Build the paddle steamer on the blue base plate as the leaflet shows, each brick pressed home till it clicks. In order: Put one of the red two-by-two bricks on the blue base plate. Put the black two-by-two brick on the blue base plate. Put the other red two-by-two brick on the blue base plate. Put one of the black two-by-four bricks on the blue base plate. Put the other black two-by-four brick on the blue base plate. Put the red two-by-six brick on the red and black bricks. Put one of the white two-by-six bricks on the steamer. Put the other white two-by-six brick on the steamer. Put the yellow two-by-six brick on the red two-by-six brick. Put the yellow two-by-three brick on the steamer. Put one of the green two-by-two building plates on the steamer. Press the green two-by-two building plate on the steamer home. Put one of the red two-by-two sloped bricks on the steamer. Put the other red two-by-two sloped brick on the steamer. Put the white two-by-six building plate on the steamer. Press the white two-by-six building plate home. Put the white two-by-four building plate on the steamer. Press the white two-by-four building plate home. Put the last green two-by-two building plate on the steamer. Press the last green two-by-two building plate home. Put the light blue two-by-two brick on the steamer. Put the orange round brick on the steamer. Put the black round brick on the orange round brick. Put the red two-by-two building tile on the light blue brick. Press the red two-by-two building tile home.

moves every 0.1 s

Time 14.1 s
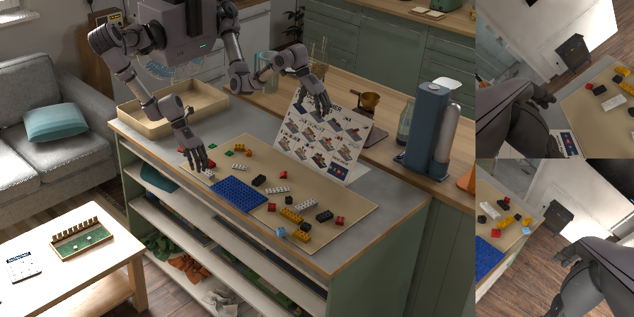C534 R456785671500600500567500426096t515488623i526605624m505606625r484606622l460602603e384677693 L567763726500600500432500574096t515512623i526395624m505394625r484394622l460398603e501763783

hold
B501499501
B502495503
B504489506
B507484509
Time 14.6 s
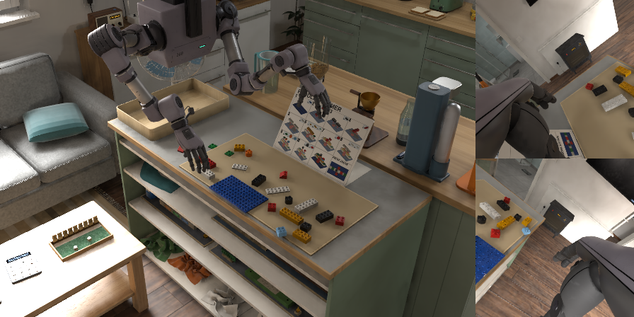C534 R456785670500600500568500427096t515488623i526605624m505606625r484606622l460602603e384677691 L567763726500600500432500573096t515512623i526395624m505394625r484394622l460398603e501763782

B509478512
B512473516
B514468519
B516463522
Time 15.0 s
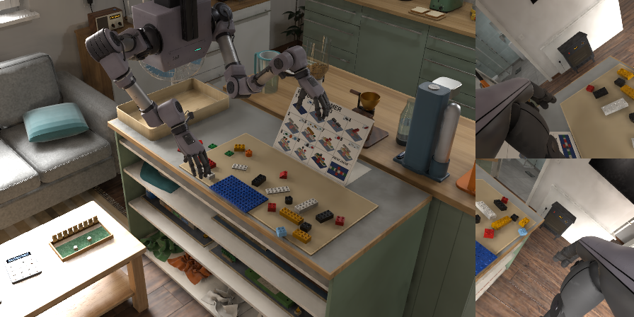C534 R457785662500600500571500429096t515488623i526605624m505606625r484606622l460602603e385677678 L566763722500600500429500571096t515512623i526395624m505394625r484394622l460398603e497763774

B518459524
B520455526
B522451529
B524447531
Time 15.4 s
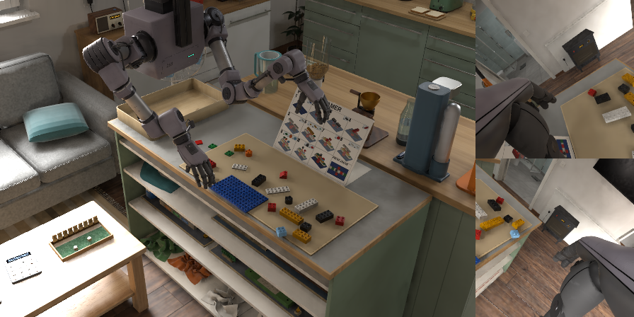C534 R462785644500600500576500435096t515488623i526605624m505606625r484606622l460602603e388677657 L565763713500600500424500565096t515512623i526395624m505394625r484394622l460398603e493763761

B525443533
B527440535
B529436538
B530435539
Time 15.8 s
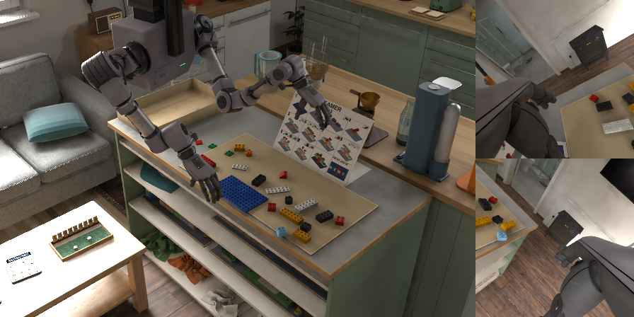C534 R469785623500600500582500443096t515488623i526605624m505606625r484606622l460602603e394677628 L564763702500600500418500557096t515512623i526395624m505394625r484394622l460398603e488763742

B530433539
B531432540
B533429542
B533429542
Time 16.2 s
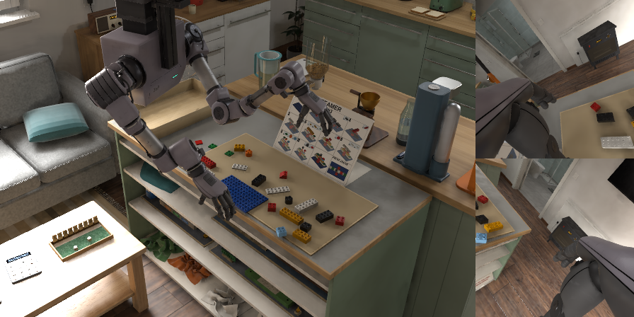C534 R479785600500600500588500453096t515488623i526605624m505606625r484606622l460602603e404677596 L565763689500600500412500547096t515512623i526395624m505394625r484394622l460398603e485763721

B533427543
B533427543
B533428543
B533429542
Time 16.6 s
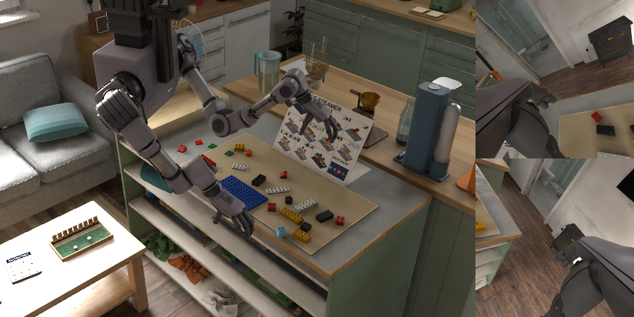C534 R493785577500600500593500464096t515488623i526605624m505606625r484606622l460602603e419677564 L568763676500600500407500536096t515512623i526395624m505394625r484394622l460398603e484763697

B532431541
B531432539
B530434538
B529435538
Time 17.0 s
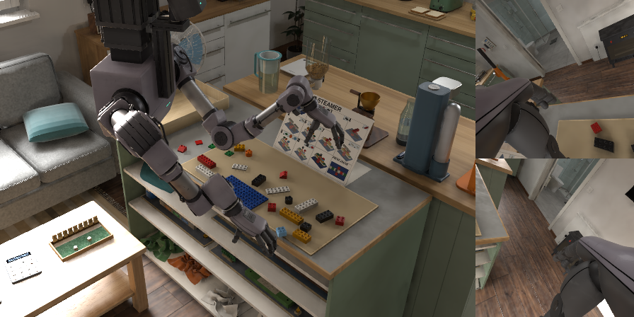C534 R509785557500600500597500475096t515488623i526605624m505606625r484606622l460602603e437677536 L572763663500600500403500525096t515512623i526395624m505394625r484394622l460398603e486763675

B528439537
B526442535
B524446532
B522450529
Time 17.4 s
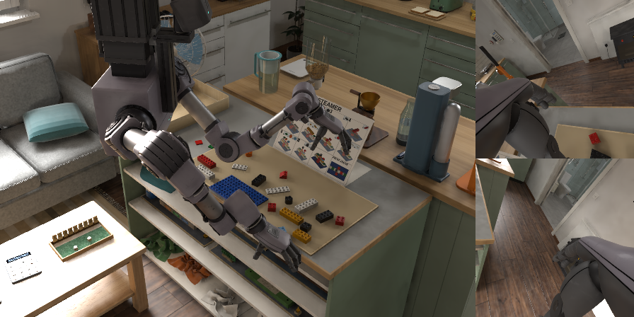C534 R523785543500600500599500484096t515488623i526605624m505606625r484606622l460602603e455677513 L576763655500600500401500516096t515512623i526395624m505394625r484394622l460398603e490763657

B520454526
B519458524
B517462522
B514468519
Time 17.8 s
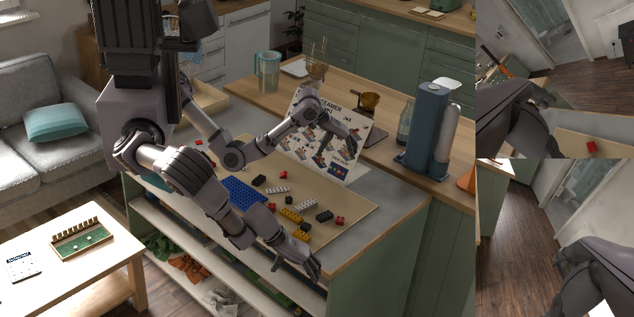C534 R535785531500600500600500491096t515488623i526605624m505606625r484606622l460602603e469677497 L580763647500600500400500509096t515512623i526395624m505394625r484394622l460398603e494763643

B511473516
B509478513
B507484510
B505488507
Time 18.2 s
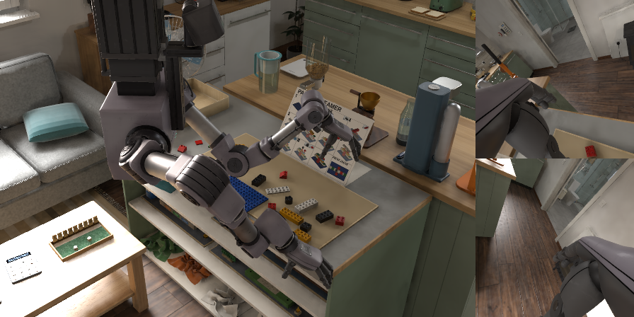C534 R543785525500600500600500496096t515488623i526605624m505606625r484606622l460602603e477677490 L582763643500600500400500504096t515512623i526395624m505394625r484394622l460398603e496763636

B503494504
hold
hold
hold
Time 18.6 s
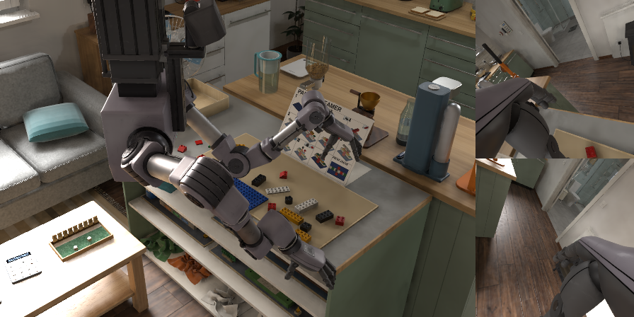C534 R545785525500600500600500496096t515488623i526605624m505606625r484606622l460602603e478677488 L583763643500600500400500504096t515512623i526395624m505394625r484394622l460398603e496763635

hold
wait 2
Lr500502500
Lr502525500l502510504
Lr505555484l508539504
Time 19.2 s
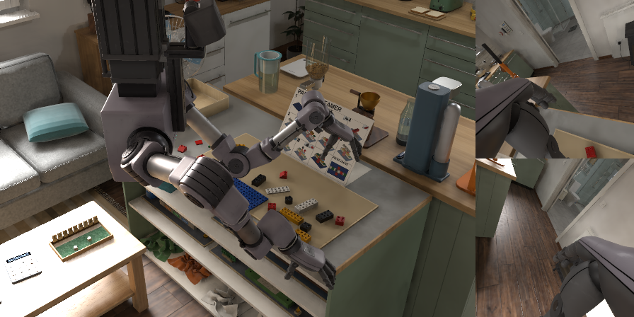C534 R544785525500600500600500496096t515488623i526605624m505606625r484606622l460602603e478677488 L583763642500600500400500504096t515512623i526395624m505394625r484400622l461400604e496763635

Lr505560458l512561483
Lr502539446l510552455
Lr500512463l504525457
Lr500502483l500503475
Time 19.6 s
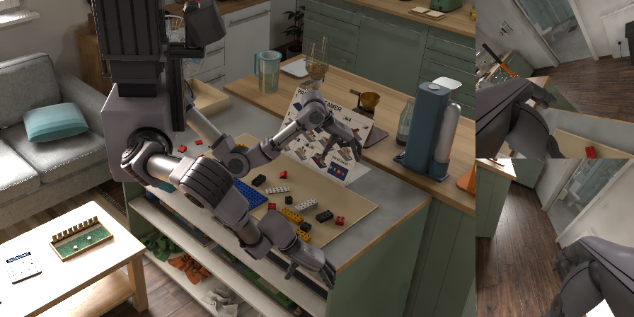C534 R544785525500600500600500496096t515488623i526605624m505606625r484606622l460602603e478677488 L583763642500600500400500504096t515512623i526395624m505394625r489459571l473464569e496763635

Lr500501495l500500493
L501501500t500498501i500502501m500502500r500501497l500500495
L506505503500501500500t500495501i499505501m500506500
L513511505500503500500t500492501i499508501m500509500
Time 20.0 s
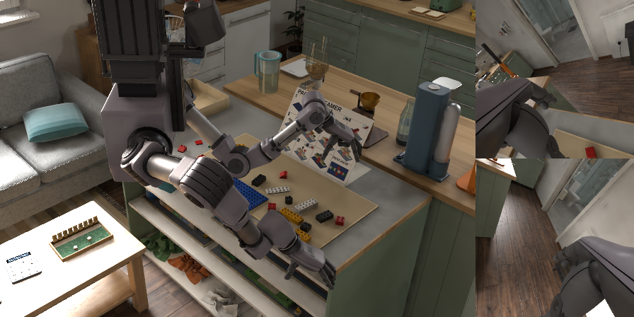C534 R544785525500600500600500496096t515488623i526605624m505606625r484606622l460602603e478677488 L584763643500600500400500504096t515510624i526397625m505396625r489460566l473462560e497763636

L518519508500504500500t500490501i499510500m500510500
L520527508500505500500t500489500i499510500m500511500
L521537510500506500500t500489500i499510500m500511500
L520543510500507499500t500489500i499510500m500511500
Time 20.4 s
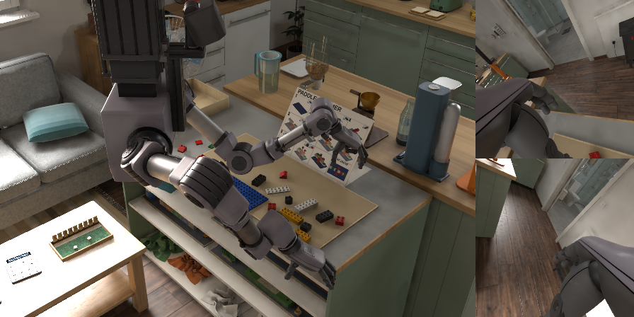C534 R544785525500600500600500496096t515488623i526605624m505606625r484606622l460602603e478677488 L592774646499600500401499511072t515497624i524410626m505409625r489460566l473462559e499764643

L516547510500507499500t500489500i499511500m500511500
L512551509500507499500t500489500i499511500m500511500
L506551508499507499500t500495500i500502500m500502500
L501553507499507500500t501481497i499508499m500509498r500499498l500500498
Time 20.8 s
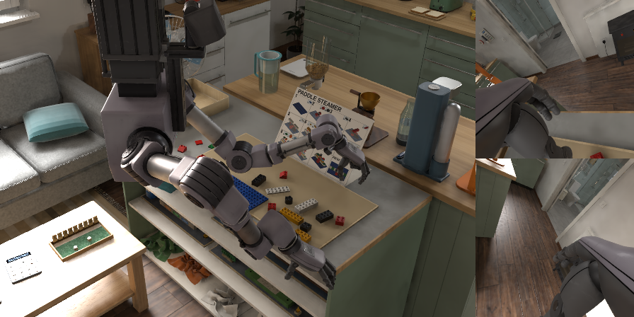C534 R544785525500600500600500496096t515488623i526605624m505606625r484606622l460602603e478677488 L597791649500600500402500520050t515486624i523421626m505421625r489460566l473462559e497768651

L497552505500506500500t500501500i500502500m500502500r500499500l500501500
L494553504500505499500t499500500i500503500m500503500l500500501
L492550503500505499500t499505501r500500501l500500501
L491548503500504499500
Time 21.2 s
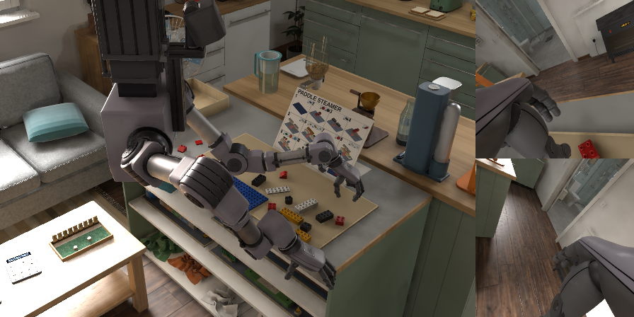C534 R544785525500600500600500496096t515488623i526605624m505606625r484606622l460602603e478677488 L595815651500600500404500529043t515482624i523424625m505424625r489459566l473462560e493773654

L494540501500503500500
L495533501500502500500
L498525500
L498519500
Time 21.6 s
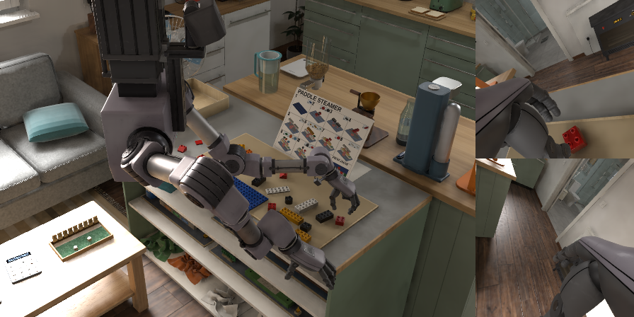C534 R544785525500600500600500496096t515488623i526605624m505606625r484606622l460602603e478677488 L593829652500600500405500532042t515482624i523424625m505424625r489459566l473462559e491775656

L499510500
hold
L500500500
hold
hold
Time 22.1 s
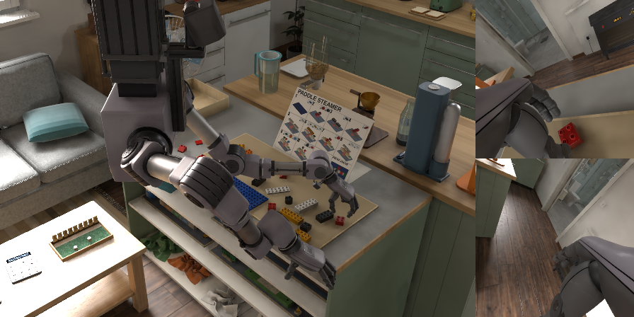C534 R544785525500600500600500496096t515488623i526605624m505606625r484606622l460602603e478677488 L593832652500600500405500532042t515482624i523424625m505424625r489459566l473462559e491775656

L500501500
L500505499
L500510499
L500514499
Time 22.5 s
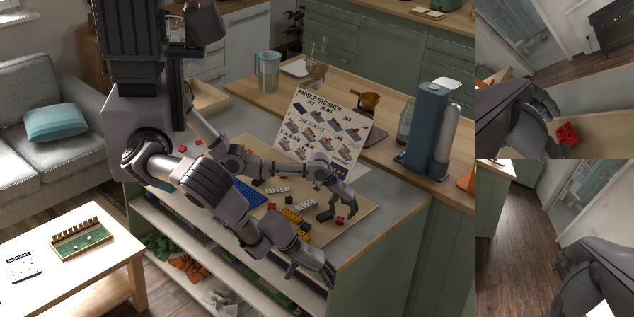C534 R544785525500600500600500496096t515488623i526605624m505606625r484606622l460602603e478677488 L593834652500600500405500532042t515482624i523424625m505424625r489459566l473462559e491775656

L500514500500500499500
L500513500
L500511500
L500507500
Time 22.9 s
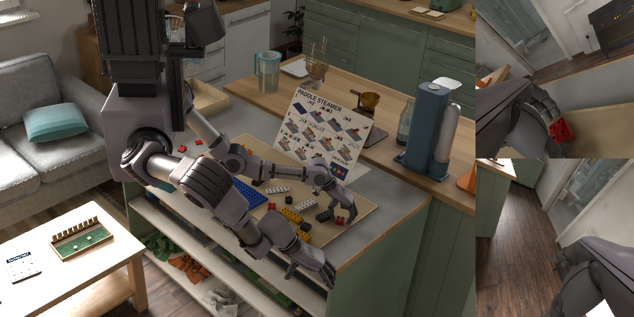C534 R544785525500600500600500496096t515488623i526605624m505606625r484606622l460602603e478677488 L593839652501600500405501532042t515482624i523424625m505424625r489459566l473462559e492774656

hold
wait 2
Lt500498500i500502500m500501500
Lt500495500i500505500m500504500
Lt500495500i500505500
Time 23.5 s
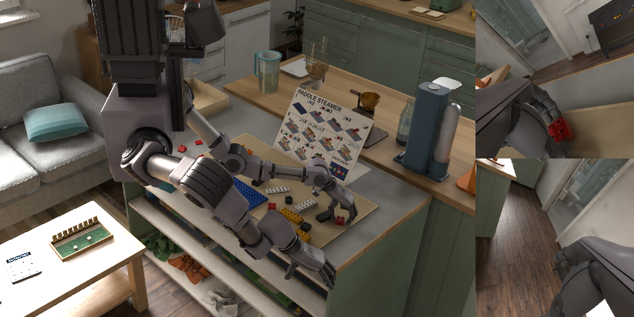C534 R544785525500600500600500496096t515488623i526605624m505606625r484606622l460602603e478677488 L593840652501600500405501532039t515480624i523426625m505425625r489459566l473462559e492774656

Lt500495500i499505500m500504500
Lt500496500i499505500m500504500
Lt500496500i499505500m500504500
Lt500501500i500501500m500504500
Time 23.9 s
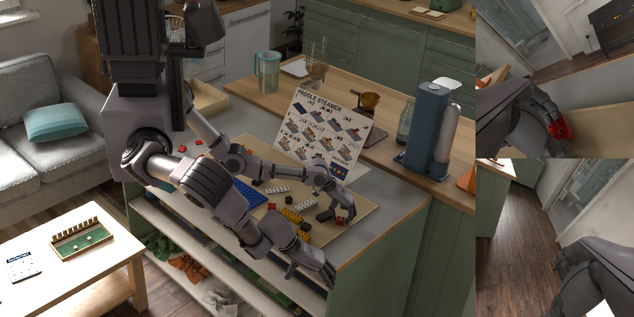C534 R544785525500600500600500496096t515488623i526605624m505606625r484606622l460602603e478677488 L593839652501600500405501532029t515476625i522432626m505431625r489459566l473462559e492774656

Lm500505500
Lt501491498i500506499m500503499
Lt503473492i499514496m500509496r500500498l500500498
Lt504459483i498520493m500515493r500500497
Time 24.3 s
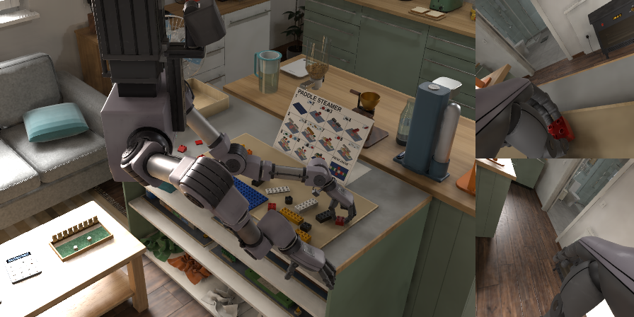C534 R544785525500600500600500496096t515488623i526605624m505606625r484606622l460602603e478677488 L593840652501600500405501532026t515474624i522433626m505433625r489459565l473462558e492774656

Lt505458481i498522492m500518492l500500497
L500499500i498523492m500519492r500500497
L500492500r500500497l500500498
L499485501500501500500l500500498
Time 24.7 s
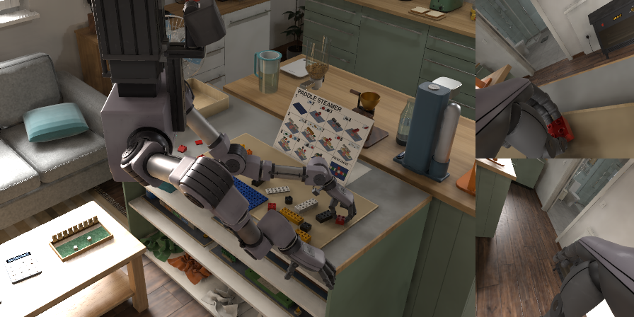C534 R544785525500600500600500496096t515488623i526605624m505606625r484606622l460602603e478677488 L593839652501600500405501532025t514473624i522433626m505433625r489459562l473462556e492774656

L492478507500502500500i498523491r500500497l500500498
L483476514500504500500
L472478524500506500500m500520491r500499497l500499498
L464483531500508501500
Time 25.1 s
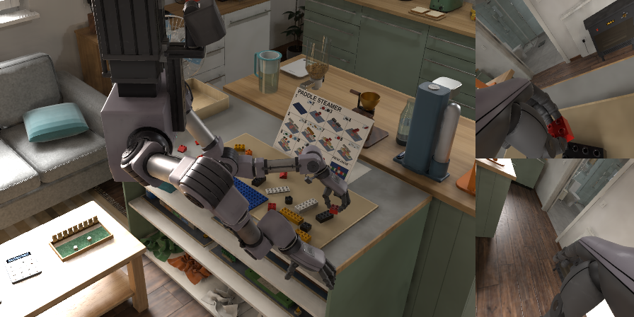C534 R545785524500600500600500496096t515488623i526605624m505606625r484606622l460602603e478677488 L585828658501600500408501538025t514473624i522433625m505433625r488459558l473462553e485780659

L458489536500509501500
L458493535500510501500t507459481r500499498l500499498
L460498534499510501500
L464502531499509501500
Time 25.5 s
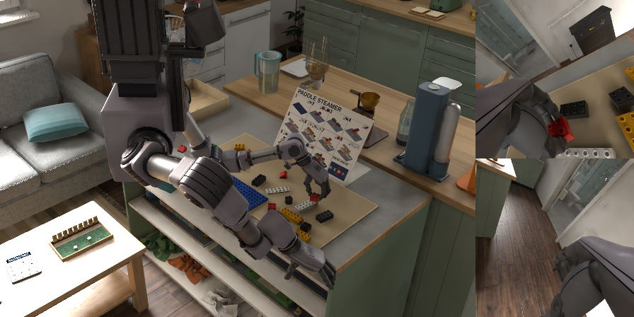C534 R544785525500600500600500496096t515488623i526605624m505606625r484606622l460602603e478677488 L570826670501600500413501549025t514473624i522433625m505433625r488458556l472461552e471787673

L470507526499507501500
L478509518500505501500
L490507510
hold
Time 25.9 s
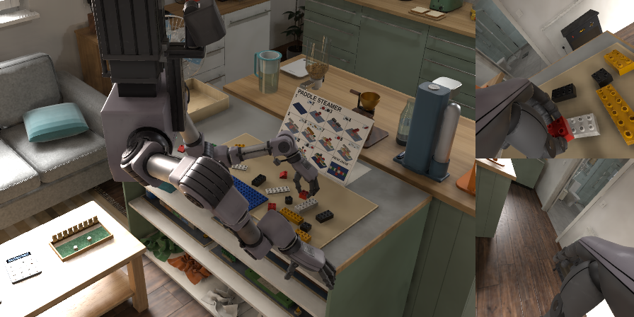C534 R544785525500600500600500496096t515488623i526605624m505606625r484606622l460602603e478677488 L561829679500600500417500555025t514473624i522433625m505433625r488458556l472461551e462789683

hold
hold
B499500500
B490500499
B475498499
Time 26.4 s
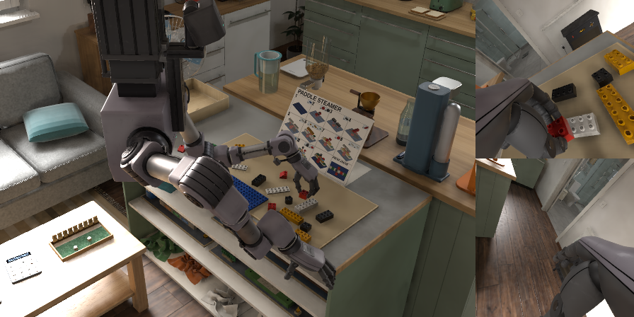C534 R544785525500600500600500496096t515488623i526605624m505606625r484606622l460602603e477677488 L560829679500600500417500555025t514473624i522433625m505433625r488458556l472461551e461789684

B459497498
L496502499 B450496498
B448496497
B457497498
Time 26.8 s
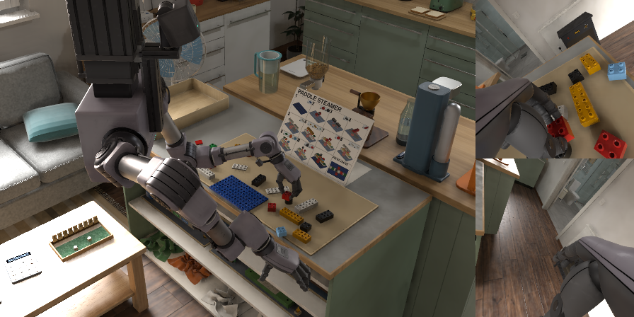C534 R524785523500600500600500496096t515488623i526605624m505606625r484606622l460602603e458677487 L541829677500600500417500556025t514473624i522433625m505433625r488458556l472461551e443789683

B471498498
B488499499
hold
hold
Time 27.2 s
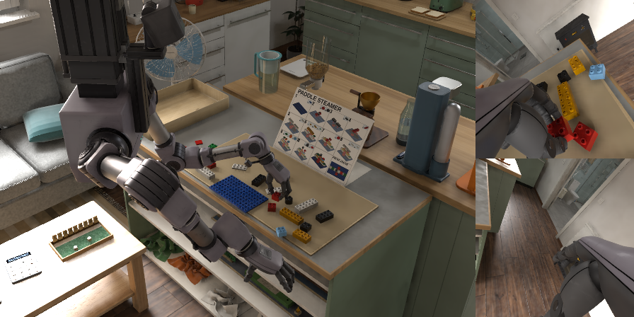C534 R516785522500600500600500495096t515488623i526605624m505606625r484606622l460602603e450677487 L534829676500600500417500556025t514473624i522433625m505433625r488458556l472461551e436789682

hold
Lt508459481r500499500l500499500
hold
hold
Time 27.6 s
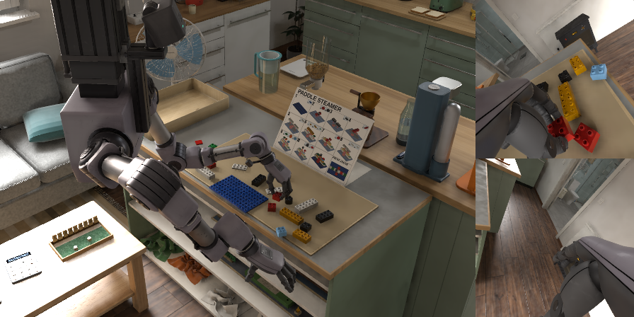C534 R517785522500600500600500495096t515488623i526605624m505606625r484606622l460602603e450677487 L534829676500600500417500556025t515473624i522433625m505433625r488457556l472460551e436789682

L496496504500501500500
L490493508500502500500
L483492515500504500500
L477496519500505500500
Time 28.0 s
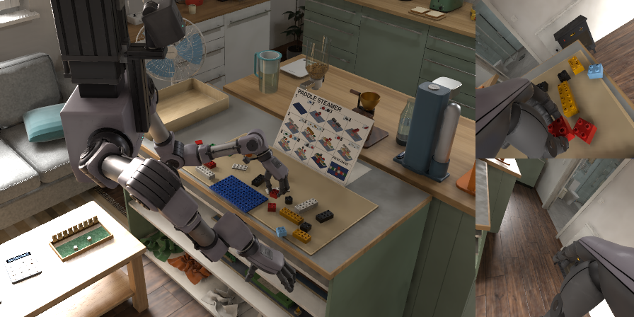C534 R517785522500600500600500495096t515488623i526605624m505606625r484606622l460602603e450677487 L532827678500600500418500557025t516473624i522433625m505433625r488457556l472460551e433789687

L471498526500506500500
L466501529499507500500
L463503532499508501500
L463505531500508501500
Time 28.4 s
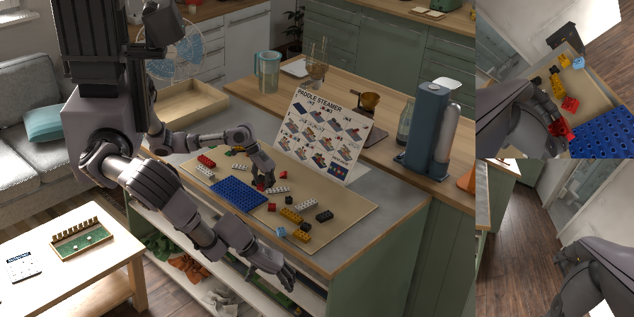C534 R516785523500600500600500495096t515488623i526605624m505606625r484606622l460602603e450677487 L518827690500600500425500566025t516473624i522433625m505433625r488457556l472460551e421784705

L464507530500508500500
L467510527499507500500
L474513523499506500500
L482515517500504500500
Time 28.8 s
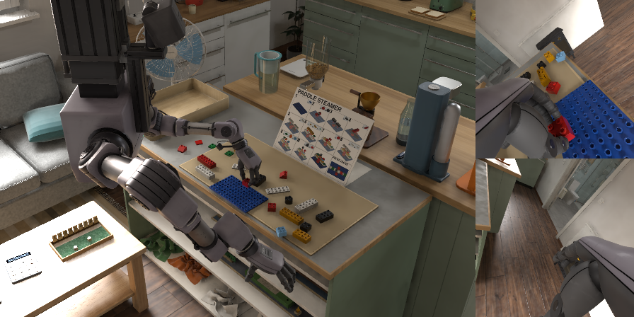C534 R516785523500600500600500495096t515488623i526605624m505606625r484606622l460602603e450677487 L505830700500600500431500572025t516473624i522433625m505434625r488457556l472460551e409773722

L490515509500502500500
L496513503t505459481m500518492
L500508500
hold
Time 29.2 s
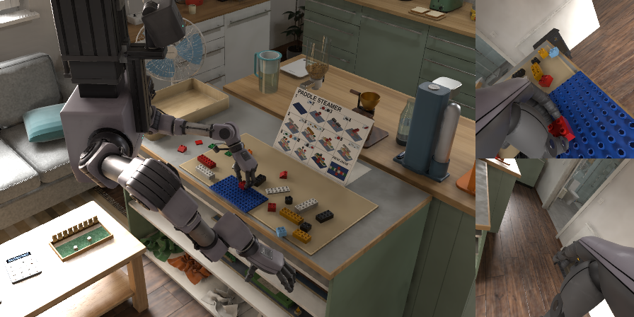C534 R517785522500600500600500495096t515488623i526605624m505606625r484606622l460602603e450677487 L502836704500600500433500574025t516473624i522433625m505433625r488457556l472460551e408773722

hold
hold
hold
L500501499499502501500
hold
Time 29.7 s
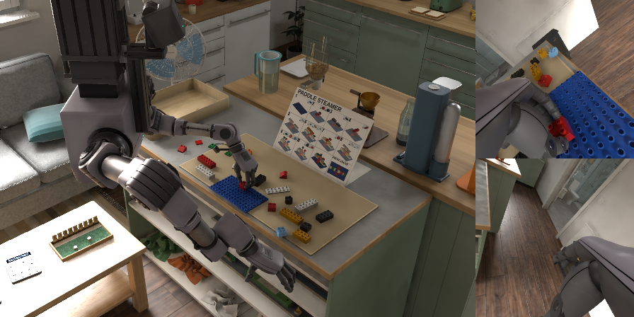C534 R516785522500600500600500495096t515488623i526605624m505606625r484606622l460602603e450677487 L502836704500600499434500575025t516473624i522433625m505433625r488457556l472460551e408773722

L500502499499502501500
L500503499499501501500
L500503499499501501500
hold
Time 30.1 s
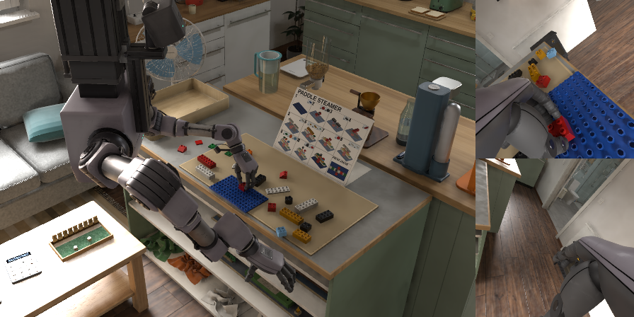C534 R517785522500600500600500495096t515488623i526605624m505606625r484606622l460602603e450677487 L502837703498600498435501576025t516473624i522433625m505433625r488457556l472460551e409774721

L500501500
L500502500t504459481
hold
L499501500
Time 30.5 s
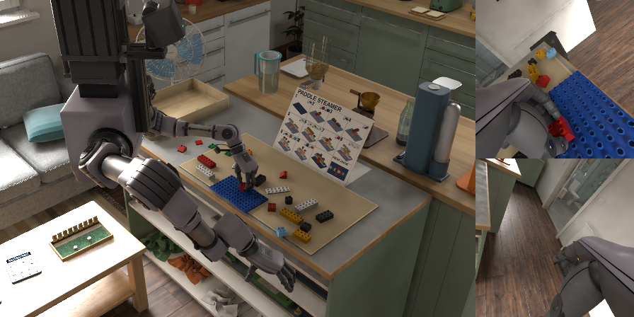C534 R517785522500600500600500495096t515488623i526605624m505606625r484606622l460602603e450677487 L502837703498600498435500576025t515473624i522433625m505433625r488457556l472460551e410774721

hold
hold
L500502500
L500503500
L499504500
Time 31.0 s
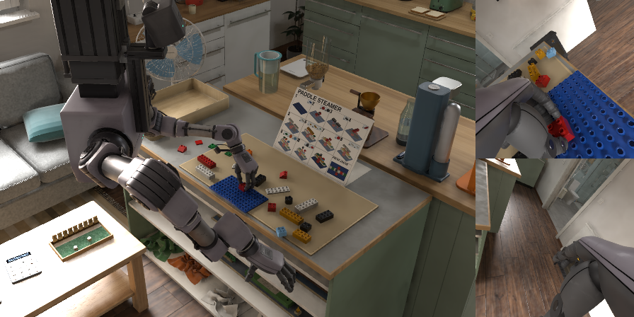C534 R517785523500600500600500495096t515488623i526605624m505606625r484606622l460602603e450677487 L502837703498600498435500576025t515473624i522433625m505433625r488457556l472460551e410774721

L499505500
L499506500
L498506500
L498506500
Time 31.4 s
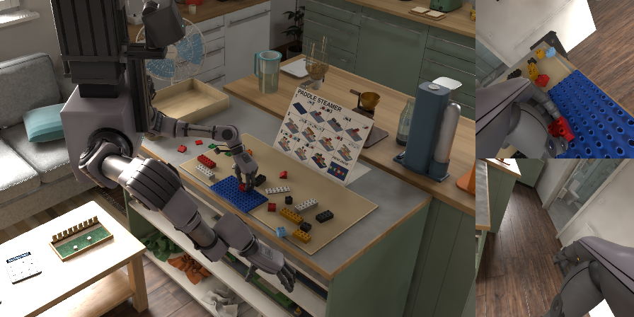C534 R517785523500600500600500495096t515488623i526605624m505606625r484606622l460602603e450677487 L502838703499600498435501576025t515473624i522433625m505433625r488457556l472460551e409774721

L498507500
L498507500
L498508500
L497509500
L497510499
hold
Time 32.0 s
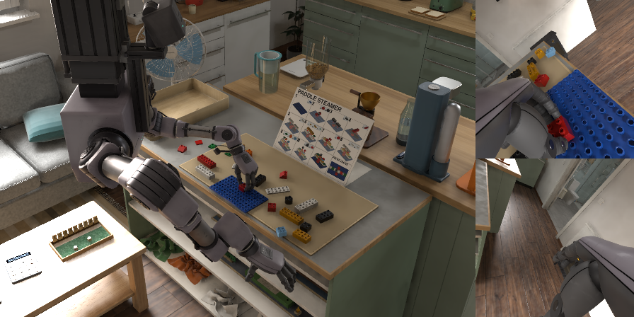C534 R517785523500600500600500495096t515488623i526605624m505606625r484606622l460602603e450677487 L502838703499600498435501576025t515474624i522434625m505434624r488457556l472460551e409775720

hold
L498506500t504468488i499517495m500514495
L499503500t501488497i500506498m500505498
L499501501t500501500i500499500m500501500
L500500501m500499500
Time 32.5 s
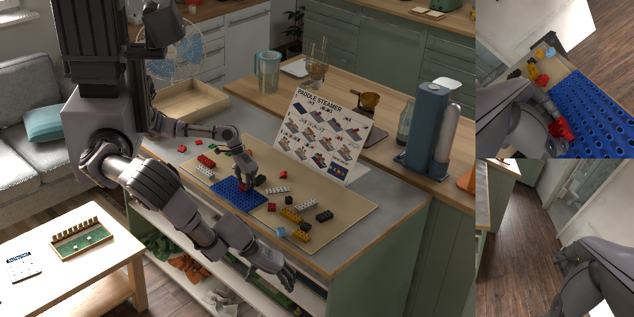C534 R517785522500600500600500495096t515488623i526605624m505606625r484606622l460602603e450677487 L502838703499600498435500576027t515475624i522432625m505433625r488457556l472460551e410775721

L500499501t500501500
L500497500i500499500m500499500
L500490500t500502500i500498500m500498500
L501482499t500506500i501493500m500493500r500501503l500501502
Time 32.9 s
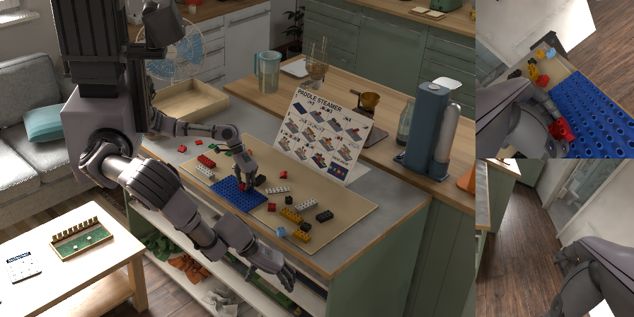C534 R516785522500600500600500495096t515488623i526605624m505606625r484606622l460602603e450677487 L502837703498600498435500576031t515477624i522431625m505431625r488457556l472460551e409774722

L507478493m500493500r500503506l500501504
L514480485500499500500t500504500i500496500m500495500r500503506l500501504
L525486473500497500500t500501500m500499500r500502506l500501505
L533491465500496500500t500499500i500501500m500501500r500500505l500501504
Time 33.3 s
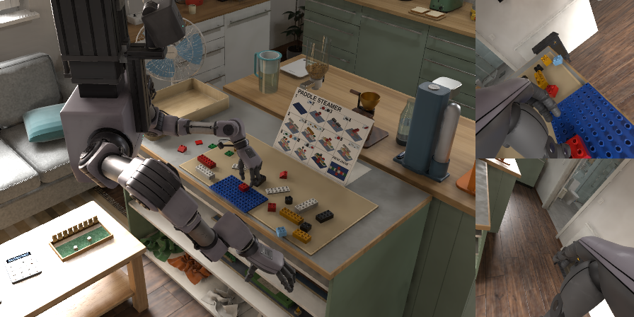C534 R516785523500600500600500495096t515488623i526605624m505606625r484606622l460602603e450677487 L507829698499600498434500575042t515482624i523425625m505425625r489460562l473461556e413776719

L537495460500497500500l500501504
L539496459501497499500r500500502l500501502
L539498459501496499500
L539499458501496500500
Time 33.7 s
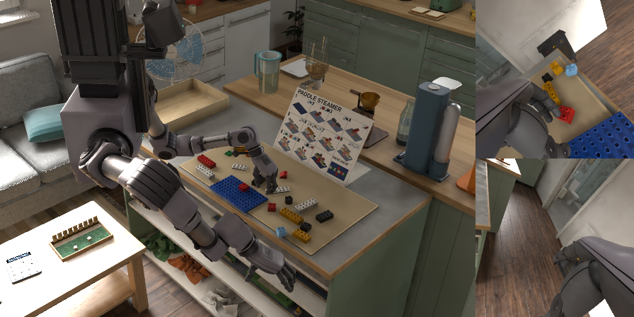C534 R516785523500600500600500495096t515488623i526605624m505606625r484606622l460602603e450677487 L522827682499600498430501572040t515481624i523426625m505426625r489460566l473462559e428787696

L539499458501497500500
L538500460501497500500
L539501459501496499500
L539502459501496499500
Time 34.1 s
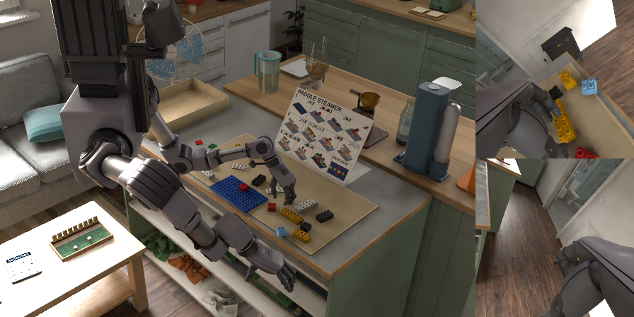C534 R517785522500600500600500495096t515488623i526605624m505606625r484606622l460602603e450677487 L539827665499600499427500568040t515481624i523426625m505426625r489460566l473462559e444787674

L537503460501496499500
L537504461501497499500
L532504466500497499500
L527505472500497499500
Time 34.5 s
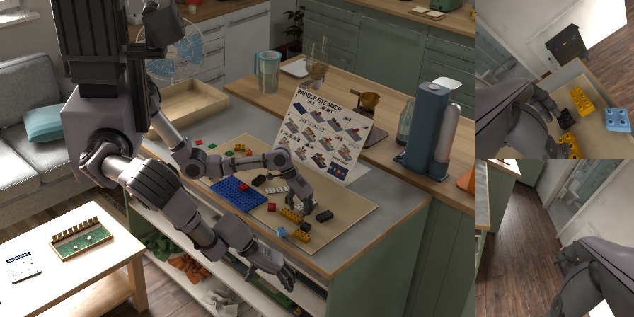C534 R517785522500600500600500495096t515488623i526605624m505606625r484606622l460602603e450677487 L553829649499600499424500565040t515481624i523426625m505426625r489460566l473462559e457781659

L519507481
L513508487
L506506494501499499500
hold
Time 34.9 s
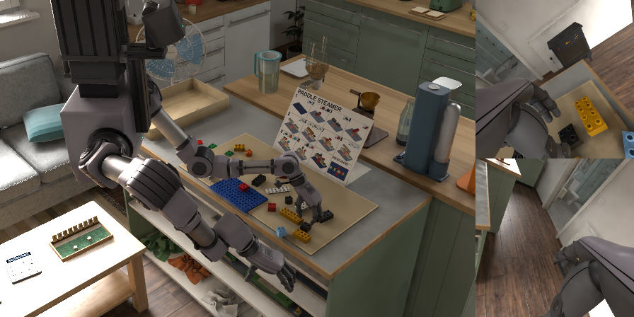C534 R517785522500600500600500495096t515488623i526605624m505606625r484606622l460602603e450677487 L559831643500600500423500563040t515481624i523426625m505426625r489460566l473462559e463776655

hold
L500500501
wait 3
L501500500
hold
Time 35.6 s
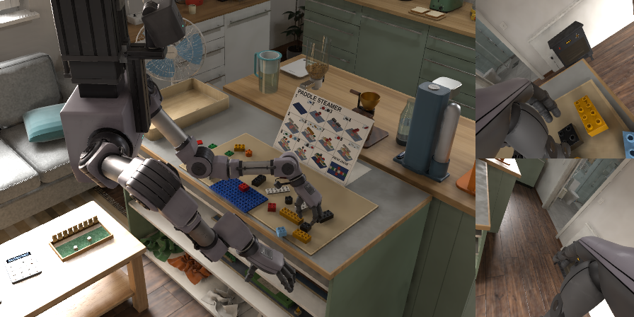C534 R516785522500600500600500495096t515488623i526605624m505606625r484606622l460602603e450677487 L559831643500600500422500563040t515481624i523426625m505426625r489460566l473462559e462777655

hold
hold
L499505500t500499500i500501500m500501500
L499511500t500496500i500502500
L499515500t500499500i500501500
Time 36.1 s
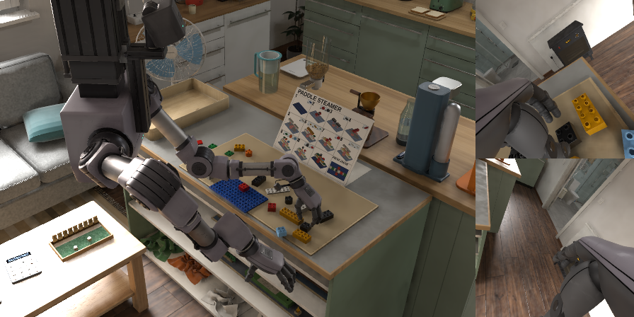C534 R517785522500600500600500495096t515488623i526605624m505606625r484606622l460602603e450677487 L559833643500600500422500563038t515480624i523427625m505426625r489460566l473462559e462776655

L500514500499500500500
L500512500
L500511500
L500507500
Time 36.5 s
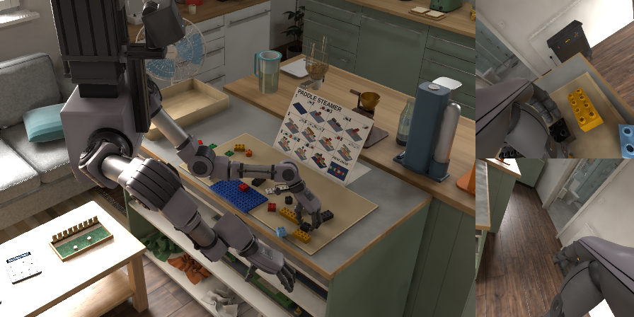C534 R516785522500600500600500495096t515488623i526605624m505606625r484606622l460602603e450677487 L559839643500600499422500563038t515480624i523427625m505427625r489460566l473462559e463776656

hold
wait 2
Lt500497500i500503500m500503501
Lt500495500i500505500m500504501
Lm500504500
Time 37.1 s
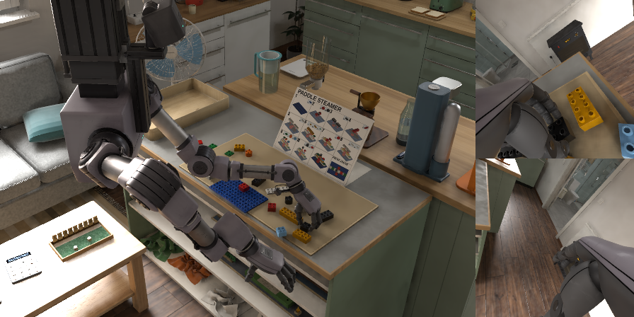C534 R517785522500600500600500495096t515488623i526605624m505606625r484606622l460602603e450677487 L559839643500600499422500563032t515477624i522431625m505429626r489460566l473462559e463776656

Lt500495500i500505500m500506500
Lt500501500i500501500m500506500
Lt500499500m500501500
Lt502483496i499508498m500506497r500500499l500500499
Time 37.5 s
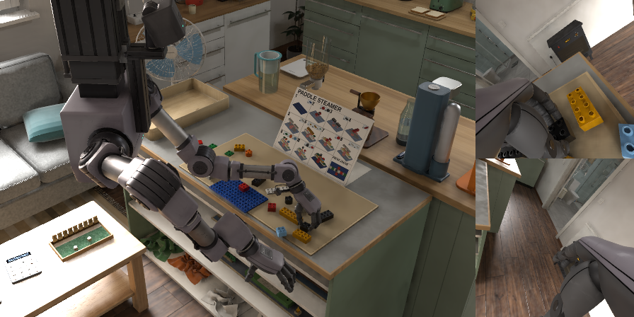C534 R517785522500600500600500495096t515488623i526605624m505606625r484606622l460602603e450677487 L559839643500600499422500563030t515477625i522432625m505433626r489460566l473462559e463776656

Lt503466488i499516495m500512494r500500497l500500497
Lt505457480i498522492m500519491
Lt505459481r500500497
L500496500i498523491m500521490r500500497l500500498
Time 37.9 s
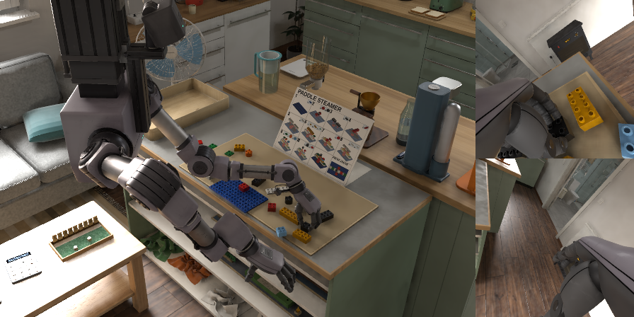C534 R517785522500600500600500495096t515488623i526605624m505606625r484606622l460602603e450677487 L559839643500600499422500563025t514473624i522433625m505432625r489460562l473462556e463776656

L500489500l500500498
L496482503r500500497l500500498
L488478510500501500500i498523492m500521491r500499497l500499498
L478479519500502500500
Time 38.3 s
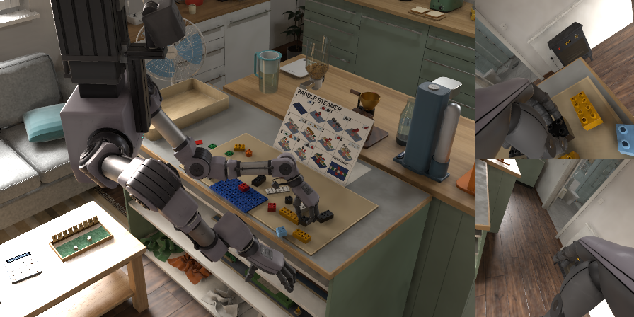C534 R517785522500600500600500495096t515488623i526605624m505606625r484606622l460602603e450677487 L557833644500600499422501563025t514473624i522433625m505433625r489460559l473462554e460778656

L469482527500503501500r500499497l500499498
L463487532500503501500
L460491534500503501500
L457494537500503501500r500499499l500499499
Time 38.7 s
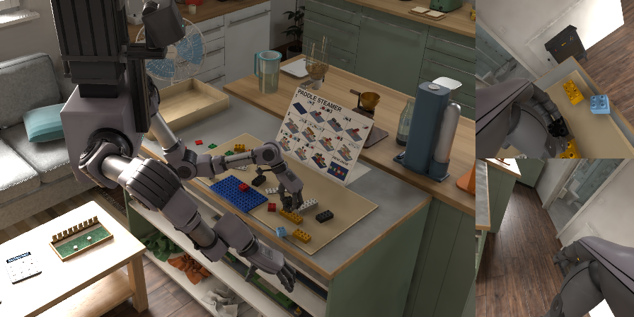C534 R516785522500600500600500495096t515488623i526605624m505606625r484606622l460602603e450677487 L541826658500600500425500566025t514473624i522433625m505433625r488459556l473461552e447786666

L458496536500503501500
L457498537500503500500
L457500536499504500500
L457502536499504501500
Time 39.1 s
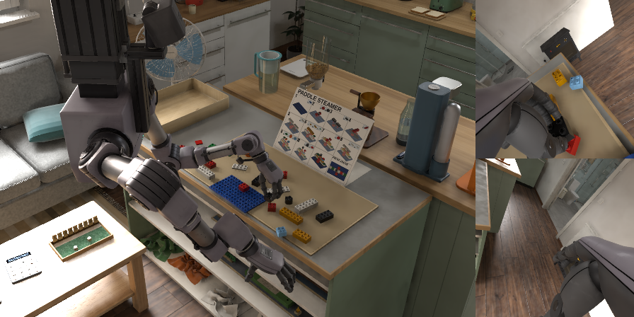C534 R516785522500600500600500495096t515488623i526605624m505606625r484606622l460602603e450677487 L523825673501600500429501570025t514473624i522433625m505433625r488458556l472460552e431790683

L458502537499503501500
L458503536500503501500
L457505537500503501500
L460506534499503500500
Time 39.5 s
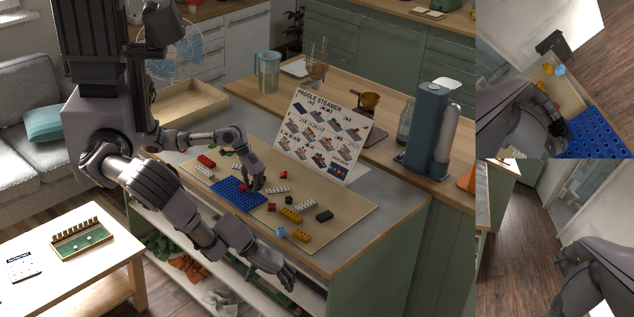C534 R516785522500600500600500495096t515488623i526605624m505606625r484606622l460602603e450677487 L509827686500600500431500572025t514473624i522433625m505433625r488458556l472460552e413784707

L463507533499503500500
L470510526
L480513517500501500500
L488516509500501500500
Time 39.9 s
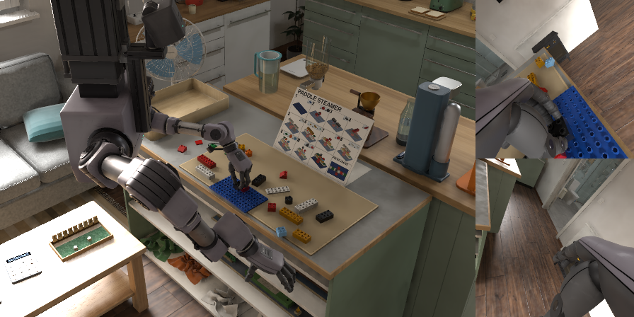C534 R516785522500600500600500495096t515488623i526605624m505606625r484606622l460602603e450677487 L495831697500600500433500575025t514473624i522433625m505433625r488458556l472460552e402771724

L495516505
L499512501
hold
hold
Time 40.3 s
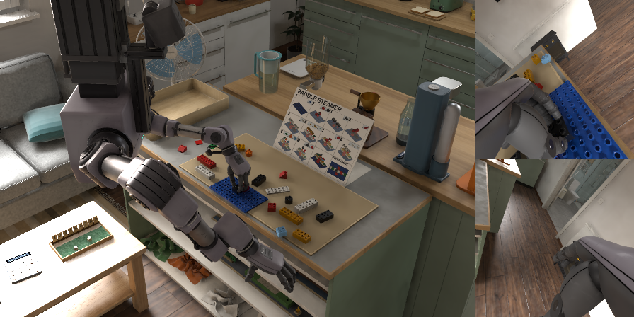C534 R517785522500600500600500495096t515488623i526605624m505606625r484606622l460602603e450677487 L495835697500600500434500575025t514473624i522433625m505433625r488458556l472460552e401772722

hold
L501501501499500501500
L502502501498500502500
L503502502498499502500
L502501502499499502500t507460481r500499500l500499499
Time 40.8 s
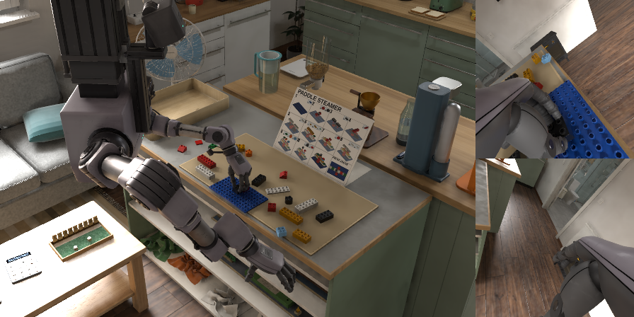C534 R517785522500600500600500495096t515488623i526605624m505606625r484606622l460602603e450677487 L495836698498600498433500575025t514473624i522433625m505433625r488458556l472460552e402773722

L501501501
L501502501499500501500
hold
L500502500500500500500
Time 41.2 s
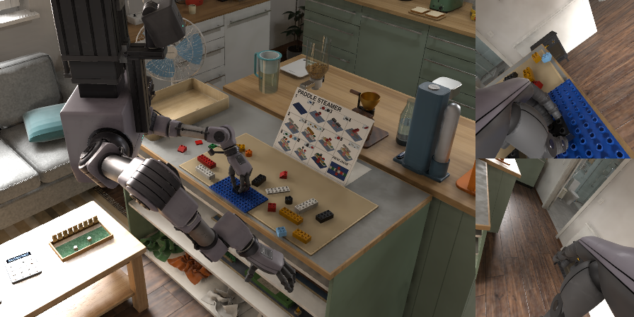C534 R517785522500600500600500495096t515488623i526605624m505606625r484606622l460602603e450677487 L496836698497600497433500574025t515473624i522433625m505433625r488457556l472459551e403773722

L500502500
hold
L500501500
hold
hold
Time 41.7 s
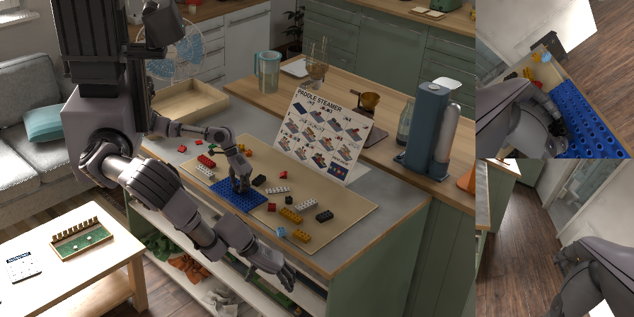C534 R517785522500600500600500495096t515488623i526605624m505606625r484606622l460602603e450677487 L496837698497600497433500574025t515473624i522433625m505433625r488457556l472459551e403773721

L500502500
L500504500
L499504500
L499505500
L499506500
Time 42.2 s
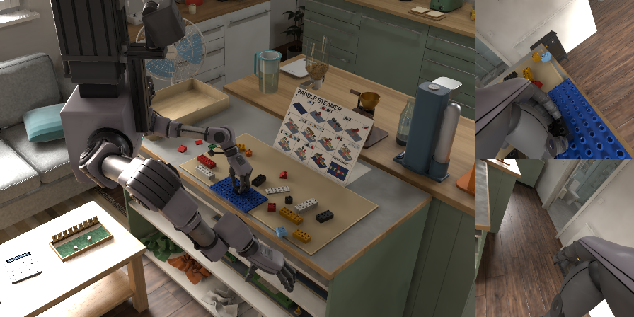C534 R517785523500600500600500495096t515488623i526605624m505606625r484606622l460602603e450677487 L496837698497600497433500575025t515473624i522433625m505433625r488457556l472459551e403774721

L499507500
L499506500
L498506500
L498508500
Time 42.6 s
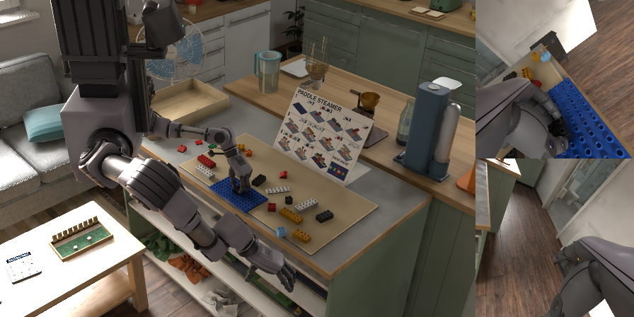C534 R517785523500600500600500495096t515488623i526605624m505606625r484606622l460602603e450677487 L496838698497600497433500575025t515473624i522433625m505433625r488457556l472459551e403774721

L498508500
L498509499t505459480i498522492m500520491
L497510499
L497510500
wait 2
L498506500t502478493i499511497m500510496
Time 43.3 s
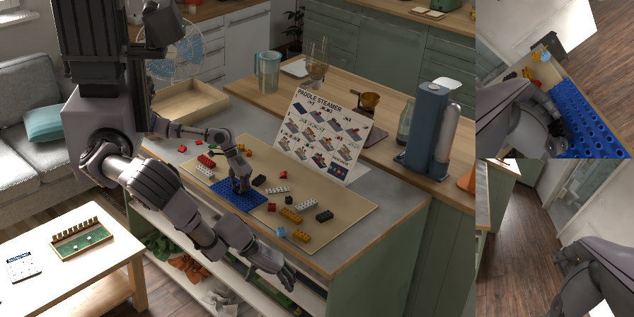C534 R517785523500600500600500495096t515488623i526605624m505606625r484606622l460602603e450677487 L496838698498600497433501575025t515473624i522434625m505433624r488457556l472459551e403774720

L499503500t500500501i500501500m500501500
L500501501t500501500i500499500m500499500
L500500501
L500499501t500500499i500499500m500499500
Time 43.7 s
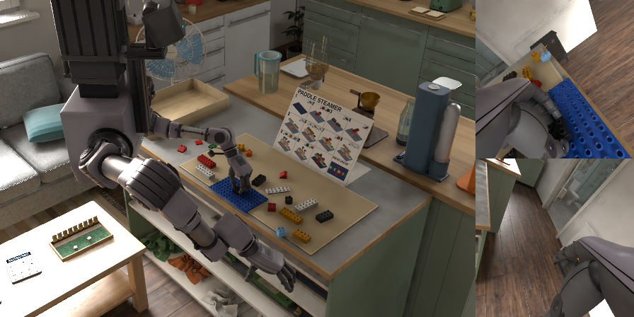C534 R517785522500600500600500495096t515488623i526605624m505606625r484606622l460602603e450677487 L496838698497600497433500574029t515476624i522432625m505432625r488457556l472459551e404774721

L500497500i500499500
L500491500t500504500i500495500m500496500
L501484499t500508500i501492500m500492500r500502504l500501504
L505479497500504500500t500507500i501494500r500501505
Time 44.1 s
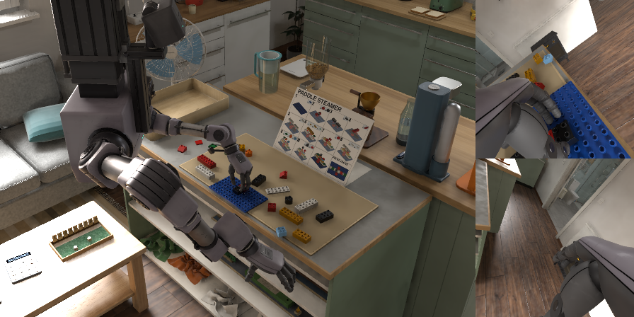C534 R517785522500600500600500495096t515488623i526605624m505606625r484606622l460602603e450677487 L496834698497600497433500574037t515480624i523427625m505428625r488457557l472460551e403772723

L511478491500508500500t500503500i500498500m500496500r500501505l500501504
L522483484500516499500m500500501r500501505l500501504
L532490475501523499500t500499500r500501505l500501504
L540496470501528499500m500501500r500501504l500501504
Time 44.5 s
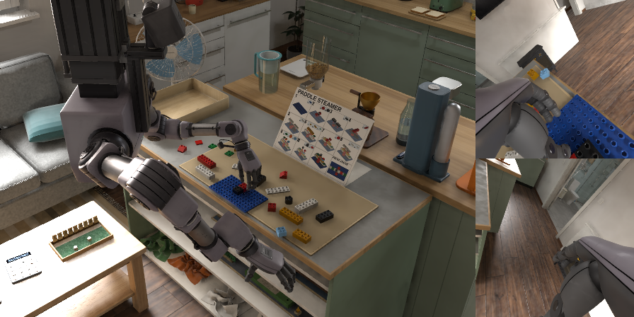C534 R516785523500600500600500495096t515488623i526605624m505606625r484606622l460602603e450677487 L506827691498600499454500589043t515483624i523425625m505424626r489459564l473461558e414777717

L541498468501529499500l500501502
L540500469500529499500r500501501l500501501
L537503471500528499500
L534505474500524499500
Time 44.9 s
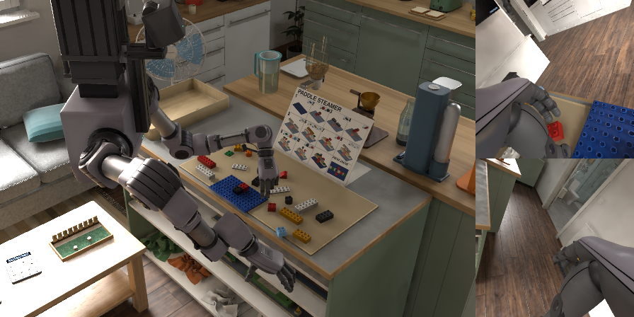C534 R517785522500600500600500495096t515488623i526605624m505606625r484606622l460602603e450677487 L522828678499600499493501600042t515482624i523425625m505425625r489460566l473462559e442783695

L527507479501519500500
L517508486501513500500
L511508491501508499500
L505506497501504499500
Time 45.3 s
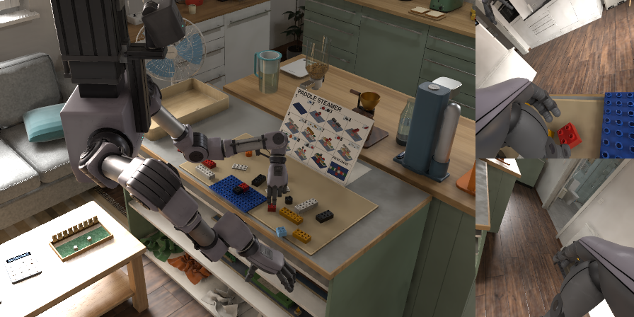C534 R517785522500600500600500495096t515488623i526605624m505606625r484606622l460602603e450677487 L529831673500600500510500599042t515482624i523425625m505425625r489460566l473462559e456779683

hold
L500501500500500500500
hold
hold
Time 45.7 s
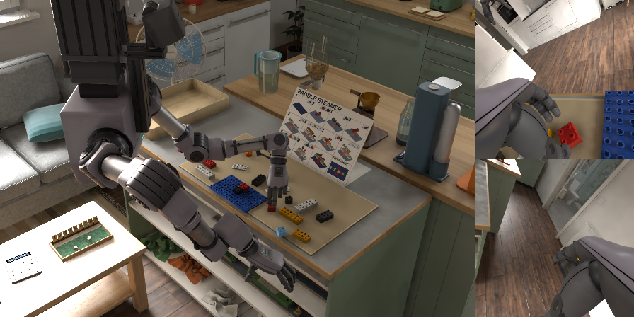C534 R517785522500600500600500495096t515488623i526605624m505606625r484606622l460602603e450677487 L529832673500600500511500599042t515482624i523425625m505425625r489460566l473462559e457779683

L499505500
L498511499
L498514499
L499514499
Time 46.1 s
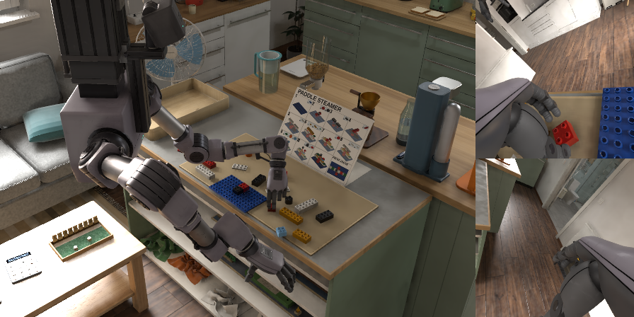C534 R516785522500600500600500495096t515488623i526605624m505606625r484606622l460602603e450677487 L528836673500600500511500599042t515482624i523425625m505425625r489460566l473462559e457779682

L500512500
L500511500
hold
L500502500
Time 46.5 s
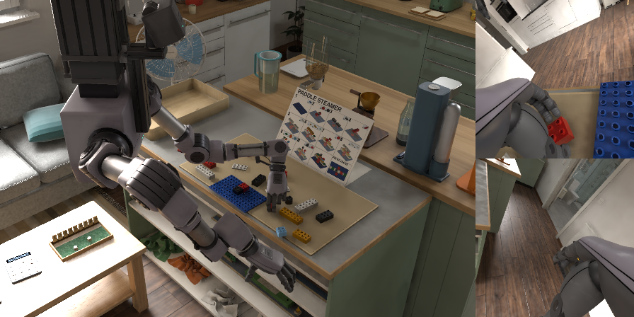C534 R517785522500600500600500495096t515488623i526605624m505606625r484606622l460602603e450677487 L528839673500600500511500599042t515482624i523425625m505425625r489460566l473462559e458779681

L500500500
hold
Lt500499500i500502500m500501500
Lt500495500i500505500m500504500
hold
Li500505500m500504500
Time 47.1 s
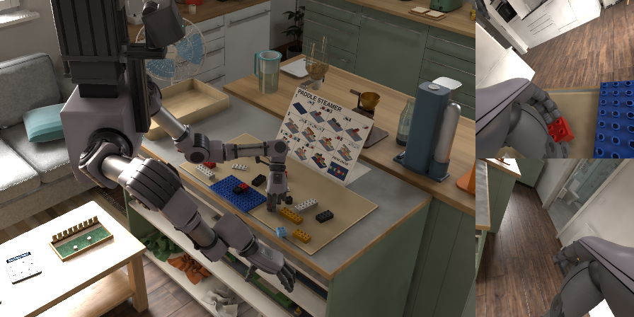C534 R517785522500600500600500495096t515488623i526605624m505606625r484606622l460602603e450677487 L528839673500600500511500599036t515479624i523429625m505428625r489460566l473462559e457779681

Lt500497500i500505500m500504500
Lt500497500i500505500m500504500
Lt500497500i500505500m500504500
Lt500501500i500500499m500504500
Lm500505500
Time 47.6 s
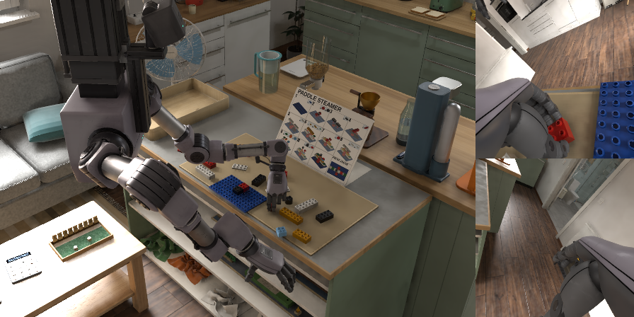C534 R517785522500600500600500495096t515488623i526605624m505606625r484606622l460602603e450677487 L528839673500600500511500599029t515478624i522434626m505433625r489460566l473462559e457779681

Lt502485497i499508498m500506498r500500499l500500499
Lt503467490i499517496m500512495r500500497l500500497
Lt505456481i498522493m500517491
L500499500t505458482m500518491r500500497
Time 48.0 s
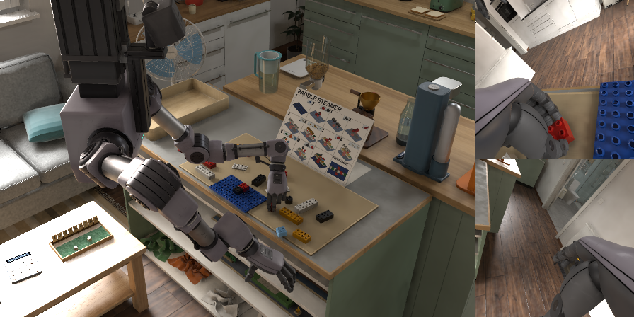C534 R517785522500600500600500495096t515488623i526605624m505606625r484606622l460602603e450677487 L528839673500600500511500599026t515476624i522435625m505435625r489460564l473462557e457779681

L500493500t506458481i498524491m500520490r500500497l500500498
L498486501500498499500l500500498
L491483505500494499500r500500497l500500498
L481485509500489500500m500520491r500499497l500499498
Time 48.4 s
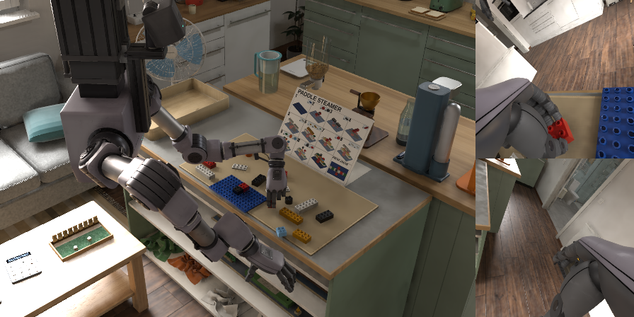C534 R517785522500600500600500495096t515488623i526605624m505606625r484606622l460602603e450677487 L527835673501600500507500600025t514475624i522435625m505434625r489460560l473462555e454781683

L474488513500485501500
L469489515500482501500r500499498l500499498
L467492516500481500500
L466494517499480500500r500499498l500499498
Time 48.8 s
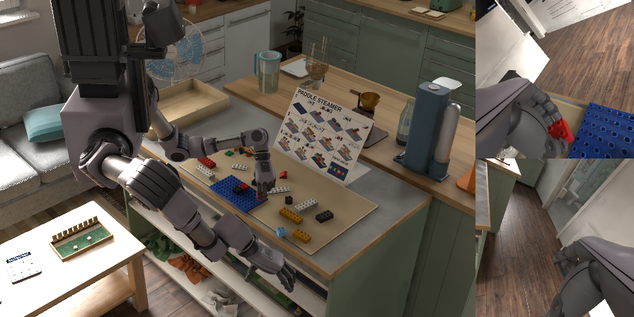C534 R517785522500600500600500495096t515488623i526605624m505606625r484606622l460602603e450677487 L516830679500600501484499599025t514475624i522435625m505434625r488459557l473461553e435785695

L465496517499479500500
L466496517499480500500
L466498516499480500500
L467499516500480500500
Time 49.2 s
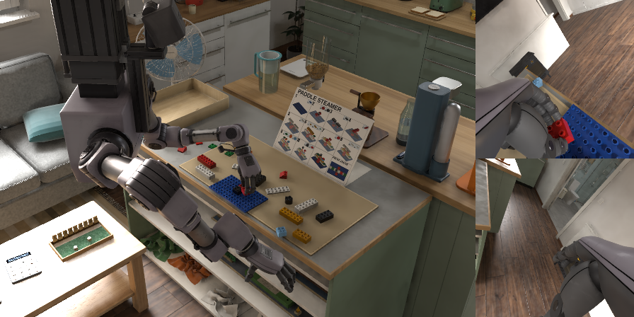C534 R516785522500600500600500495096t515488623i526605624m505606625r484606622l460602603e450677487 L503828685500600500460500592025t514475624i522435625m505434625r488458556l472461551e413781712

L468501515500481500500
L472503514499484500500
L480508510499488500500
L486513507500492500500
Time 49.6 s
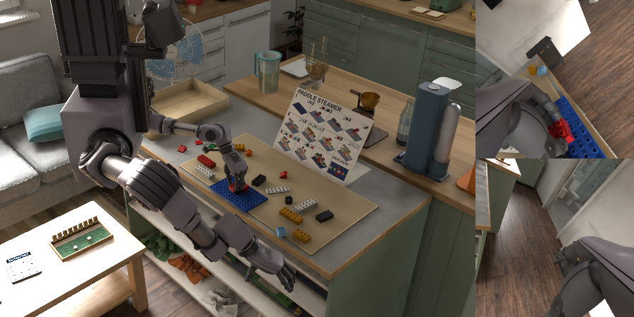C534 R516785523500600500600500495096t515488623i526605624m505606625r484606622l460602603e450677487 L490829691500600500437500577025t514475624i522435625m505434625r488458556l472461551e398770724

L492516503500495500500
L497515502
L500510500500500500500
hold
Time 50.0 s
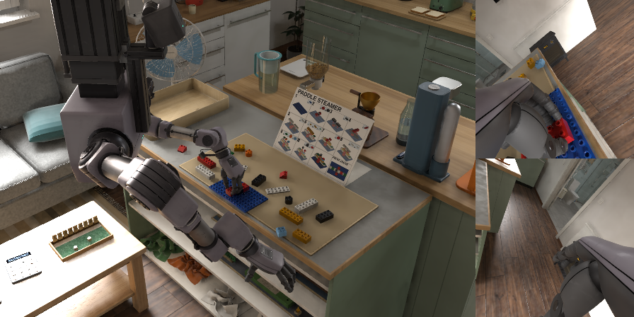C534 R517785522500600500600500495096t515488623i526605624m505606625r484606622l460602603e450677487 L488835692500600500433500574025t514475624i522435625m505434625r488458556l472461551e395772721

hold
hold
L501500501499499501500
L502501501498499501500
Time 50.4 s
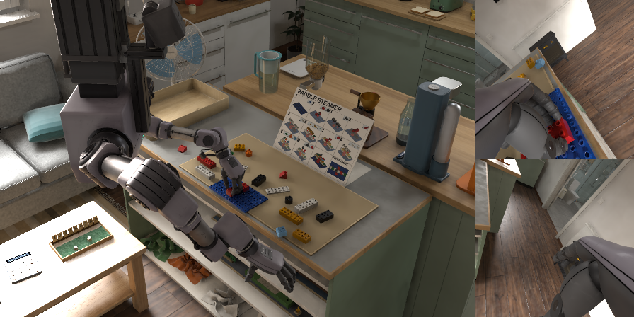C534 R516785522500600500600500495096t515488623i526605624m505606625r484606622l460602603e450677487 L489835692499600499433500574025t514475624i522435625m505434625r488458556l472461551e395772721

L503502501498499501500
L502502501498499501500
L501502501
L500502501499500501500
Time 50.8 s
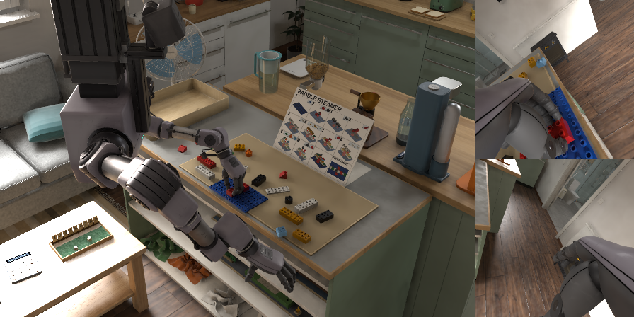C534 R517785522500600500600500495096t515488623i526605624m505606625r484606622l460602603e450677487 L489836693498600497432501574025t514475624i522435625m505434625r488458556l472461551e396772721

L500502499
L500502500
L500502500
L500502500
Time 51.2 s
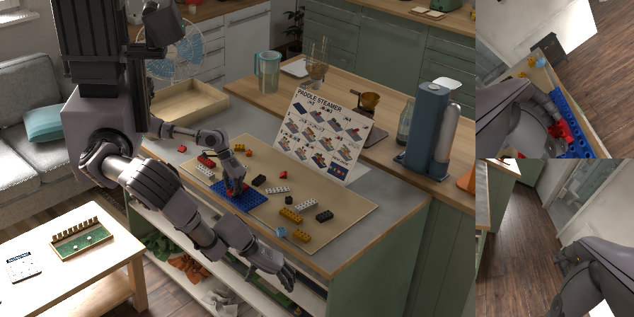C534 R517785522500600500600500495096t515488623i526605624m505606625r484606622l460602603e450677487 L489837692498600496432501574025t514475624i522435625m505434625r488458556l472461551e397773721

Lt508459481i498525490r500499500l500499499
hold
hold
L500502500
L499503500
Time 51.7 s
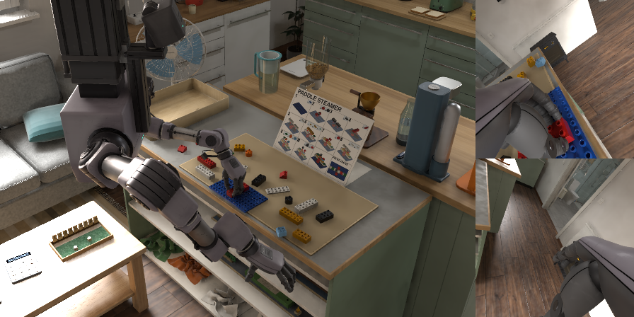C534 R517785523500600500600500495096t515488623i526605624m505606625r484606622l460602603e450677487 L489837692498600497433501574025t515475624i522435625m505435625r488457556l472460550e397773720

L499504500
L499505500
L499505500
L499506500
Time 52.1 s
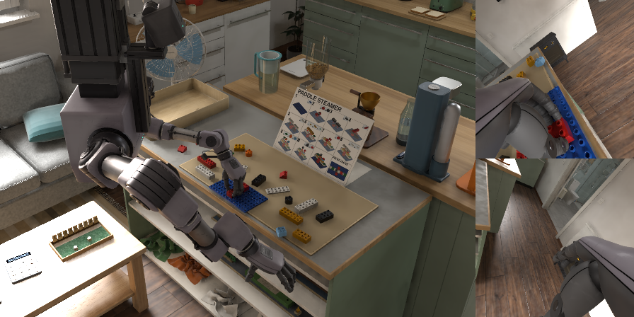C534 R517785522500600500600500495096t515488623i526605624m505606625r484606622l460602603e450677487 L489838692498600497433501574025t515475624i522435625m505435625r488457556l472460550e397774720

L498506500
L498506499
L498507499
L498508499
L497509499t506458481m500518492
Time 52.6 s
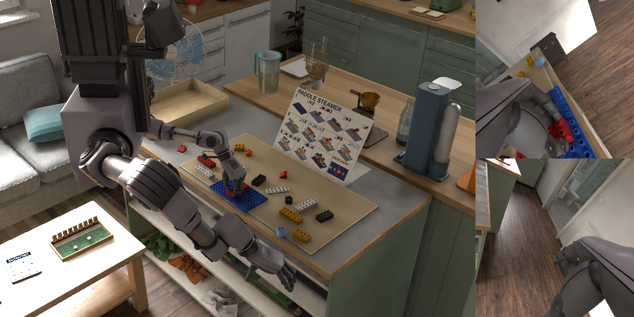C534 R517785523500600500600500495096t515488623i526605624m505606625r484606622l460602603e450677487 L489838692498600497433501574025t515475624i522435625m505435625r488457556l472460550e397774719

L497510499t505458481i498523491m500519491
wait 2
L498506500t502477493i499512496m500510496
L498503500t501500500i500500501m500500501
L499501500t500501500i500499500m500499500
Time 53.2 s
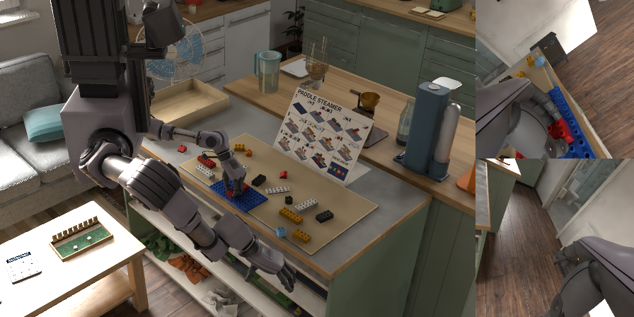C534 R517785522500600500600500495096t515488623i526605624m505606625r484606622l460602603e450677487 L489838692498600497433501574028t514477624i522434626m505434625r488457556l472460550e397774719

L499499500
L500498500t500500499i500500499m500500499
L500496500i500499500m500499500
L501489500t501504500i500495500m500496500
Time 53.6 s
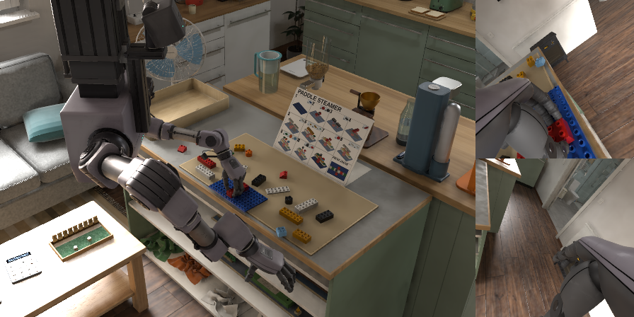C534 R517785522500600500600500495096t515488623i526605624m505606625r484606622l460602603e450677487 L489837692498600496432501574031t514478624i522433625m505433625r488457556l472460550e397773720

L502482500t501506500i501491500m500491500r500502505l500501504
L510479498r500501505l500501505
L520481496500501500500t500502501m500496501r500501505l500501505
L536485491500503499500t500499501i500499500r500501505l500501504
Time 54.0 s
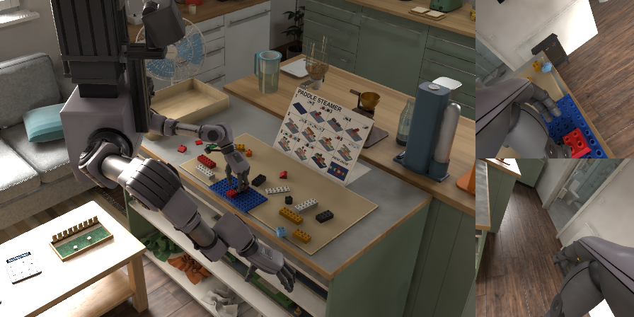C534 R516785522500600500600500495096t515488623i526605624m505606625r484606622l460602603e450677487 L495829691498600497433501574044t515484624i523424625m505425625r488459561l473461555e400772723

L548490489501504499500r500501505l500501504
L554495487501505500500r500501504l500501503
L555497486501505500500l500501502
L556499487501505499500
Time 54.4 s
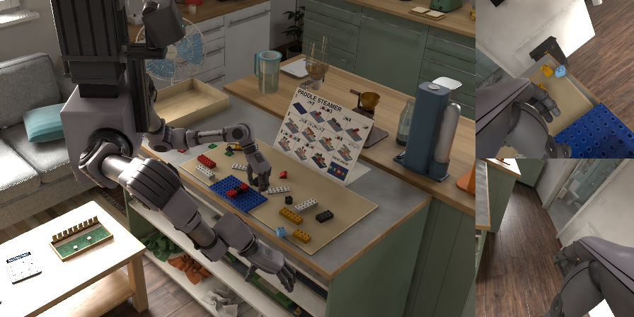C534 R516785523500600500600500495096t515488623i526605624m505606625r484606622l460602603e450677487 L516827686498600497438501579042t515482625i523425625m505425626r489460566l473462559e421783707

L557500486501504499500
L555501487502504499500
L555503487502505499500
L551504487501504499500
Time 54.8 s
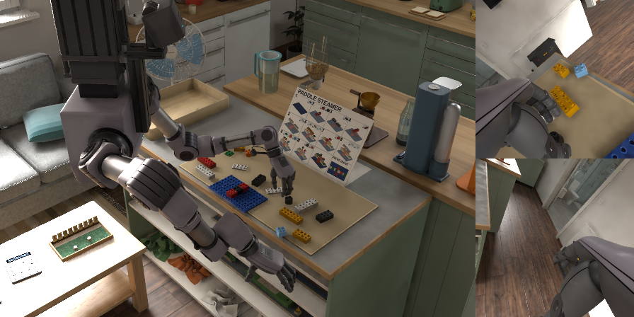C534 R517785522500600500600500495096t515488623i526605624m505606625r484606622l460602603e450677487 L539828681499600499444500583042t515482625i523425625m505425626r489460566l473462559e447782691

L546506488501504499500
L536508492
L526510495502502499500
L514508498501501499500
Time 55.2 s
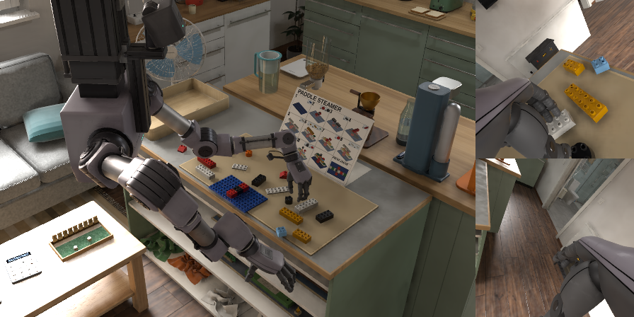C534 R517785522500600500600500495096t515488623i526605624m505606625r484606622l460602603e450677487 L552831678499600500447500585042t515482625i523425625m505425626r489460566l473462559e465773682

L505503499
hold
hold
B501499500
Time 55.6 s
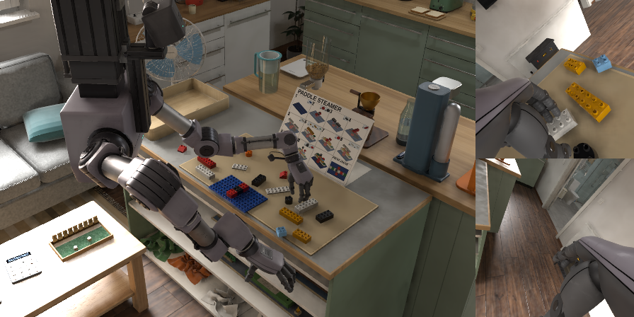C534 R516785522500600500600500495096t515488623i526605624m505606625r484606622l460602603e450677487 L553831677500600500447500585042t515482625i523425625m505425626r489460566l473462559e466772682

B508495500
B520487500
B534478501
B543471501
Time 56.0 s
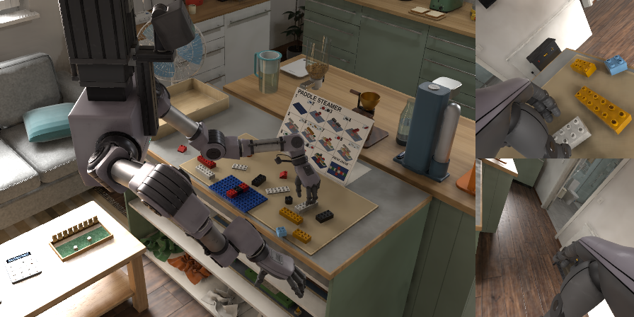C534 R523785518500600500600500495096t515488623i526605624m505606625r484606622l460602603e457677482 L560831673500600500447500585042t515482625i523425625m505425626r489460566l473462559e473772677

B546469501
B543471500
B536476500
B523485500
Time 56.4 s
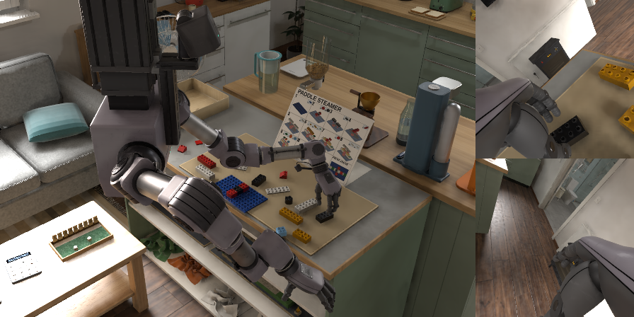C534 R542785504500600500600500495096t515488623i526605624m505606625r484606622l460602603e474677470 L579831659500600500447500585042t515482625i523425625m505425626r489460566l473462559e490772664

hold
L498501502
hold
hold
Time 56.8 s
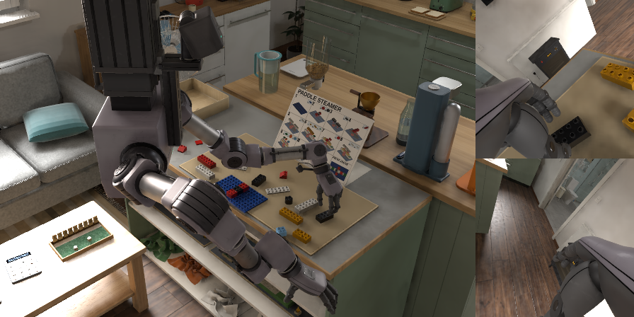C534 R542785504500600500600500495096t515488623i526605624m505606625r484606622l460602603e476677468 L579832659500600500447500585042t515482625i523425625m505425626r489460566l473462559e492772663

hold
hold
L499505499
L498511498
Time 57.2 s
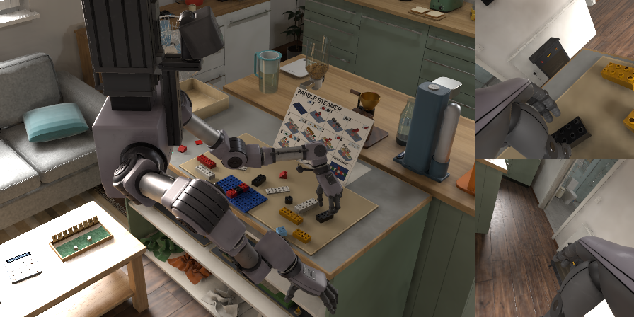C534 R543785504500600500600500495096t515488623i526605624m505606625r484606622l460602603e476677468 L579832659500600500447500585042t515482625i523425625m505425626r489460566l473462559e492772663

L498515498
L499514499
L500512500
L500511500
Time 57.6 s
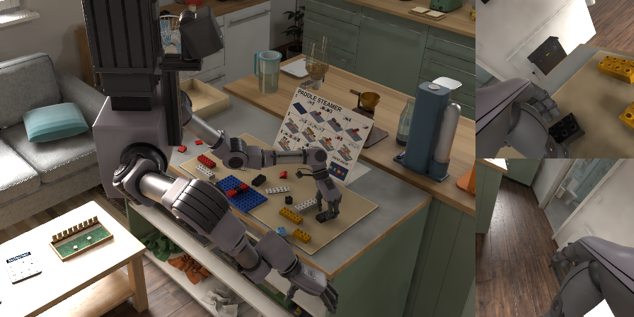C534 R543785504500600500600500495096t515488623i526605624m505606625r484606622l460602603e476677468 L579838658500600500447500585042t515482625i523425625m505425626r489460566l473462559e493772662

L500507500
hold
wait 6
Lt500496500i500504500m500505500
Lt500494500i500505500m500506500
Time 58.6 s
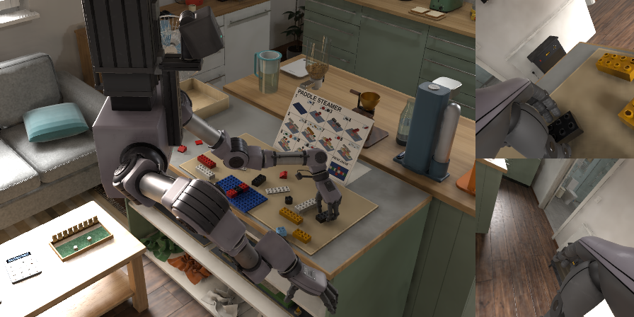C534 R543785504500600500600500495096t515488623i526605624m505606625r484606622l460602603e476677468 L579839658500600500447500585041t515482625i523425625m505426626r489460566l473462559e493771662

Li500505500m500506500
Lt500495500i500505500m500506500
Lt500495500i500505500m500506500
Lt500499499i500505500m500501499
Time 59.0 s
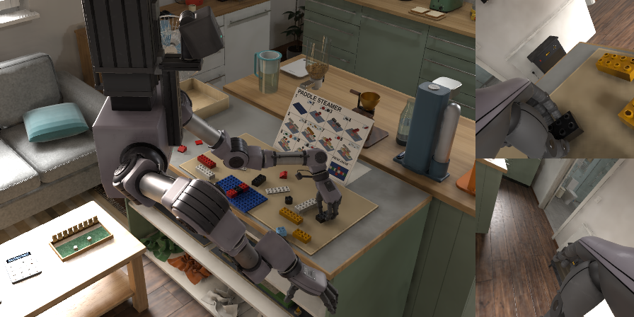C534 R543785504500600500600500495096t515488623i526605624m505606625r484606622l460602603e476677468 L579839658500600500447500585029t515476625i522432625m505433626r489460566l473462559e493771662

Lt500498499i500501500m500503499
L499501500t501482495i499507498m500509496r500500499l500500499
Lt503466488i499514495m500517493r500500497l500500497
Lt505456480i498521492m500522490
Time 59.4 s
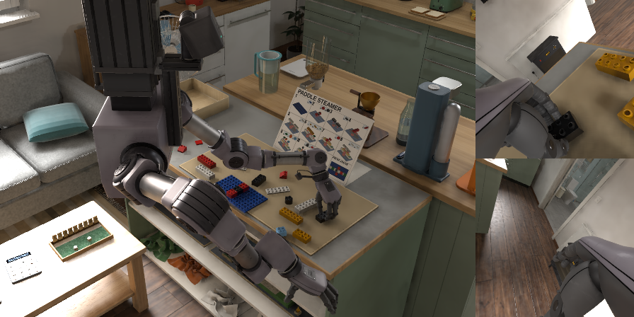C534 R543785504500600500600500495096t515488623i526605624m505606625r484606622l460602603e476677468 L578840658500600500447500585026t515475624i522433625m505434625r489460565l473462558e493772662

L500496500r500500497
L500489501t505458481r500500497l500500498
L494485503500495500500l500500498
L483484507500488500500t506459481r500500497l500500498
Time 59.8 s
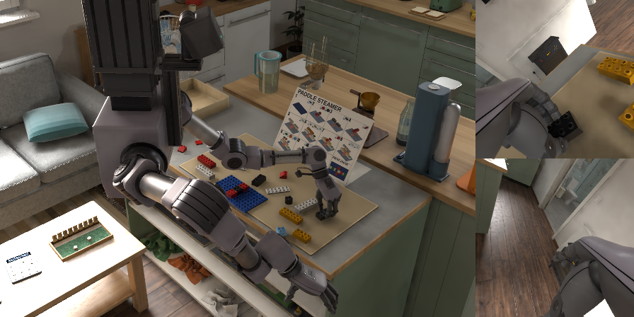C534 R543785504500600500600500495096t515488623i526605624m505606625r484606622l460602603e476677468 L578836659500600500445500583025t514474624i522434625m505434625r489460561l473462555e490774663

L469487511500481500500r500499497l500499498
L460489515500475500500
L455490518500470500500r500499497l500499498
L452492519499468500500
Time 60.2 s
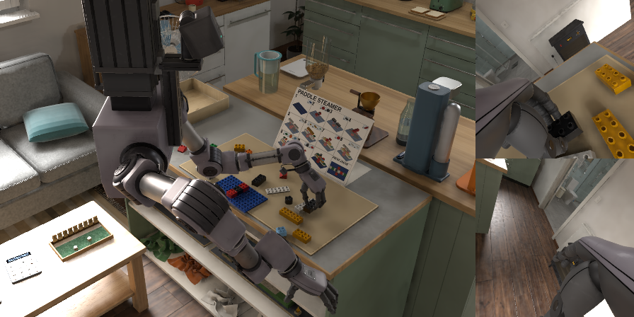C534 R543785504500600500600500495096t515488623i526605624m505606625r484606622l460602603e476677468 L563831664500600501421500561025t514474624i522434625m505434625r488459558l473461553e466786669

L451493519499468500500
L451494519500468500500r500499499l500499499
L452494519500467500500
L450496520500467500500
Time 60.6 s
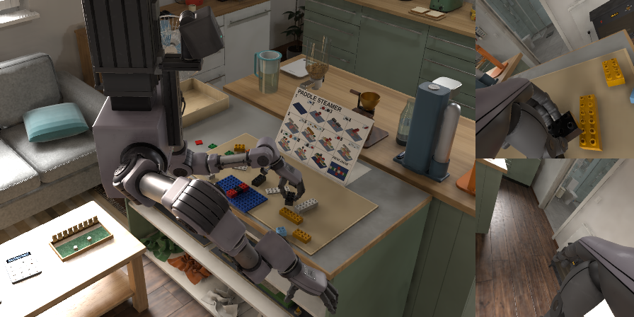C534 R543785504500600500600500495096t515488623i526605624m505606625r484606622l460602603e476677468 L544828672500600500402500520025t514474624i522434625m505434625r488458556l472460552e440790675

L451497520500468500500
L451498519500467501500
L452500519500467500500
L452502519500467500500
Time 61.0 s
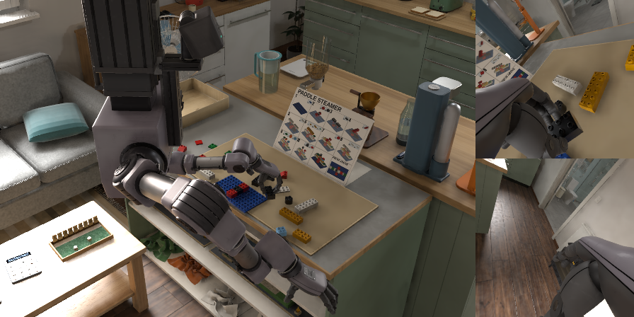C534 R543785504500600500600500495096t515488623i526605624m505606625r484606622l460602603e476677468 L524826680501600500403501475025t514474624i522434625m505434625r488458556l472460551e419787676

L452504519500469501500
L458506517500472501500
L467510514501478500500
L477515509501484500500
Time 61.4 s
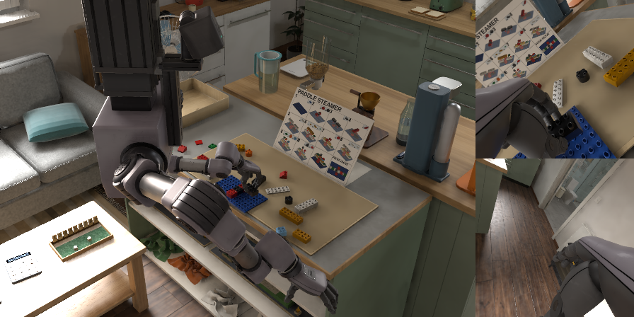C534 R543785504500600500600500495096t515488623i526605624m505606625r484606622l460602603e476677468 L507829687501600500420500440025t514474624i522434625m505434625r488458556l472460551e405783676

L488517505500492501500
L496517502500497501500
L499513501
Lt507459481i498521492r500499500l500499499
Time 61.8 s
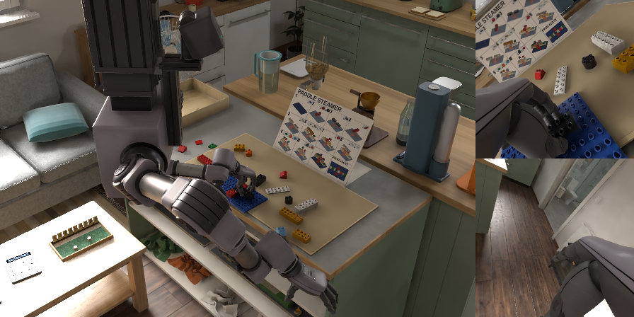C534 R543785504500600500600500495096t515488623i526605624m505606625r484606622l460602603e476677468 L504835688500600500425500434025t514474624i522434625m505434625r488458556l472460551e403783673

hold
hold
L499500501
L499501502
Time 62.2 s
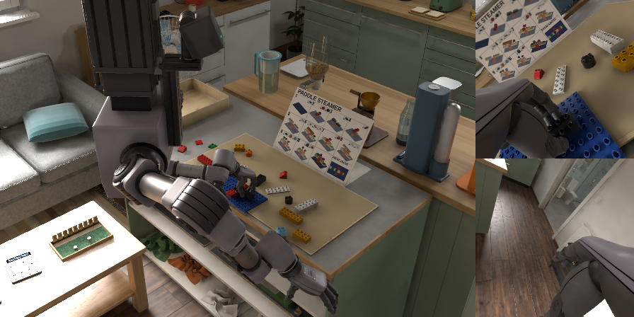C534 R543785504500600500600500495096t515488623i526605624m505606625r484606622l460602603e476677468 L504835688500600500425500434025t515474624i522434625m505434625r488457556l472459551e403783673

L499501503500500499500
L500501502
L500501501501501499500
L500501501
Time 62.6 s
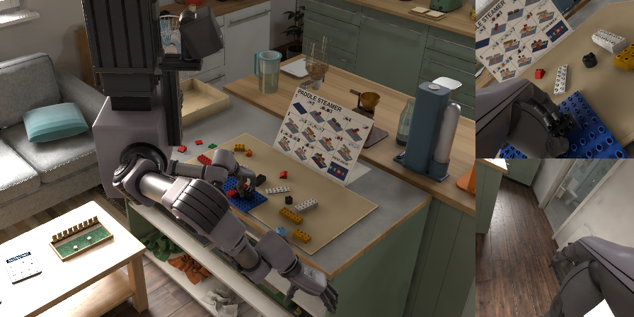C534 R543785504500600500600500495096t515488623i526605624m505606625r484606622l460602603e476677468 L503836689501600500425501434025t515474624i522434625m505434625r488457556l472459551e402783674

L499502501
hold
L500501500
L500502500
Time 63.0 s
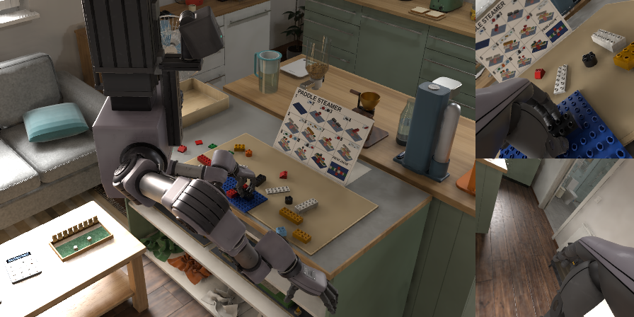C534 R543785504500600500600500495096t515488623i526605624m505606625r484606622l460602603e476677468 L503836689501600501424502435025t515474624i522434625m505434625r488457556l472459551e402783674

L500502500
L500502500
hold
hold
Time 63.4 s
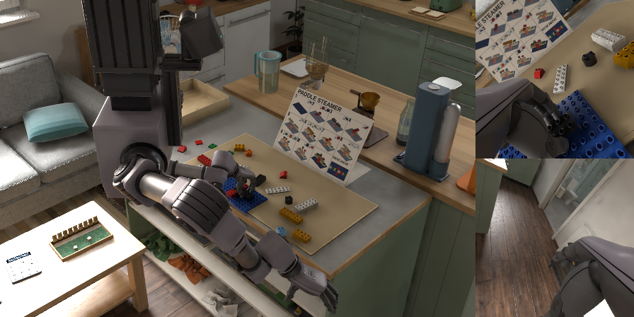C534 R543785504500600500600500495096t515488623i526605624m505606625r484606622l460602603e476677468 L503837689501600501424502435025t515474624i522434625m505434625r488457556l472459551e402783673

hold
L500501500500501500500
L499501499500502500500
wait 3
L500501500
hold
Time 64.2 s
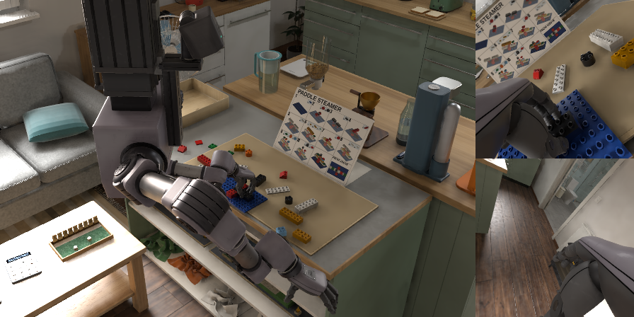C534 R543785504500600500600500495096t515488623i526605624m505606625r484606622l460602603e476677468 L503837689501600501423502436025t515474624i522434625m505434625r488457556l472459551e402782674

hold
L500502500
L500503500
L500504500
L500505500
L499505500
L499506500
L499507499
L499508499
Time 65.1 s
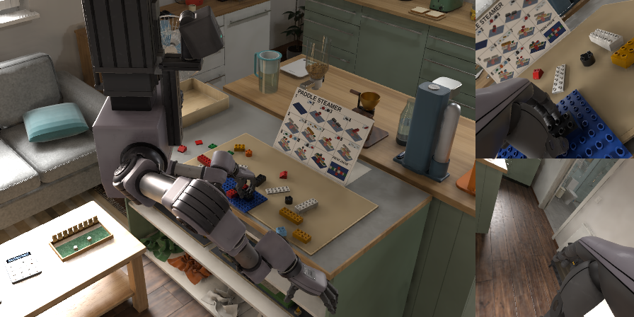C534 R543785504500600500600500495096t515488623i526605624m505606625r484606622l460602603e476677468 L503837689502600501423502436025t515474624i522434625m505434625r488457556l472459551e402782673

L499509499
L498510499t505458481i498520493
L498511499
L498510499
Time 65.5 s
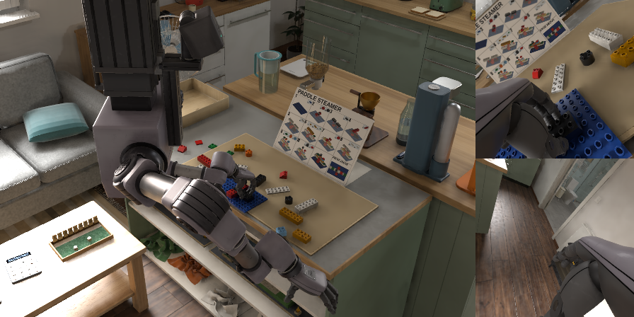C534 R543785504500600500600500495096t515488623i526605624m505606625r484606622l460602603e476677468 L503838689502600501423502436025t515474624i522434625m505435625r488457556l472459551e402783673

L498510499
L498511499
L497512499
L497513499
L497514499
L497515498
hold
L497515498499500501500
hold
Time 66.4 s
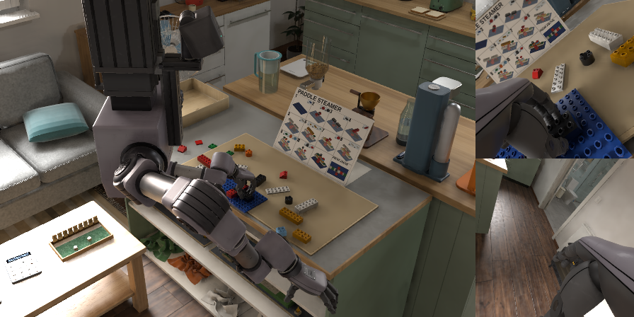C534 R543785504500600500600500495096t515488623i526605624m505606625r484606622l460602603e476677468 L503839689502600501423503436025t515474624i522434625m505435625r488457556l472459551e402783672

hold
L497509499t504467488i499515496m500516494
L498505499t501488498i500505499m500506499
L499502500t500501500i500500499m500501500
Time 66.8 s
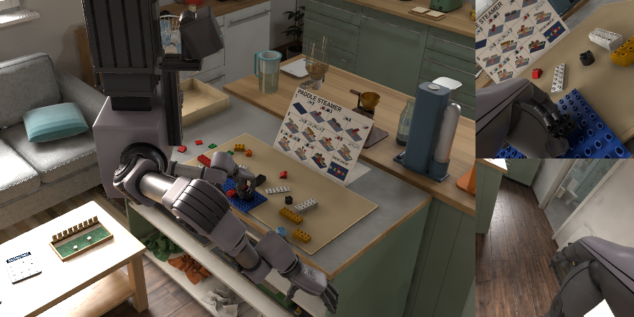C534 R543785504500600500600500495096t515488623i526605624m505606625r484606622l460602603e476677468 L503838689502600501423502436026t515475624i522434625m505435625r488457556l472459551e402783673

L500500500i500499500m500500499
L499499500t500500499m500499500
L500497500t500500499i500499500
L500490500t500502500i500498500m500498500
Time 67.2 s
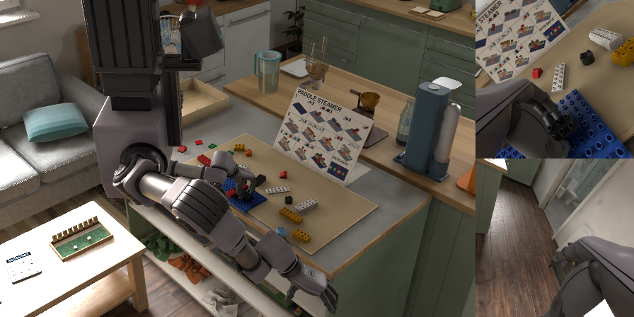C534 R543785504500600500600500495096t515488623i526605624m505606625r484606622l460602603e476677468 L503838689501600500423501436030t515478624i522432625m505433625r488457556l472459551e402782674

L502482499500501500500t500506500i501493500m500493499r500501503l500501502
L508478498500505500500t500507500i501492500m500492499r500502506l500501504
L518479497500511500500t500504500m500494500r500503507l500501504
L534483494500520500500t500500501i500498501r500502506l500501505
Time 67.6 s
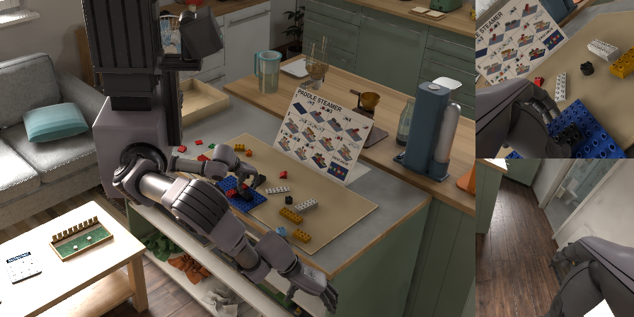C534 R543785504500600500600500495096t515488623i526605624m505606625r484606622l460602603e476677468 L506830688501600500419501442044t515484624i523425625m505425624r489459561l472460554e404781679

L546490491500528501500m500499501r500501504l500501504
L552495489500532501500t500498500i500501500r500500503l500501504
L554497489500534500500l500501503
L553498489500533500500
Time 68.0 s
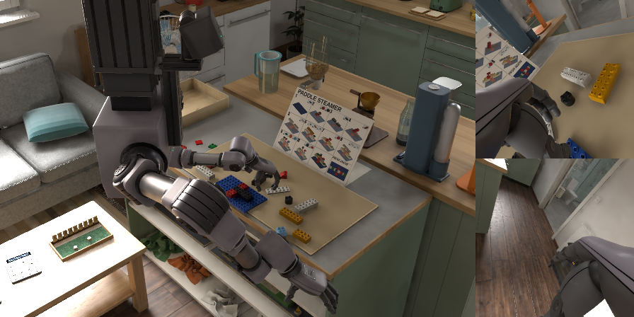C534 R543785504500600500600500495096t515488623i526605624m505606625r484606622l460602603e476677468 L526827685500600501402500481042t515482624i523425625m505424625r489460566l473462559e421784684

L554500489499533500500
L554501489499533500500
L555503490500534500500
L551504490500532500500
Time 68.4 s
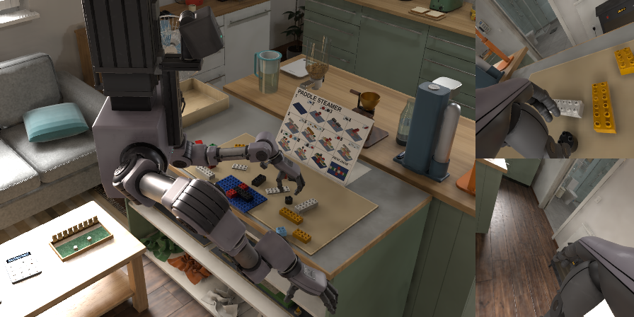C534 R543785504500600500600500495096t515488623i526605624m505606625r484606622l460602603e476677468 L548828680500600501404499528042t515481624i523425625m505424625r489460566l473462560e445786683

L545506490499527500500
L536508492500522499500
L526509494500516499500
L512507497500509500500
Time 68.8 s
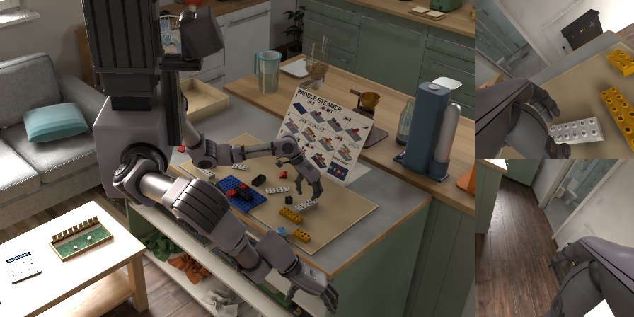C534 R543785504500600500600500495096t515488623i526605624m505606625r484606622l460602603e476677468 L564831677500600500418500557042t515481624i523425625m505424625r489460566l473462560e466783678

L504503499
hold
hold
B499501500
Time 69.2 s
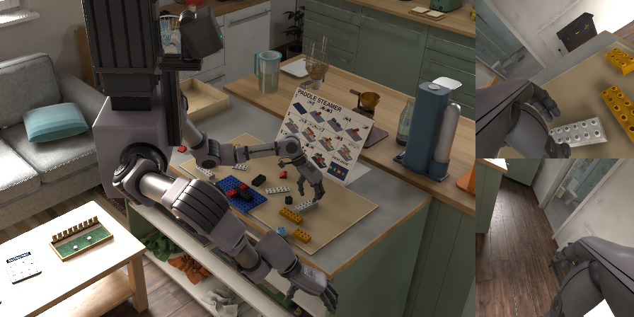C534 R543785504500600500600500495096t515488623i526605624m505606625r484606622l460602603e476677468 L565831677500600500419500559042t515481624i523425625m505424625r489460566l473462560e468782677

B494505500
B486512500
B475521501
B465529501
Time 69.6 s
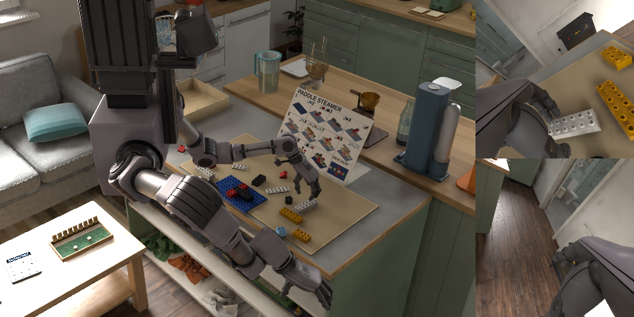C534 R539785507500600500600500495096t515488623i526605624m505606625r484606622l460602603e471677473 L562831679500600500419500559042t515481624i523425625m505424625r489460566l473462560e463782682

B457535501
B452540501
B449543501
B449543501
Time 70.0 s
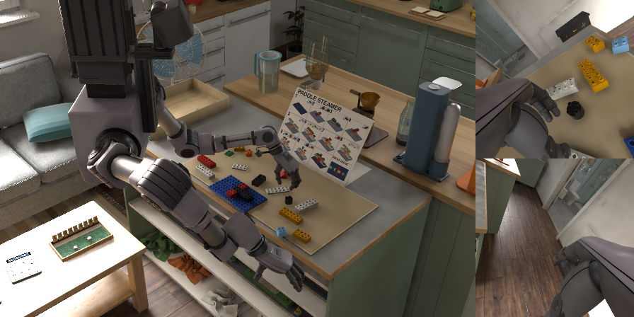C534 R522785523500600500600500496096t515488623i526605624m505606625r484606622l460602603e454677489 L544831696500600500419500559042t515481624i523425625m505424625r489460566l473462560e444782698

B451541501
L500500500 B456537501
B462532501
B469526501
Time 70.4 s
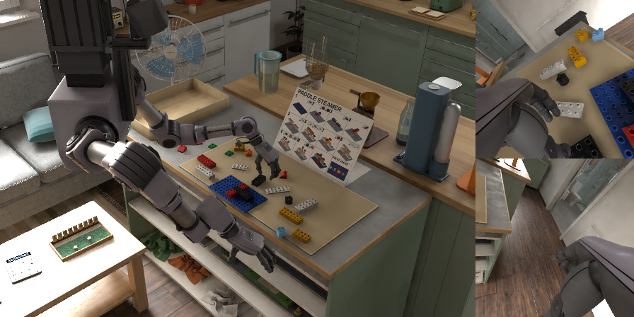C534 R504785540500600500600500496096t515488623i526605624m505606625r484606622l460602603e436677506 L525831713500600500419500559042t515481624i523425625m505424625r489460566l473462560e426782715

B479517501
B490508500
hold
hold
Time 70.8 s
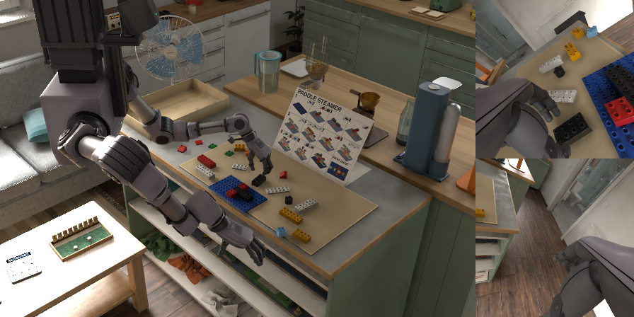C534 R497785547500600500600500496096t515488623i526605624m505606625r484606622l460602603e431677511 L518831720500600500419500558042t515481624i523425625m505424625r489460566l473462560e421782720

hold
hold
hold
L499504496500501500500
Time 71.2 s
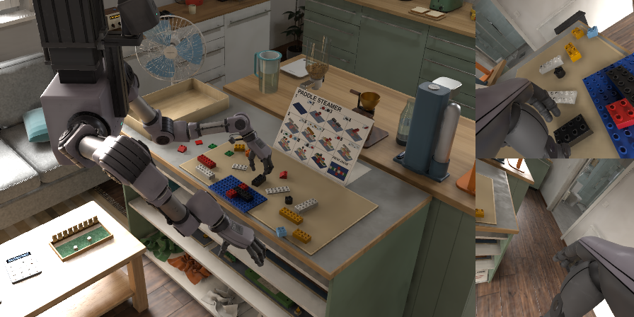C534 R497785547500600500600500496096t515488623i526605624m505606625r484606622l460602603e431677511 L518831720500600500419500558042t515481624i523425625m505424625r489460566l473462560e421782720

L499509492500502499500
L499514493
L499515497
L500514500
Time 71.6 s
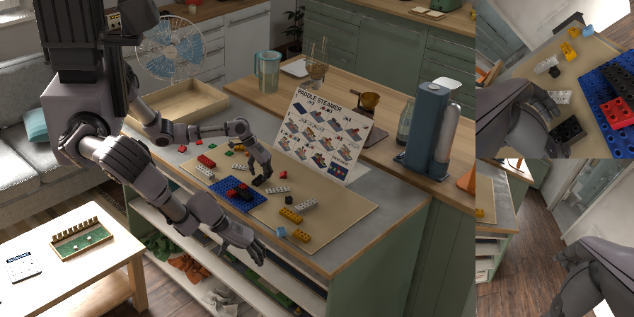C534 R497785547500600500600500496096t515488623i526605624m505606625r484606622l460602603e431677511 L517835718501600500420500560042t515481624i523425625m505424625r489460566l473462560e421783717

L500512500
L500507500
hold
hold
hold
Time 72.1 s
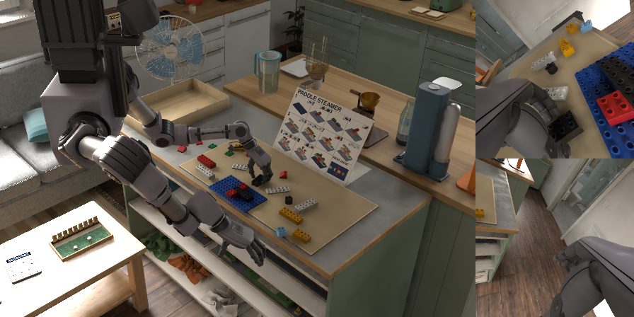C534 R497785547500600500600500496096t515488623i526605624m505606625r484606622l460602603e431677511 L517839718501600500420500560042t515481624i523425625m505424625r489460566l473462560e421783717

hold
L501500499
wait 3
Lt500499500i500501500m500502500
Lt500496500i500504500m500505500
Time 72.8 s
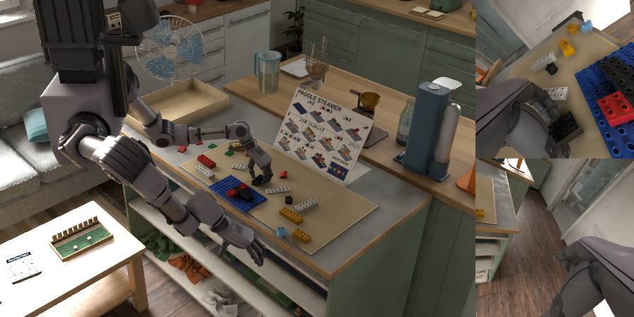C534 R497785547500600500600500496096t515488623i526605624m505606625r484606622l460602603e431677511 L518839717501600500420500560042t515481624i523425625m505425625r489460566l473462560e421783716

Lm500505500
Lt500496500i500504500m500505500
Lt500496500i500504500m500505500
Lt500496500i500504500m500505500
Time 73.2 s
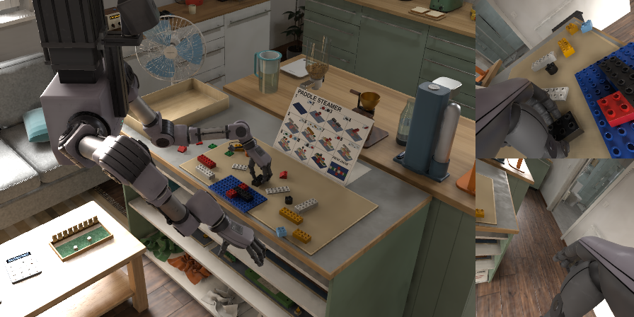C534 R497785547500600500600500496096t515488623i526605624m505606625r484606622l460602603e431677511 L518839717501600500420500560032t515477624i523430625m505431625r489460566l473462560e421783716

Lt500496500i500504500m500505500
Lt500501500i500504500m500500499
Lt500492498i500502499m500504498
Lt502475492i499510497m500512495r500500498l500500498
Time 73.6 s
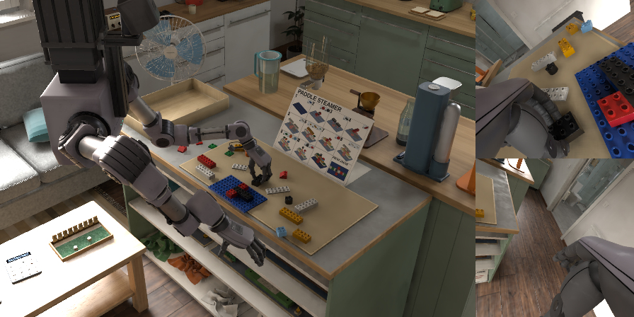C534 R497785547500600500600500496096t515488623i526605624m505606625r484606622l460602603e431677511 L518839717501600500420500560030t515477625i522433625m505433625r489460566l473462560e421783716

Lt504460483i499516494m500519492r500500497
Lt505459481i498519493m500521491l500500497
L500499500t505460482i498520493r500500497
L500493500r500500497l500500498
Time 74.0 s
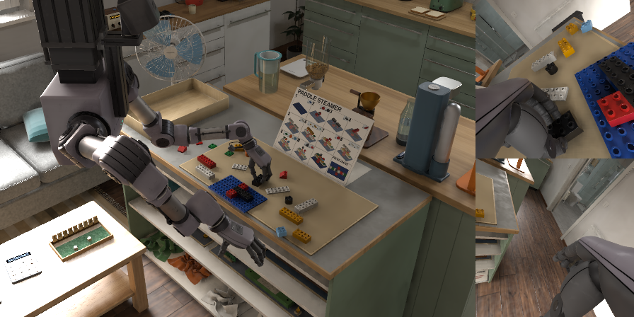C534 R497785547500600500600500496096t515488623i526605624m505606625r484606622l460602603e431677511 L518839717501600500420500560025t514473623i522433625m505433625r489460563l473462557e421783716

L498486499500498500500l500500498
L493482498500491500500r500500497l500500498
L486483496499483501500
L480485494499475500500r500499497l500499498
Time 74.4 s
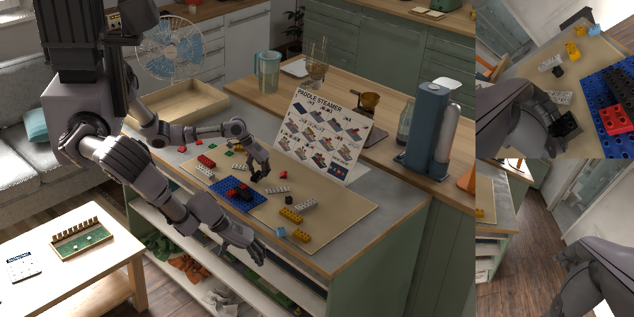C534 R497785547500600500600500496096t515488623i526605624m505606625r484606622l460602603e431677511 L515833717500600500413500550025t514473624i522433625m505433625r489460559l473462555e416785717

L476486492500470500500
L473489491500467500500
L474492492500467500500t506461482r500499498l500499498
L474494492500466500500
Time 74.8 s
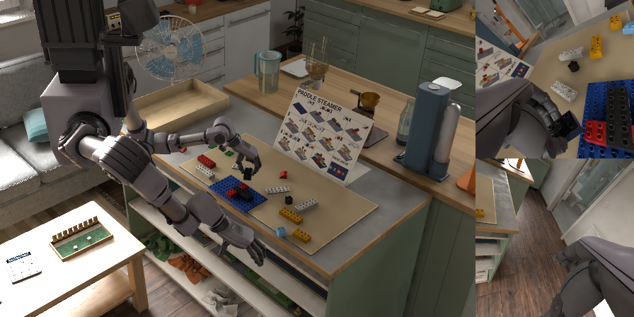C534 R497785547500600500600500496096t515488623i526605624m505606625r484606622l460602603e431677511 L506828714501600499401501514025t514473624i522433625m505433625r488459557l473461553e401791709

L474495492501466501500
L474497491501467501500
L474500492500467501500
L475503492500469501500
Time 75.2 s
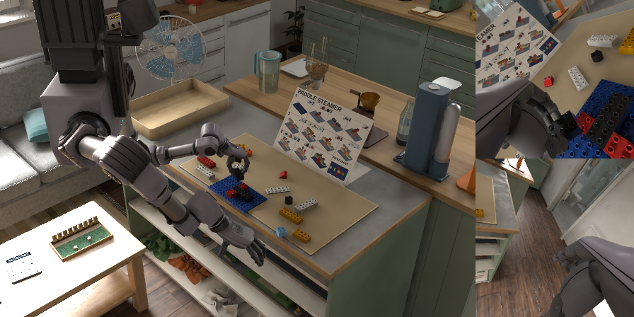C534 R497785547500600500600500496096t515488623i526605624m505606625r484606622l460602603e431677511 L495826711501600500406501467025t515473624i522433625m505433625r488458556l472460551e392794693

L478506493501472501500
L485512494501480501500
L490519496500487501500
L495520499500494501500
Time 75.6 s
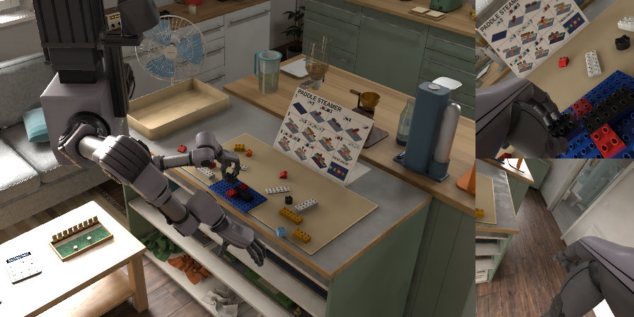C534 R497785547500600500600500496096t515488623i526605624m505606625r484606622l460602603e431677511 L487831708500600499424500436025t515473624i522433625m505433625r488458556l472460551e388794682

L498516500
L500509500
hold
hold
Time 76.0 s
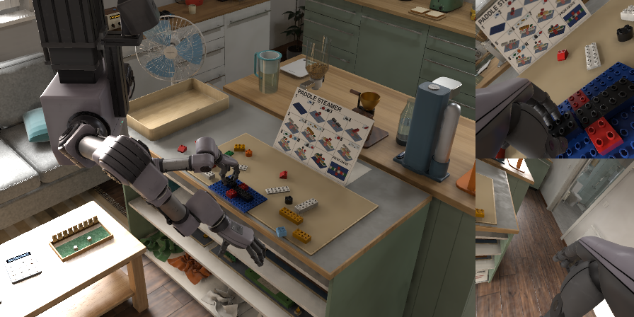C534 R497785547500600500600500496096t515488623i526605624m505606625r484606622l460602603e431677511 L486835708500600500425499434025t515473624i522433625m505433625r488458556l472460551e388794682

hold
L500501499501500499500
L501502498
L501502498501500500500
L501502498501501500500
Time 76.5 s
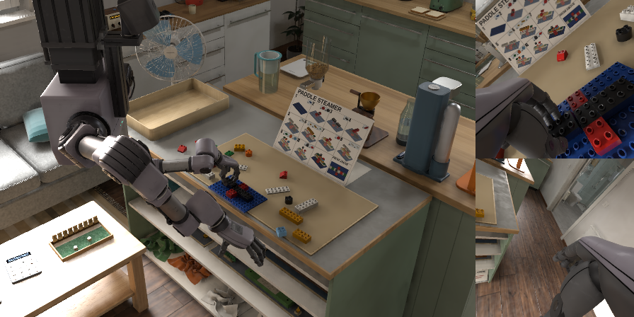C534 R497785547500600500600500496096t515488623i526605624m505606625r484606622l460602603e431677511 L487836707500600501425501434025t515473624i522433625m505433625r488458556l472460551e387794681

hold
L500502499
L500502500
L500502500
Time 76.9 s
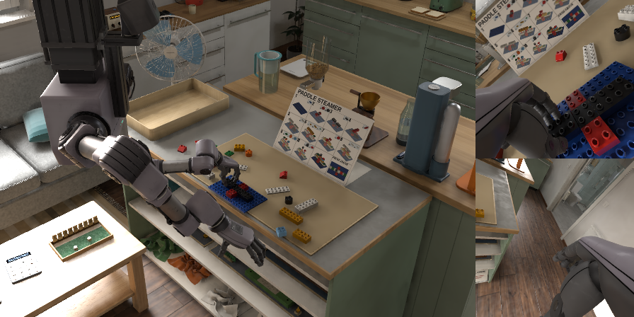C534 R497785547500600500600500496096t515488623i526605624m505606625r484606622l460602603e431677511 L487836707500600501424501435025t515473624i522433625m505433625r488458556l472460551e387794680

L499502500
L500502500
hold
L500501500
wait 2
L500502500
L500503500
L500504500
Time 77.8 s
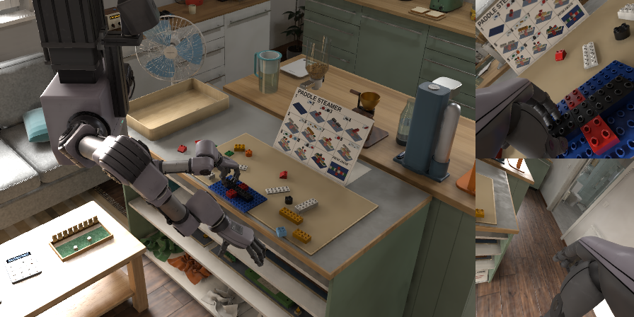C534 R497785547500600500600500496096t515488623i526605624m505606625r484606622l460602603e431677511 L487837707501600502424501435025t515473624i522433625m505433625r488458556l472460551e387794680

L499505500
L499506500
L499507500
L499508500500500500500
L498508500
L498509499
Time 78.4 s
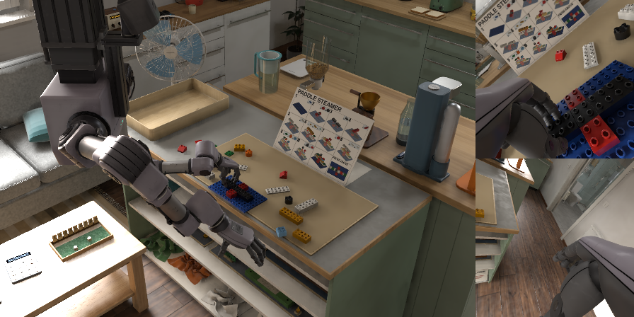C534 R497785547500600500600500496096t515488623i526605624m505606625r484606622l460602603e431677511 L487837707501600502424502435025t515474624i522434625m505434625r488458556l472460551e387794681

L498510499
L497511499
L497511500
L497511500
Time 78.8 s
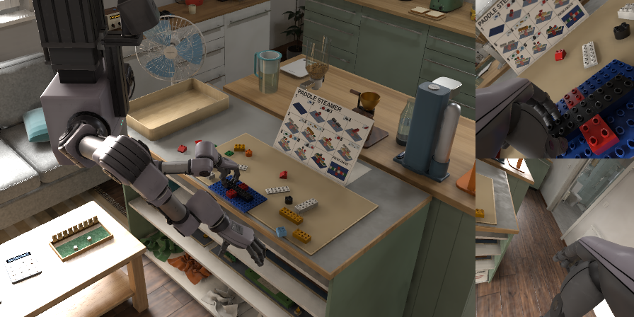C534 R497785547500600500600500496096t515488623i526605624m505606625r484606622l460602603e431677511 L487838707502600502424502435025t515474624i522434624m505434625r488458556l472460551e387794680

L497512499
L496513499
L496514499500500501500
L496515499
hold
L495515499
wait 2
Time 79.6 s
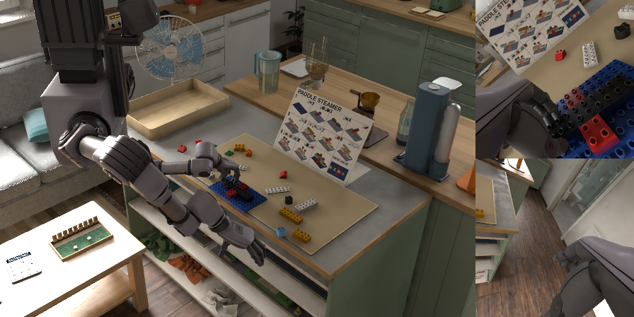C534 R497785547500600500600500496096t515488623i526605624m505606625r484606622l460602603e431677511 L487838707502600502424503435025t515474624i522434624m505435624r488458556l472460551e386794680

L497510499t502478494i499509498m500510497
L498505499t499500500i500501500m500501500
L499502500t500501500i500499500m500499500
L499500500
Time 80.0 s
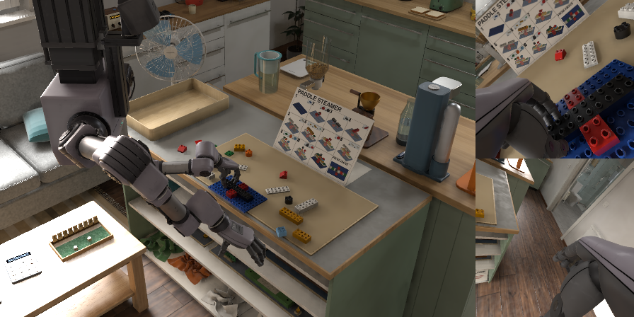C534 R497785547500600500600500496096t515488623i526605624m505606625r484606622l460602603e431677511 L487838707501600502424502435029t514477624i522433625m505433625r488458556l472460551e387794681

L499499500t500500499i500499500
L500497500m500499500
L500491500t500504500i500495500m500496500r500500501
L500484500t501507500i501492500m500491500r500501505l500501504
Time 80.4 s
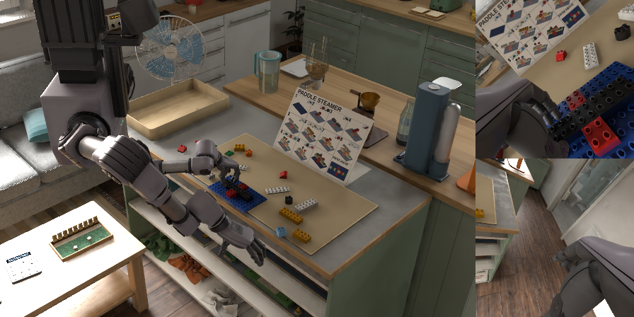C534 R497785547500600500600500496096t515488623i526605624m505606625r484606622l460602603e431677511 L487836707501600502424502435034t514479623i523430625m505430625r488458556l472460551e387794680

L497479505t501506501i501492501m500493501l501502505
L493478512t500502501i500496501r500501505l501502506
L486483526r500501505l500501504
L480490536i500501500r500501505l500500503
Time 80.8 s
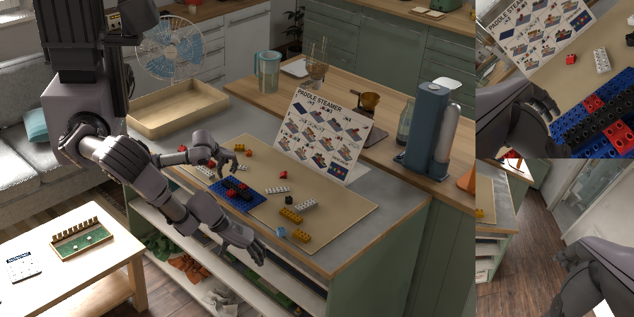C534 R497785547500600500600500496096t515488623i526605624m505606625r484606622l460602603e431677511 L483828714501600502424502435044t515483624i523424626m505424626r489460563l473463558e385794685

L476495544t500499500
L475497546r500500502
L475499546499500500500
L475501546
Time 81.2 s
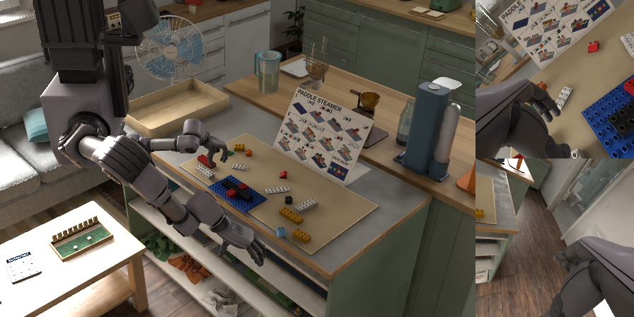C534 R497785547500600500600500496096t515488623i526605624m505606625r484606622l460602603e431677510 L473827733501600501424501435043t515482624i523424625m505424626r489460566l473462559e373790712

L475503545
L476504543500499501500
L480505536
L484507530
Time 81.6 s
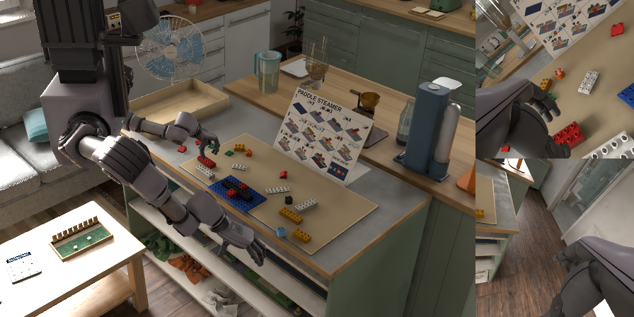C534 R497785547500600500600500496096t515488623i526605624m505606625r484606622l460602603e431677510 L464829749500600501424501434043t515482624i523424625m505424626r489460566l473462559e364772740

L489508520
L493508513
L497505506
L498503503
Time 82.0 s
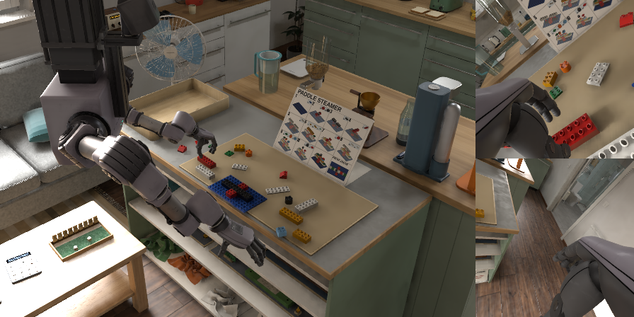C534 R497785547500600500600500496096t515488623i526605624m505606625r484606622l460602603e431677511 L461831754500600501425501434043t515482624i523424625m505424626r489460566l473462559e362765747

hold
hold
L501505499499501500500
L502511499
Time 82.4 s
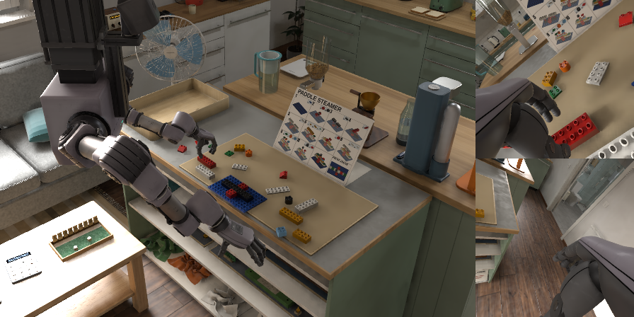C534 R497785547500600500600500496096t515488623i526605624m505606625r484606622l460602603e431677511 L461833754500600500424500435043t515482624i523424625m505424626r489460566l473462559e362766747

L501515499
L501515499
L500513499
L500511499
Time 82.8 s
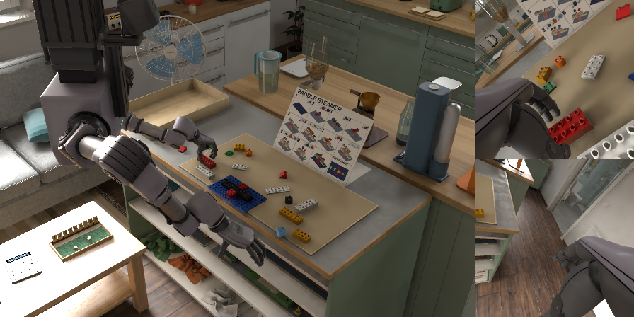C534 R497785547500600500600500496096t515488623i526605624m505606625r484606622l460602603e431677511 L461838753500600500424500435043t515482624i523424625m505424626r489460566l473462559e362771741

hold
L501502500499500499500
hold
L499500501500500500500
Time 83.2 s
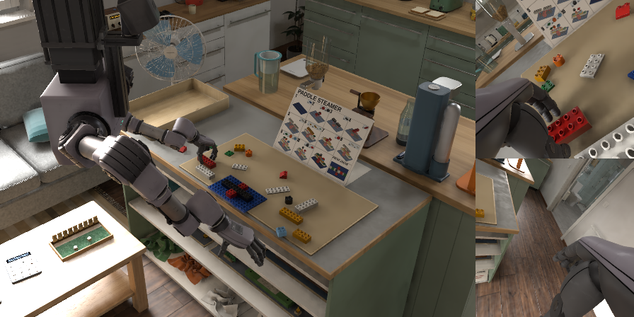C534 R497785547500600500600500496096t515488623i526605624m505606625r484606622l460602603e431677511 L462839753501600499424500435043t515482624i523424625m505424626r489460566l473462559e362772740

Lt500498500i500502500m500502500
L500500500t500495500i500505500m500506500
hold
Lt500495500i500505500m500506500
Lt500496500i500505500m500506500
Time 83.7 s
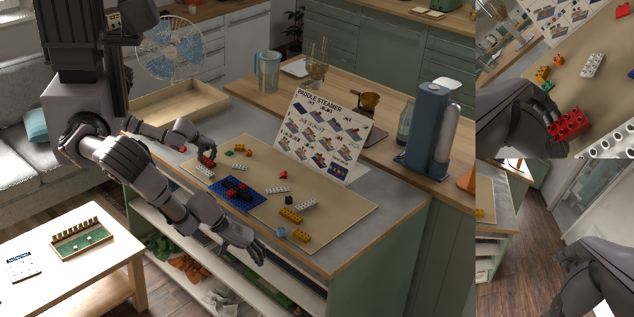C534 R497785547500600500600500496096t515488623i526605624m505606625r484606622l460602603e431677511 L462839753501600499424500435033t515477624i523429625m505430626r489460566l473462559e362772740

Lt500496500i500505500m500506500
Lt500501500i500505500m500501500
Lt501492498i500503499m500504498
Lt502475493i499510497m500511495r500500498l500500498
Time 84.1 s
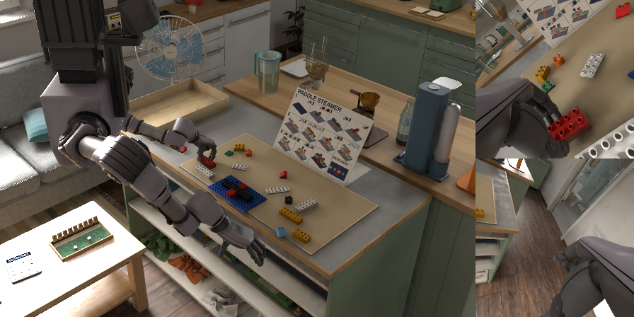C534 R497785547500600500600500496096t515488623i526605624m505606625r484606622l460602603e431677511 L462839753501600499424500435029t515477625i522433626m505433626r489460566l473462559e362772740

Lt504460484i499517494m500518492r500500497
L500499500t505458481i498521493m500521491l500500497
L500493500t505458481i498522492m500522490r500500497
L501487499500502500500t506459481r500500497l500500498
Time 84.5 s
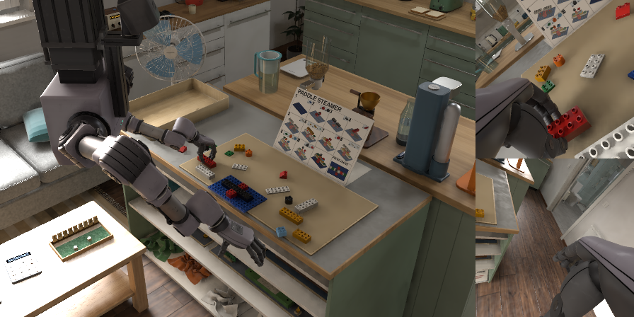C534 R497785547500600500600500496096t515488623i526605624m505606625r484606622l460602603e431677511 L461839753501600499424500435025t514473624i522433625m505433625r489460563l473462556e362771741

L505483492500507500500l500500498
L510483483500514500500r500500497l500500498
L516485472500521500500
L520487467500526500500r500499497l500499498
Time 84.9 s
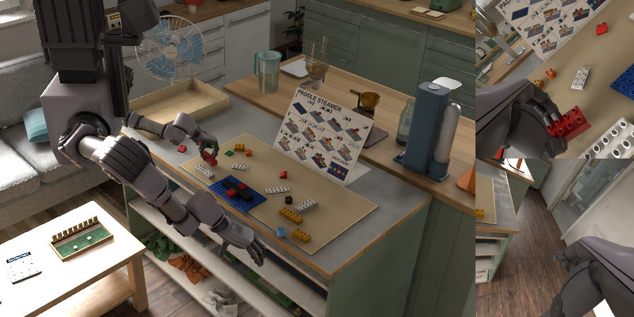C534 R497785547500600500600500496096t515488623i526605624m505606625r484606622l460602603e431677511 L465832747500600500414500449025t514473624i522433625m505433625r489460559l473462554e363769743

L522489462500530500500
L523490462500531500500
L523492462499531500500r500499499l500499498
L523493461499531500500
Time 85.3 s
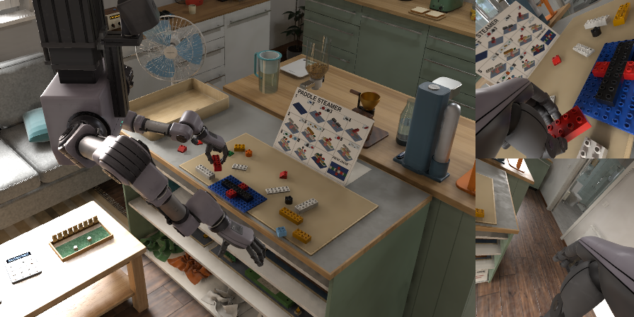C534 R497785547500600500600500496096t515488623i526605624m505606625r484606622l460602603e431677511 L474828732500600500401500490025t514473624i522433625m505433625r488459557l473461552e369776738

L523494461499531499500
L523495460499532499500r500499499l500499499
L523496462500531500500
L523497462500531500500
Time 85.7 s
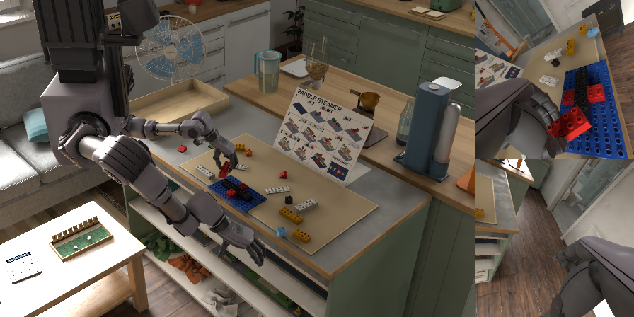C534 R497785547500600500600500496096t515488623i526605624m505606625r484606622l460602603e431677511 L483826716501600500406501533025t514473624i522433625m505433625r488457556l472460551e380783730

L523499462500530500500
L521501465500528500500
L518503469499525500500
L514505476499520500500
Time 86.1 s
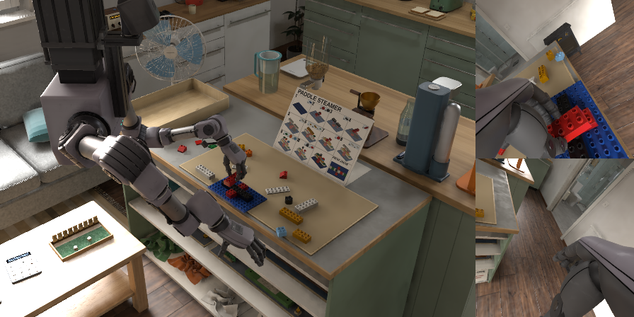C534 R497785547500600500600500496096t515488623i526605624m505606625r484606622l460602603e431677511 L492826701501600500426501567025t514473624i522433625m505433625r488457556l472460550e396789718

L508509486500512501500
L504512494
L500509499
hold
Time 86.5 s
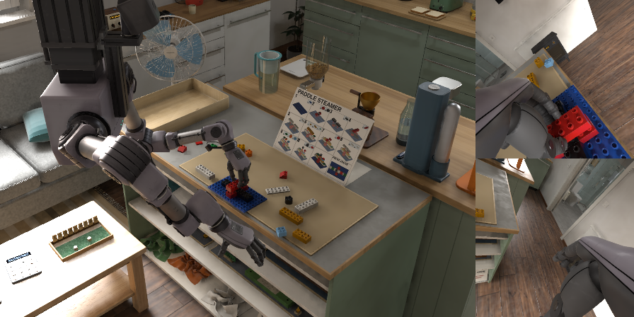C534 R497785547500600500600500496096t515488623i526605624m505606625r484606622l460602603e431677511 L494830698500600500434500575025t514473624i522433625m505433625r488457556l472460550e401790713

hold
hold
L500501501t508459481
L500502501499500500500
L500503501
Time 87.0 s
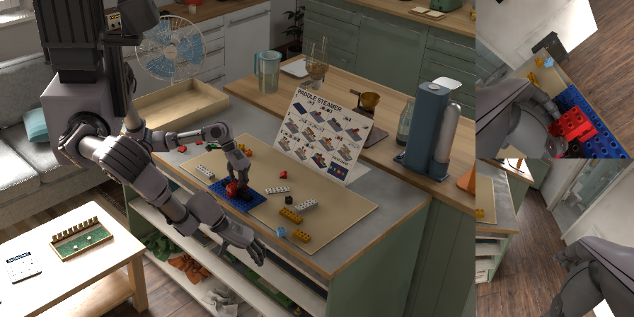C534 R497785547500600500600500496096t515488623i526605624m505606625r484606622l460602603e431677511 L494830698500600499434501575025t516474624i522433625m505434625r488457556l472460550e400790713

L500503500
L500503500
L500503500
hold
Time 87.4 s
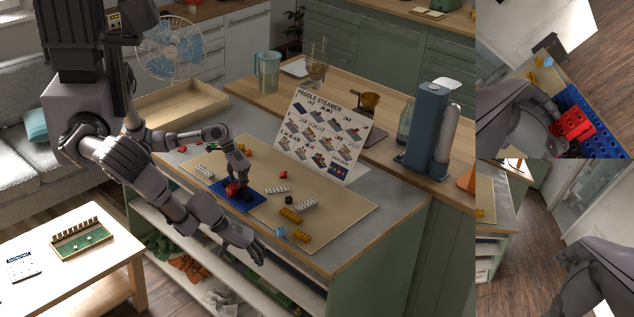C534 R497785547500600500600500496096t515488623i526605624m505606625r484606622l460602603e431677511 L494832698500600499434501575025t517474624i522433625m505434625r488457556l472460550e400790713

L500502500t504459481
L499502500
L499502500
L499502500
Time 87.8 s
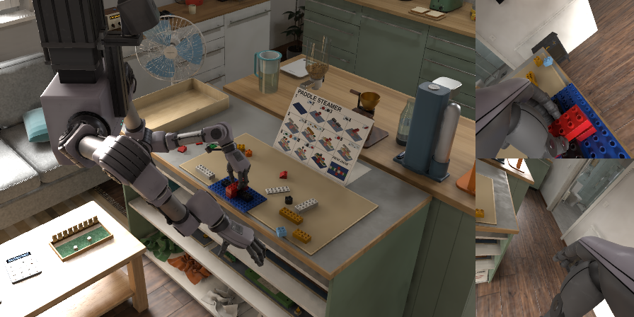C534 R497785547500600500600500496096t515488623i526605624m505606625r484606622l460602603e431677511 L494832698500600499434501575025t516474624i522433625m505434625r488457556l472460550e400790713

hold
hold
L500502500500501501500
L500501500500503501500
L500501500500504500500
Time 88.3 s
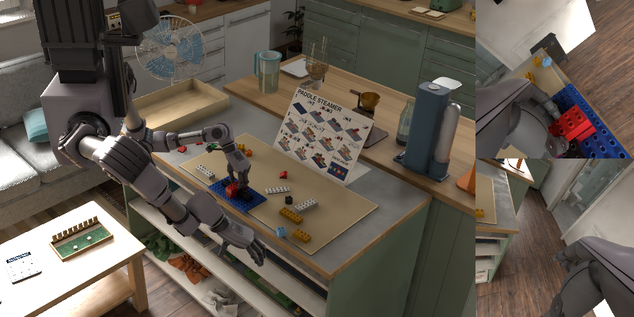C534 R497785547500600500600500496096t515488623i526605624m505606625r484606622l460602603e431677511 L494832698499600499435501576025t516474624i522433625m505434625r488457556l472460550e401790713

L500501500500504500500
L500502500
hold
hold
L499502500
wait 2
L499503500
L499504500t503459481
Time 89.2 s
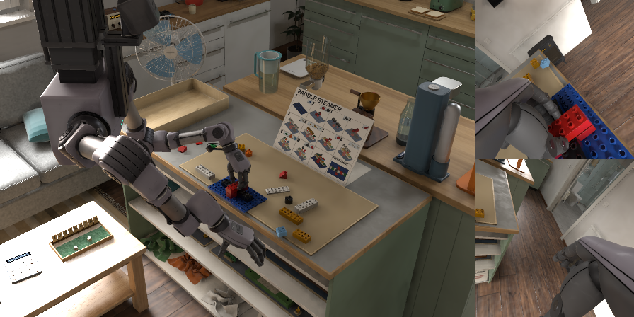C534 R497785547500600500600500496096t515488623i526605624m505606625r484606622l460602603e431677511 L494832698500600499437501578025t516474624i522433625m505434625r488457556l472460550e402790713

L499506500
L499507500
L498508500500500500500
L498509500
L498510500t505459480
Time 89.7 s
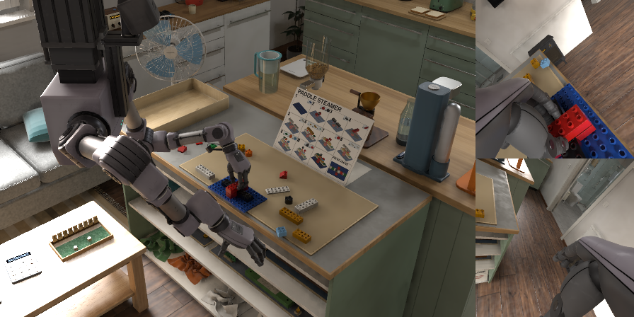C534 R497785547500600500600500496096t515488623i526605624m505606625r484606622l460602603e431677511 L494833698500600499437501578025t515474624i522434625m505434625r488457556l472460550e401790713

L497511500
L497512500
L497513500
L496514500
L496515500
L495516500
L495517500
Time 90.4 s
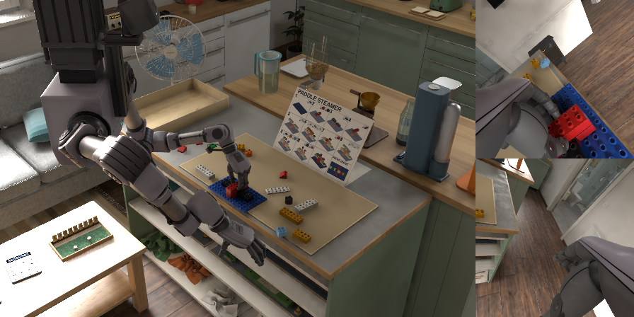C534 R497785547500600500600500496096t515488623i526605624m505606625r484606622l460602603e431677511 L495833698501600499437502578025t516474624i522434625m505435624r488457556l472460550e401790713

L494518500
L494518500
L494518500
L494519500
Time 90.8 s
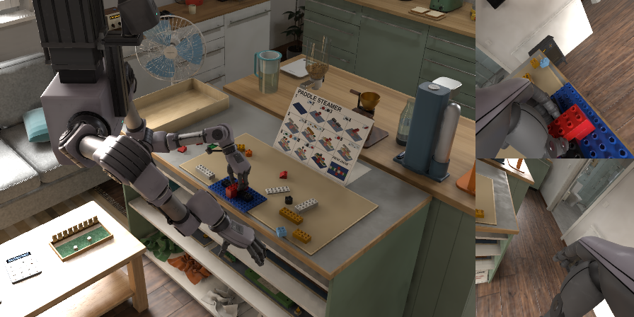C534 R497785547500600500600500496096t515488623i526605624m505606625r484606622l460602603e431677511 L495834698501600498438502578025t516475624i522435625m505435624r488457556l472460550e401790713

L494520500
L493521500
hold
L493521500
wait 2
L495514500t502477493i499510497m500510496
L497507501t500500501i500501500m500501500
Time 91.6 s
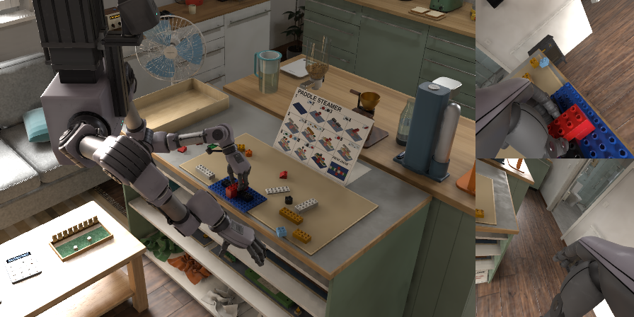C534 R497785547500600500600500496096t515488623i526605624m505606625r484606622l460602603e431677511 L495834698501600499438501578026t516475623i522434625m505435624r488457556l472460550e401790712

L498503501t500501500i500499500m500500501
L499500501m500499500
L499498501t500500499i500499500
L500496500m500500499
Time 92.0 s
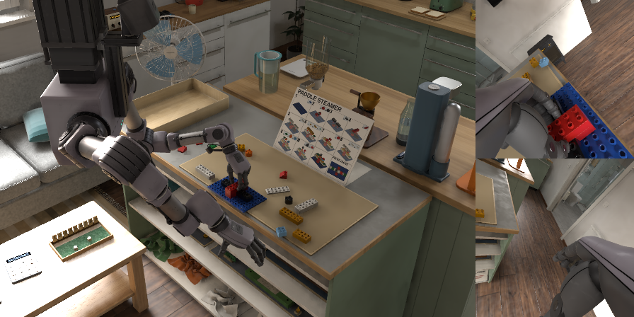C534 R497785547500600500600500496096t515488623i526605624m505606625r484606622l460602603e431677511 L494834698500600499437501578030t515478624i522432625m505433624r488457556l472460550e402790713

L500490500t500504500i500496500m500496500
L500484501t500507500i501492500m500491500r500502505l500501504
L497479503500496500500t500506501m500492501r500501505l501502506
L494480506500490500500t500502501i500496501r500500506l501502506
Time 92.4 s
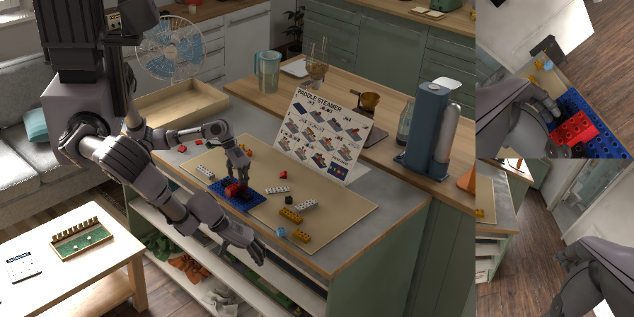C534 R497785547500600500600500496096t515488623i526605624m505606625r484606622l460602603e431677511 L494828698500600499436501577042t515483624i523426625m505426624r488459560l473461554e401790715

L487485513500482500500t500499501r500501505l500501505
L483493519500475500500t500498500r500501505
L479498522500470500500l500500502
L479500522500469500500
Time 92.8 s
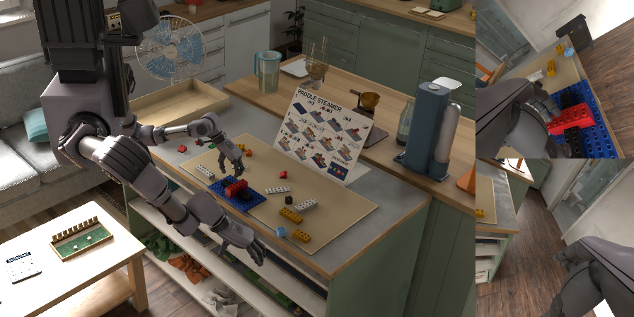C534 R497785547500600500600500496096t515488623i526605624m505606625r484606622l460602603e431677511 L488824705500600499415501552042t515482624i523425626m505425625r489460565l473462559e388788721

L479501522500468500500
L478502523500468500500l500500501
L478504522500468500500
L478505523501468500500
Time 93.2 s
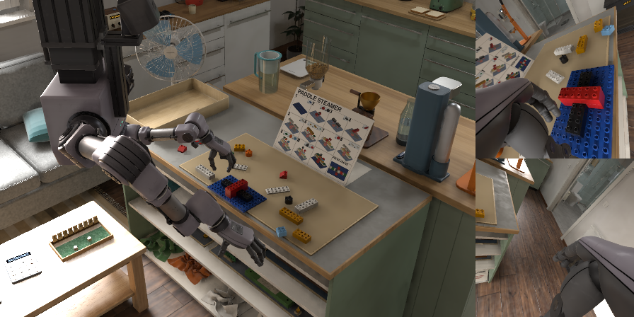C534 R497785547500600500600500496096t515488623i526605624m505606625r484606622l460602603e431677511 L479824714501600498400501510042t515482624i523425626m505425625r489459566l473462560e374786723

L479505522501468500500
L479506522501468501500
L479508522501469501500
L480509522501470501500
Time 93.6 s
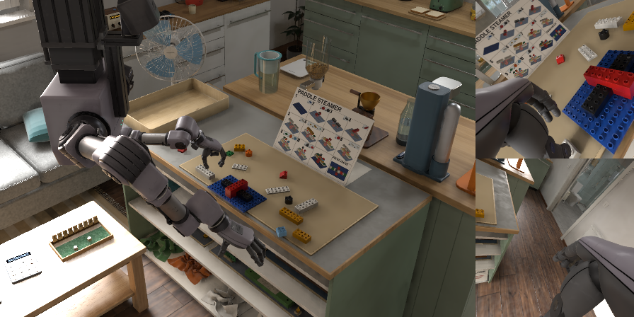C534 R497785547500600500600500496096t515488623i526605624m505606625r484606622l460602603e431677511 L470826723501600499406500466042t515482624i523425626m505425625r489459566l473462560e365785719

L482510519501473501500
L486510515500478500500
L489511511500484500500
L492511508501490501500
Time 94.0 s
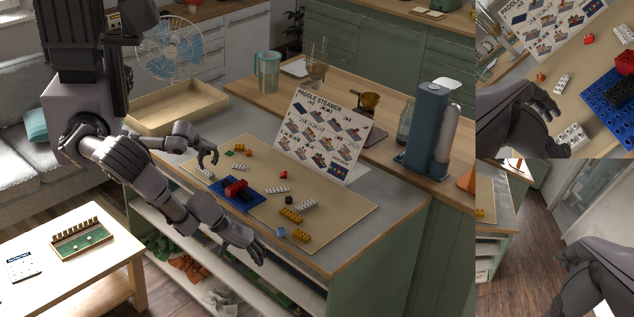C534 R497785547500600500600500496096t515488623i526605624m505606625r484606622l460602603e431677511 L464830731501600499422500437042t515482624i523425626m505425625r489459566l473462560e362785717

L497508503501494501500
hold
L500501500
hold
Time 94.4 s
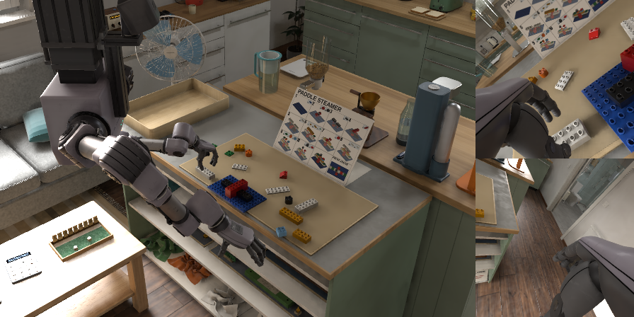C534 R497785547500600500600500496096t515488623i526605624m505606625r484606622l460602603e431677511 L463832731500600500425500434042t515482624i523425626m505425625r489459566l473462560e362786715

hold
hold
L501505499500501500500
L501510499
L500513499
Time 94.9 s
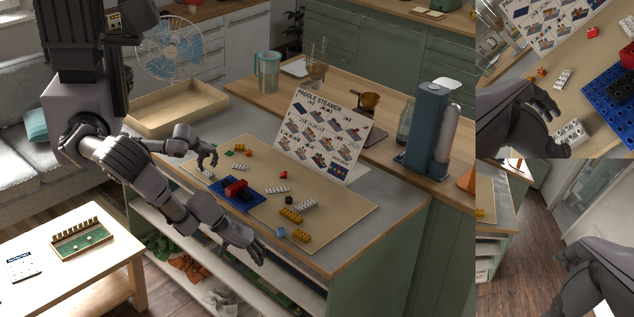C534 R497785547500600500600500496096t515488623i526605624m505606625r484606622l460602603e431677511 L463833731500600500424500435042t515482624i523425626m505425625r489459566l473462560e362786714

L500514499
L500513499
L500511500
L500506501
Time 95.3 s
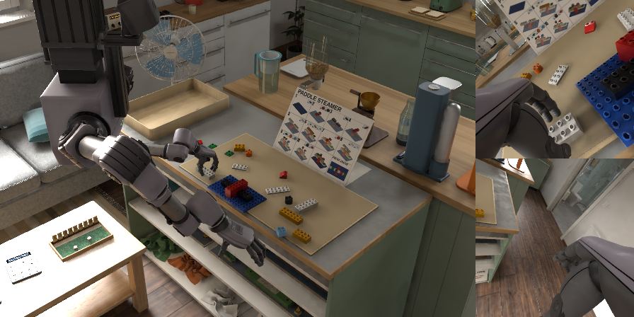C534 R497785547500600500600500496096t515488623i526605624m505606625r484606622l460602603e431677511 L463839730500600500424500435042t515482624i523425626m505425625r489459566l473462560e362787712

hold
hold
hold
Lt500497500i500505499m500503500
Lt500495500i499507499m500504500
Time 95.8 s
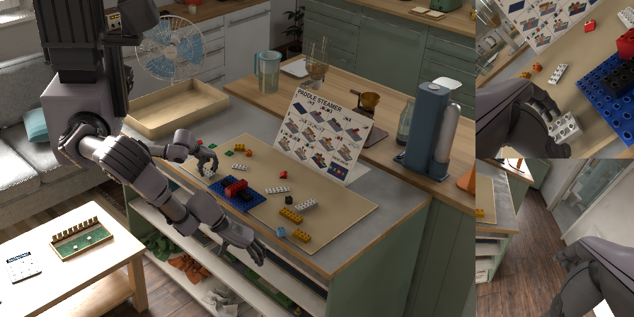C534 R497785547500600500600500496096t515488623i526605624m505606625r484606622l460602603e431677511 L463839731500600500424500435041t515482624i523426626m505425625r489459566l473462560e363787712

Lm500504500
Lt500496500i500504500m500504500
Lt500496500i500504500m500504500
Lm500504500
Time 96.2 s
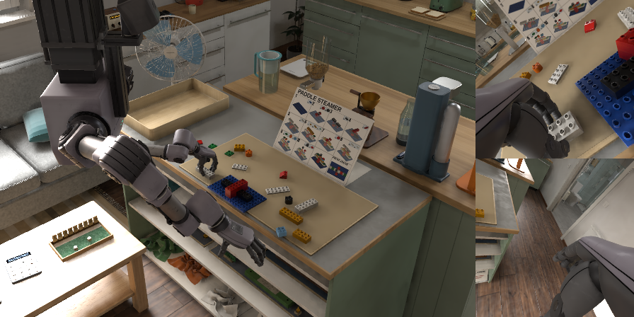C534 R497785547500600500600500496096t515488623i526605624m505606625r484606622l460602603e431677511 L463839731500600500424500435031t515477624i522432625m505431625r489459566l473462560e362787712

Lt500501500i500499500m500504500
Lm500504500
Lt500492498i500504499m500502499
Lt502474493i499512497m500509496r500500498l500500498
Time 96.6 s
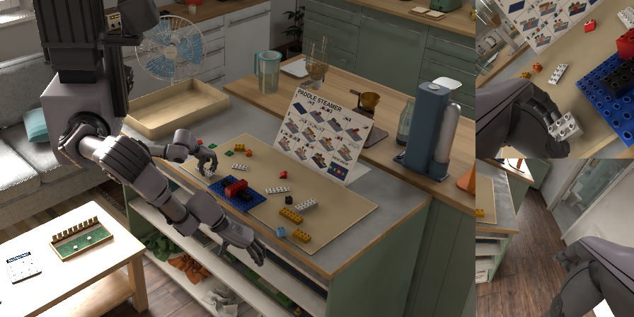C534 R497785547500600500600500496096t515488623i526605624m505606625r484606622l460602603e431677511 L463839731500600500424500435030t515478624i522432625m505434625r489459566l473462560e362787712

Lt504460485i498520494m500516493r500500497
Lt505459481i498521492m500519491l500500497
L500497500t505459482i498522492m500520491r500500497
L500490500i498523492r500500497l500500498
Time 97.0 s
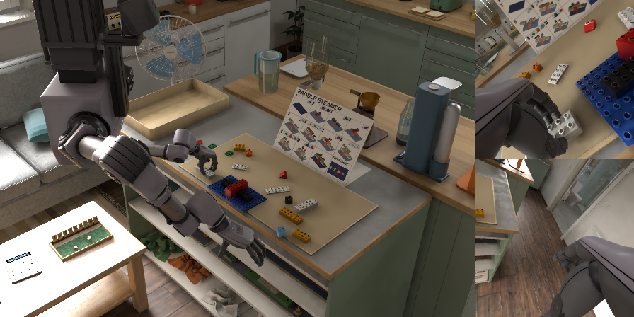C534 R497785547500600500600500496096t515488623i526605624m505606625r484606622l460602603e431677511 L463839731500600500424500435025t515473624i522433625m505433625r489459563l473462557e362787712

L503484497m500521491l500500498
L507479492t506460481r500500497l500500498
L515478484
L523478477i498522492m500520491r500499497l500499498
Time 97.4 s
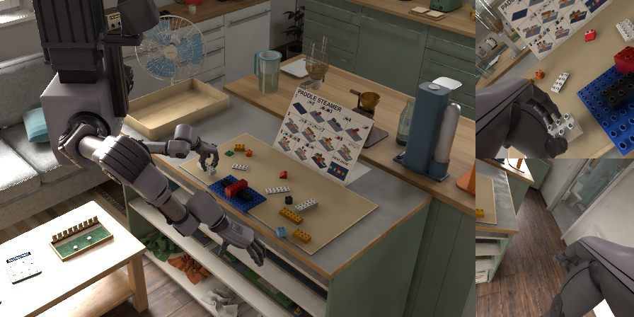C534 R497785547500600500600500496096t515488623i526605624m505606625r484606622l460602603e431677511 L466831728501600500424500435025t514474624i522434625m505433625r488459559l473462555e365788709

L529481471
L532484468
L532490468500499501500t507460481r500499498l500499498
L529495470
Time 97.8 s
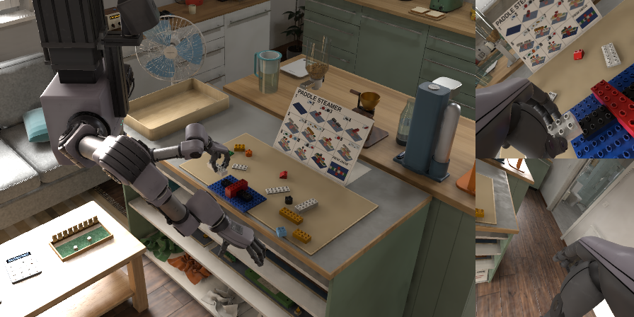C534 R497785547500600500600500496096t515488623i526605624m505606625r484606622l460602603e431677511 L479825715500600500425500434025t514473624i522434625m505433625r488458557l473461553e381794690

L523502476
L514509485
L507514493
L502515498
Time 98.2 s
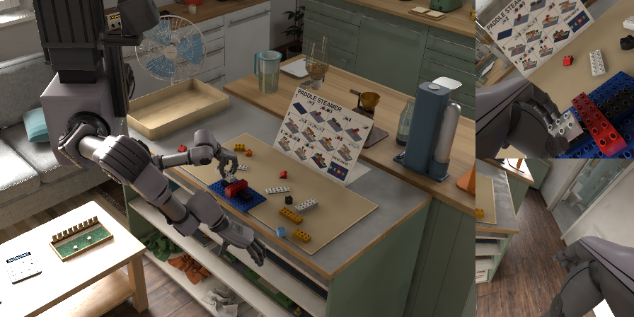C534 R497785547500600500600500496096t515488623i526605624m505606625r484606622l460602603e431677511 L485828708499600500425500434025t515473624i522433625m505433625r488458556l472460552e388794681

L500511500
hold
L500501501
hold
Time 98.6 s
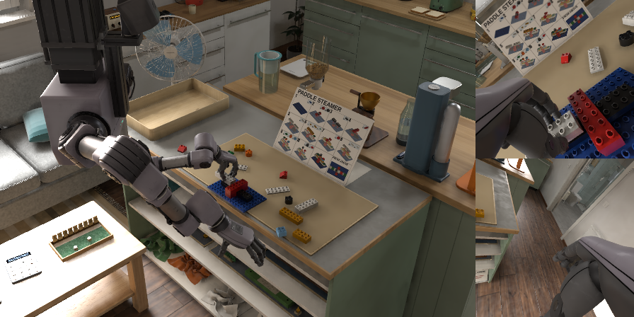C534 R497785547500600500600500496096t515488623i526605624m505606625r484606622l460602603e431677511 L485831708500600500425500434025t515473624i522433625m505433625r488458556l472460552e387794681

hold
L500500499500501499500
L501501499
L502502499500501499500
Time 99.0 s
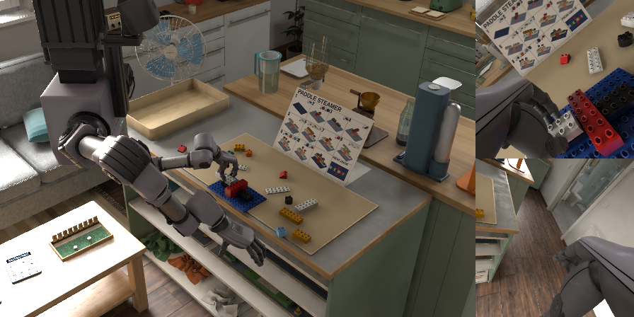C534 R497785547500600500600500496096t515488623i526605624m505606625r484606622l460602603e431677511 L486831708501600500424500435025t515473624i522433625m505433625r488458556l472460552e387794681

L502501499500501498500
L501501499
L500502499
hold
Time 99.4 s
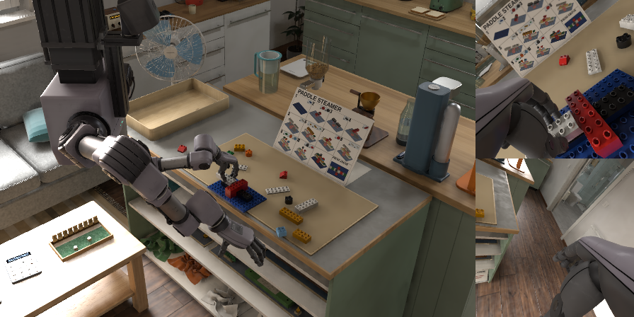C534 R497785547500600500600500496096t515488623i526605624m505606625r484606622l460602603e431677511 L486831708502600500424502435025t515473624i522433625m505433625r488458556l472460552e386794681

L501501499
L500502500
L500502500
L500502500
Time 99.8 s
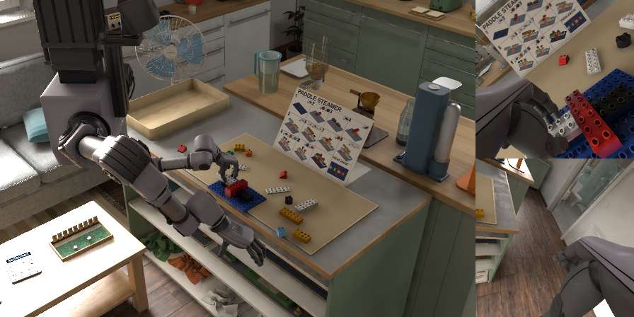C534 R497785547500600500600500496096t515488623i526605624m505606625r484606622l460602603e431677511 L486832707502600500424502435025t515473624i522433625m505433625r488458556l472460552e386794681

L500502500
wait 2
L499503500
hold
L499505500
hold
L499506499
L499507499
L498508499
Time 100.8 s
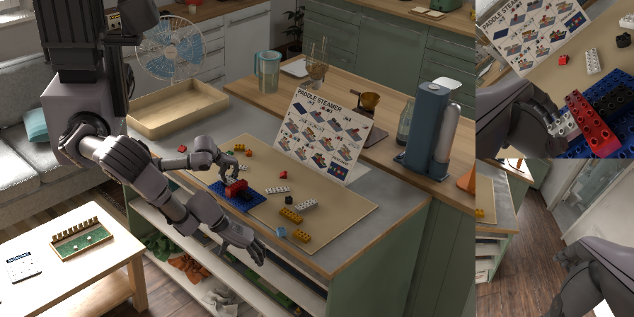C534 R497785547500600500600500496096t515488623i526605624m505606625r484606622l460602603e431677511 L487832708503600500424502435025t515474624i522434625m505434625r488458556l472460552e386794681

L498509500
L498510499
L497511499
L497511499
L497511499
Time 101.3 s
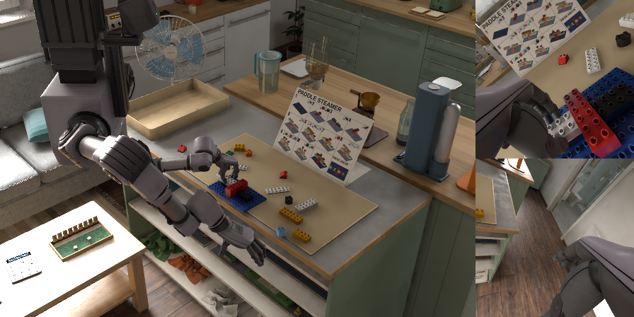C534 R497785547500600500600500496096t515488623i526605624m505606625r484606622l460602603e431677511 L487833708503600500424502435025t515474624i522434625m505434624r488458556l472460552e386794681

L497511499
L496512499
L496513499
L496514499
L496515499
L495516499
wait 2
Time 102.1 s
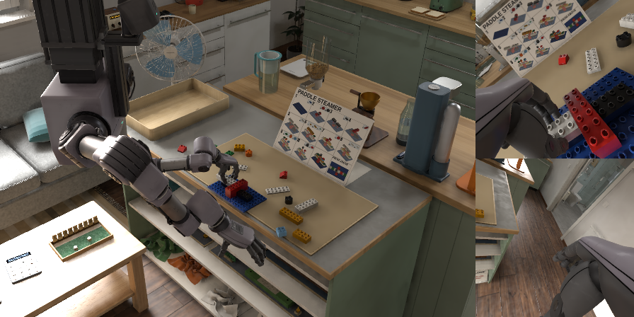C534 R497785547500600500600500496096t515488623i526605624m505606625r484606622l460602603e431677511 L487834708504600500424503435025t515474624i522435625m505435624r488458556l472460552e385794681

L497510499t502478493i499511497m500510497
L498505499t500499500i500500501m500501500
L499503499t500501500i500499500m500499500
L499500499
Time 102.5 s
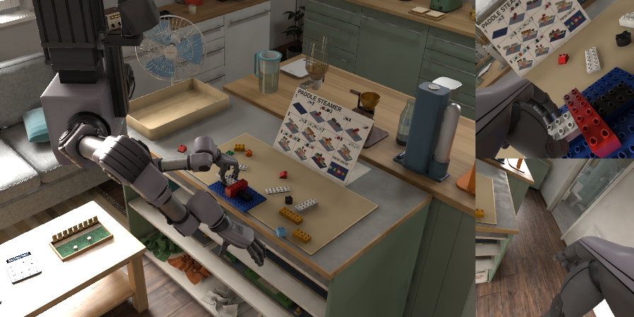C534 R497785547500600500600500496096t515488623i526605624m505606625r484606622l460602603e431677511 L487834708502600500424502435029t515477624i522432625m505433624r488458556l472460552e386794681

L499499500t500500499i500500499
L500497500t500501500i500499500m500499500
L500490500t500504500i500496500m500495500r500500501
L501483500500501500500t500507500i501492500m500491500r500502505l500501504
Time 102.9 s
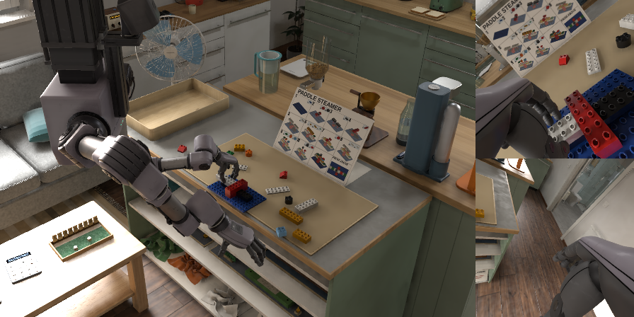C534 R497785547500600500600500496096t515488623i526605624m505606625r484606622l460602603e431677511 L486831707502600500424502435034t515479624i523430625m505430624r488458556l472460552e386794681

L504479501500505500500t500505500r500501505l501502505
L508480504500510500500t500502500i500496500m500496500r500501505l501502506
L514486507500518500500m500500501r500501506l500501504
L520492510500525500500l500500503
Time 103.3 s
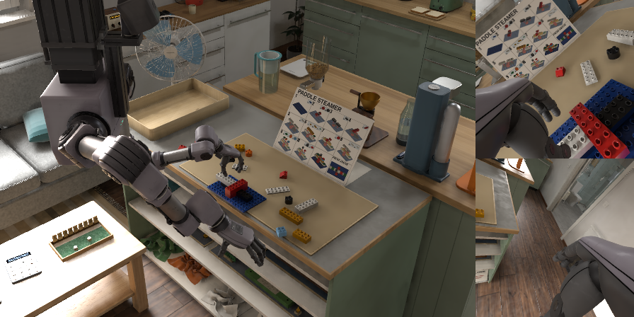C534 R497785547500600500600500496096t515488623i526605624m505606625r484606622l460602603e431677511 L491824709502600500413502451043t515483624i523424625m505424625r489460563l473463558e389795686

L524496511500529500500
L524499511500531500500r500500502
L525500511500532500500t500499501r500500501
L525501512500532500500
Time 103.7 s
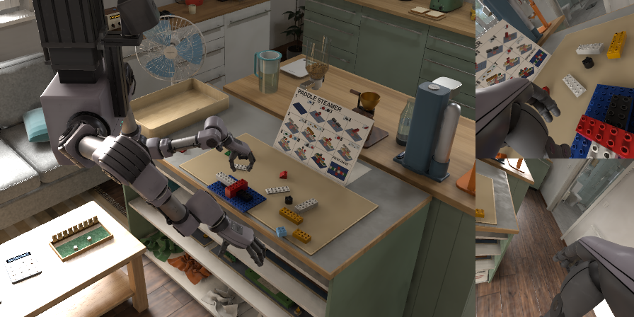C534 R497785547500600500600500496096t515488623i526605624m505606625r484606622l460602603e431677511 L500824714501600500400501492043t515482624i523424625m505425625r489460566l473462559e396793704

L526502512500531500500
L525503512500532500500
L525503512500531500500
L525504512500531500500
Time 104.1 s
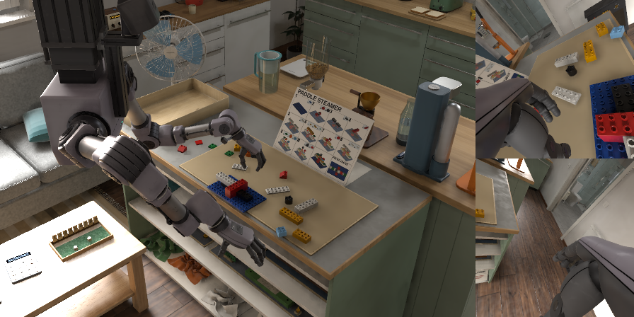C534 R497785547500600500600500496096t515488623i526605624m505606625r484606622l460602603e431677511 L511825718500600500406500535042t515482625i523425625m505425625r489460566l473462559e407787719

L525506511500531500500
L526507512500531500500
L524507511500529500500
L520508509500526500500
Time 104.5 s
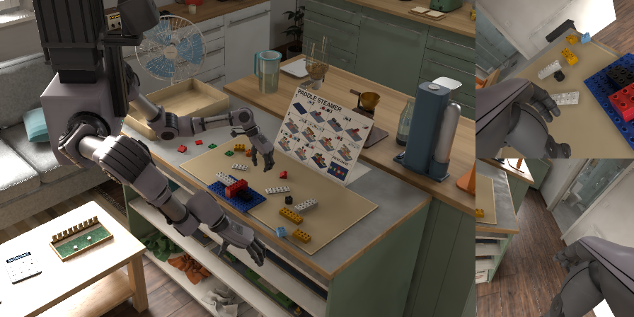C534 R497785547500600500600500496096t515488623i526605624m505606625r484606622l460602603e431677511 L520828723500600500429500571042t515482625i523425625m505425625r489460566l473462559e425779723

L516510507500521499500
L512512505500515499500
L506508503500508500500
hold
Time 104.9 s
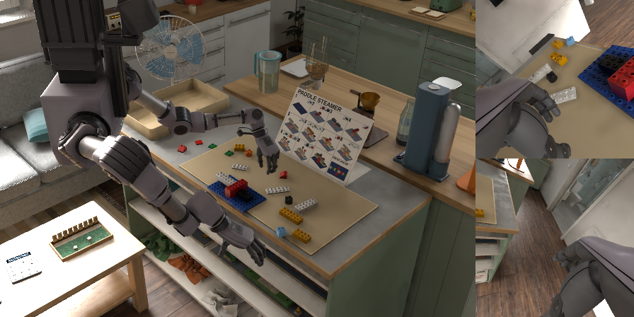C534 R497785547500600500600500496096t515488623i526605624m505606625r484606622l460602603e431677511 L525831725500600499444501583042t515482625i523425625m505425625r489460566l473462559e438772721

hold
hold
B501499500
B505495500
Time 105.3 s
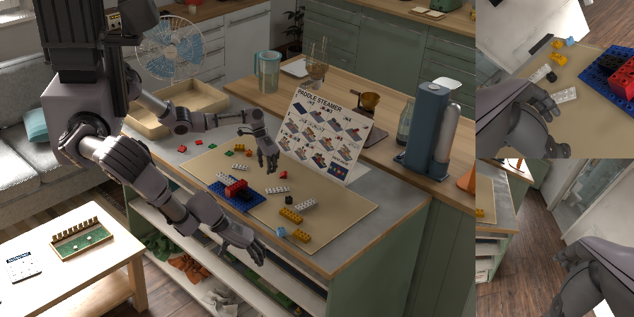C534 R497785547500600500600500496096t515488623i526605624m505606625r484606622l460602603e431677511 L525831725500600500444500583042t515482625i523425625m505425625r489460566l473462559e438772721

B513486500
B522476499
B531466499
B538459499
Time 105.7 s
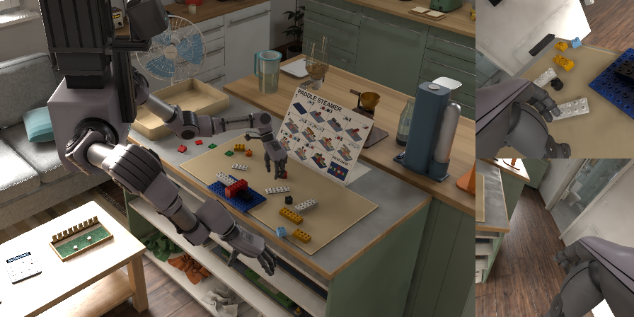C534 R504785538500600500600500496096t515488623i526605624m505606625r484606622l460602603e438677502 L532831716500600500444500583042t515482625i523425625m505425625r489460566l473462559e446772712

B543455499
B545452499
B546451499
B543453499
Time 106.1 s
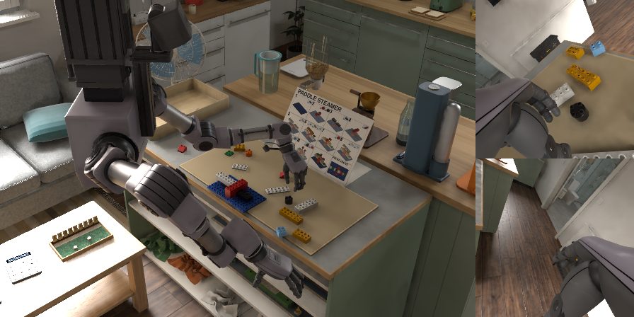C534 R524785515500600500600500496096t515488623i526605624m505606625r484606622l460602603e455677482 L552831692500600499444501583042t515482625i523425625m505425625r489460566l473462559e464772692

B540458499
B534464499
B527472499
B517482500
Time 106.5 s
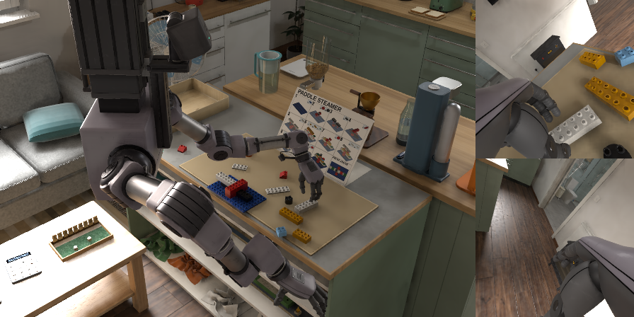C534 R536785500500600500600500495096t515488623i526605624m505606625r484606622l460602603e468677466 L565831678500600500444500583042t515482625i523425625m505425625r489460566l473462559e478772676

B508491500
hold
hold
hold
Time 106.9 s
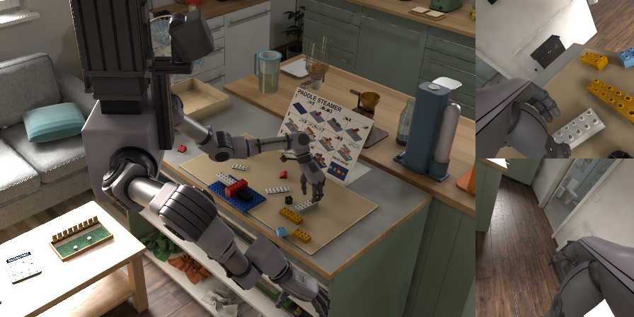C534 R537785499500600500600500495096t515488623i526605624m505606625r484606622l460602603e470677463 L565831677500600500444500583042t515482625i523425625m505425625r489460566l473462559e479772673

hold
hold
L501505500
L502511500
L501514499
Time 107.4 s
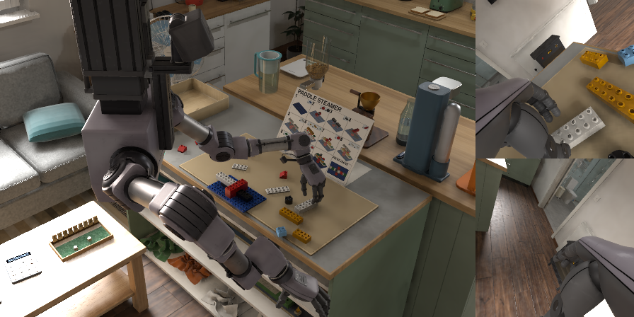C534 R537785499500600500600500495096t515488623i526605624m505606625r484606622l460602603e470677463 L566834677500600500444500583042t515482625i523425625m505425625r489460566l473462559e480771673

L500514500
L500513501
L501511500
L501506500
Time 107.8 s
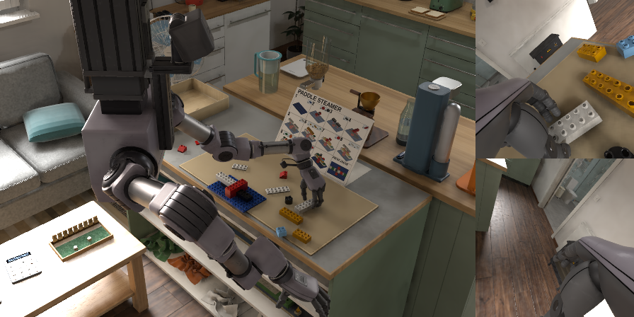C534 R537785499500600500600500495096t515488623i526605624m505606625r484606622l460602603e470677463 L566839677500600499444500583042t515482625i523425625m505425625r489460566l473462559e483770671

hold
hold
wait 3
L499500500
L499500501
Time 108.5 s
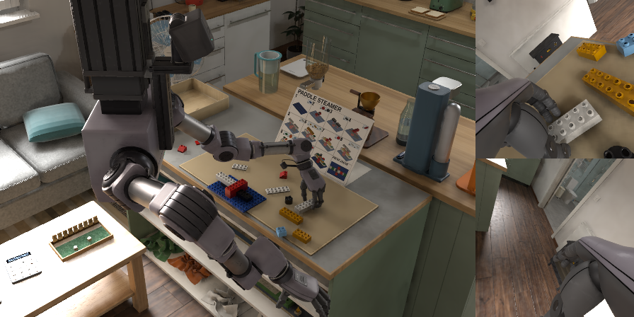C534 R537785499500600500600500495096t515488623i526605624m505606625r484606622l460602603e470677463 L566839677500600500444500583042t515482625i523425625m505425625r489460566l473462559e483770671

hold
hold
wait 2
Lt500496500i500503500m500504500
Lt500494500i500504500m500505500
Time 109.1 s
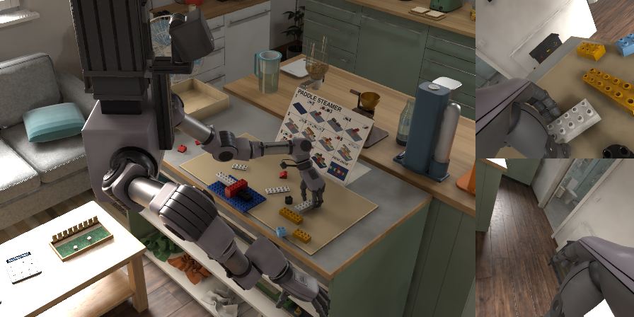C534 R537785499500600500600500495096t515488623i526605624m505606625r484606622l460602603e470677463 L566839677500600500444500583041t515481625i523425625m505426625r489460566l473462559e483770671

Li500504500m500505500
Lt500494500i500504500m500505500
Lt500495500i500504500m500505500
Lt500495500i500504500m500505500
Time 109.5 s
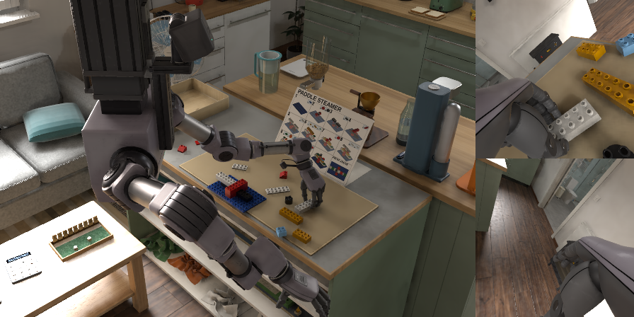C534 R537785499500600500600500495096t515488623i526605624m505606625r484606622l460602603e470677463 L566839677500600500444500583029t515475625i522431625m505431626r489460566l473462559e483770671

Lt500500499i500504500m500500499
Lt501490497m500505498
L500501500t502473491i499510497m500512495r500500498l500500498
Lt505459483i499517494m500519492r500500497
L500496500t505457480i498520493m500521491l500500497
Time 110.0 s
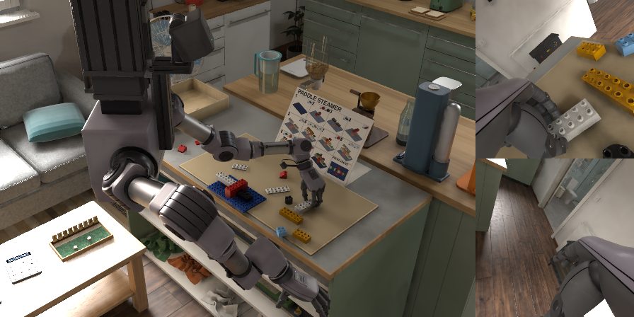C534 R537785499500600500600500495096t515488623i526605624m505606625r484606622l460602603e470677463 L566839677500600500444500583026t515473624i522432625m505432625r489460564l473462558e483770671

L499490500r500500497
L495485502500496500500m500522490r500500497l500500498
L486483504500489500500l500500498
L475484505500481500500i498521493r500500497l500500498
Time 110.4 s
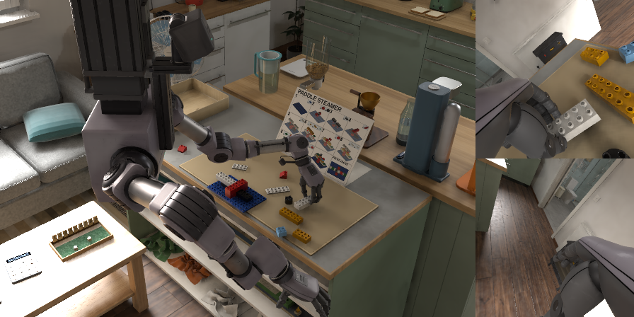C534 R537785499500600500600500495096t515488623i526605624m505606625r484606622l460602603e470677463 L564834678500600500439500579025t514472624i522432625m505432625r489460561l473462555e476774674

L466486506500475500500
L462488507500471500500t507459480r500499497l500499498
L459490507499469500500
L458492507499468500500
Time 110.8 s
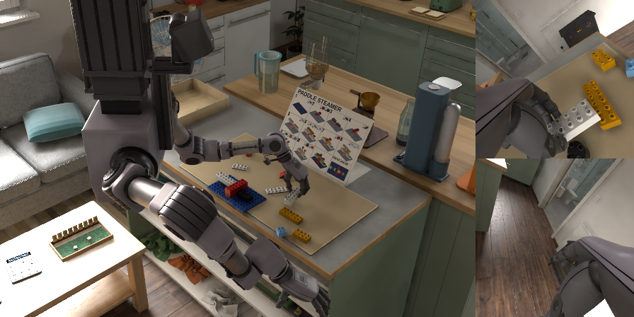C534 R537785499500600500600500495096t515488623i526605624m505606625r484606622l460602603e470677463 L549829680500600501414500551025t514472624i522432625m505432625r488459558l473462553e450781683

L458493508499467500500r500499499l500499498
L459493508500467500500
L459494508500468500500
L460495507500469500500r500499499l500499499
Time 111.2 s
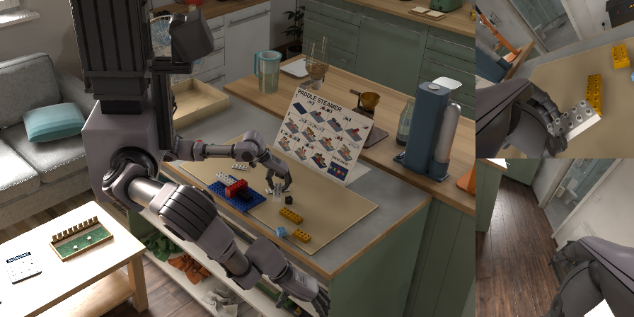C534 R537785499500600500600500495096t515488623i526605624m505606625r484606622l460602603e470677463 L532826683500600500400500507025t514472624i522432625m505432625r488458557l472461551e427781688

L459496508500468500500
L459498508500468500500
L459499508500468501500
L461500508500469501500
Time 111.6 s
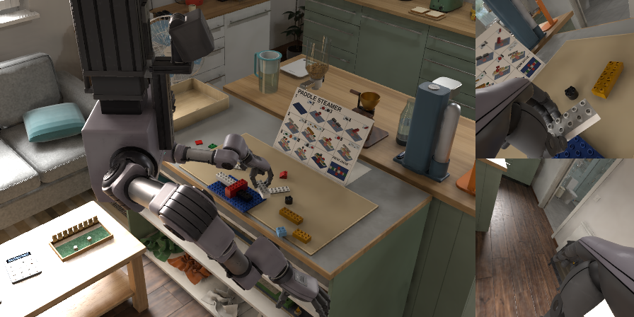C534 R537785499500600500600500495096t515488623i526605624m505606625r484606622l460602603e470677463 L516824686500600500407500464025t514472624i522432625m505432625r488457556l472460551e411779686

L465502508500472501500
L472506506501478500500
L480510504501484500500
L488514502500491501500
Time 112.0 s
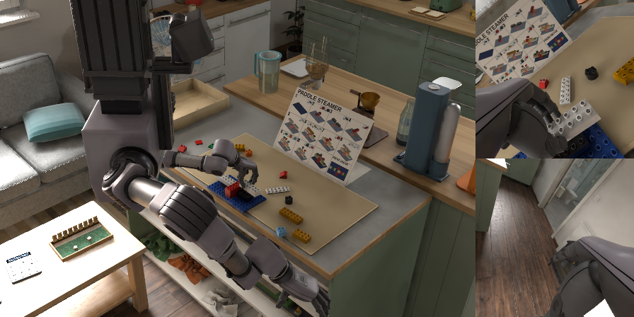C534 R537785499500600500600500495096t515488623i526605624m505606625r484606622l460602603e470677463 L504826689501600500423501436025t514472624i522432625m505432625r488457556l472460551e403780680

L496515501
L499512501
hold
hold
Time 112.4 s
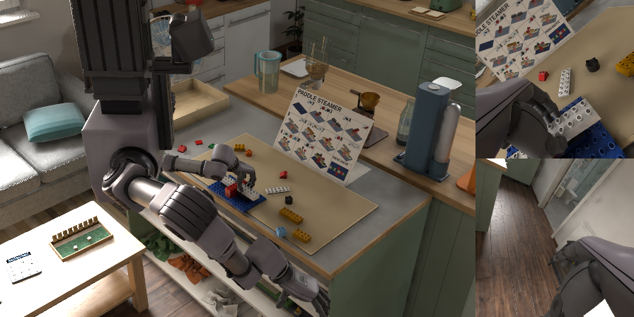C534 R537785499500600500600500495096t515488623i526605624m505606625r484606622l460602603e470677463 L503831689500600500425500434025t514472624i522432625m505432625r488457556l472460551e402781678

hold
hold
L499501500501500499500
L498501500
L498502500501500499500
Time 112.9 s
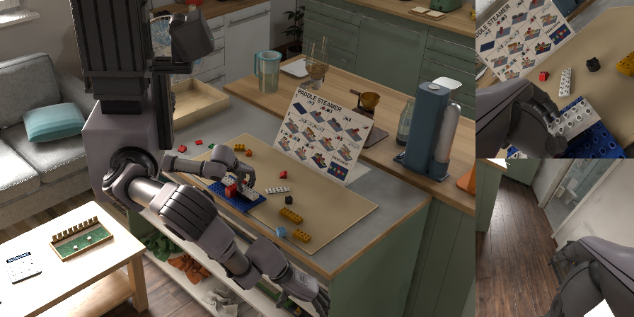C534 R537785499500600500600500495096t515488623i526605624m505606625r484606622l460602603e470677463 L503831689501600500425501434025t514472624i522432625m505432625r488457556l472460551e401781677

L499502500501500499500t507460480i498521492
L499502500501500499500
L499502500
L499502501
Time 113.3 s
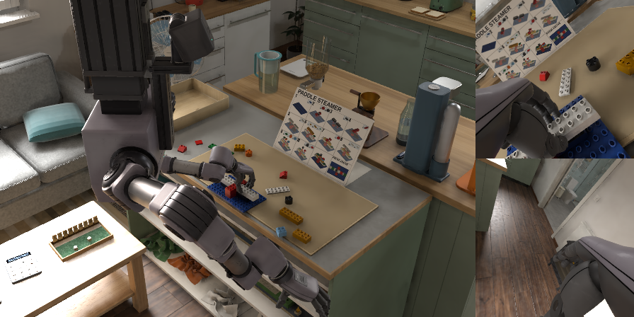C534 R537785499500600500600500495096t515488623i526605624m505606625r484606622l460602603e470677463 L502832689502600502425502434025t515472624i522432625m505432625r488457556l472460551e400781676

hold
L500502500
hold
hold
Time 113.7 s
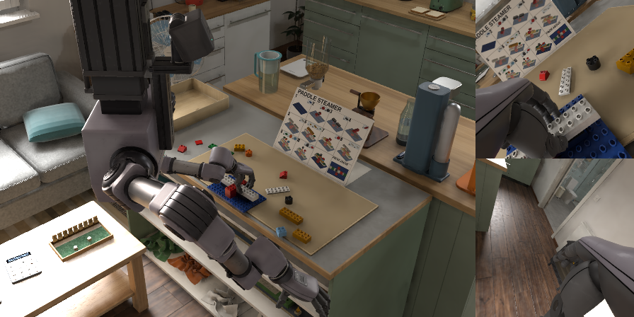C534 R537785499500600500600500495096t515488623i526605624m505606625r484606622l460602603e470677463 L502832689502600502425503434025t515472624i522432625m505432625r488457556l472460551e400781676

hold
L499501499500501500500
L499501499500502500500
hold
L499501500500501500500
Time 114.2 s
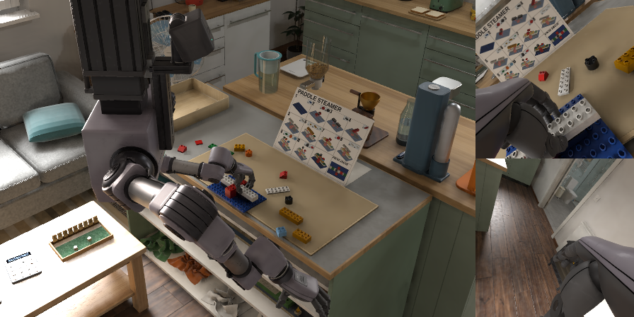C534 R537785499500600500600500495096t515488623i526605624m505606625r484606622l460602603e470677463 L502832689502600502424503435025t515472624i522432625m505432625r488457556l472460551e400781676

hold
L500502500
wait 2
L500502500
L500504500
L500505500
hold
L499506500
L499507499
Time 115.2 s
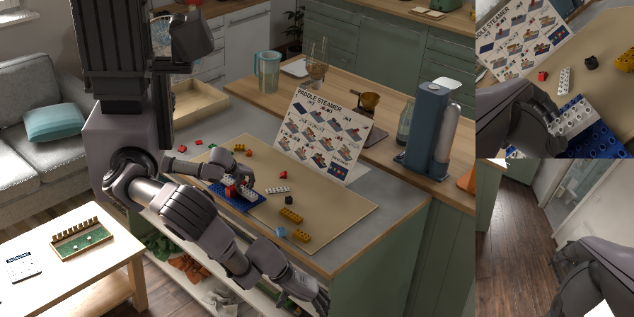C534 R537785499500600500600500495096t515488623i526605624m505606625r484606622l460602603e470677463 L502832689502600502424503435025t515472624i522432625m505433625r488457556l472460551e400781676

L499508499
L499509499
L498510499t505458480i498520493m500521491
L498511499
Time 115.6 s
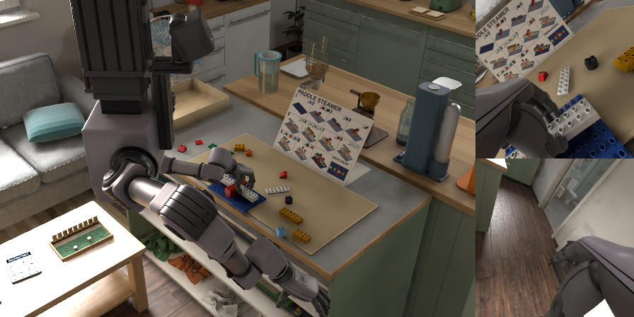C534 R537785499500600500600500495096t515488623i526605624m505606625r484606622l460602603e470677463 L502833689503600502424503436025t515473624i522432624m505433624r488457556l472460551e400781676

L498511499
L498511499
L498512499
L497512499
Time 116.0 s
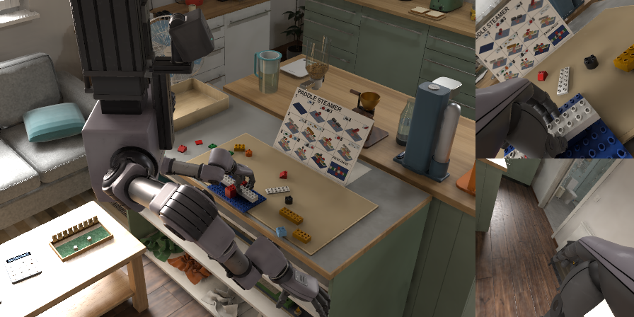C534 R537785499500600500600500495096t515488623i526605624m505606625r484606622l460602603e470677463 L502833689503600502424503435025t514472624i522432624m505433624r488457556l472460551e400781675

L497513499
L497514499
L497515498
L497516498
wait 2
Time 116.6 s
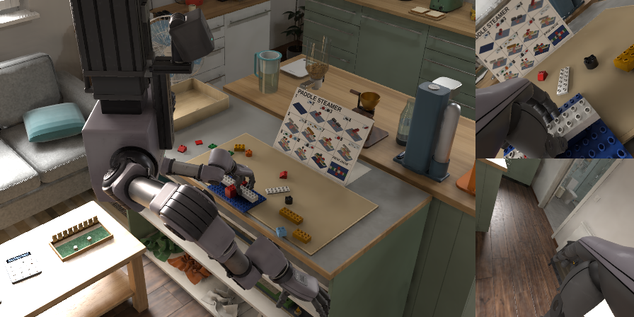C534 R537785499500600500600500495096t515488623i526605624m505606625r484606622l460602603e470677463 L502834689503600502424504435025t514473624i522433624m505433624r488457556l472460551e399782674

L497510499t504467487i499515496m500515494
L498505500t501488497i500505499m500505499
L499503500t500501500i500500501m500501500
L500500500i500499500m500499500
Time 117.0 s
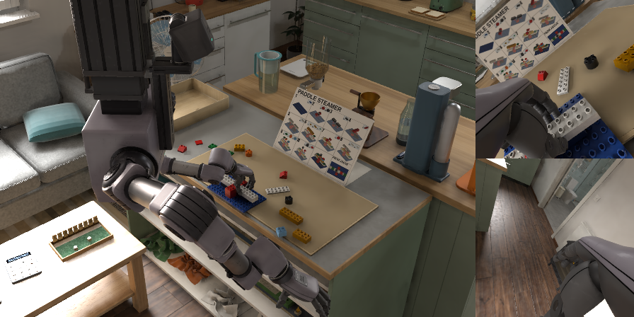C534 R537785499500600500600500495096t515488623i526605624m505606625r484606622l460602603e470677463 L502833689502600502424503435027t514474624i522432625m505432624r488457556l472460551e400781676

L500499500
L500498500t500500499
L500491500t500502500i500498500m500498500
L501483499t500508500i501493500m500493500r500501503l500501502
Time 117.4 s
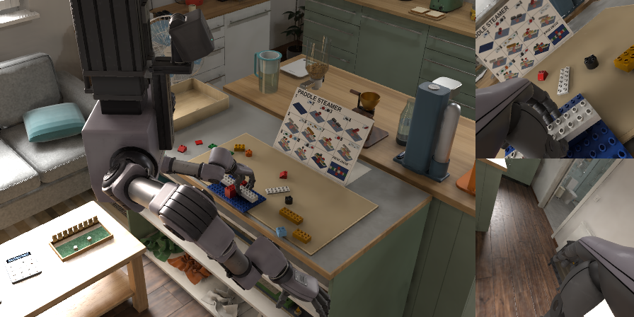C534 R537785499500600500600500495096t515488623i526605624m505606625r484606622l460602603e470677463 L502832689502600502424503435031t514476624i523430625m505430624r488457556l472460551e400781677

L506478496t500508500i501491500m500492500r500501505l500501504
L513480491t501505500i501494500m500495500r500501505l500501505
L526486483500499500500i500499500m500500501r500501506l500501505
L536493477499498501500r500501505l500501504
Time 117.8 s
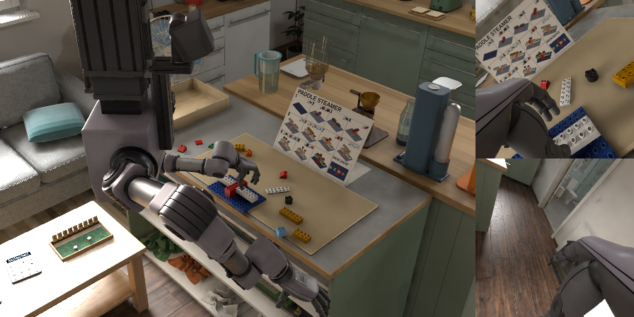C534 R537785499500600500600500495096t515488623i526605624m505606625r484606622l460602603e470677463 L505825687502600502424503435045t515483624i523422625m505423625r488459561l473461555e405784673

L543499471499498501500i500502501r500501504l500501504
L545501471500498501500t500499501
L545504470500498500500
L545505470500498500500t500499500i500501500
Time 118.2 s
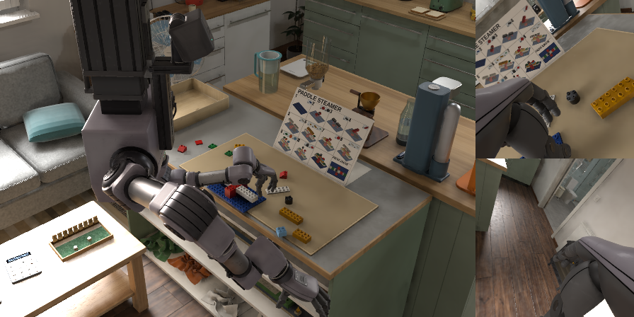C534 R537785499500600500600500495096t515488623i526605624m505606625r484606622l460602603e470677463 L525824674501600501426501433043t515482625i523424626m505425625r489460566l473462559e426794651

L544507472500498500500
L542508473500498500500
L535509477500498500500
L528511481
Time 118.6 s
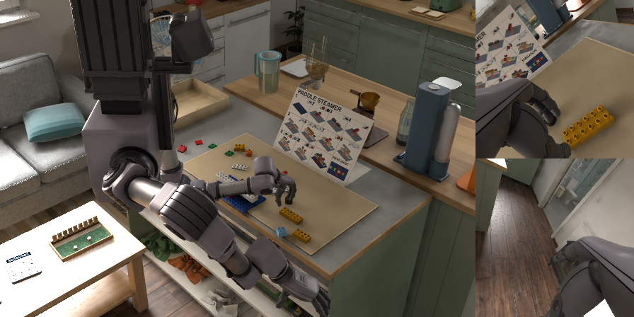C534 R537785499500600500600500495096t515488623i526605624m505606625r484606622l460602603e470677463 L540827664500600501428501431042t515481624i523425626m505425625r489460566l473462560e444793637

L520512487500499500500
L512511493
L505507497
L501503499
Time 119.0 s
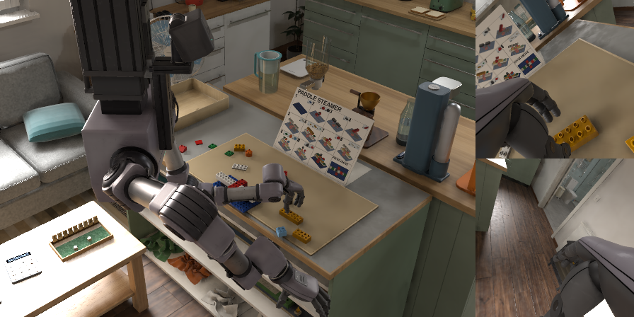C534 R537785499500600500600500495096t515488623i526605624m505606625r484606622l460602603e470677463 L547831660500600501429500430042t515481624i523425626m505425625r489460566l473462560e449792634

hold
hold
L499505501499500500500
L498510501499501500500
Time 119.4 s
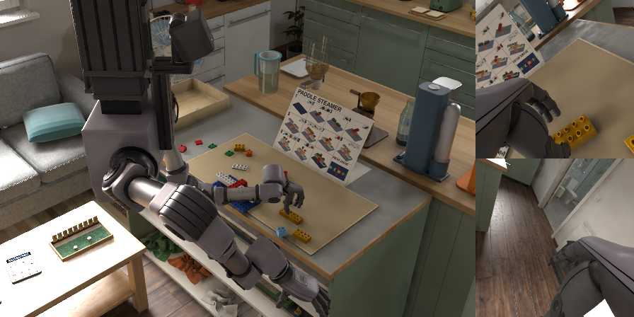C534 R537785499500600500600500495096t515488623i526605624m505606625r484606622l460602603e470677463 L547833660500600500429500430042t515481624i523425626m505425625r489460566l473462560e449792634

L498514501499501500500
L499514500
L500513500
L500511500
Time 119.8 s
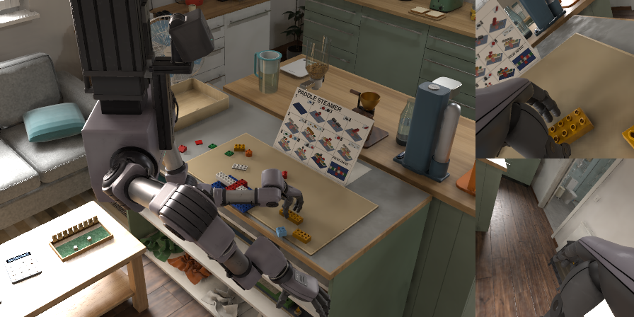C534 R537785499500600500600500495096t515488623i526605624m505606625r484606622l460602603e470677463 L547838660500600499428500431042t515481624i523425626m505425625r489460566l473462560e448793635

hold
L500502500
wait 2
Lt500497500i500504500m500504500
Lt500496500i499506500m500505500
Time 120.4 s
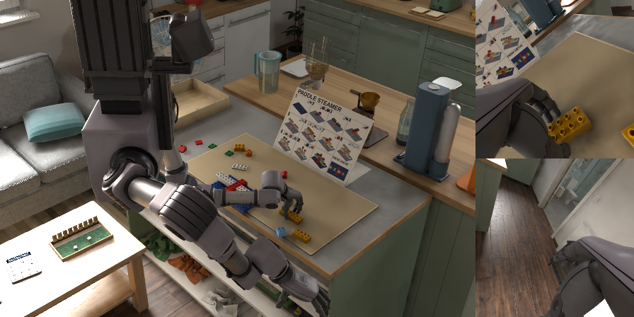C534 R537785499500600500600500495096t515488623i526605624m505606625r484606622l460602603e470677463 L547839660500600499428500431039t515480624i523427626m505427626r489460566l473462560e448793635

Lm500505500
Lt500496500i499506500m500505500
Lt500497500i499506500m500505500
Lt500496500i499506500m500505500
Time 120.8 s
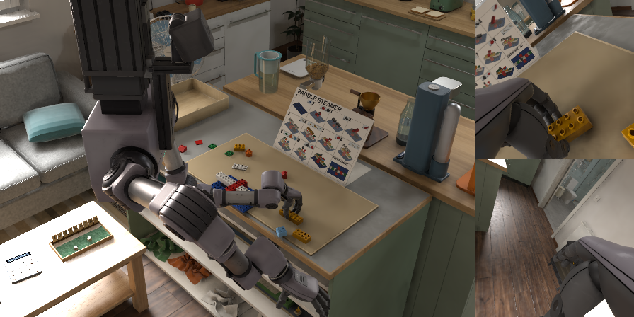C534 R537785499500600500600500495096t515488623i526605624m505606625r484606622l460602603e470677463 L547839660500600499428500431029t515477624i522433626m505433626r489460566l473462560e448793635

Lt500501500i500501499
Lt501484496i499508497m500507497r500500499l500500499
Lt503468489i499516494m500513493r500500497l500500497
Lt505457481i498521492m500519490
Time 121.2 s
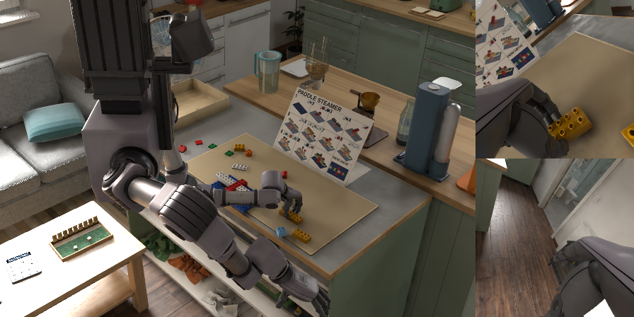C534 R537785499500600500600500495096t515488623i526605624m505606625r484606622l460602603e470677463 L547839660500600499428500431026t515476624i522435625m505435625r489460564l473462558e448793635

L500497500i498521492r500500497
L500490500t505459482i498522492r500500497l500500498
L497483501m500519491l500500498
L491478504r500500497l500500498
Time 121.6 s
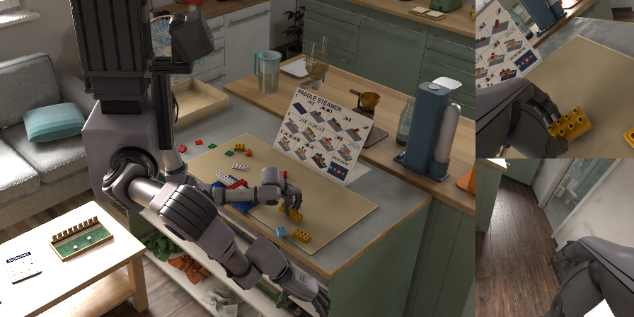C534 R537785499500600500600500495096t515488623i526605624m505606625r484606622l460602603e470677463 L546836660500600499428500431025t515475624i522435625m505435625r489460561l473462555e447793635

L481477509500501500500r500499497l500500498
L471476513
L463479516500502500500r500499498l500499498
L459482518
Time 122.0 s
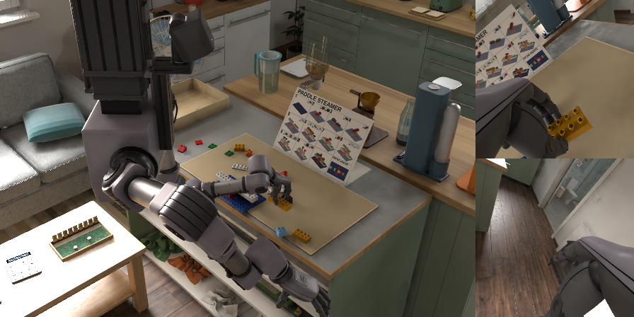C534 R537785499500600500600500495096t515488623i526605624m505606625r484606622l460602603e470677463 L534825665501600499427500432025t515475624i522435625m505435625r488459557l473462553e438794639

L458486519500502501500r500499498l500499498
L461491517
L468496514500501501500
L474502511r500499500l500499499
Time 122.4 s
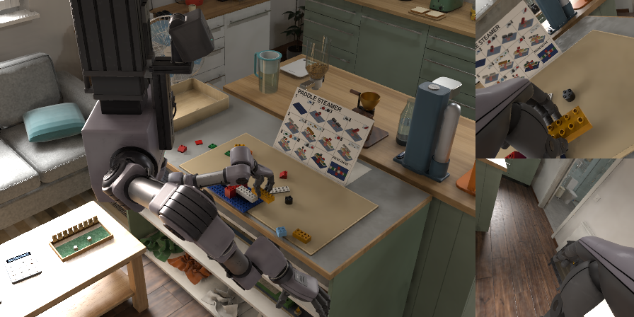C534 R537785499500600500600500495096t515488623i526605624m505606625r484606622l460602603e470677463 L519822672500600499426500433025t515475624i522435625m505435625r488458556l472461551e423794648

L484505507
L493504503
hold
hold
hold
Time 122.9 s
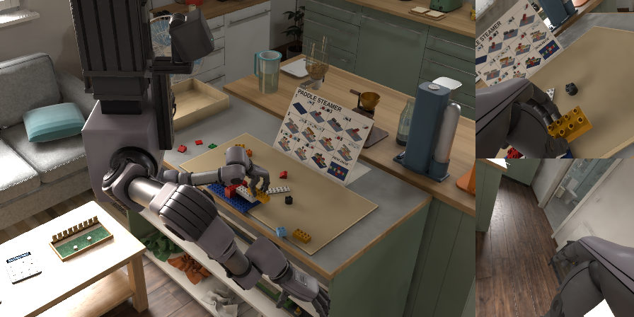C534 R537785499500600500600500495096t515488623i526605624m505606625r484606622l460602603e470677463 L516823673500600499425500433025t515475624i522435625m505435625r488457556l472460551e418793651

B497503500
B489512500
B478523500
B468534500
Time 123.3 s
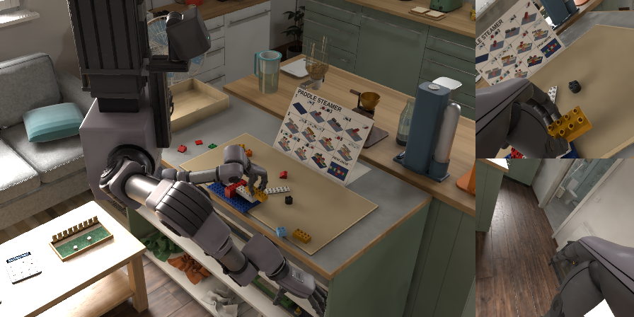C534 R533785503500600500600500495096t515488623i526605624m505606625r484606622l460602603e466677468 L512823677500600499426500433025t515475624i522435625m505435625r488457556l472460551e414793656

B462541500
B460543500
B462541500
B468534500
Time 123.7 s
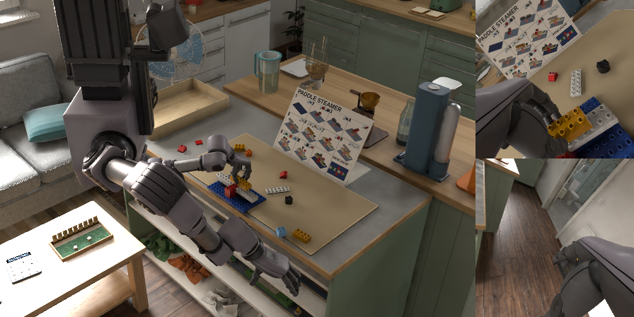C534 R520785519500600500600500495096t515488623i526605624m505606625r484606622l460602603e451677485 L499823693500600500426500433025t515475624i522435625m505435625r488457556l472460551e399793674

B478524499
B489511499
hold
hold
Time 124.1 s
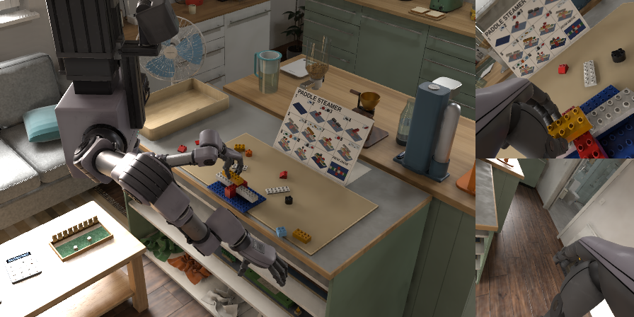C534 R511785528500600500600500495096t515488623i526605624m505606625r484606622l460602603e445677492 L491823702500600499425500433025t515475624i522435625m505435625r488457556l472460551e393793680

Lt507459481m500519492
hold
hold
hold
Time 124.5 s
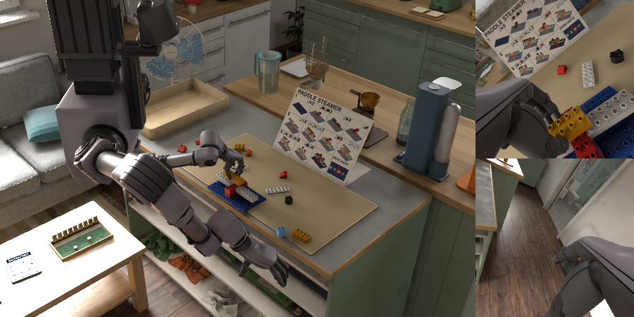C534 R512785527500600500600500495096t515488623i526605624m505606625r484606622l460602603e446677492 L491823701500600499425500433025t516474624i522434625m505435625r488457556l472460551e393793680

L500502500
L500504500501501500500
L500505500
L500505500
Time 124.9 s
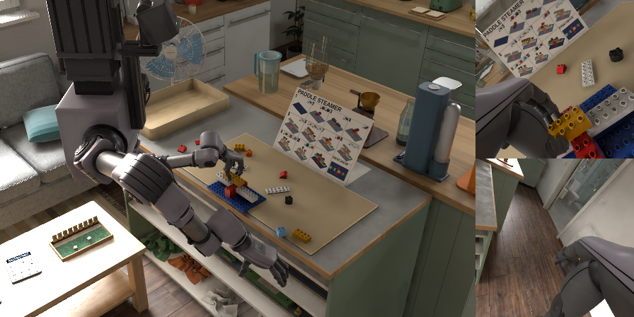C534 R512785527500600500600500495096t515488623i526605624m505606625r484606622l460602603e446677492 L491825701500600500425500434025t516474624i522434625m505435625r488457556l472460551e393793680

L500504500
hold
hold
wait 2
Lt504460481
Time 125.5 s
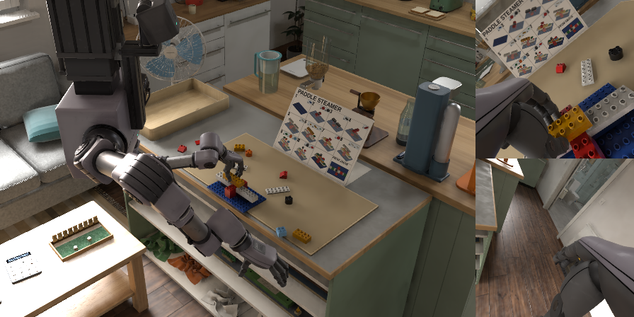C534 R512785527500600500600500495096t515488623i526605624m505606625r484606622l460602603e446677492 L491826702500600500425500434025t516474624i522434625m505435625r488457556l472460551e393793679

L501500499
hold
hold
hold
L499501500499499499500
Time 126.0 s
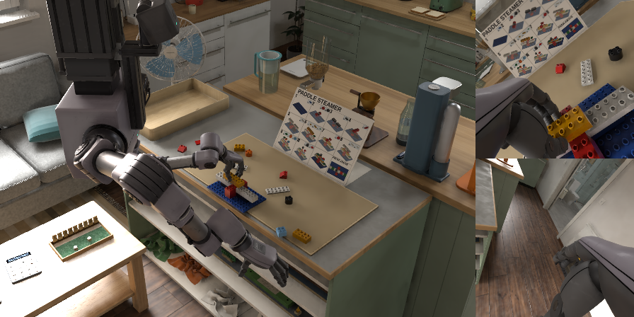C534 R512785527500600500600500495096t515488623i526605624m505606625r484606622l460602603e446677492 L491826701500600500425500434025t515474624i522434625m505434625r488457556l472460551e393793679

L499502501
L499503501
L500502501500500499500
L500502500
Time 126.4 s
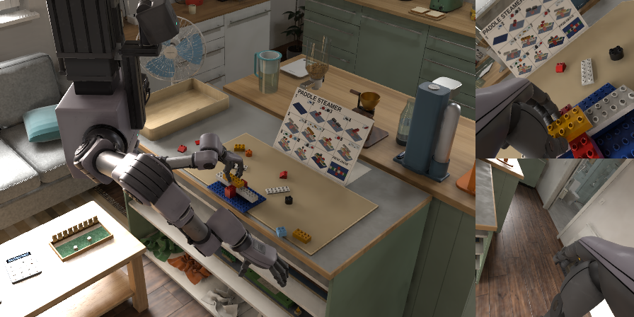C534 R512785527500600500600500495096t515488623i526605624m505606625r484606622l460602603e446677492 L491827701501600499425500433025t515474624i522434625m505434625r488457556l472460551e392793680

L500502500
L500502500
L500502500
hold
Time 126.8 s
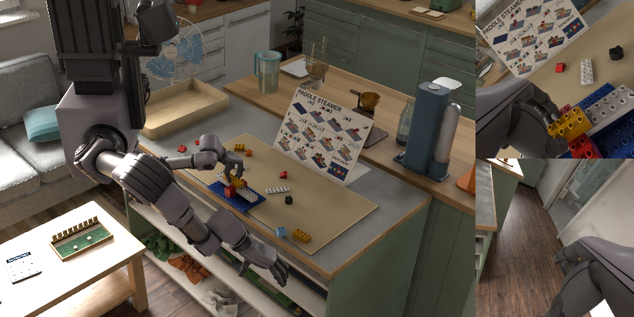C534 R512785527500600500600500495096t515488623i526605624m505606625r484606622l460602603e446677492 L491827701502600499425501433025t515474624i522434625m505434625r488457556l472460551e391793680

hold
L500502500
L500504500
L499505500t506460482m500520491
L499506499
L499507499
L498508499
L498509499
L498510499
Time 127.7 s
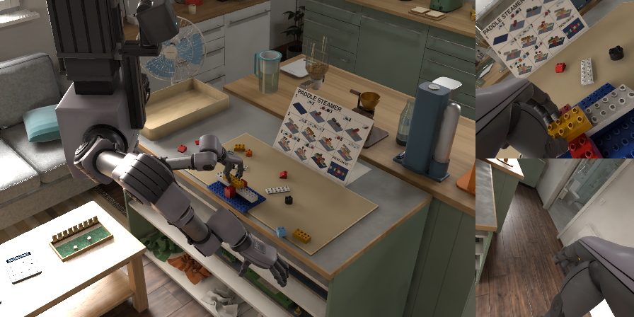C534 R512785527500600500600500495096t515488623i526605624m505606625r484606622l460602603e446677492 L491828702502600500425502433025t515475624i522435625m505435625r488457556l472460551e391793679

L498512499
L497513499
L497514499
L496515498
L496516498
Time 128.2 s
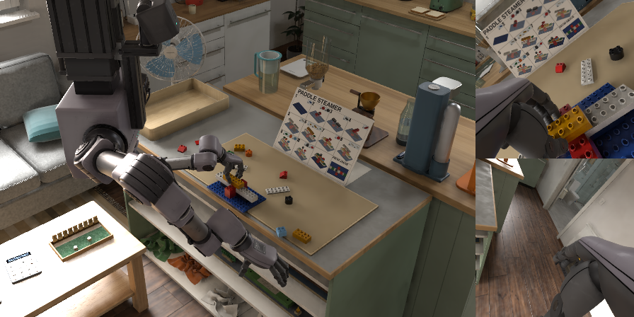C534 R512785527500600500600500495096t515488623i526605624m505606625r484606622l460602603e446677492 L491828702503600500425502434025t515475624i522435625m505435624r488457556l472460551e391793679

L496517498
L495518498
L495518498
L495518498
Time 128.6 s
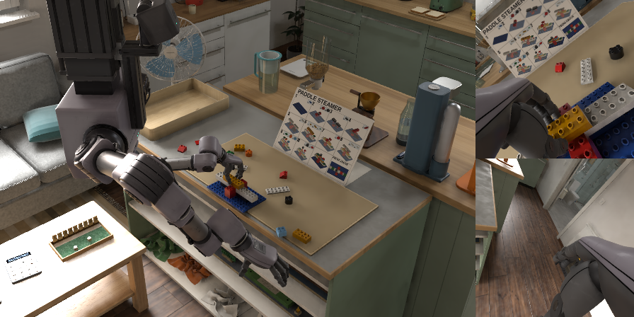C534 R512785528500600500600500495096t515488623i526605624m505606625r484606622l460602603e446677492 L491829702503600500425502434025t515475624i522435625m505435624r488457556l472460551e390793679

L495519498
L495520498
L494521497
hold
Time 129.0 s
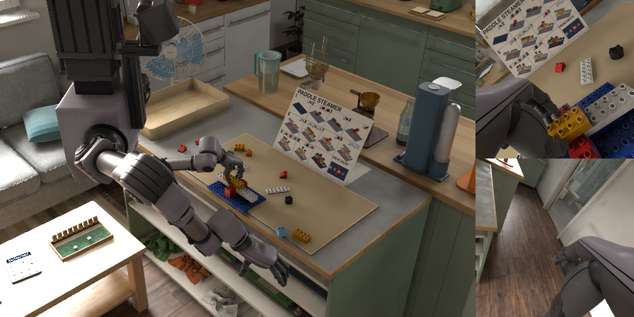C534 R512785528500600500600500495096t515488623i526605624m505606625r484606622l460602603e446677492 L492829702503600500425503434025t515476624i522436624m505436624r488457556l472460551e390793679

hold
L496514498t502478494i499511497m500509497
L497507499t500501500i500501500m500501500
L498503499i500499500m500499500
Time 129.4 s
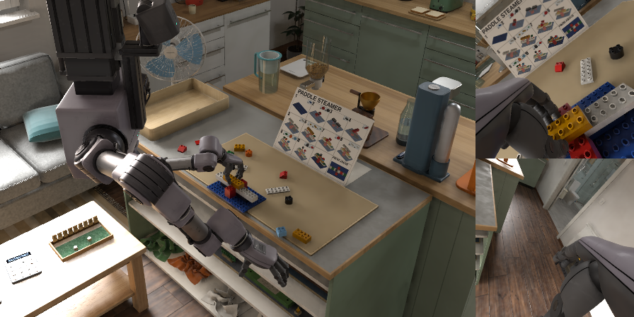C534 R512785527500600500600500495096t515488623i526605624m505606625r484606622l460602603e446677492 L492829702502600500425501433028t514477624i522435625m505435624r488457556l472460551e391793679

L499500499
L499498499t500500499i500499500
L500496500m500499500
L500489500t500504500i500496500m500496500
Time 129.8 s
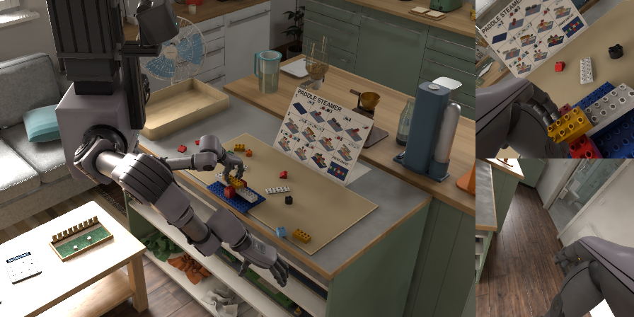C534 R512785527500600500600500495096t515488623i526605624m505606625r484606622l460602603e445677492 L491828701501600499425501433031t514479623i522433625m505433624r488457556l472460551e391793680

L501482501t501506500i501491500m500490500r500502504l500501504
L501479508500498500500t501505501m500492501r500503506
L502480519500495500500t500501501r500503507l500501505
L503487534500491501500t500499501r500501506l500501505
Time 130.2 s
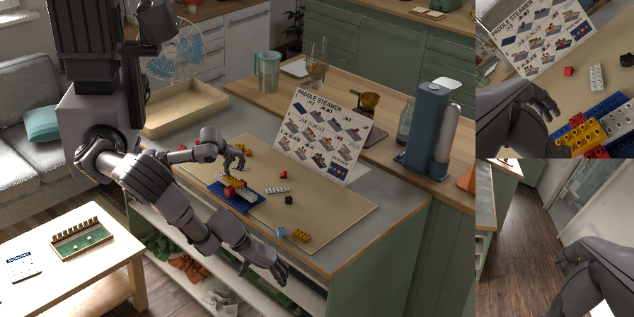C534 R512785527500600500600500495096t515488623i526605624m505606625r484606622l460602603e445677492 L492820707502600499429501430044t515484624i523425625m505425625r489460563l473461555e393792685

L504495546500487501500
L504500553500485501500t500499500l500501503
L504502556500485500500t500499500r500500501
L504503556500485500500r500500501
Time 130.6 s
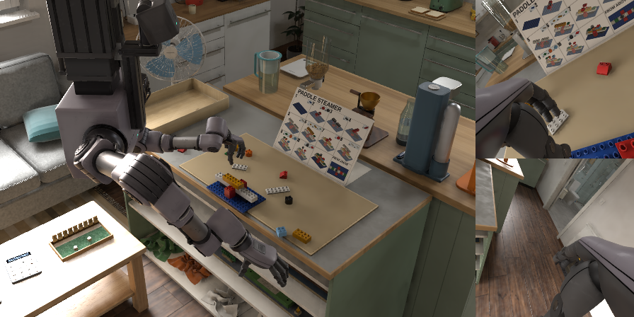C534 R512785527500600500600500495096t515488623i526605624m505606625r484606622l460602603e445677492 L493820725501600499442500418043t515482624i523425625m505425625r489460565l473462559e397785709

L504505555500485500500
L505505554501485500500
L505506554501485500500
L505507555501485500500
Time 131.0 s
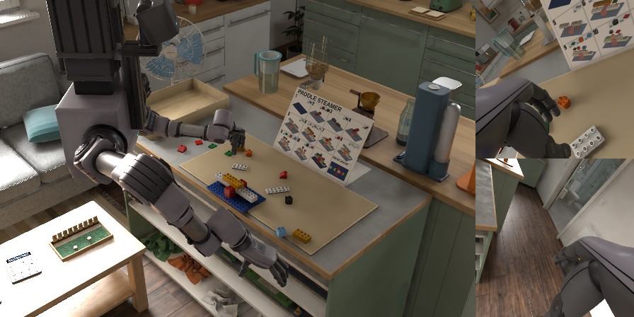C534 R512785527500600500600500495096t515488623i526605624m505606625r484606622l460602603e445677492 L495822750501600499463500407042t515482624i523425625m505425625r489460566l473462559e402775724

L504508555500485501500
L504510554500485501500
L504511551501486500500
L504513545501487500500
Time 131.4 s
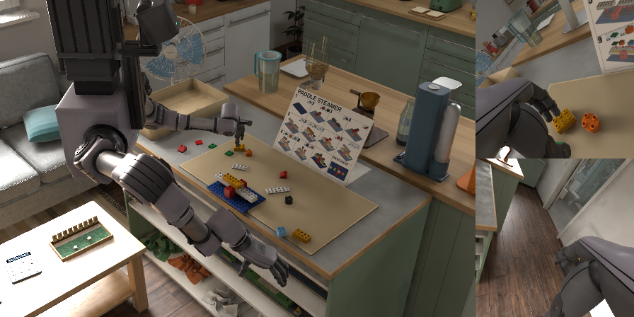C534 R512785527500600500600500495096t515488623i526605624m505606625r484606622l460602603e445677492 L497826772500600499483499401042t515482624i523424625m505425625r489460566l473462559e410771729

L503513537501489500500
L503513524501493500500
L501513513501496500500
L501509505
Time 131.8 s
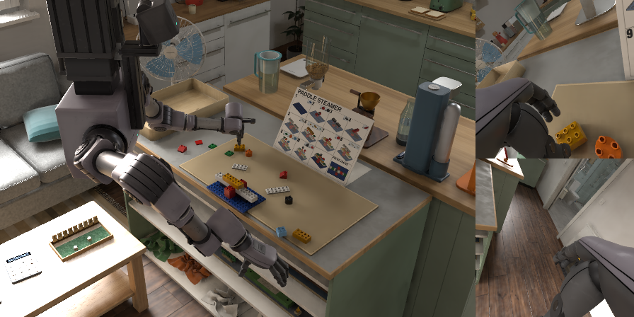C534 R512785527500600500600500495096t515488623i526605624m505606625r484606622l460602603e446677492 L498831782500600499493499400042t515482624i523424625m505425625r489460566l473462559e419772727

hold
hold
hold
L500506499
L500511498500501500500
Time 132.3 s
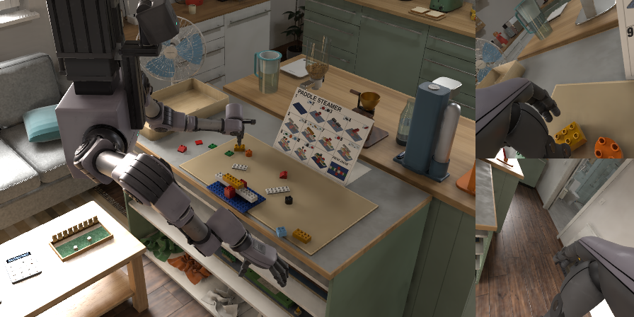C534 R512785527500600500600500495096t515488623i526605624m505606625r484606622l460602603e446677492 L498832782500600500493500400042t515482624i523424625m505425625r489460566l473462559e420772726

L500514498
L500514500
L500513500
L500512500
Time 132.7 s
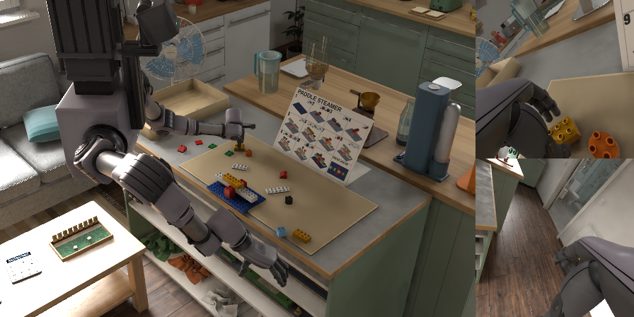C534 R512785527500600500600500495096t515488623i526605624m505606625r484606622l460602603e446677492 L498837782500600499492499400042t515482624i523424625m505425625r489460566l473462559e421774723

L500507500501500500500
hold
hold
Lt500498500i500501500m500501500
Lt500495500i500504500m500505500
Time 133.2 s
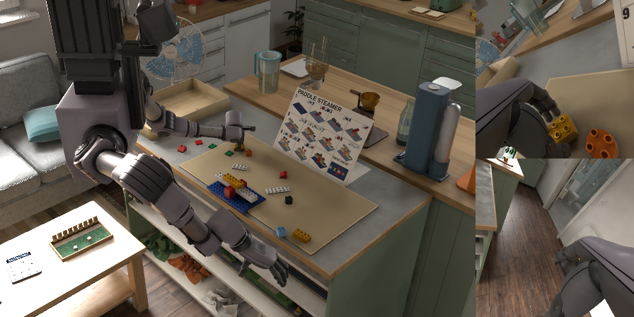C534 R512785527500600500600500495096t515488623i526605624m505606625r484606622l460602603e446677492 L498840781500600500492500400042t515482624i523424625m505425625r489460566l473462559e422775722

hold
Lt500495500i500504500m500505500
Lt500496500i500504500m500505500
Lt500496500i500504500m500505500
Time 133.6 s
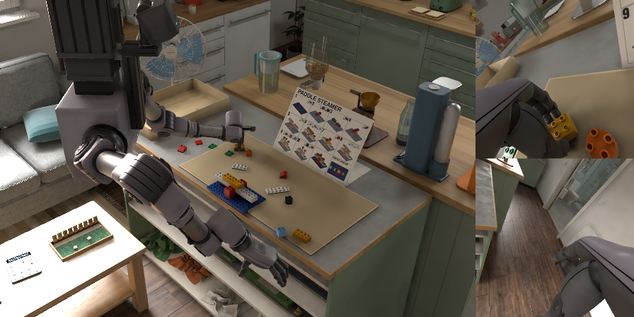C534 R512785527500600500600500495096t515488623i526605624m505606625r484606622l460602603e446677492 L498840781500600500492500400031t515476624i523429625m505431625r489460566l473462559e422775722

Lt500496500i500504500m500505500
Lt500501500i500504500m500499500
Lt500491498i500502500m500504499
Lt502474492i499510497m500511495r500500497l500500498
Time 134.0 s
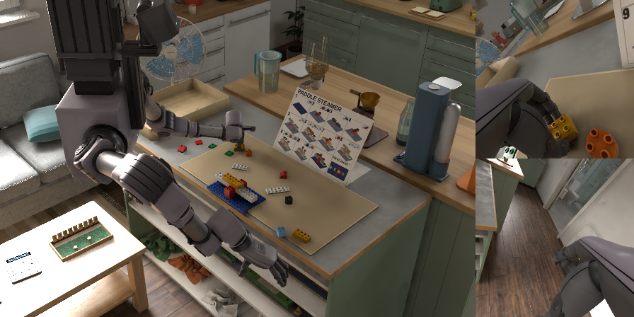C534 R512785527500600500600500495096t515488623i526605624m505606625r484606622l460602603e446677492 L498840781500600500492500400030t515477625i522432625m505432626r489460566l473462559e422775722

Lt504460483i499517494m500519492
Lt505459481i498520493m500521490r500500497l500500497
L500499500t506459481i498521493m500522490r500500497
L500493500r500500497l500500498
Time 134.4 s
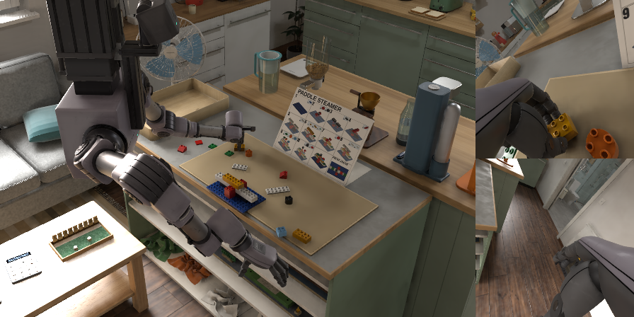C534 R512785527500600500600500495096t515488623i526605624m505606625r484606622l460602603e446677492 L498840781500600500492500400025t514473624i522432625m505433625r489460562l473462556e422775722

L500485498l500500498
L501479490500503500500r500500497l500500498
L501477479500505500500
L502478465500508501500r500499497l500499498
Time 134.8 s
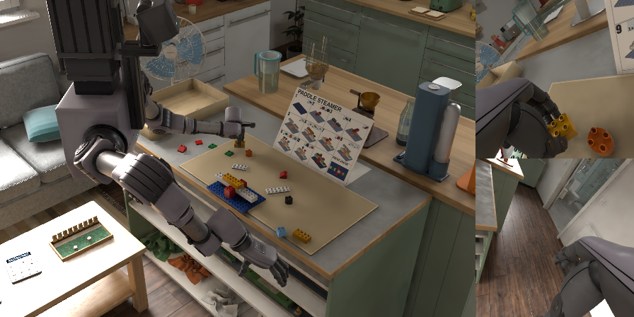C534 R512785527500600500600500495096t515488623i526605624m505606625r484606622l460602603e446677492 L498832777500600501488501401025t514473624i522432625m505433625r489460559l473462554e417774725

L503481456499510501500
L503484450499512500500
L502486447499512500500r500499499l500499498
L503488445499512500500
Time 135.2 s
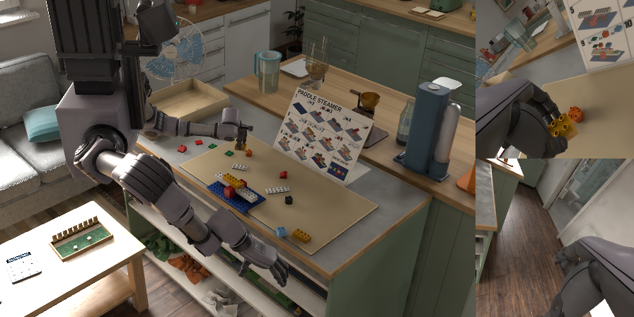C534 R512785527500600500600500495096t515488623i526605624m505606625r484606622l460602603e446677492 L499825761500600501475501403025t514473624i522432625m505433625r488459557l473461553e410776723

L504489445499513500500
L503491445500513500500r500499499l500499499
L503492444500513501500
L504494444499513501500
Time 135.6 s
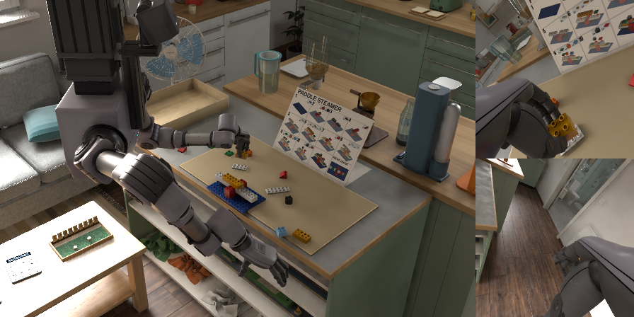C534 R512785527500600500600500495096t515488623i526605624m505606625r484606622l460602603e446677492 L500821736500600501457501410025t514473624i522432625m505433625r488458556l472460551e408785710

L504494445499513500500
L503496445500513500500
L503497443500513500500
L503498445499513500500
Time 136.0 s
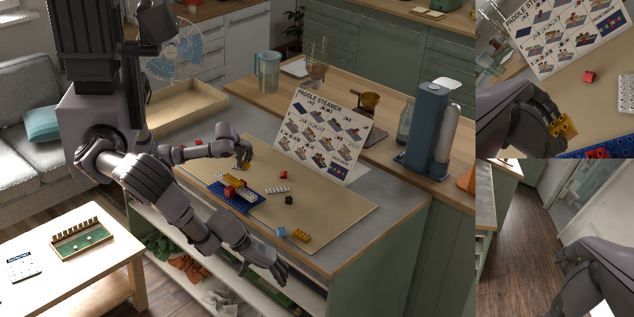C534 R512785527500600500600500495096t515488623i526605624m505606625r484606622l460602603e446677492 L502819713500600501441501419025t514473624i522432625m505433625r488457556l472460551e408793688

L503499446499513500500
L503502449499512500500
L503505454500510500500
L501511468500507500500
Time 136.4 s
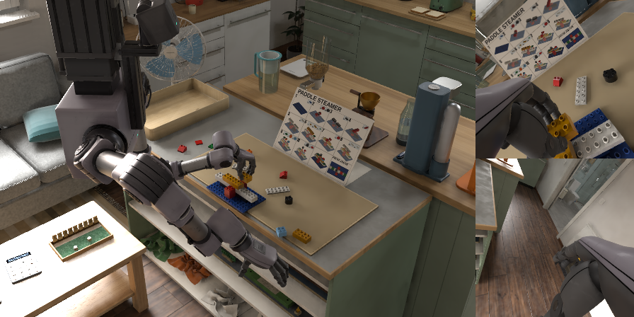C534 R512785527500600500600500495096t515488623i526605624m505606625r484606622l460602603e446677492 L503819692500600501428500430025t514473624i522432625m505433625r488457556l472460551e408794664

L500516480500505500500
L500517491
L500515497
L500510500
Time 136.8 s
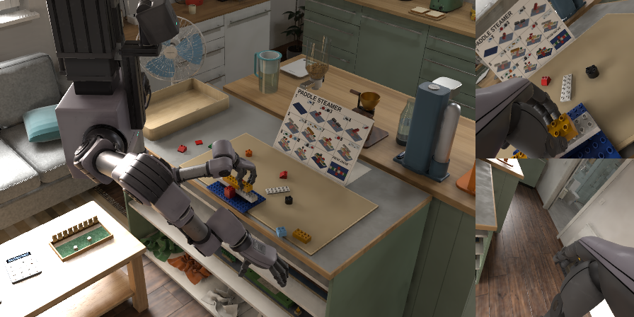C534 R512785527500600500600500495096t515488623i526605624m505606625r484606622l460602603e446677492 L503825687500600501425500434025t514473624i522432625m505433625r488457556l472460551e406794659

hold
hold
hold
L499500501499500499500
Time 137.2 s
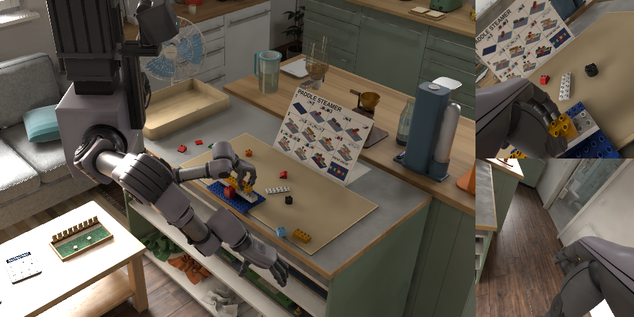C534 R512785527500600500600500495096t515488623i526605624m505606625r484606622l460602603e446677492 L503826687500600501425500434025t514473624i522432625m505433625r488457556l472460551e405794659

L499501502
L499501502
L499501502500500499500t507460481i498521492
hold
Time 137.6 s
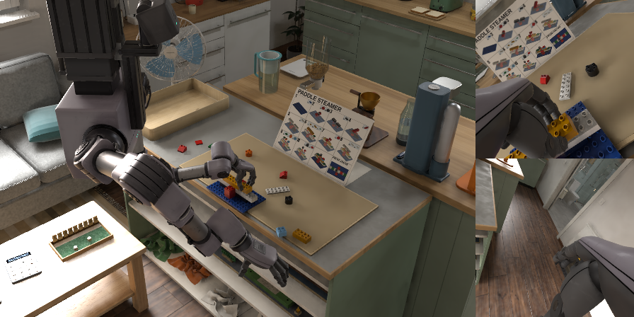C534 R512785527500600500600500495096t515488623i526605624m505606625r484606622l460602603e446677492 L503827687501600500425501434025t515473624i522432625m505433625r488457556l472460551e404794660

hold
L501501500
hold
L500502500
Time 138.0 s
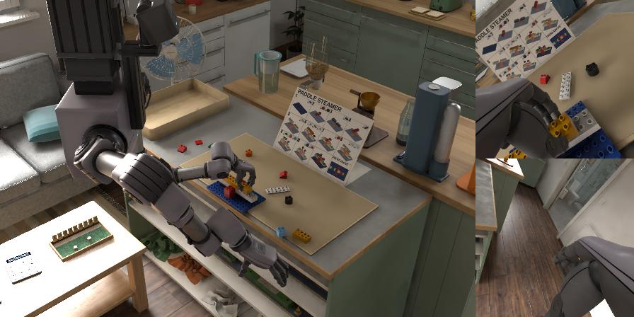C534 R512785527500600500600500495096t515488623i526605624m505606625r484606622l460602603e446677492 L503827687502600500425501434025t516473624i522433625m505433625r488457556l472460551e404794661

L500502500
L499502500
hold
hold
L499501500500502500500
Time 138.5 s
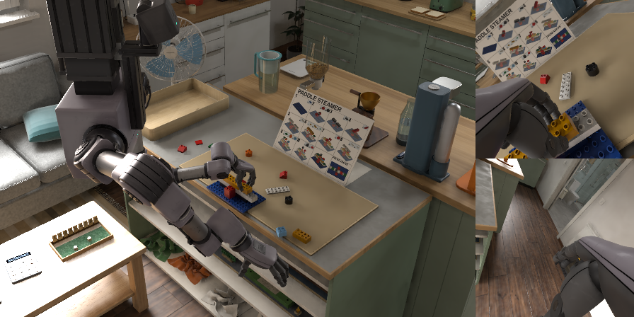C534 R512785527500600500600500495096t515488623i526605624m505606625r484606622l460602603e446677492 L503827687502600500425501434025t516473624i522433625m505433625r488457556l472460551e404794661

L499501501500503500500
L499501501500503500500
L499501501500502500500
L499501500
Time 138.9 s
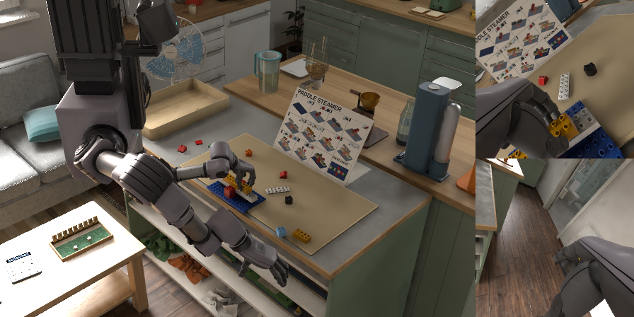C534 R512785527500600500600500495096t515488623i526605624m505606625r484606622l460602603e446677492 L502828688502600500423501437025t516473624i522433625m505433625r488457556l472460551e403794662

L499501500500501500500
hold
hold
L500501500
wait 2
L500502500
L500504500
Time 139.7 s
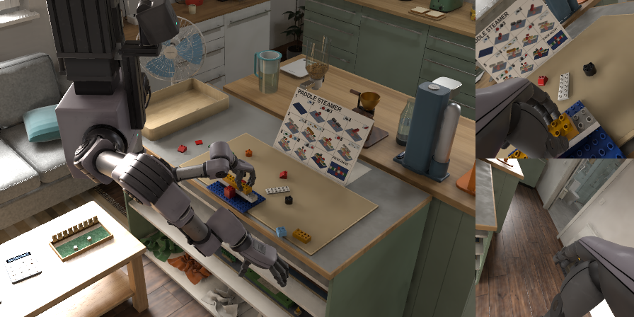C534 R512785527500600500600500495096t515488623i526605624m505606625r484606622l460602603e446677492 L502828688502600500422501437025t516473624i522433625m505433625r488457556l472460551e403794662

L499504500
L499505499t504459481m500520492
L499506499
L498507499
L498508500
L498509500
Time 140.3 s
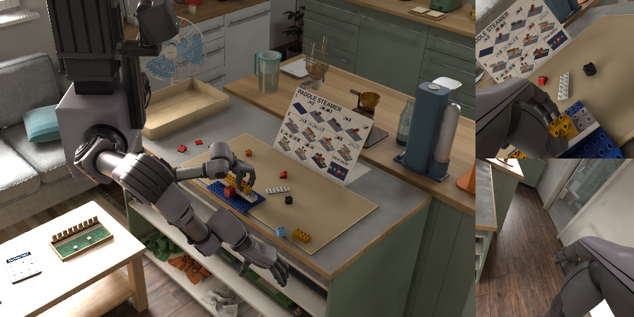C534 R512785527500600500600500495096t515488623i526605624m505606625r484606622l460602603e446677492 L502828688502600500422502437025t516473624i522433625m505433625r488457556l472460551e402794662

L498510499
L497509499
L497510499
L497511499t505459480i498520493m500521490
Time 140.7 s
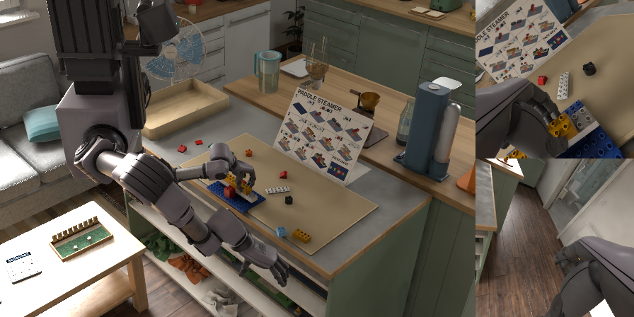C534 R512785527500600500600500495096t515488623i526605624m505606625r484606622l460602603e446677492 L502829688503600500422502437025t516473624i522433625m505434625r488457556l472460551e402794662

L497512499
L496513499
L496513499
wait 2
L497508499t502478493i499510497m500511496
L498504499t500499500i500501500m500501500
L499502500t500501500i500499500m500500501
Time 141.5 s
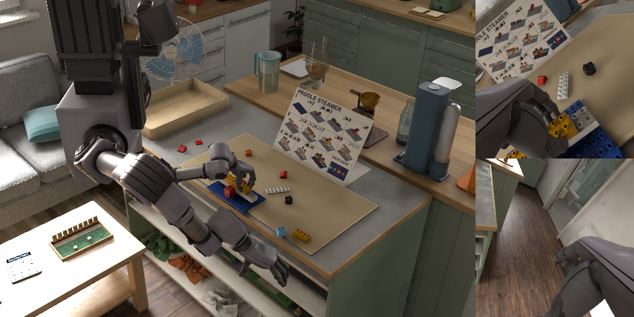C534 R512785527500600500600500495096t515488623i526605624m505606625r484606622l460602603e446677492 L502829688502600500422502437026t516474624i522432625m505433625r488457556l472460551e402794662

L500500500t500501500m500500499
L500499500m500500499
L500497499t500501500i500499500m500499499
L500492500t500504500i500495500m500496500
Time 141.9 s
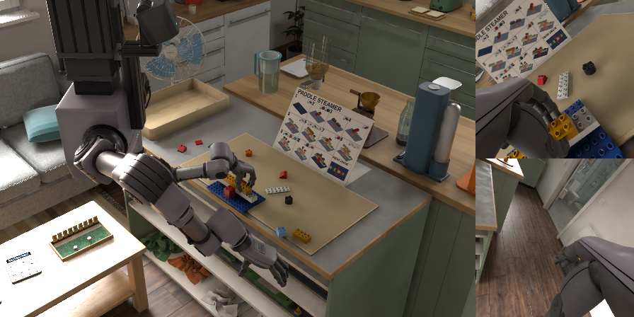C534 R512785527500600500600500495096t515488623i526605624m505606625r484606622l460602603e445677492 L502828688502600500422501437030t516476624i522431625m505431624r488457556l472460551e403794662

L500487500t500508499i501491500m500491500r500502505l500501504
L500484500t499506500m500493501r500501505l501502506
L500485500i500497500m500497500r500501505l501502506
L500489500t500500501m500500501r500501506l500501505
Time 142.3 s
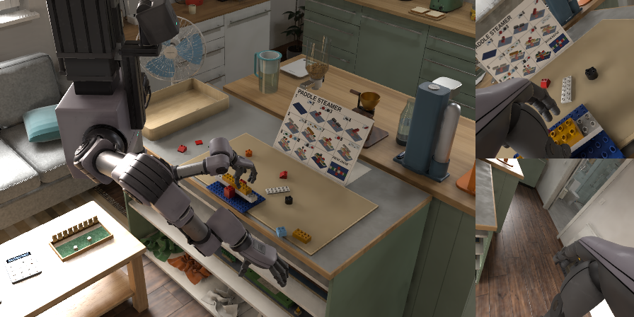C534 R512785527500600500600500495096t515488623i526605624m505606625r484606622l460602603e445677492 L502823688502600500422501437045t515483624i523422625m505424625r488459560l473462556e404794661

Li500502500m500501500
Lt500499500r500501504l500500502
hold
hold
Lt500503501i500496502m500504498
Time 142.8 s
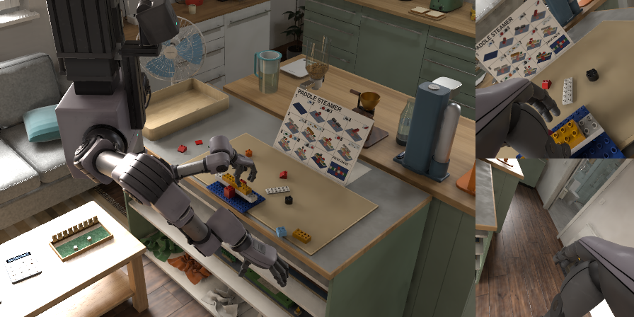C534 R512785527500600500600500495096t515488623i526605624m505606625r484606622l460602603e446677492 L502821688502600500422501437043t515482624i523424625m505425625r489460566l473462559e404794661

Lt500512502i501487503m500519487
Lt500522500i502480501m500527471
Lt500525498i502477498m500526456
Lt500519497i502484497m500514467
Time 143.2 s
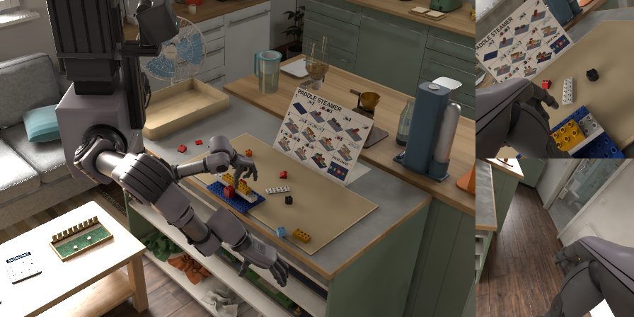C534 R512785527500600500600500495096t515488623i526605624m505606625r484606622l460602603e446677492 L502821688502600500422501437058t515501625i525404627m505452596r489460566l473462559e404794661

Lt500511498i501491498
Lm500501494
Lm500500495
hold
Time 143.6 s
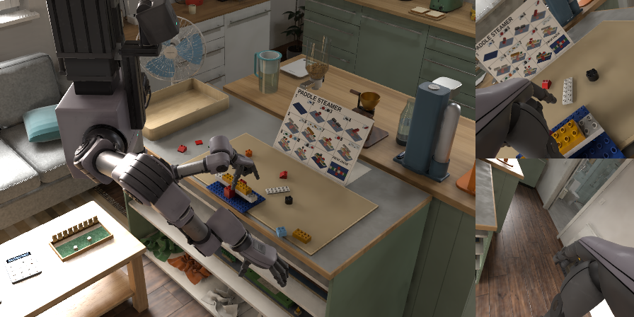C534 R512785527500600500600500495096t515488623i526605624m505606625r484606622l460602603e446677492 L502821688502600500422501437071t515512623i526395625m505457577r489460566l473462559e404794661

L500499504t500497501i499503501
L500497511500499500500t500494501i499507501
L499496522500498500500t500491501i499510501
L497497533500497500500t500489501i499511500
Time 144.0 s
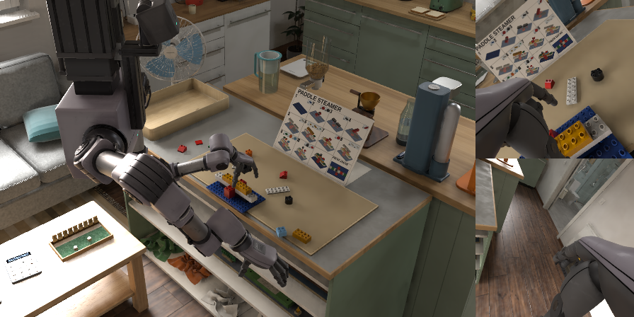C534 R512785527500600500600500495096t515488623i526605624m505606625r484606622l460602603e446677492 L502821692502600500423501436062t515506624i525403626m505457574r489460566l473462559e404795667

L496500544500497501500t500489499i499510497
L496502552500496501500t500489494i499510492
L496504556500495501500t500489489i499510488
L495506557500495500500t500490486i499509487
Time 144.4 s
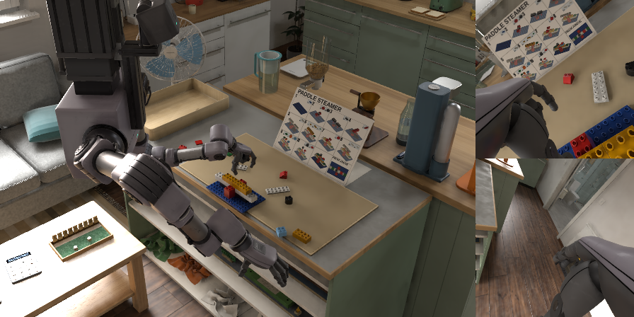C534 R512785527500600500600500495096t515488623i526605624m505606625r484606622l460602603e445677492 L501821709501600500426500433042t515493622i524415621m505457574r489460566l473462559e402791693

L495508556501496500500t500490489i500504493
L495509557501496500500t500496494i500504496
L496509556500495500500t500496498i500503499
L495510557500495500500t500495498i499507497m500500499r500500499
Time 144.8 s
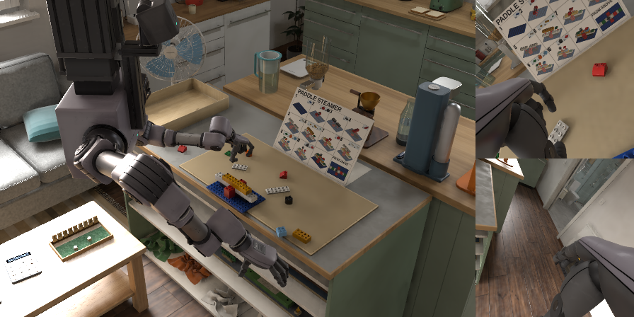C534 R512785527500600500600500495096t515488623i526605624m505606625r484606622l460602603e445677492 L499825735500600500431500428028t515483609i524424610m505457574r489460566l473462559e399779718

L495511555500495500500t500498500i500499500m500499500r500500501
L495513555500496500500t500499500i500501500m500499500
L496514553501496500500t500502501i500499501m500500501r500500501
L496516549501496500500t500501500
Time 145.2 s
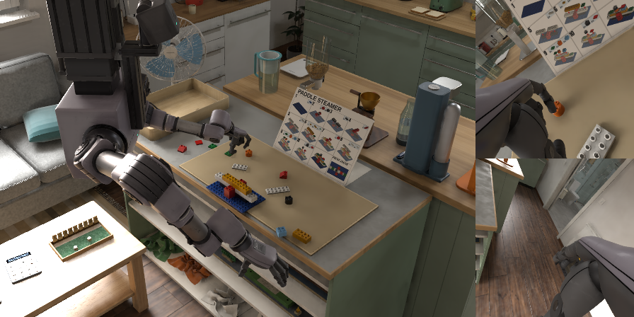C534 R512785527500600500600500495096t515488623i526605624m505606625r484606622l460602603e445677492 L497829755500600499435500424025t515481608i523425610m505456574r489460566l473462559e399769731

L497518540500496500500
L497519529
L498516517501499500500m500500499
L499509506
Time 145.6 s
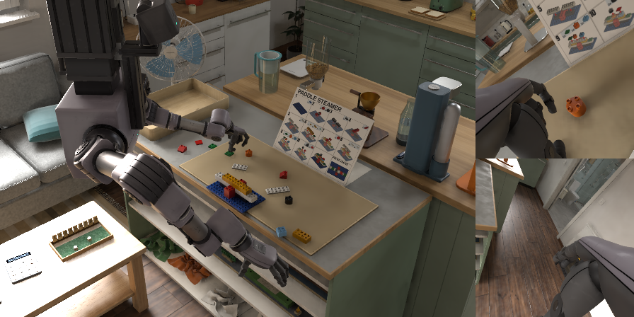C534 R512785527500600500600500495096t515488623i526605624m505606625r484606622l460602603e446677492 L495837771500600499439499421025t515481608i523426610m505456575r489460566l473462559e403769732

hold
hold
hold
B499502504
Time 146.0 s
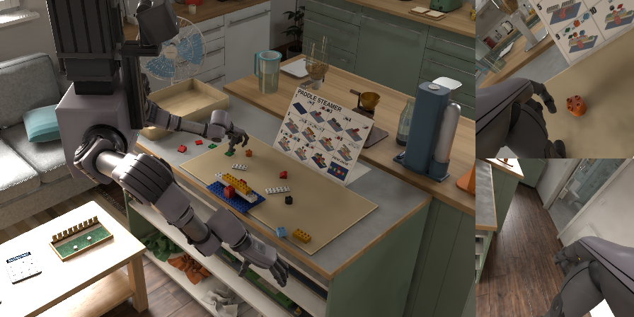C534 R512785527500600500600500495096t515488623i526605624m505606625r484606622l460602603e446677492 L495838771500600500439500421025t515481608i523426610m505456574r489460566l473462559e403769731

B493508517
B485516535
B479521546
B480520544
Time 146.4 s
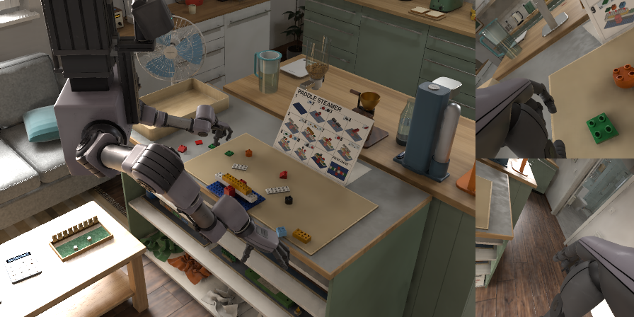C534 R514785546500600500600500505096t515488623i526605624m505606625r484606622l460602603e451677502 L474838787500600500447500415025t515481608i523426610m505456574r489460566l473462559e389769737

B487514530
L502501498
hold
hold
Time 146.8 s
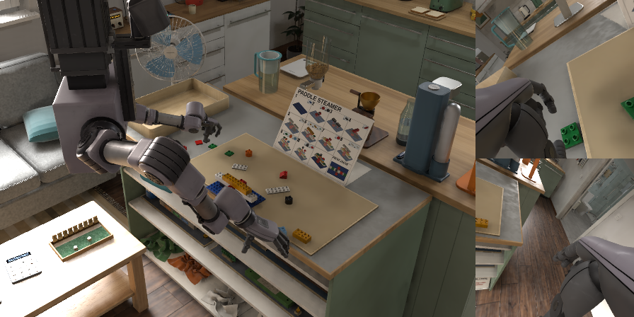C534 R514785553500600500600500509096t515488623i526605624m505606625r484606622l460602603e453677509 L465838792500600500450500414025t515481608i523426610m505456574r489460566l473462559e379769740

hold
hold
hold
L500507500
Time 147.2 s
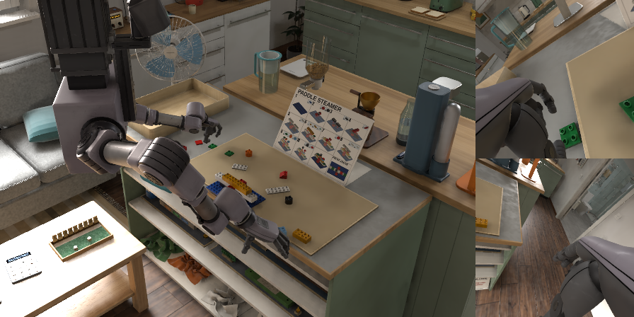C534 R515785553500600500600500509096t515488623i526605624m505606625r484606622l460602603e453677509 L466838792500600500450500414025t515481608i523426610m505456574r489460566l473462559e379769740

L500514500
L500519499
L500518499
L500516500
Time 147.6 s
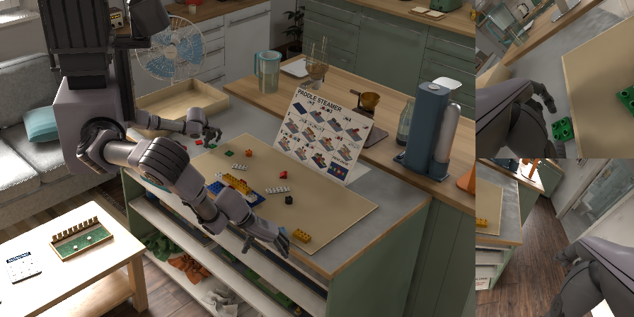C534 R515785553500600500600500509096t515488623i526605624m505606625r484606622l460602603e453677509 L466845792500600500450500414025t515481608i523426610m505456574r489460566l473462559e382773736

L500512500
L501507500
hold
L500500500
hold
Li500499500
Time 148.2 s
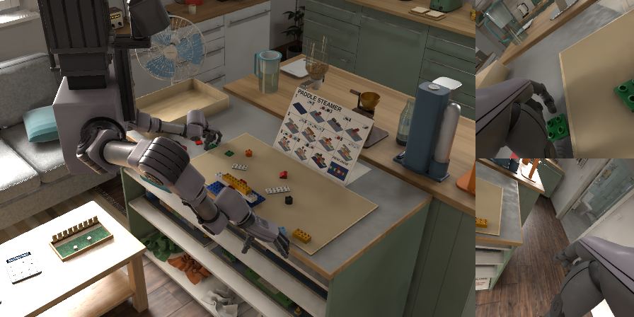C534 R515785553500600500600500509096t515488623i526605624m505606625r484606622l460602603e453677509 L466848792500600500450500414025t515481608i523426610m505456574r489460566l473462559e384775734

hold
Lt500496500i499504500
Lt500494500
Li499505500
Li499505500
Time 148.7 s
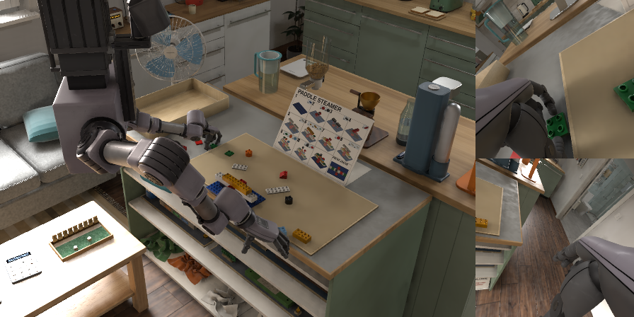C534 R515785553500600500600500509096t515488623i526605624m505606625r484606622l460602603e453677509 L466848792500600500450500414019t515477608i523430610m505456574r489460566l473462559e384775734

Li499505500
Lt500499500i499505500
Lt500502500i500501499
Lt501499499i500503498m500500498r500500498l500500499
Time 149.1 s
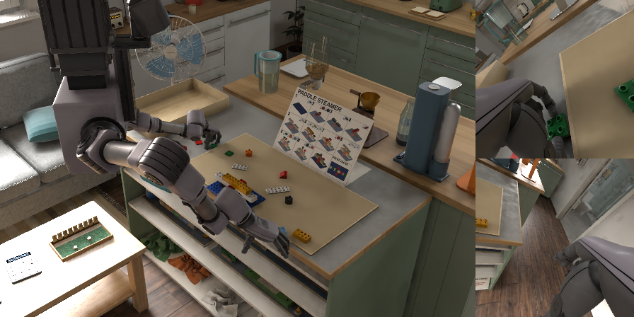C534 R515785553500600500600500509096t515488623i526605624m505606625r484606622l460602603e453677509 L466848792500600500450500414017t515477609i523434610m505456574r489460566l473462559e384775734

Lt501497499i500503498m500500497r500500497l500500497
Lm500500497r500500497
L500498500t500496499i500504499m500500497r500500497
L500495500m500500497r500500497l500500498
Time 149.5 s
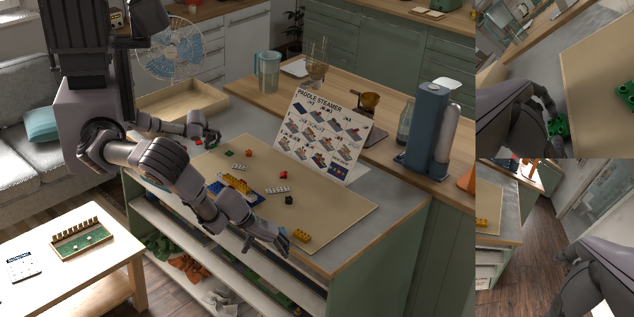C534 R515785553500600500600500509096t515488623i526605624m505606625r484606622l460602603e453677509 L466847792500600500450500414015t515475608i523435609m505456570r489460563l473462556e383775734

L500492500t500496499m500500497r500500497l500500498
L500490500t501495499i500505499m500500497r500500497l500500498
L500488497m500500497r500499497l500499498
L501484493i500506498m500500497l500499498
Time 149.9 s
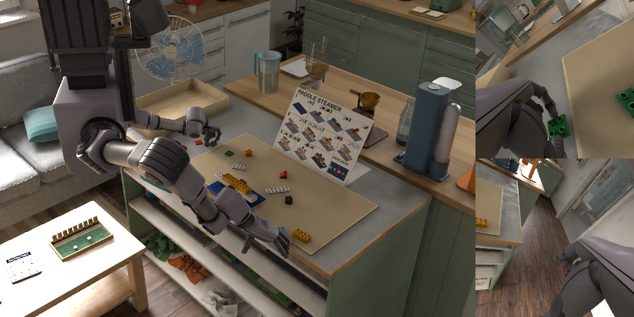C534 R515785553500600500600500509096t515488623i526605624m505606625r484606622l460602603e453677509 L466843791500600500450500414015t515475609i523435610m505456566r489460559l473462554e381773736

L502482484499501500500
L504482474t500495498m500499498r500499498l500499498
L505484466500502500500
L506487462500503500500
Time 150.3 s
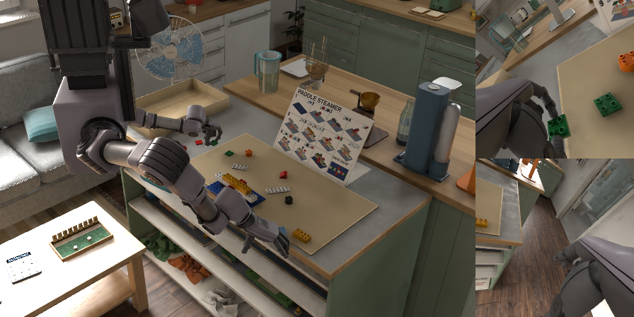C534 R515785553500600500600500509096t515488623i526605624m505606625r484606622l460602603e453677509 L467836780500600500448500415015t515475609i523435610m505455564r488458557l472461551e377772737

L505488460m500500499r500499499
L506489461499502500500
L506491460499503500500
L506492460500503500500
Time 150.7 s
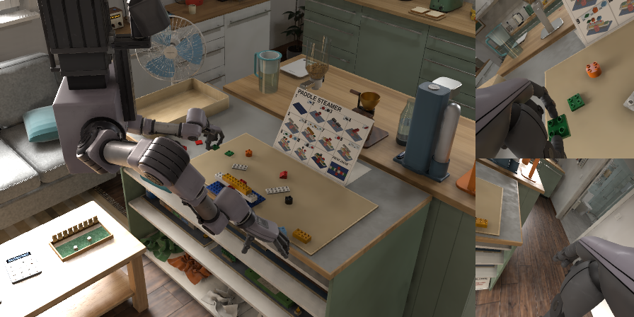C534 R515785553500600500600500509096t515488623i526605624m505606625r484606622l460602603e453677509 L469832766500600500445500416015t515475609i523435610m505455563r488458556l472460551e375776731

L506492459500503500500
L506493460
L506493460499503500500
L507494459499503500500
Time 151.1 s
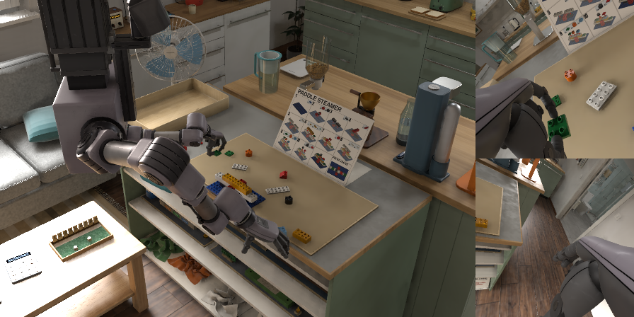C534 R515785553500600500600500509096t515488623i526605624m505606625r484606622l460602603e453677509 L472828747501600500442500419015t515475609i523435610m505455563r488458556l472460551e376784718

L506495459500503501500
L506496459500502500500
L506496458500503500500
L506498459
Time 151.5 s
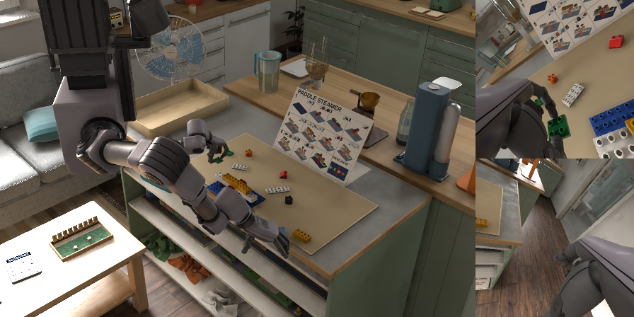C534 R515785553500600500600500509096t515488623i526605624m505606625r484606622l460602603e453677509 L474826730500600500439500421015t515475609i523435610m505455563r488458556l472460551e379792699

L506500461500502500500
L506502463499502500500
L504507473499502500500
L502511487
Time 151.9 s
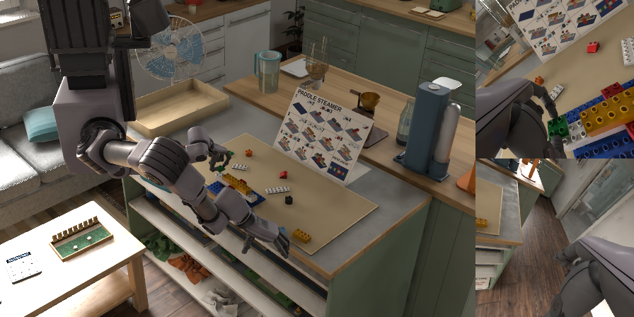C534 R515785553500600500600500509096t515488623i526605624m505606625r484606622l460602603e453677509 L477827718500600500437500422015t515475609i523435610m505455563r488458556l472460551e383794680

L500511496500501500500
hold
L500502500
hold
hold
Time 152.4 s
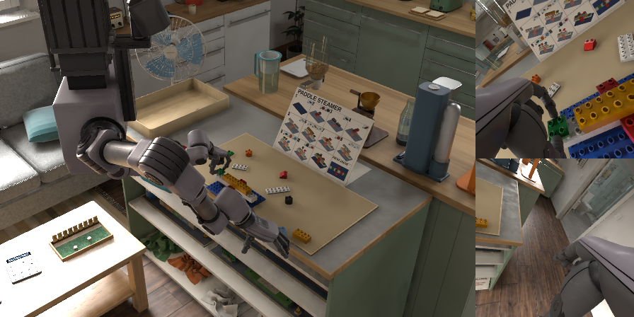C534 R515785553500600500600500509096t515488623i526605624m505606625r484606622l460602603e453677509 L477830717500600500436500423015t515475609i523435610m505455563r488458556l472460551e382794679

L499501500499499498500
L499502500498499497500
L499503500498499497500
L500503500498499497500
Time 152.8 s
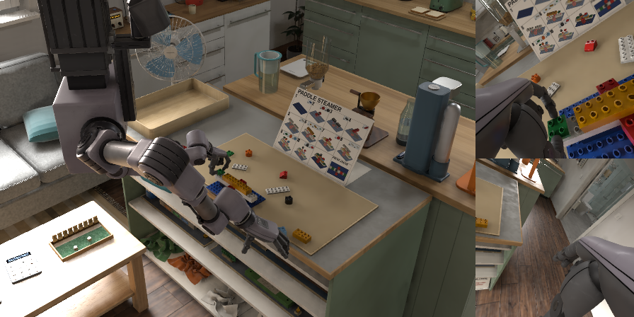C534 R514785553500600500600500509096t515488623i526605624m505606625r484606622l460602603e453677509 L476831717503600498437500422015t515475609i523435610m505455563r488458556l472460551e381794680

L500503500
L500503500
L500503500500500499500
L500502500
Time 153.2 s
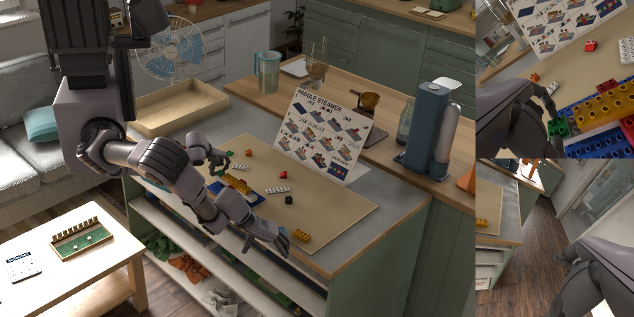C534 R515785553500600500600500509096t515488623i526605624m505606625r484606622l460602603e453677509 L477832717505600497438501422015t515475609i523435610m505455563r488458556l472460551e380794680

L499502500
L500502500
L500502500
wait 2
Lt501498499i500503499
L500500500t500500501i500501500
Lt500501500i500499500
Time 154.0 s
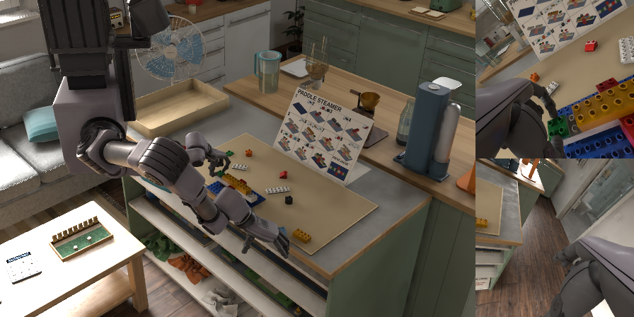C534 R515785553500600500600500509096t515488623i526605624m505606625r484606622l460602603e453677509 L477833717506600497438501422015t515475609i523435610m505455563r488458556l472460551e379794680

hold
Lt500502500i500498500
L500499500t500502500i500498500
L499494499t500505500i500494500m500501504r500501503l500501503
L498490498500500501500t501506501i501492500m500501507r500502506l500501504
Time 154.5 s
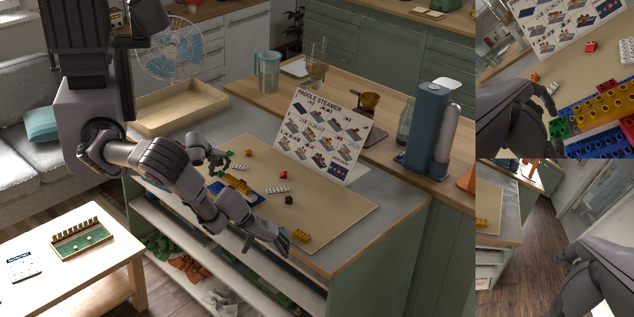C534 R515785553500600500600500509096t515488623i526605624m505606625r484606622l460602603e453677509 L476831717506600497438501422021t515479609i523430610m505456565r488458557l473461553e379794680

L493492493501501502500t501504500m500502507r500503507l501502505
L489496488502501504500m500500506r500501506l500501505
L487500487503501504500m500500504r500500504
L491502490502500503500m500499503l500500503
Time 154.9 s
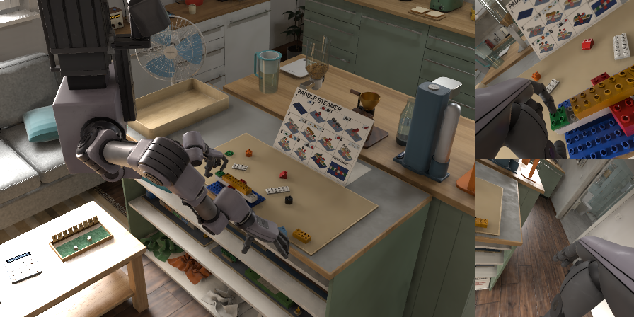C534 R514785553500600500600500509096t515488623i526605624m505606625r484606622l460602603e453677509 L472830713502600499437500422026t516482609i523425610m505457572r489460564l473462558e378794674

L495505495501500502500r500500502
L498506498
L500506500m500500501
L500505500
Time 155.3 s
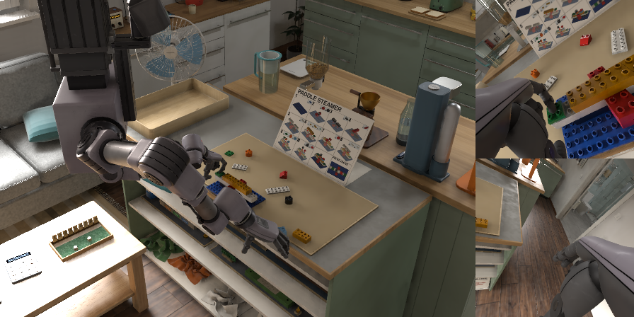C534 R514785553500600500600500509096t515488623i526605624m505606625r484606622l460602603e453677509 L471832712500600500437500422026t516482609i523426610m505456574r489460566l473462559e377793671

L500505500
L499506500
L499507499
L498508499
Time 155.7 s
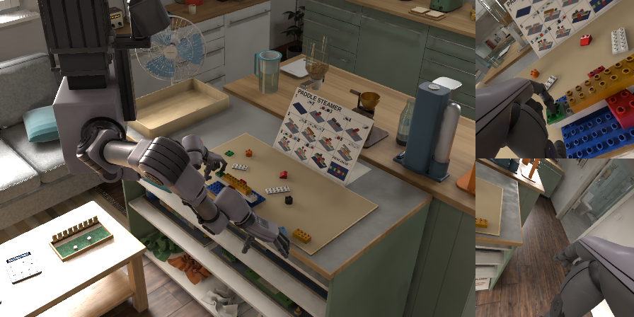C534 R515785553500600500600500509096t515488623i526605624m505606625r484606622l460602603e453677509 L471833712501600501437501422026t516482609i523427608m505457574r489460566l473462559e377793672

L498508498
L498509498i500498502
L498510498
L497510498i500497503
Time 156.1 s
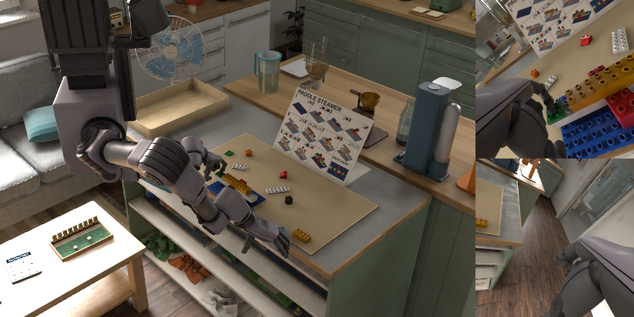C534 R515785553500600500600500509096t515488623i526605624m505606625r484606622l460602603e453677509 L471833712502600501437502422025t516482609i523427608m505457574r489460566l473462559e376793671

L497510498
Li500496504
hold
Li500495505
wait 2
L497507497i500494506
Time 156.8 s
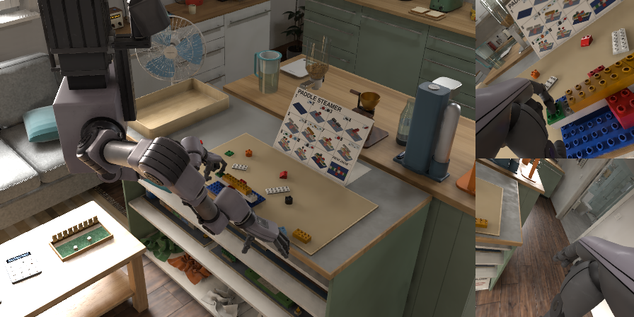C534 R515785553500600500600500509096t515488623i526605624m505606625r484606622l460602603e453677509 L471833712503600502437503423025t516482609i523427608m505457574r489460566l473462559e376793671

L497503497
L498498498i501494505
L499494499
L499490500i500495502
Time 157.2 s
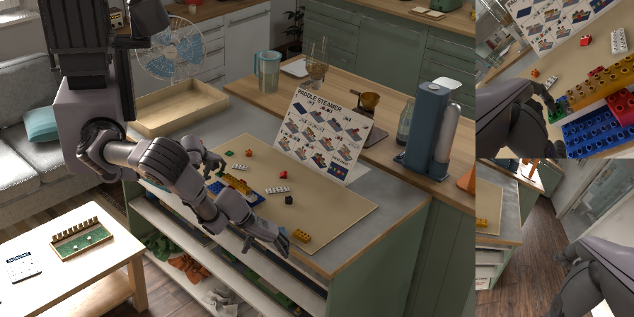C534 R515785553500600500600500509096t515488623i526605624m505606625r484606622l460602603e453677509 L471832712501600501437501422027t516482609i523424612m505457574r489460566l473462559e377793671

L500487501
L500486500i500502498
L500486500i500504497
L500491499i500504497
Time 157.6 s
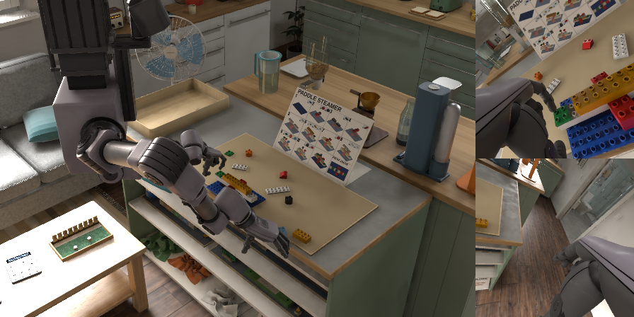C534 R515785553500600500600500509096t515488623i526605624m505606625r484606622l460602603e453677509 L471827712500600500437500422028t516482609i524422612m505457574r489460566l473462559e378793671

hold
Li500501499
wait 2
Lt500501503i500497505m500500504
Lt500509511i501487513m500495522
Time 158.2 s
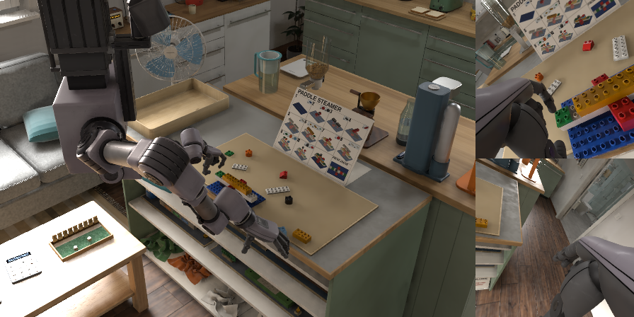C534 R515785553500600500600500509096t515488623i526605624m505606625r484606622l460602603e453677509 L471825712500600500437500422027t516482609i523424611m505457575r489460566l473462559e378793671

Lt499520515i502476515m500471544
Lt500525511i502477509m500446544
Lt500521504i502483502m500448528
Lm500462508
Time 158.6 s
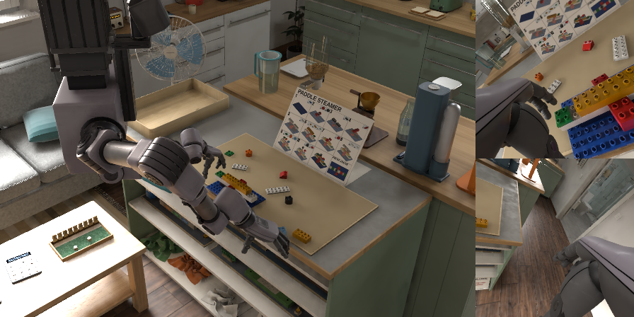C534 R515785553500600500600500509096t515488623i526605624m505606625r484606622l460602603e453677509 L471825712500600500437500422088t515507624i526397625m505411625r489460566l473462559e378793671

Lt500505499m500483500
hold
hold
L502497504500505500500t500494501i500503501m500503500
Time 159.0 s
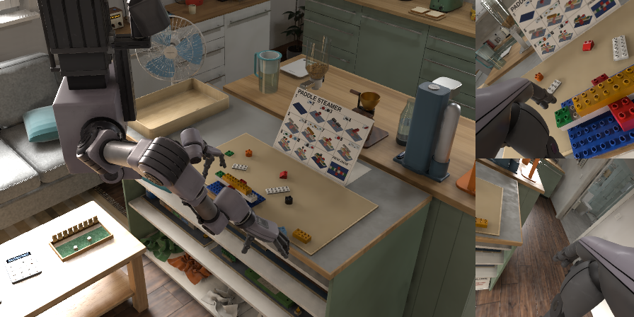C534 R515785553500600500600500509096t515488623i526605624m505606625r484606622l460602603e453677509 L471825712500600500437500422096t515512623i526396625m505394625r489460566l473462559e378793671

L504494508500510500500t500490501i499506500m500507500
L506494514500515500500t500488501i499509500m500510500
L507496516500520500500t500489500i499510499m500511500
L508498520500525500500t500489500i499510500m500511500
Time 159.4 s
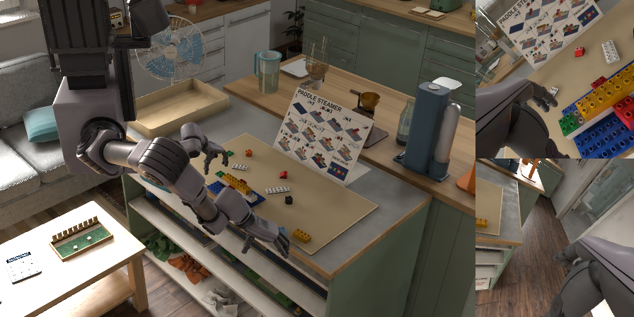C534 R515785553500600500600500509096t515488623i526605624m505606625r484606622l460602603e453677509 L473824716500600500423500436080t515499624i525406625m505404625r489460566l473462559e377793683

L509499523500529500500t500489500i499510500m500511500
L511500525500531500500t500488500i499510500m500511500
L511501525500532499500t500493500i499511500m500511500
L511502526499532499500t500496500i499505500m500510500
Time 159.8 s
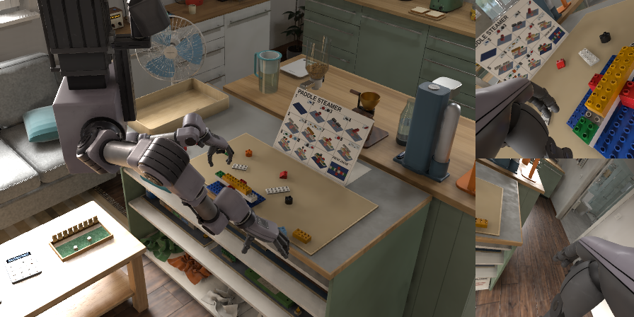C534 R515785553500600500600500509096t515488623i526605624m505606625r484606622l460602603e453677509 L477824726500600501403500474053t515486624i524418625m505418625r489460566l473462559e373786712

L510503526499531500500t500497500i500505500m500505500
L511504526499531500500t500497500i500504500m500504500
L511504525499531500500t500497500
L511505525499531500500t500493499i500504499m500505499r500500499l500500499
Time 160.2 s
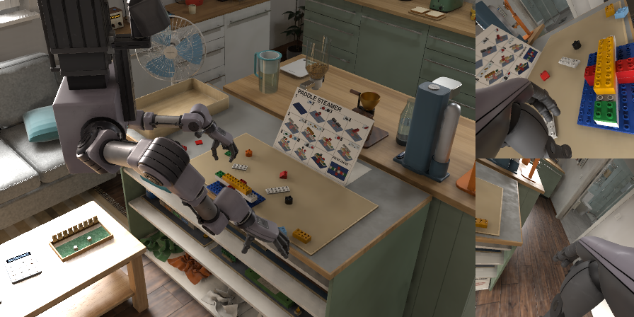C534 R515785553500600500600500509096t515488623i526605624m505606625r484606622l460602603e453677509 L481825736499600501402499518044t515483624i523424625m505424625r489460566l473462559e377773735

L512505526500531499500t499500500i500501500m500501500r500500499l500500501
L512506526500532499500t500496500i500502500m500502500l500500499
L511507526499531500500t500502501i500499501m500498501r500500501l500500501
L511508523499529500500t500501500r500500501
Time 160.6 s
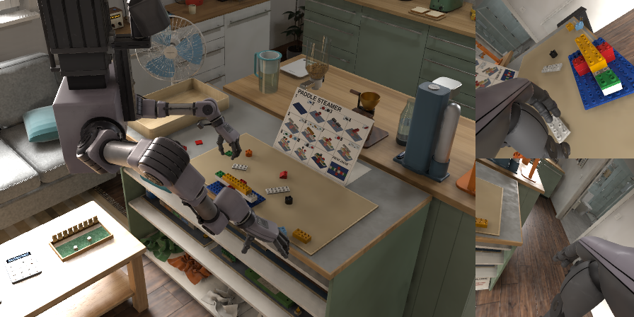C534 R514785553500600500600500509096t515488623i526605624m505606625r484606622l460602603e453677509 L485828746500600501419499558039t515480624i523426625m505426625r489460565l473462559e390768742

L510510520500526500500
L507512515500521500500
L505513511500515500500
L503508506500508500500
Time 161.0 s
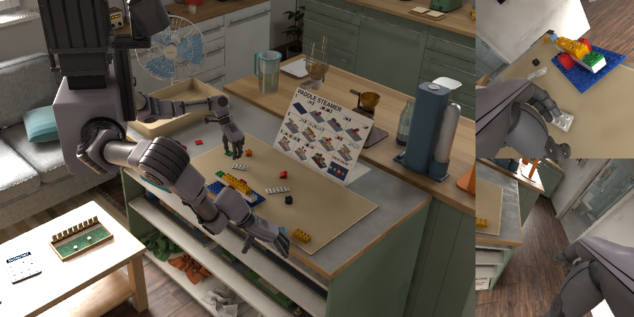C534 R515785553500600500600500509096t515488623i526605624m505606625r484606622l460602603e453677509 L489833753500600499440501580042t515482624i523425626m505425625r489460566l473462560e407769739

L501504502
hold
L500500500501500500500
hold
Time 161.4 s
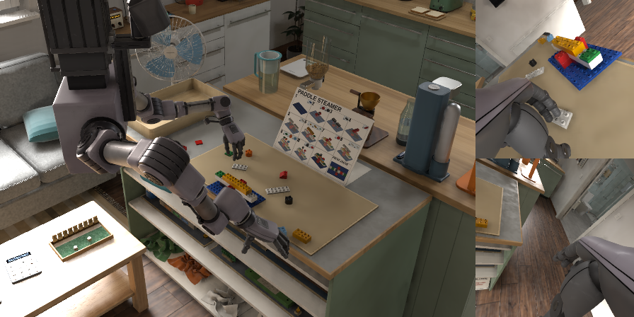C534 R515785553500600500600500509096t515488623i526605624m505606625r484606622l460602603e453677509 L489834754500600500442500582042t515482624i523425626m505425625r489460566l473462560e408770738

hold
B500500501
B500500509
B500500523
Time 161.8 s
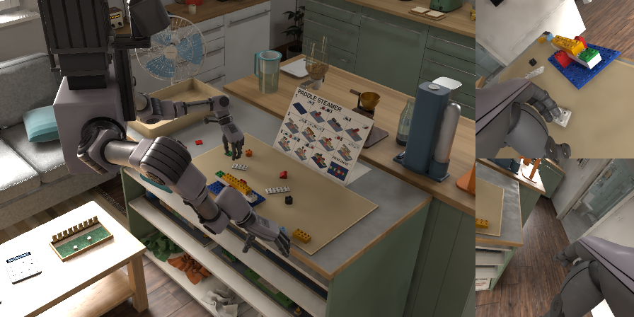C534 R515785554500600500600500509096t515488623i526605624m505606625r484606622l460602603e454677509 L488834754500600500442500581042t515482624i523425626m505425626r489460566l473462560e407770738

B500500541
B500500556
B500500567
B500500571
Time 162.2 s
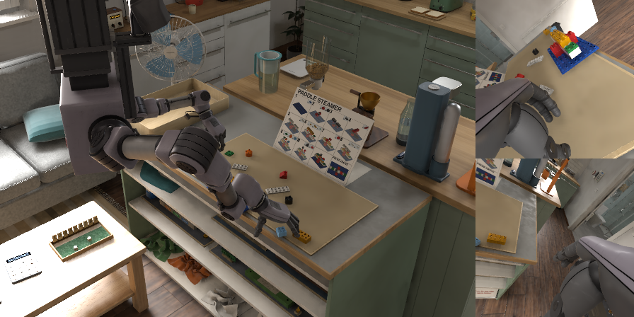C534 R525785577500600500597500526096t515488623i526605624m505606625r484606622l460602603e470677520 L465833770500600500429500570042t515482624i523425626m505425626r489460566l473462560e391770740

B500500573
B500500567
B500500558
B500500544
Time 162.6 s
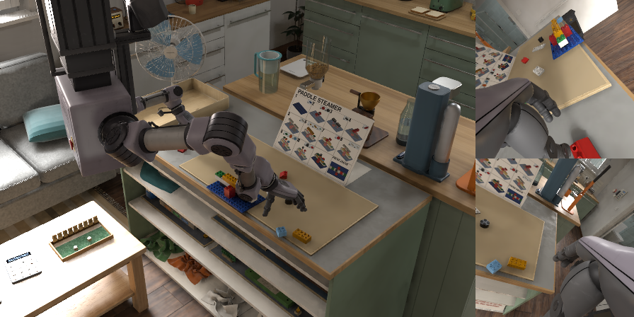C534 R531785603500600500590500543096t515488623i526605624m505606625r484606622l460602603e488676539 L437833782500600500417500556042t515482624i523425626m505425626r489460566l473462560e368770739

B500500528
hold
hold
hold
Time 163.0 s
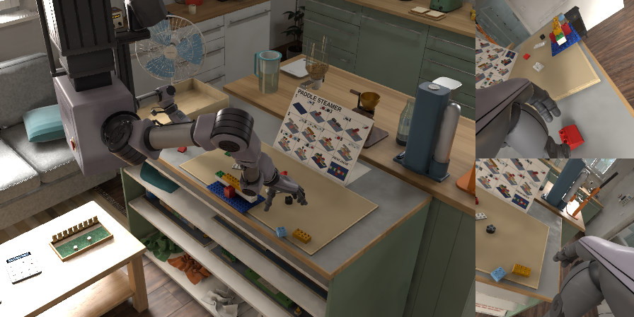C534 R532785607500600500589500546096t515488623i526605624m505606625r484606622l460602603e492677544 L432834783500600500416500554042t515482624i523425626m505425626r489460566l473462560e363770738

hold
hold
L499507499
L498514497
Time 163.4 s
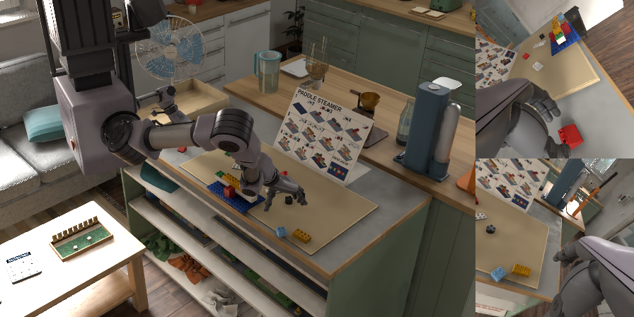C534 R532785607500600500589500546096t515488623i526605624m505606625r484606622l460602603e492677543 L432834783500600500416500554042t515482624i523425626m505425626r489460566l473462560e363770738

L498519497
L499518499
L501516500
L500513500
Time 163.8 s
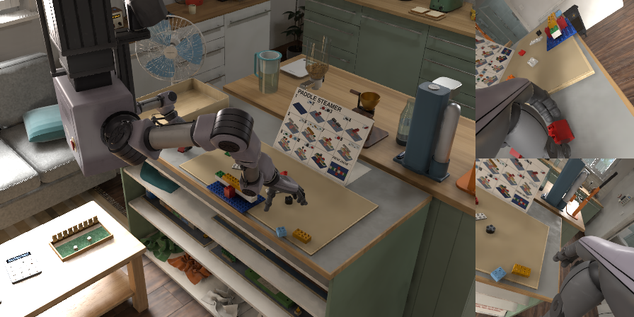C534 R532785607500600500589500546096t515488623i526605624m505606625r484606622l460602603e492677543 L431842783500600500416500554042t515482624i523425626m505425626r489460566l473462560e366772736

L500508500
hold
hold
hold
Lt500498500i500503500m500502500
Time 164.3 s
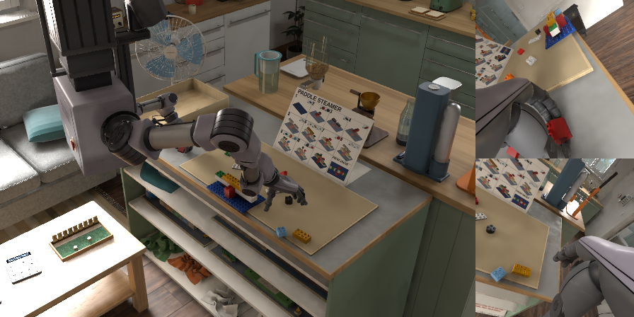C534 R532785607500600500589500546096t515488623i526605624m505606625r484606622l460602603e492677543 L431844783500600500416500554042t515482624i523425626m505425626r489460566l473462560e368772736

Lt500495500i499506500m500505500
Lm500505500
Lt500496500i499506500m500505500
Lt500496500i499506500m500505500
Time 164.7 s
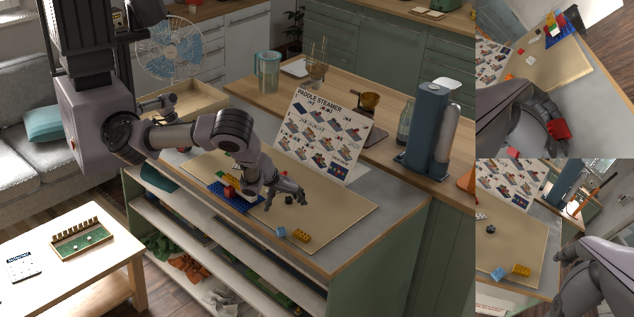C534 R532785607500600500589500546096t515488623i526605624m505606625r484606622l460602603e492677543 L431844783500600500416500554032t515477624i522431626m505430626r489460566l473462560e368772736

Li499506500m500505500
Lt500501500i500502500m500506500
Lt501493498i500506498m500504498l500500499
Lt502475493i499513496m500510496r500500497l500500498
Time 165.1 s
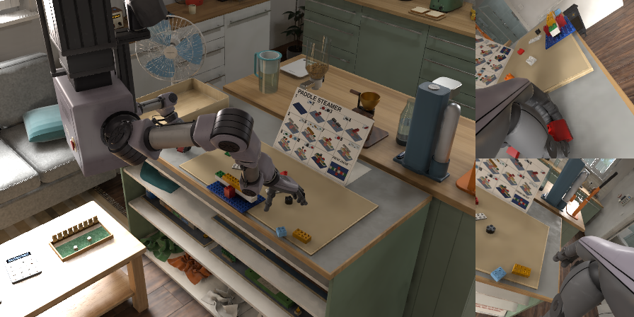C534 R532785607500600500589500546096t515488623i526605624m505606625r484606622l460602603e492677543 L431843783500600500416500554029t515478624i522435626m505435626r489460566l473462560e368772736

Lt504460484i498519493m500516492l500500497
L500499500t505457481i498522491m500518491r500500497
L500492499t506458481i498523491m500519491r500500497l500500497
L500485498r500500497
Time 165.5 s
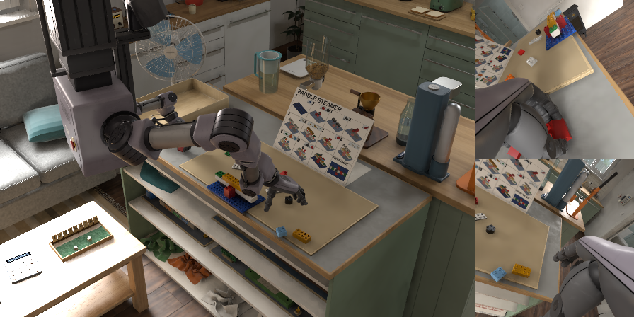C534 R532785607500600500589500546096t515488623i526605624m505606625r484606622l460602603e492677543 L431841783500600500416500554025t514475624i522435625m505434625r489460562l473462556e367772736

L500478490500498500500r500500497l500500498
L499475478500497500500r500500497l500500498
L499475464500495500500
L499477454499494500500r500499497l500499498
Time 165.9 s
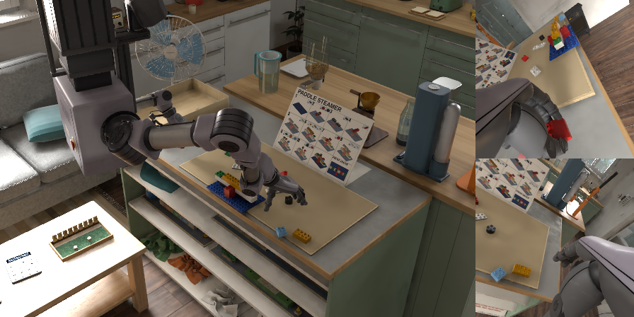C534 R532785607500600500589500546096t515488623i526605624m505606625r484606622l460602603e492677543 L431832772500600501413499549025t514475624i522435625m505434625r489460559l473462554e354771735

L500479447499493500500
L500482445499494499500
L500484445499493499500r500499499l500499498
L499487446499493500500
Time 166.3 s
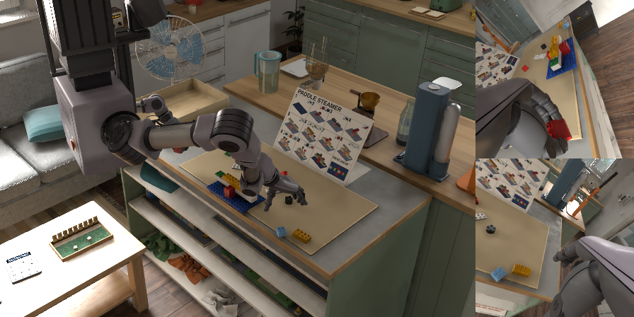C534 R532785607500600500589500546096t515488623i526605624m505606625r484606622l460602603e492677543 L431824750500600501408500540025t514475624i522435625m505434625r488458557l473461552e338770730

L500490447499493500500
L500494451499494500500
L500499461499496500500
L500503472500497500500
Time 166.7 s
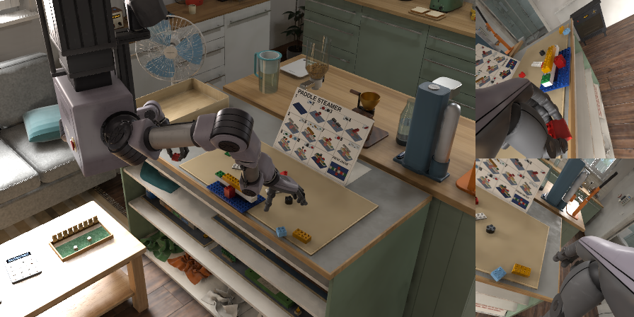C534 R532785607500600500589500546096t515488623i526605624m505606625r484606622l460602603e492677543 L431822732500600500406500533025t514475624i522435625m505434625r488458556l472461551e333777716

L500504485500498500500
L500502494
hold
hold
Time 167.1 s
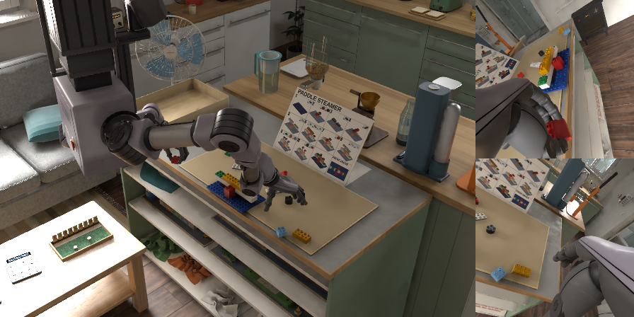C534 R532785607500600500589500546096t515488623i526605624m505606625r484606622l460602603e492677543 L431823729500600500405500532025t514475624i522435625m505434625r488458556l472461551e333780710

B500500499
B501500492
B502499479
B504499464
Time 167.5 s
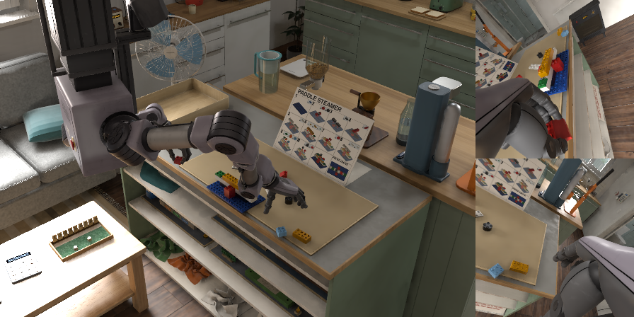C534 R531785604500600500590500544096t515488623i526605624m505606625r484606622l460602603e490677541 L434823728500600500406500534025t514475624i522435625m505434625r488458556l472461551e336780712

B506498450
B507498439
B508497430
Lt508458481r500499499l500499500 B509497423
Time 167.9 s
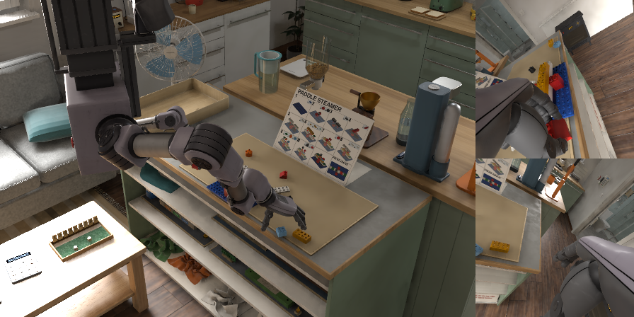C534 R528785577500600500597500526096t515488623i526605624m505606625r484606622l460602603e478677525 L456823717500600500414500552025t514475624i522435625m505434625r488458556l472461551e354780719

B509497423
B509498425
B508498430
B507498439
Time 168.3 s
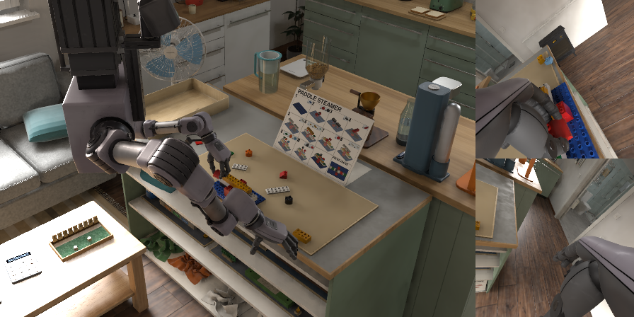C534 R519785549500600500600500505096t515488623i526605624m505606625r484606622l460602603e459677508 L478823701500600500427500568025t516475624i522435626m505435625r488457555l472460551e379780724

B506498448
B504499463
B502499477
hold
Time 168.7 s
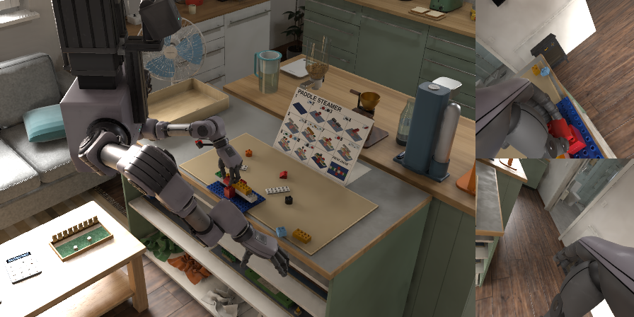C534 R513785536500600500600500495096t515488623i526605624m505606625r484606622l460602603e447677501 L486823692500600500434500575025t516475624i522435626m505435625r488457555l472460551e392780724

hold
hold
hold
Lt505458481
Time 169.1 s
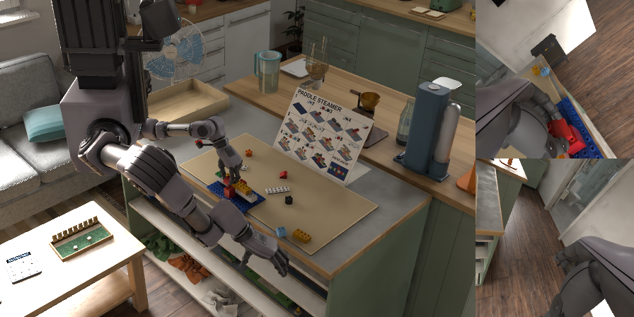C534 R513785537500600500600500496096t515488623i526605624m505606625r484606622l460602603e447677501 L486823692500600500434500575025t516475624i522435626m505435625r488457555l472460551e392780724

hold
hold
L500504499
L501509499
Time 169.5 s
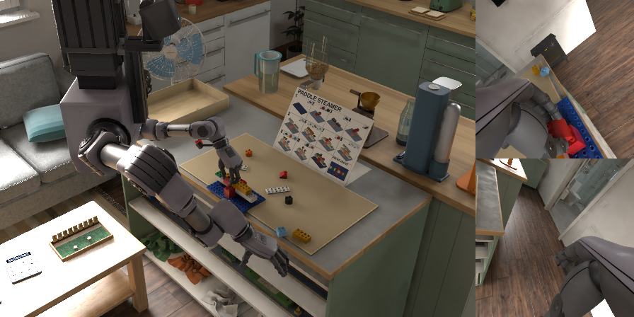C534 R513785537500600500600500496096t515488623i526605624m505606625r484606622l460602603e447677501 L486823692500600500434500575025t515475624i522435625m505435625r488457555l472460551e392780724

L501512499
L500510499
L500506500
hold
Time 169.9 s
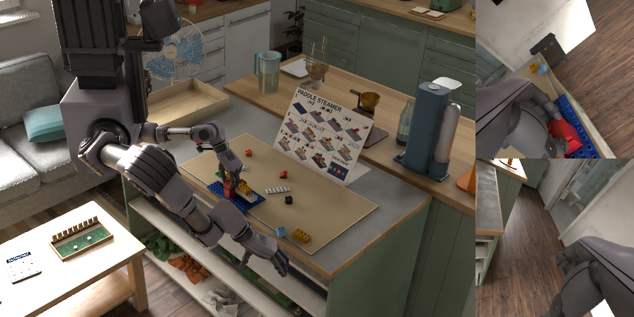C534 R513785536500600500600500496096t515488623i526605624m505606625r484606622l460602603e447677501 L486827692500600500434500575025t515475624i522435625m505435625r488457555l472460551e392782721

L500500500
hold
hold
hold
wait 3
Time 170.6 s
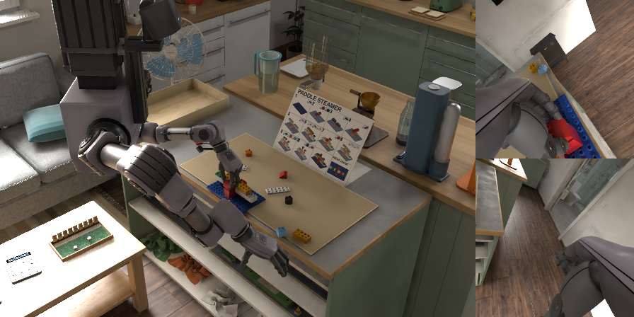C534 R513785536500600500600500496096t515488623i526605624m505606625r484606622l460602603e447677501 L486828692500600500434500575025t515475624i522435625m505435625r488457555l472460551e392782721

L501501501499501500500
hold
L502502502499500500500
L502502501499500500500
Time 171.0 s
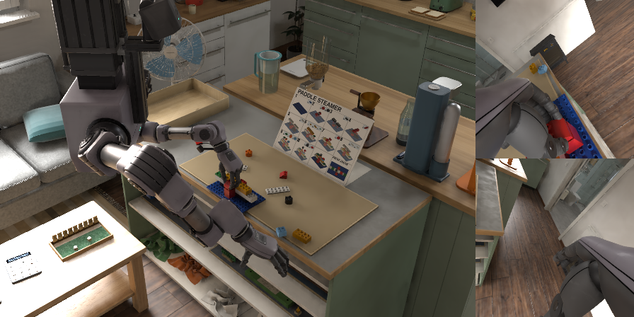C534 R513785536500600500600500496096t515488623i526605624m505606625r484606622l460602603e447677501 L487828692500600499434501575025t515475624i522435625m505435625r488457555l472460551e392782722

L501502501
L501502500
L500502500
L500502500
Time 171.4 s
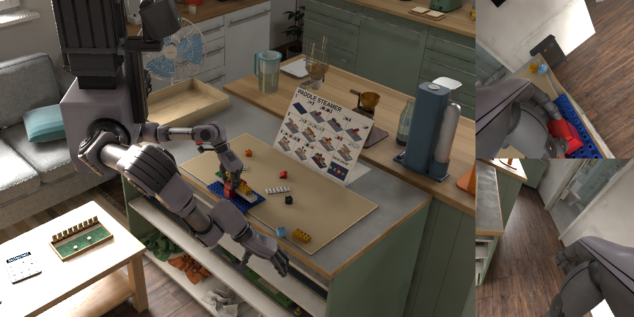C534 R513785536500600500600500496096t515488623i526605624m505606625r484606622l460602603e447677501 L487829692500600498434501575025t515475624i522435626m505435625r488457555l472460551e393782721

L500502500
L500502500
L500502500
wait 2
L500502500
L499503500
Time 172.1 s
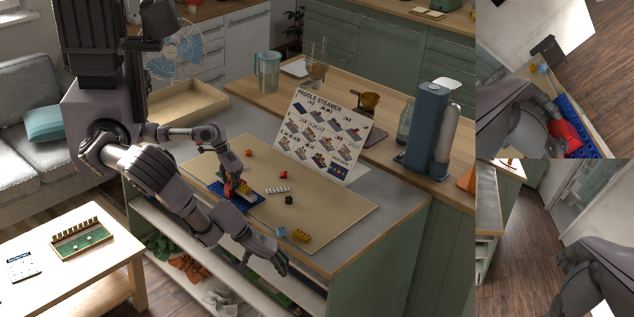C534 R513785536500600500600500496096t515488623i526605624m505606625r484606622l460602603e447677501 L487829693500600499434501575025t515475624i522435625m505435625r488457555l472460551e393782721

L499504500
L499505500
L499506500499500500500
L499507500
L499507500
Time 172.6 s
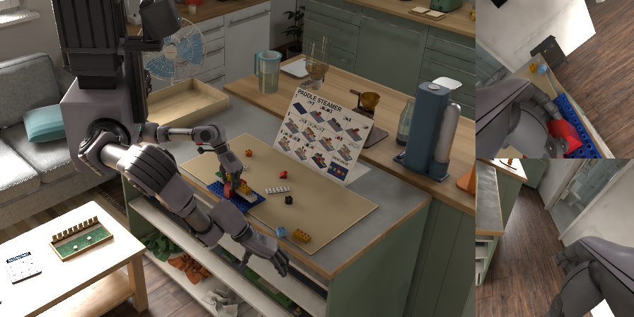C534 R513785537500600500600500496096t515488623i526605624m505606625r484606622l460602603e447677501 L487830693501600498434502575025t515475624i522435625m505435625r488457555l472460551e392782721

L499507500
L498508500
L498509500
L498510500
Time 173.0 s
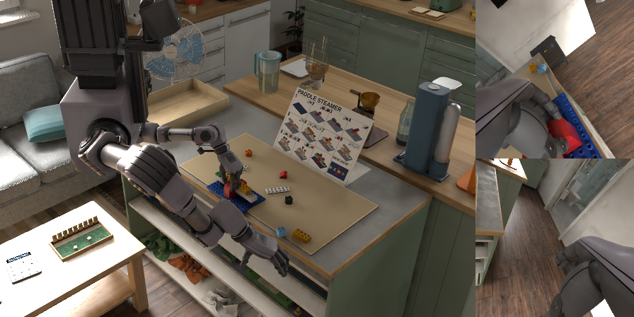C534 R513785537500600500600500496096t515488623i526605624m505606625r484606622l460602603e447677501 L487830693501600498434502576025t515475624i522435625m505435625r488457555l472460551e392782721

hold
L497510499
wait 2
L498507500t502478493i499512496m500510496
L499503500t501500500i500501500m500501500
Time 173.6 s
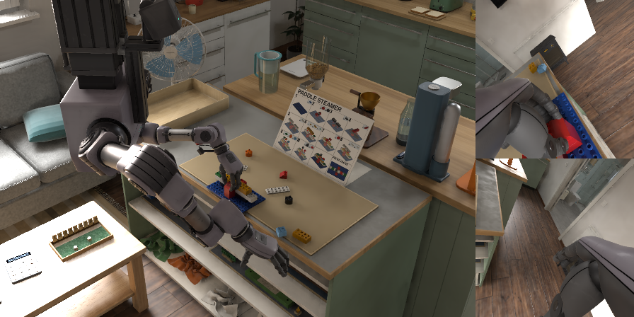C534 R513785537500600500600500496096t515488623i526605624m505606625r484606622l460602603e447677501 L487830693501600498434502575025t515475624i522435625m505435625r488457555l472460551e392782721

L499501500t500501500i500499500m500499500
L500500500
L500499500t500500499i500499500m500499500
L500497500
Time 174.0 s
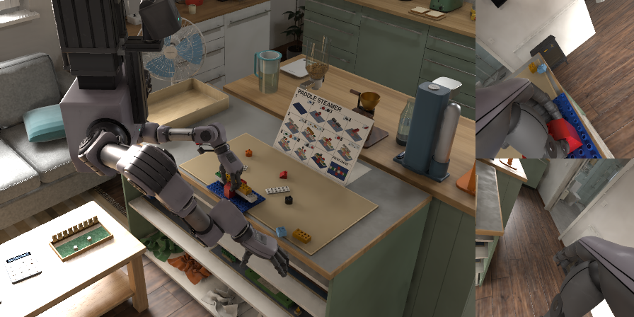C534 R513785536500600500600500496096t515488623i526605624m505606625r484606622l460602603e447677501 L487830692500600498434502575030t515478624i522433626m505433625r488457555l472460551e393782721

L500490500t500504500i500495500m500495500r500500501
L500484501t500506501i501492500m500491500r500502505l500501504
L504480503500496500500r500503506
L509481505500490500500t500502500m500496500r500503507l500501504
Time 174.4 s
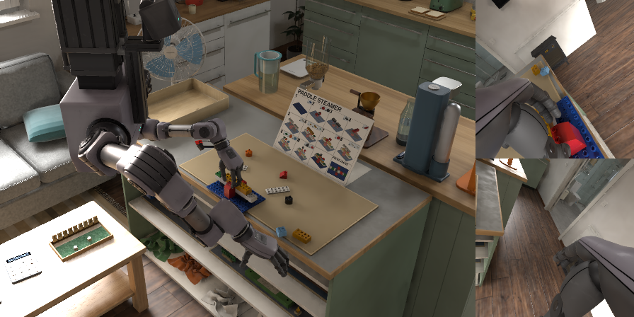C534 R513785536500600500600500496096t515488623i526605624m505606625r484606622l460602603e447677501 L487825693500600498433502574042t515483624i523426626m505425625r488459560l473461554e393780725

L517486510500481500500r500501506l500501504
L522493514500474500500t500499500l500501504
L525499515501470500500l500501503
L528500516501469500500l500501502
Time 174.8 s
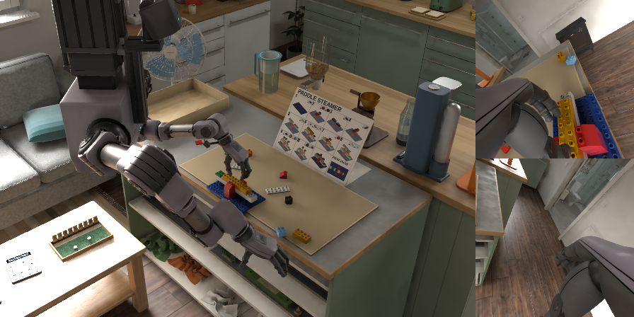C534 R513785536500600500600500496096t515488623i526605624m505606625r484606622l460602603e447677501 L494821697500600498415502553043t515483624i523425626m505424625r489460565l473462558e395782721

L528502516501468500500t500499500r500500501
L528502518501468500500
L528503517501467500500
L528503517501468500500
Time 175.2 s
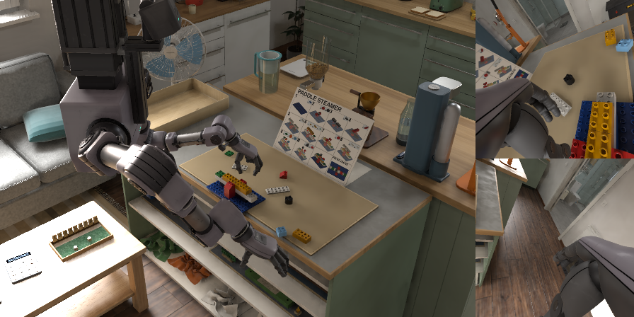C534 R513785536500600500600500496096t515488623i526605624m505606625r484606622l460602603e447677501 L507821705501600498400501506042t515482624i523425626m505424625r489460566l473463559e403789709

L528504516501468500500
L528505517501468500500
L529505517501468500500
L529505517501467500500
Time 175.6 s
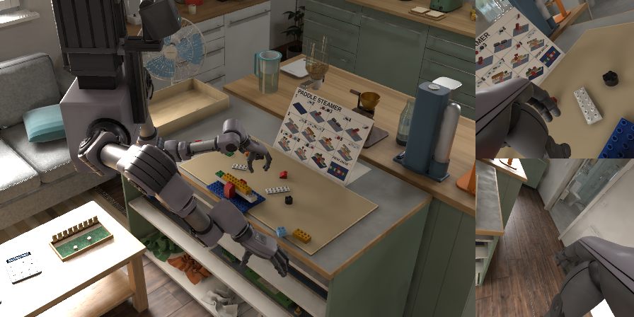C534 R513785536500600500600500496096t515488623i526605624m505606625r484606622l460602603e447677501 L517823711501600498406500467042t515482624i523425626m505424625r489460566l473463559e416792698

L529506516501467500500
L528507516501468501500
L528507517501468501500
L529507517501468501500
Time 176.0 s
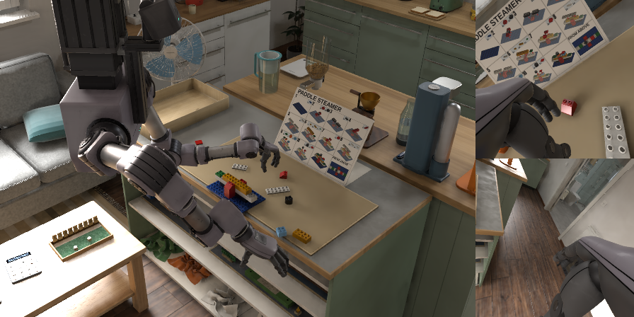C534 R513785536500600500600500496096t515488623i526605624m505606625r484606622l460602603e447677501 L530826719501600499434500425042t515482624i523425626m505424625r489460566l473463559e433790690

L527509516501468500500
L527510515501469500500
L523510513501474501500
L519510511500478501500
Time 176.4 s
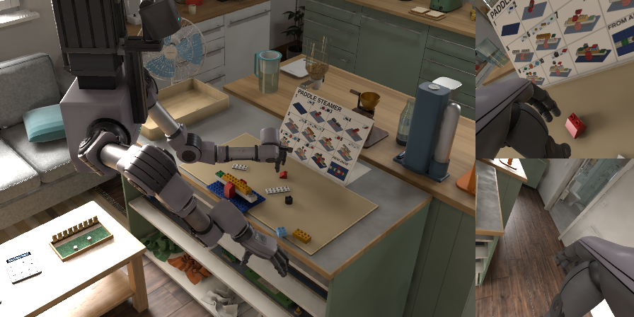C534 R513785536500600500600500496096t515488623i526605624m505606625r484606622l460602603e447677501 L540829726500600499470500404042t515482624i523425626m505424625r489460566l473463559e452781687

L513511508500484500500
L509511505501490500500
L504507502
L502502501500499500500
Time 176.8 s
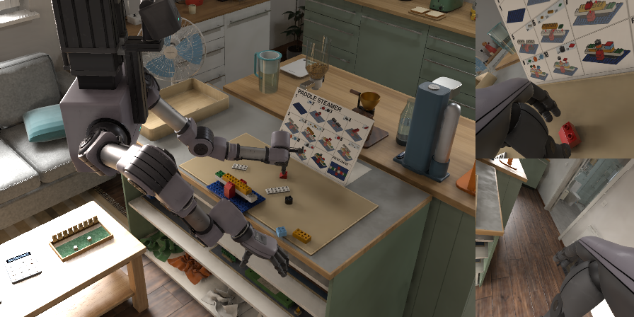C534 R513785536500600500600500496096t515488623i526605624m505606625r484606622l460602603e447677501 L545833728500600500486500401042t515482624i523425626m505424625r489460566l473463559e461774686

hold
hold
L499506500501499500500
L498512500
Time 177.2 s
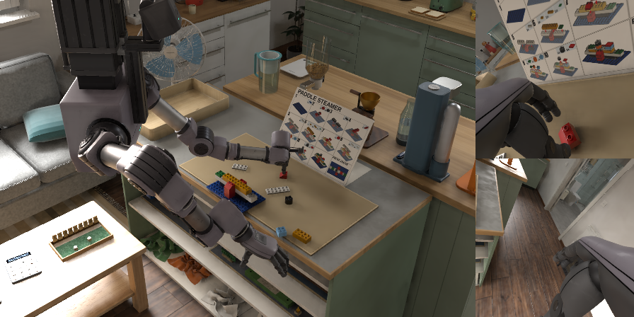C534 R513785536500600500600500496096t515488623i526605624m505606625r484606622l460602603e447677501 L544834728500600500487500401042t515482624i523425626m505424625r489460566l473463559e461774687

L498515499
L500514500
L500513500
L500510500
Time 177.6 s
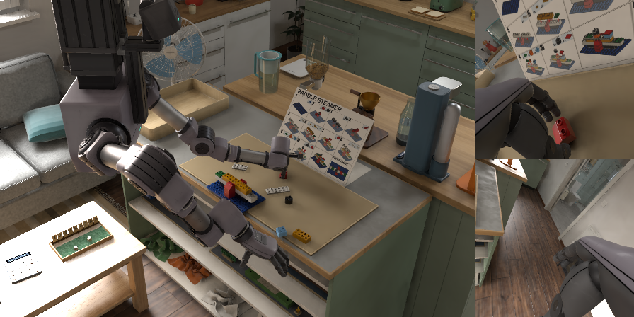C534 R513785536500600500600500496096t515488623i526605624m505606625r484606622l460602603e447677501 L544840728500600500487500401042t515482624i523425626m505424625r489460566l473463559e463773686

L500506500
hold
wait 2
Lt500497500i500505499m500503500
Lt500495500i499506499m500505500
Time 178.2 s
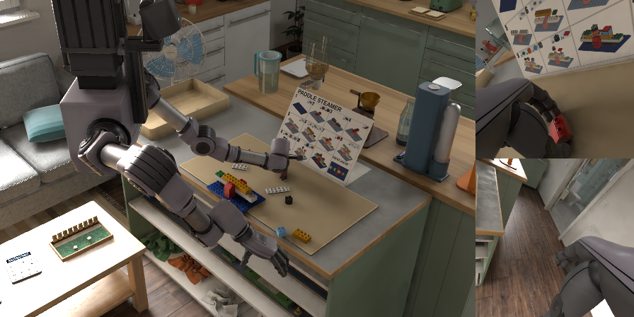C534 R513785536500600500600500496096t515488623i526605624m505606625r484606622l460602603e447677501 L544841728500600500487500401042t515482624i523425626m505424625r489460566l473463559e463773686

hold
Lt500496500i500504500m500505500
Lt500496500i500503500m500505500
Li500503500m500505500
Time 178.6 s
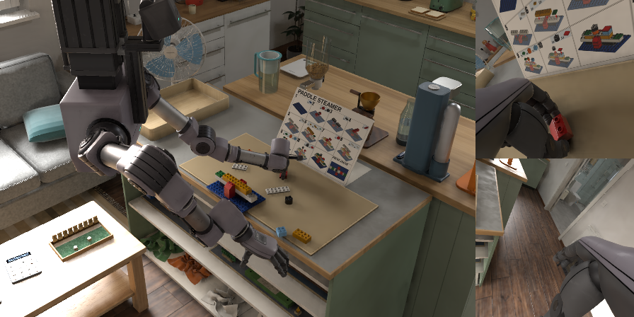C534 R513785536500600500600500496096t515488623i526605624m505606625r484606622l460602603e447677501 L544841728500600500487500401030t515477624i522431625m505431625r489460566l473463559e463773686

Lt500501500i500504500m500505500
Lt501485497i500506499m500506498r500500499l500500499
Lt503469489i499513496m500513494r500500497l500500497
Lt505456480i499518493m500518491
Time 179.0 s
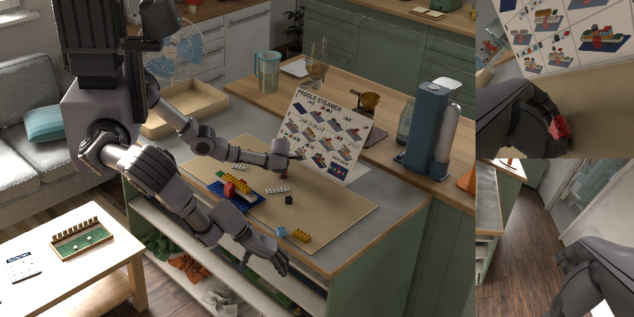C534 R513785536500600500600500496096t515488623i526605624m505606625r484606622l460602603e447677501 L544841728500600500487500401027t515475624i522433625m505433625r489460565l473463558e463773686

L500496500t505459481i498519493r500500497
L500489500t505459481i498522492m500521490r500500497l500500498
L497483498500505500500t505460482l500500498
L492482496500513500500r500500497l500500498
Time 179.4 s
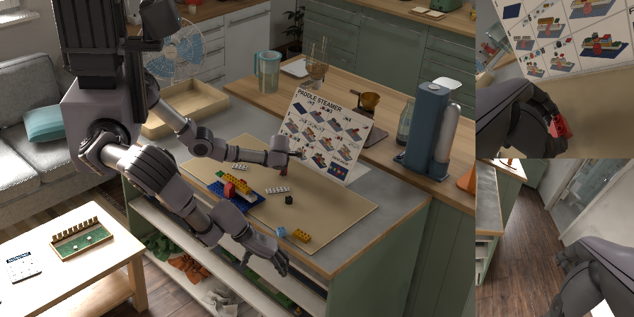C534 R513785536500600500600500496096t515488623i526605624m505606625r484606622l460602603e447677501 L544837728500600500485500401025t514473624i522433625m505433625r489460561l473463555e461775686

L485483493500521501500r500500497l500500498
L481484490500527501500
L479486488500531500500t506460481r500499497l500499498
L479489488499532500500
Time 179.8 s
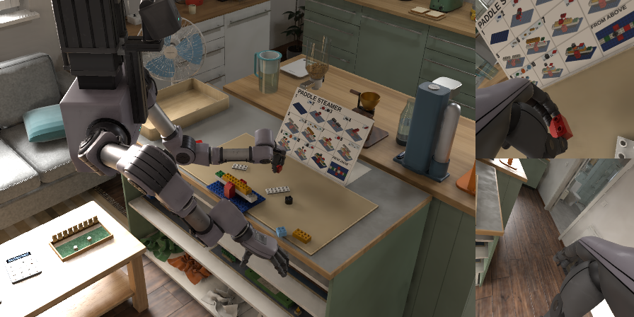C534 R513785536500600500600500496096t515488623i526605624m505606625r484606622l460602603e447677501 L536830723500600501447501415025t514473624i522433625m505433625r488459557l473462553e444785689

L478491488499533500500
L479491489500533500500r500499499l500499499
L478492488500533500500
L478492489499533500500
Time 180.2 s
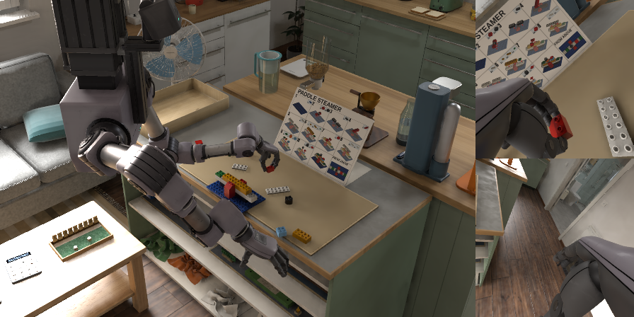C534 R513785536500600500600500496096t515488623i526605624m505606625r484606622l460602603e447677501 L528827719500600501417501444025t514473624i522433625m505433625r488458556l473461552e427790695

L478493488499533500500r500499499l500499499
L478494488499534500500
L478495488499534501500
L478495489499534501500
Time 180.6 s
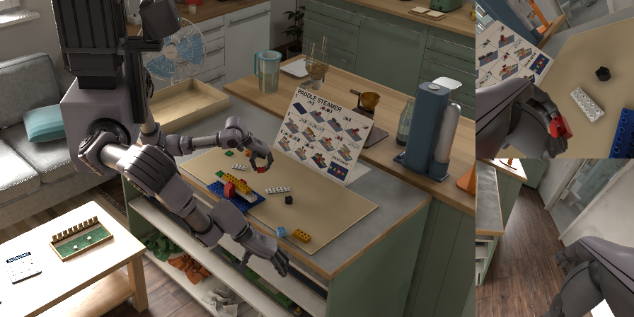C534 R513785536500600500600500496096t515488623i526605624m505606625r484606622l460602603e447677501 L519824714500600501401500487025t514473624i522433625m505433625r488457555l472460551e415790706

L478495489499534500500
L478496488499533500500
L478497489499533501500
L478498489498533501500
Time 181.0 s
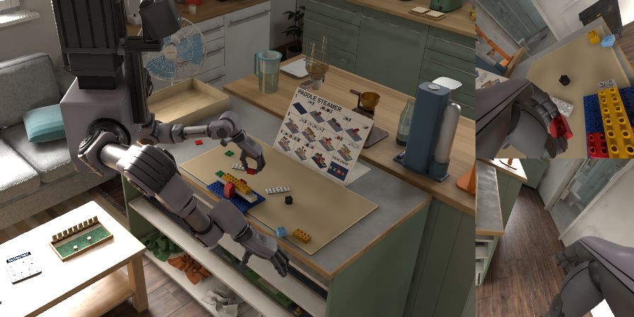C534 R513785536500600500600500496096t515488623i526605624m505606625r484606622l460602603e447677501 L510822709500600502406500534025t514473624i522433625m505433625r488457555l472460551e407784720

L480499490498531501500
L481500490499529501500
L485504492499524501500
L489509495499517501500
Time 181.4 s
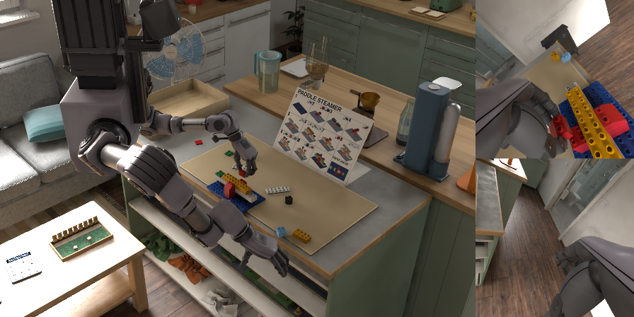C534 R513785536500600500600500496096t515488623i526605624m505606625r484606622l460602603e447677501 L501823705500600501430499571025t514473624i522433625m505433625r488457555l472460551e405778729

L493513498499510501500
L497514498
L500512500499501500500
L501507500
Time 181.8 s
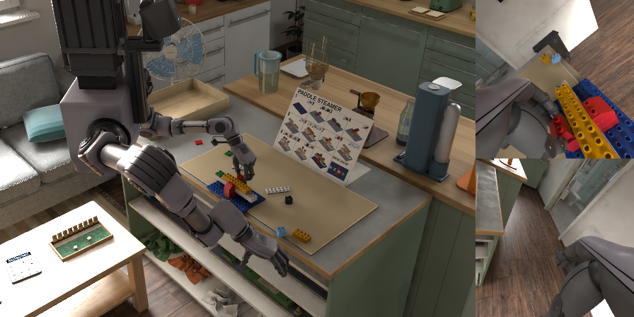C534 R513785536500600500600500496096t515488623i526605624m505606625r484606622l460602603e447677501 L500828704500600500434500575025t514473624i522433625m505433625r488457555l472460551e405779728

hold
L500500500
hold
L499500500
Lt507460481
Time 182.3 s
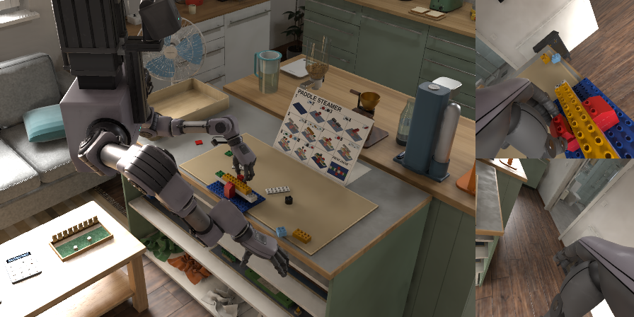C534 R513785536500600500600500496096t515488623i526605624m505606625r484606622l460602603e447677501 L500828704500600500434500575025t514473624i522433625m505433625r488457555l472460551e405779728

L498501500499499501500
L498501500
L498501500
L499501499
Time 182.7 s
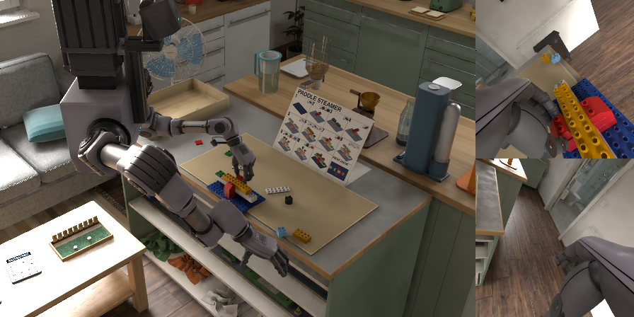C534 R513785536500600500600500496096t515488623i526605624m505606625r484606622l460602603e447677501 L499828704499600499433500574025t515473624i522433625m505433625r488457555l472460551e405779728

L499501499
L499501500499500501500
L500501500
L500502500
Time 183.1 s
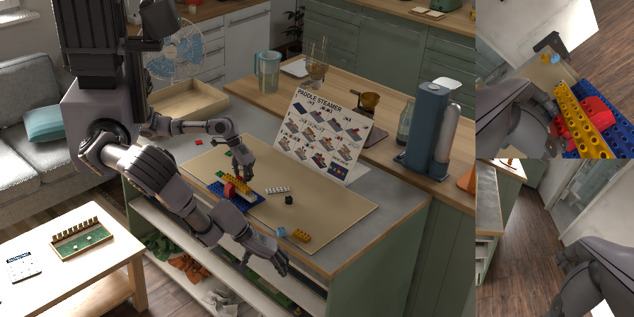C534 R513785536500600500600500496096t515488623i526605624m505606625r484606622l460602603e447677501 L499829704498600498433500574025t515473624i522433625m505433625r488457555l472460551e405779728

hold
L499502500
L500502500
hold
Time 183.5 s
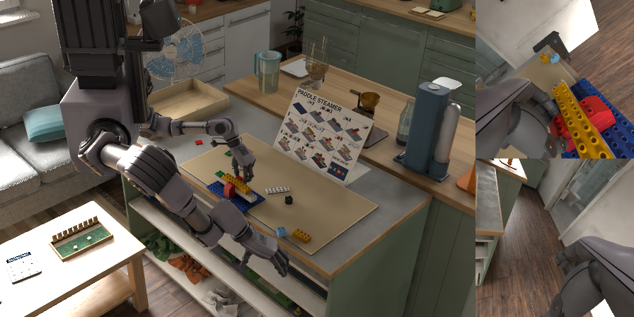C534 R513785536500600500600500496096t515488623i526605624m505606625r484606622l460602603e447677501 L499829704499600498433500574025t515473624i522433625m505433625r488457555l472460551e405779727

hold
L499502500
L499503500
L499504500
L499505500
L499506500
L499507500
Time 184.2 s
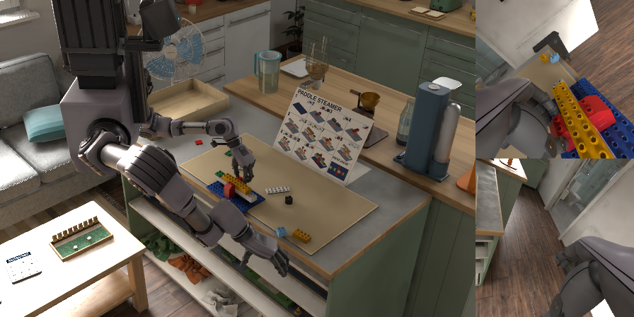C534 R513785537500600500600500496096t515488623i526605624m505606625r484606622l460602603e447677501 L499830704499600498433501575025t515473624i522433625m505433625r488457555l472460551e405780727

L498507500
L498506500
L498507500
L498508500
L497509500
L497510500t505459481i498521493m500520491
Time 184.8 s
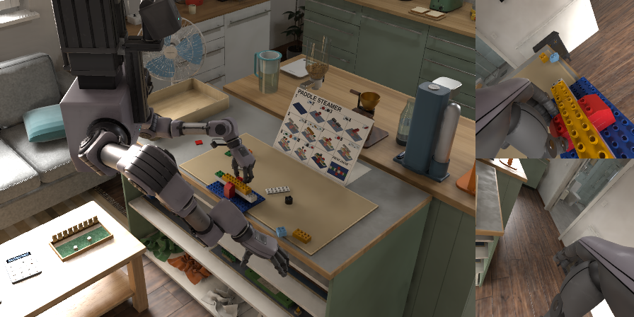C534 R513785537500600500600500496096t515488623i526605624m505606625r484606622l460602603e447677501 L499831704499600498433501575025t515473624i522434625m505434624r488457555l472460551e404780727

hold
hold
L498506500t502478493i499511497m500511496
L499503500t501500500i500501500m500501500
L499501500t500501500i500499500m500499500
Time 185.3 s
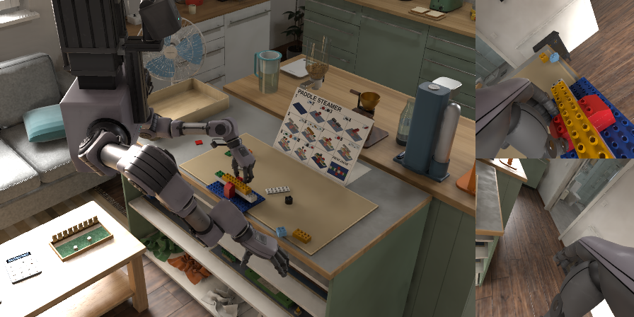C534 R513785536500600500600500496096t515488623i526605624m505606625r484606622l460602603e447677501 L499830704499600498433501575026t515475624i522433625m505433625r488457555l472460551e405780727

L499499501
L500499501t500499500i500499500
L500497500t500500499i500499500m500499500
L500492500t500504500i500496500m500496500r500500501
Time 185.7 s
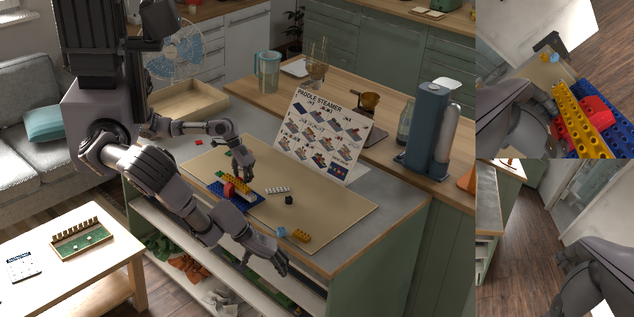C534 R513785536500600500600500496096t515488623i526605624m505606625r484606622l460602603e447677501 L499830704498600498433500574031t515477624i522431625m505431625r488457555l472460551e405780727

L500486500t500508500i501492500m500491500r500502505l500501504
L501483500i501493500m500493500r500501506l501502505
L500483500t500503500i500497500m500497500r500500506l501502506
L500490500r500501506l500501505
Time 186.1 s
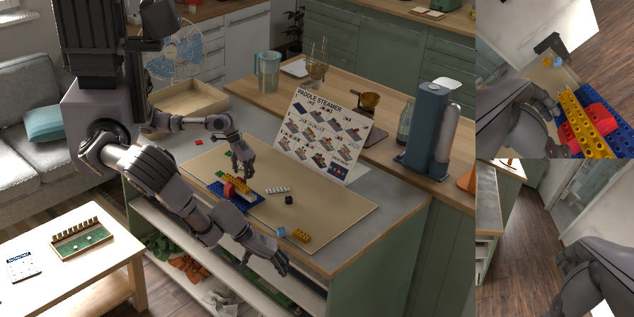C534 R513785536500600500600500496096t515488623i526605624m505606625r484606622l460602603e447677501 L499823704499600498433500574044t515483624i523424625m505424625r488458562l473462557e405777731

L500496500
Lt500499500r500501503
Ll500500501
hold
Lt500503501i501496501m500505498
Lt499512502i501486502m500520487
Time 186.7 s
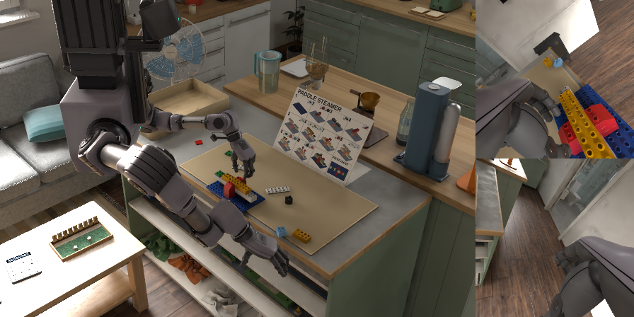C534 R513785536500600500600500496096t515488623i526605624m505606625r484606622l460602603e447677501 L499823704498600498433500574043t515483624i523424625m505425625r489460566l473462559e405776732

Lt500522501i502477501m500527471
Lt500525498i502477498m500526456
Lt501519497i502484497m500514467
hold
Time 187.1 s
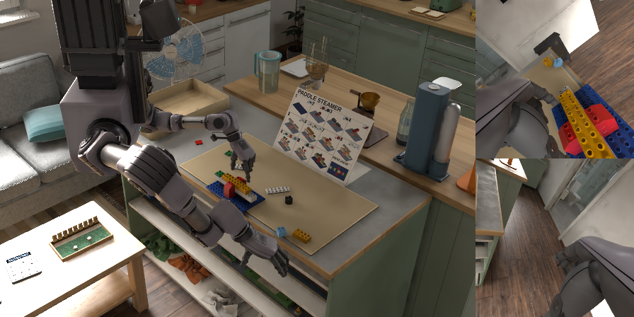C534 R513785536500600500600500496096t515488623i526605624m505606625r484606622l460602603e447677501 L499823704498600498433500574066t515508624i526398625m505457582r489460566l473462559e405776732

Lt500504499m500501494
Lm500499495
L501499500t500498500i500506501
L506497500500501500500t500495501i499509501
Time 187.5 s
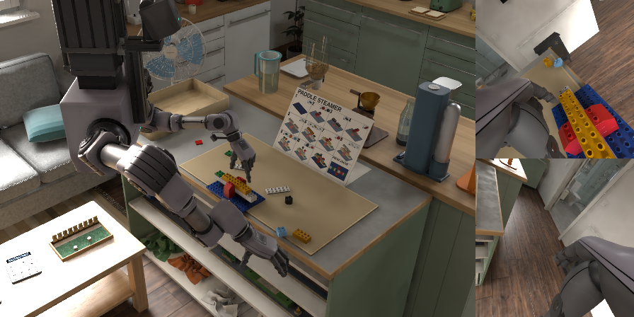C534 R513785536500600500600500496096t515488623i526605624m505606625r484606622l460602603e447677501 L499823704498600498433500574071t515512623i526396625m505456575r489460566l473462559e405776732

L513495500501503499500t500492501i499511501
L520497500501505499500t500491501i499510500
L525500500500507500500t500489500i499511495
L526503499500507500500t500489496i499511490
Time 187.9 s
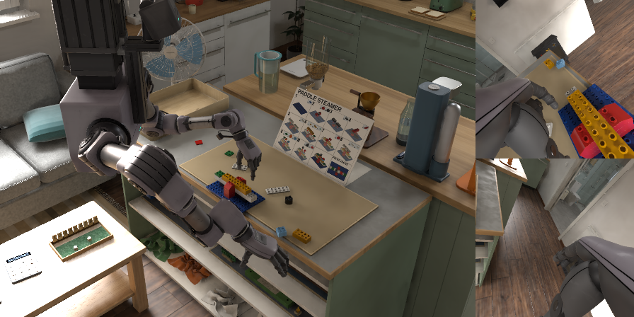C534 R513785536500600500600500496096t515488623i526605624m505606625r484606622l460602603e447677501 L506822704499600499438500579053t515501624i524411625m505456574r489460566l473462559e413779727

L527504499500508500500t500489491i500510487
L525505499501507500500t500490487i499509489
L526506500501507499500t500490487i500504493
L525508499501507499500t500496493i500504497
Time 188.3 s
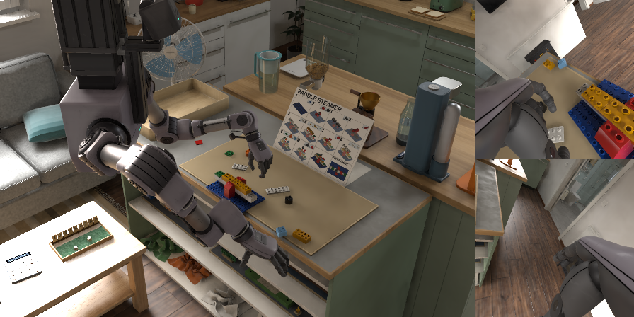C534 R513785536500600500600500496096t515488623i526605624m505606625r484606622l460602603e447677501 L516823704499600499446500584034t516488614i524423611m505456574r489460566l473462559e427782719

L525509499501507500500t500496496
L525509499501507500500t500499501i500503500
L525509500500507499500t500493500i499508498m500500498r500500498l500500498
L523511500500506499500t500498500i500500501m500501500r500500501l500500501
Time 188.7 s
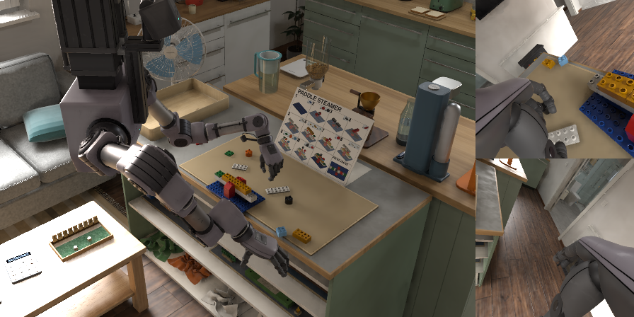C534 R513785536500600500600500496096t515488623i526605624m505606625r484606622l460602603e447677501 L527828703500600500456500590026t516483610i523427609m505456574r489460565l473462559e441780712

L523513500501506499500t500498498i500502499r500501500l500500499
L521514499501506500500t500501499i501496501m500500501r500500501l500500501
L519515500501505500500
L513516500500503499500
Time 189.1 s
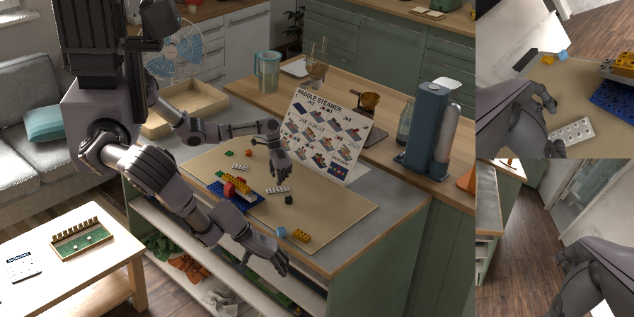C534 R513785536500600500600500496096t515488623i526605624m505606625r484606622l460602603e447677501 L536833703500600500463500593024t516481608i523427609m505457574r489460566l473462559e454775706

L508514499500502499500t500501500
L502509500
hold
hold
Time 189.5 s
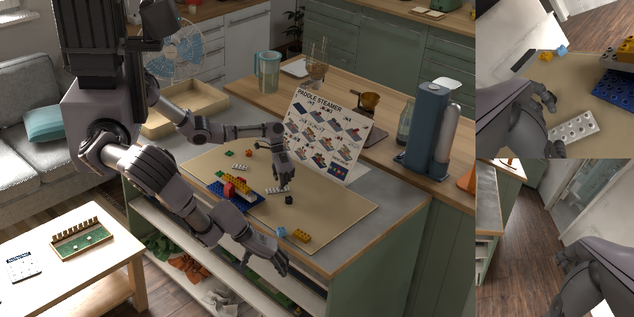C534 R513785536500600500600500496096t515488623i526605624m505606625r484606622l460602603e447677501 L538837703500600500465500594026t516482608i523426610m505456574r489460566l473462559e458773704

L500500500
L500501500
L500505498
L499511497
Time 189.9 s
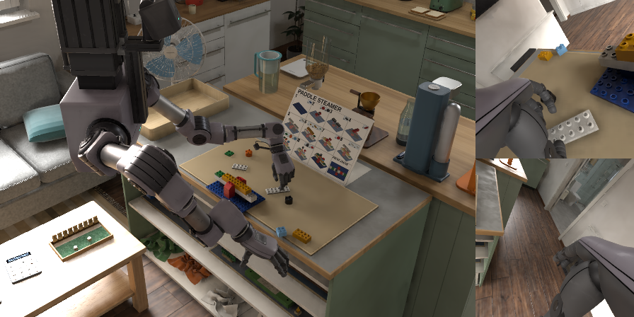C534 R513785536500600500600500496096t515488623i526605624m505606625r484606622l460602603e447677501 L538838703500600500465500594026t516482608i523426610m505456574r489460566l473462559e458773704

L499514497
L499515499
L500513500501500500500
L500511500
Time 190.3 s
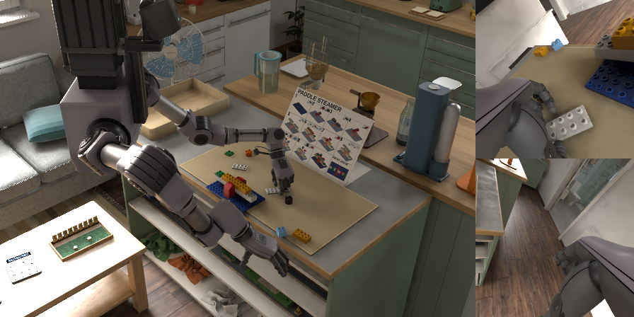C534 R513785536500600500600500496096t515488623i526605624m505606625r484606622l460602603e447677501 L538844702500600500465500594026t516482608i523426610m505456574r489460566l473462559e459772702

hold
L500502501
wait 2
Lt500497500i500502500
Lt500494500i500505500
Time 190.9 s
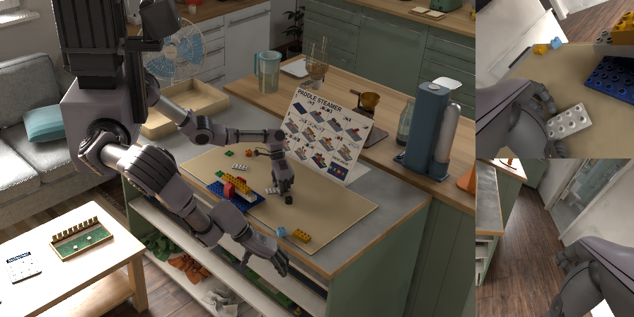C534 R513785536500600500600500496096t515488623i526605624m505606625r484606622l460602603e447677501 L538845702500600501465500594025t516481608i523426610m505456574r489460566l473462559e460771702

hold
Li500505500
Li500505500
Lt500499500i500505500
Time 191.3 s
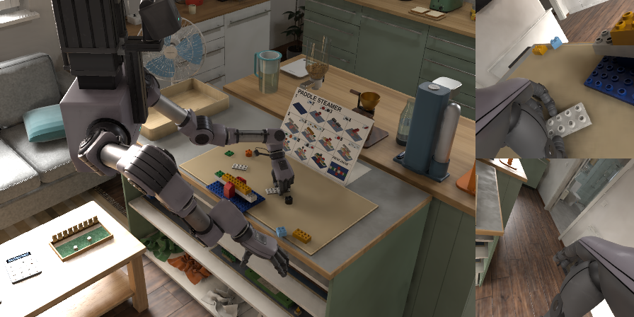C534 R513785536500600500600500496096t515488623i526605624m505606625r484606622l460602603e447677501 L538845703500600501465500594017t516476608i523432610m505456574r489460566l473462559e460771702

Li500501500
Lt500500499i500501499
Lt500497499i500503498m500500497r500500497l500500497
Li500504498
L500499500m500500497r500500497
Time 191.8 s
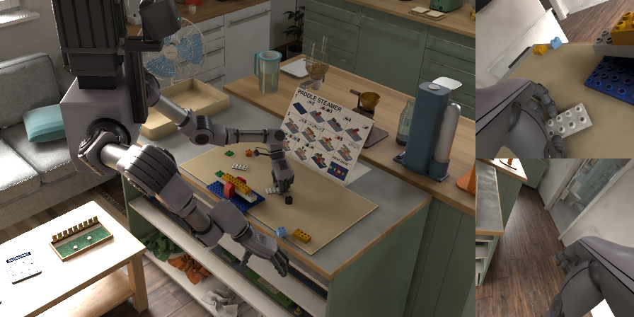C534 R513785536500600500600500496096t515488623i526605624m505606625r484606622l460602603e447677501 L538845703500600501465500594015t515476608i523434609m505456572r489460563l473462557e460771702

L500496500t501497499i500504499m500500497r500500497l500500498
L500493500m500500497l500500498
L500491500t501496499i500505499m500500497r500500497l500500498
L500489500t500496499m500500497r500499497l500500498
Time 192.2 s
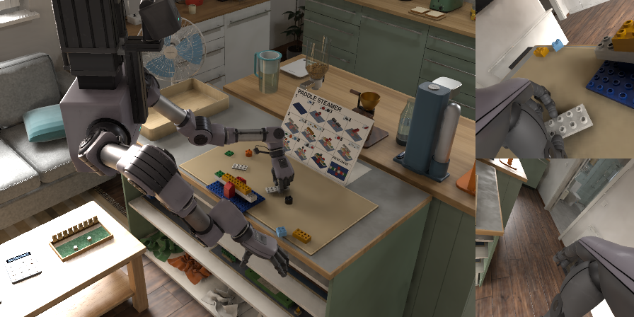C534 R513785536500600500600500496096t515488623i526605624m505606625r484606622l460602603e447677501 L538843703500600501465499594015t516475608i523434609m505456568r489460560l473462555e459772702

L499486500500497500500
L497484501500494500500m500500497r500499498l500499498
L494486502500491500500
L493488502499488500500t501495498m500500497r500499498
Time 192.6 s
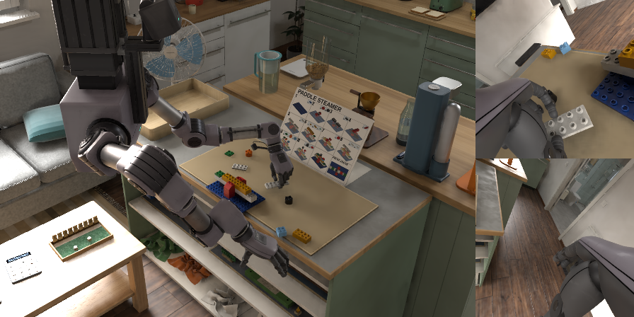C534 R513785536500600500600500496096t515488623i526605624m505606625r484606622l460602603e447677501 L536836703500600501456499590015t515475608i523435610m505456565r488458557l473461553e453776705

L492490502499486500500m500499498l500499499
L492491502500485500500
L492492502500485500500
L492493502499485500500
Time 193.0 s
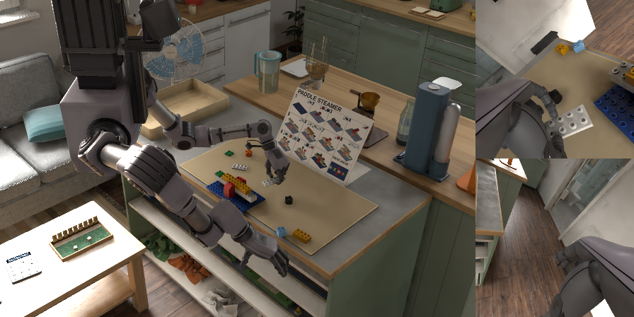C534 R513785536500600500600500496096t515488623i526605624m505606625r484606622l460602603e447677501 L533833704500600501438500579015t515475608i523434610m505455563r488458556l472461552e443781708

L492494503500485500500
L492494503500486500500
L492494502500486500500
L492494502500485500500
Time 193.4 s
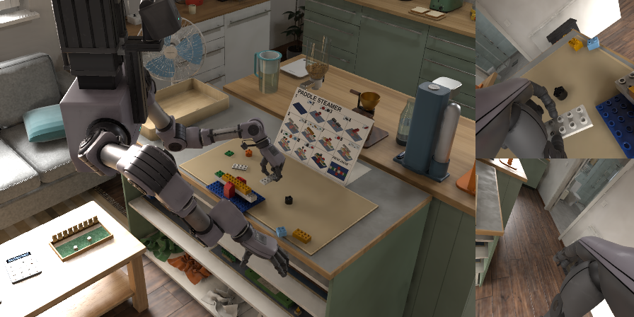C534 R513785536500600500600500496096t515488623i526605624m505606625r484606622l460602603e447677501 L530830705500600501425500566015t515475608i523434610m505455563r488458556l472461552e434784710

L492495502500485500500
L492495502500485500500
L492496503500486500500
L492495502500486500500
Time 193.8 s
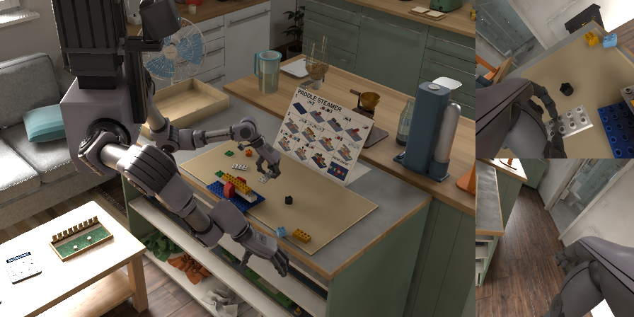C534 R513785536500600500600500496096t515488623i526605624m505606625r484606622l460602603e447677501 L526828706500600500412500547015t515475608i523434610m505455563r488458556l472461552e427786710

L492496502500485500500
L492496502500485500500
L492496502500485500500
L492496503500486500500
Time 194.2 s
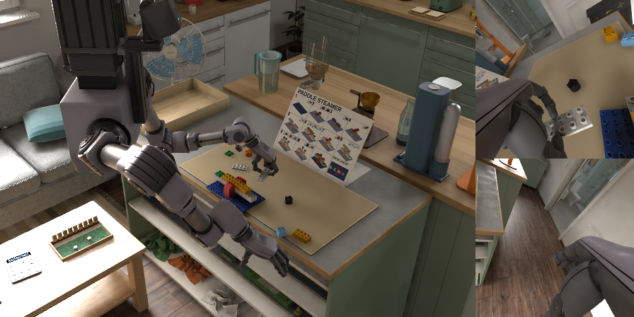C534 R513785536500600500600500496096t515488623i526605624m505606625r484606622l460602603e447677501 L523826707500600500404500527015t515475608i523434610m505455563r488458556l472461552e421788708

L493496503500486500500
L492496503501485500500
L492497502501485500500
L492497502500486500500
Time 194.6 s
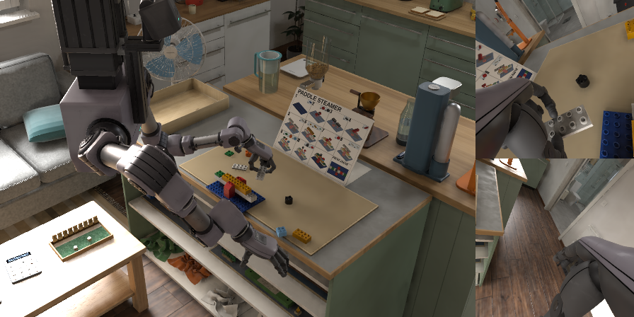C534 R513785536500600500600500496096t515488623i526605624m505606625r484606622l460602603e447677501 L520825708500600501400500506015t515475608i523434610m505455563r488458556l472461552e417790705

L493497502500486500500
L492497502500485500500
L492497502500485500500
L492497502500486500500
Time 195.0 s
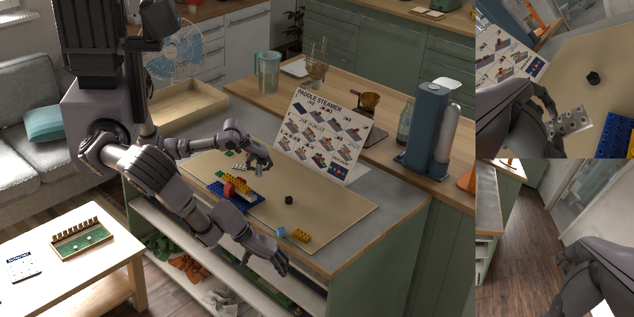C534 R513785536500600500600500496096t515488623i526605624m505606625r484606622l460602603e447677501 L517823709500600500401500486015t515475608i523434610m505455563r488458556l472461552e413791701

L492497502501486500500
L492498502501485500500
L492498502500485500500
L493497503500486500500
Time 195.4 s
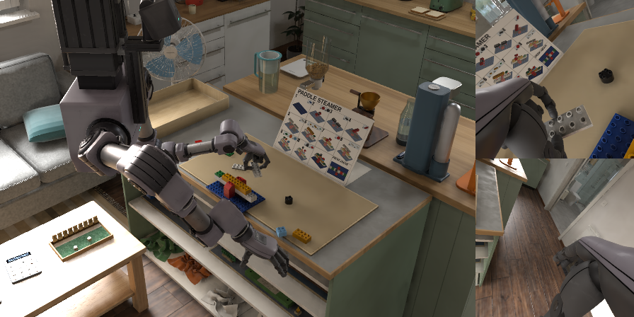C534 R513785536500600500600500496096t515488623i526605624m505606625r484606622l460602603e447677501 L513822710501600500406501465015t515475608i523434610m505455563r488458556l472461552e411793697

L492498503500486500500
L492498502500485501500
L492499502500485501500
L493498502501485500500
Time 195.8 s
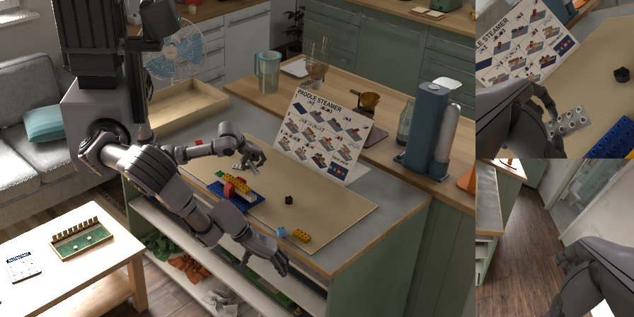C534 R513785536500600500600500496096t515488623i526605624m505606625r484606622l460602603e447677501 L511821711500600500414500449015t515475608i523434610m505455563r488458556l472461552e411793692

L492499503501485500500
L492500502500486500500
L492500502500486500500
L493501502500486500500
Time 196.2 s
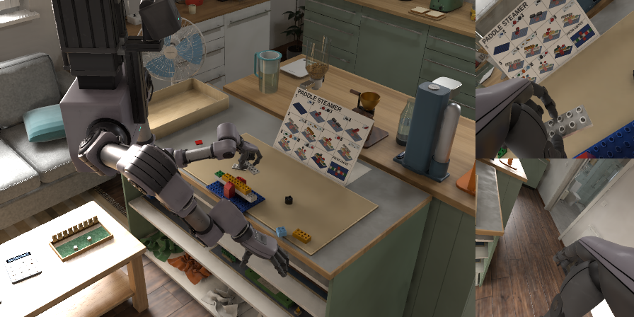C534 R513785536500600500600500496096t515488623i526605624m505606625r484606622l460602603e447677501 L507821712501600500428501430015t515475608i523434610m505455563r488458556l472461552e410794688

L494503502500488501500
L495504502500491501500
L497503501500494500500
hold
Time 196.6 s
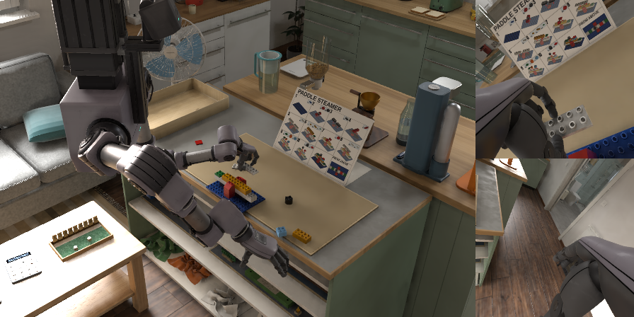C534 R513785536500600500600500496096t515488623i526605624m505606625r484606622l460602603e447677501 L505822712500600500437500422015t515475608i523434610m505455563r488458556l472461552e411794685

hold
hold
B499496500
B497483500
B493467500
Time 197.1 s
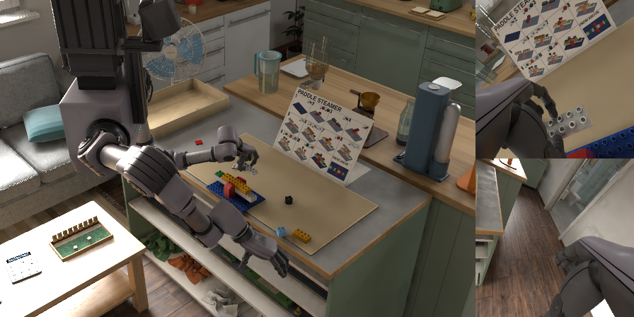C534 R513785536500600500600500496096t515488623i526605624m505606625r484606622l460602603e446677499 L505822712500600500437500422015t515475608i523434610m505455563r488458556l472461552e410794683

B491455500
B490454500
B492460500
B495476500
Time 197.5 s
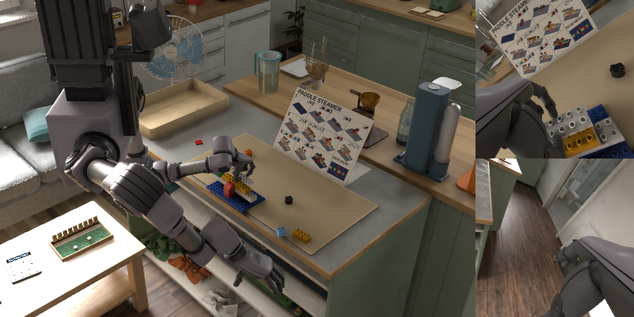C534 R508785516500600500600500496096t515488623i526605624m505606625r484606622l460602603e442677481 L500823692500600500437500422015t515475608i523434610m505455563r488458556l472461552e406794665

hold
hold
hold
hold
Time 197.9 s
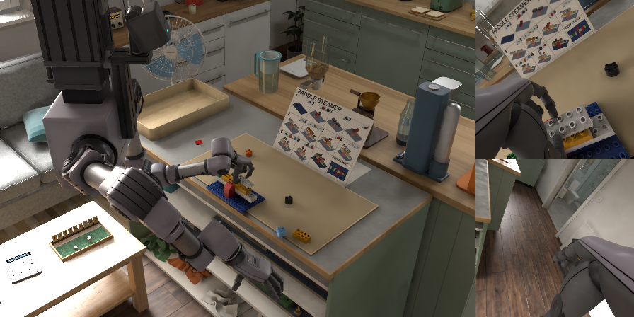C534 R508785515500600500600500496096t515488623i526605624m505606625r484606622l460602603e441677479 L500822691500600500437500422015t515475608i523434610m505455563r488458556l472461552e405794663

hold
hold
L500505500
L501509499
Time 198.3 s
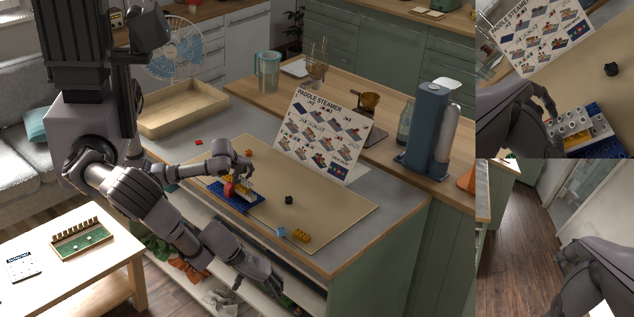C534 R508785515500600500600500496096t515488623i526605624m505606625r484606622l460602603e441677479 L500823691500600500437500422015t515475608i523434610m505455563r488458556l472461552e405794663

L500508499
hold
hold
hold
L500501500499501499500
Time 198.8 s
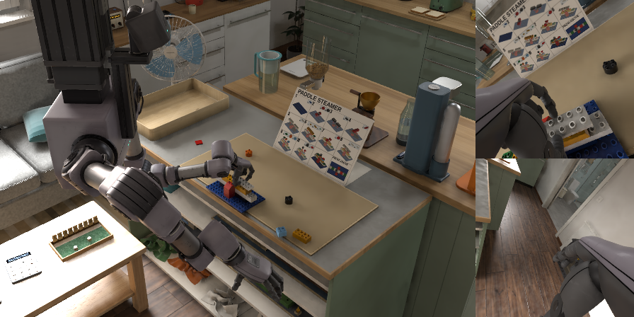C534 R508785515500600500600500496096t515488623i526605624m505606625r484606622l460602603e441677479 L500825690500600500437500422015t515475608i523434610m505455563r488458556l472461552e405794663

L500503501498501497500
L500504502498500497500
L500504501498500498500
L501504500499500498500
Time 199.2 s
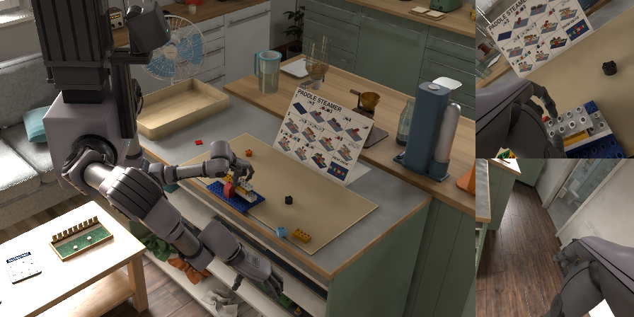C534 R508785515500600500600500496096t515488623i526605624m505606625r484606622l460602603e441677479 L500826691503600498436500423015t515475608i523434610m505455563r488458556l472461552e403794665

L500504500
L499503500
L500502500
L500502500
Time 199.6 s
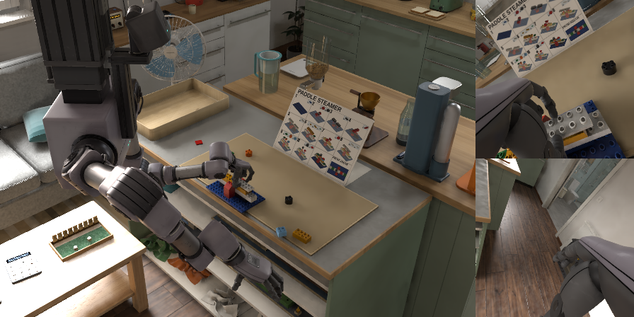C534 R508785515500600500600500496096t515488623i526605624m505606625r484606622l460602603e441677479 L500827691505600497436501423015t515475608i523434610m505455563r488458556l472461552e402794665

L500502500
Lt500496499i499506497l500499499
hold
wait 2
L499501499
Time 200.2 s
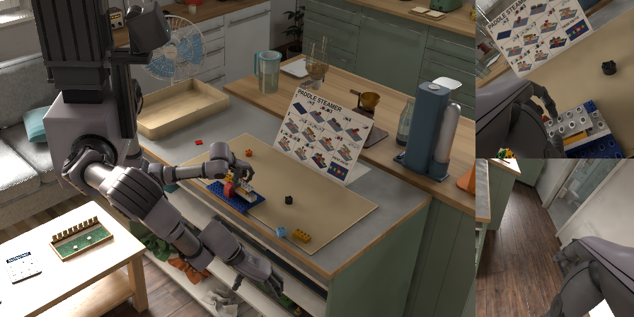C534 R508785515500600500600500496096t515488623i526605624m505606625r484606622l460602603e441677479 L500828691505600497436501423015t515475608i523435610m505455563r488458556l472460551e402794665

L498501499
hold
L499501500
hold
L500502500
hold
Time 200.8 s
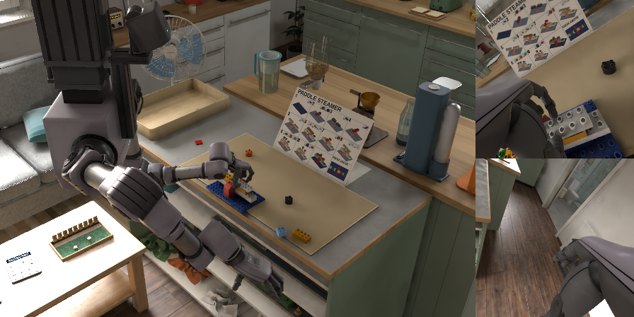C534 R508785515500600500600500496096t515488623i526605624m505606625r484606622l460602603e441677479 L500828691505600497436501423015t515475609i523435609m505455563r488458556l472460551e401794665

hold
L500501500t501497499i500504498
Lt500499500i500501500
Lt500501500i500499500
L500500500
Lt500502500i500499500
L500499500t500502500i500498500
L500493500t500503500i500496500
L499488500t500506500i501492500m500501503r500501503l500501502
L494488496500500501500t501504500m500501507r500501505l500501504
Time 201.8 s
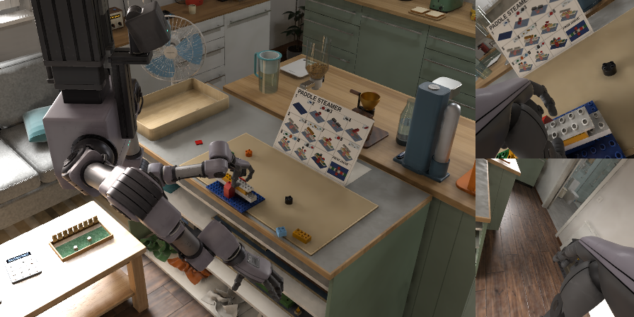C534 R508785515500600500600500496096t515488623i526605624m505606625r484606622l460602603e441677479 L500826690504600498436501423020t515478608i523431609m505455563r488458556l472460551e402794665

L487494492501500503500m500502507r500501505l500501504
L484499490501501504500m500500506r500501506l500501505
L486502492502501503500m500500505r500501505l500501504
L492503495l500501504
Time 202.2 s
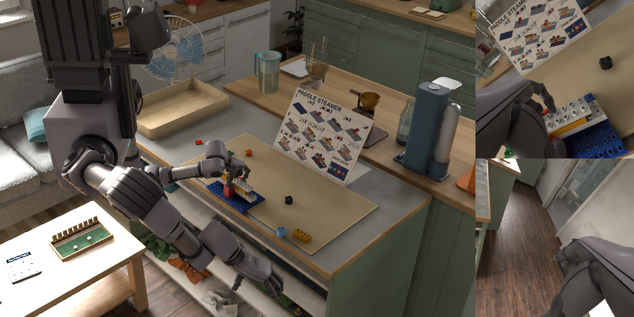C534 R508785515500600500600500496096t515488623i526605624m505606625r484606622l460602603e441677479 L494824687501600499436500423026t516482608i523426609m505457572r489460564l473462557e399794660

L497506498
L500506500r500500501
L500505501
L500505500
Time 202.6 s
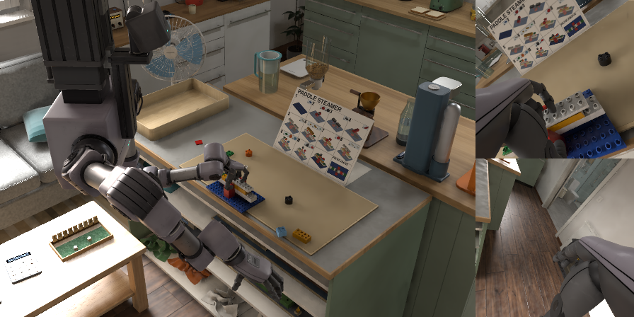C534 R508785515500600500600500496096t515488623i526605624m505606625r484606622l460602603e441677479 L493826687500600500436500423026t516482608i523425609m505457574r489460566l473462559e398794660

L500506500
L499507499
L498508498
L498509498i500499502
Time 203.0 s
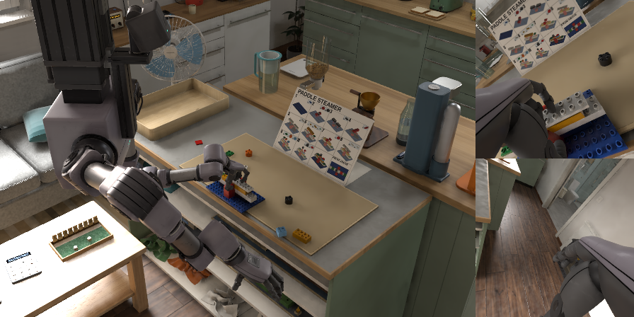C534 R508785515500600500600500496096t515488623i526605624m505606625r484606622l460602603e441677479 L494827687501600500436501423025t516482608i523427608m505457574r489460566l473462559e397794659

L498510498499500502500i500499503
L497511497i500498504
L496512497
L496514496i500497505
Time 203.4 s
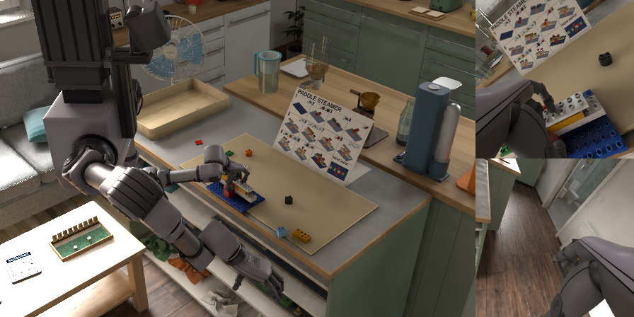C534 R508785515500600500600500496096t515488623i526605624m505606625r484606622l460602603e441677479 L494828687502600501436502423025t516482608i523426608m505457574r489460566l473462559e397794659

L496515497i500497505
L495516496
L495517496i500496506
L494519495i500495506
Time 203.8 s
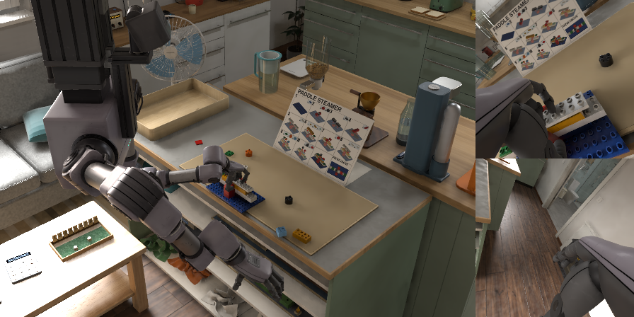C534 R508785515500600500600500496096t515488623i526605624m505606625r484606622l460602603e441677479 L494828688504600502436504423025t516482608i523427607m505457574r489460566l473462559e396794659

L494521495
L494522495i501494507
L493523495
L493523494i501492508
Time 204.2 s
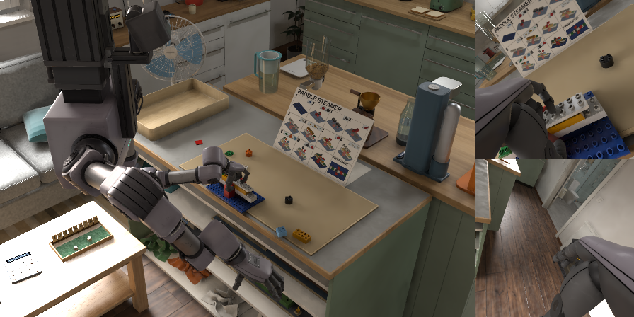C534 R508785515500600500600500496096t515488623i526605624m505606625r484606622l460602603e441677479 L494828688505600503436505423024t516482608i523429607m505457574r489460566l473462559e395794659

Li501491509
hold
hold
L493515495i501491509
L492508495
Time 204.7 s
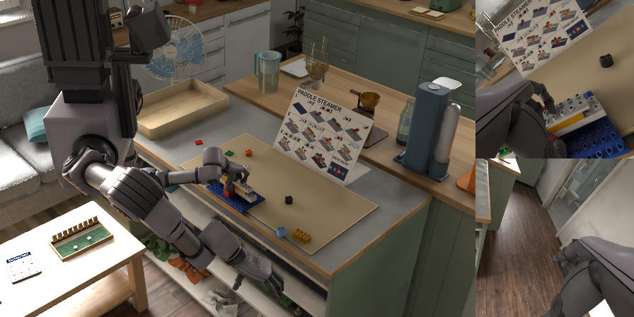C534 R508785515500600500600500496096t515488623i526605624m505606625r484606622l460602603e441677479 L494828687505600502436505423024t516482608i523428608m505457574r489460566l473462559e395794658

L494500496i501491507
L496493499
L499487502498499504500
L501483507499498502500i500498500
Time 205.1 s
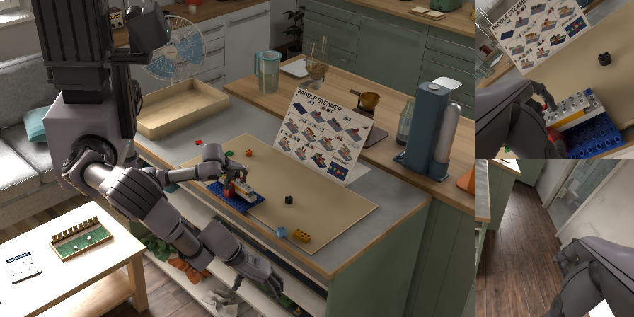C534 R508785515500600500600500496096t515488623i526605624m505606625r484606622l460602603e441677479 L492825687501600500436500423029t516482608i524419615m505457574r489460566l473462559e397795659

L503487519499495501500i500505496
L502494532499492501500i500506495
L503501545500489501500i500505496
L504505550500487500500
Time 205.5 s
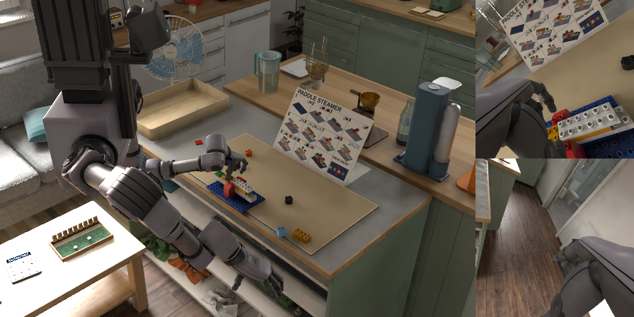C534 R508785515500600500600500496096t515488623i526605624m505606625r484606622l460602603e441677479 L493822698500600499444499417026t516482608i523425610m505457574r489460566l473462559e400793673

L505508554500486500500
L504509554501486500500
L504511553501486500500
L504514552501486500500
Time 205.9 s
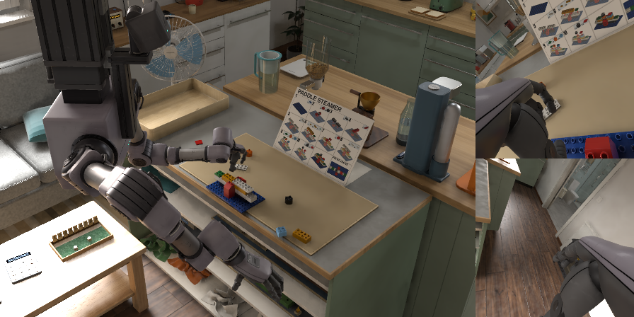C534 R508785515500600500600500496096t515488623i526605624m505606625r484606622l460602603e441677479 L495825720500600499462499408026t516482608i523425610m505457574r489460566l473462559e404787691

L504515551500486500500
L504516547500487500500
L503518541501489500500
L502518531501492500500
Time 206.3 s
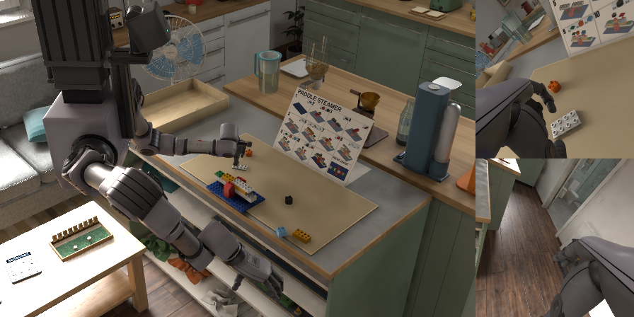C534 R508785515500600500600500496096t515488623i526605624m505606625r484606622l460602603e441677479 L497832739499600499479499402026t516482608i523425610m505457574r489460566l473462559e410782700

L501517520501495500500
L501515511501497500500
L501509504
hold
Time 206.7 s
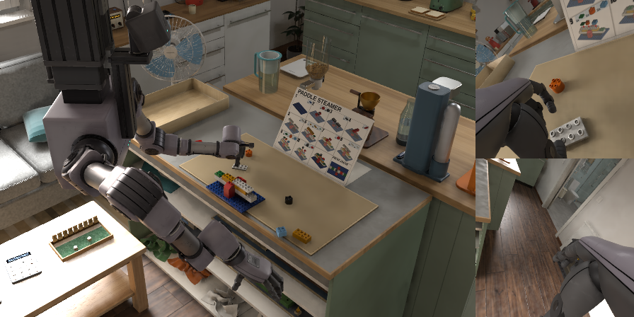C534 R508785515500600500600500496096t515488623i526605624m505606625r484606622l460602603e441677479 L497838745499600499484499401026t516482608i523425610m505457574r489460566l473462559e414782700

hold
hold
L500506499500500499500
L499511499
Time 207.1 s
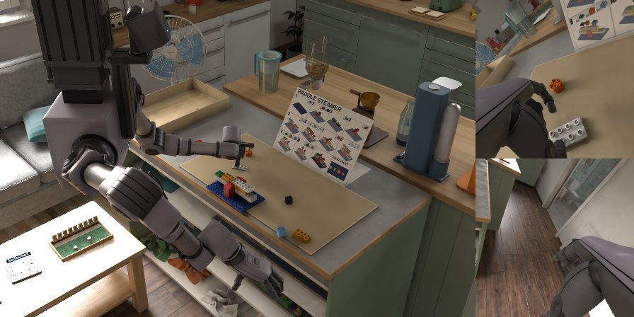C534 R508785515500600500600500496096t515488623i526605624m505606625r484606622l460602603e441677479 L497838746500600500484500401026t516482608i523425610m505457574r489460566l473462559e413782700

L499515499
L500514500
L500513500
L500510500
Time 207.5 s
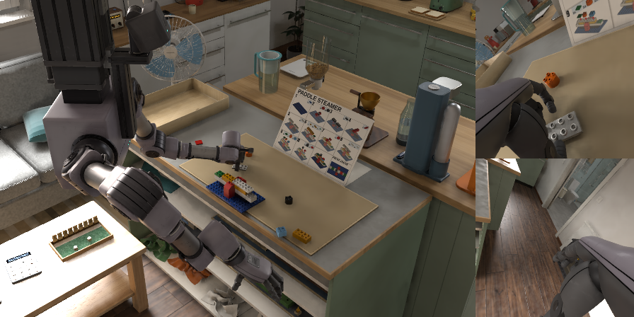C534 R508785515500600500600500496096t515488623i526605624m505606625r484606622l460602603e441677479 L497844745500600500484500401026t516482608i523425610m505457574r489460566l473462559e414783697

L500506500
hold
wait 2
Lt500496500i500504500
Lt500495500i500505500
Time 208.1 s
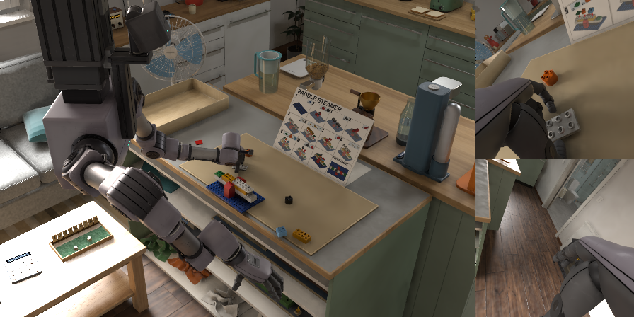C534 R508785515500600500600500496096t515488623i526605624m505606625r484606622l460602603e441677479 L497845745500600500484500401025t516481608i523426610m505457574r489460566l473462559e415784697

Li500505500
Lt500497500i500505500
Li500505500
Lt500498500i500505500
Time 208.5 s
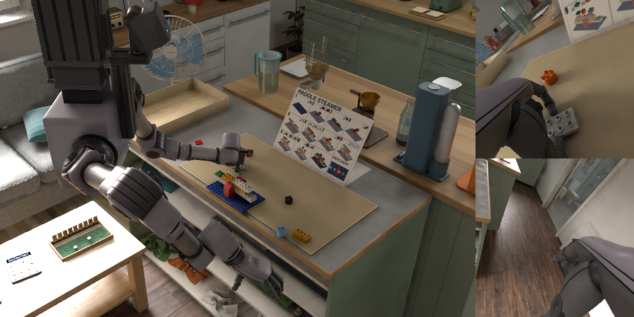C534 R508785515500600500600500496096t515488623i526605624m505606625r484606622l460602603e441677479 L497845745500600500484500401017t516476609i523432610m505457574r489460566l473462559e415784697

Lt500501500i500501500
Lt500500499i500502498r500500499
Lt500497499i500504498m500500497r500500497l500500497
hold
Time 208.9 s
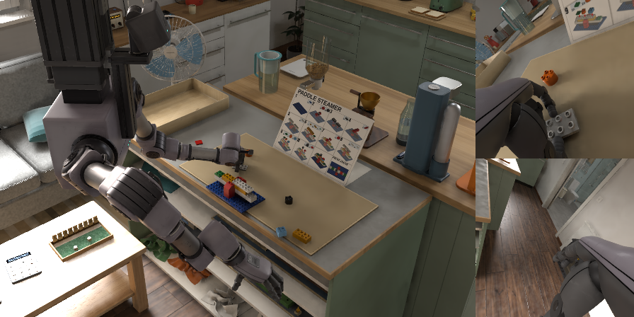C534 R508785515500600500600500496096t515488623i526605624m505606625r484606622l460602603e441677479 L497845745500600500484500401016t516476608i523435609m505457572r489460564l473462558e415784697

L500498500t500495499i499504499m500500497r500500497
L500495500m500500497r500500497l500500498
L500491500i500504499m500500497l500500498
L500489500t501495499i500505499m500500497r500500497l500500498
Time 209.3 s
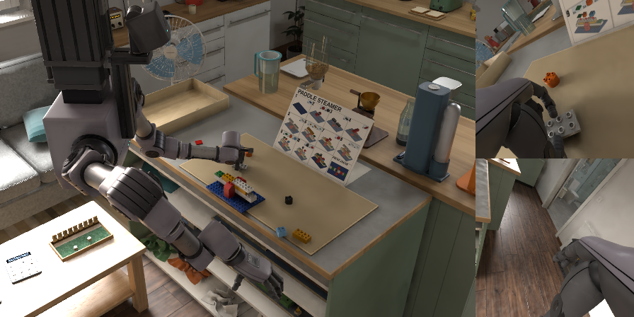C534 R508785515500600500600500496096t515488623i526605624m505606625r484606622l460602603e441677479 L497843745500600500484500401015t515475608i523435610m505457569r489460561l473462555e414783697

L499486498m500500497r500499497l500499498
L498481493500502500500
L496477486500506500500i500506497m500500497r500499498l500499498
L494475477500509500500
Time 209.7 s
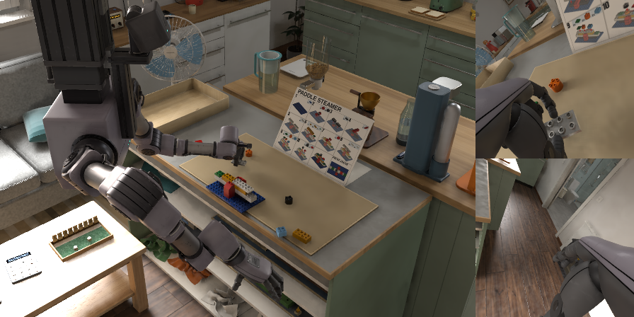C534 R508785515500600500600500496096t515488623i526605624m505606625r484606622l460602603e441677479 L496835741501600500479500402015t515475609i523435610m505457565r488459558l473461553e410782700

L491477469500512500500i500506498m500499498r500499498l500499498
L490479464500514500500
L490482463500515501500
L490484462499515501500
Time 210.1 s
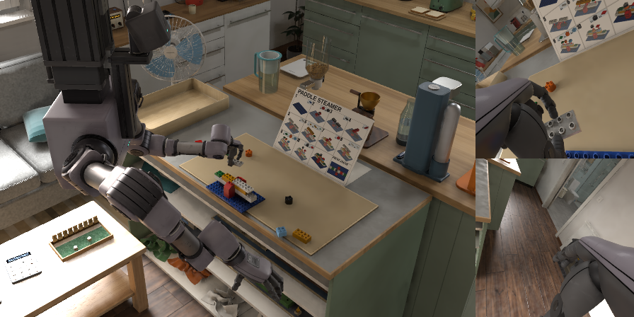C534 R508785515500600500600500496096t515488623i526605624m505606625r484606622l460602603e441677479 L492827729501600501463501407015t515475609i522435610m505456564r488458556l472460551e400783700

L490487461499515500500
L489489461499515500500
L490492462499515500500
L491497465499514500500
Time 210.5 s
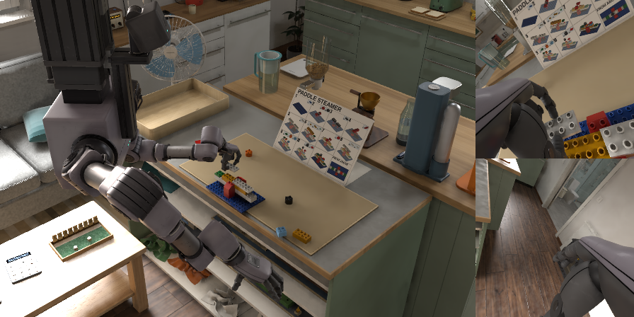C534 R508785515500600500600500496096t515488623i526605624m505606625r484606622l460602603e441677479 L488822712501600500442500418015t515475609i522435610m505456564r488458556l472460551e392786694

L493503474500511500500
L496510486
L499511496500502500500
hold
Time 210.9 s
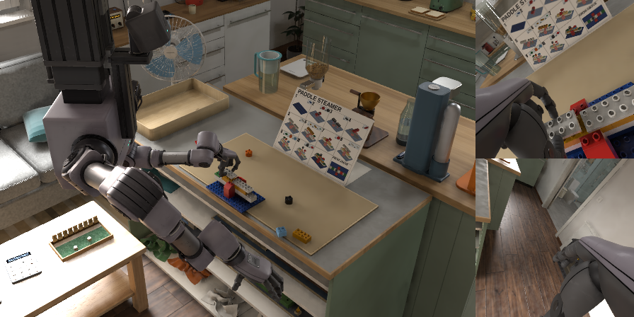C534 R508785515500600500600500496096t515488623i526605624m505606625r484606622l460602603e441677479 L486825706500600500436501423015t515475609i522435610m505456564r488458556l472460551e389788687

L500502500
L500500500499500500500
hold
hold
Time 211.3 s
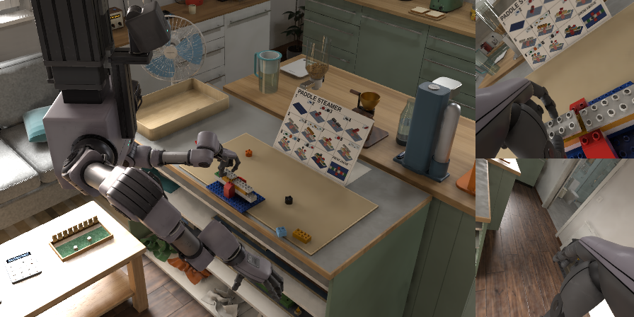C534 R508785515500600500600500496096t515488623i526605624m505606625r484606622l460602603e441677479 L486825706500600499436500423015t515475609i522435610m505456564r488458556l472460551e388788688

hold
L501501499500500499500
L502502499499500498500
L501503499499500498500
L501503499499500498500
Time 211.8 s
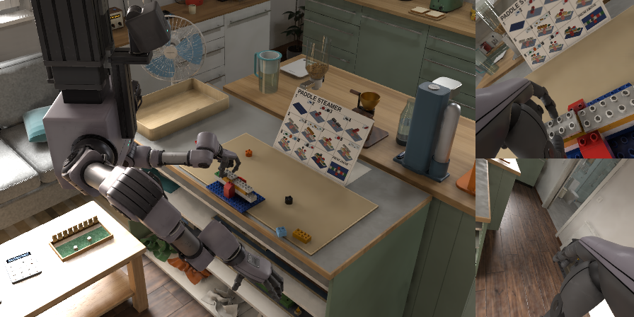C534 R508785515500600500600500496096t515488623i526605624m505606625r484606622l460602603e441677479 L487826706503600499436501423015t515475609i522435610m505456564r488458556l472460551e388788688

hold
L501502499
L500502500500500499500
L500503500
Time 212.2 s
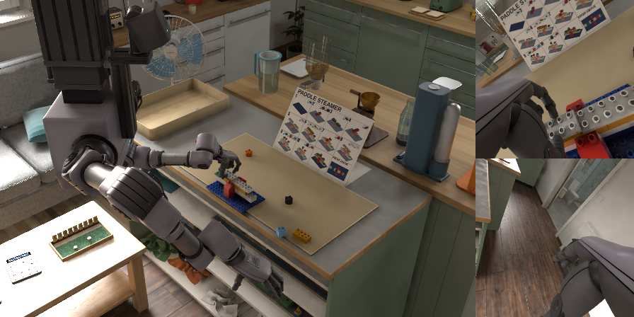C534 R508785515500600500600500496096t515488623i526605624m505606625r484606622l460602603e441677479 L487827706504600498436501423015t515475609i522435610m505456564r488458556l472460551e387788687

L500503500
L500502500
L500502500
L499502500
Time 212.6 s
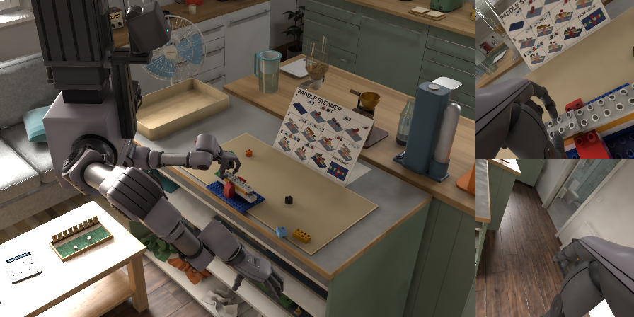C534 R508785515500600500600500496096t515488623i526605624m505606625r484606622l460602603e441677479 L487828706504600498436501423015t516475609i522435610m505456564r488458556l472460551e387788687

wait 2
L499502499
L499502499500501500500
hold
L498502499
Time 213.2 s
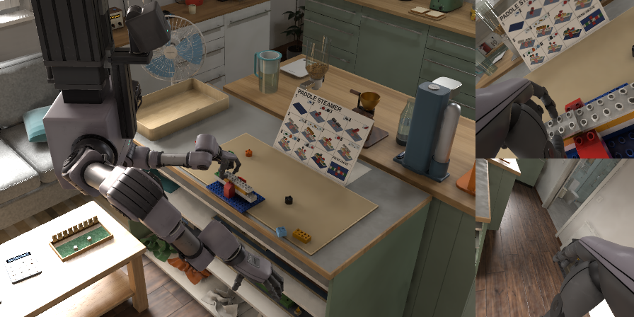C534 R508785515500600500600500496096t515488623i526605624m505606625r484606622l460602603e441677479 L487828706505600498436502424015t516475609i522435610m505456564r488458556l472460551e387788687

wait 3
L500502500
hold
hold
Lt501498499i500503498
L500501499t500499500i500501500
Lt500501500i500499500
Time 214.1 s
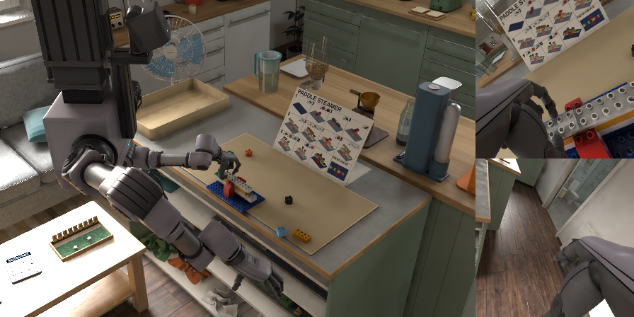C534 R508785515500600500600500496096t515488623i526605624m505606625r484606622l460602603e441677479 L487828705505600498436501424015t516475609i523435610m505456564r488458556l472460551e386788687

hold
Lt500502500i500498500
L500499500t500502500i500498500
L499494500t500505500i500494500
L498490499500500501500t500507500i501491500m500501505r500501505l500501504
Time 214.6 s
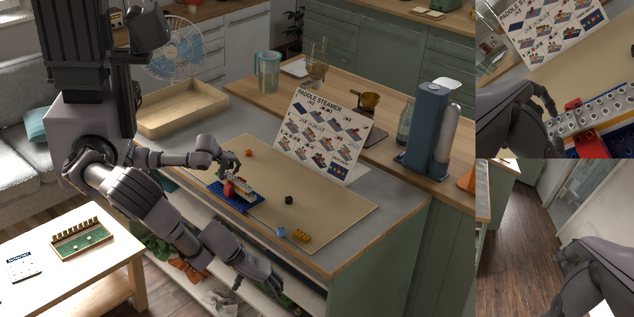C534 R508785515500600500600500496096t515488623i526605624m505606625r484606622l460602603e441677479 L487828705505600498436501424018t515477609i523433610m505456564r488458556l472460551e387788687

L493492493501500502500t500504500i501493500m500500506l501502505
L489496488502500503500t500501500m500500506r500500506l501502506
L487501487502499503500m500500506r500501505l500501504
L490502491r500501505l500500503
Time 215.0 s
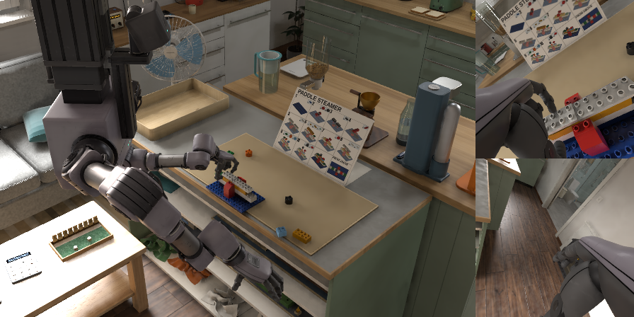C534 R508785515500600500600500496096t515488623i526605624m505606625r484606622l460602603e441677479 L483825702501600500436501423027t515482609i523425610m505456571r489459563l473462557e385789682

L495504495l500500502
L498506498500500501500
L500506500
L500505500
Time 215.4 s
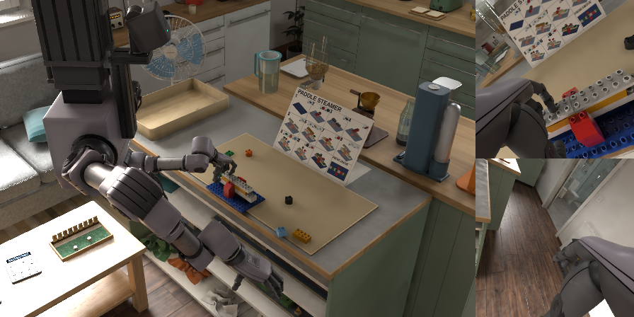C534 R508785515500600500600500496096t515488623i526605624m505606625r484606622l460602603e441677479 L481827700500600500436500423026t515482609i523425610m505457574r489460566l473462559e384790679

L500505500i500500499
L499507499
L499508499i500499501
L499508498
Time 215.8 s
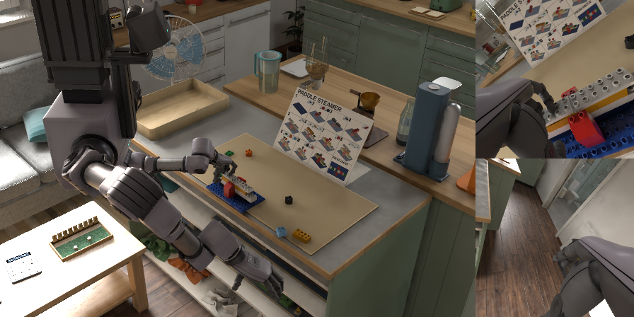C534 R508785515500600500600500496096t515488623i526605624m505606625r484606622l460602603e441677479 L482828701501600501436501423025t515482609i523426608m505457574r489460566l473462559e384790679

L498509498
L498511497i500498503
L497512497i500498504
L497512497
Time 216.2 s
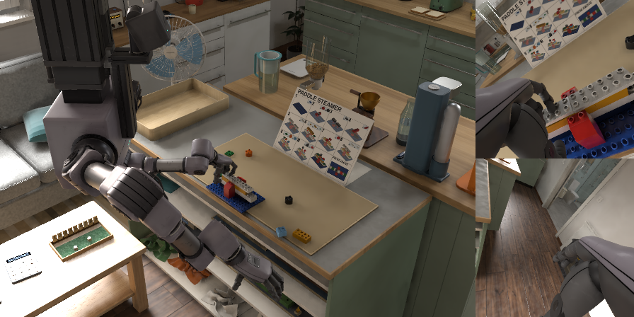C534 R508785515500600500600500496096t515488623i526605624m505606625r484606622l460602603e441677479 L482828701502600502436503423025t515482609i523427607m505457574r489460566l473462559e383790678

L497514497i500497505
L497515496
L496516496i500495506
L496517496
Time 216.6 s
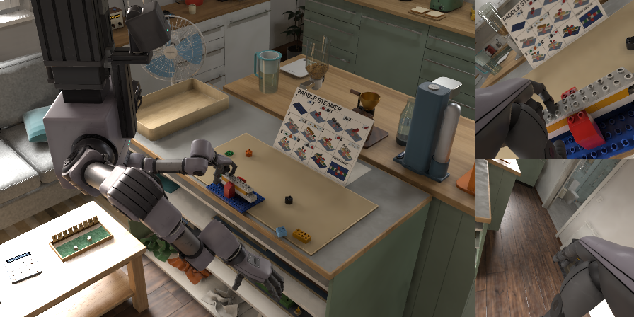C534 R508785515500600500600500496096t515488623i526605624m505606625r484606622l460602603e441677479 L482829701504600502437504423025t515482609i523428607m505457574r489460566l473462559e383790678

L496517496i500494507
hold
Li500493508
Li500492508
Li501491508
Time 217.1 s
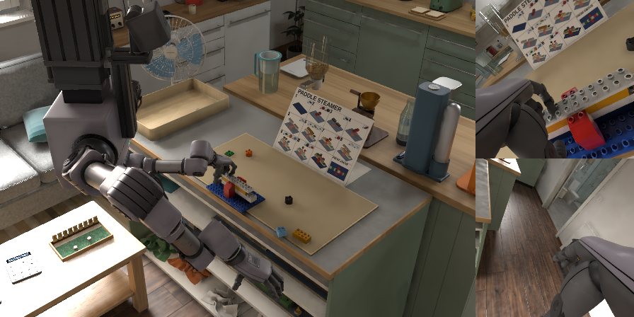C534 R508785515500600500600500496096t515488623i526605624m505606625r484606622l460602603e441677479 L482829701504600503437505423024t515482609i523428608m505457574r489460566l473462559e382790677

hold
Li501490507
L495513496
L495507496
L496500497i501490507
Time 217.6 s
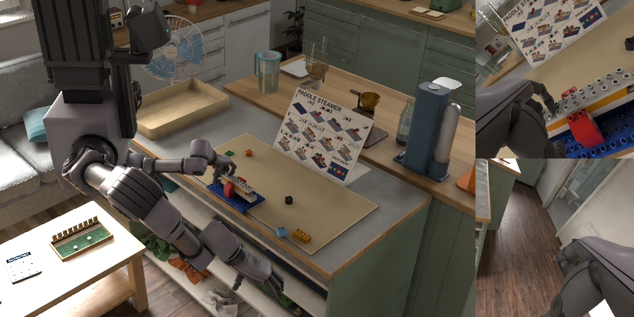C534 R508785515500600500600500496096t515488623i526605624m505606625r484606622l460602603e441677479 L481828700503600502436503423026t515482609i523425610m505457574r489460566l473462559e382790678

L498494499
L500488502
L501485507i500496501
L502487520500499501500i500504497
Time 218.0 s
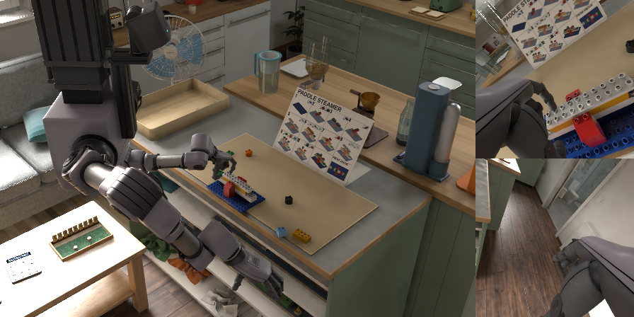C534 R508785515500600500600500496096t515488623i526605624m505606625r484606622l460602603e441677479 L481823702500600501436501423030t515482609i524418615m505457574r489460566l473462559e384789681

L502494534500498501500i499507495
L503498547500497500500
L503501552500497500500i500504497
L503504555500497500500
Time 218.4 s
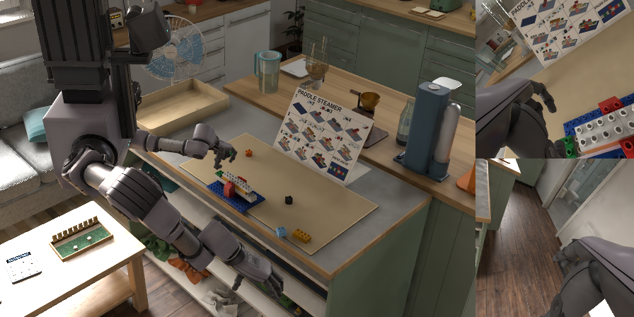C534 R508785515500600500600500496096t515488623i526605624m505606625r484606622l460602603e441677479 L482823720500600501439500420026t515482609i523425610m505457574r489460566l473462559e384778705

L504506556500497500500
L504507556500497500500
L503508555500497500500
L503510555500496500500
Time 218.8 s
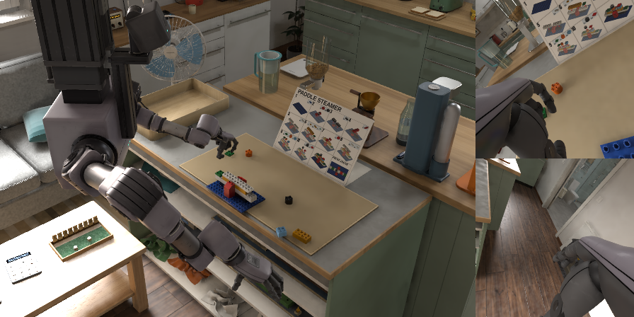C534 R508785515500600500600500496096t515488623i526605624m505606625r484606622l460602603e441677479 L483825741500600500442500418026t515482609i523426609m505457574r489460566l473462559e388762723

L503511553500496499500
L503513552501497499500
L503514550501497500500
L503515543
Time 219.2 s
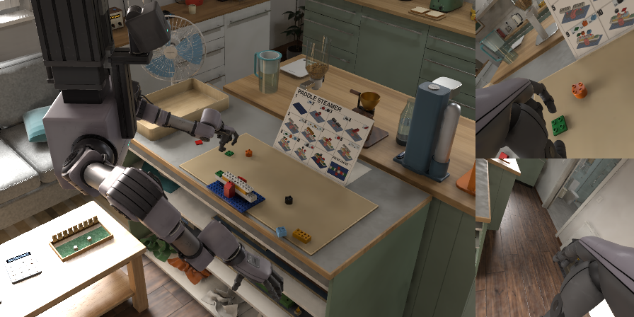C534 R508785515500600500600500496096t515488623i526605624m505606625r484606622l460602603e441677479 L485831765500600500447499415026t515482609i523426609m505457574r489460566l473462559e393759726

L503516534501498500500
L501516523
L501515512
L501509505
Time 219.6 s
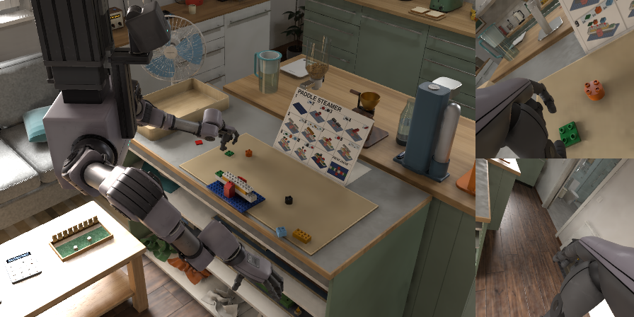C534 R508785515500600500600500496096t515488623i526605624m505606625r484606622l460602603e441677479 L485837773500600500448500415026t515482609i523426609m505457574r489460566l473462559e399764723

hold
L500501500
hold
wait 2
L500506499499499499500
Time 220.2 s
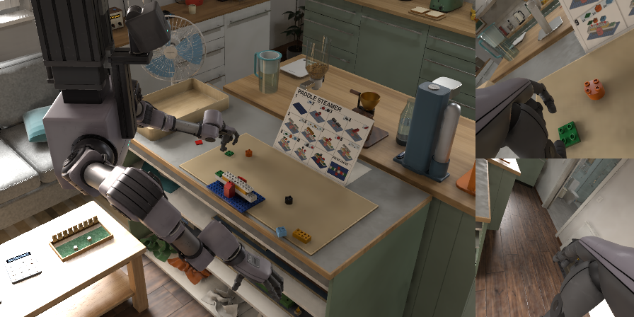C534 R508785515500600500600500496096t515488623i526605624m505606625r484606622l460602603e441677479 L485837774500600501448500415026t515482609i523426609m505457574r489460566l473462559e400765722

L500512499
L500516499
L500515500
L500513500
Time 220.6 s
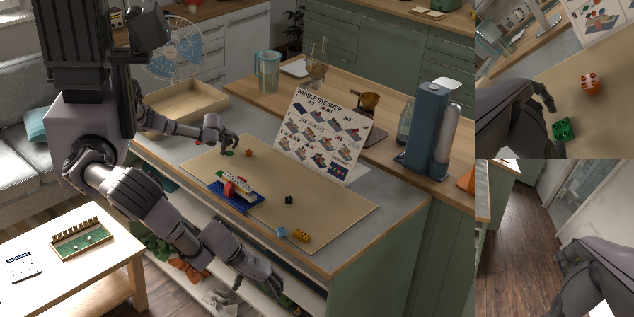C534 R508785515500600500600500496096t515488623i526605624m505606625r484606622l460602603e441677479 L485843773500600500449500414026t515482609i523426609m505457574r489460566l473462559e402769719

L500510499
L500507499
hold
hold
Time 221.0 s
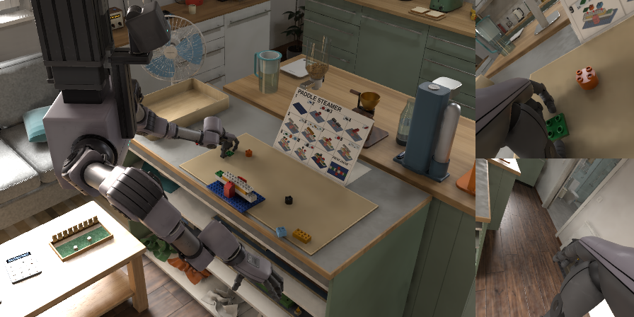C534 R508785515500600500600500496096t515488623i526605624m505606625r484606622l460602603e441677479 L486846773500600500449500414026t515482609i523426609m505457574r489460566l473462559e403770717

hold
Lt500498500i500501500
Lt500495500i499505500
Lt500495500
Lt500496500i500505500
Li500505500
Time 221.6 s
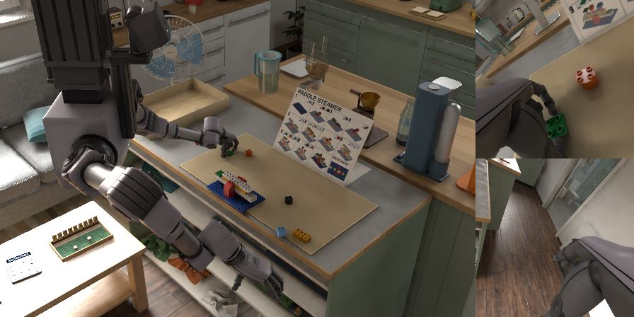C534 R508785515500600500600500496096t515488623i526605624m505606625r484606622l460602603e441677479 L485846773500600500449500414019t515477609i523431609m505457574r489460566l473462559e403770717

Lt500498500i500505500
Li500505500
Lt500501499i500501499
Lt501498498i500502498m500500498r500500497l500500498
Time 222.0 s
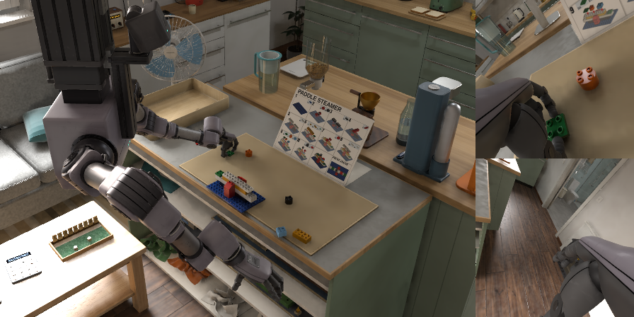C534 R508785515500600500600500496096t515488623i526605624m505606625r484606622l460602603e441677479 L486845773500600500449500414017t515477608i523434609m505457574r489460566l473462559e403770717

Lt501497498i500503498m500500497
L500499500t501495499i500504499m500500497r500500497l500500497
L500496500t500497500m500500497r500500497
L500493500t500497500m500500497l500500498
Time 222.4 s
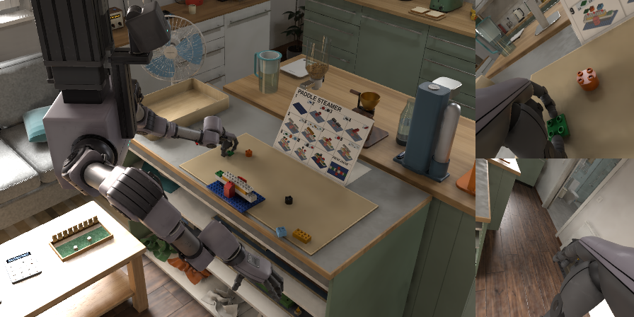C534 R508785515500600500600500496096t515488623i526605624m505606625r484606622l460602603e441677479 L485845773500600500449500414015t516475608i523435609m505456570r489460562l473462557e403770717

L500490501t500496499i500505499m500500497r500500497l500500498
L500488500t500495499m500500497r500500497l500500498
L501485495
L503481488i500506498m500500497r500499498l500499498
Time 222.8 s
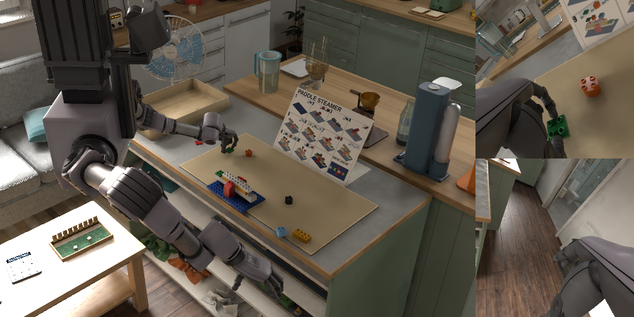C534 R508785515500600500600500496096t515488623i526605624m505606625r484606622l460602603e441677479 L486840773501600500449500414015t515475609i523435610m505456567r489460559l473462554e400767720

L505481477500501500500
L507481468500502500500
L507485462499503500500t501494498m500499498r500499498l500499498
L508486460
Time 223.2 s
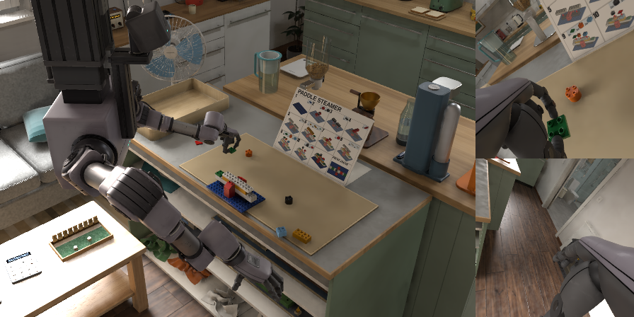C534 R508785515500600500600500496096t515488623i526605624m505606625r484606622l460602603e441677479 L488832761501600500447501415015t515475609i522435610m505456564r488458557l473461553e396765722

L508488460499502500500
L509489459500502500500
L509490459500503501500
L509491459
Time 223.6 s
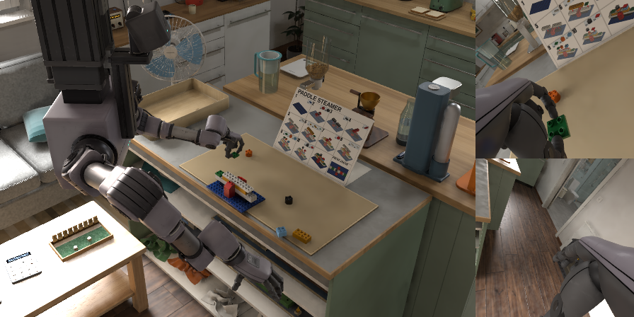C534 R508785515500600500600500496096t515488623i526605624m505606625r484606622l460602603e441677479 L491828744501600500444501417015t515475609i522435610m505455563r488458556l472461551e395770717

L509491459499502500500
L509491459499502500500
L509492460500503500500
L509493459500503500500
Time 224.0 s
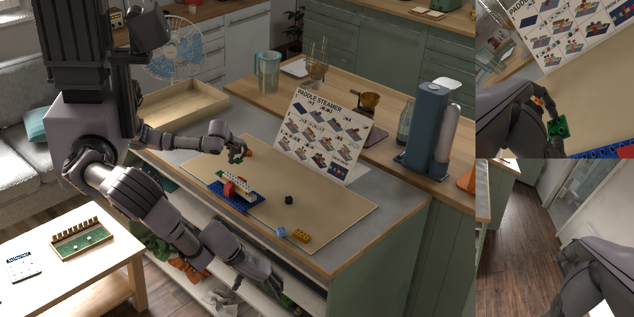C534 R508785515500600500600500496096t515488623i526605624m505606625r484606622l460602603e441677479 L496823725501600500441501419015t515475609i522435610m505455563r488458556l472461551e398780705

L508494458
L509494459500502500500
L509495459500503501500
L509495459
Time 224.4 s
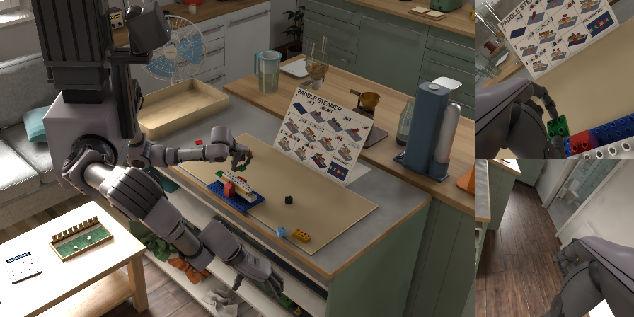C534 R508785515500600500600500496096t515488623i526605624m505606625r484606622l460602603e441677479 L499821708500600500439500421015t515475609i522435610m505455563r488458556l472461551e402789688

L509496458500502500500
L509497459500502500500
L508500461500502500500
L508502467500502500500
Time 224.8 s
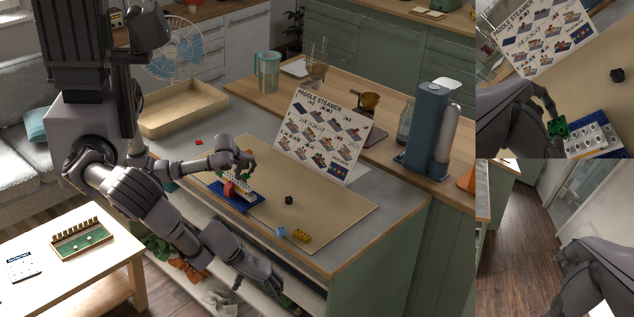C534 R508785515500600500600500496096t515488623i526605624m505606625r484606622l460602603e441677479 L502820694501600500437501422015t515475609i522435610m505455563r488458556l472461551e408794667

L505508478
L502512490
L500510498
L499504500499500500500
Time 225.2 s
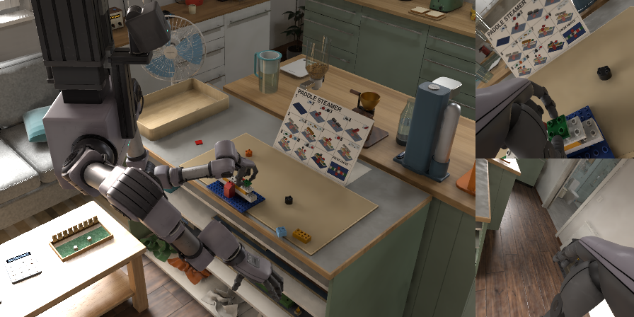C534 R508785515500600500600500496096t515488623i526605624m505606625r484606622l460602603e441677479 L503824688500600500436500423015t515475609i522435610m505455563r488458556l472461551e408794660

hold
hold
L500501500499500498500
L499503500497501496500
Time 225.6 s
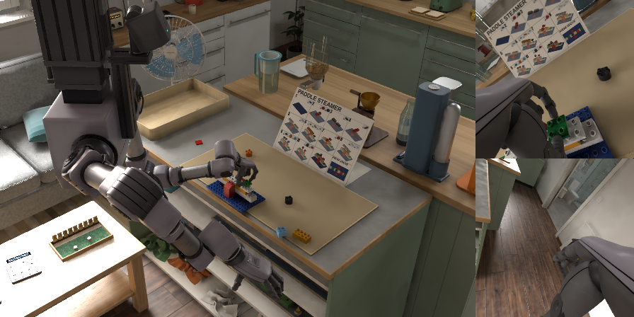C534 R508785515500600500600500496096t515488623i526605624m505606625r484606622l460602603e441677479 L504824688502600499436500423015t515475609i522435610m505455563r488458556l472461551e408794661

L498504500497501496500
L498504500497500497500
L500503500
L500503500499500499500
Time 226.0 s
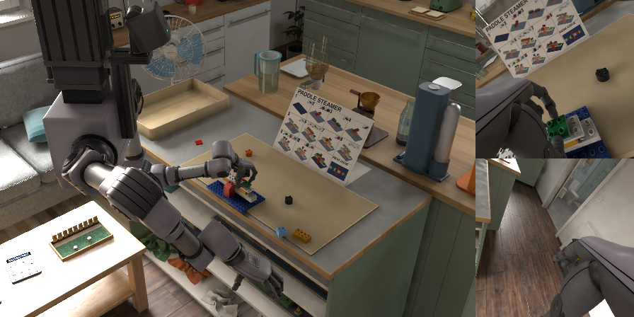C534 R508785515500600500600500496096t515488623i526605624m505606625r484606622l460602603e441677479 L503825688506600495436500423015t515475609i522435610m505455563r488458556l472461551e405794663

L500503500
hold
L500502500
L500502500
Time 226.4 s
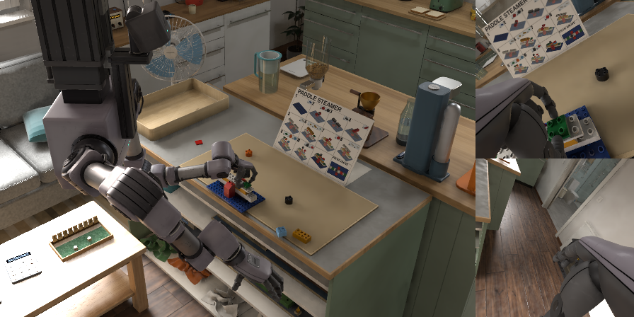C534 R508785515500600500600500496096t515488623i526605624m505606625r484606622l460602603e441677479 L503826688506600495436500424015t515475609i522435610m505455563r488458556l472461551e404794663

L499502500
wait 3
Lt501498499i500503498
Lt500500499i500501500
L499500500t500501500i500499500
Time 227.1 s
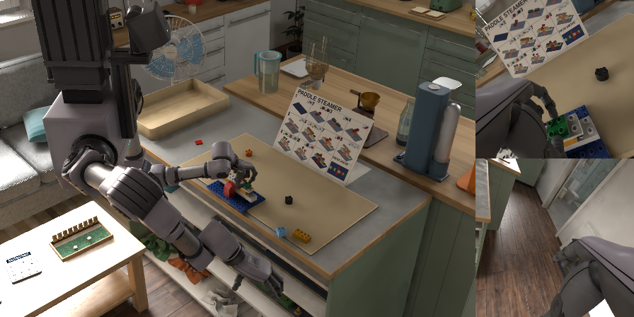C534 R508785515500600500600500496096t515488623i526605624m505606625r484606622l460602603e441677479 L503826688506600495436500424015t515475609i523435610m505455563r488458556l472461551e404794663

hold
L500500500t500502500i500498500
L500499500t500502500i500498500
L500494499t500505500i501494500m500500501
L498490498t500506501i501492500m500501505r500501505l500501504
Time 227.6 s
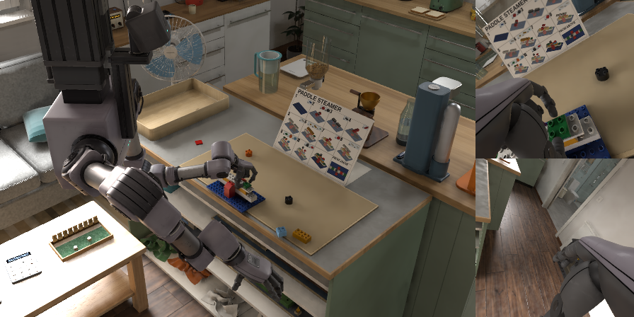C534 R508785515500600500600500496096t515488623i526605624m505606625r484606622l460602603e441677479 L503825688506600495436500423020t515478608i523432610m505455563r488458556l472461551e404794663

L494491493502500502500t500504500m500502507
L488496488504500504500m500501507r500500506l500501505
L488501487504500505500m500500506r500501505l500501505
L490503490503500504500r500501505
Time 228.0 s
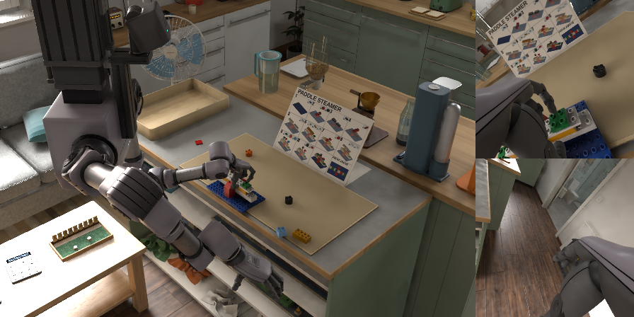C534 R508785515500600500600500496096t515488623i526605624m505606625r484606622l460602603e441677479 L500823684503600498436501424026t515482609i523425610m505457571r488459562l473462556e403795656

L495504495t500499500
L498506498m500500501l500500501
L500506500m500500501
L500505500
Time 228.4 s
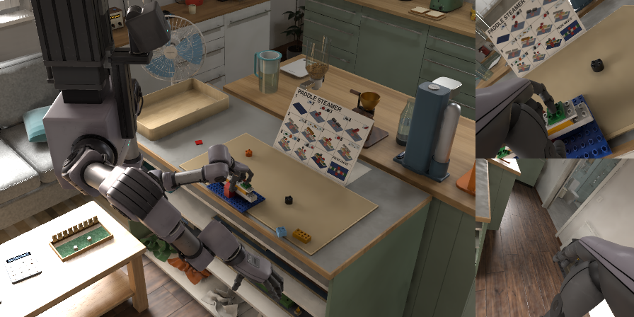C534 R508785515500600500600500496096t515488623i526605624m505606625r484606622l460602603e441677479 L498825683500600500436500423025t515482609i523426610m505457574r489460566l473462559e402795654

L500505500
L500506500
L499507499
L498508499
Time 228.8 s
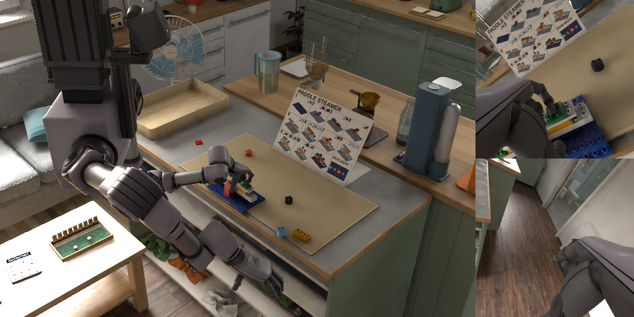C534 R508785515500600500600500496096t515488623i526605624m505606625r484606622l460602603e441677479 L498826683501600501436501424025t515481609i523427608m505457574r489460566l473462559e402795654

L498508498
L498509498i500498502
L498510498
L497511498i500497503
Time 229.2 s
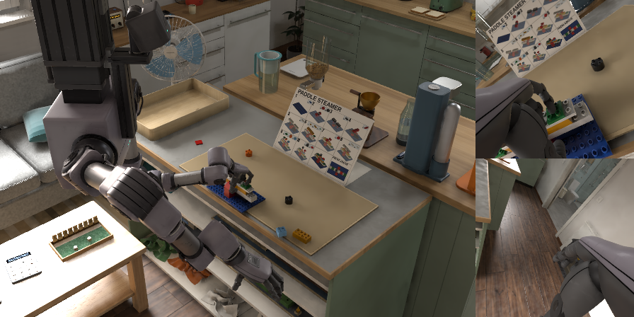C534 R508785515500600500600500496096t515488623i526605624m505606625r484606622l460602603e441677479 L498827683502600501436502423024t515481609i523427608m505457574r489460566l473462559e401794654

hold
Li500496504
Li500495505
hold
Li500494505
hold
Li500493505
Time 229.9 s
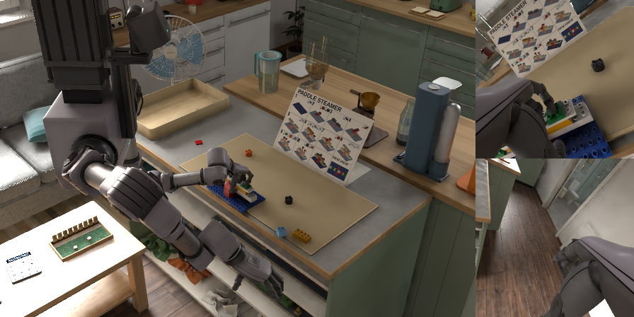C534 R508785515500600500600500496096t515488623i526605624m505606625r484606622l460602603e441677479 L498827683503600502436503423024t515481608i523427608m505457574r489460566l473462559e401795654

L497507497
L497503498i500493506
L498498498i500493505
L499494499
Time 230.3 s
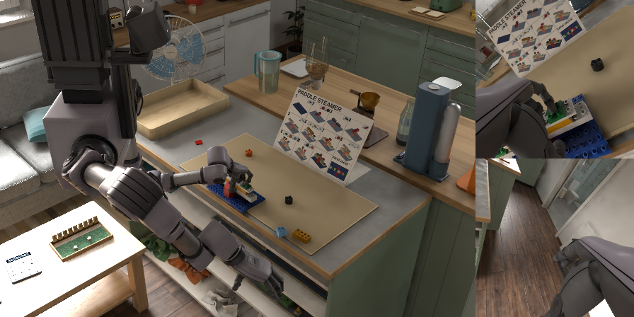C534 R508785515500600500600500496096t515488623i526605624m505606625r484606622l460602603e441677479 L497826682501600501436501423026t515481609i524424612m505457574r489460566l473462559e401795653

L500490500
L501487501
L501485500i500503498
L500486500i499505497
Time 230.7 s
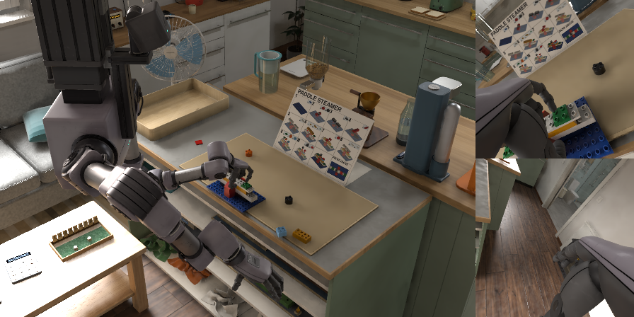C534 R508785515500600500600500496096t515488623i526605624m505606625r484606622l460602603e441677479 L497821683500600500436501424028t515481608i524420613m505457574r489460566l473462559e403795654

L500491500i499505497
Li500503498
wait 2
Lt500501501i500499502m500500501
Lt500505507i500492509m500499511
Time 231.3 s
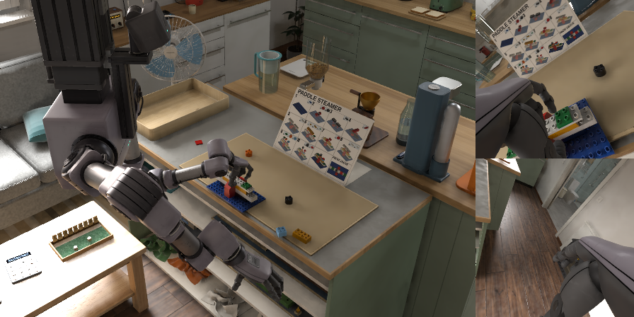C534 R508785515500600500600500496096t515488623i526605624m505606625r484606622l460602603e441677479 L497819683500600500436500424025t515481609i523426610m505457574r489460566l473462559e404794653

Lt500515514i501481515m500485535
Lt500525514i502475513m500463547
Lt500524508i502480506m500442538
Lm500457518
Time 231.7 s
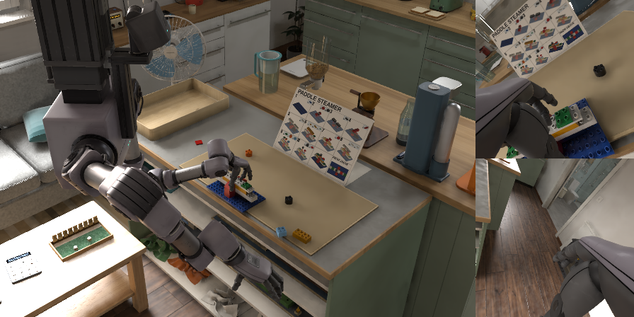C534 R508785515500600500600500496096t515488623i526605624m505606625r484606622l460602603e441677479 L497819683500600500436500423079t515505625i525399626m505424623r489460566l473462559e404794653

Lt500507498i500496498m500472502
Li500497499m500488499
hold
L500500499500501500500t500494501i499506501m500503500
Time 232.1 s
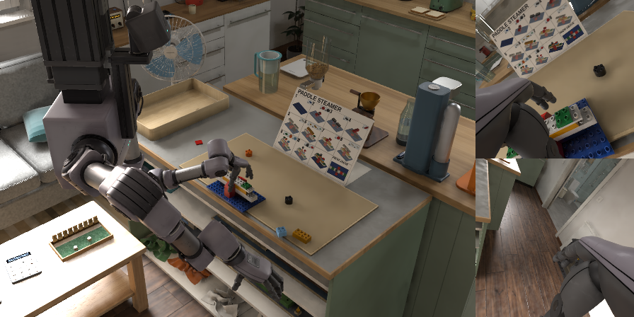C534 R508785515500600500600500496096t515488623i526605624m505606625r484606622l460602603e441677479 L497819683500600500436500423096t515512623i526394624m505395625r489460566l473462559e404794653

L503497496500505500500t500490501i499510501m500509500
L506495492500511500500t500488501i499512501m500512500
L511495487500518500500t500488500i499511500m500511500
L514497484500523500500t500489500i499511500m500511500
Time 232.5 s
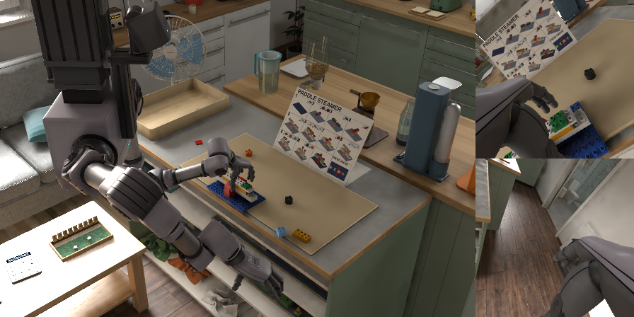C534 R508785515500600500600500496096t515488623i526605624m505606625r484606622l460602603e441677479 L500818679500600500425500434077t515499624i525408625m505406625r489460566l473462559e404794653

L518499480500528500500t500489500i499511500m500511500
L520501477500532500500t500489500i499510500m500511500
L521502475499534500500t500494500m500511500
L520503476499535500500t500496500i500505500m500505500
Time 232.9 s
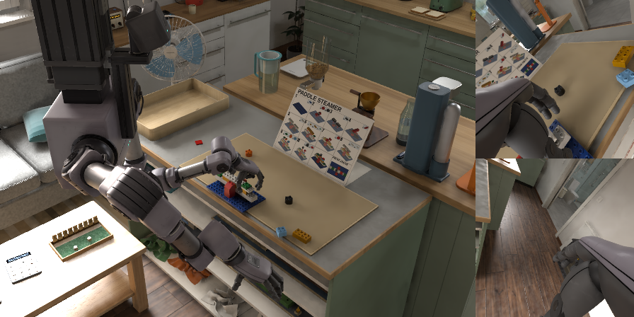C534 R508785515500600500600500496096t515488623i526605624m505606625r484606622l460602603e441677479 L507818670499600501404499471052t515487624i523420625m505420625r489460566l473462559e408794653

L521503476499535499500t500497500i500504500m500505500
L521505475499535499500t500496500
L521505476499534500500t500501500i500501500m500501500
L521505476500534500500t500493499i500504499m500504499r500500499l500500499
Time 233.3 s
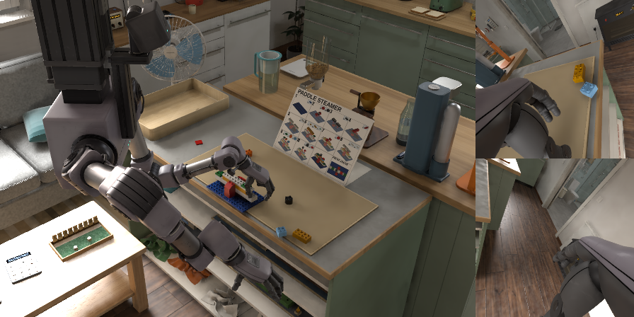C534 R508785515500600500600500496096t515488623i526605624m505606625r484606622l460602603e441677479 L515820662500600500401500514045t515484624i523424625m505424625r489460566l473462559e416793657

L521506476500534500500t500499500i500501500m500501500r500500501l500500501
L521507475499534500500t500497500i500502500m500502500r500501500l500500501
L520508476499534500500t500501501i500499501m500498501r500500501l500500501
L521508476499534500500i500499500
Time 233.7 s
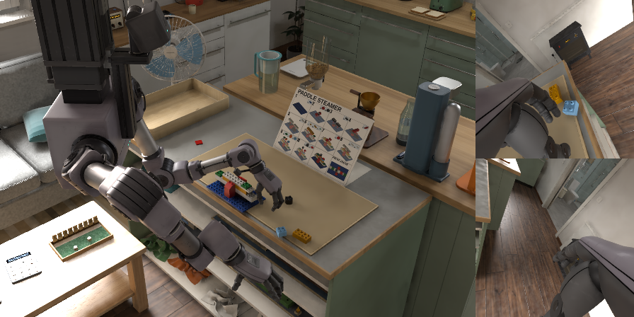C534 R508785515500600500600500496096t515488623i526605624m505606625r484606622l460602603e441677479 L524823651500600501422500563041t515482624i523426625m505426625r489460566l473462560e429790658

L521510475499534500500m500499500
L520510477499533500500
L517512479500529500500
L514512483500524500500
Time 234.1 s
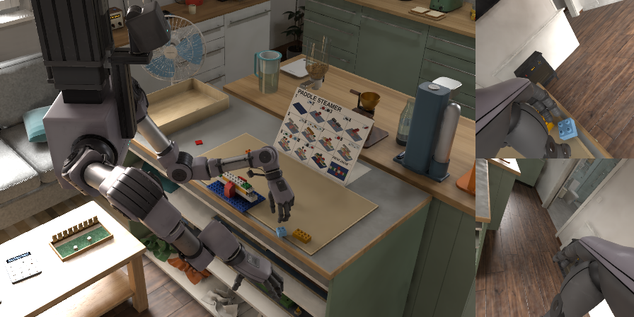C534 R508785515500600500600500496096t515488623i526605624m505606625r484606622l460602603e441677479 L532827641500600500459500591042t515482625i523425625m505425625r489460566l473462560e446782656

L510512488500517500500
L506511493500511500500
L503508496
L501503498500502500500
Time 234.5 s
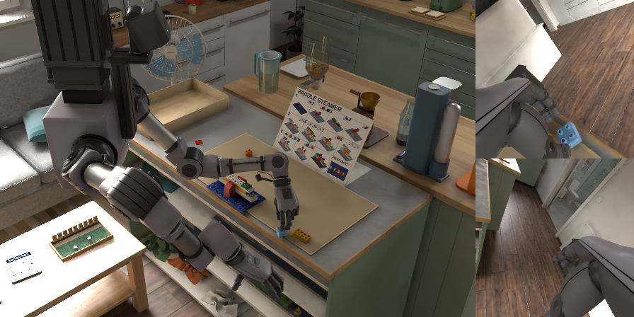C534 R508785515500600500600500496096t515488623i526605624m505606625r484606622l460602603e441677479 L535831637500600500476500597042t515482625i523425625m505425625r489460566l473462560e454777654

hold
hold
L500506500499499499500
L500511499
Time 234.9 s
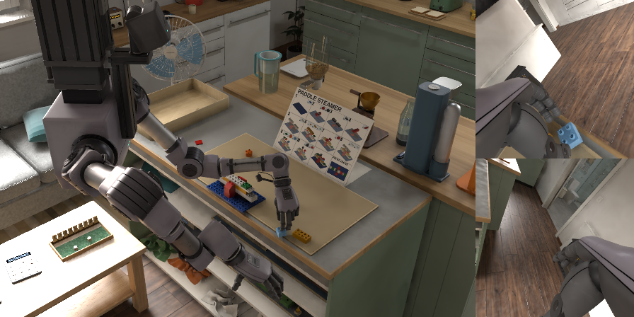C534 R508785515500600500600500496096t515488623i526605624m505606625r484606622l460602603e441677479 L536832637500600500476500597042t515482625i523425625m505425625r489460566l473462560e454776654

L499515499
L500513499
L500513500
L500511500
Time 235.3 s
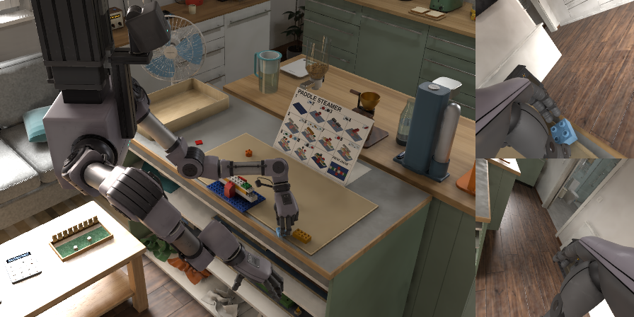C534 R508785515500600500600500496096t515488623i526605624m505606625r484606622l460602603e441677479 L535837637500600499476501597042t515482625i523425625m505425625r489460566l473462560e454776654

L500506500
L500502500
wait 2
Lt500496500i500503500m500504500
Lt500494500i500505500m500505500
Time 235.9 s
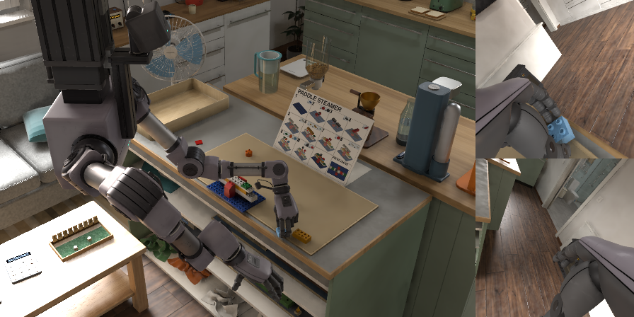C534 R508785515500600500600500496096t515488623i526605624m505606625r484606622l460602603e441677479 L535840637501600499476501597042t515482625i523425625m505425625r489460566l473462560e454776654

Lt500494500m500505500
Lt500495500i500505500m500505500
Lt500495500i500505500m500505500
Lt500495500m500505500
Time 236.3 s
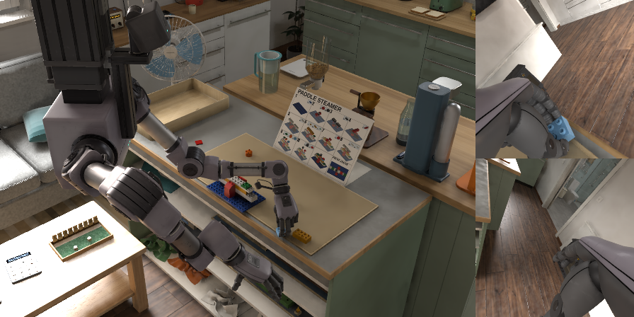C534 R508785515500600500600500496096t515488623i526605624m505606625r484606622l460602603e441677479 L535840637501600499476501597029t515476625i522431625m505432626r489460566l473462560e454776654

Lt500498500i500501500m500501500
Lt501483495i499507498m500508497r500500498l500500498
Lt503467487i499515495m500515493r500500497
Lt505457480i498521493m500521490l500500497
L500497500t505459481i498521493r500500497
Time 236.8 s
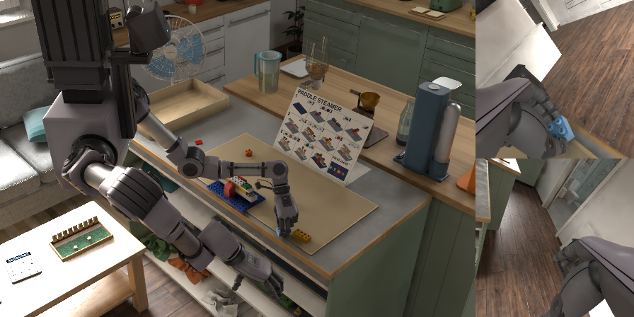C534 R508785515500600500600500496096t515488623i526605624m505606625r484606622l460602603e441677479 L535840637501600499476501597026t515473624i522432625m505432625r489460564l473462558e454776654

L500491500t506459481i498522493m500522490r500500497l500500498
L500490500i498522492l500500498
L500495500r500500497l500500498
L500499500
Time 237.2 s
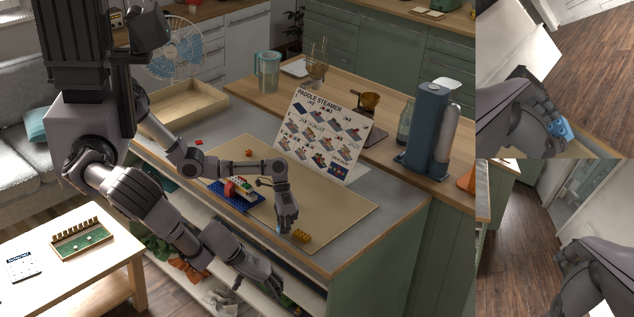C534 R508785515500600500600500496096t515488623i526605624m505606625r484606622l460602603e441677479 L535837637501600499476501597025t514473624i522433625m505433625r489460561l473462555e454776654

Lt506459480r500499497l500499498
hold
B498504500
Lr500499498l500499498 B493516500
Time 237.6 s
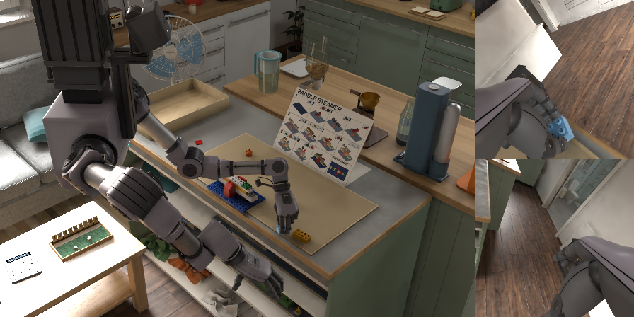C534 R508785515500600500600500496096t515488623i526605624m505606625r484606622l460602603e441677479 L535837637501600499476501597025t514472624i522432625m505432625r488459558l473461553e454776654

B486530499
B481539499
B480540499
Lt507459480r500499499l500499499 B485530499
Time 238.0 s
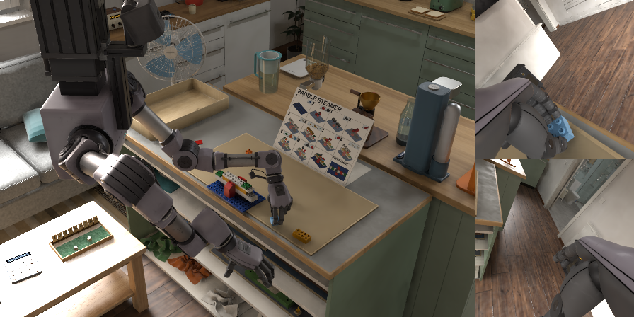C534 R502785527500600500600500496096t515488623i526605624m505606625r484606622l460602603e435677493 L530837649500600500476500597025t514472624i522432625m505432625r488458556l472461552e448776668

B493514499
hold
hold
hold
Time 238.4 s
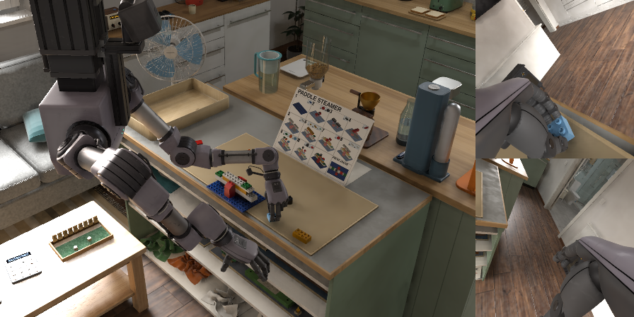C534 R499785532500600500600500495096t515488623i526605624m505606625r484606622l460602603e433677497 L528837654501600499476501597025t515472624i522432625m505433625r488457555l472460551e446776672

hold
hold
hold
L498492503500497500500
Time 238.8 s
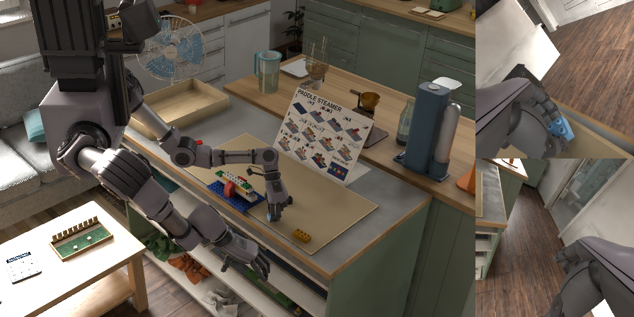C534 R499785532500600500600500495096t515488623i526605624m505606625r484606622l460602603e433677497 L528836654500600499476501597025t515472624i522432625m505433625r488457555l472460551e446776672

L495483506500494500500
L490477513500486500500
L485476519500479500500
L479477526500472500500
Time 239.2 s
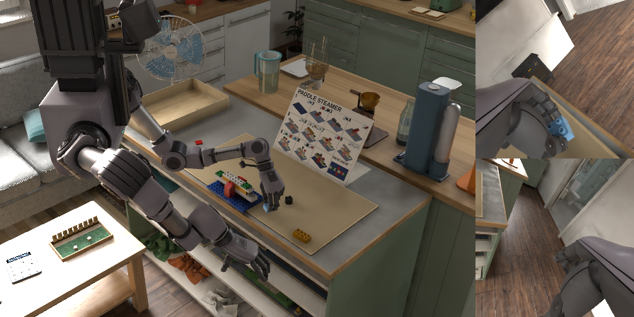C534 R499785532500600500600500495096t515488623i526605624m505606625r484606622l460602603e433677497 L523827660501600500454501589025t515472624i522432625m505433625r488457555l472460551e437783674

L476478530500468501500
L476481530500467501500
L477483531500466500500
L476485531500466500500
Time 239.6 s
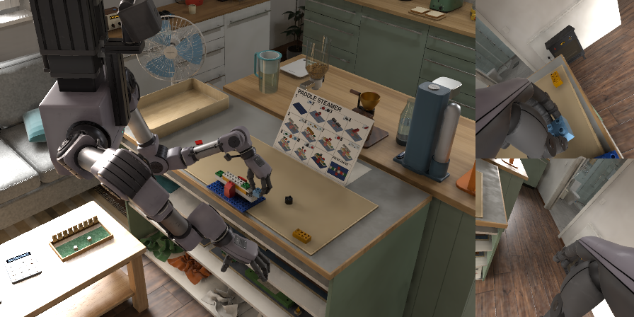C534 R499785532500600500600500495096t515488623i526605624m505606625r484606622l460602603e433677497 L513819673501600500419501558025t515472624i522432625m505433625r488457555l472460551e420790680

L475486532500465500500
L476488531500466500500
L476490531500466501500
L476492531500466501500
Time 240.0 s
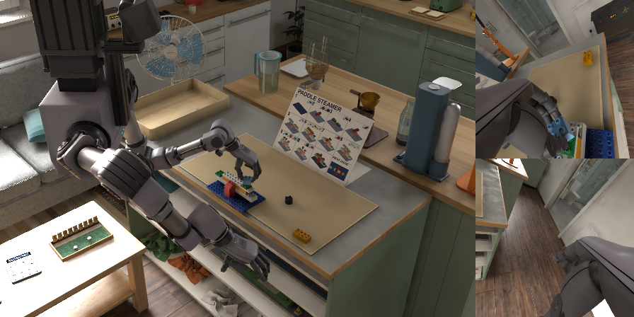C534 R499785532500600500600500495096t515488623i526605624m505606625r484606622l460602603e433677497 L504815684501600500402501520025t515472624i522432625m505433625r488457555l472460551e405793683

L476492532500466500500
L475494532501466500500
L476496531501466501500
L477500530500466501500
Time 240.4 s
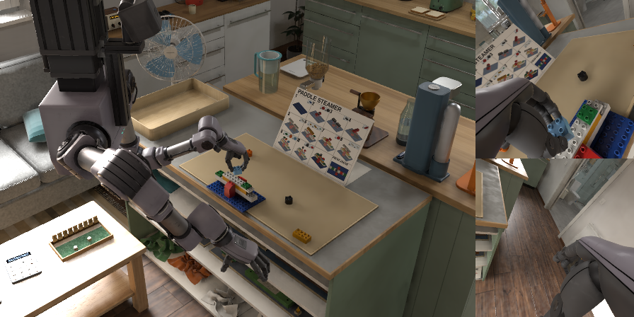C534 R499785532500600500600500495096t515488623i526605624m505606625r484606622l460602603e433677497 L494812697501600500404501472025t515472624i522432625m505433625r488457555l472460551e396794685

L478503529500468501500
L481509526501473501500
L485514520501478501500
L491518512501487501500
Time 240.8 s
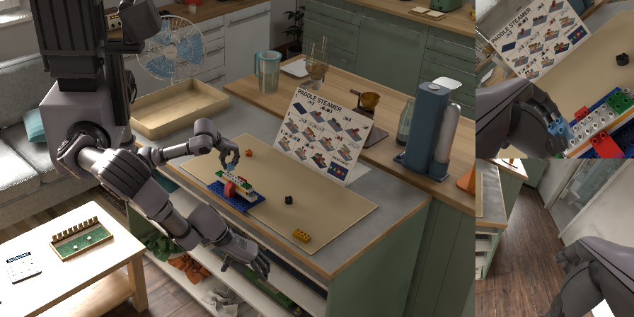C534 R499785532500600500600500495096t515488623i526605624m505606625r484606622l460602603e433677497 L486816708500600499424500435025t515472624i522432625m505433625r488457555l472460551e390794687

L496517505
L500511501
hold
L500501500
hold
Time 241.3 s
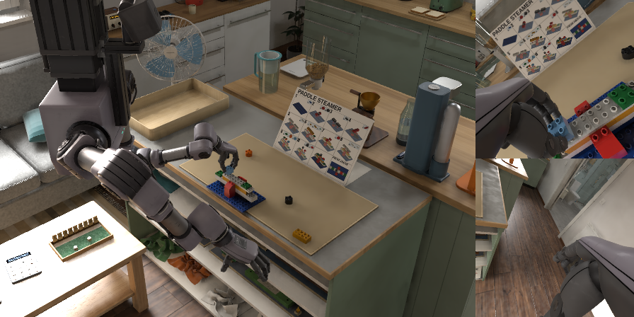C534 R499785532500600500600500495096t515488623i526605624m505606625r484606622l460602603e433677497 L486820708500600500425500434025t515472624i522432625m505433625r488457555l472460551e389794687

hold
L499501499
L499501499500501499500
L498502499501501499500
L499502500501501499500
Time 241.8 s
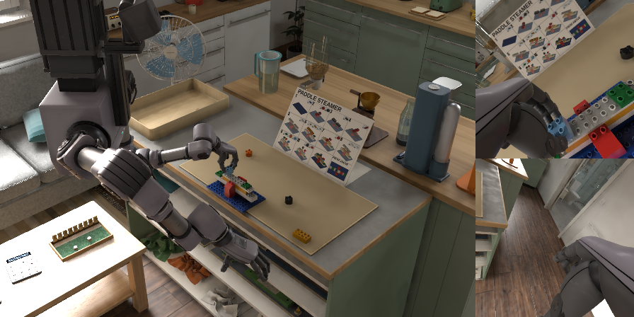C534 R499785532500600500600500495096t515488623i526605624m505606625r484606622l460602603e433677497 L485820708501600500424501435025t515472624i522432625m505433625r488457555l472460551e387794687

L499502499
L500502500
L500502500
L500502500
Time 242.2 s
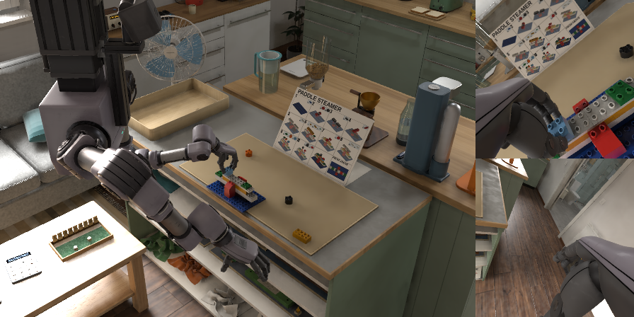C534 R499785532500600500600500495096t515488623i526605624m505606625r484606622l460602603e433677497 L485821708501600501424502435025t515472624i522432625m505433625r488457555l472460551e387794686

hold
L500502500
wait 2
L499502500
L499504499
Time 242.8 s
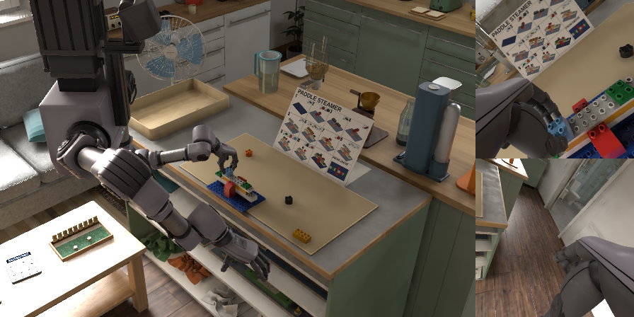C534 R499785532500600500600500495096t515488623i526605624m505606625r484606622l460602603e433677497 L485821708501600501424502435025t515472624i522432625m505433625r488457555l472460551e387794686

L499505499
L499505499
L499506500
L498507499
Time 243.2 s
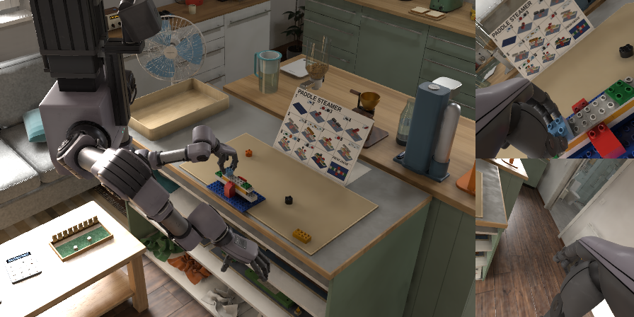C534 R499785532500600500600500495096t515488623i526605624m505606625r484606622l460602603e433677497 L485822708502600501424502435025t515473624i522433625m505433625r488457555l472460551e386794686

L498507499
L498507499
L498508499
L498509499
L497510499
L497511499
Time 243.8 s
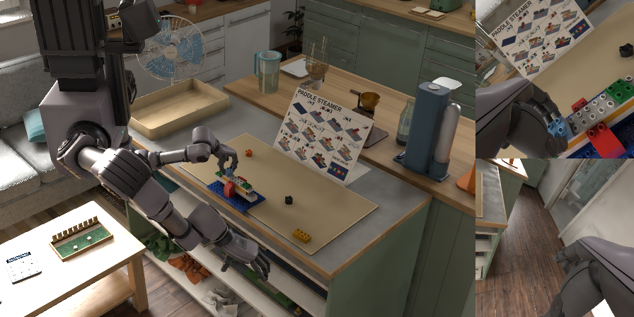C534 R500785532500600500600500495096t515488623i526605624m505606625r484606622l460602603e433677497 L485822708502600501424503435025t515473624i522433625m505433625r488457555l472460551e386794686

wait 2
L498507499t502477493i499511497m500511496
L498504499t500499500i500500501m500501500
L499502499t500501500i500499500m500499500
L499500500
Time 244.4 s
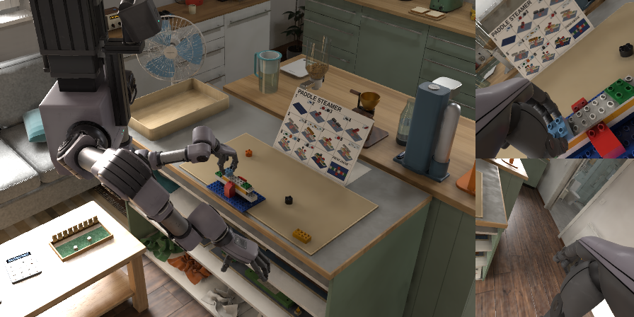C534 R500785532500600500600500495096t515488623i526605624m505606625r484606622l460602603e433677497 L485822708502600501424502435028t515474624i522431626m505432625r488457555l472460551e386794686

L500499500t500501500i500500499
L500497500m500500499
L500490500t500504500i500496500m500496500r500500501
L500483501t500509499i501491500m500491500r500502505l500501504
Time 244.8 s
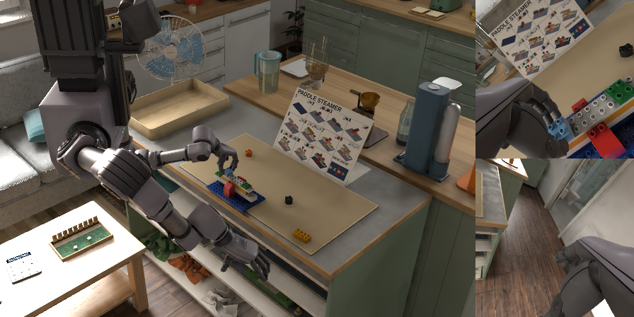C534 R499785532500600500600500495096t515488623i526605624m505606625r484606622l460602603e433677497 L485821708501600501424501435031t515476624i523430625m505430625r488457556l472460551e387794686

L504480509500501500500t500507499m500492500r500501505l501503505
L507482519t500504500i500496500m500497500r500501505l501502506
L512490533500502500500t500500501i500501500m500501500r500501505l500501504
L516499543500503500500r500501505l500500503
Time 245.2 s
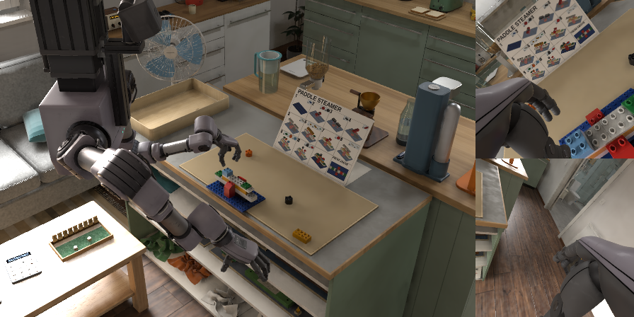C534 R499785532500600500600500495096t515488623i526605624m505606625r484606622l460602603e433677497 L488814715501600501423502437045t514483624i523423625m505424625r488459562l473462557e390791699

L518505550500503500500i500502500r500501504l500500502
L519507552500503500500
L519509552500503500500l500500501
L519511551499503500500
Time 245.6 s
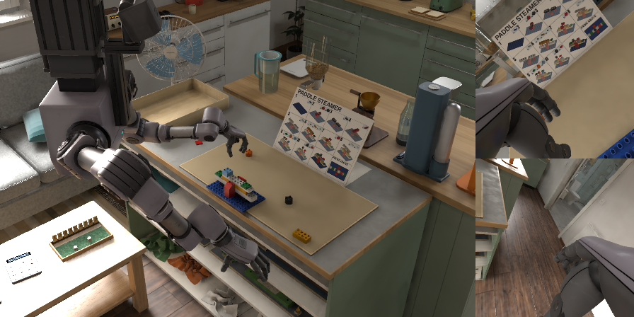C534 R499785532500600500600500495096t515488623i526605624m505606625r484606622l460602603e433677497 L495817736500600501420501440043t514482625i523425625m505425625r489460566l473462559e394780722

L519512549500503500500
L519514550500503500500
L518516547500503499500
L517518547500503499500
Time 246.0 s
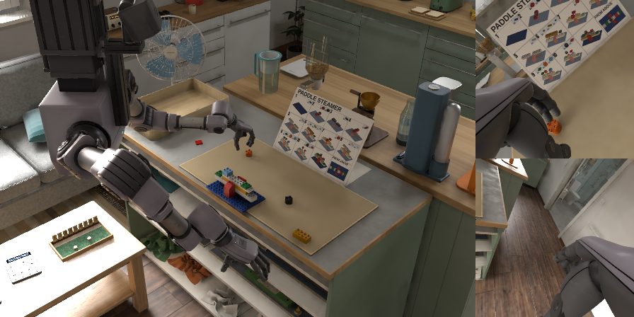C534 R499785532500600500600500495096t515488623i526605624m505606625r484606622l460602603e433677497 L502821753500600500418499443043t514482625i523425625m505425625r489460566l473462559e401774731

L514518539
L511519529501502500500
L507518518
L505516510
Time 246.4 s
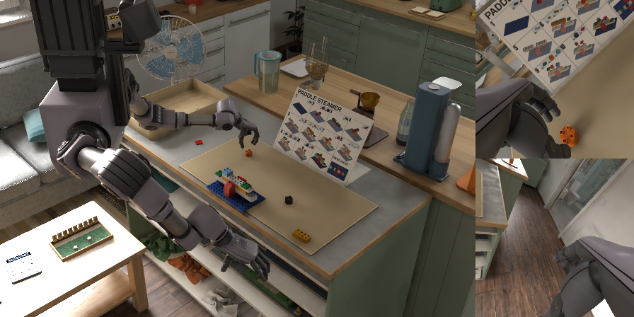C534 R499785532500600500600500495096t515488623i526605624m505606625r484606622l460602603e433677497 L507829769500600500416499446043t514482625i523425625m505425625r489460566l473462559e410773730

L502510504
hold
hold
hold
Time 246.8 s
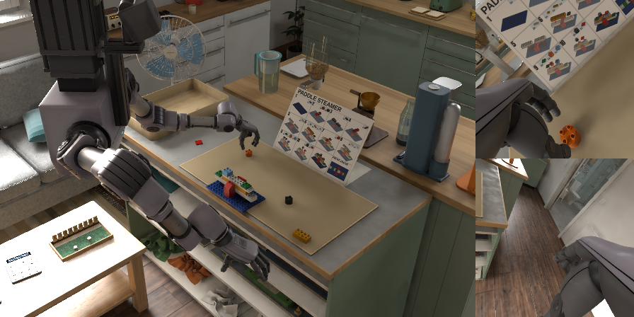C534 R499785532500600500600500495096t515488623i526605624m505606625r484606622l460602603e433677497 L508832770500600500416500446043t514482625i523425625m505425625r489460566l473462559e411773729

hold
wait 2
L501500499
hold
hold
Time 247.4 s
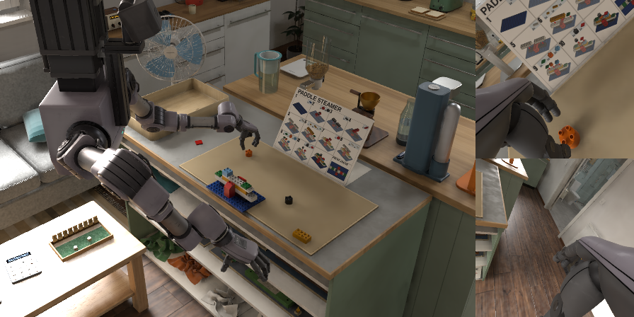C534 R499785532500600500600500495096t515488623i526605624m505606625r484606622l460602603e433677497 L508832770500600500416500446043t514482625i523425625m505425625r489460566l473462559e411774728

hold
L500506500
L500511500500501500500
L500515499
L500514500
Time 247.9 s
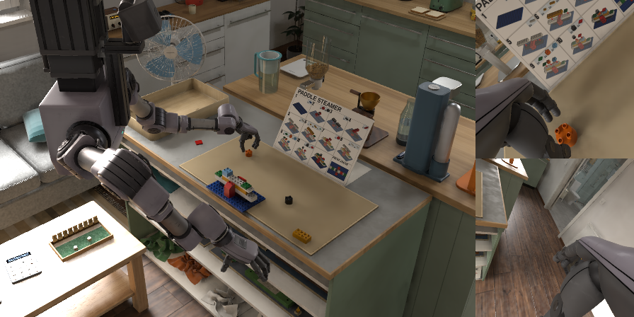C534 R499785532500600500600500495096t515488623i526605624m505606625r484606622l460602603e433677497 L508835770500600500415500447043t514482625i523425625m505425625r489460566l473462559e412774727

L500514500
L500511500
hold
L500502500
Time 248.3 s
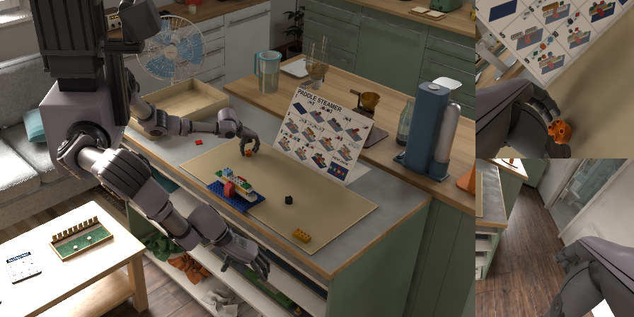C534 R499785532500600500600500495096t515488623i526605624m505606625r484606622l460602603e433677497 L508840770500600500415500447043t514482625i523425625m505425625r489460566l473462559e414776725

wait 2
Lt501497499i500501500m500501500
Lt501494499i500504500m500505500
hold
Lt500496500i500504500m500505500
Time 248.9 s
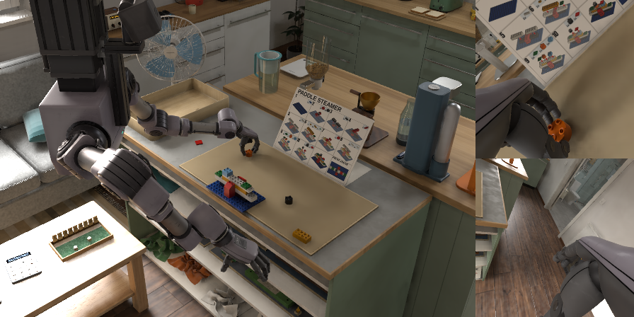C534 R499785532500600500600500495096t515488623i526605624m505606625r484606622l460602603e433677497 L508840770500600500415500447034t515477624i523428625m505429625r489460566l473462559e414776725

Lt500497500i500504500m500505500
Li500504500m500505500
Lt500497500i500504500m500505500
Lt500497500i500504500m500505500
Lt500501500i500504500m500499500
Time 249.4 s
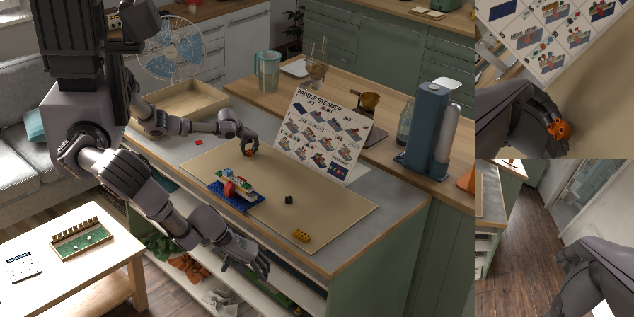C534 R499785532500600500600500495096t515488623i526605624m505606625r484606622l460602603e433677497 L508840770500600500415500447028t515476624i522432625m505434625r489460566l473462559e414776725

Lt500493498i500503499m500504498
Lt502476493i499510497m500511495r500500498l500500498
Lt504462485i499516494m500518492r500500497
L500499500t503471490i499513496m500514495l500500497
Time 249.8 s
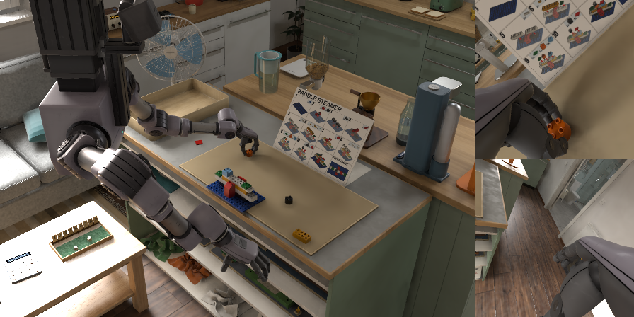C534 R499785532500600500600500495096t515488623i526605624m505606625r484606622l460602603e433677497 L508840770500600500415500447025t515474624i522434625m505435625r489460565l473462558e414776725

L500493500t503472490i499514496m500515494r500500497
L500486499r500500497l500500498
L498480491500499500500l500500498
L497476481r500500497l500500498
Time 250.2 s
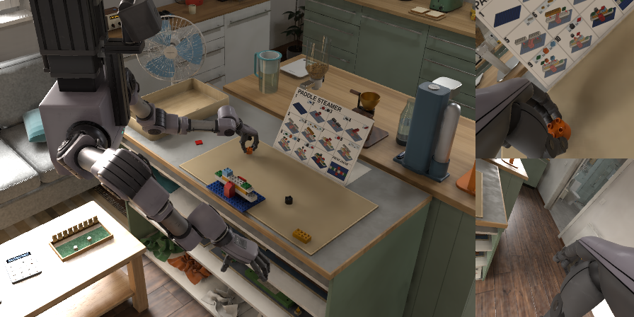C534 R499785532500600500600500495096t515488623i526605624m505606625r484606622l460602603e433677497 L508835768500600500416500446024t515473624i522434625m505435625r489460561l473462555e412775726

L494476468499498500500t504470489i499516495m500516493l500500498
L493478459499497500500t504466486i499518494m500518492r500499497l500499498
L491480452499497500500t505462483i498520493m500520491l500499498
L491482449500497500500t505461481i498521492m500521490r500499498l500499498
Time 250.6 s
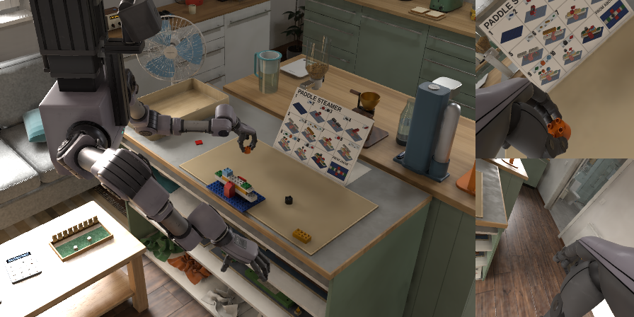C534 R499785532500600500600500495096t515488623i526605624m505606625r484606622l460602603e433677497 L506827756501600500417501444023t515473624i522434625m505435625r488459558l473462553e403777726

L491483449500497500500t505461482r500499499
L492484447499497501500r500499499l500499499
L491487447499497501500
L492488447499497501500
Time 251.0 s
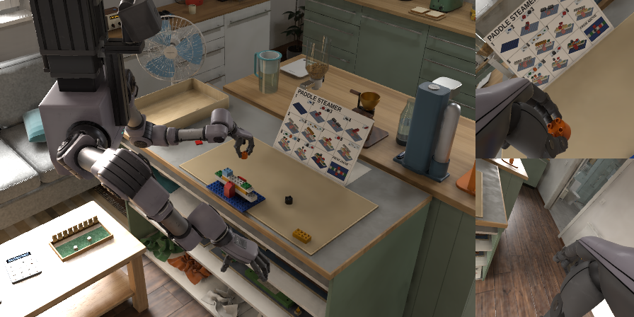C534 R499785532500600500600500495096t515488623i526605624m505606625r484606622l460602603e433677497 L502819732501600500420501440023t515473624i522434625m505435625r488458556l472461551e401785714

L491490447500497501500
L491491446500497500500
L492494447499497500500
L492497450499497501500
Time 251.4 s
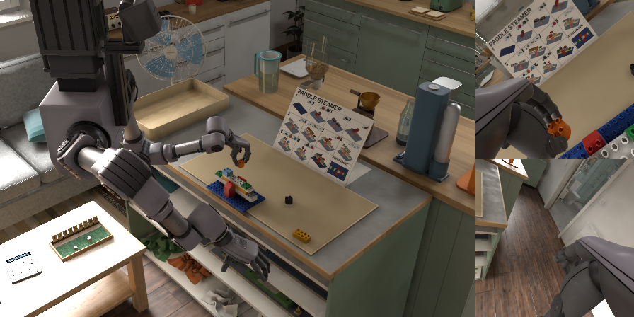C534 R499785532500600500600500495096t515488623i526605624m505606625r484606622l460602603e433677497 L498815711501600500423501436023t515473624i522434625m505435625r488458556l472460551e401793690

L494501457500498501500
L494507466500498501500
L496512481t505464484i498519493m500519491r500499499l500499499
L499514492t504471489i499515495m500516494
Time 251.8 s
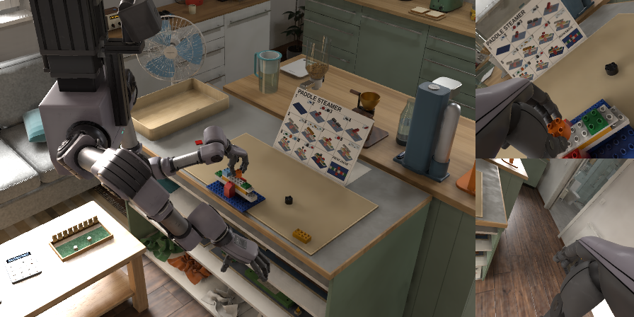C534 R499785532500600500600500495096t515488623i526605624m505606625r484606622l460602603e433677497 L495817697500600500425500434023t515473624i522434625m505435625r488457556l472460551e400794671

L500509499t504472490m500515494
hold
hold
L500501500
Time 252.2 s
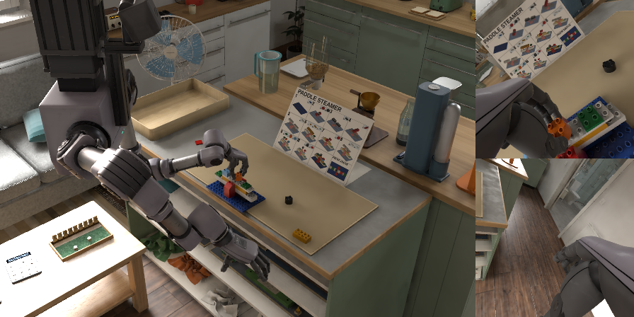C534 R499785532500600500600500495096t515488623i526605624m505606625r484606622l460602603e433677497 L495820696500600500425500434024t515473624i522434625m505435625r488457555l472460550e399794670

L500502499500500499500
L500503499
hold
L500502500500499500500
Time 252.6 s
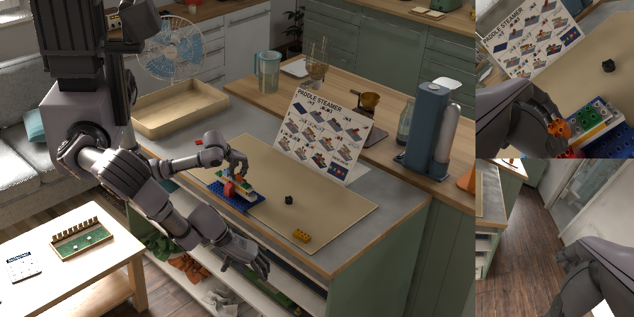C534 R499785532500600500600500495096t515488623i526605624m505606625r484606622l460602603e433677497 L495821696501600500425500434024t515473624i522434625m505435625r488457555l472460550e399794670

L500502500
L500502499
L500502500
L500502500
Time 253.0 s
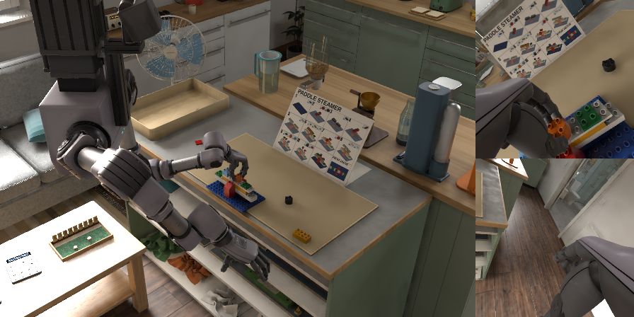C534 R499785532500600500600500495096t515488623i526605624m505606625r484606622l460602603e433677497 L495821696501600500426500433024t515473624i522434625m505435625r488457555l472460550e399794670

L500502500
hold
Lt504469488m500516493
Lt504466486i499517494m500517492
Lt505462483i498519493m500519491
Lt505460481i498520492m500520490
L500503500
L500504500t505461482
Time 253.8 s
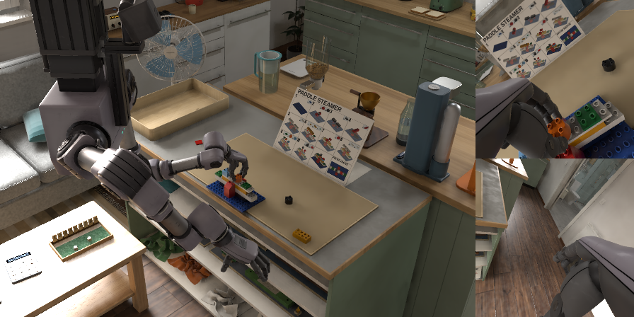C534 R499785532500600500600500495096t515488623i526605624m505606625r484606622l460602603e433677497 L496822696501600500426501433023t515473624i522434625m505435625r488457555l472460550e399794670

L499504500
L499505500
L499506500
L498507500
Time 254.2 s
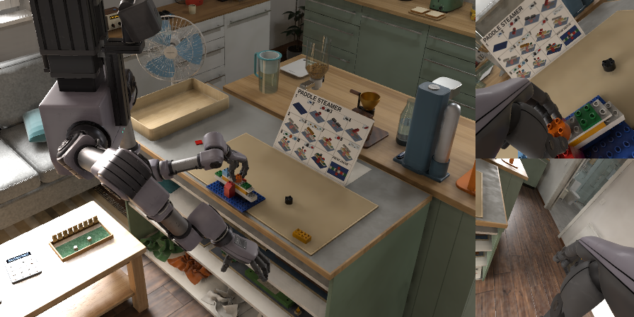C534 R499785532500600500600500495096t515488623i526605624m505606625r484606622l460602603e433677497 L496822696501600500426501433023t515473624i522435625m505436625r488457555l472460550e398794670

L498508500
L498508500
L498508499
L497509499
L497510499
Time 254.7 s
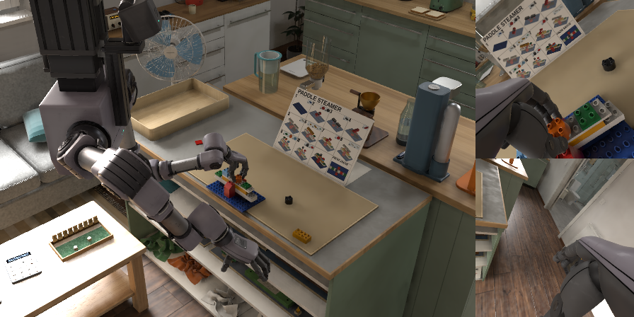C534 R500785532500600500600500495096t515488623i526605624m505606625r484606622l460602603e433677497 L496823696502600500426501433023t515473624i522435624m505436624r488457555l472460550e398794670

L497511499
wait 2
L497507499t502478493i499510497m500510496
L498504500t500500501i500500501m500501500
L499502500t500501500i500499500m500499500
L500500500t500501500
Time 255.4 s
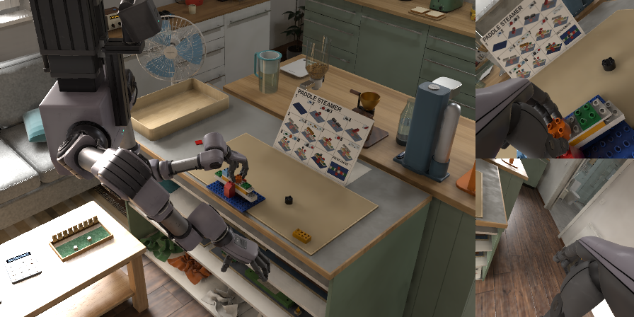C534 R500785532500600500600500495096t515488623i526605624m505606625r484606622l460602603e433677497 L496823696501600500426501433027t515475624i522433625m505434625r488457555l472460550e398794670

L500499500t500500499i500500499
L500497500i500500499m500499500
L500490500t500504500i500496500m500496500r500500501
L501484499t500508500i501490501m500490500r500502505l500501504
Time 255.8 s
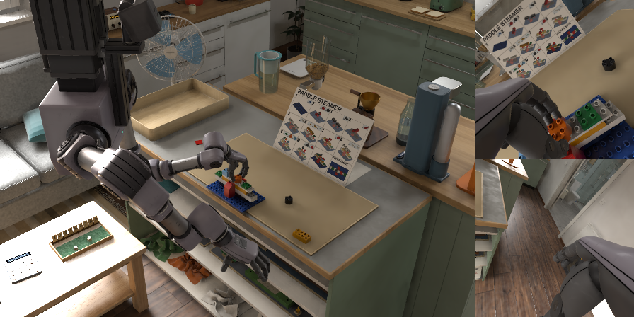C534 R499785532500600500600500495096t515488623i526605624m505606625r484606622l460602603e433677497 L495821696501600500426500433030t515477624i522431624m505432625r488457555l472460550e399794670

L509481498500502500500t500507500i501490501m500492500r500503506
L518482496500505500500t500503500i500495500r500503507l500501504
L532490493500508500500r500501505l500501504
L543500490500510500500i500502500r500500504l500501504
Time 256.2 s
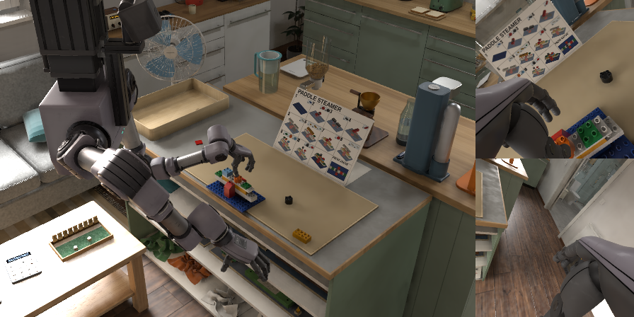C534 R499785532500600500600500495096t515488623i526605624m505606625r484606622l460602603e433677497 L502815694501600500422500438044t515483624i523423625m505424625r489460563l473461555e407793669

L551507488500511500500r500500503l500501504
L552510488500512500500l500501503
L551513488500512500500
L549515489500512499500
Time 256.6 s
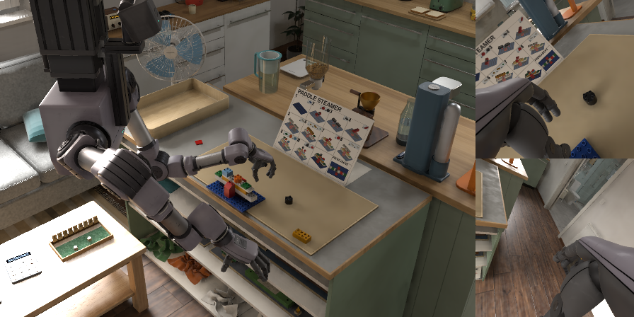C534 R499785532500600500600500495096t515488623i526605624m505606625r484606622l460602603e433677497 L520818690500600500414500450043t515482624i523424625m505424625r489460566l473462559e423789669

L549517489500511499500
L546519490500511499500
L539520491500509499500
L529519493500507499500
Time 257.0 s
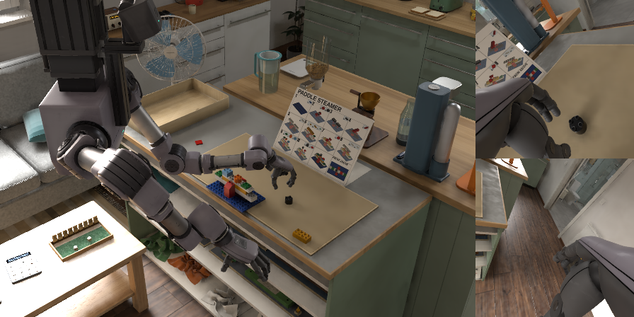C534 R500785532500600500600500495096t515488623i526605624m505606625r484606622l460602603e433677497 L541826685499600500406499465043t515482624i523425625m505424625r489460566l473462560e438782670

L519519495500504499500
L511516498500503499500
L503510500
hold
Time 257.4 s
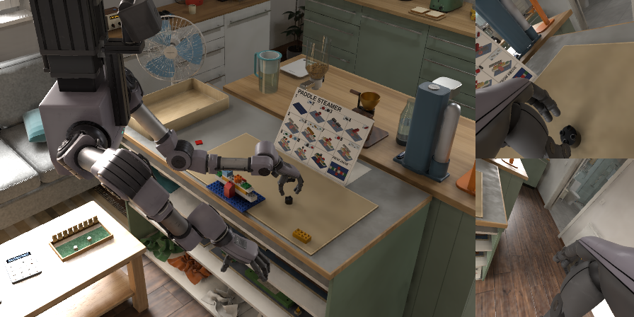C534 R499785532500600500600500495096t515488623i526605624m505606625r484606622l460602603e433677497 L547832684500600500405500470043t515482624i523425625m505424625r489460566l473462560e443779670

hold
hold
L500505498
L500511497
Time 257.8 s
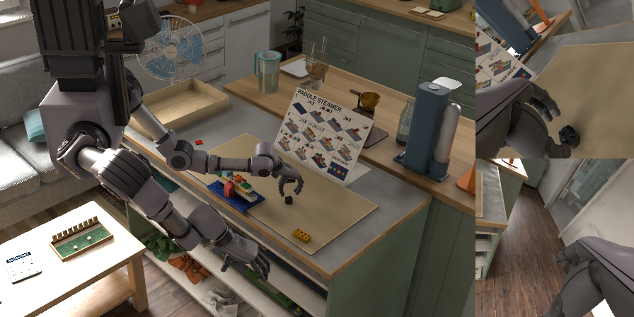C534 R499785532500600500600500495096t515488623i526605624m505606625r484606622l460602603e433677497 L547833684500600500405500470043t515482624i523425625m505424625r489460566l473462560e443779670

L500514498
L500514499
L500513500
L500512500
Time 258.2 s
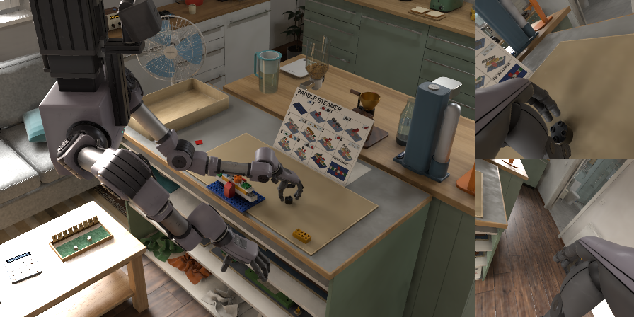C534 R499785532500600500600500495096t515488623i526605624m505606625r484606622l460602603e433677497 L547839683500600500405500470043t515482624i523425625m505424625r489460566l473462560e443778669

L500507500
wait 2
Lt500499500i500501500m500501500
Lt500496500i500504500m500504500
Li500504500
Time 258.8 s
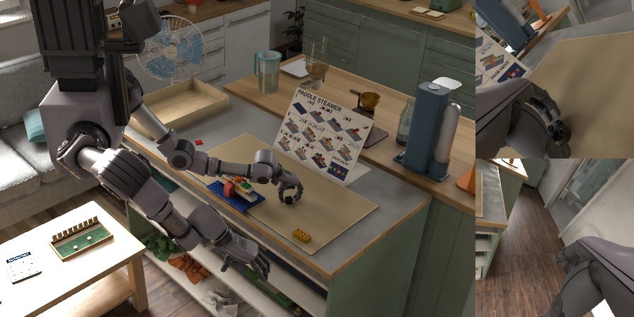C534 R499785532500600500600500495096t515488623i526605624m505606625r484606622l460602603e433677497 L547840683500600500405500470041t515481624i523426625m505426625r489460566l473462560e444778670

Lt500496500i500504500m500504500
Lt500497500i500504500m500504500
Lt500497500i500504500m500504500
Lt500497500i500504500m500504500
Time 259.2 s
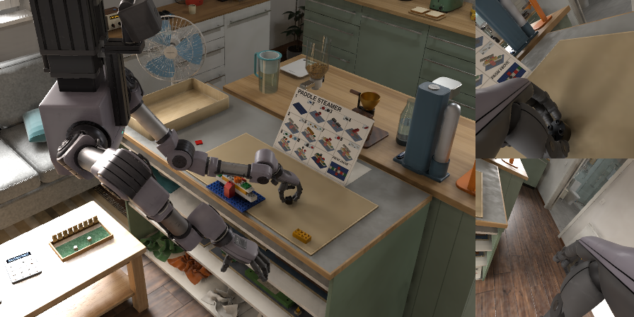C534 R499785532500600500600500495096t515488623i526605624m505606625r484606622l460602603e433677497 L547840683500600500405500470031t515477624i522431625m505431625r489460566l473462560e444778670

Lt500497500i500504500m500504500
Lt500497500i500504500m500504500
Lt500501500i500499500m500499500
Lt501485496i499507498m500506498r500500499l500500499
Lt503469489i499514495m500513494r500500497l500500497
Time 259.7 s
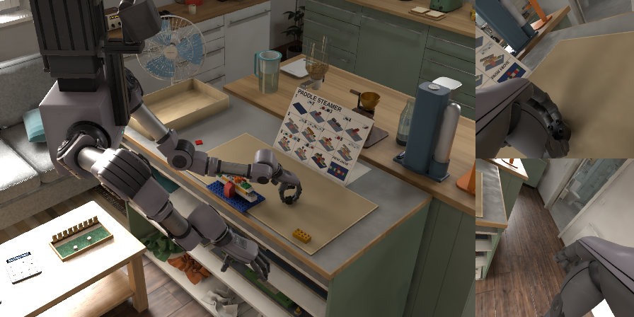C534 R499785532500600500600500495096t515488623i526605624m505606625r484606622l460602603e433677497 L547840683500600500405500470027t515475624i522434625m505433625r489460566l473462560e444778670

L500499500t505459482i498521492m500519491
L500493500m500519491r500500497
L498485501i498522492m500520491r500500497l500500498
L492477502500498500500l500500498
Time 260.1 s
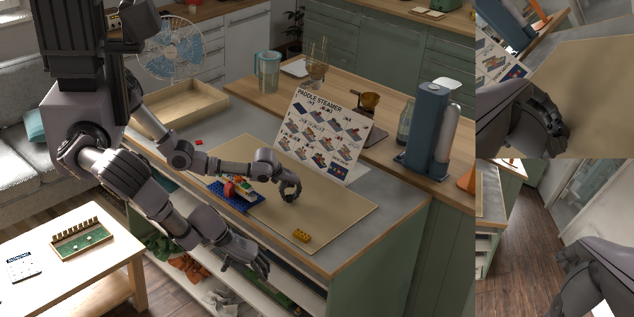C534 R499785532500600500600500495096t515488623i526605624m505606625r484606622l460602603e433677497 L547838683500600500405500470023t515472623i522434625m505434625r489460562l473462557e443779670

L484473504500496500500r500500497l500500498
L472472506500493500500r500499497l500500498
L462470509500491500500
L454473511500489501500r500499498l500499498
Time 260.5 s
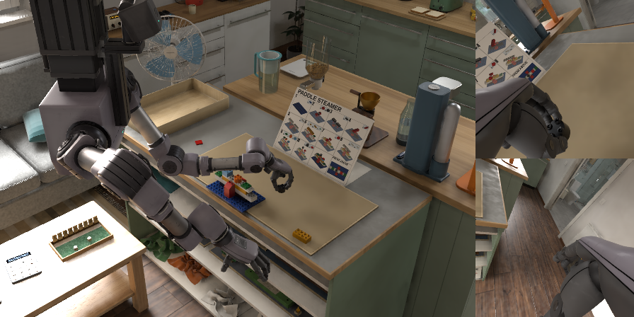C534 R499785532500600500600500495096t515488623i526605624m505606625r484606622l460602603e433677497 L536825686501600500408501461023t515472624i522435625m505434624r488459558l473462554e433785669

L451475512500489501500
L450478512500488501500r500499498l500499498
L449480512500488501500
L450483512500488501500
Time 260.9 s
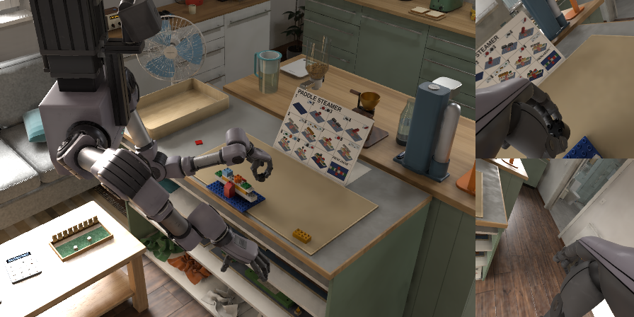C534 R499785532500600500600500495096t515488623i526605624m505606625r484606622l460602603e433677497 L516816691501600500415501447023t515472624i522435625m505434624r488458556l473461552e417791669

L451486512500488501500r500499499l500499499
L456492511500489501500
L464498509500491501500
L479506505500495501500
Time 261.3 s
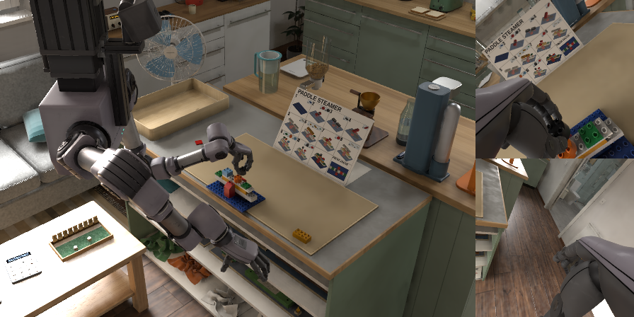C534 R499785532500600500600500495096t515488623i526605624m505606625r484606622l460602603e433677497 L498812695501600500424501435023t515472624i522435625m505434624r488457555l472460551e404794668

L490511503
L498509501
hold
hold
hold
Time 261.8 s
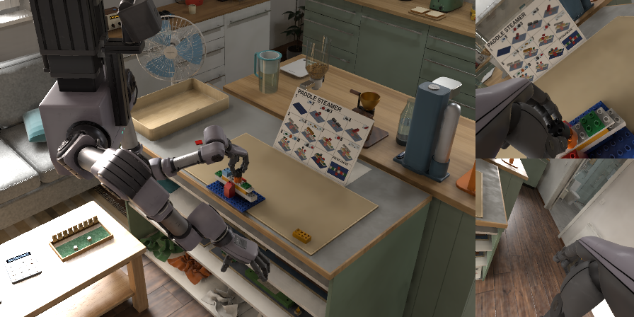C534 R499785532500600500600500495096t515488623i526605624m505606625r484606622l460602603e433677497 L496815696500600500425500434023t515472624i522435625m505434624r488457555l472460551e401794669

L499501500500499500500
L499502500499498500500
L499503499
L500503500
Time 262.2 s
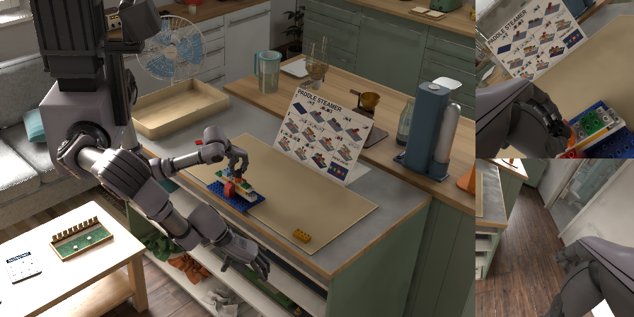C534 R499785532500600500600500495096t515488623i526605624m505606625r484606622l460602603e433677497 L496816695500600499426500432023t515472624i522435625m505434624r488457555l472460551e401794669

L500503500
L500502500
L499502500
L499502500
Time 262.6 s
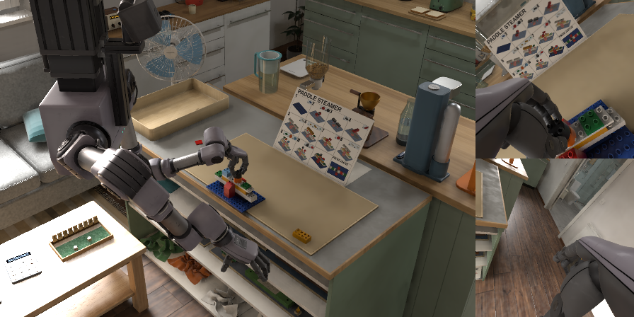C534 R499785532500600500600500495096t515488623i526605624m505606625r484606622l460602603e433677497 L496817695500600499426500432023t515472624i522435625m505434624r488457555l472460551e401794669

hold
hold
L500502500
L499504500
L499504500
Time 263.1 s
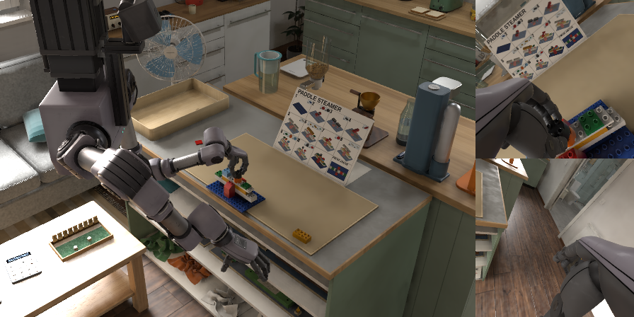C534 R499785532500600500600500495096t515488623i526605624m505606625r484606622l460602603e433677497 L496817695501600499426500432023t515473624i522435625m505434624r488457555l472460551e401794669

L499505500
L499506499
L498507499
L498508500
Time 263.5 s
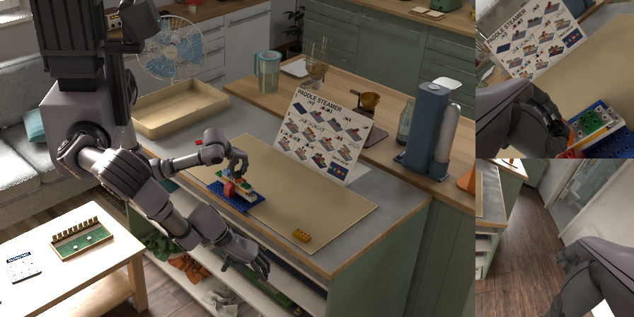C534 R500785532500600500600500495096t515488623i526605624m505606625r484606622l460602603e433677497 L496817695501600499426500432023t514473624i522435625m505434624r488457555l472460551e400794669

L498508500
L498508499
L497509499
L497510499
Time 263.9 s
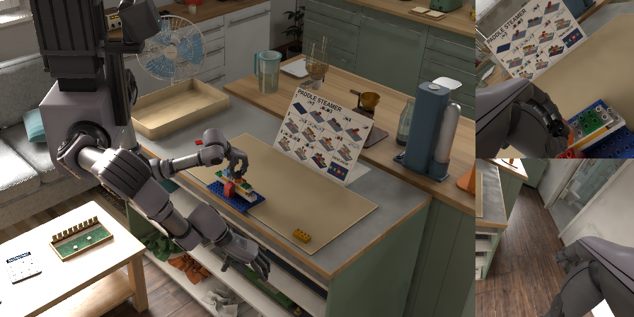C534 R500785532500600500600500495096t515488623i526605624m505606625r484606622l460602603e433677497 L496818695501600499426501432023t514473624i522435625m505434624r488457555l472460551e400794669

L497511499
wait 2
L497507499t502479494i499510497m500510497
L498504500t500499500i500501500m500501500
L499502500t500501500i500499500m500499500
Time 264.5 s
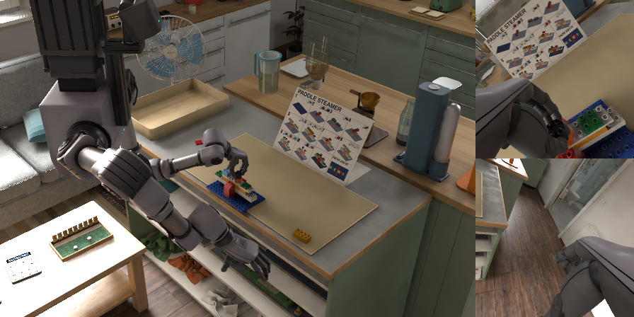C534 R500785532500600500600500495096t515488623i526605624m505606625r484606622l460602603e433677497 L496818696501600499426500432025t514474624i522434625m505434625r488457555l472460551e400794669

L499500500
L499499500t500500499i500499500
L500498500t500501500m500499500
L500493500t500504500i500496500m500496500r500500501
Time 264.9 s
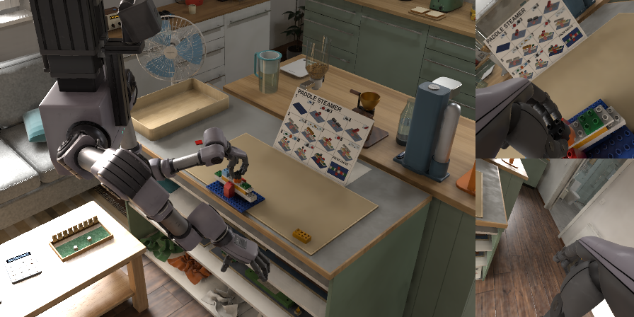C534 R499785532500600500600500495096t515488623i526605624m505606625r484606622l460602603e433677497 L495817696500600499426500432029t514476624i522432625m505432625r488457555l472460551e400794669

L500487500t500509500i501491500m500490500r500502505l500501504
L501484500t501507500r500503506l501502505
L500485500t501503500i500495500m500496500r500503507l501502506
L500490500t500500501i500499500m500500501r500501506l500501505
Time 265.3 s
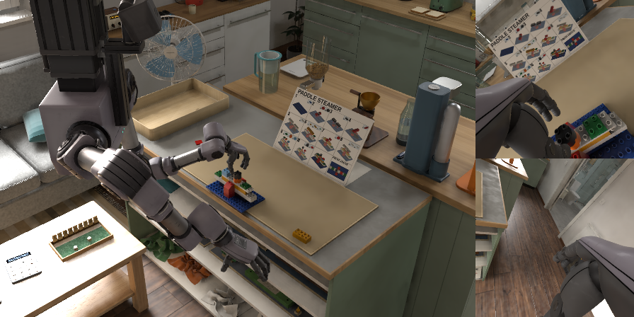C534 R499785532500600500600500495096t515488623i526605624m505606625r484606622l460602603e433677497 L495812696500600499426500432044t515483624i523424625m505423625r489460561l473462556e403794669

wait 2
Lt500499500l500500501
Lr500500501
Lt500503500i500496501m500505498
Lt500512501i501486502m500520487
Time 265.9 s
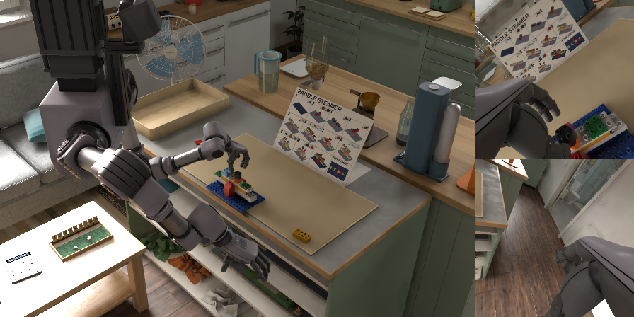C534 R499785532500600500600500495096t515488623i526605624m505606625r484606622l460602603e433677497 L495811696500600499426500432043t515482624i523424625m505425625r489460566l473462559e403794668

Lt500523501i502477501m500527471
Lt500526498i502477498m500526456
Lt501519497i502485497
Lm500504479
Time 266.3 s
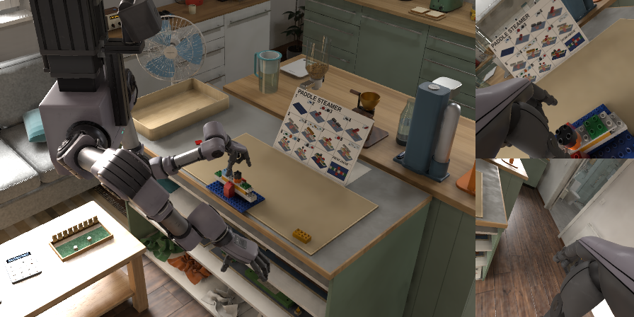C534 R499785532500600500600500495096t515488623i526605624m505606625r484606622l460602603e433677497 L495811696500600499426500432066t515509624i525400626m505456583r489460566l473462559e403794668

Lt500503499m500500492
hold
hold
L499498507500497500500t500492502i500501500
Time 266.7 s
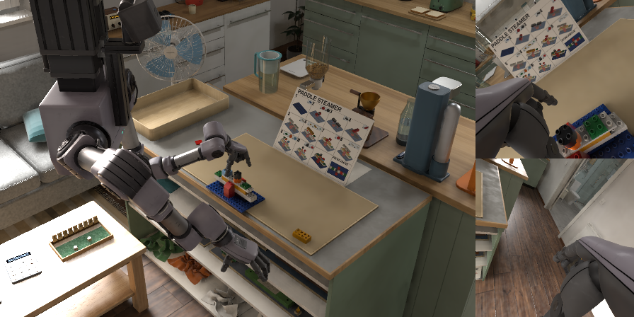C534 R499785532500600500600500495096t515488623i526605624m505606625r484606622l460602603e433677497 L495811696500600499426500432069t515512623i525399626m505456575r489460566l473462559e403794669

L497497516500494500500t500489502i500504500
L495498528500491500500t500486501i499507499
L493501537500488500500t500488497i500505499
L492505545500485500500t500491493i500503498
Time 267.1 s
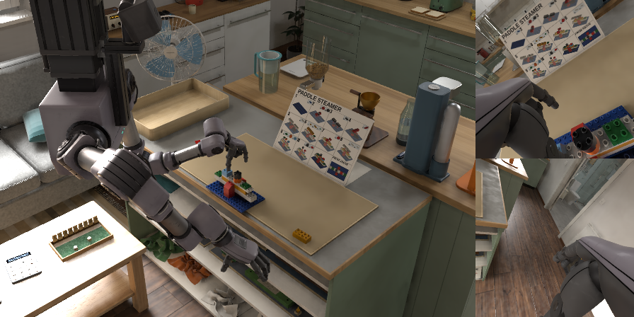C534 R499785532500600500600500495096t515488623i526605624m505606625r484606622l460602603e433677497 L494810705501600499435500424050t515497624i525408627m505456575r489460566l473462559e403794679

L491507550501483500500t500491489i500504497
L490509552501482501500t500491487i499507493
L489510553500482500500t500490490i499509489
L490510554500482500500t500496494i499509486
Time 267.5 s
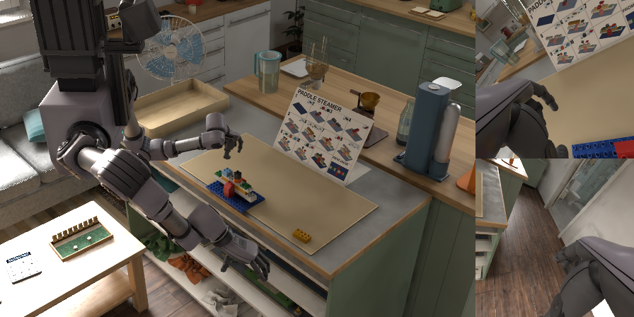C534 R499785532500600500600500495096t515488623i526605624m505606625r484606622l460602603e433677497 L490814726501600499456500410034t515485611i524417619m505456575r489460566l473462559e400790702

L490511553501482500500t500499499i499508492
L490512553501482500500t500492498i499507497m500500498r500500499l500500499
L490513551500483500500t500498500i500500499m500500499r500499500l500500501
L490514553500482500500i500501498r500499500l500500501
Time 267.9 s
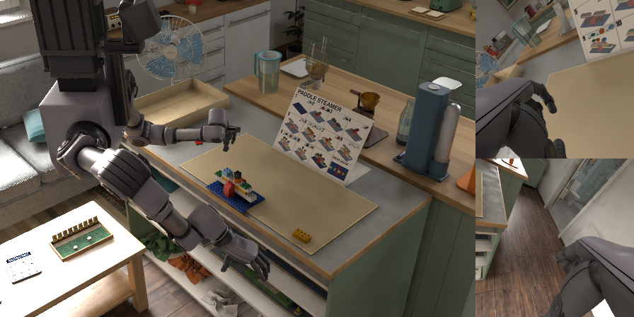C534 R499785532500600500600500495096t515488623i526605624m505606625r484606622l460602603e433677497 L486819748501600499479500402023t515479608i523425611m505456573r489460566l473462559e398782719

L490514553501482500500t501496499i500503498m500500499r500500499l500500499
L490515551501482501500t501490498i499511496m500500497r500500497l500500497
L490517551500483501500t500502500i500501500m500500501r500501500l500500499
L491518550500483500500i500497501l500500501
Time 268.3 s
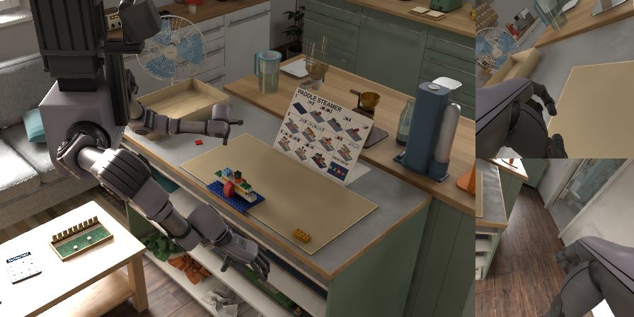C534 R499785532500600500600500495096t515488623i526605624m505606625r484606622l460602603e433677497 L482824767500600500502500400016t516474607i523431608m505456572r489460564l473462558e401776728

L491520550501483500500r500500502
L492521544501485500500
L493523539501487500500
L495523528501490500500
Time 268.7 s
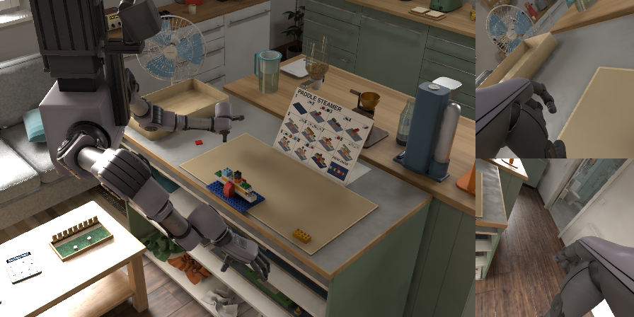C534 R499785532500600500600500495096t515488623i526605624m505606625r484606622l460602603e433677497 L478834789500600499527499404026t515482608i523426610m505456574r489460566l473462559e410773729

L497521516501494500500
L499514506
hold
hold
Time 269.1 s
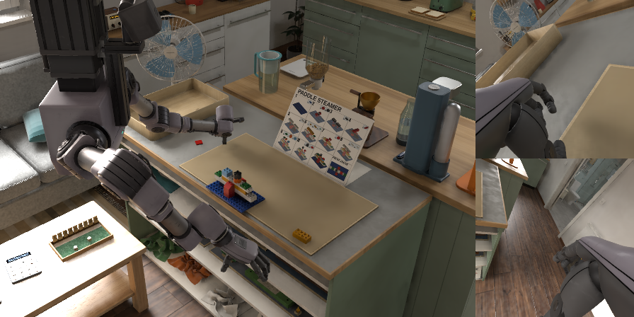C534 R499785532500600500600500495096t515488623i526605624m505606625r484606622l460602603e433677497 L477840793500600500532500405026t515482608i523426610m505456574r489460566l473462559e416773727

hold
L500500499500500500500 B500499501
B497497511
B493493528
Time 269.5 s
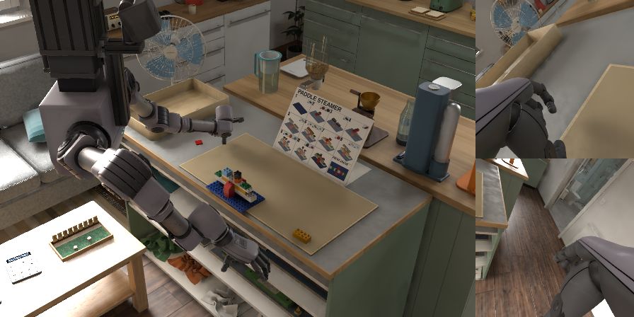C534 R500785533500600500600500496096t515488623i526605624m505606625r484606622l460602603e434677497 L475839793500600500533500405026t515482608i523426610m505456574r489460566l473462559e414773727

B489490543
B489490546
B491492536
hold
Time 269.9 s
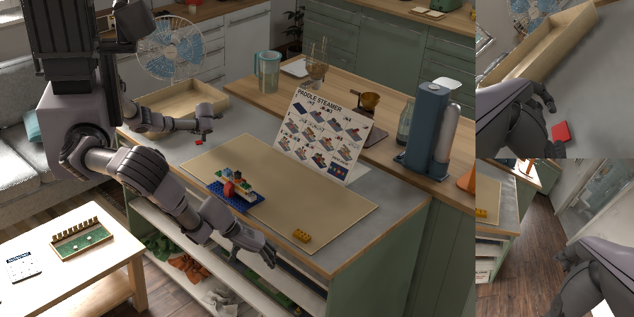C534 R505785544500600500600500508096t515488623i526605624m505606625r484606622l460602603e444677500 L450840799500600500543500410026t515482608i523426610m505456574r489460566l473462559e397773726

hold
L502500500
hold
hold
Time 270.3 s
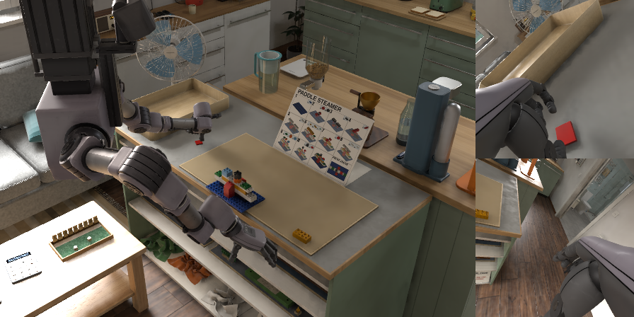C534 R505785544500600500600500508096t515488623i526605624m505606625r484606622l460602603e444677500 L449839800500600500544500410026t515482608i523426610m505456574r489460566l473462559e397773726

L500501500
L498505501
L496511501
L496515500
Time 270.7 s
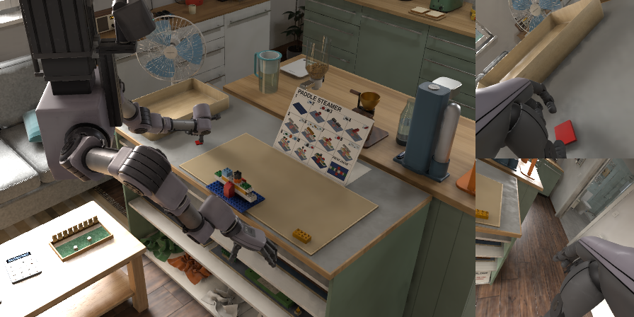C534 R505785544500600500600500508096t515488623i526605624m505606625r484606622l460602603e444677500 L448842800500600500544500410026t515482608i523426610m505456574r489460566l473462559e398774726

L499515499
L501513500
L501511500
L500507500
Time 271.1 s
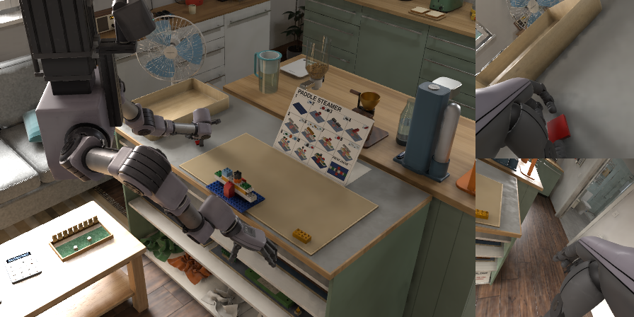C534 R505785544500600500600500508096t515488623i526605624m505606625r484606622l460602603e444677500 L449847800500600500544500410026t515482608i523426610m505456574r489460566l473462559e401774724

hold
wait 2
L500500500499500500500
Lt500497500i500502500
Lt500494500i499505500
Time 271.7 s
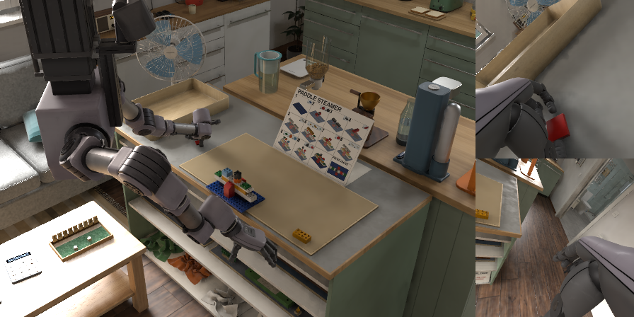C534 R505785544500600500600500508096t515488623i526605624m505606625r484606622l460602603e444677500 L448848800500600499544499410025t515481608i523426610m505456574r489460566l473462559e402774724

hold
Li500505500
Li499505500
Lt500499500i500505500
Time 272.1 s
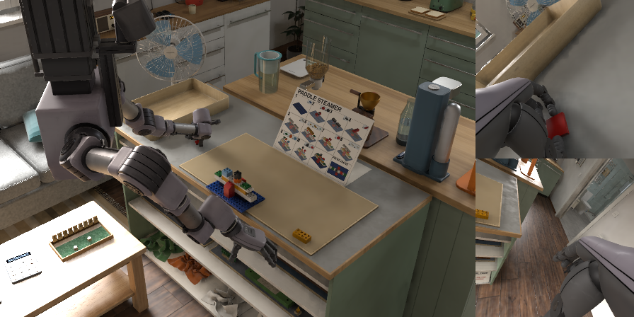C534 R505785544500600500600500508096t515488623i526605624m505606625r484606622l460602603e444677500 L448848800500600499544499410017t515476608i523432610m505456574r489460566l473462559e402774724

Lt500502500i500501500
Lt500500499i500502499m500500499r500500499l500500499
Lt501497499i500503498m500500497r500500497l500500497
hold
Lt501495499i500504499m500500497r500500497
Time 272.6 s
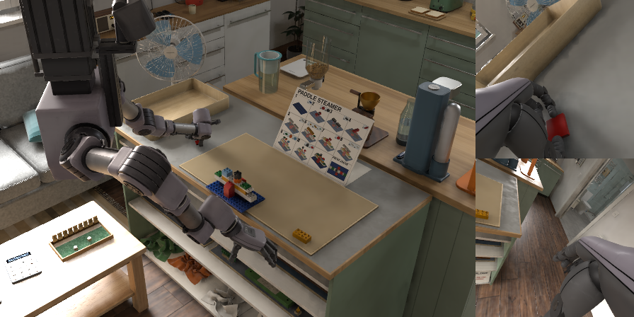C534 R505785544500600500600500508096t515488623i526605624m505606625r484606622l460602603e444677500 L449848800500600499544499410016t516476608i523434609m505456572r489460564l473462557e402774724

L500496500t500496499m500500497r500500497l500500498
L500492500m500500497l500500498
L500490500t500496499i500505498m500500497r500500497l500500498
L500488499t501495499i500506498m500500497r500499497l500500498
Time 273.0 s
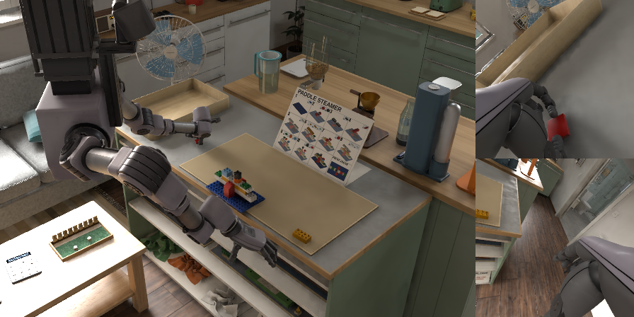C534 R505785544500600500600500508096t515488623i526605624m505606625r484606622l460602603e444677500 L449845800500600499544499410015t515475608i523435610m505456568r489460560l473462555e400774724

L502484495500502500500
L505479489500504500500m500500497r500499498l500499498
L508478479500508500500
L512479469500511500500m500500497r500499498
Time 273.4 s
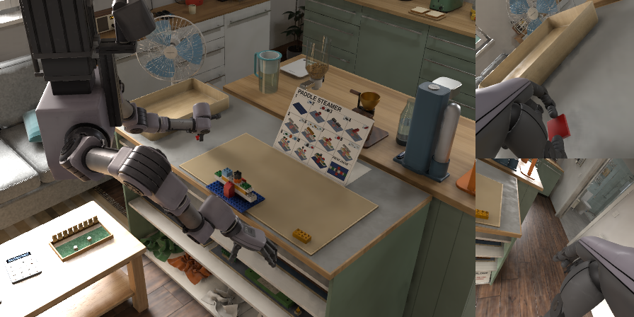C534 R505785544500600500600500508096t515488623i526605624m505606625r484606622l460602603e444677500 L450837795500600500539500408015t515475609i523435610m505456565r488459558l473462553e392774726

L514482463500513500500
L515484462499513500500m500499498r500499499l500499499
L515485461499514500500
L515487462499514500500
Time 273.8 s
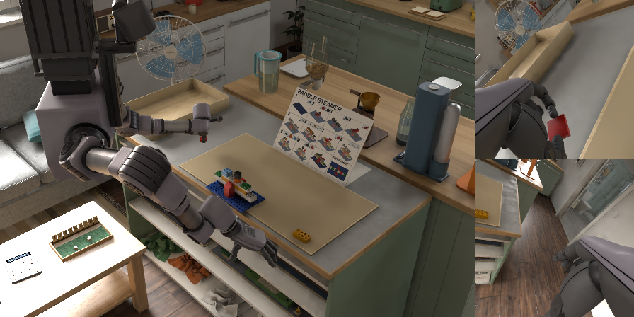C534 R505785544500600500600500508096t515488623i526605624m505606625r484606622l460602603e444677500 L455831782500600500523500403015t515475609i523435610m505456563r488458556l473461552e385777724

L516488461499515500500
L517488460500515500500
L516489461500514500500
L516489460499514500500
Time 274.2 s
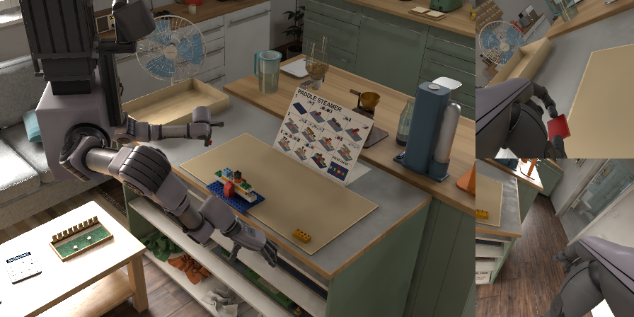C534 R505785544500600500600500508096t515488623i526605624m505606625r484606622l460602603e444677500 L463825764500600500500500400015t515475609i523435610m505455563r488457556l472461551e383781717

L516490461499514500500
L516490460500515500500
L516491459500515500500
L516492460500515500500
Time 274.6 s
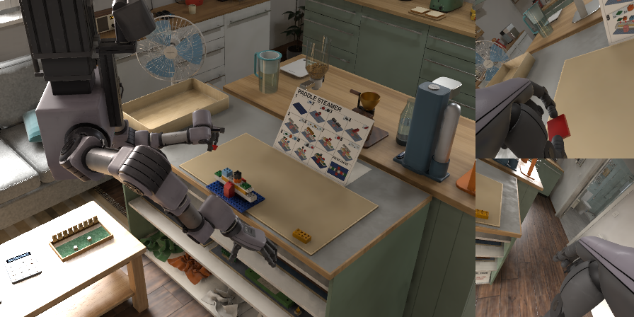C534 R505785544500600500600500508096t515488623i526605624m505606625r484606622l460602603e444677500 L468821750500600500482500402015t515475609i523435610m505455563r488457556l472461551e384787707

L516492461500514500500
L516492460499514500500
L516492459499515500500
L516494460500515500500
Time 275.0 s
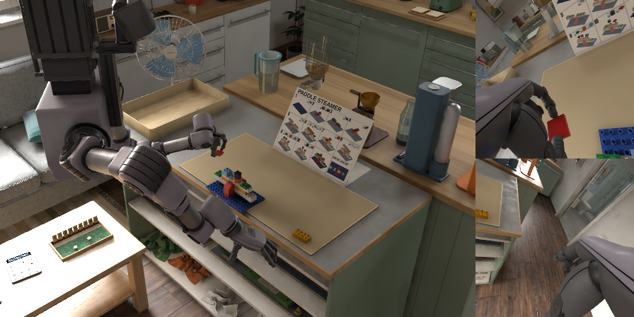C534 R505785544500600500600500508096t515488623i526605624m505606625r484606622l460602603e444677500 L475818733500600500463500407015t515475609i523435610m505455563r488457556l472461551e388792693

L516495460500515500500
L516495459500515500500
L515497462499514500500
L513501467499512500500
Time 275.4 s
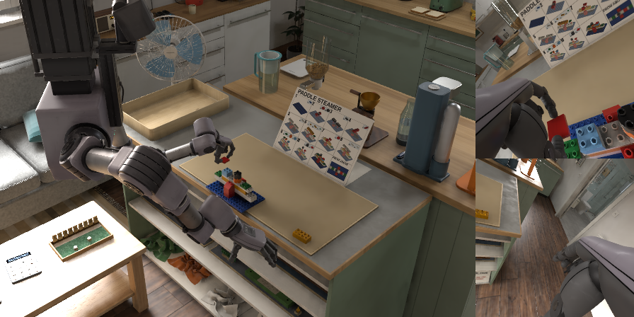C534 R505785544500600500600500508096t515488623i526605624m505606625r484606622l460602603e444677500 L482816715499600500442500418015t515475609i523435610m505455563r488457556l472461551e393794677

L509507478500508499500
L504511489
L500510497500501500500
hold
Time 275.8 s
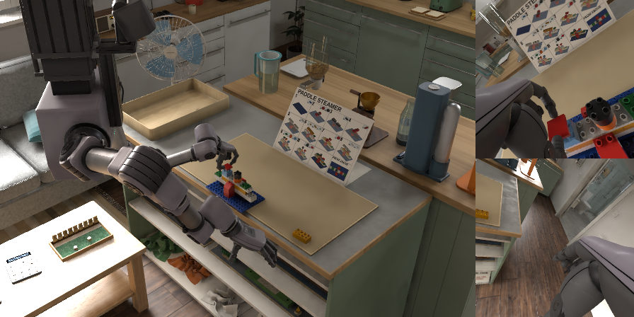C534 R505785544500600500600500508096t515488623i526605624m505606625r484606622l460602603e444677500 L484819709500600501436500423015t515475609i523435610m505455563r488457556l472461551e393794671

L500501501499500500500
hold
hold
hold
hold
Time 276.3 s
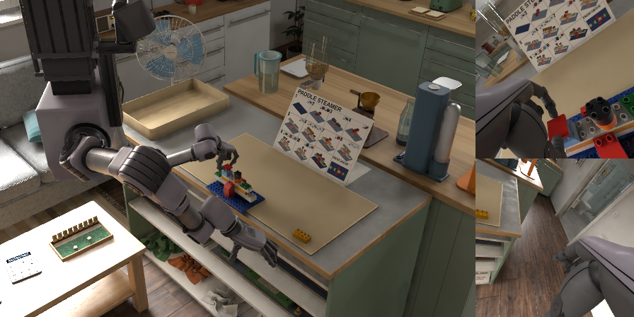C534 R505785544500600500600500508096t515488623i526605624m505606625r484606622l460602603e444677500 L484819709500600500436500423015t515475609i523435610m505455563r488457556l472461551e393794671

L500501500
L500502499
L500503499499500499500
L500503499
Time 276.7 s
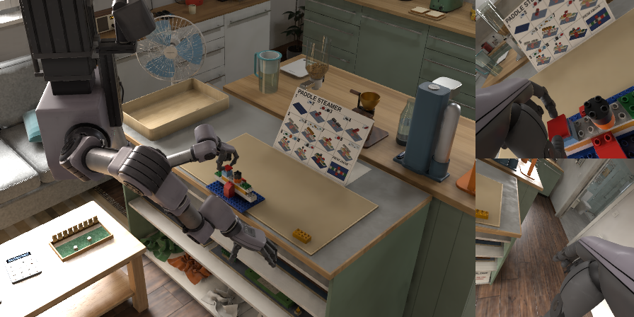C534 R505785544500600500600500508096t515488623i526605624m505606625r484606622l460602603e444677500 L484820709500600499436499423015t515475609i523435610m505455563r488457556l472461551e392794671

L500502500
L500502499
L500502500
L500503500
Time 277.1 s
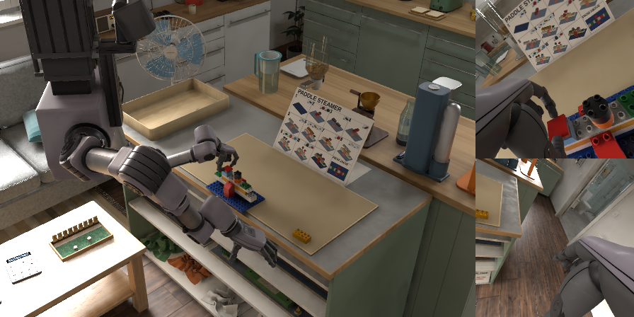C534 R505785544500600500600500508096t515488623i526605624m505606625r484606622l460602603e444677500 L484821709501600499436499423015t515475609i523435610m505455563r488457556l472461551e392794671

L500502500
L499502500
hold
hold
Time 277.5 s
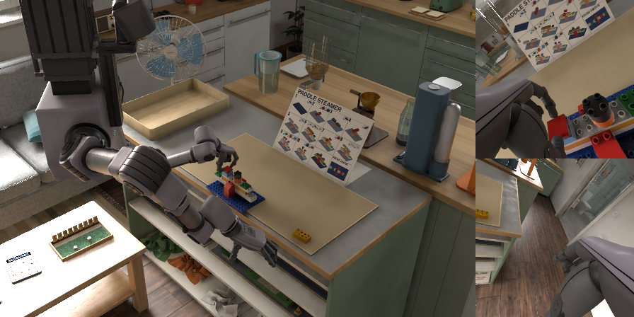C534 R505785544500600500600500508096t515488623i526605624m505606625r484606622l460602603e444677500 L484821709501600499436500423015t515475609i523435610m505455563r488457556l472461551e392794671

hold
Lt500497499i500502499
L500500500t499500500i500501500
Lt500501500i500499500
hold
Lt500502500i500498500
L500499500t500502500i500498500
L499494499t500505500i500494500m500500501r500500501l500500501
L498490498t501506500i501492500m500501505r500501505l500501504
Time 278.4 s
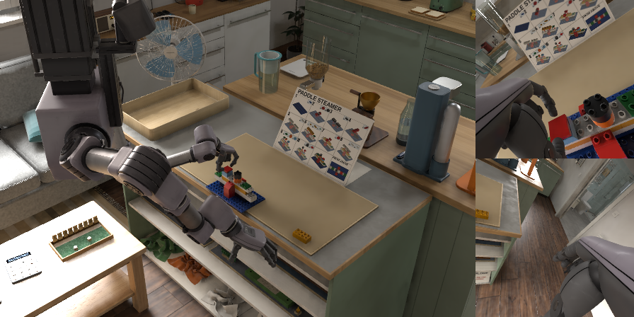C534 R505785544500600500600500508096t515488623i526605624m505606625r484606622l460602603e444677500 L484820709501600499436500423022t515479609i523430610m505455563r488457557l472461552e392794671

L493492493t500504500m500501506r500501505l501502505
L488496488501500501500m500500506r500501505l500502505
L487501487m500500506r500501505l500501504
L490502490501500500500m500500505r500501504l500500503
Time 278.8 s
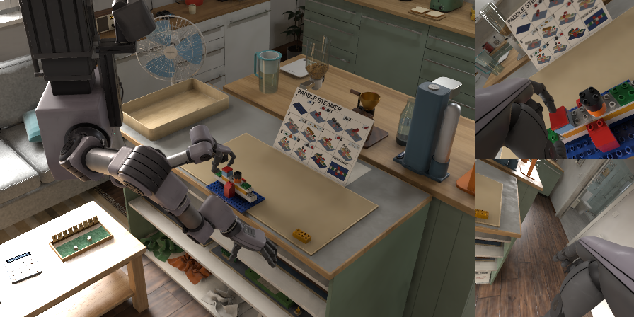C534 R505785544500600500600500508096t515488623i526605624m505606625r484606622l460602603e444677500 L480819704500600500436500423027t515482609i523425610m505456571r489459564l473463558e389794666

L494504495m500501504r500501503
L498506498m500500502
L500506500
L500505500
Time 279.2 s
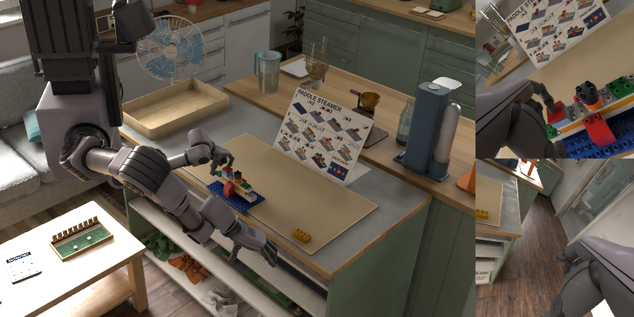C534 R505785544500600500600500508096t515488623i526605624m505606625r484606622l460602603e444677500 L479821704500600500436500423027t515482609i523425610m505456574r489460566l473462559e387794664

L500505500
L500506500
L499507499
L498507499
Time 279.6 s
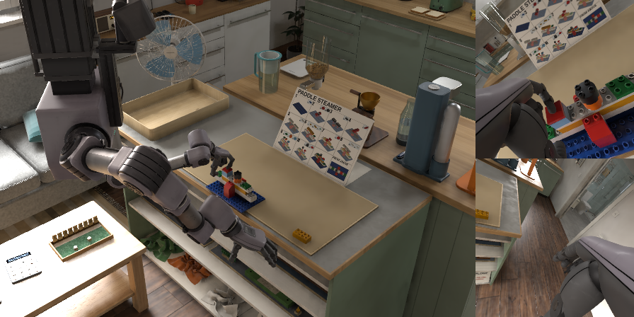C534 R505785544500600500600500508096t515488623i526605624m505606625r484606622l460602603e444677500 L479822704501600501436501423026t515482609i523427608m505456574r489460566l473462559e387794664

L498508499
L498509499
L498509498i500498503
L497509498
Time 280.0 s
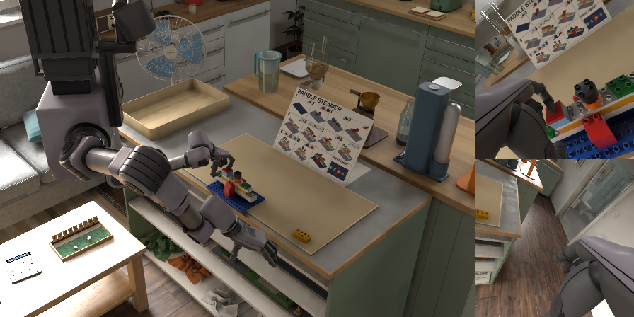C534 R505785544500600500600500508096t515488623i526605624m505606625r484606622l460602603e444677500 L479822704502600501436502423026t515482609i523427607m505456574r489460566l473462559e386794664

Li500497505
hold
L497509497
Li500495506
hold
Li500494506
hold
L496507497i500493506
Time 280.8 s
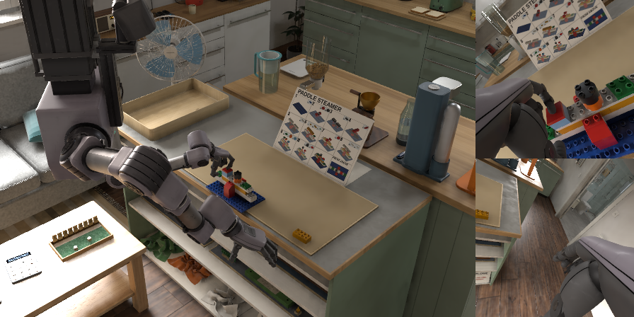C534 R505785544500600500600500508096t515488623i526605624m505606625r484606622l460602603e444677500 L479822704503600501436503423025t515482609i523427608m505456574r489460566l473462559e386794664

L496504497
L497499498i500493506
L498494499i500494504
L499488500
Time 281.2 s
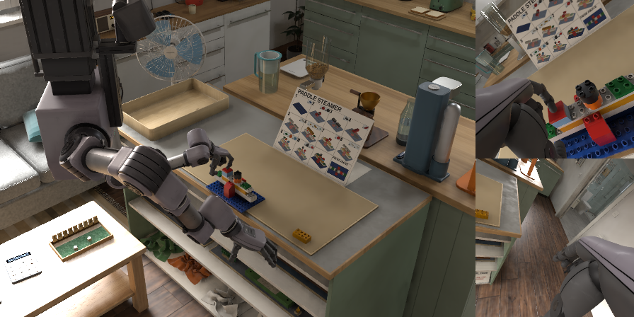C534 R505785544500600500600500508096t515488623i526605624m505606625r484606622l460602603e444677500 L478820703501600501436501423028t515482609i524423614m505456574r489460566l473462559e386794663

L499482502i500497500
L496475508i500503497
L491473514i499505496
L487476519t500499500
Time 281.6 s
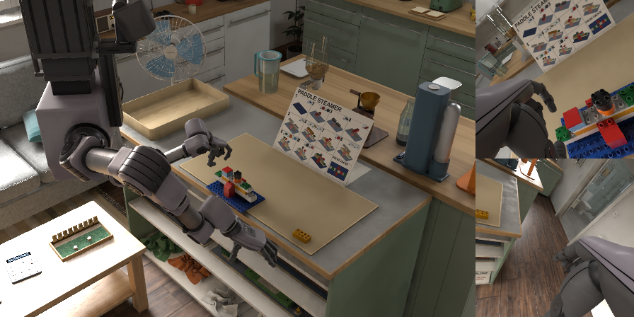C534 R505785544500600500600500508096t515488623i526605624m505606625r484606622l460602603e444677500 L476810707501600500436501423027t515482609i524424611m505456574r489460566l473462559e388794667

L486480521
L488489518
L491495513
L495499506
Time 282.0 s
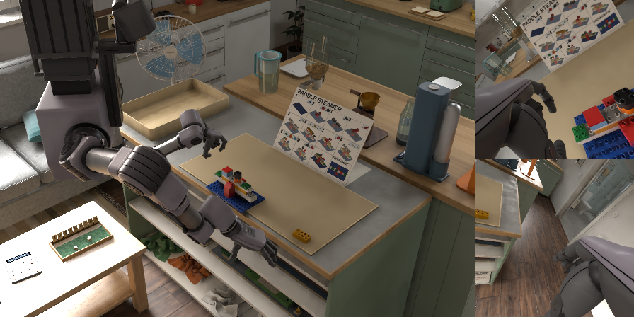C534 R505785544500600500600500508096t515488623i526605624m505606625r484606622l460602603e444677500 L471806714500600500436500423026t515482609i523425610m505456574r489460566l473462559e385794678

hold
hold
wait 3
L500501501
hold
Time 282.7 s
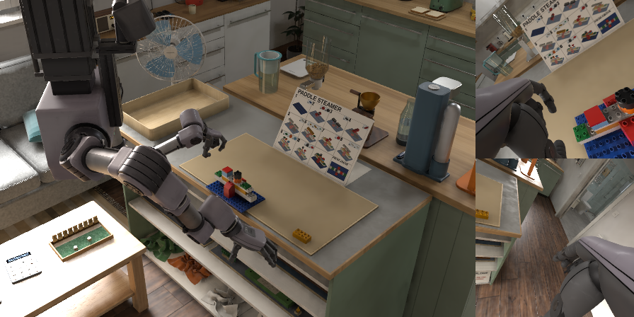C534 R505785544500600500600500508096t515488623i526605624m505606625r484606622l460602603e444677500 L471806714500600500436500423026t515482609i523425610m505456574r489460566l473462559e384794679

hold
hold
hold
L500500501
hold
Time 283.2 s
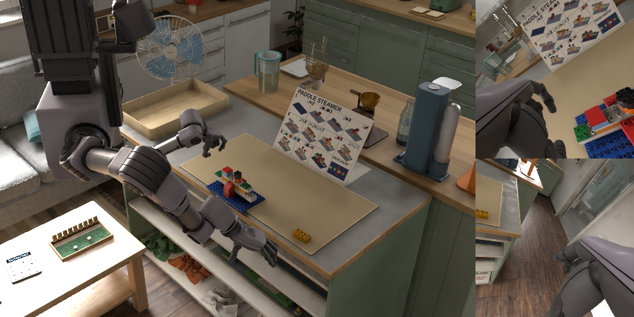C534 R505785544500600500600500508096t515488623i526605624m505606625r484606622l460602603e444677500 L471806714500600500436500423026t515482609i523425610m505456574r489460566l473462559e384794680

hold
hold
hold
hold
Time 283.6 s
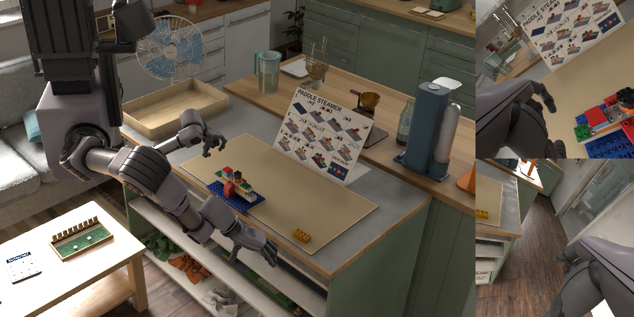C534 R505785544500600500600500508096t515488623i526605624m505606625r484606622l460602603e444677500 L471806714500600500436500423026t515482609i523425610m505456574r489460566l473462559e384794680

hold
hold
hold
hold
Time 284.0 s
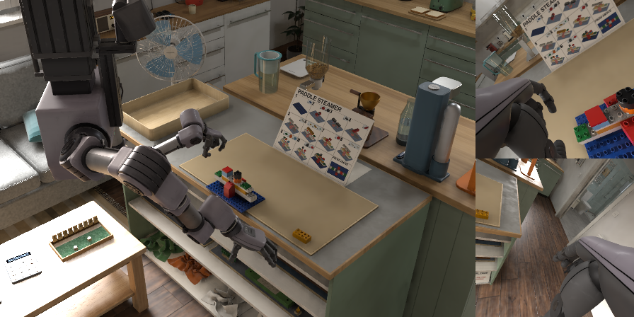C534 R505785544500600500600500508096t515488623i526605624m505606625r484606622l460602603e444677500 L471806714500600500436500423026t515482609i523425610m505456574r489460566l473462559e384794680

done
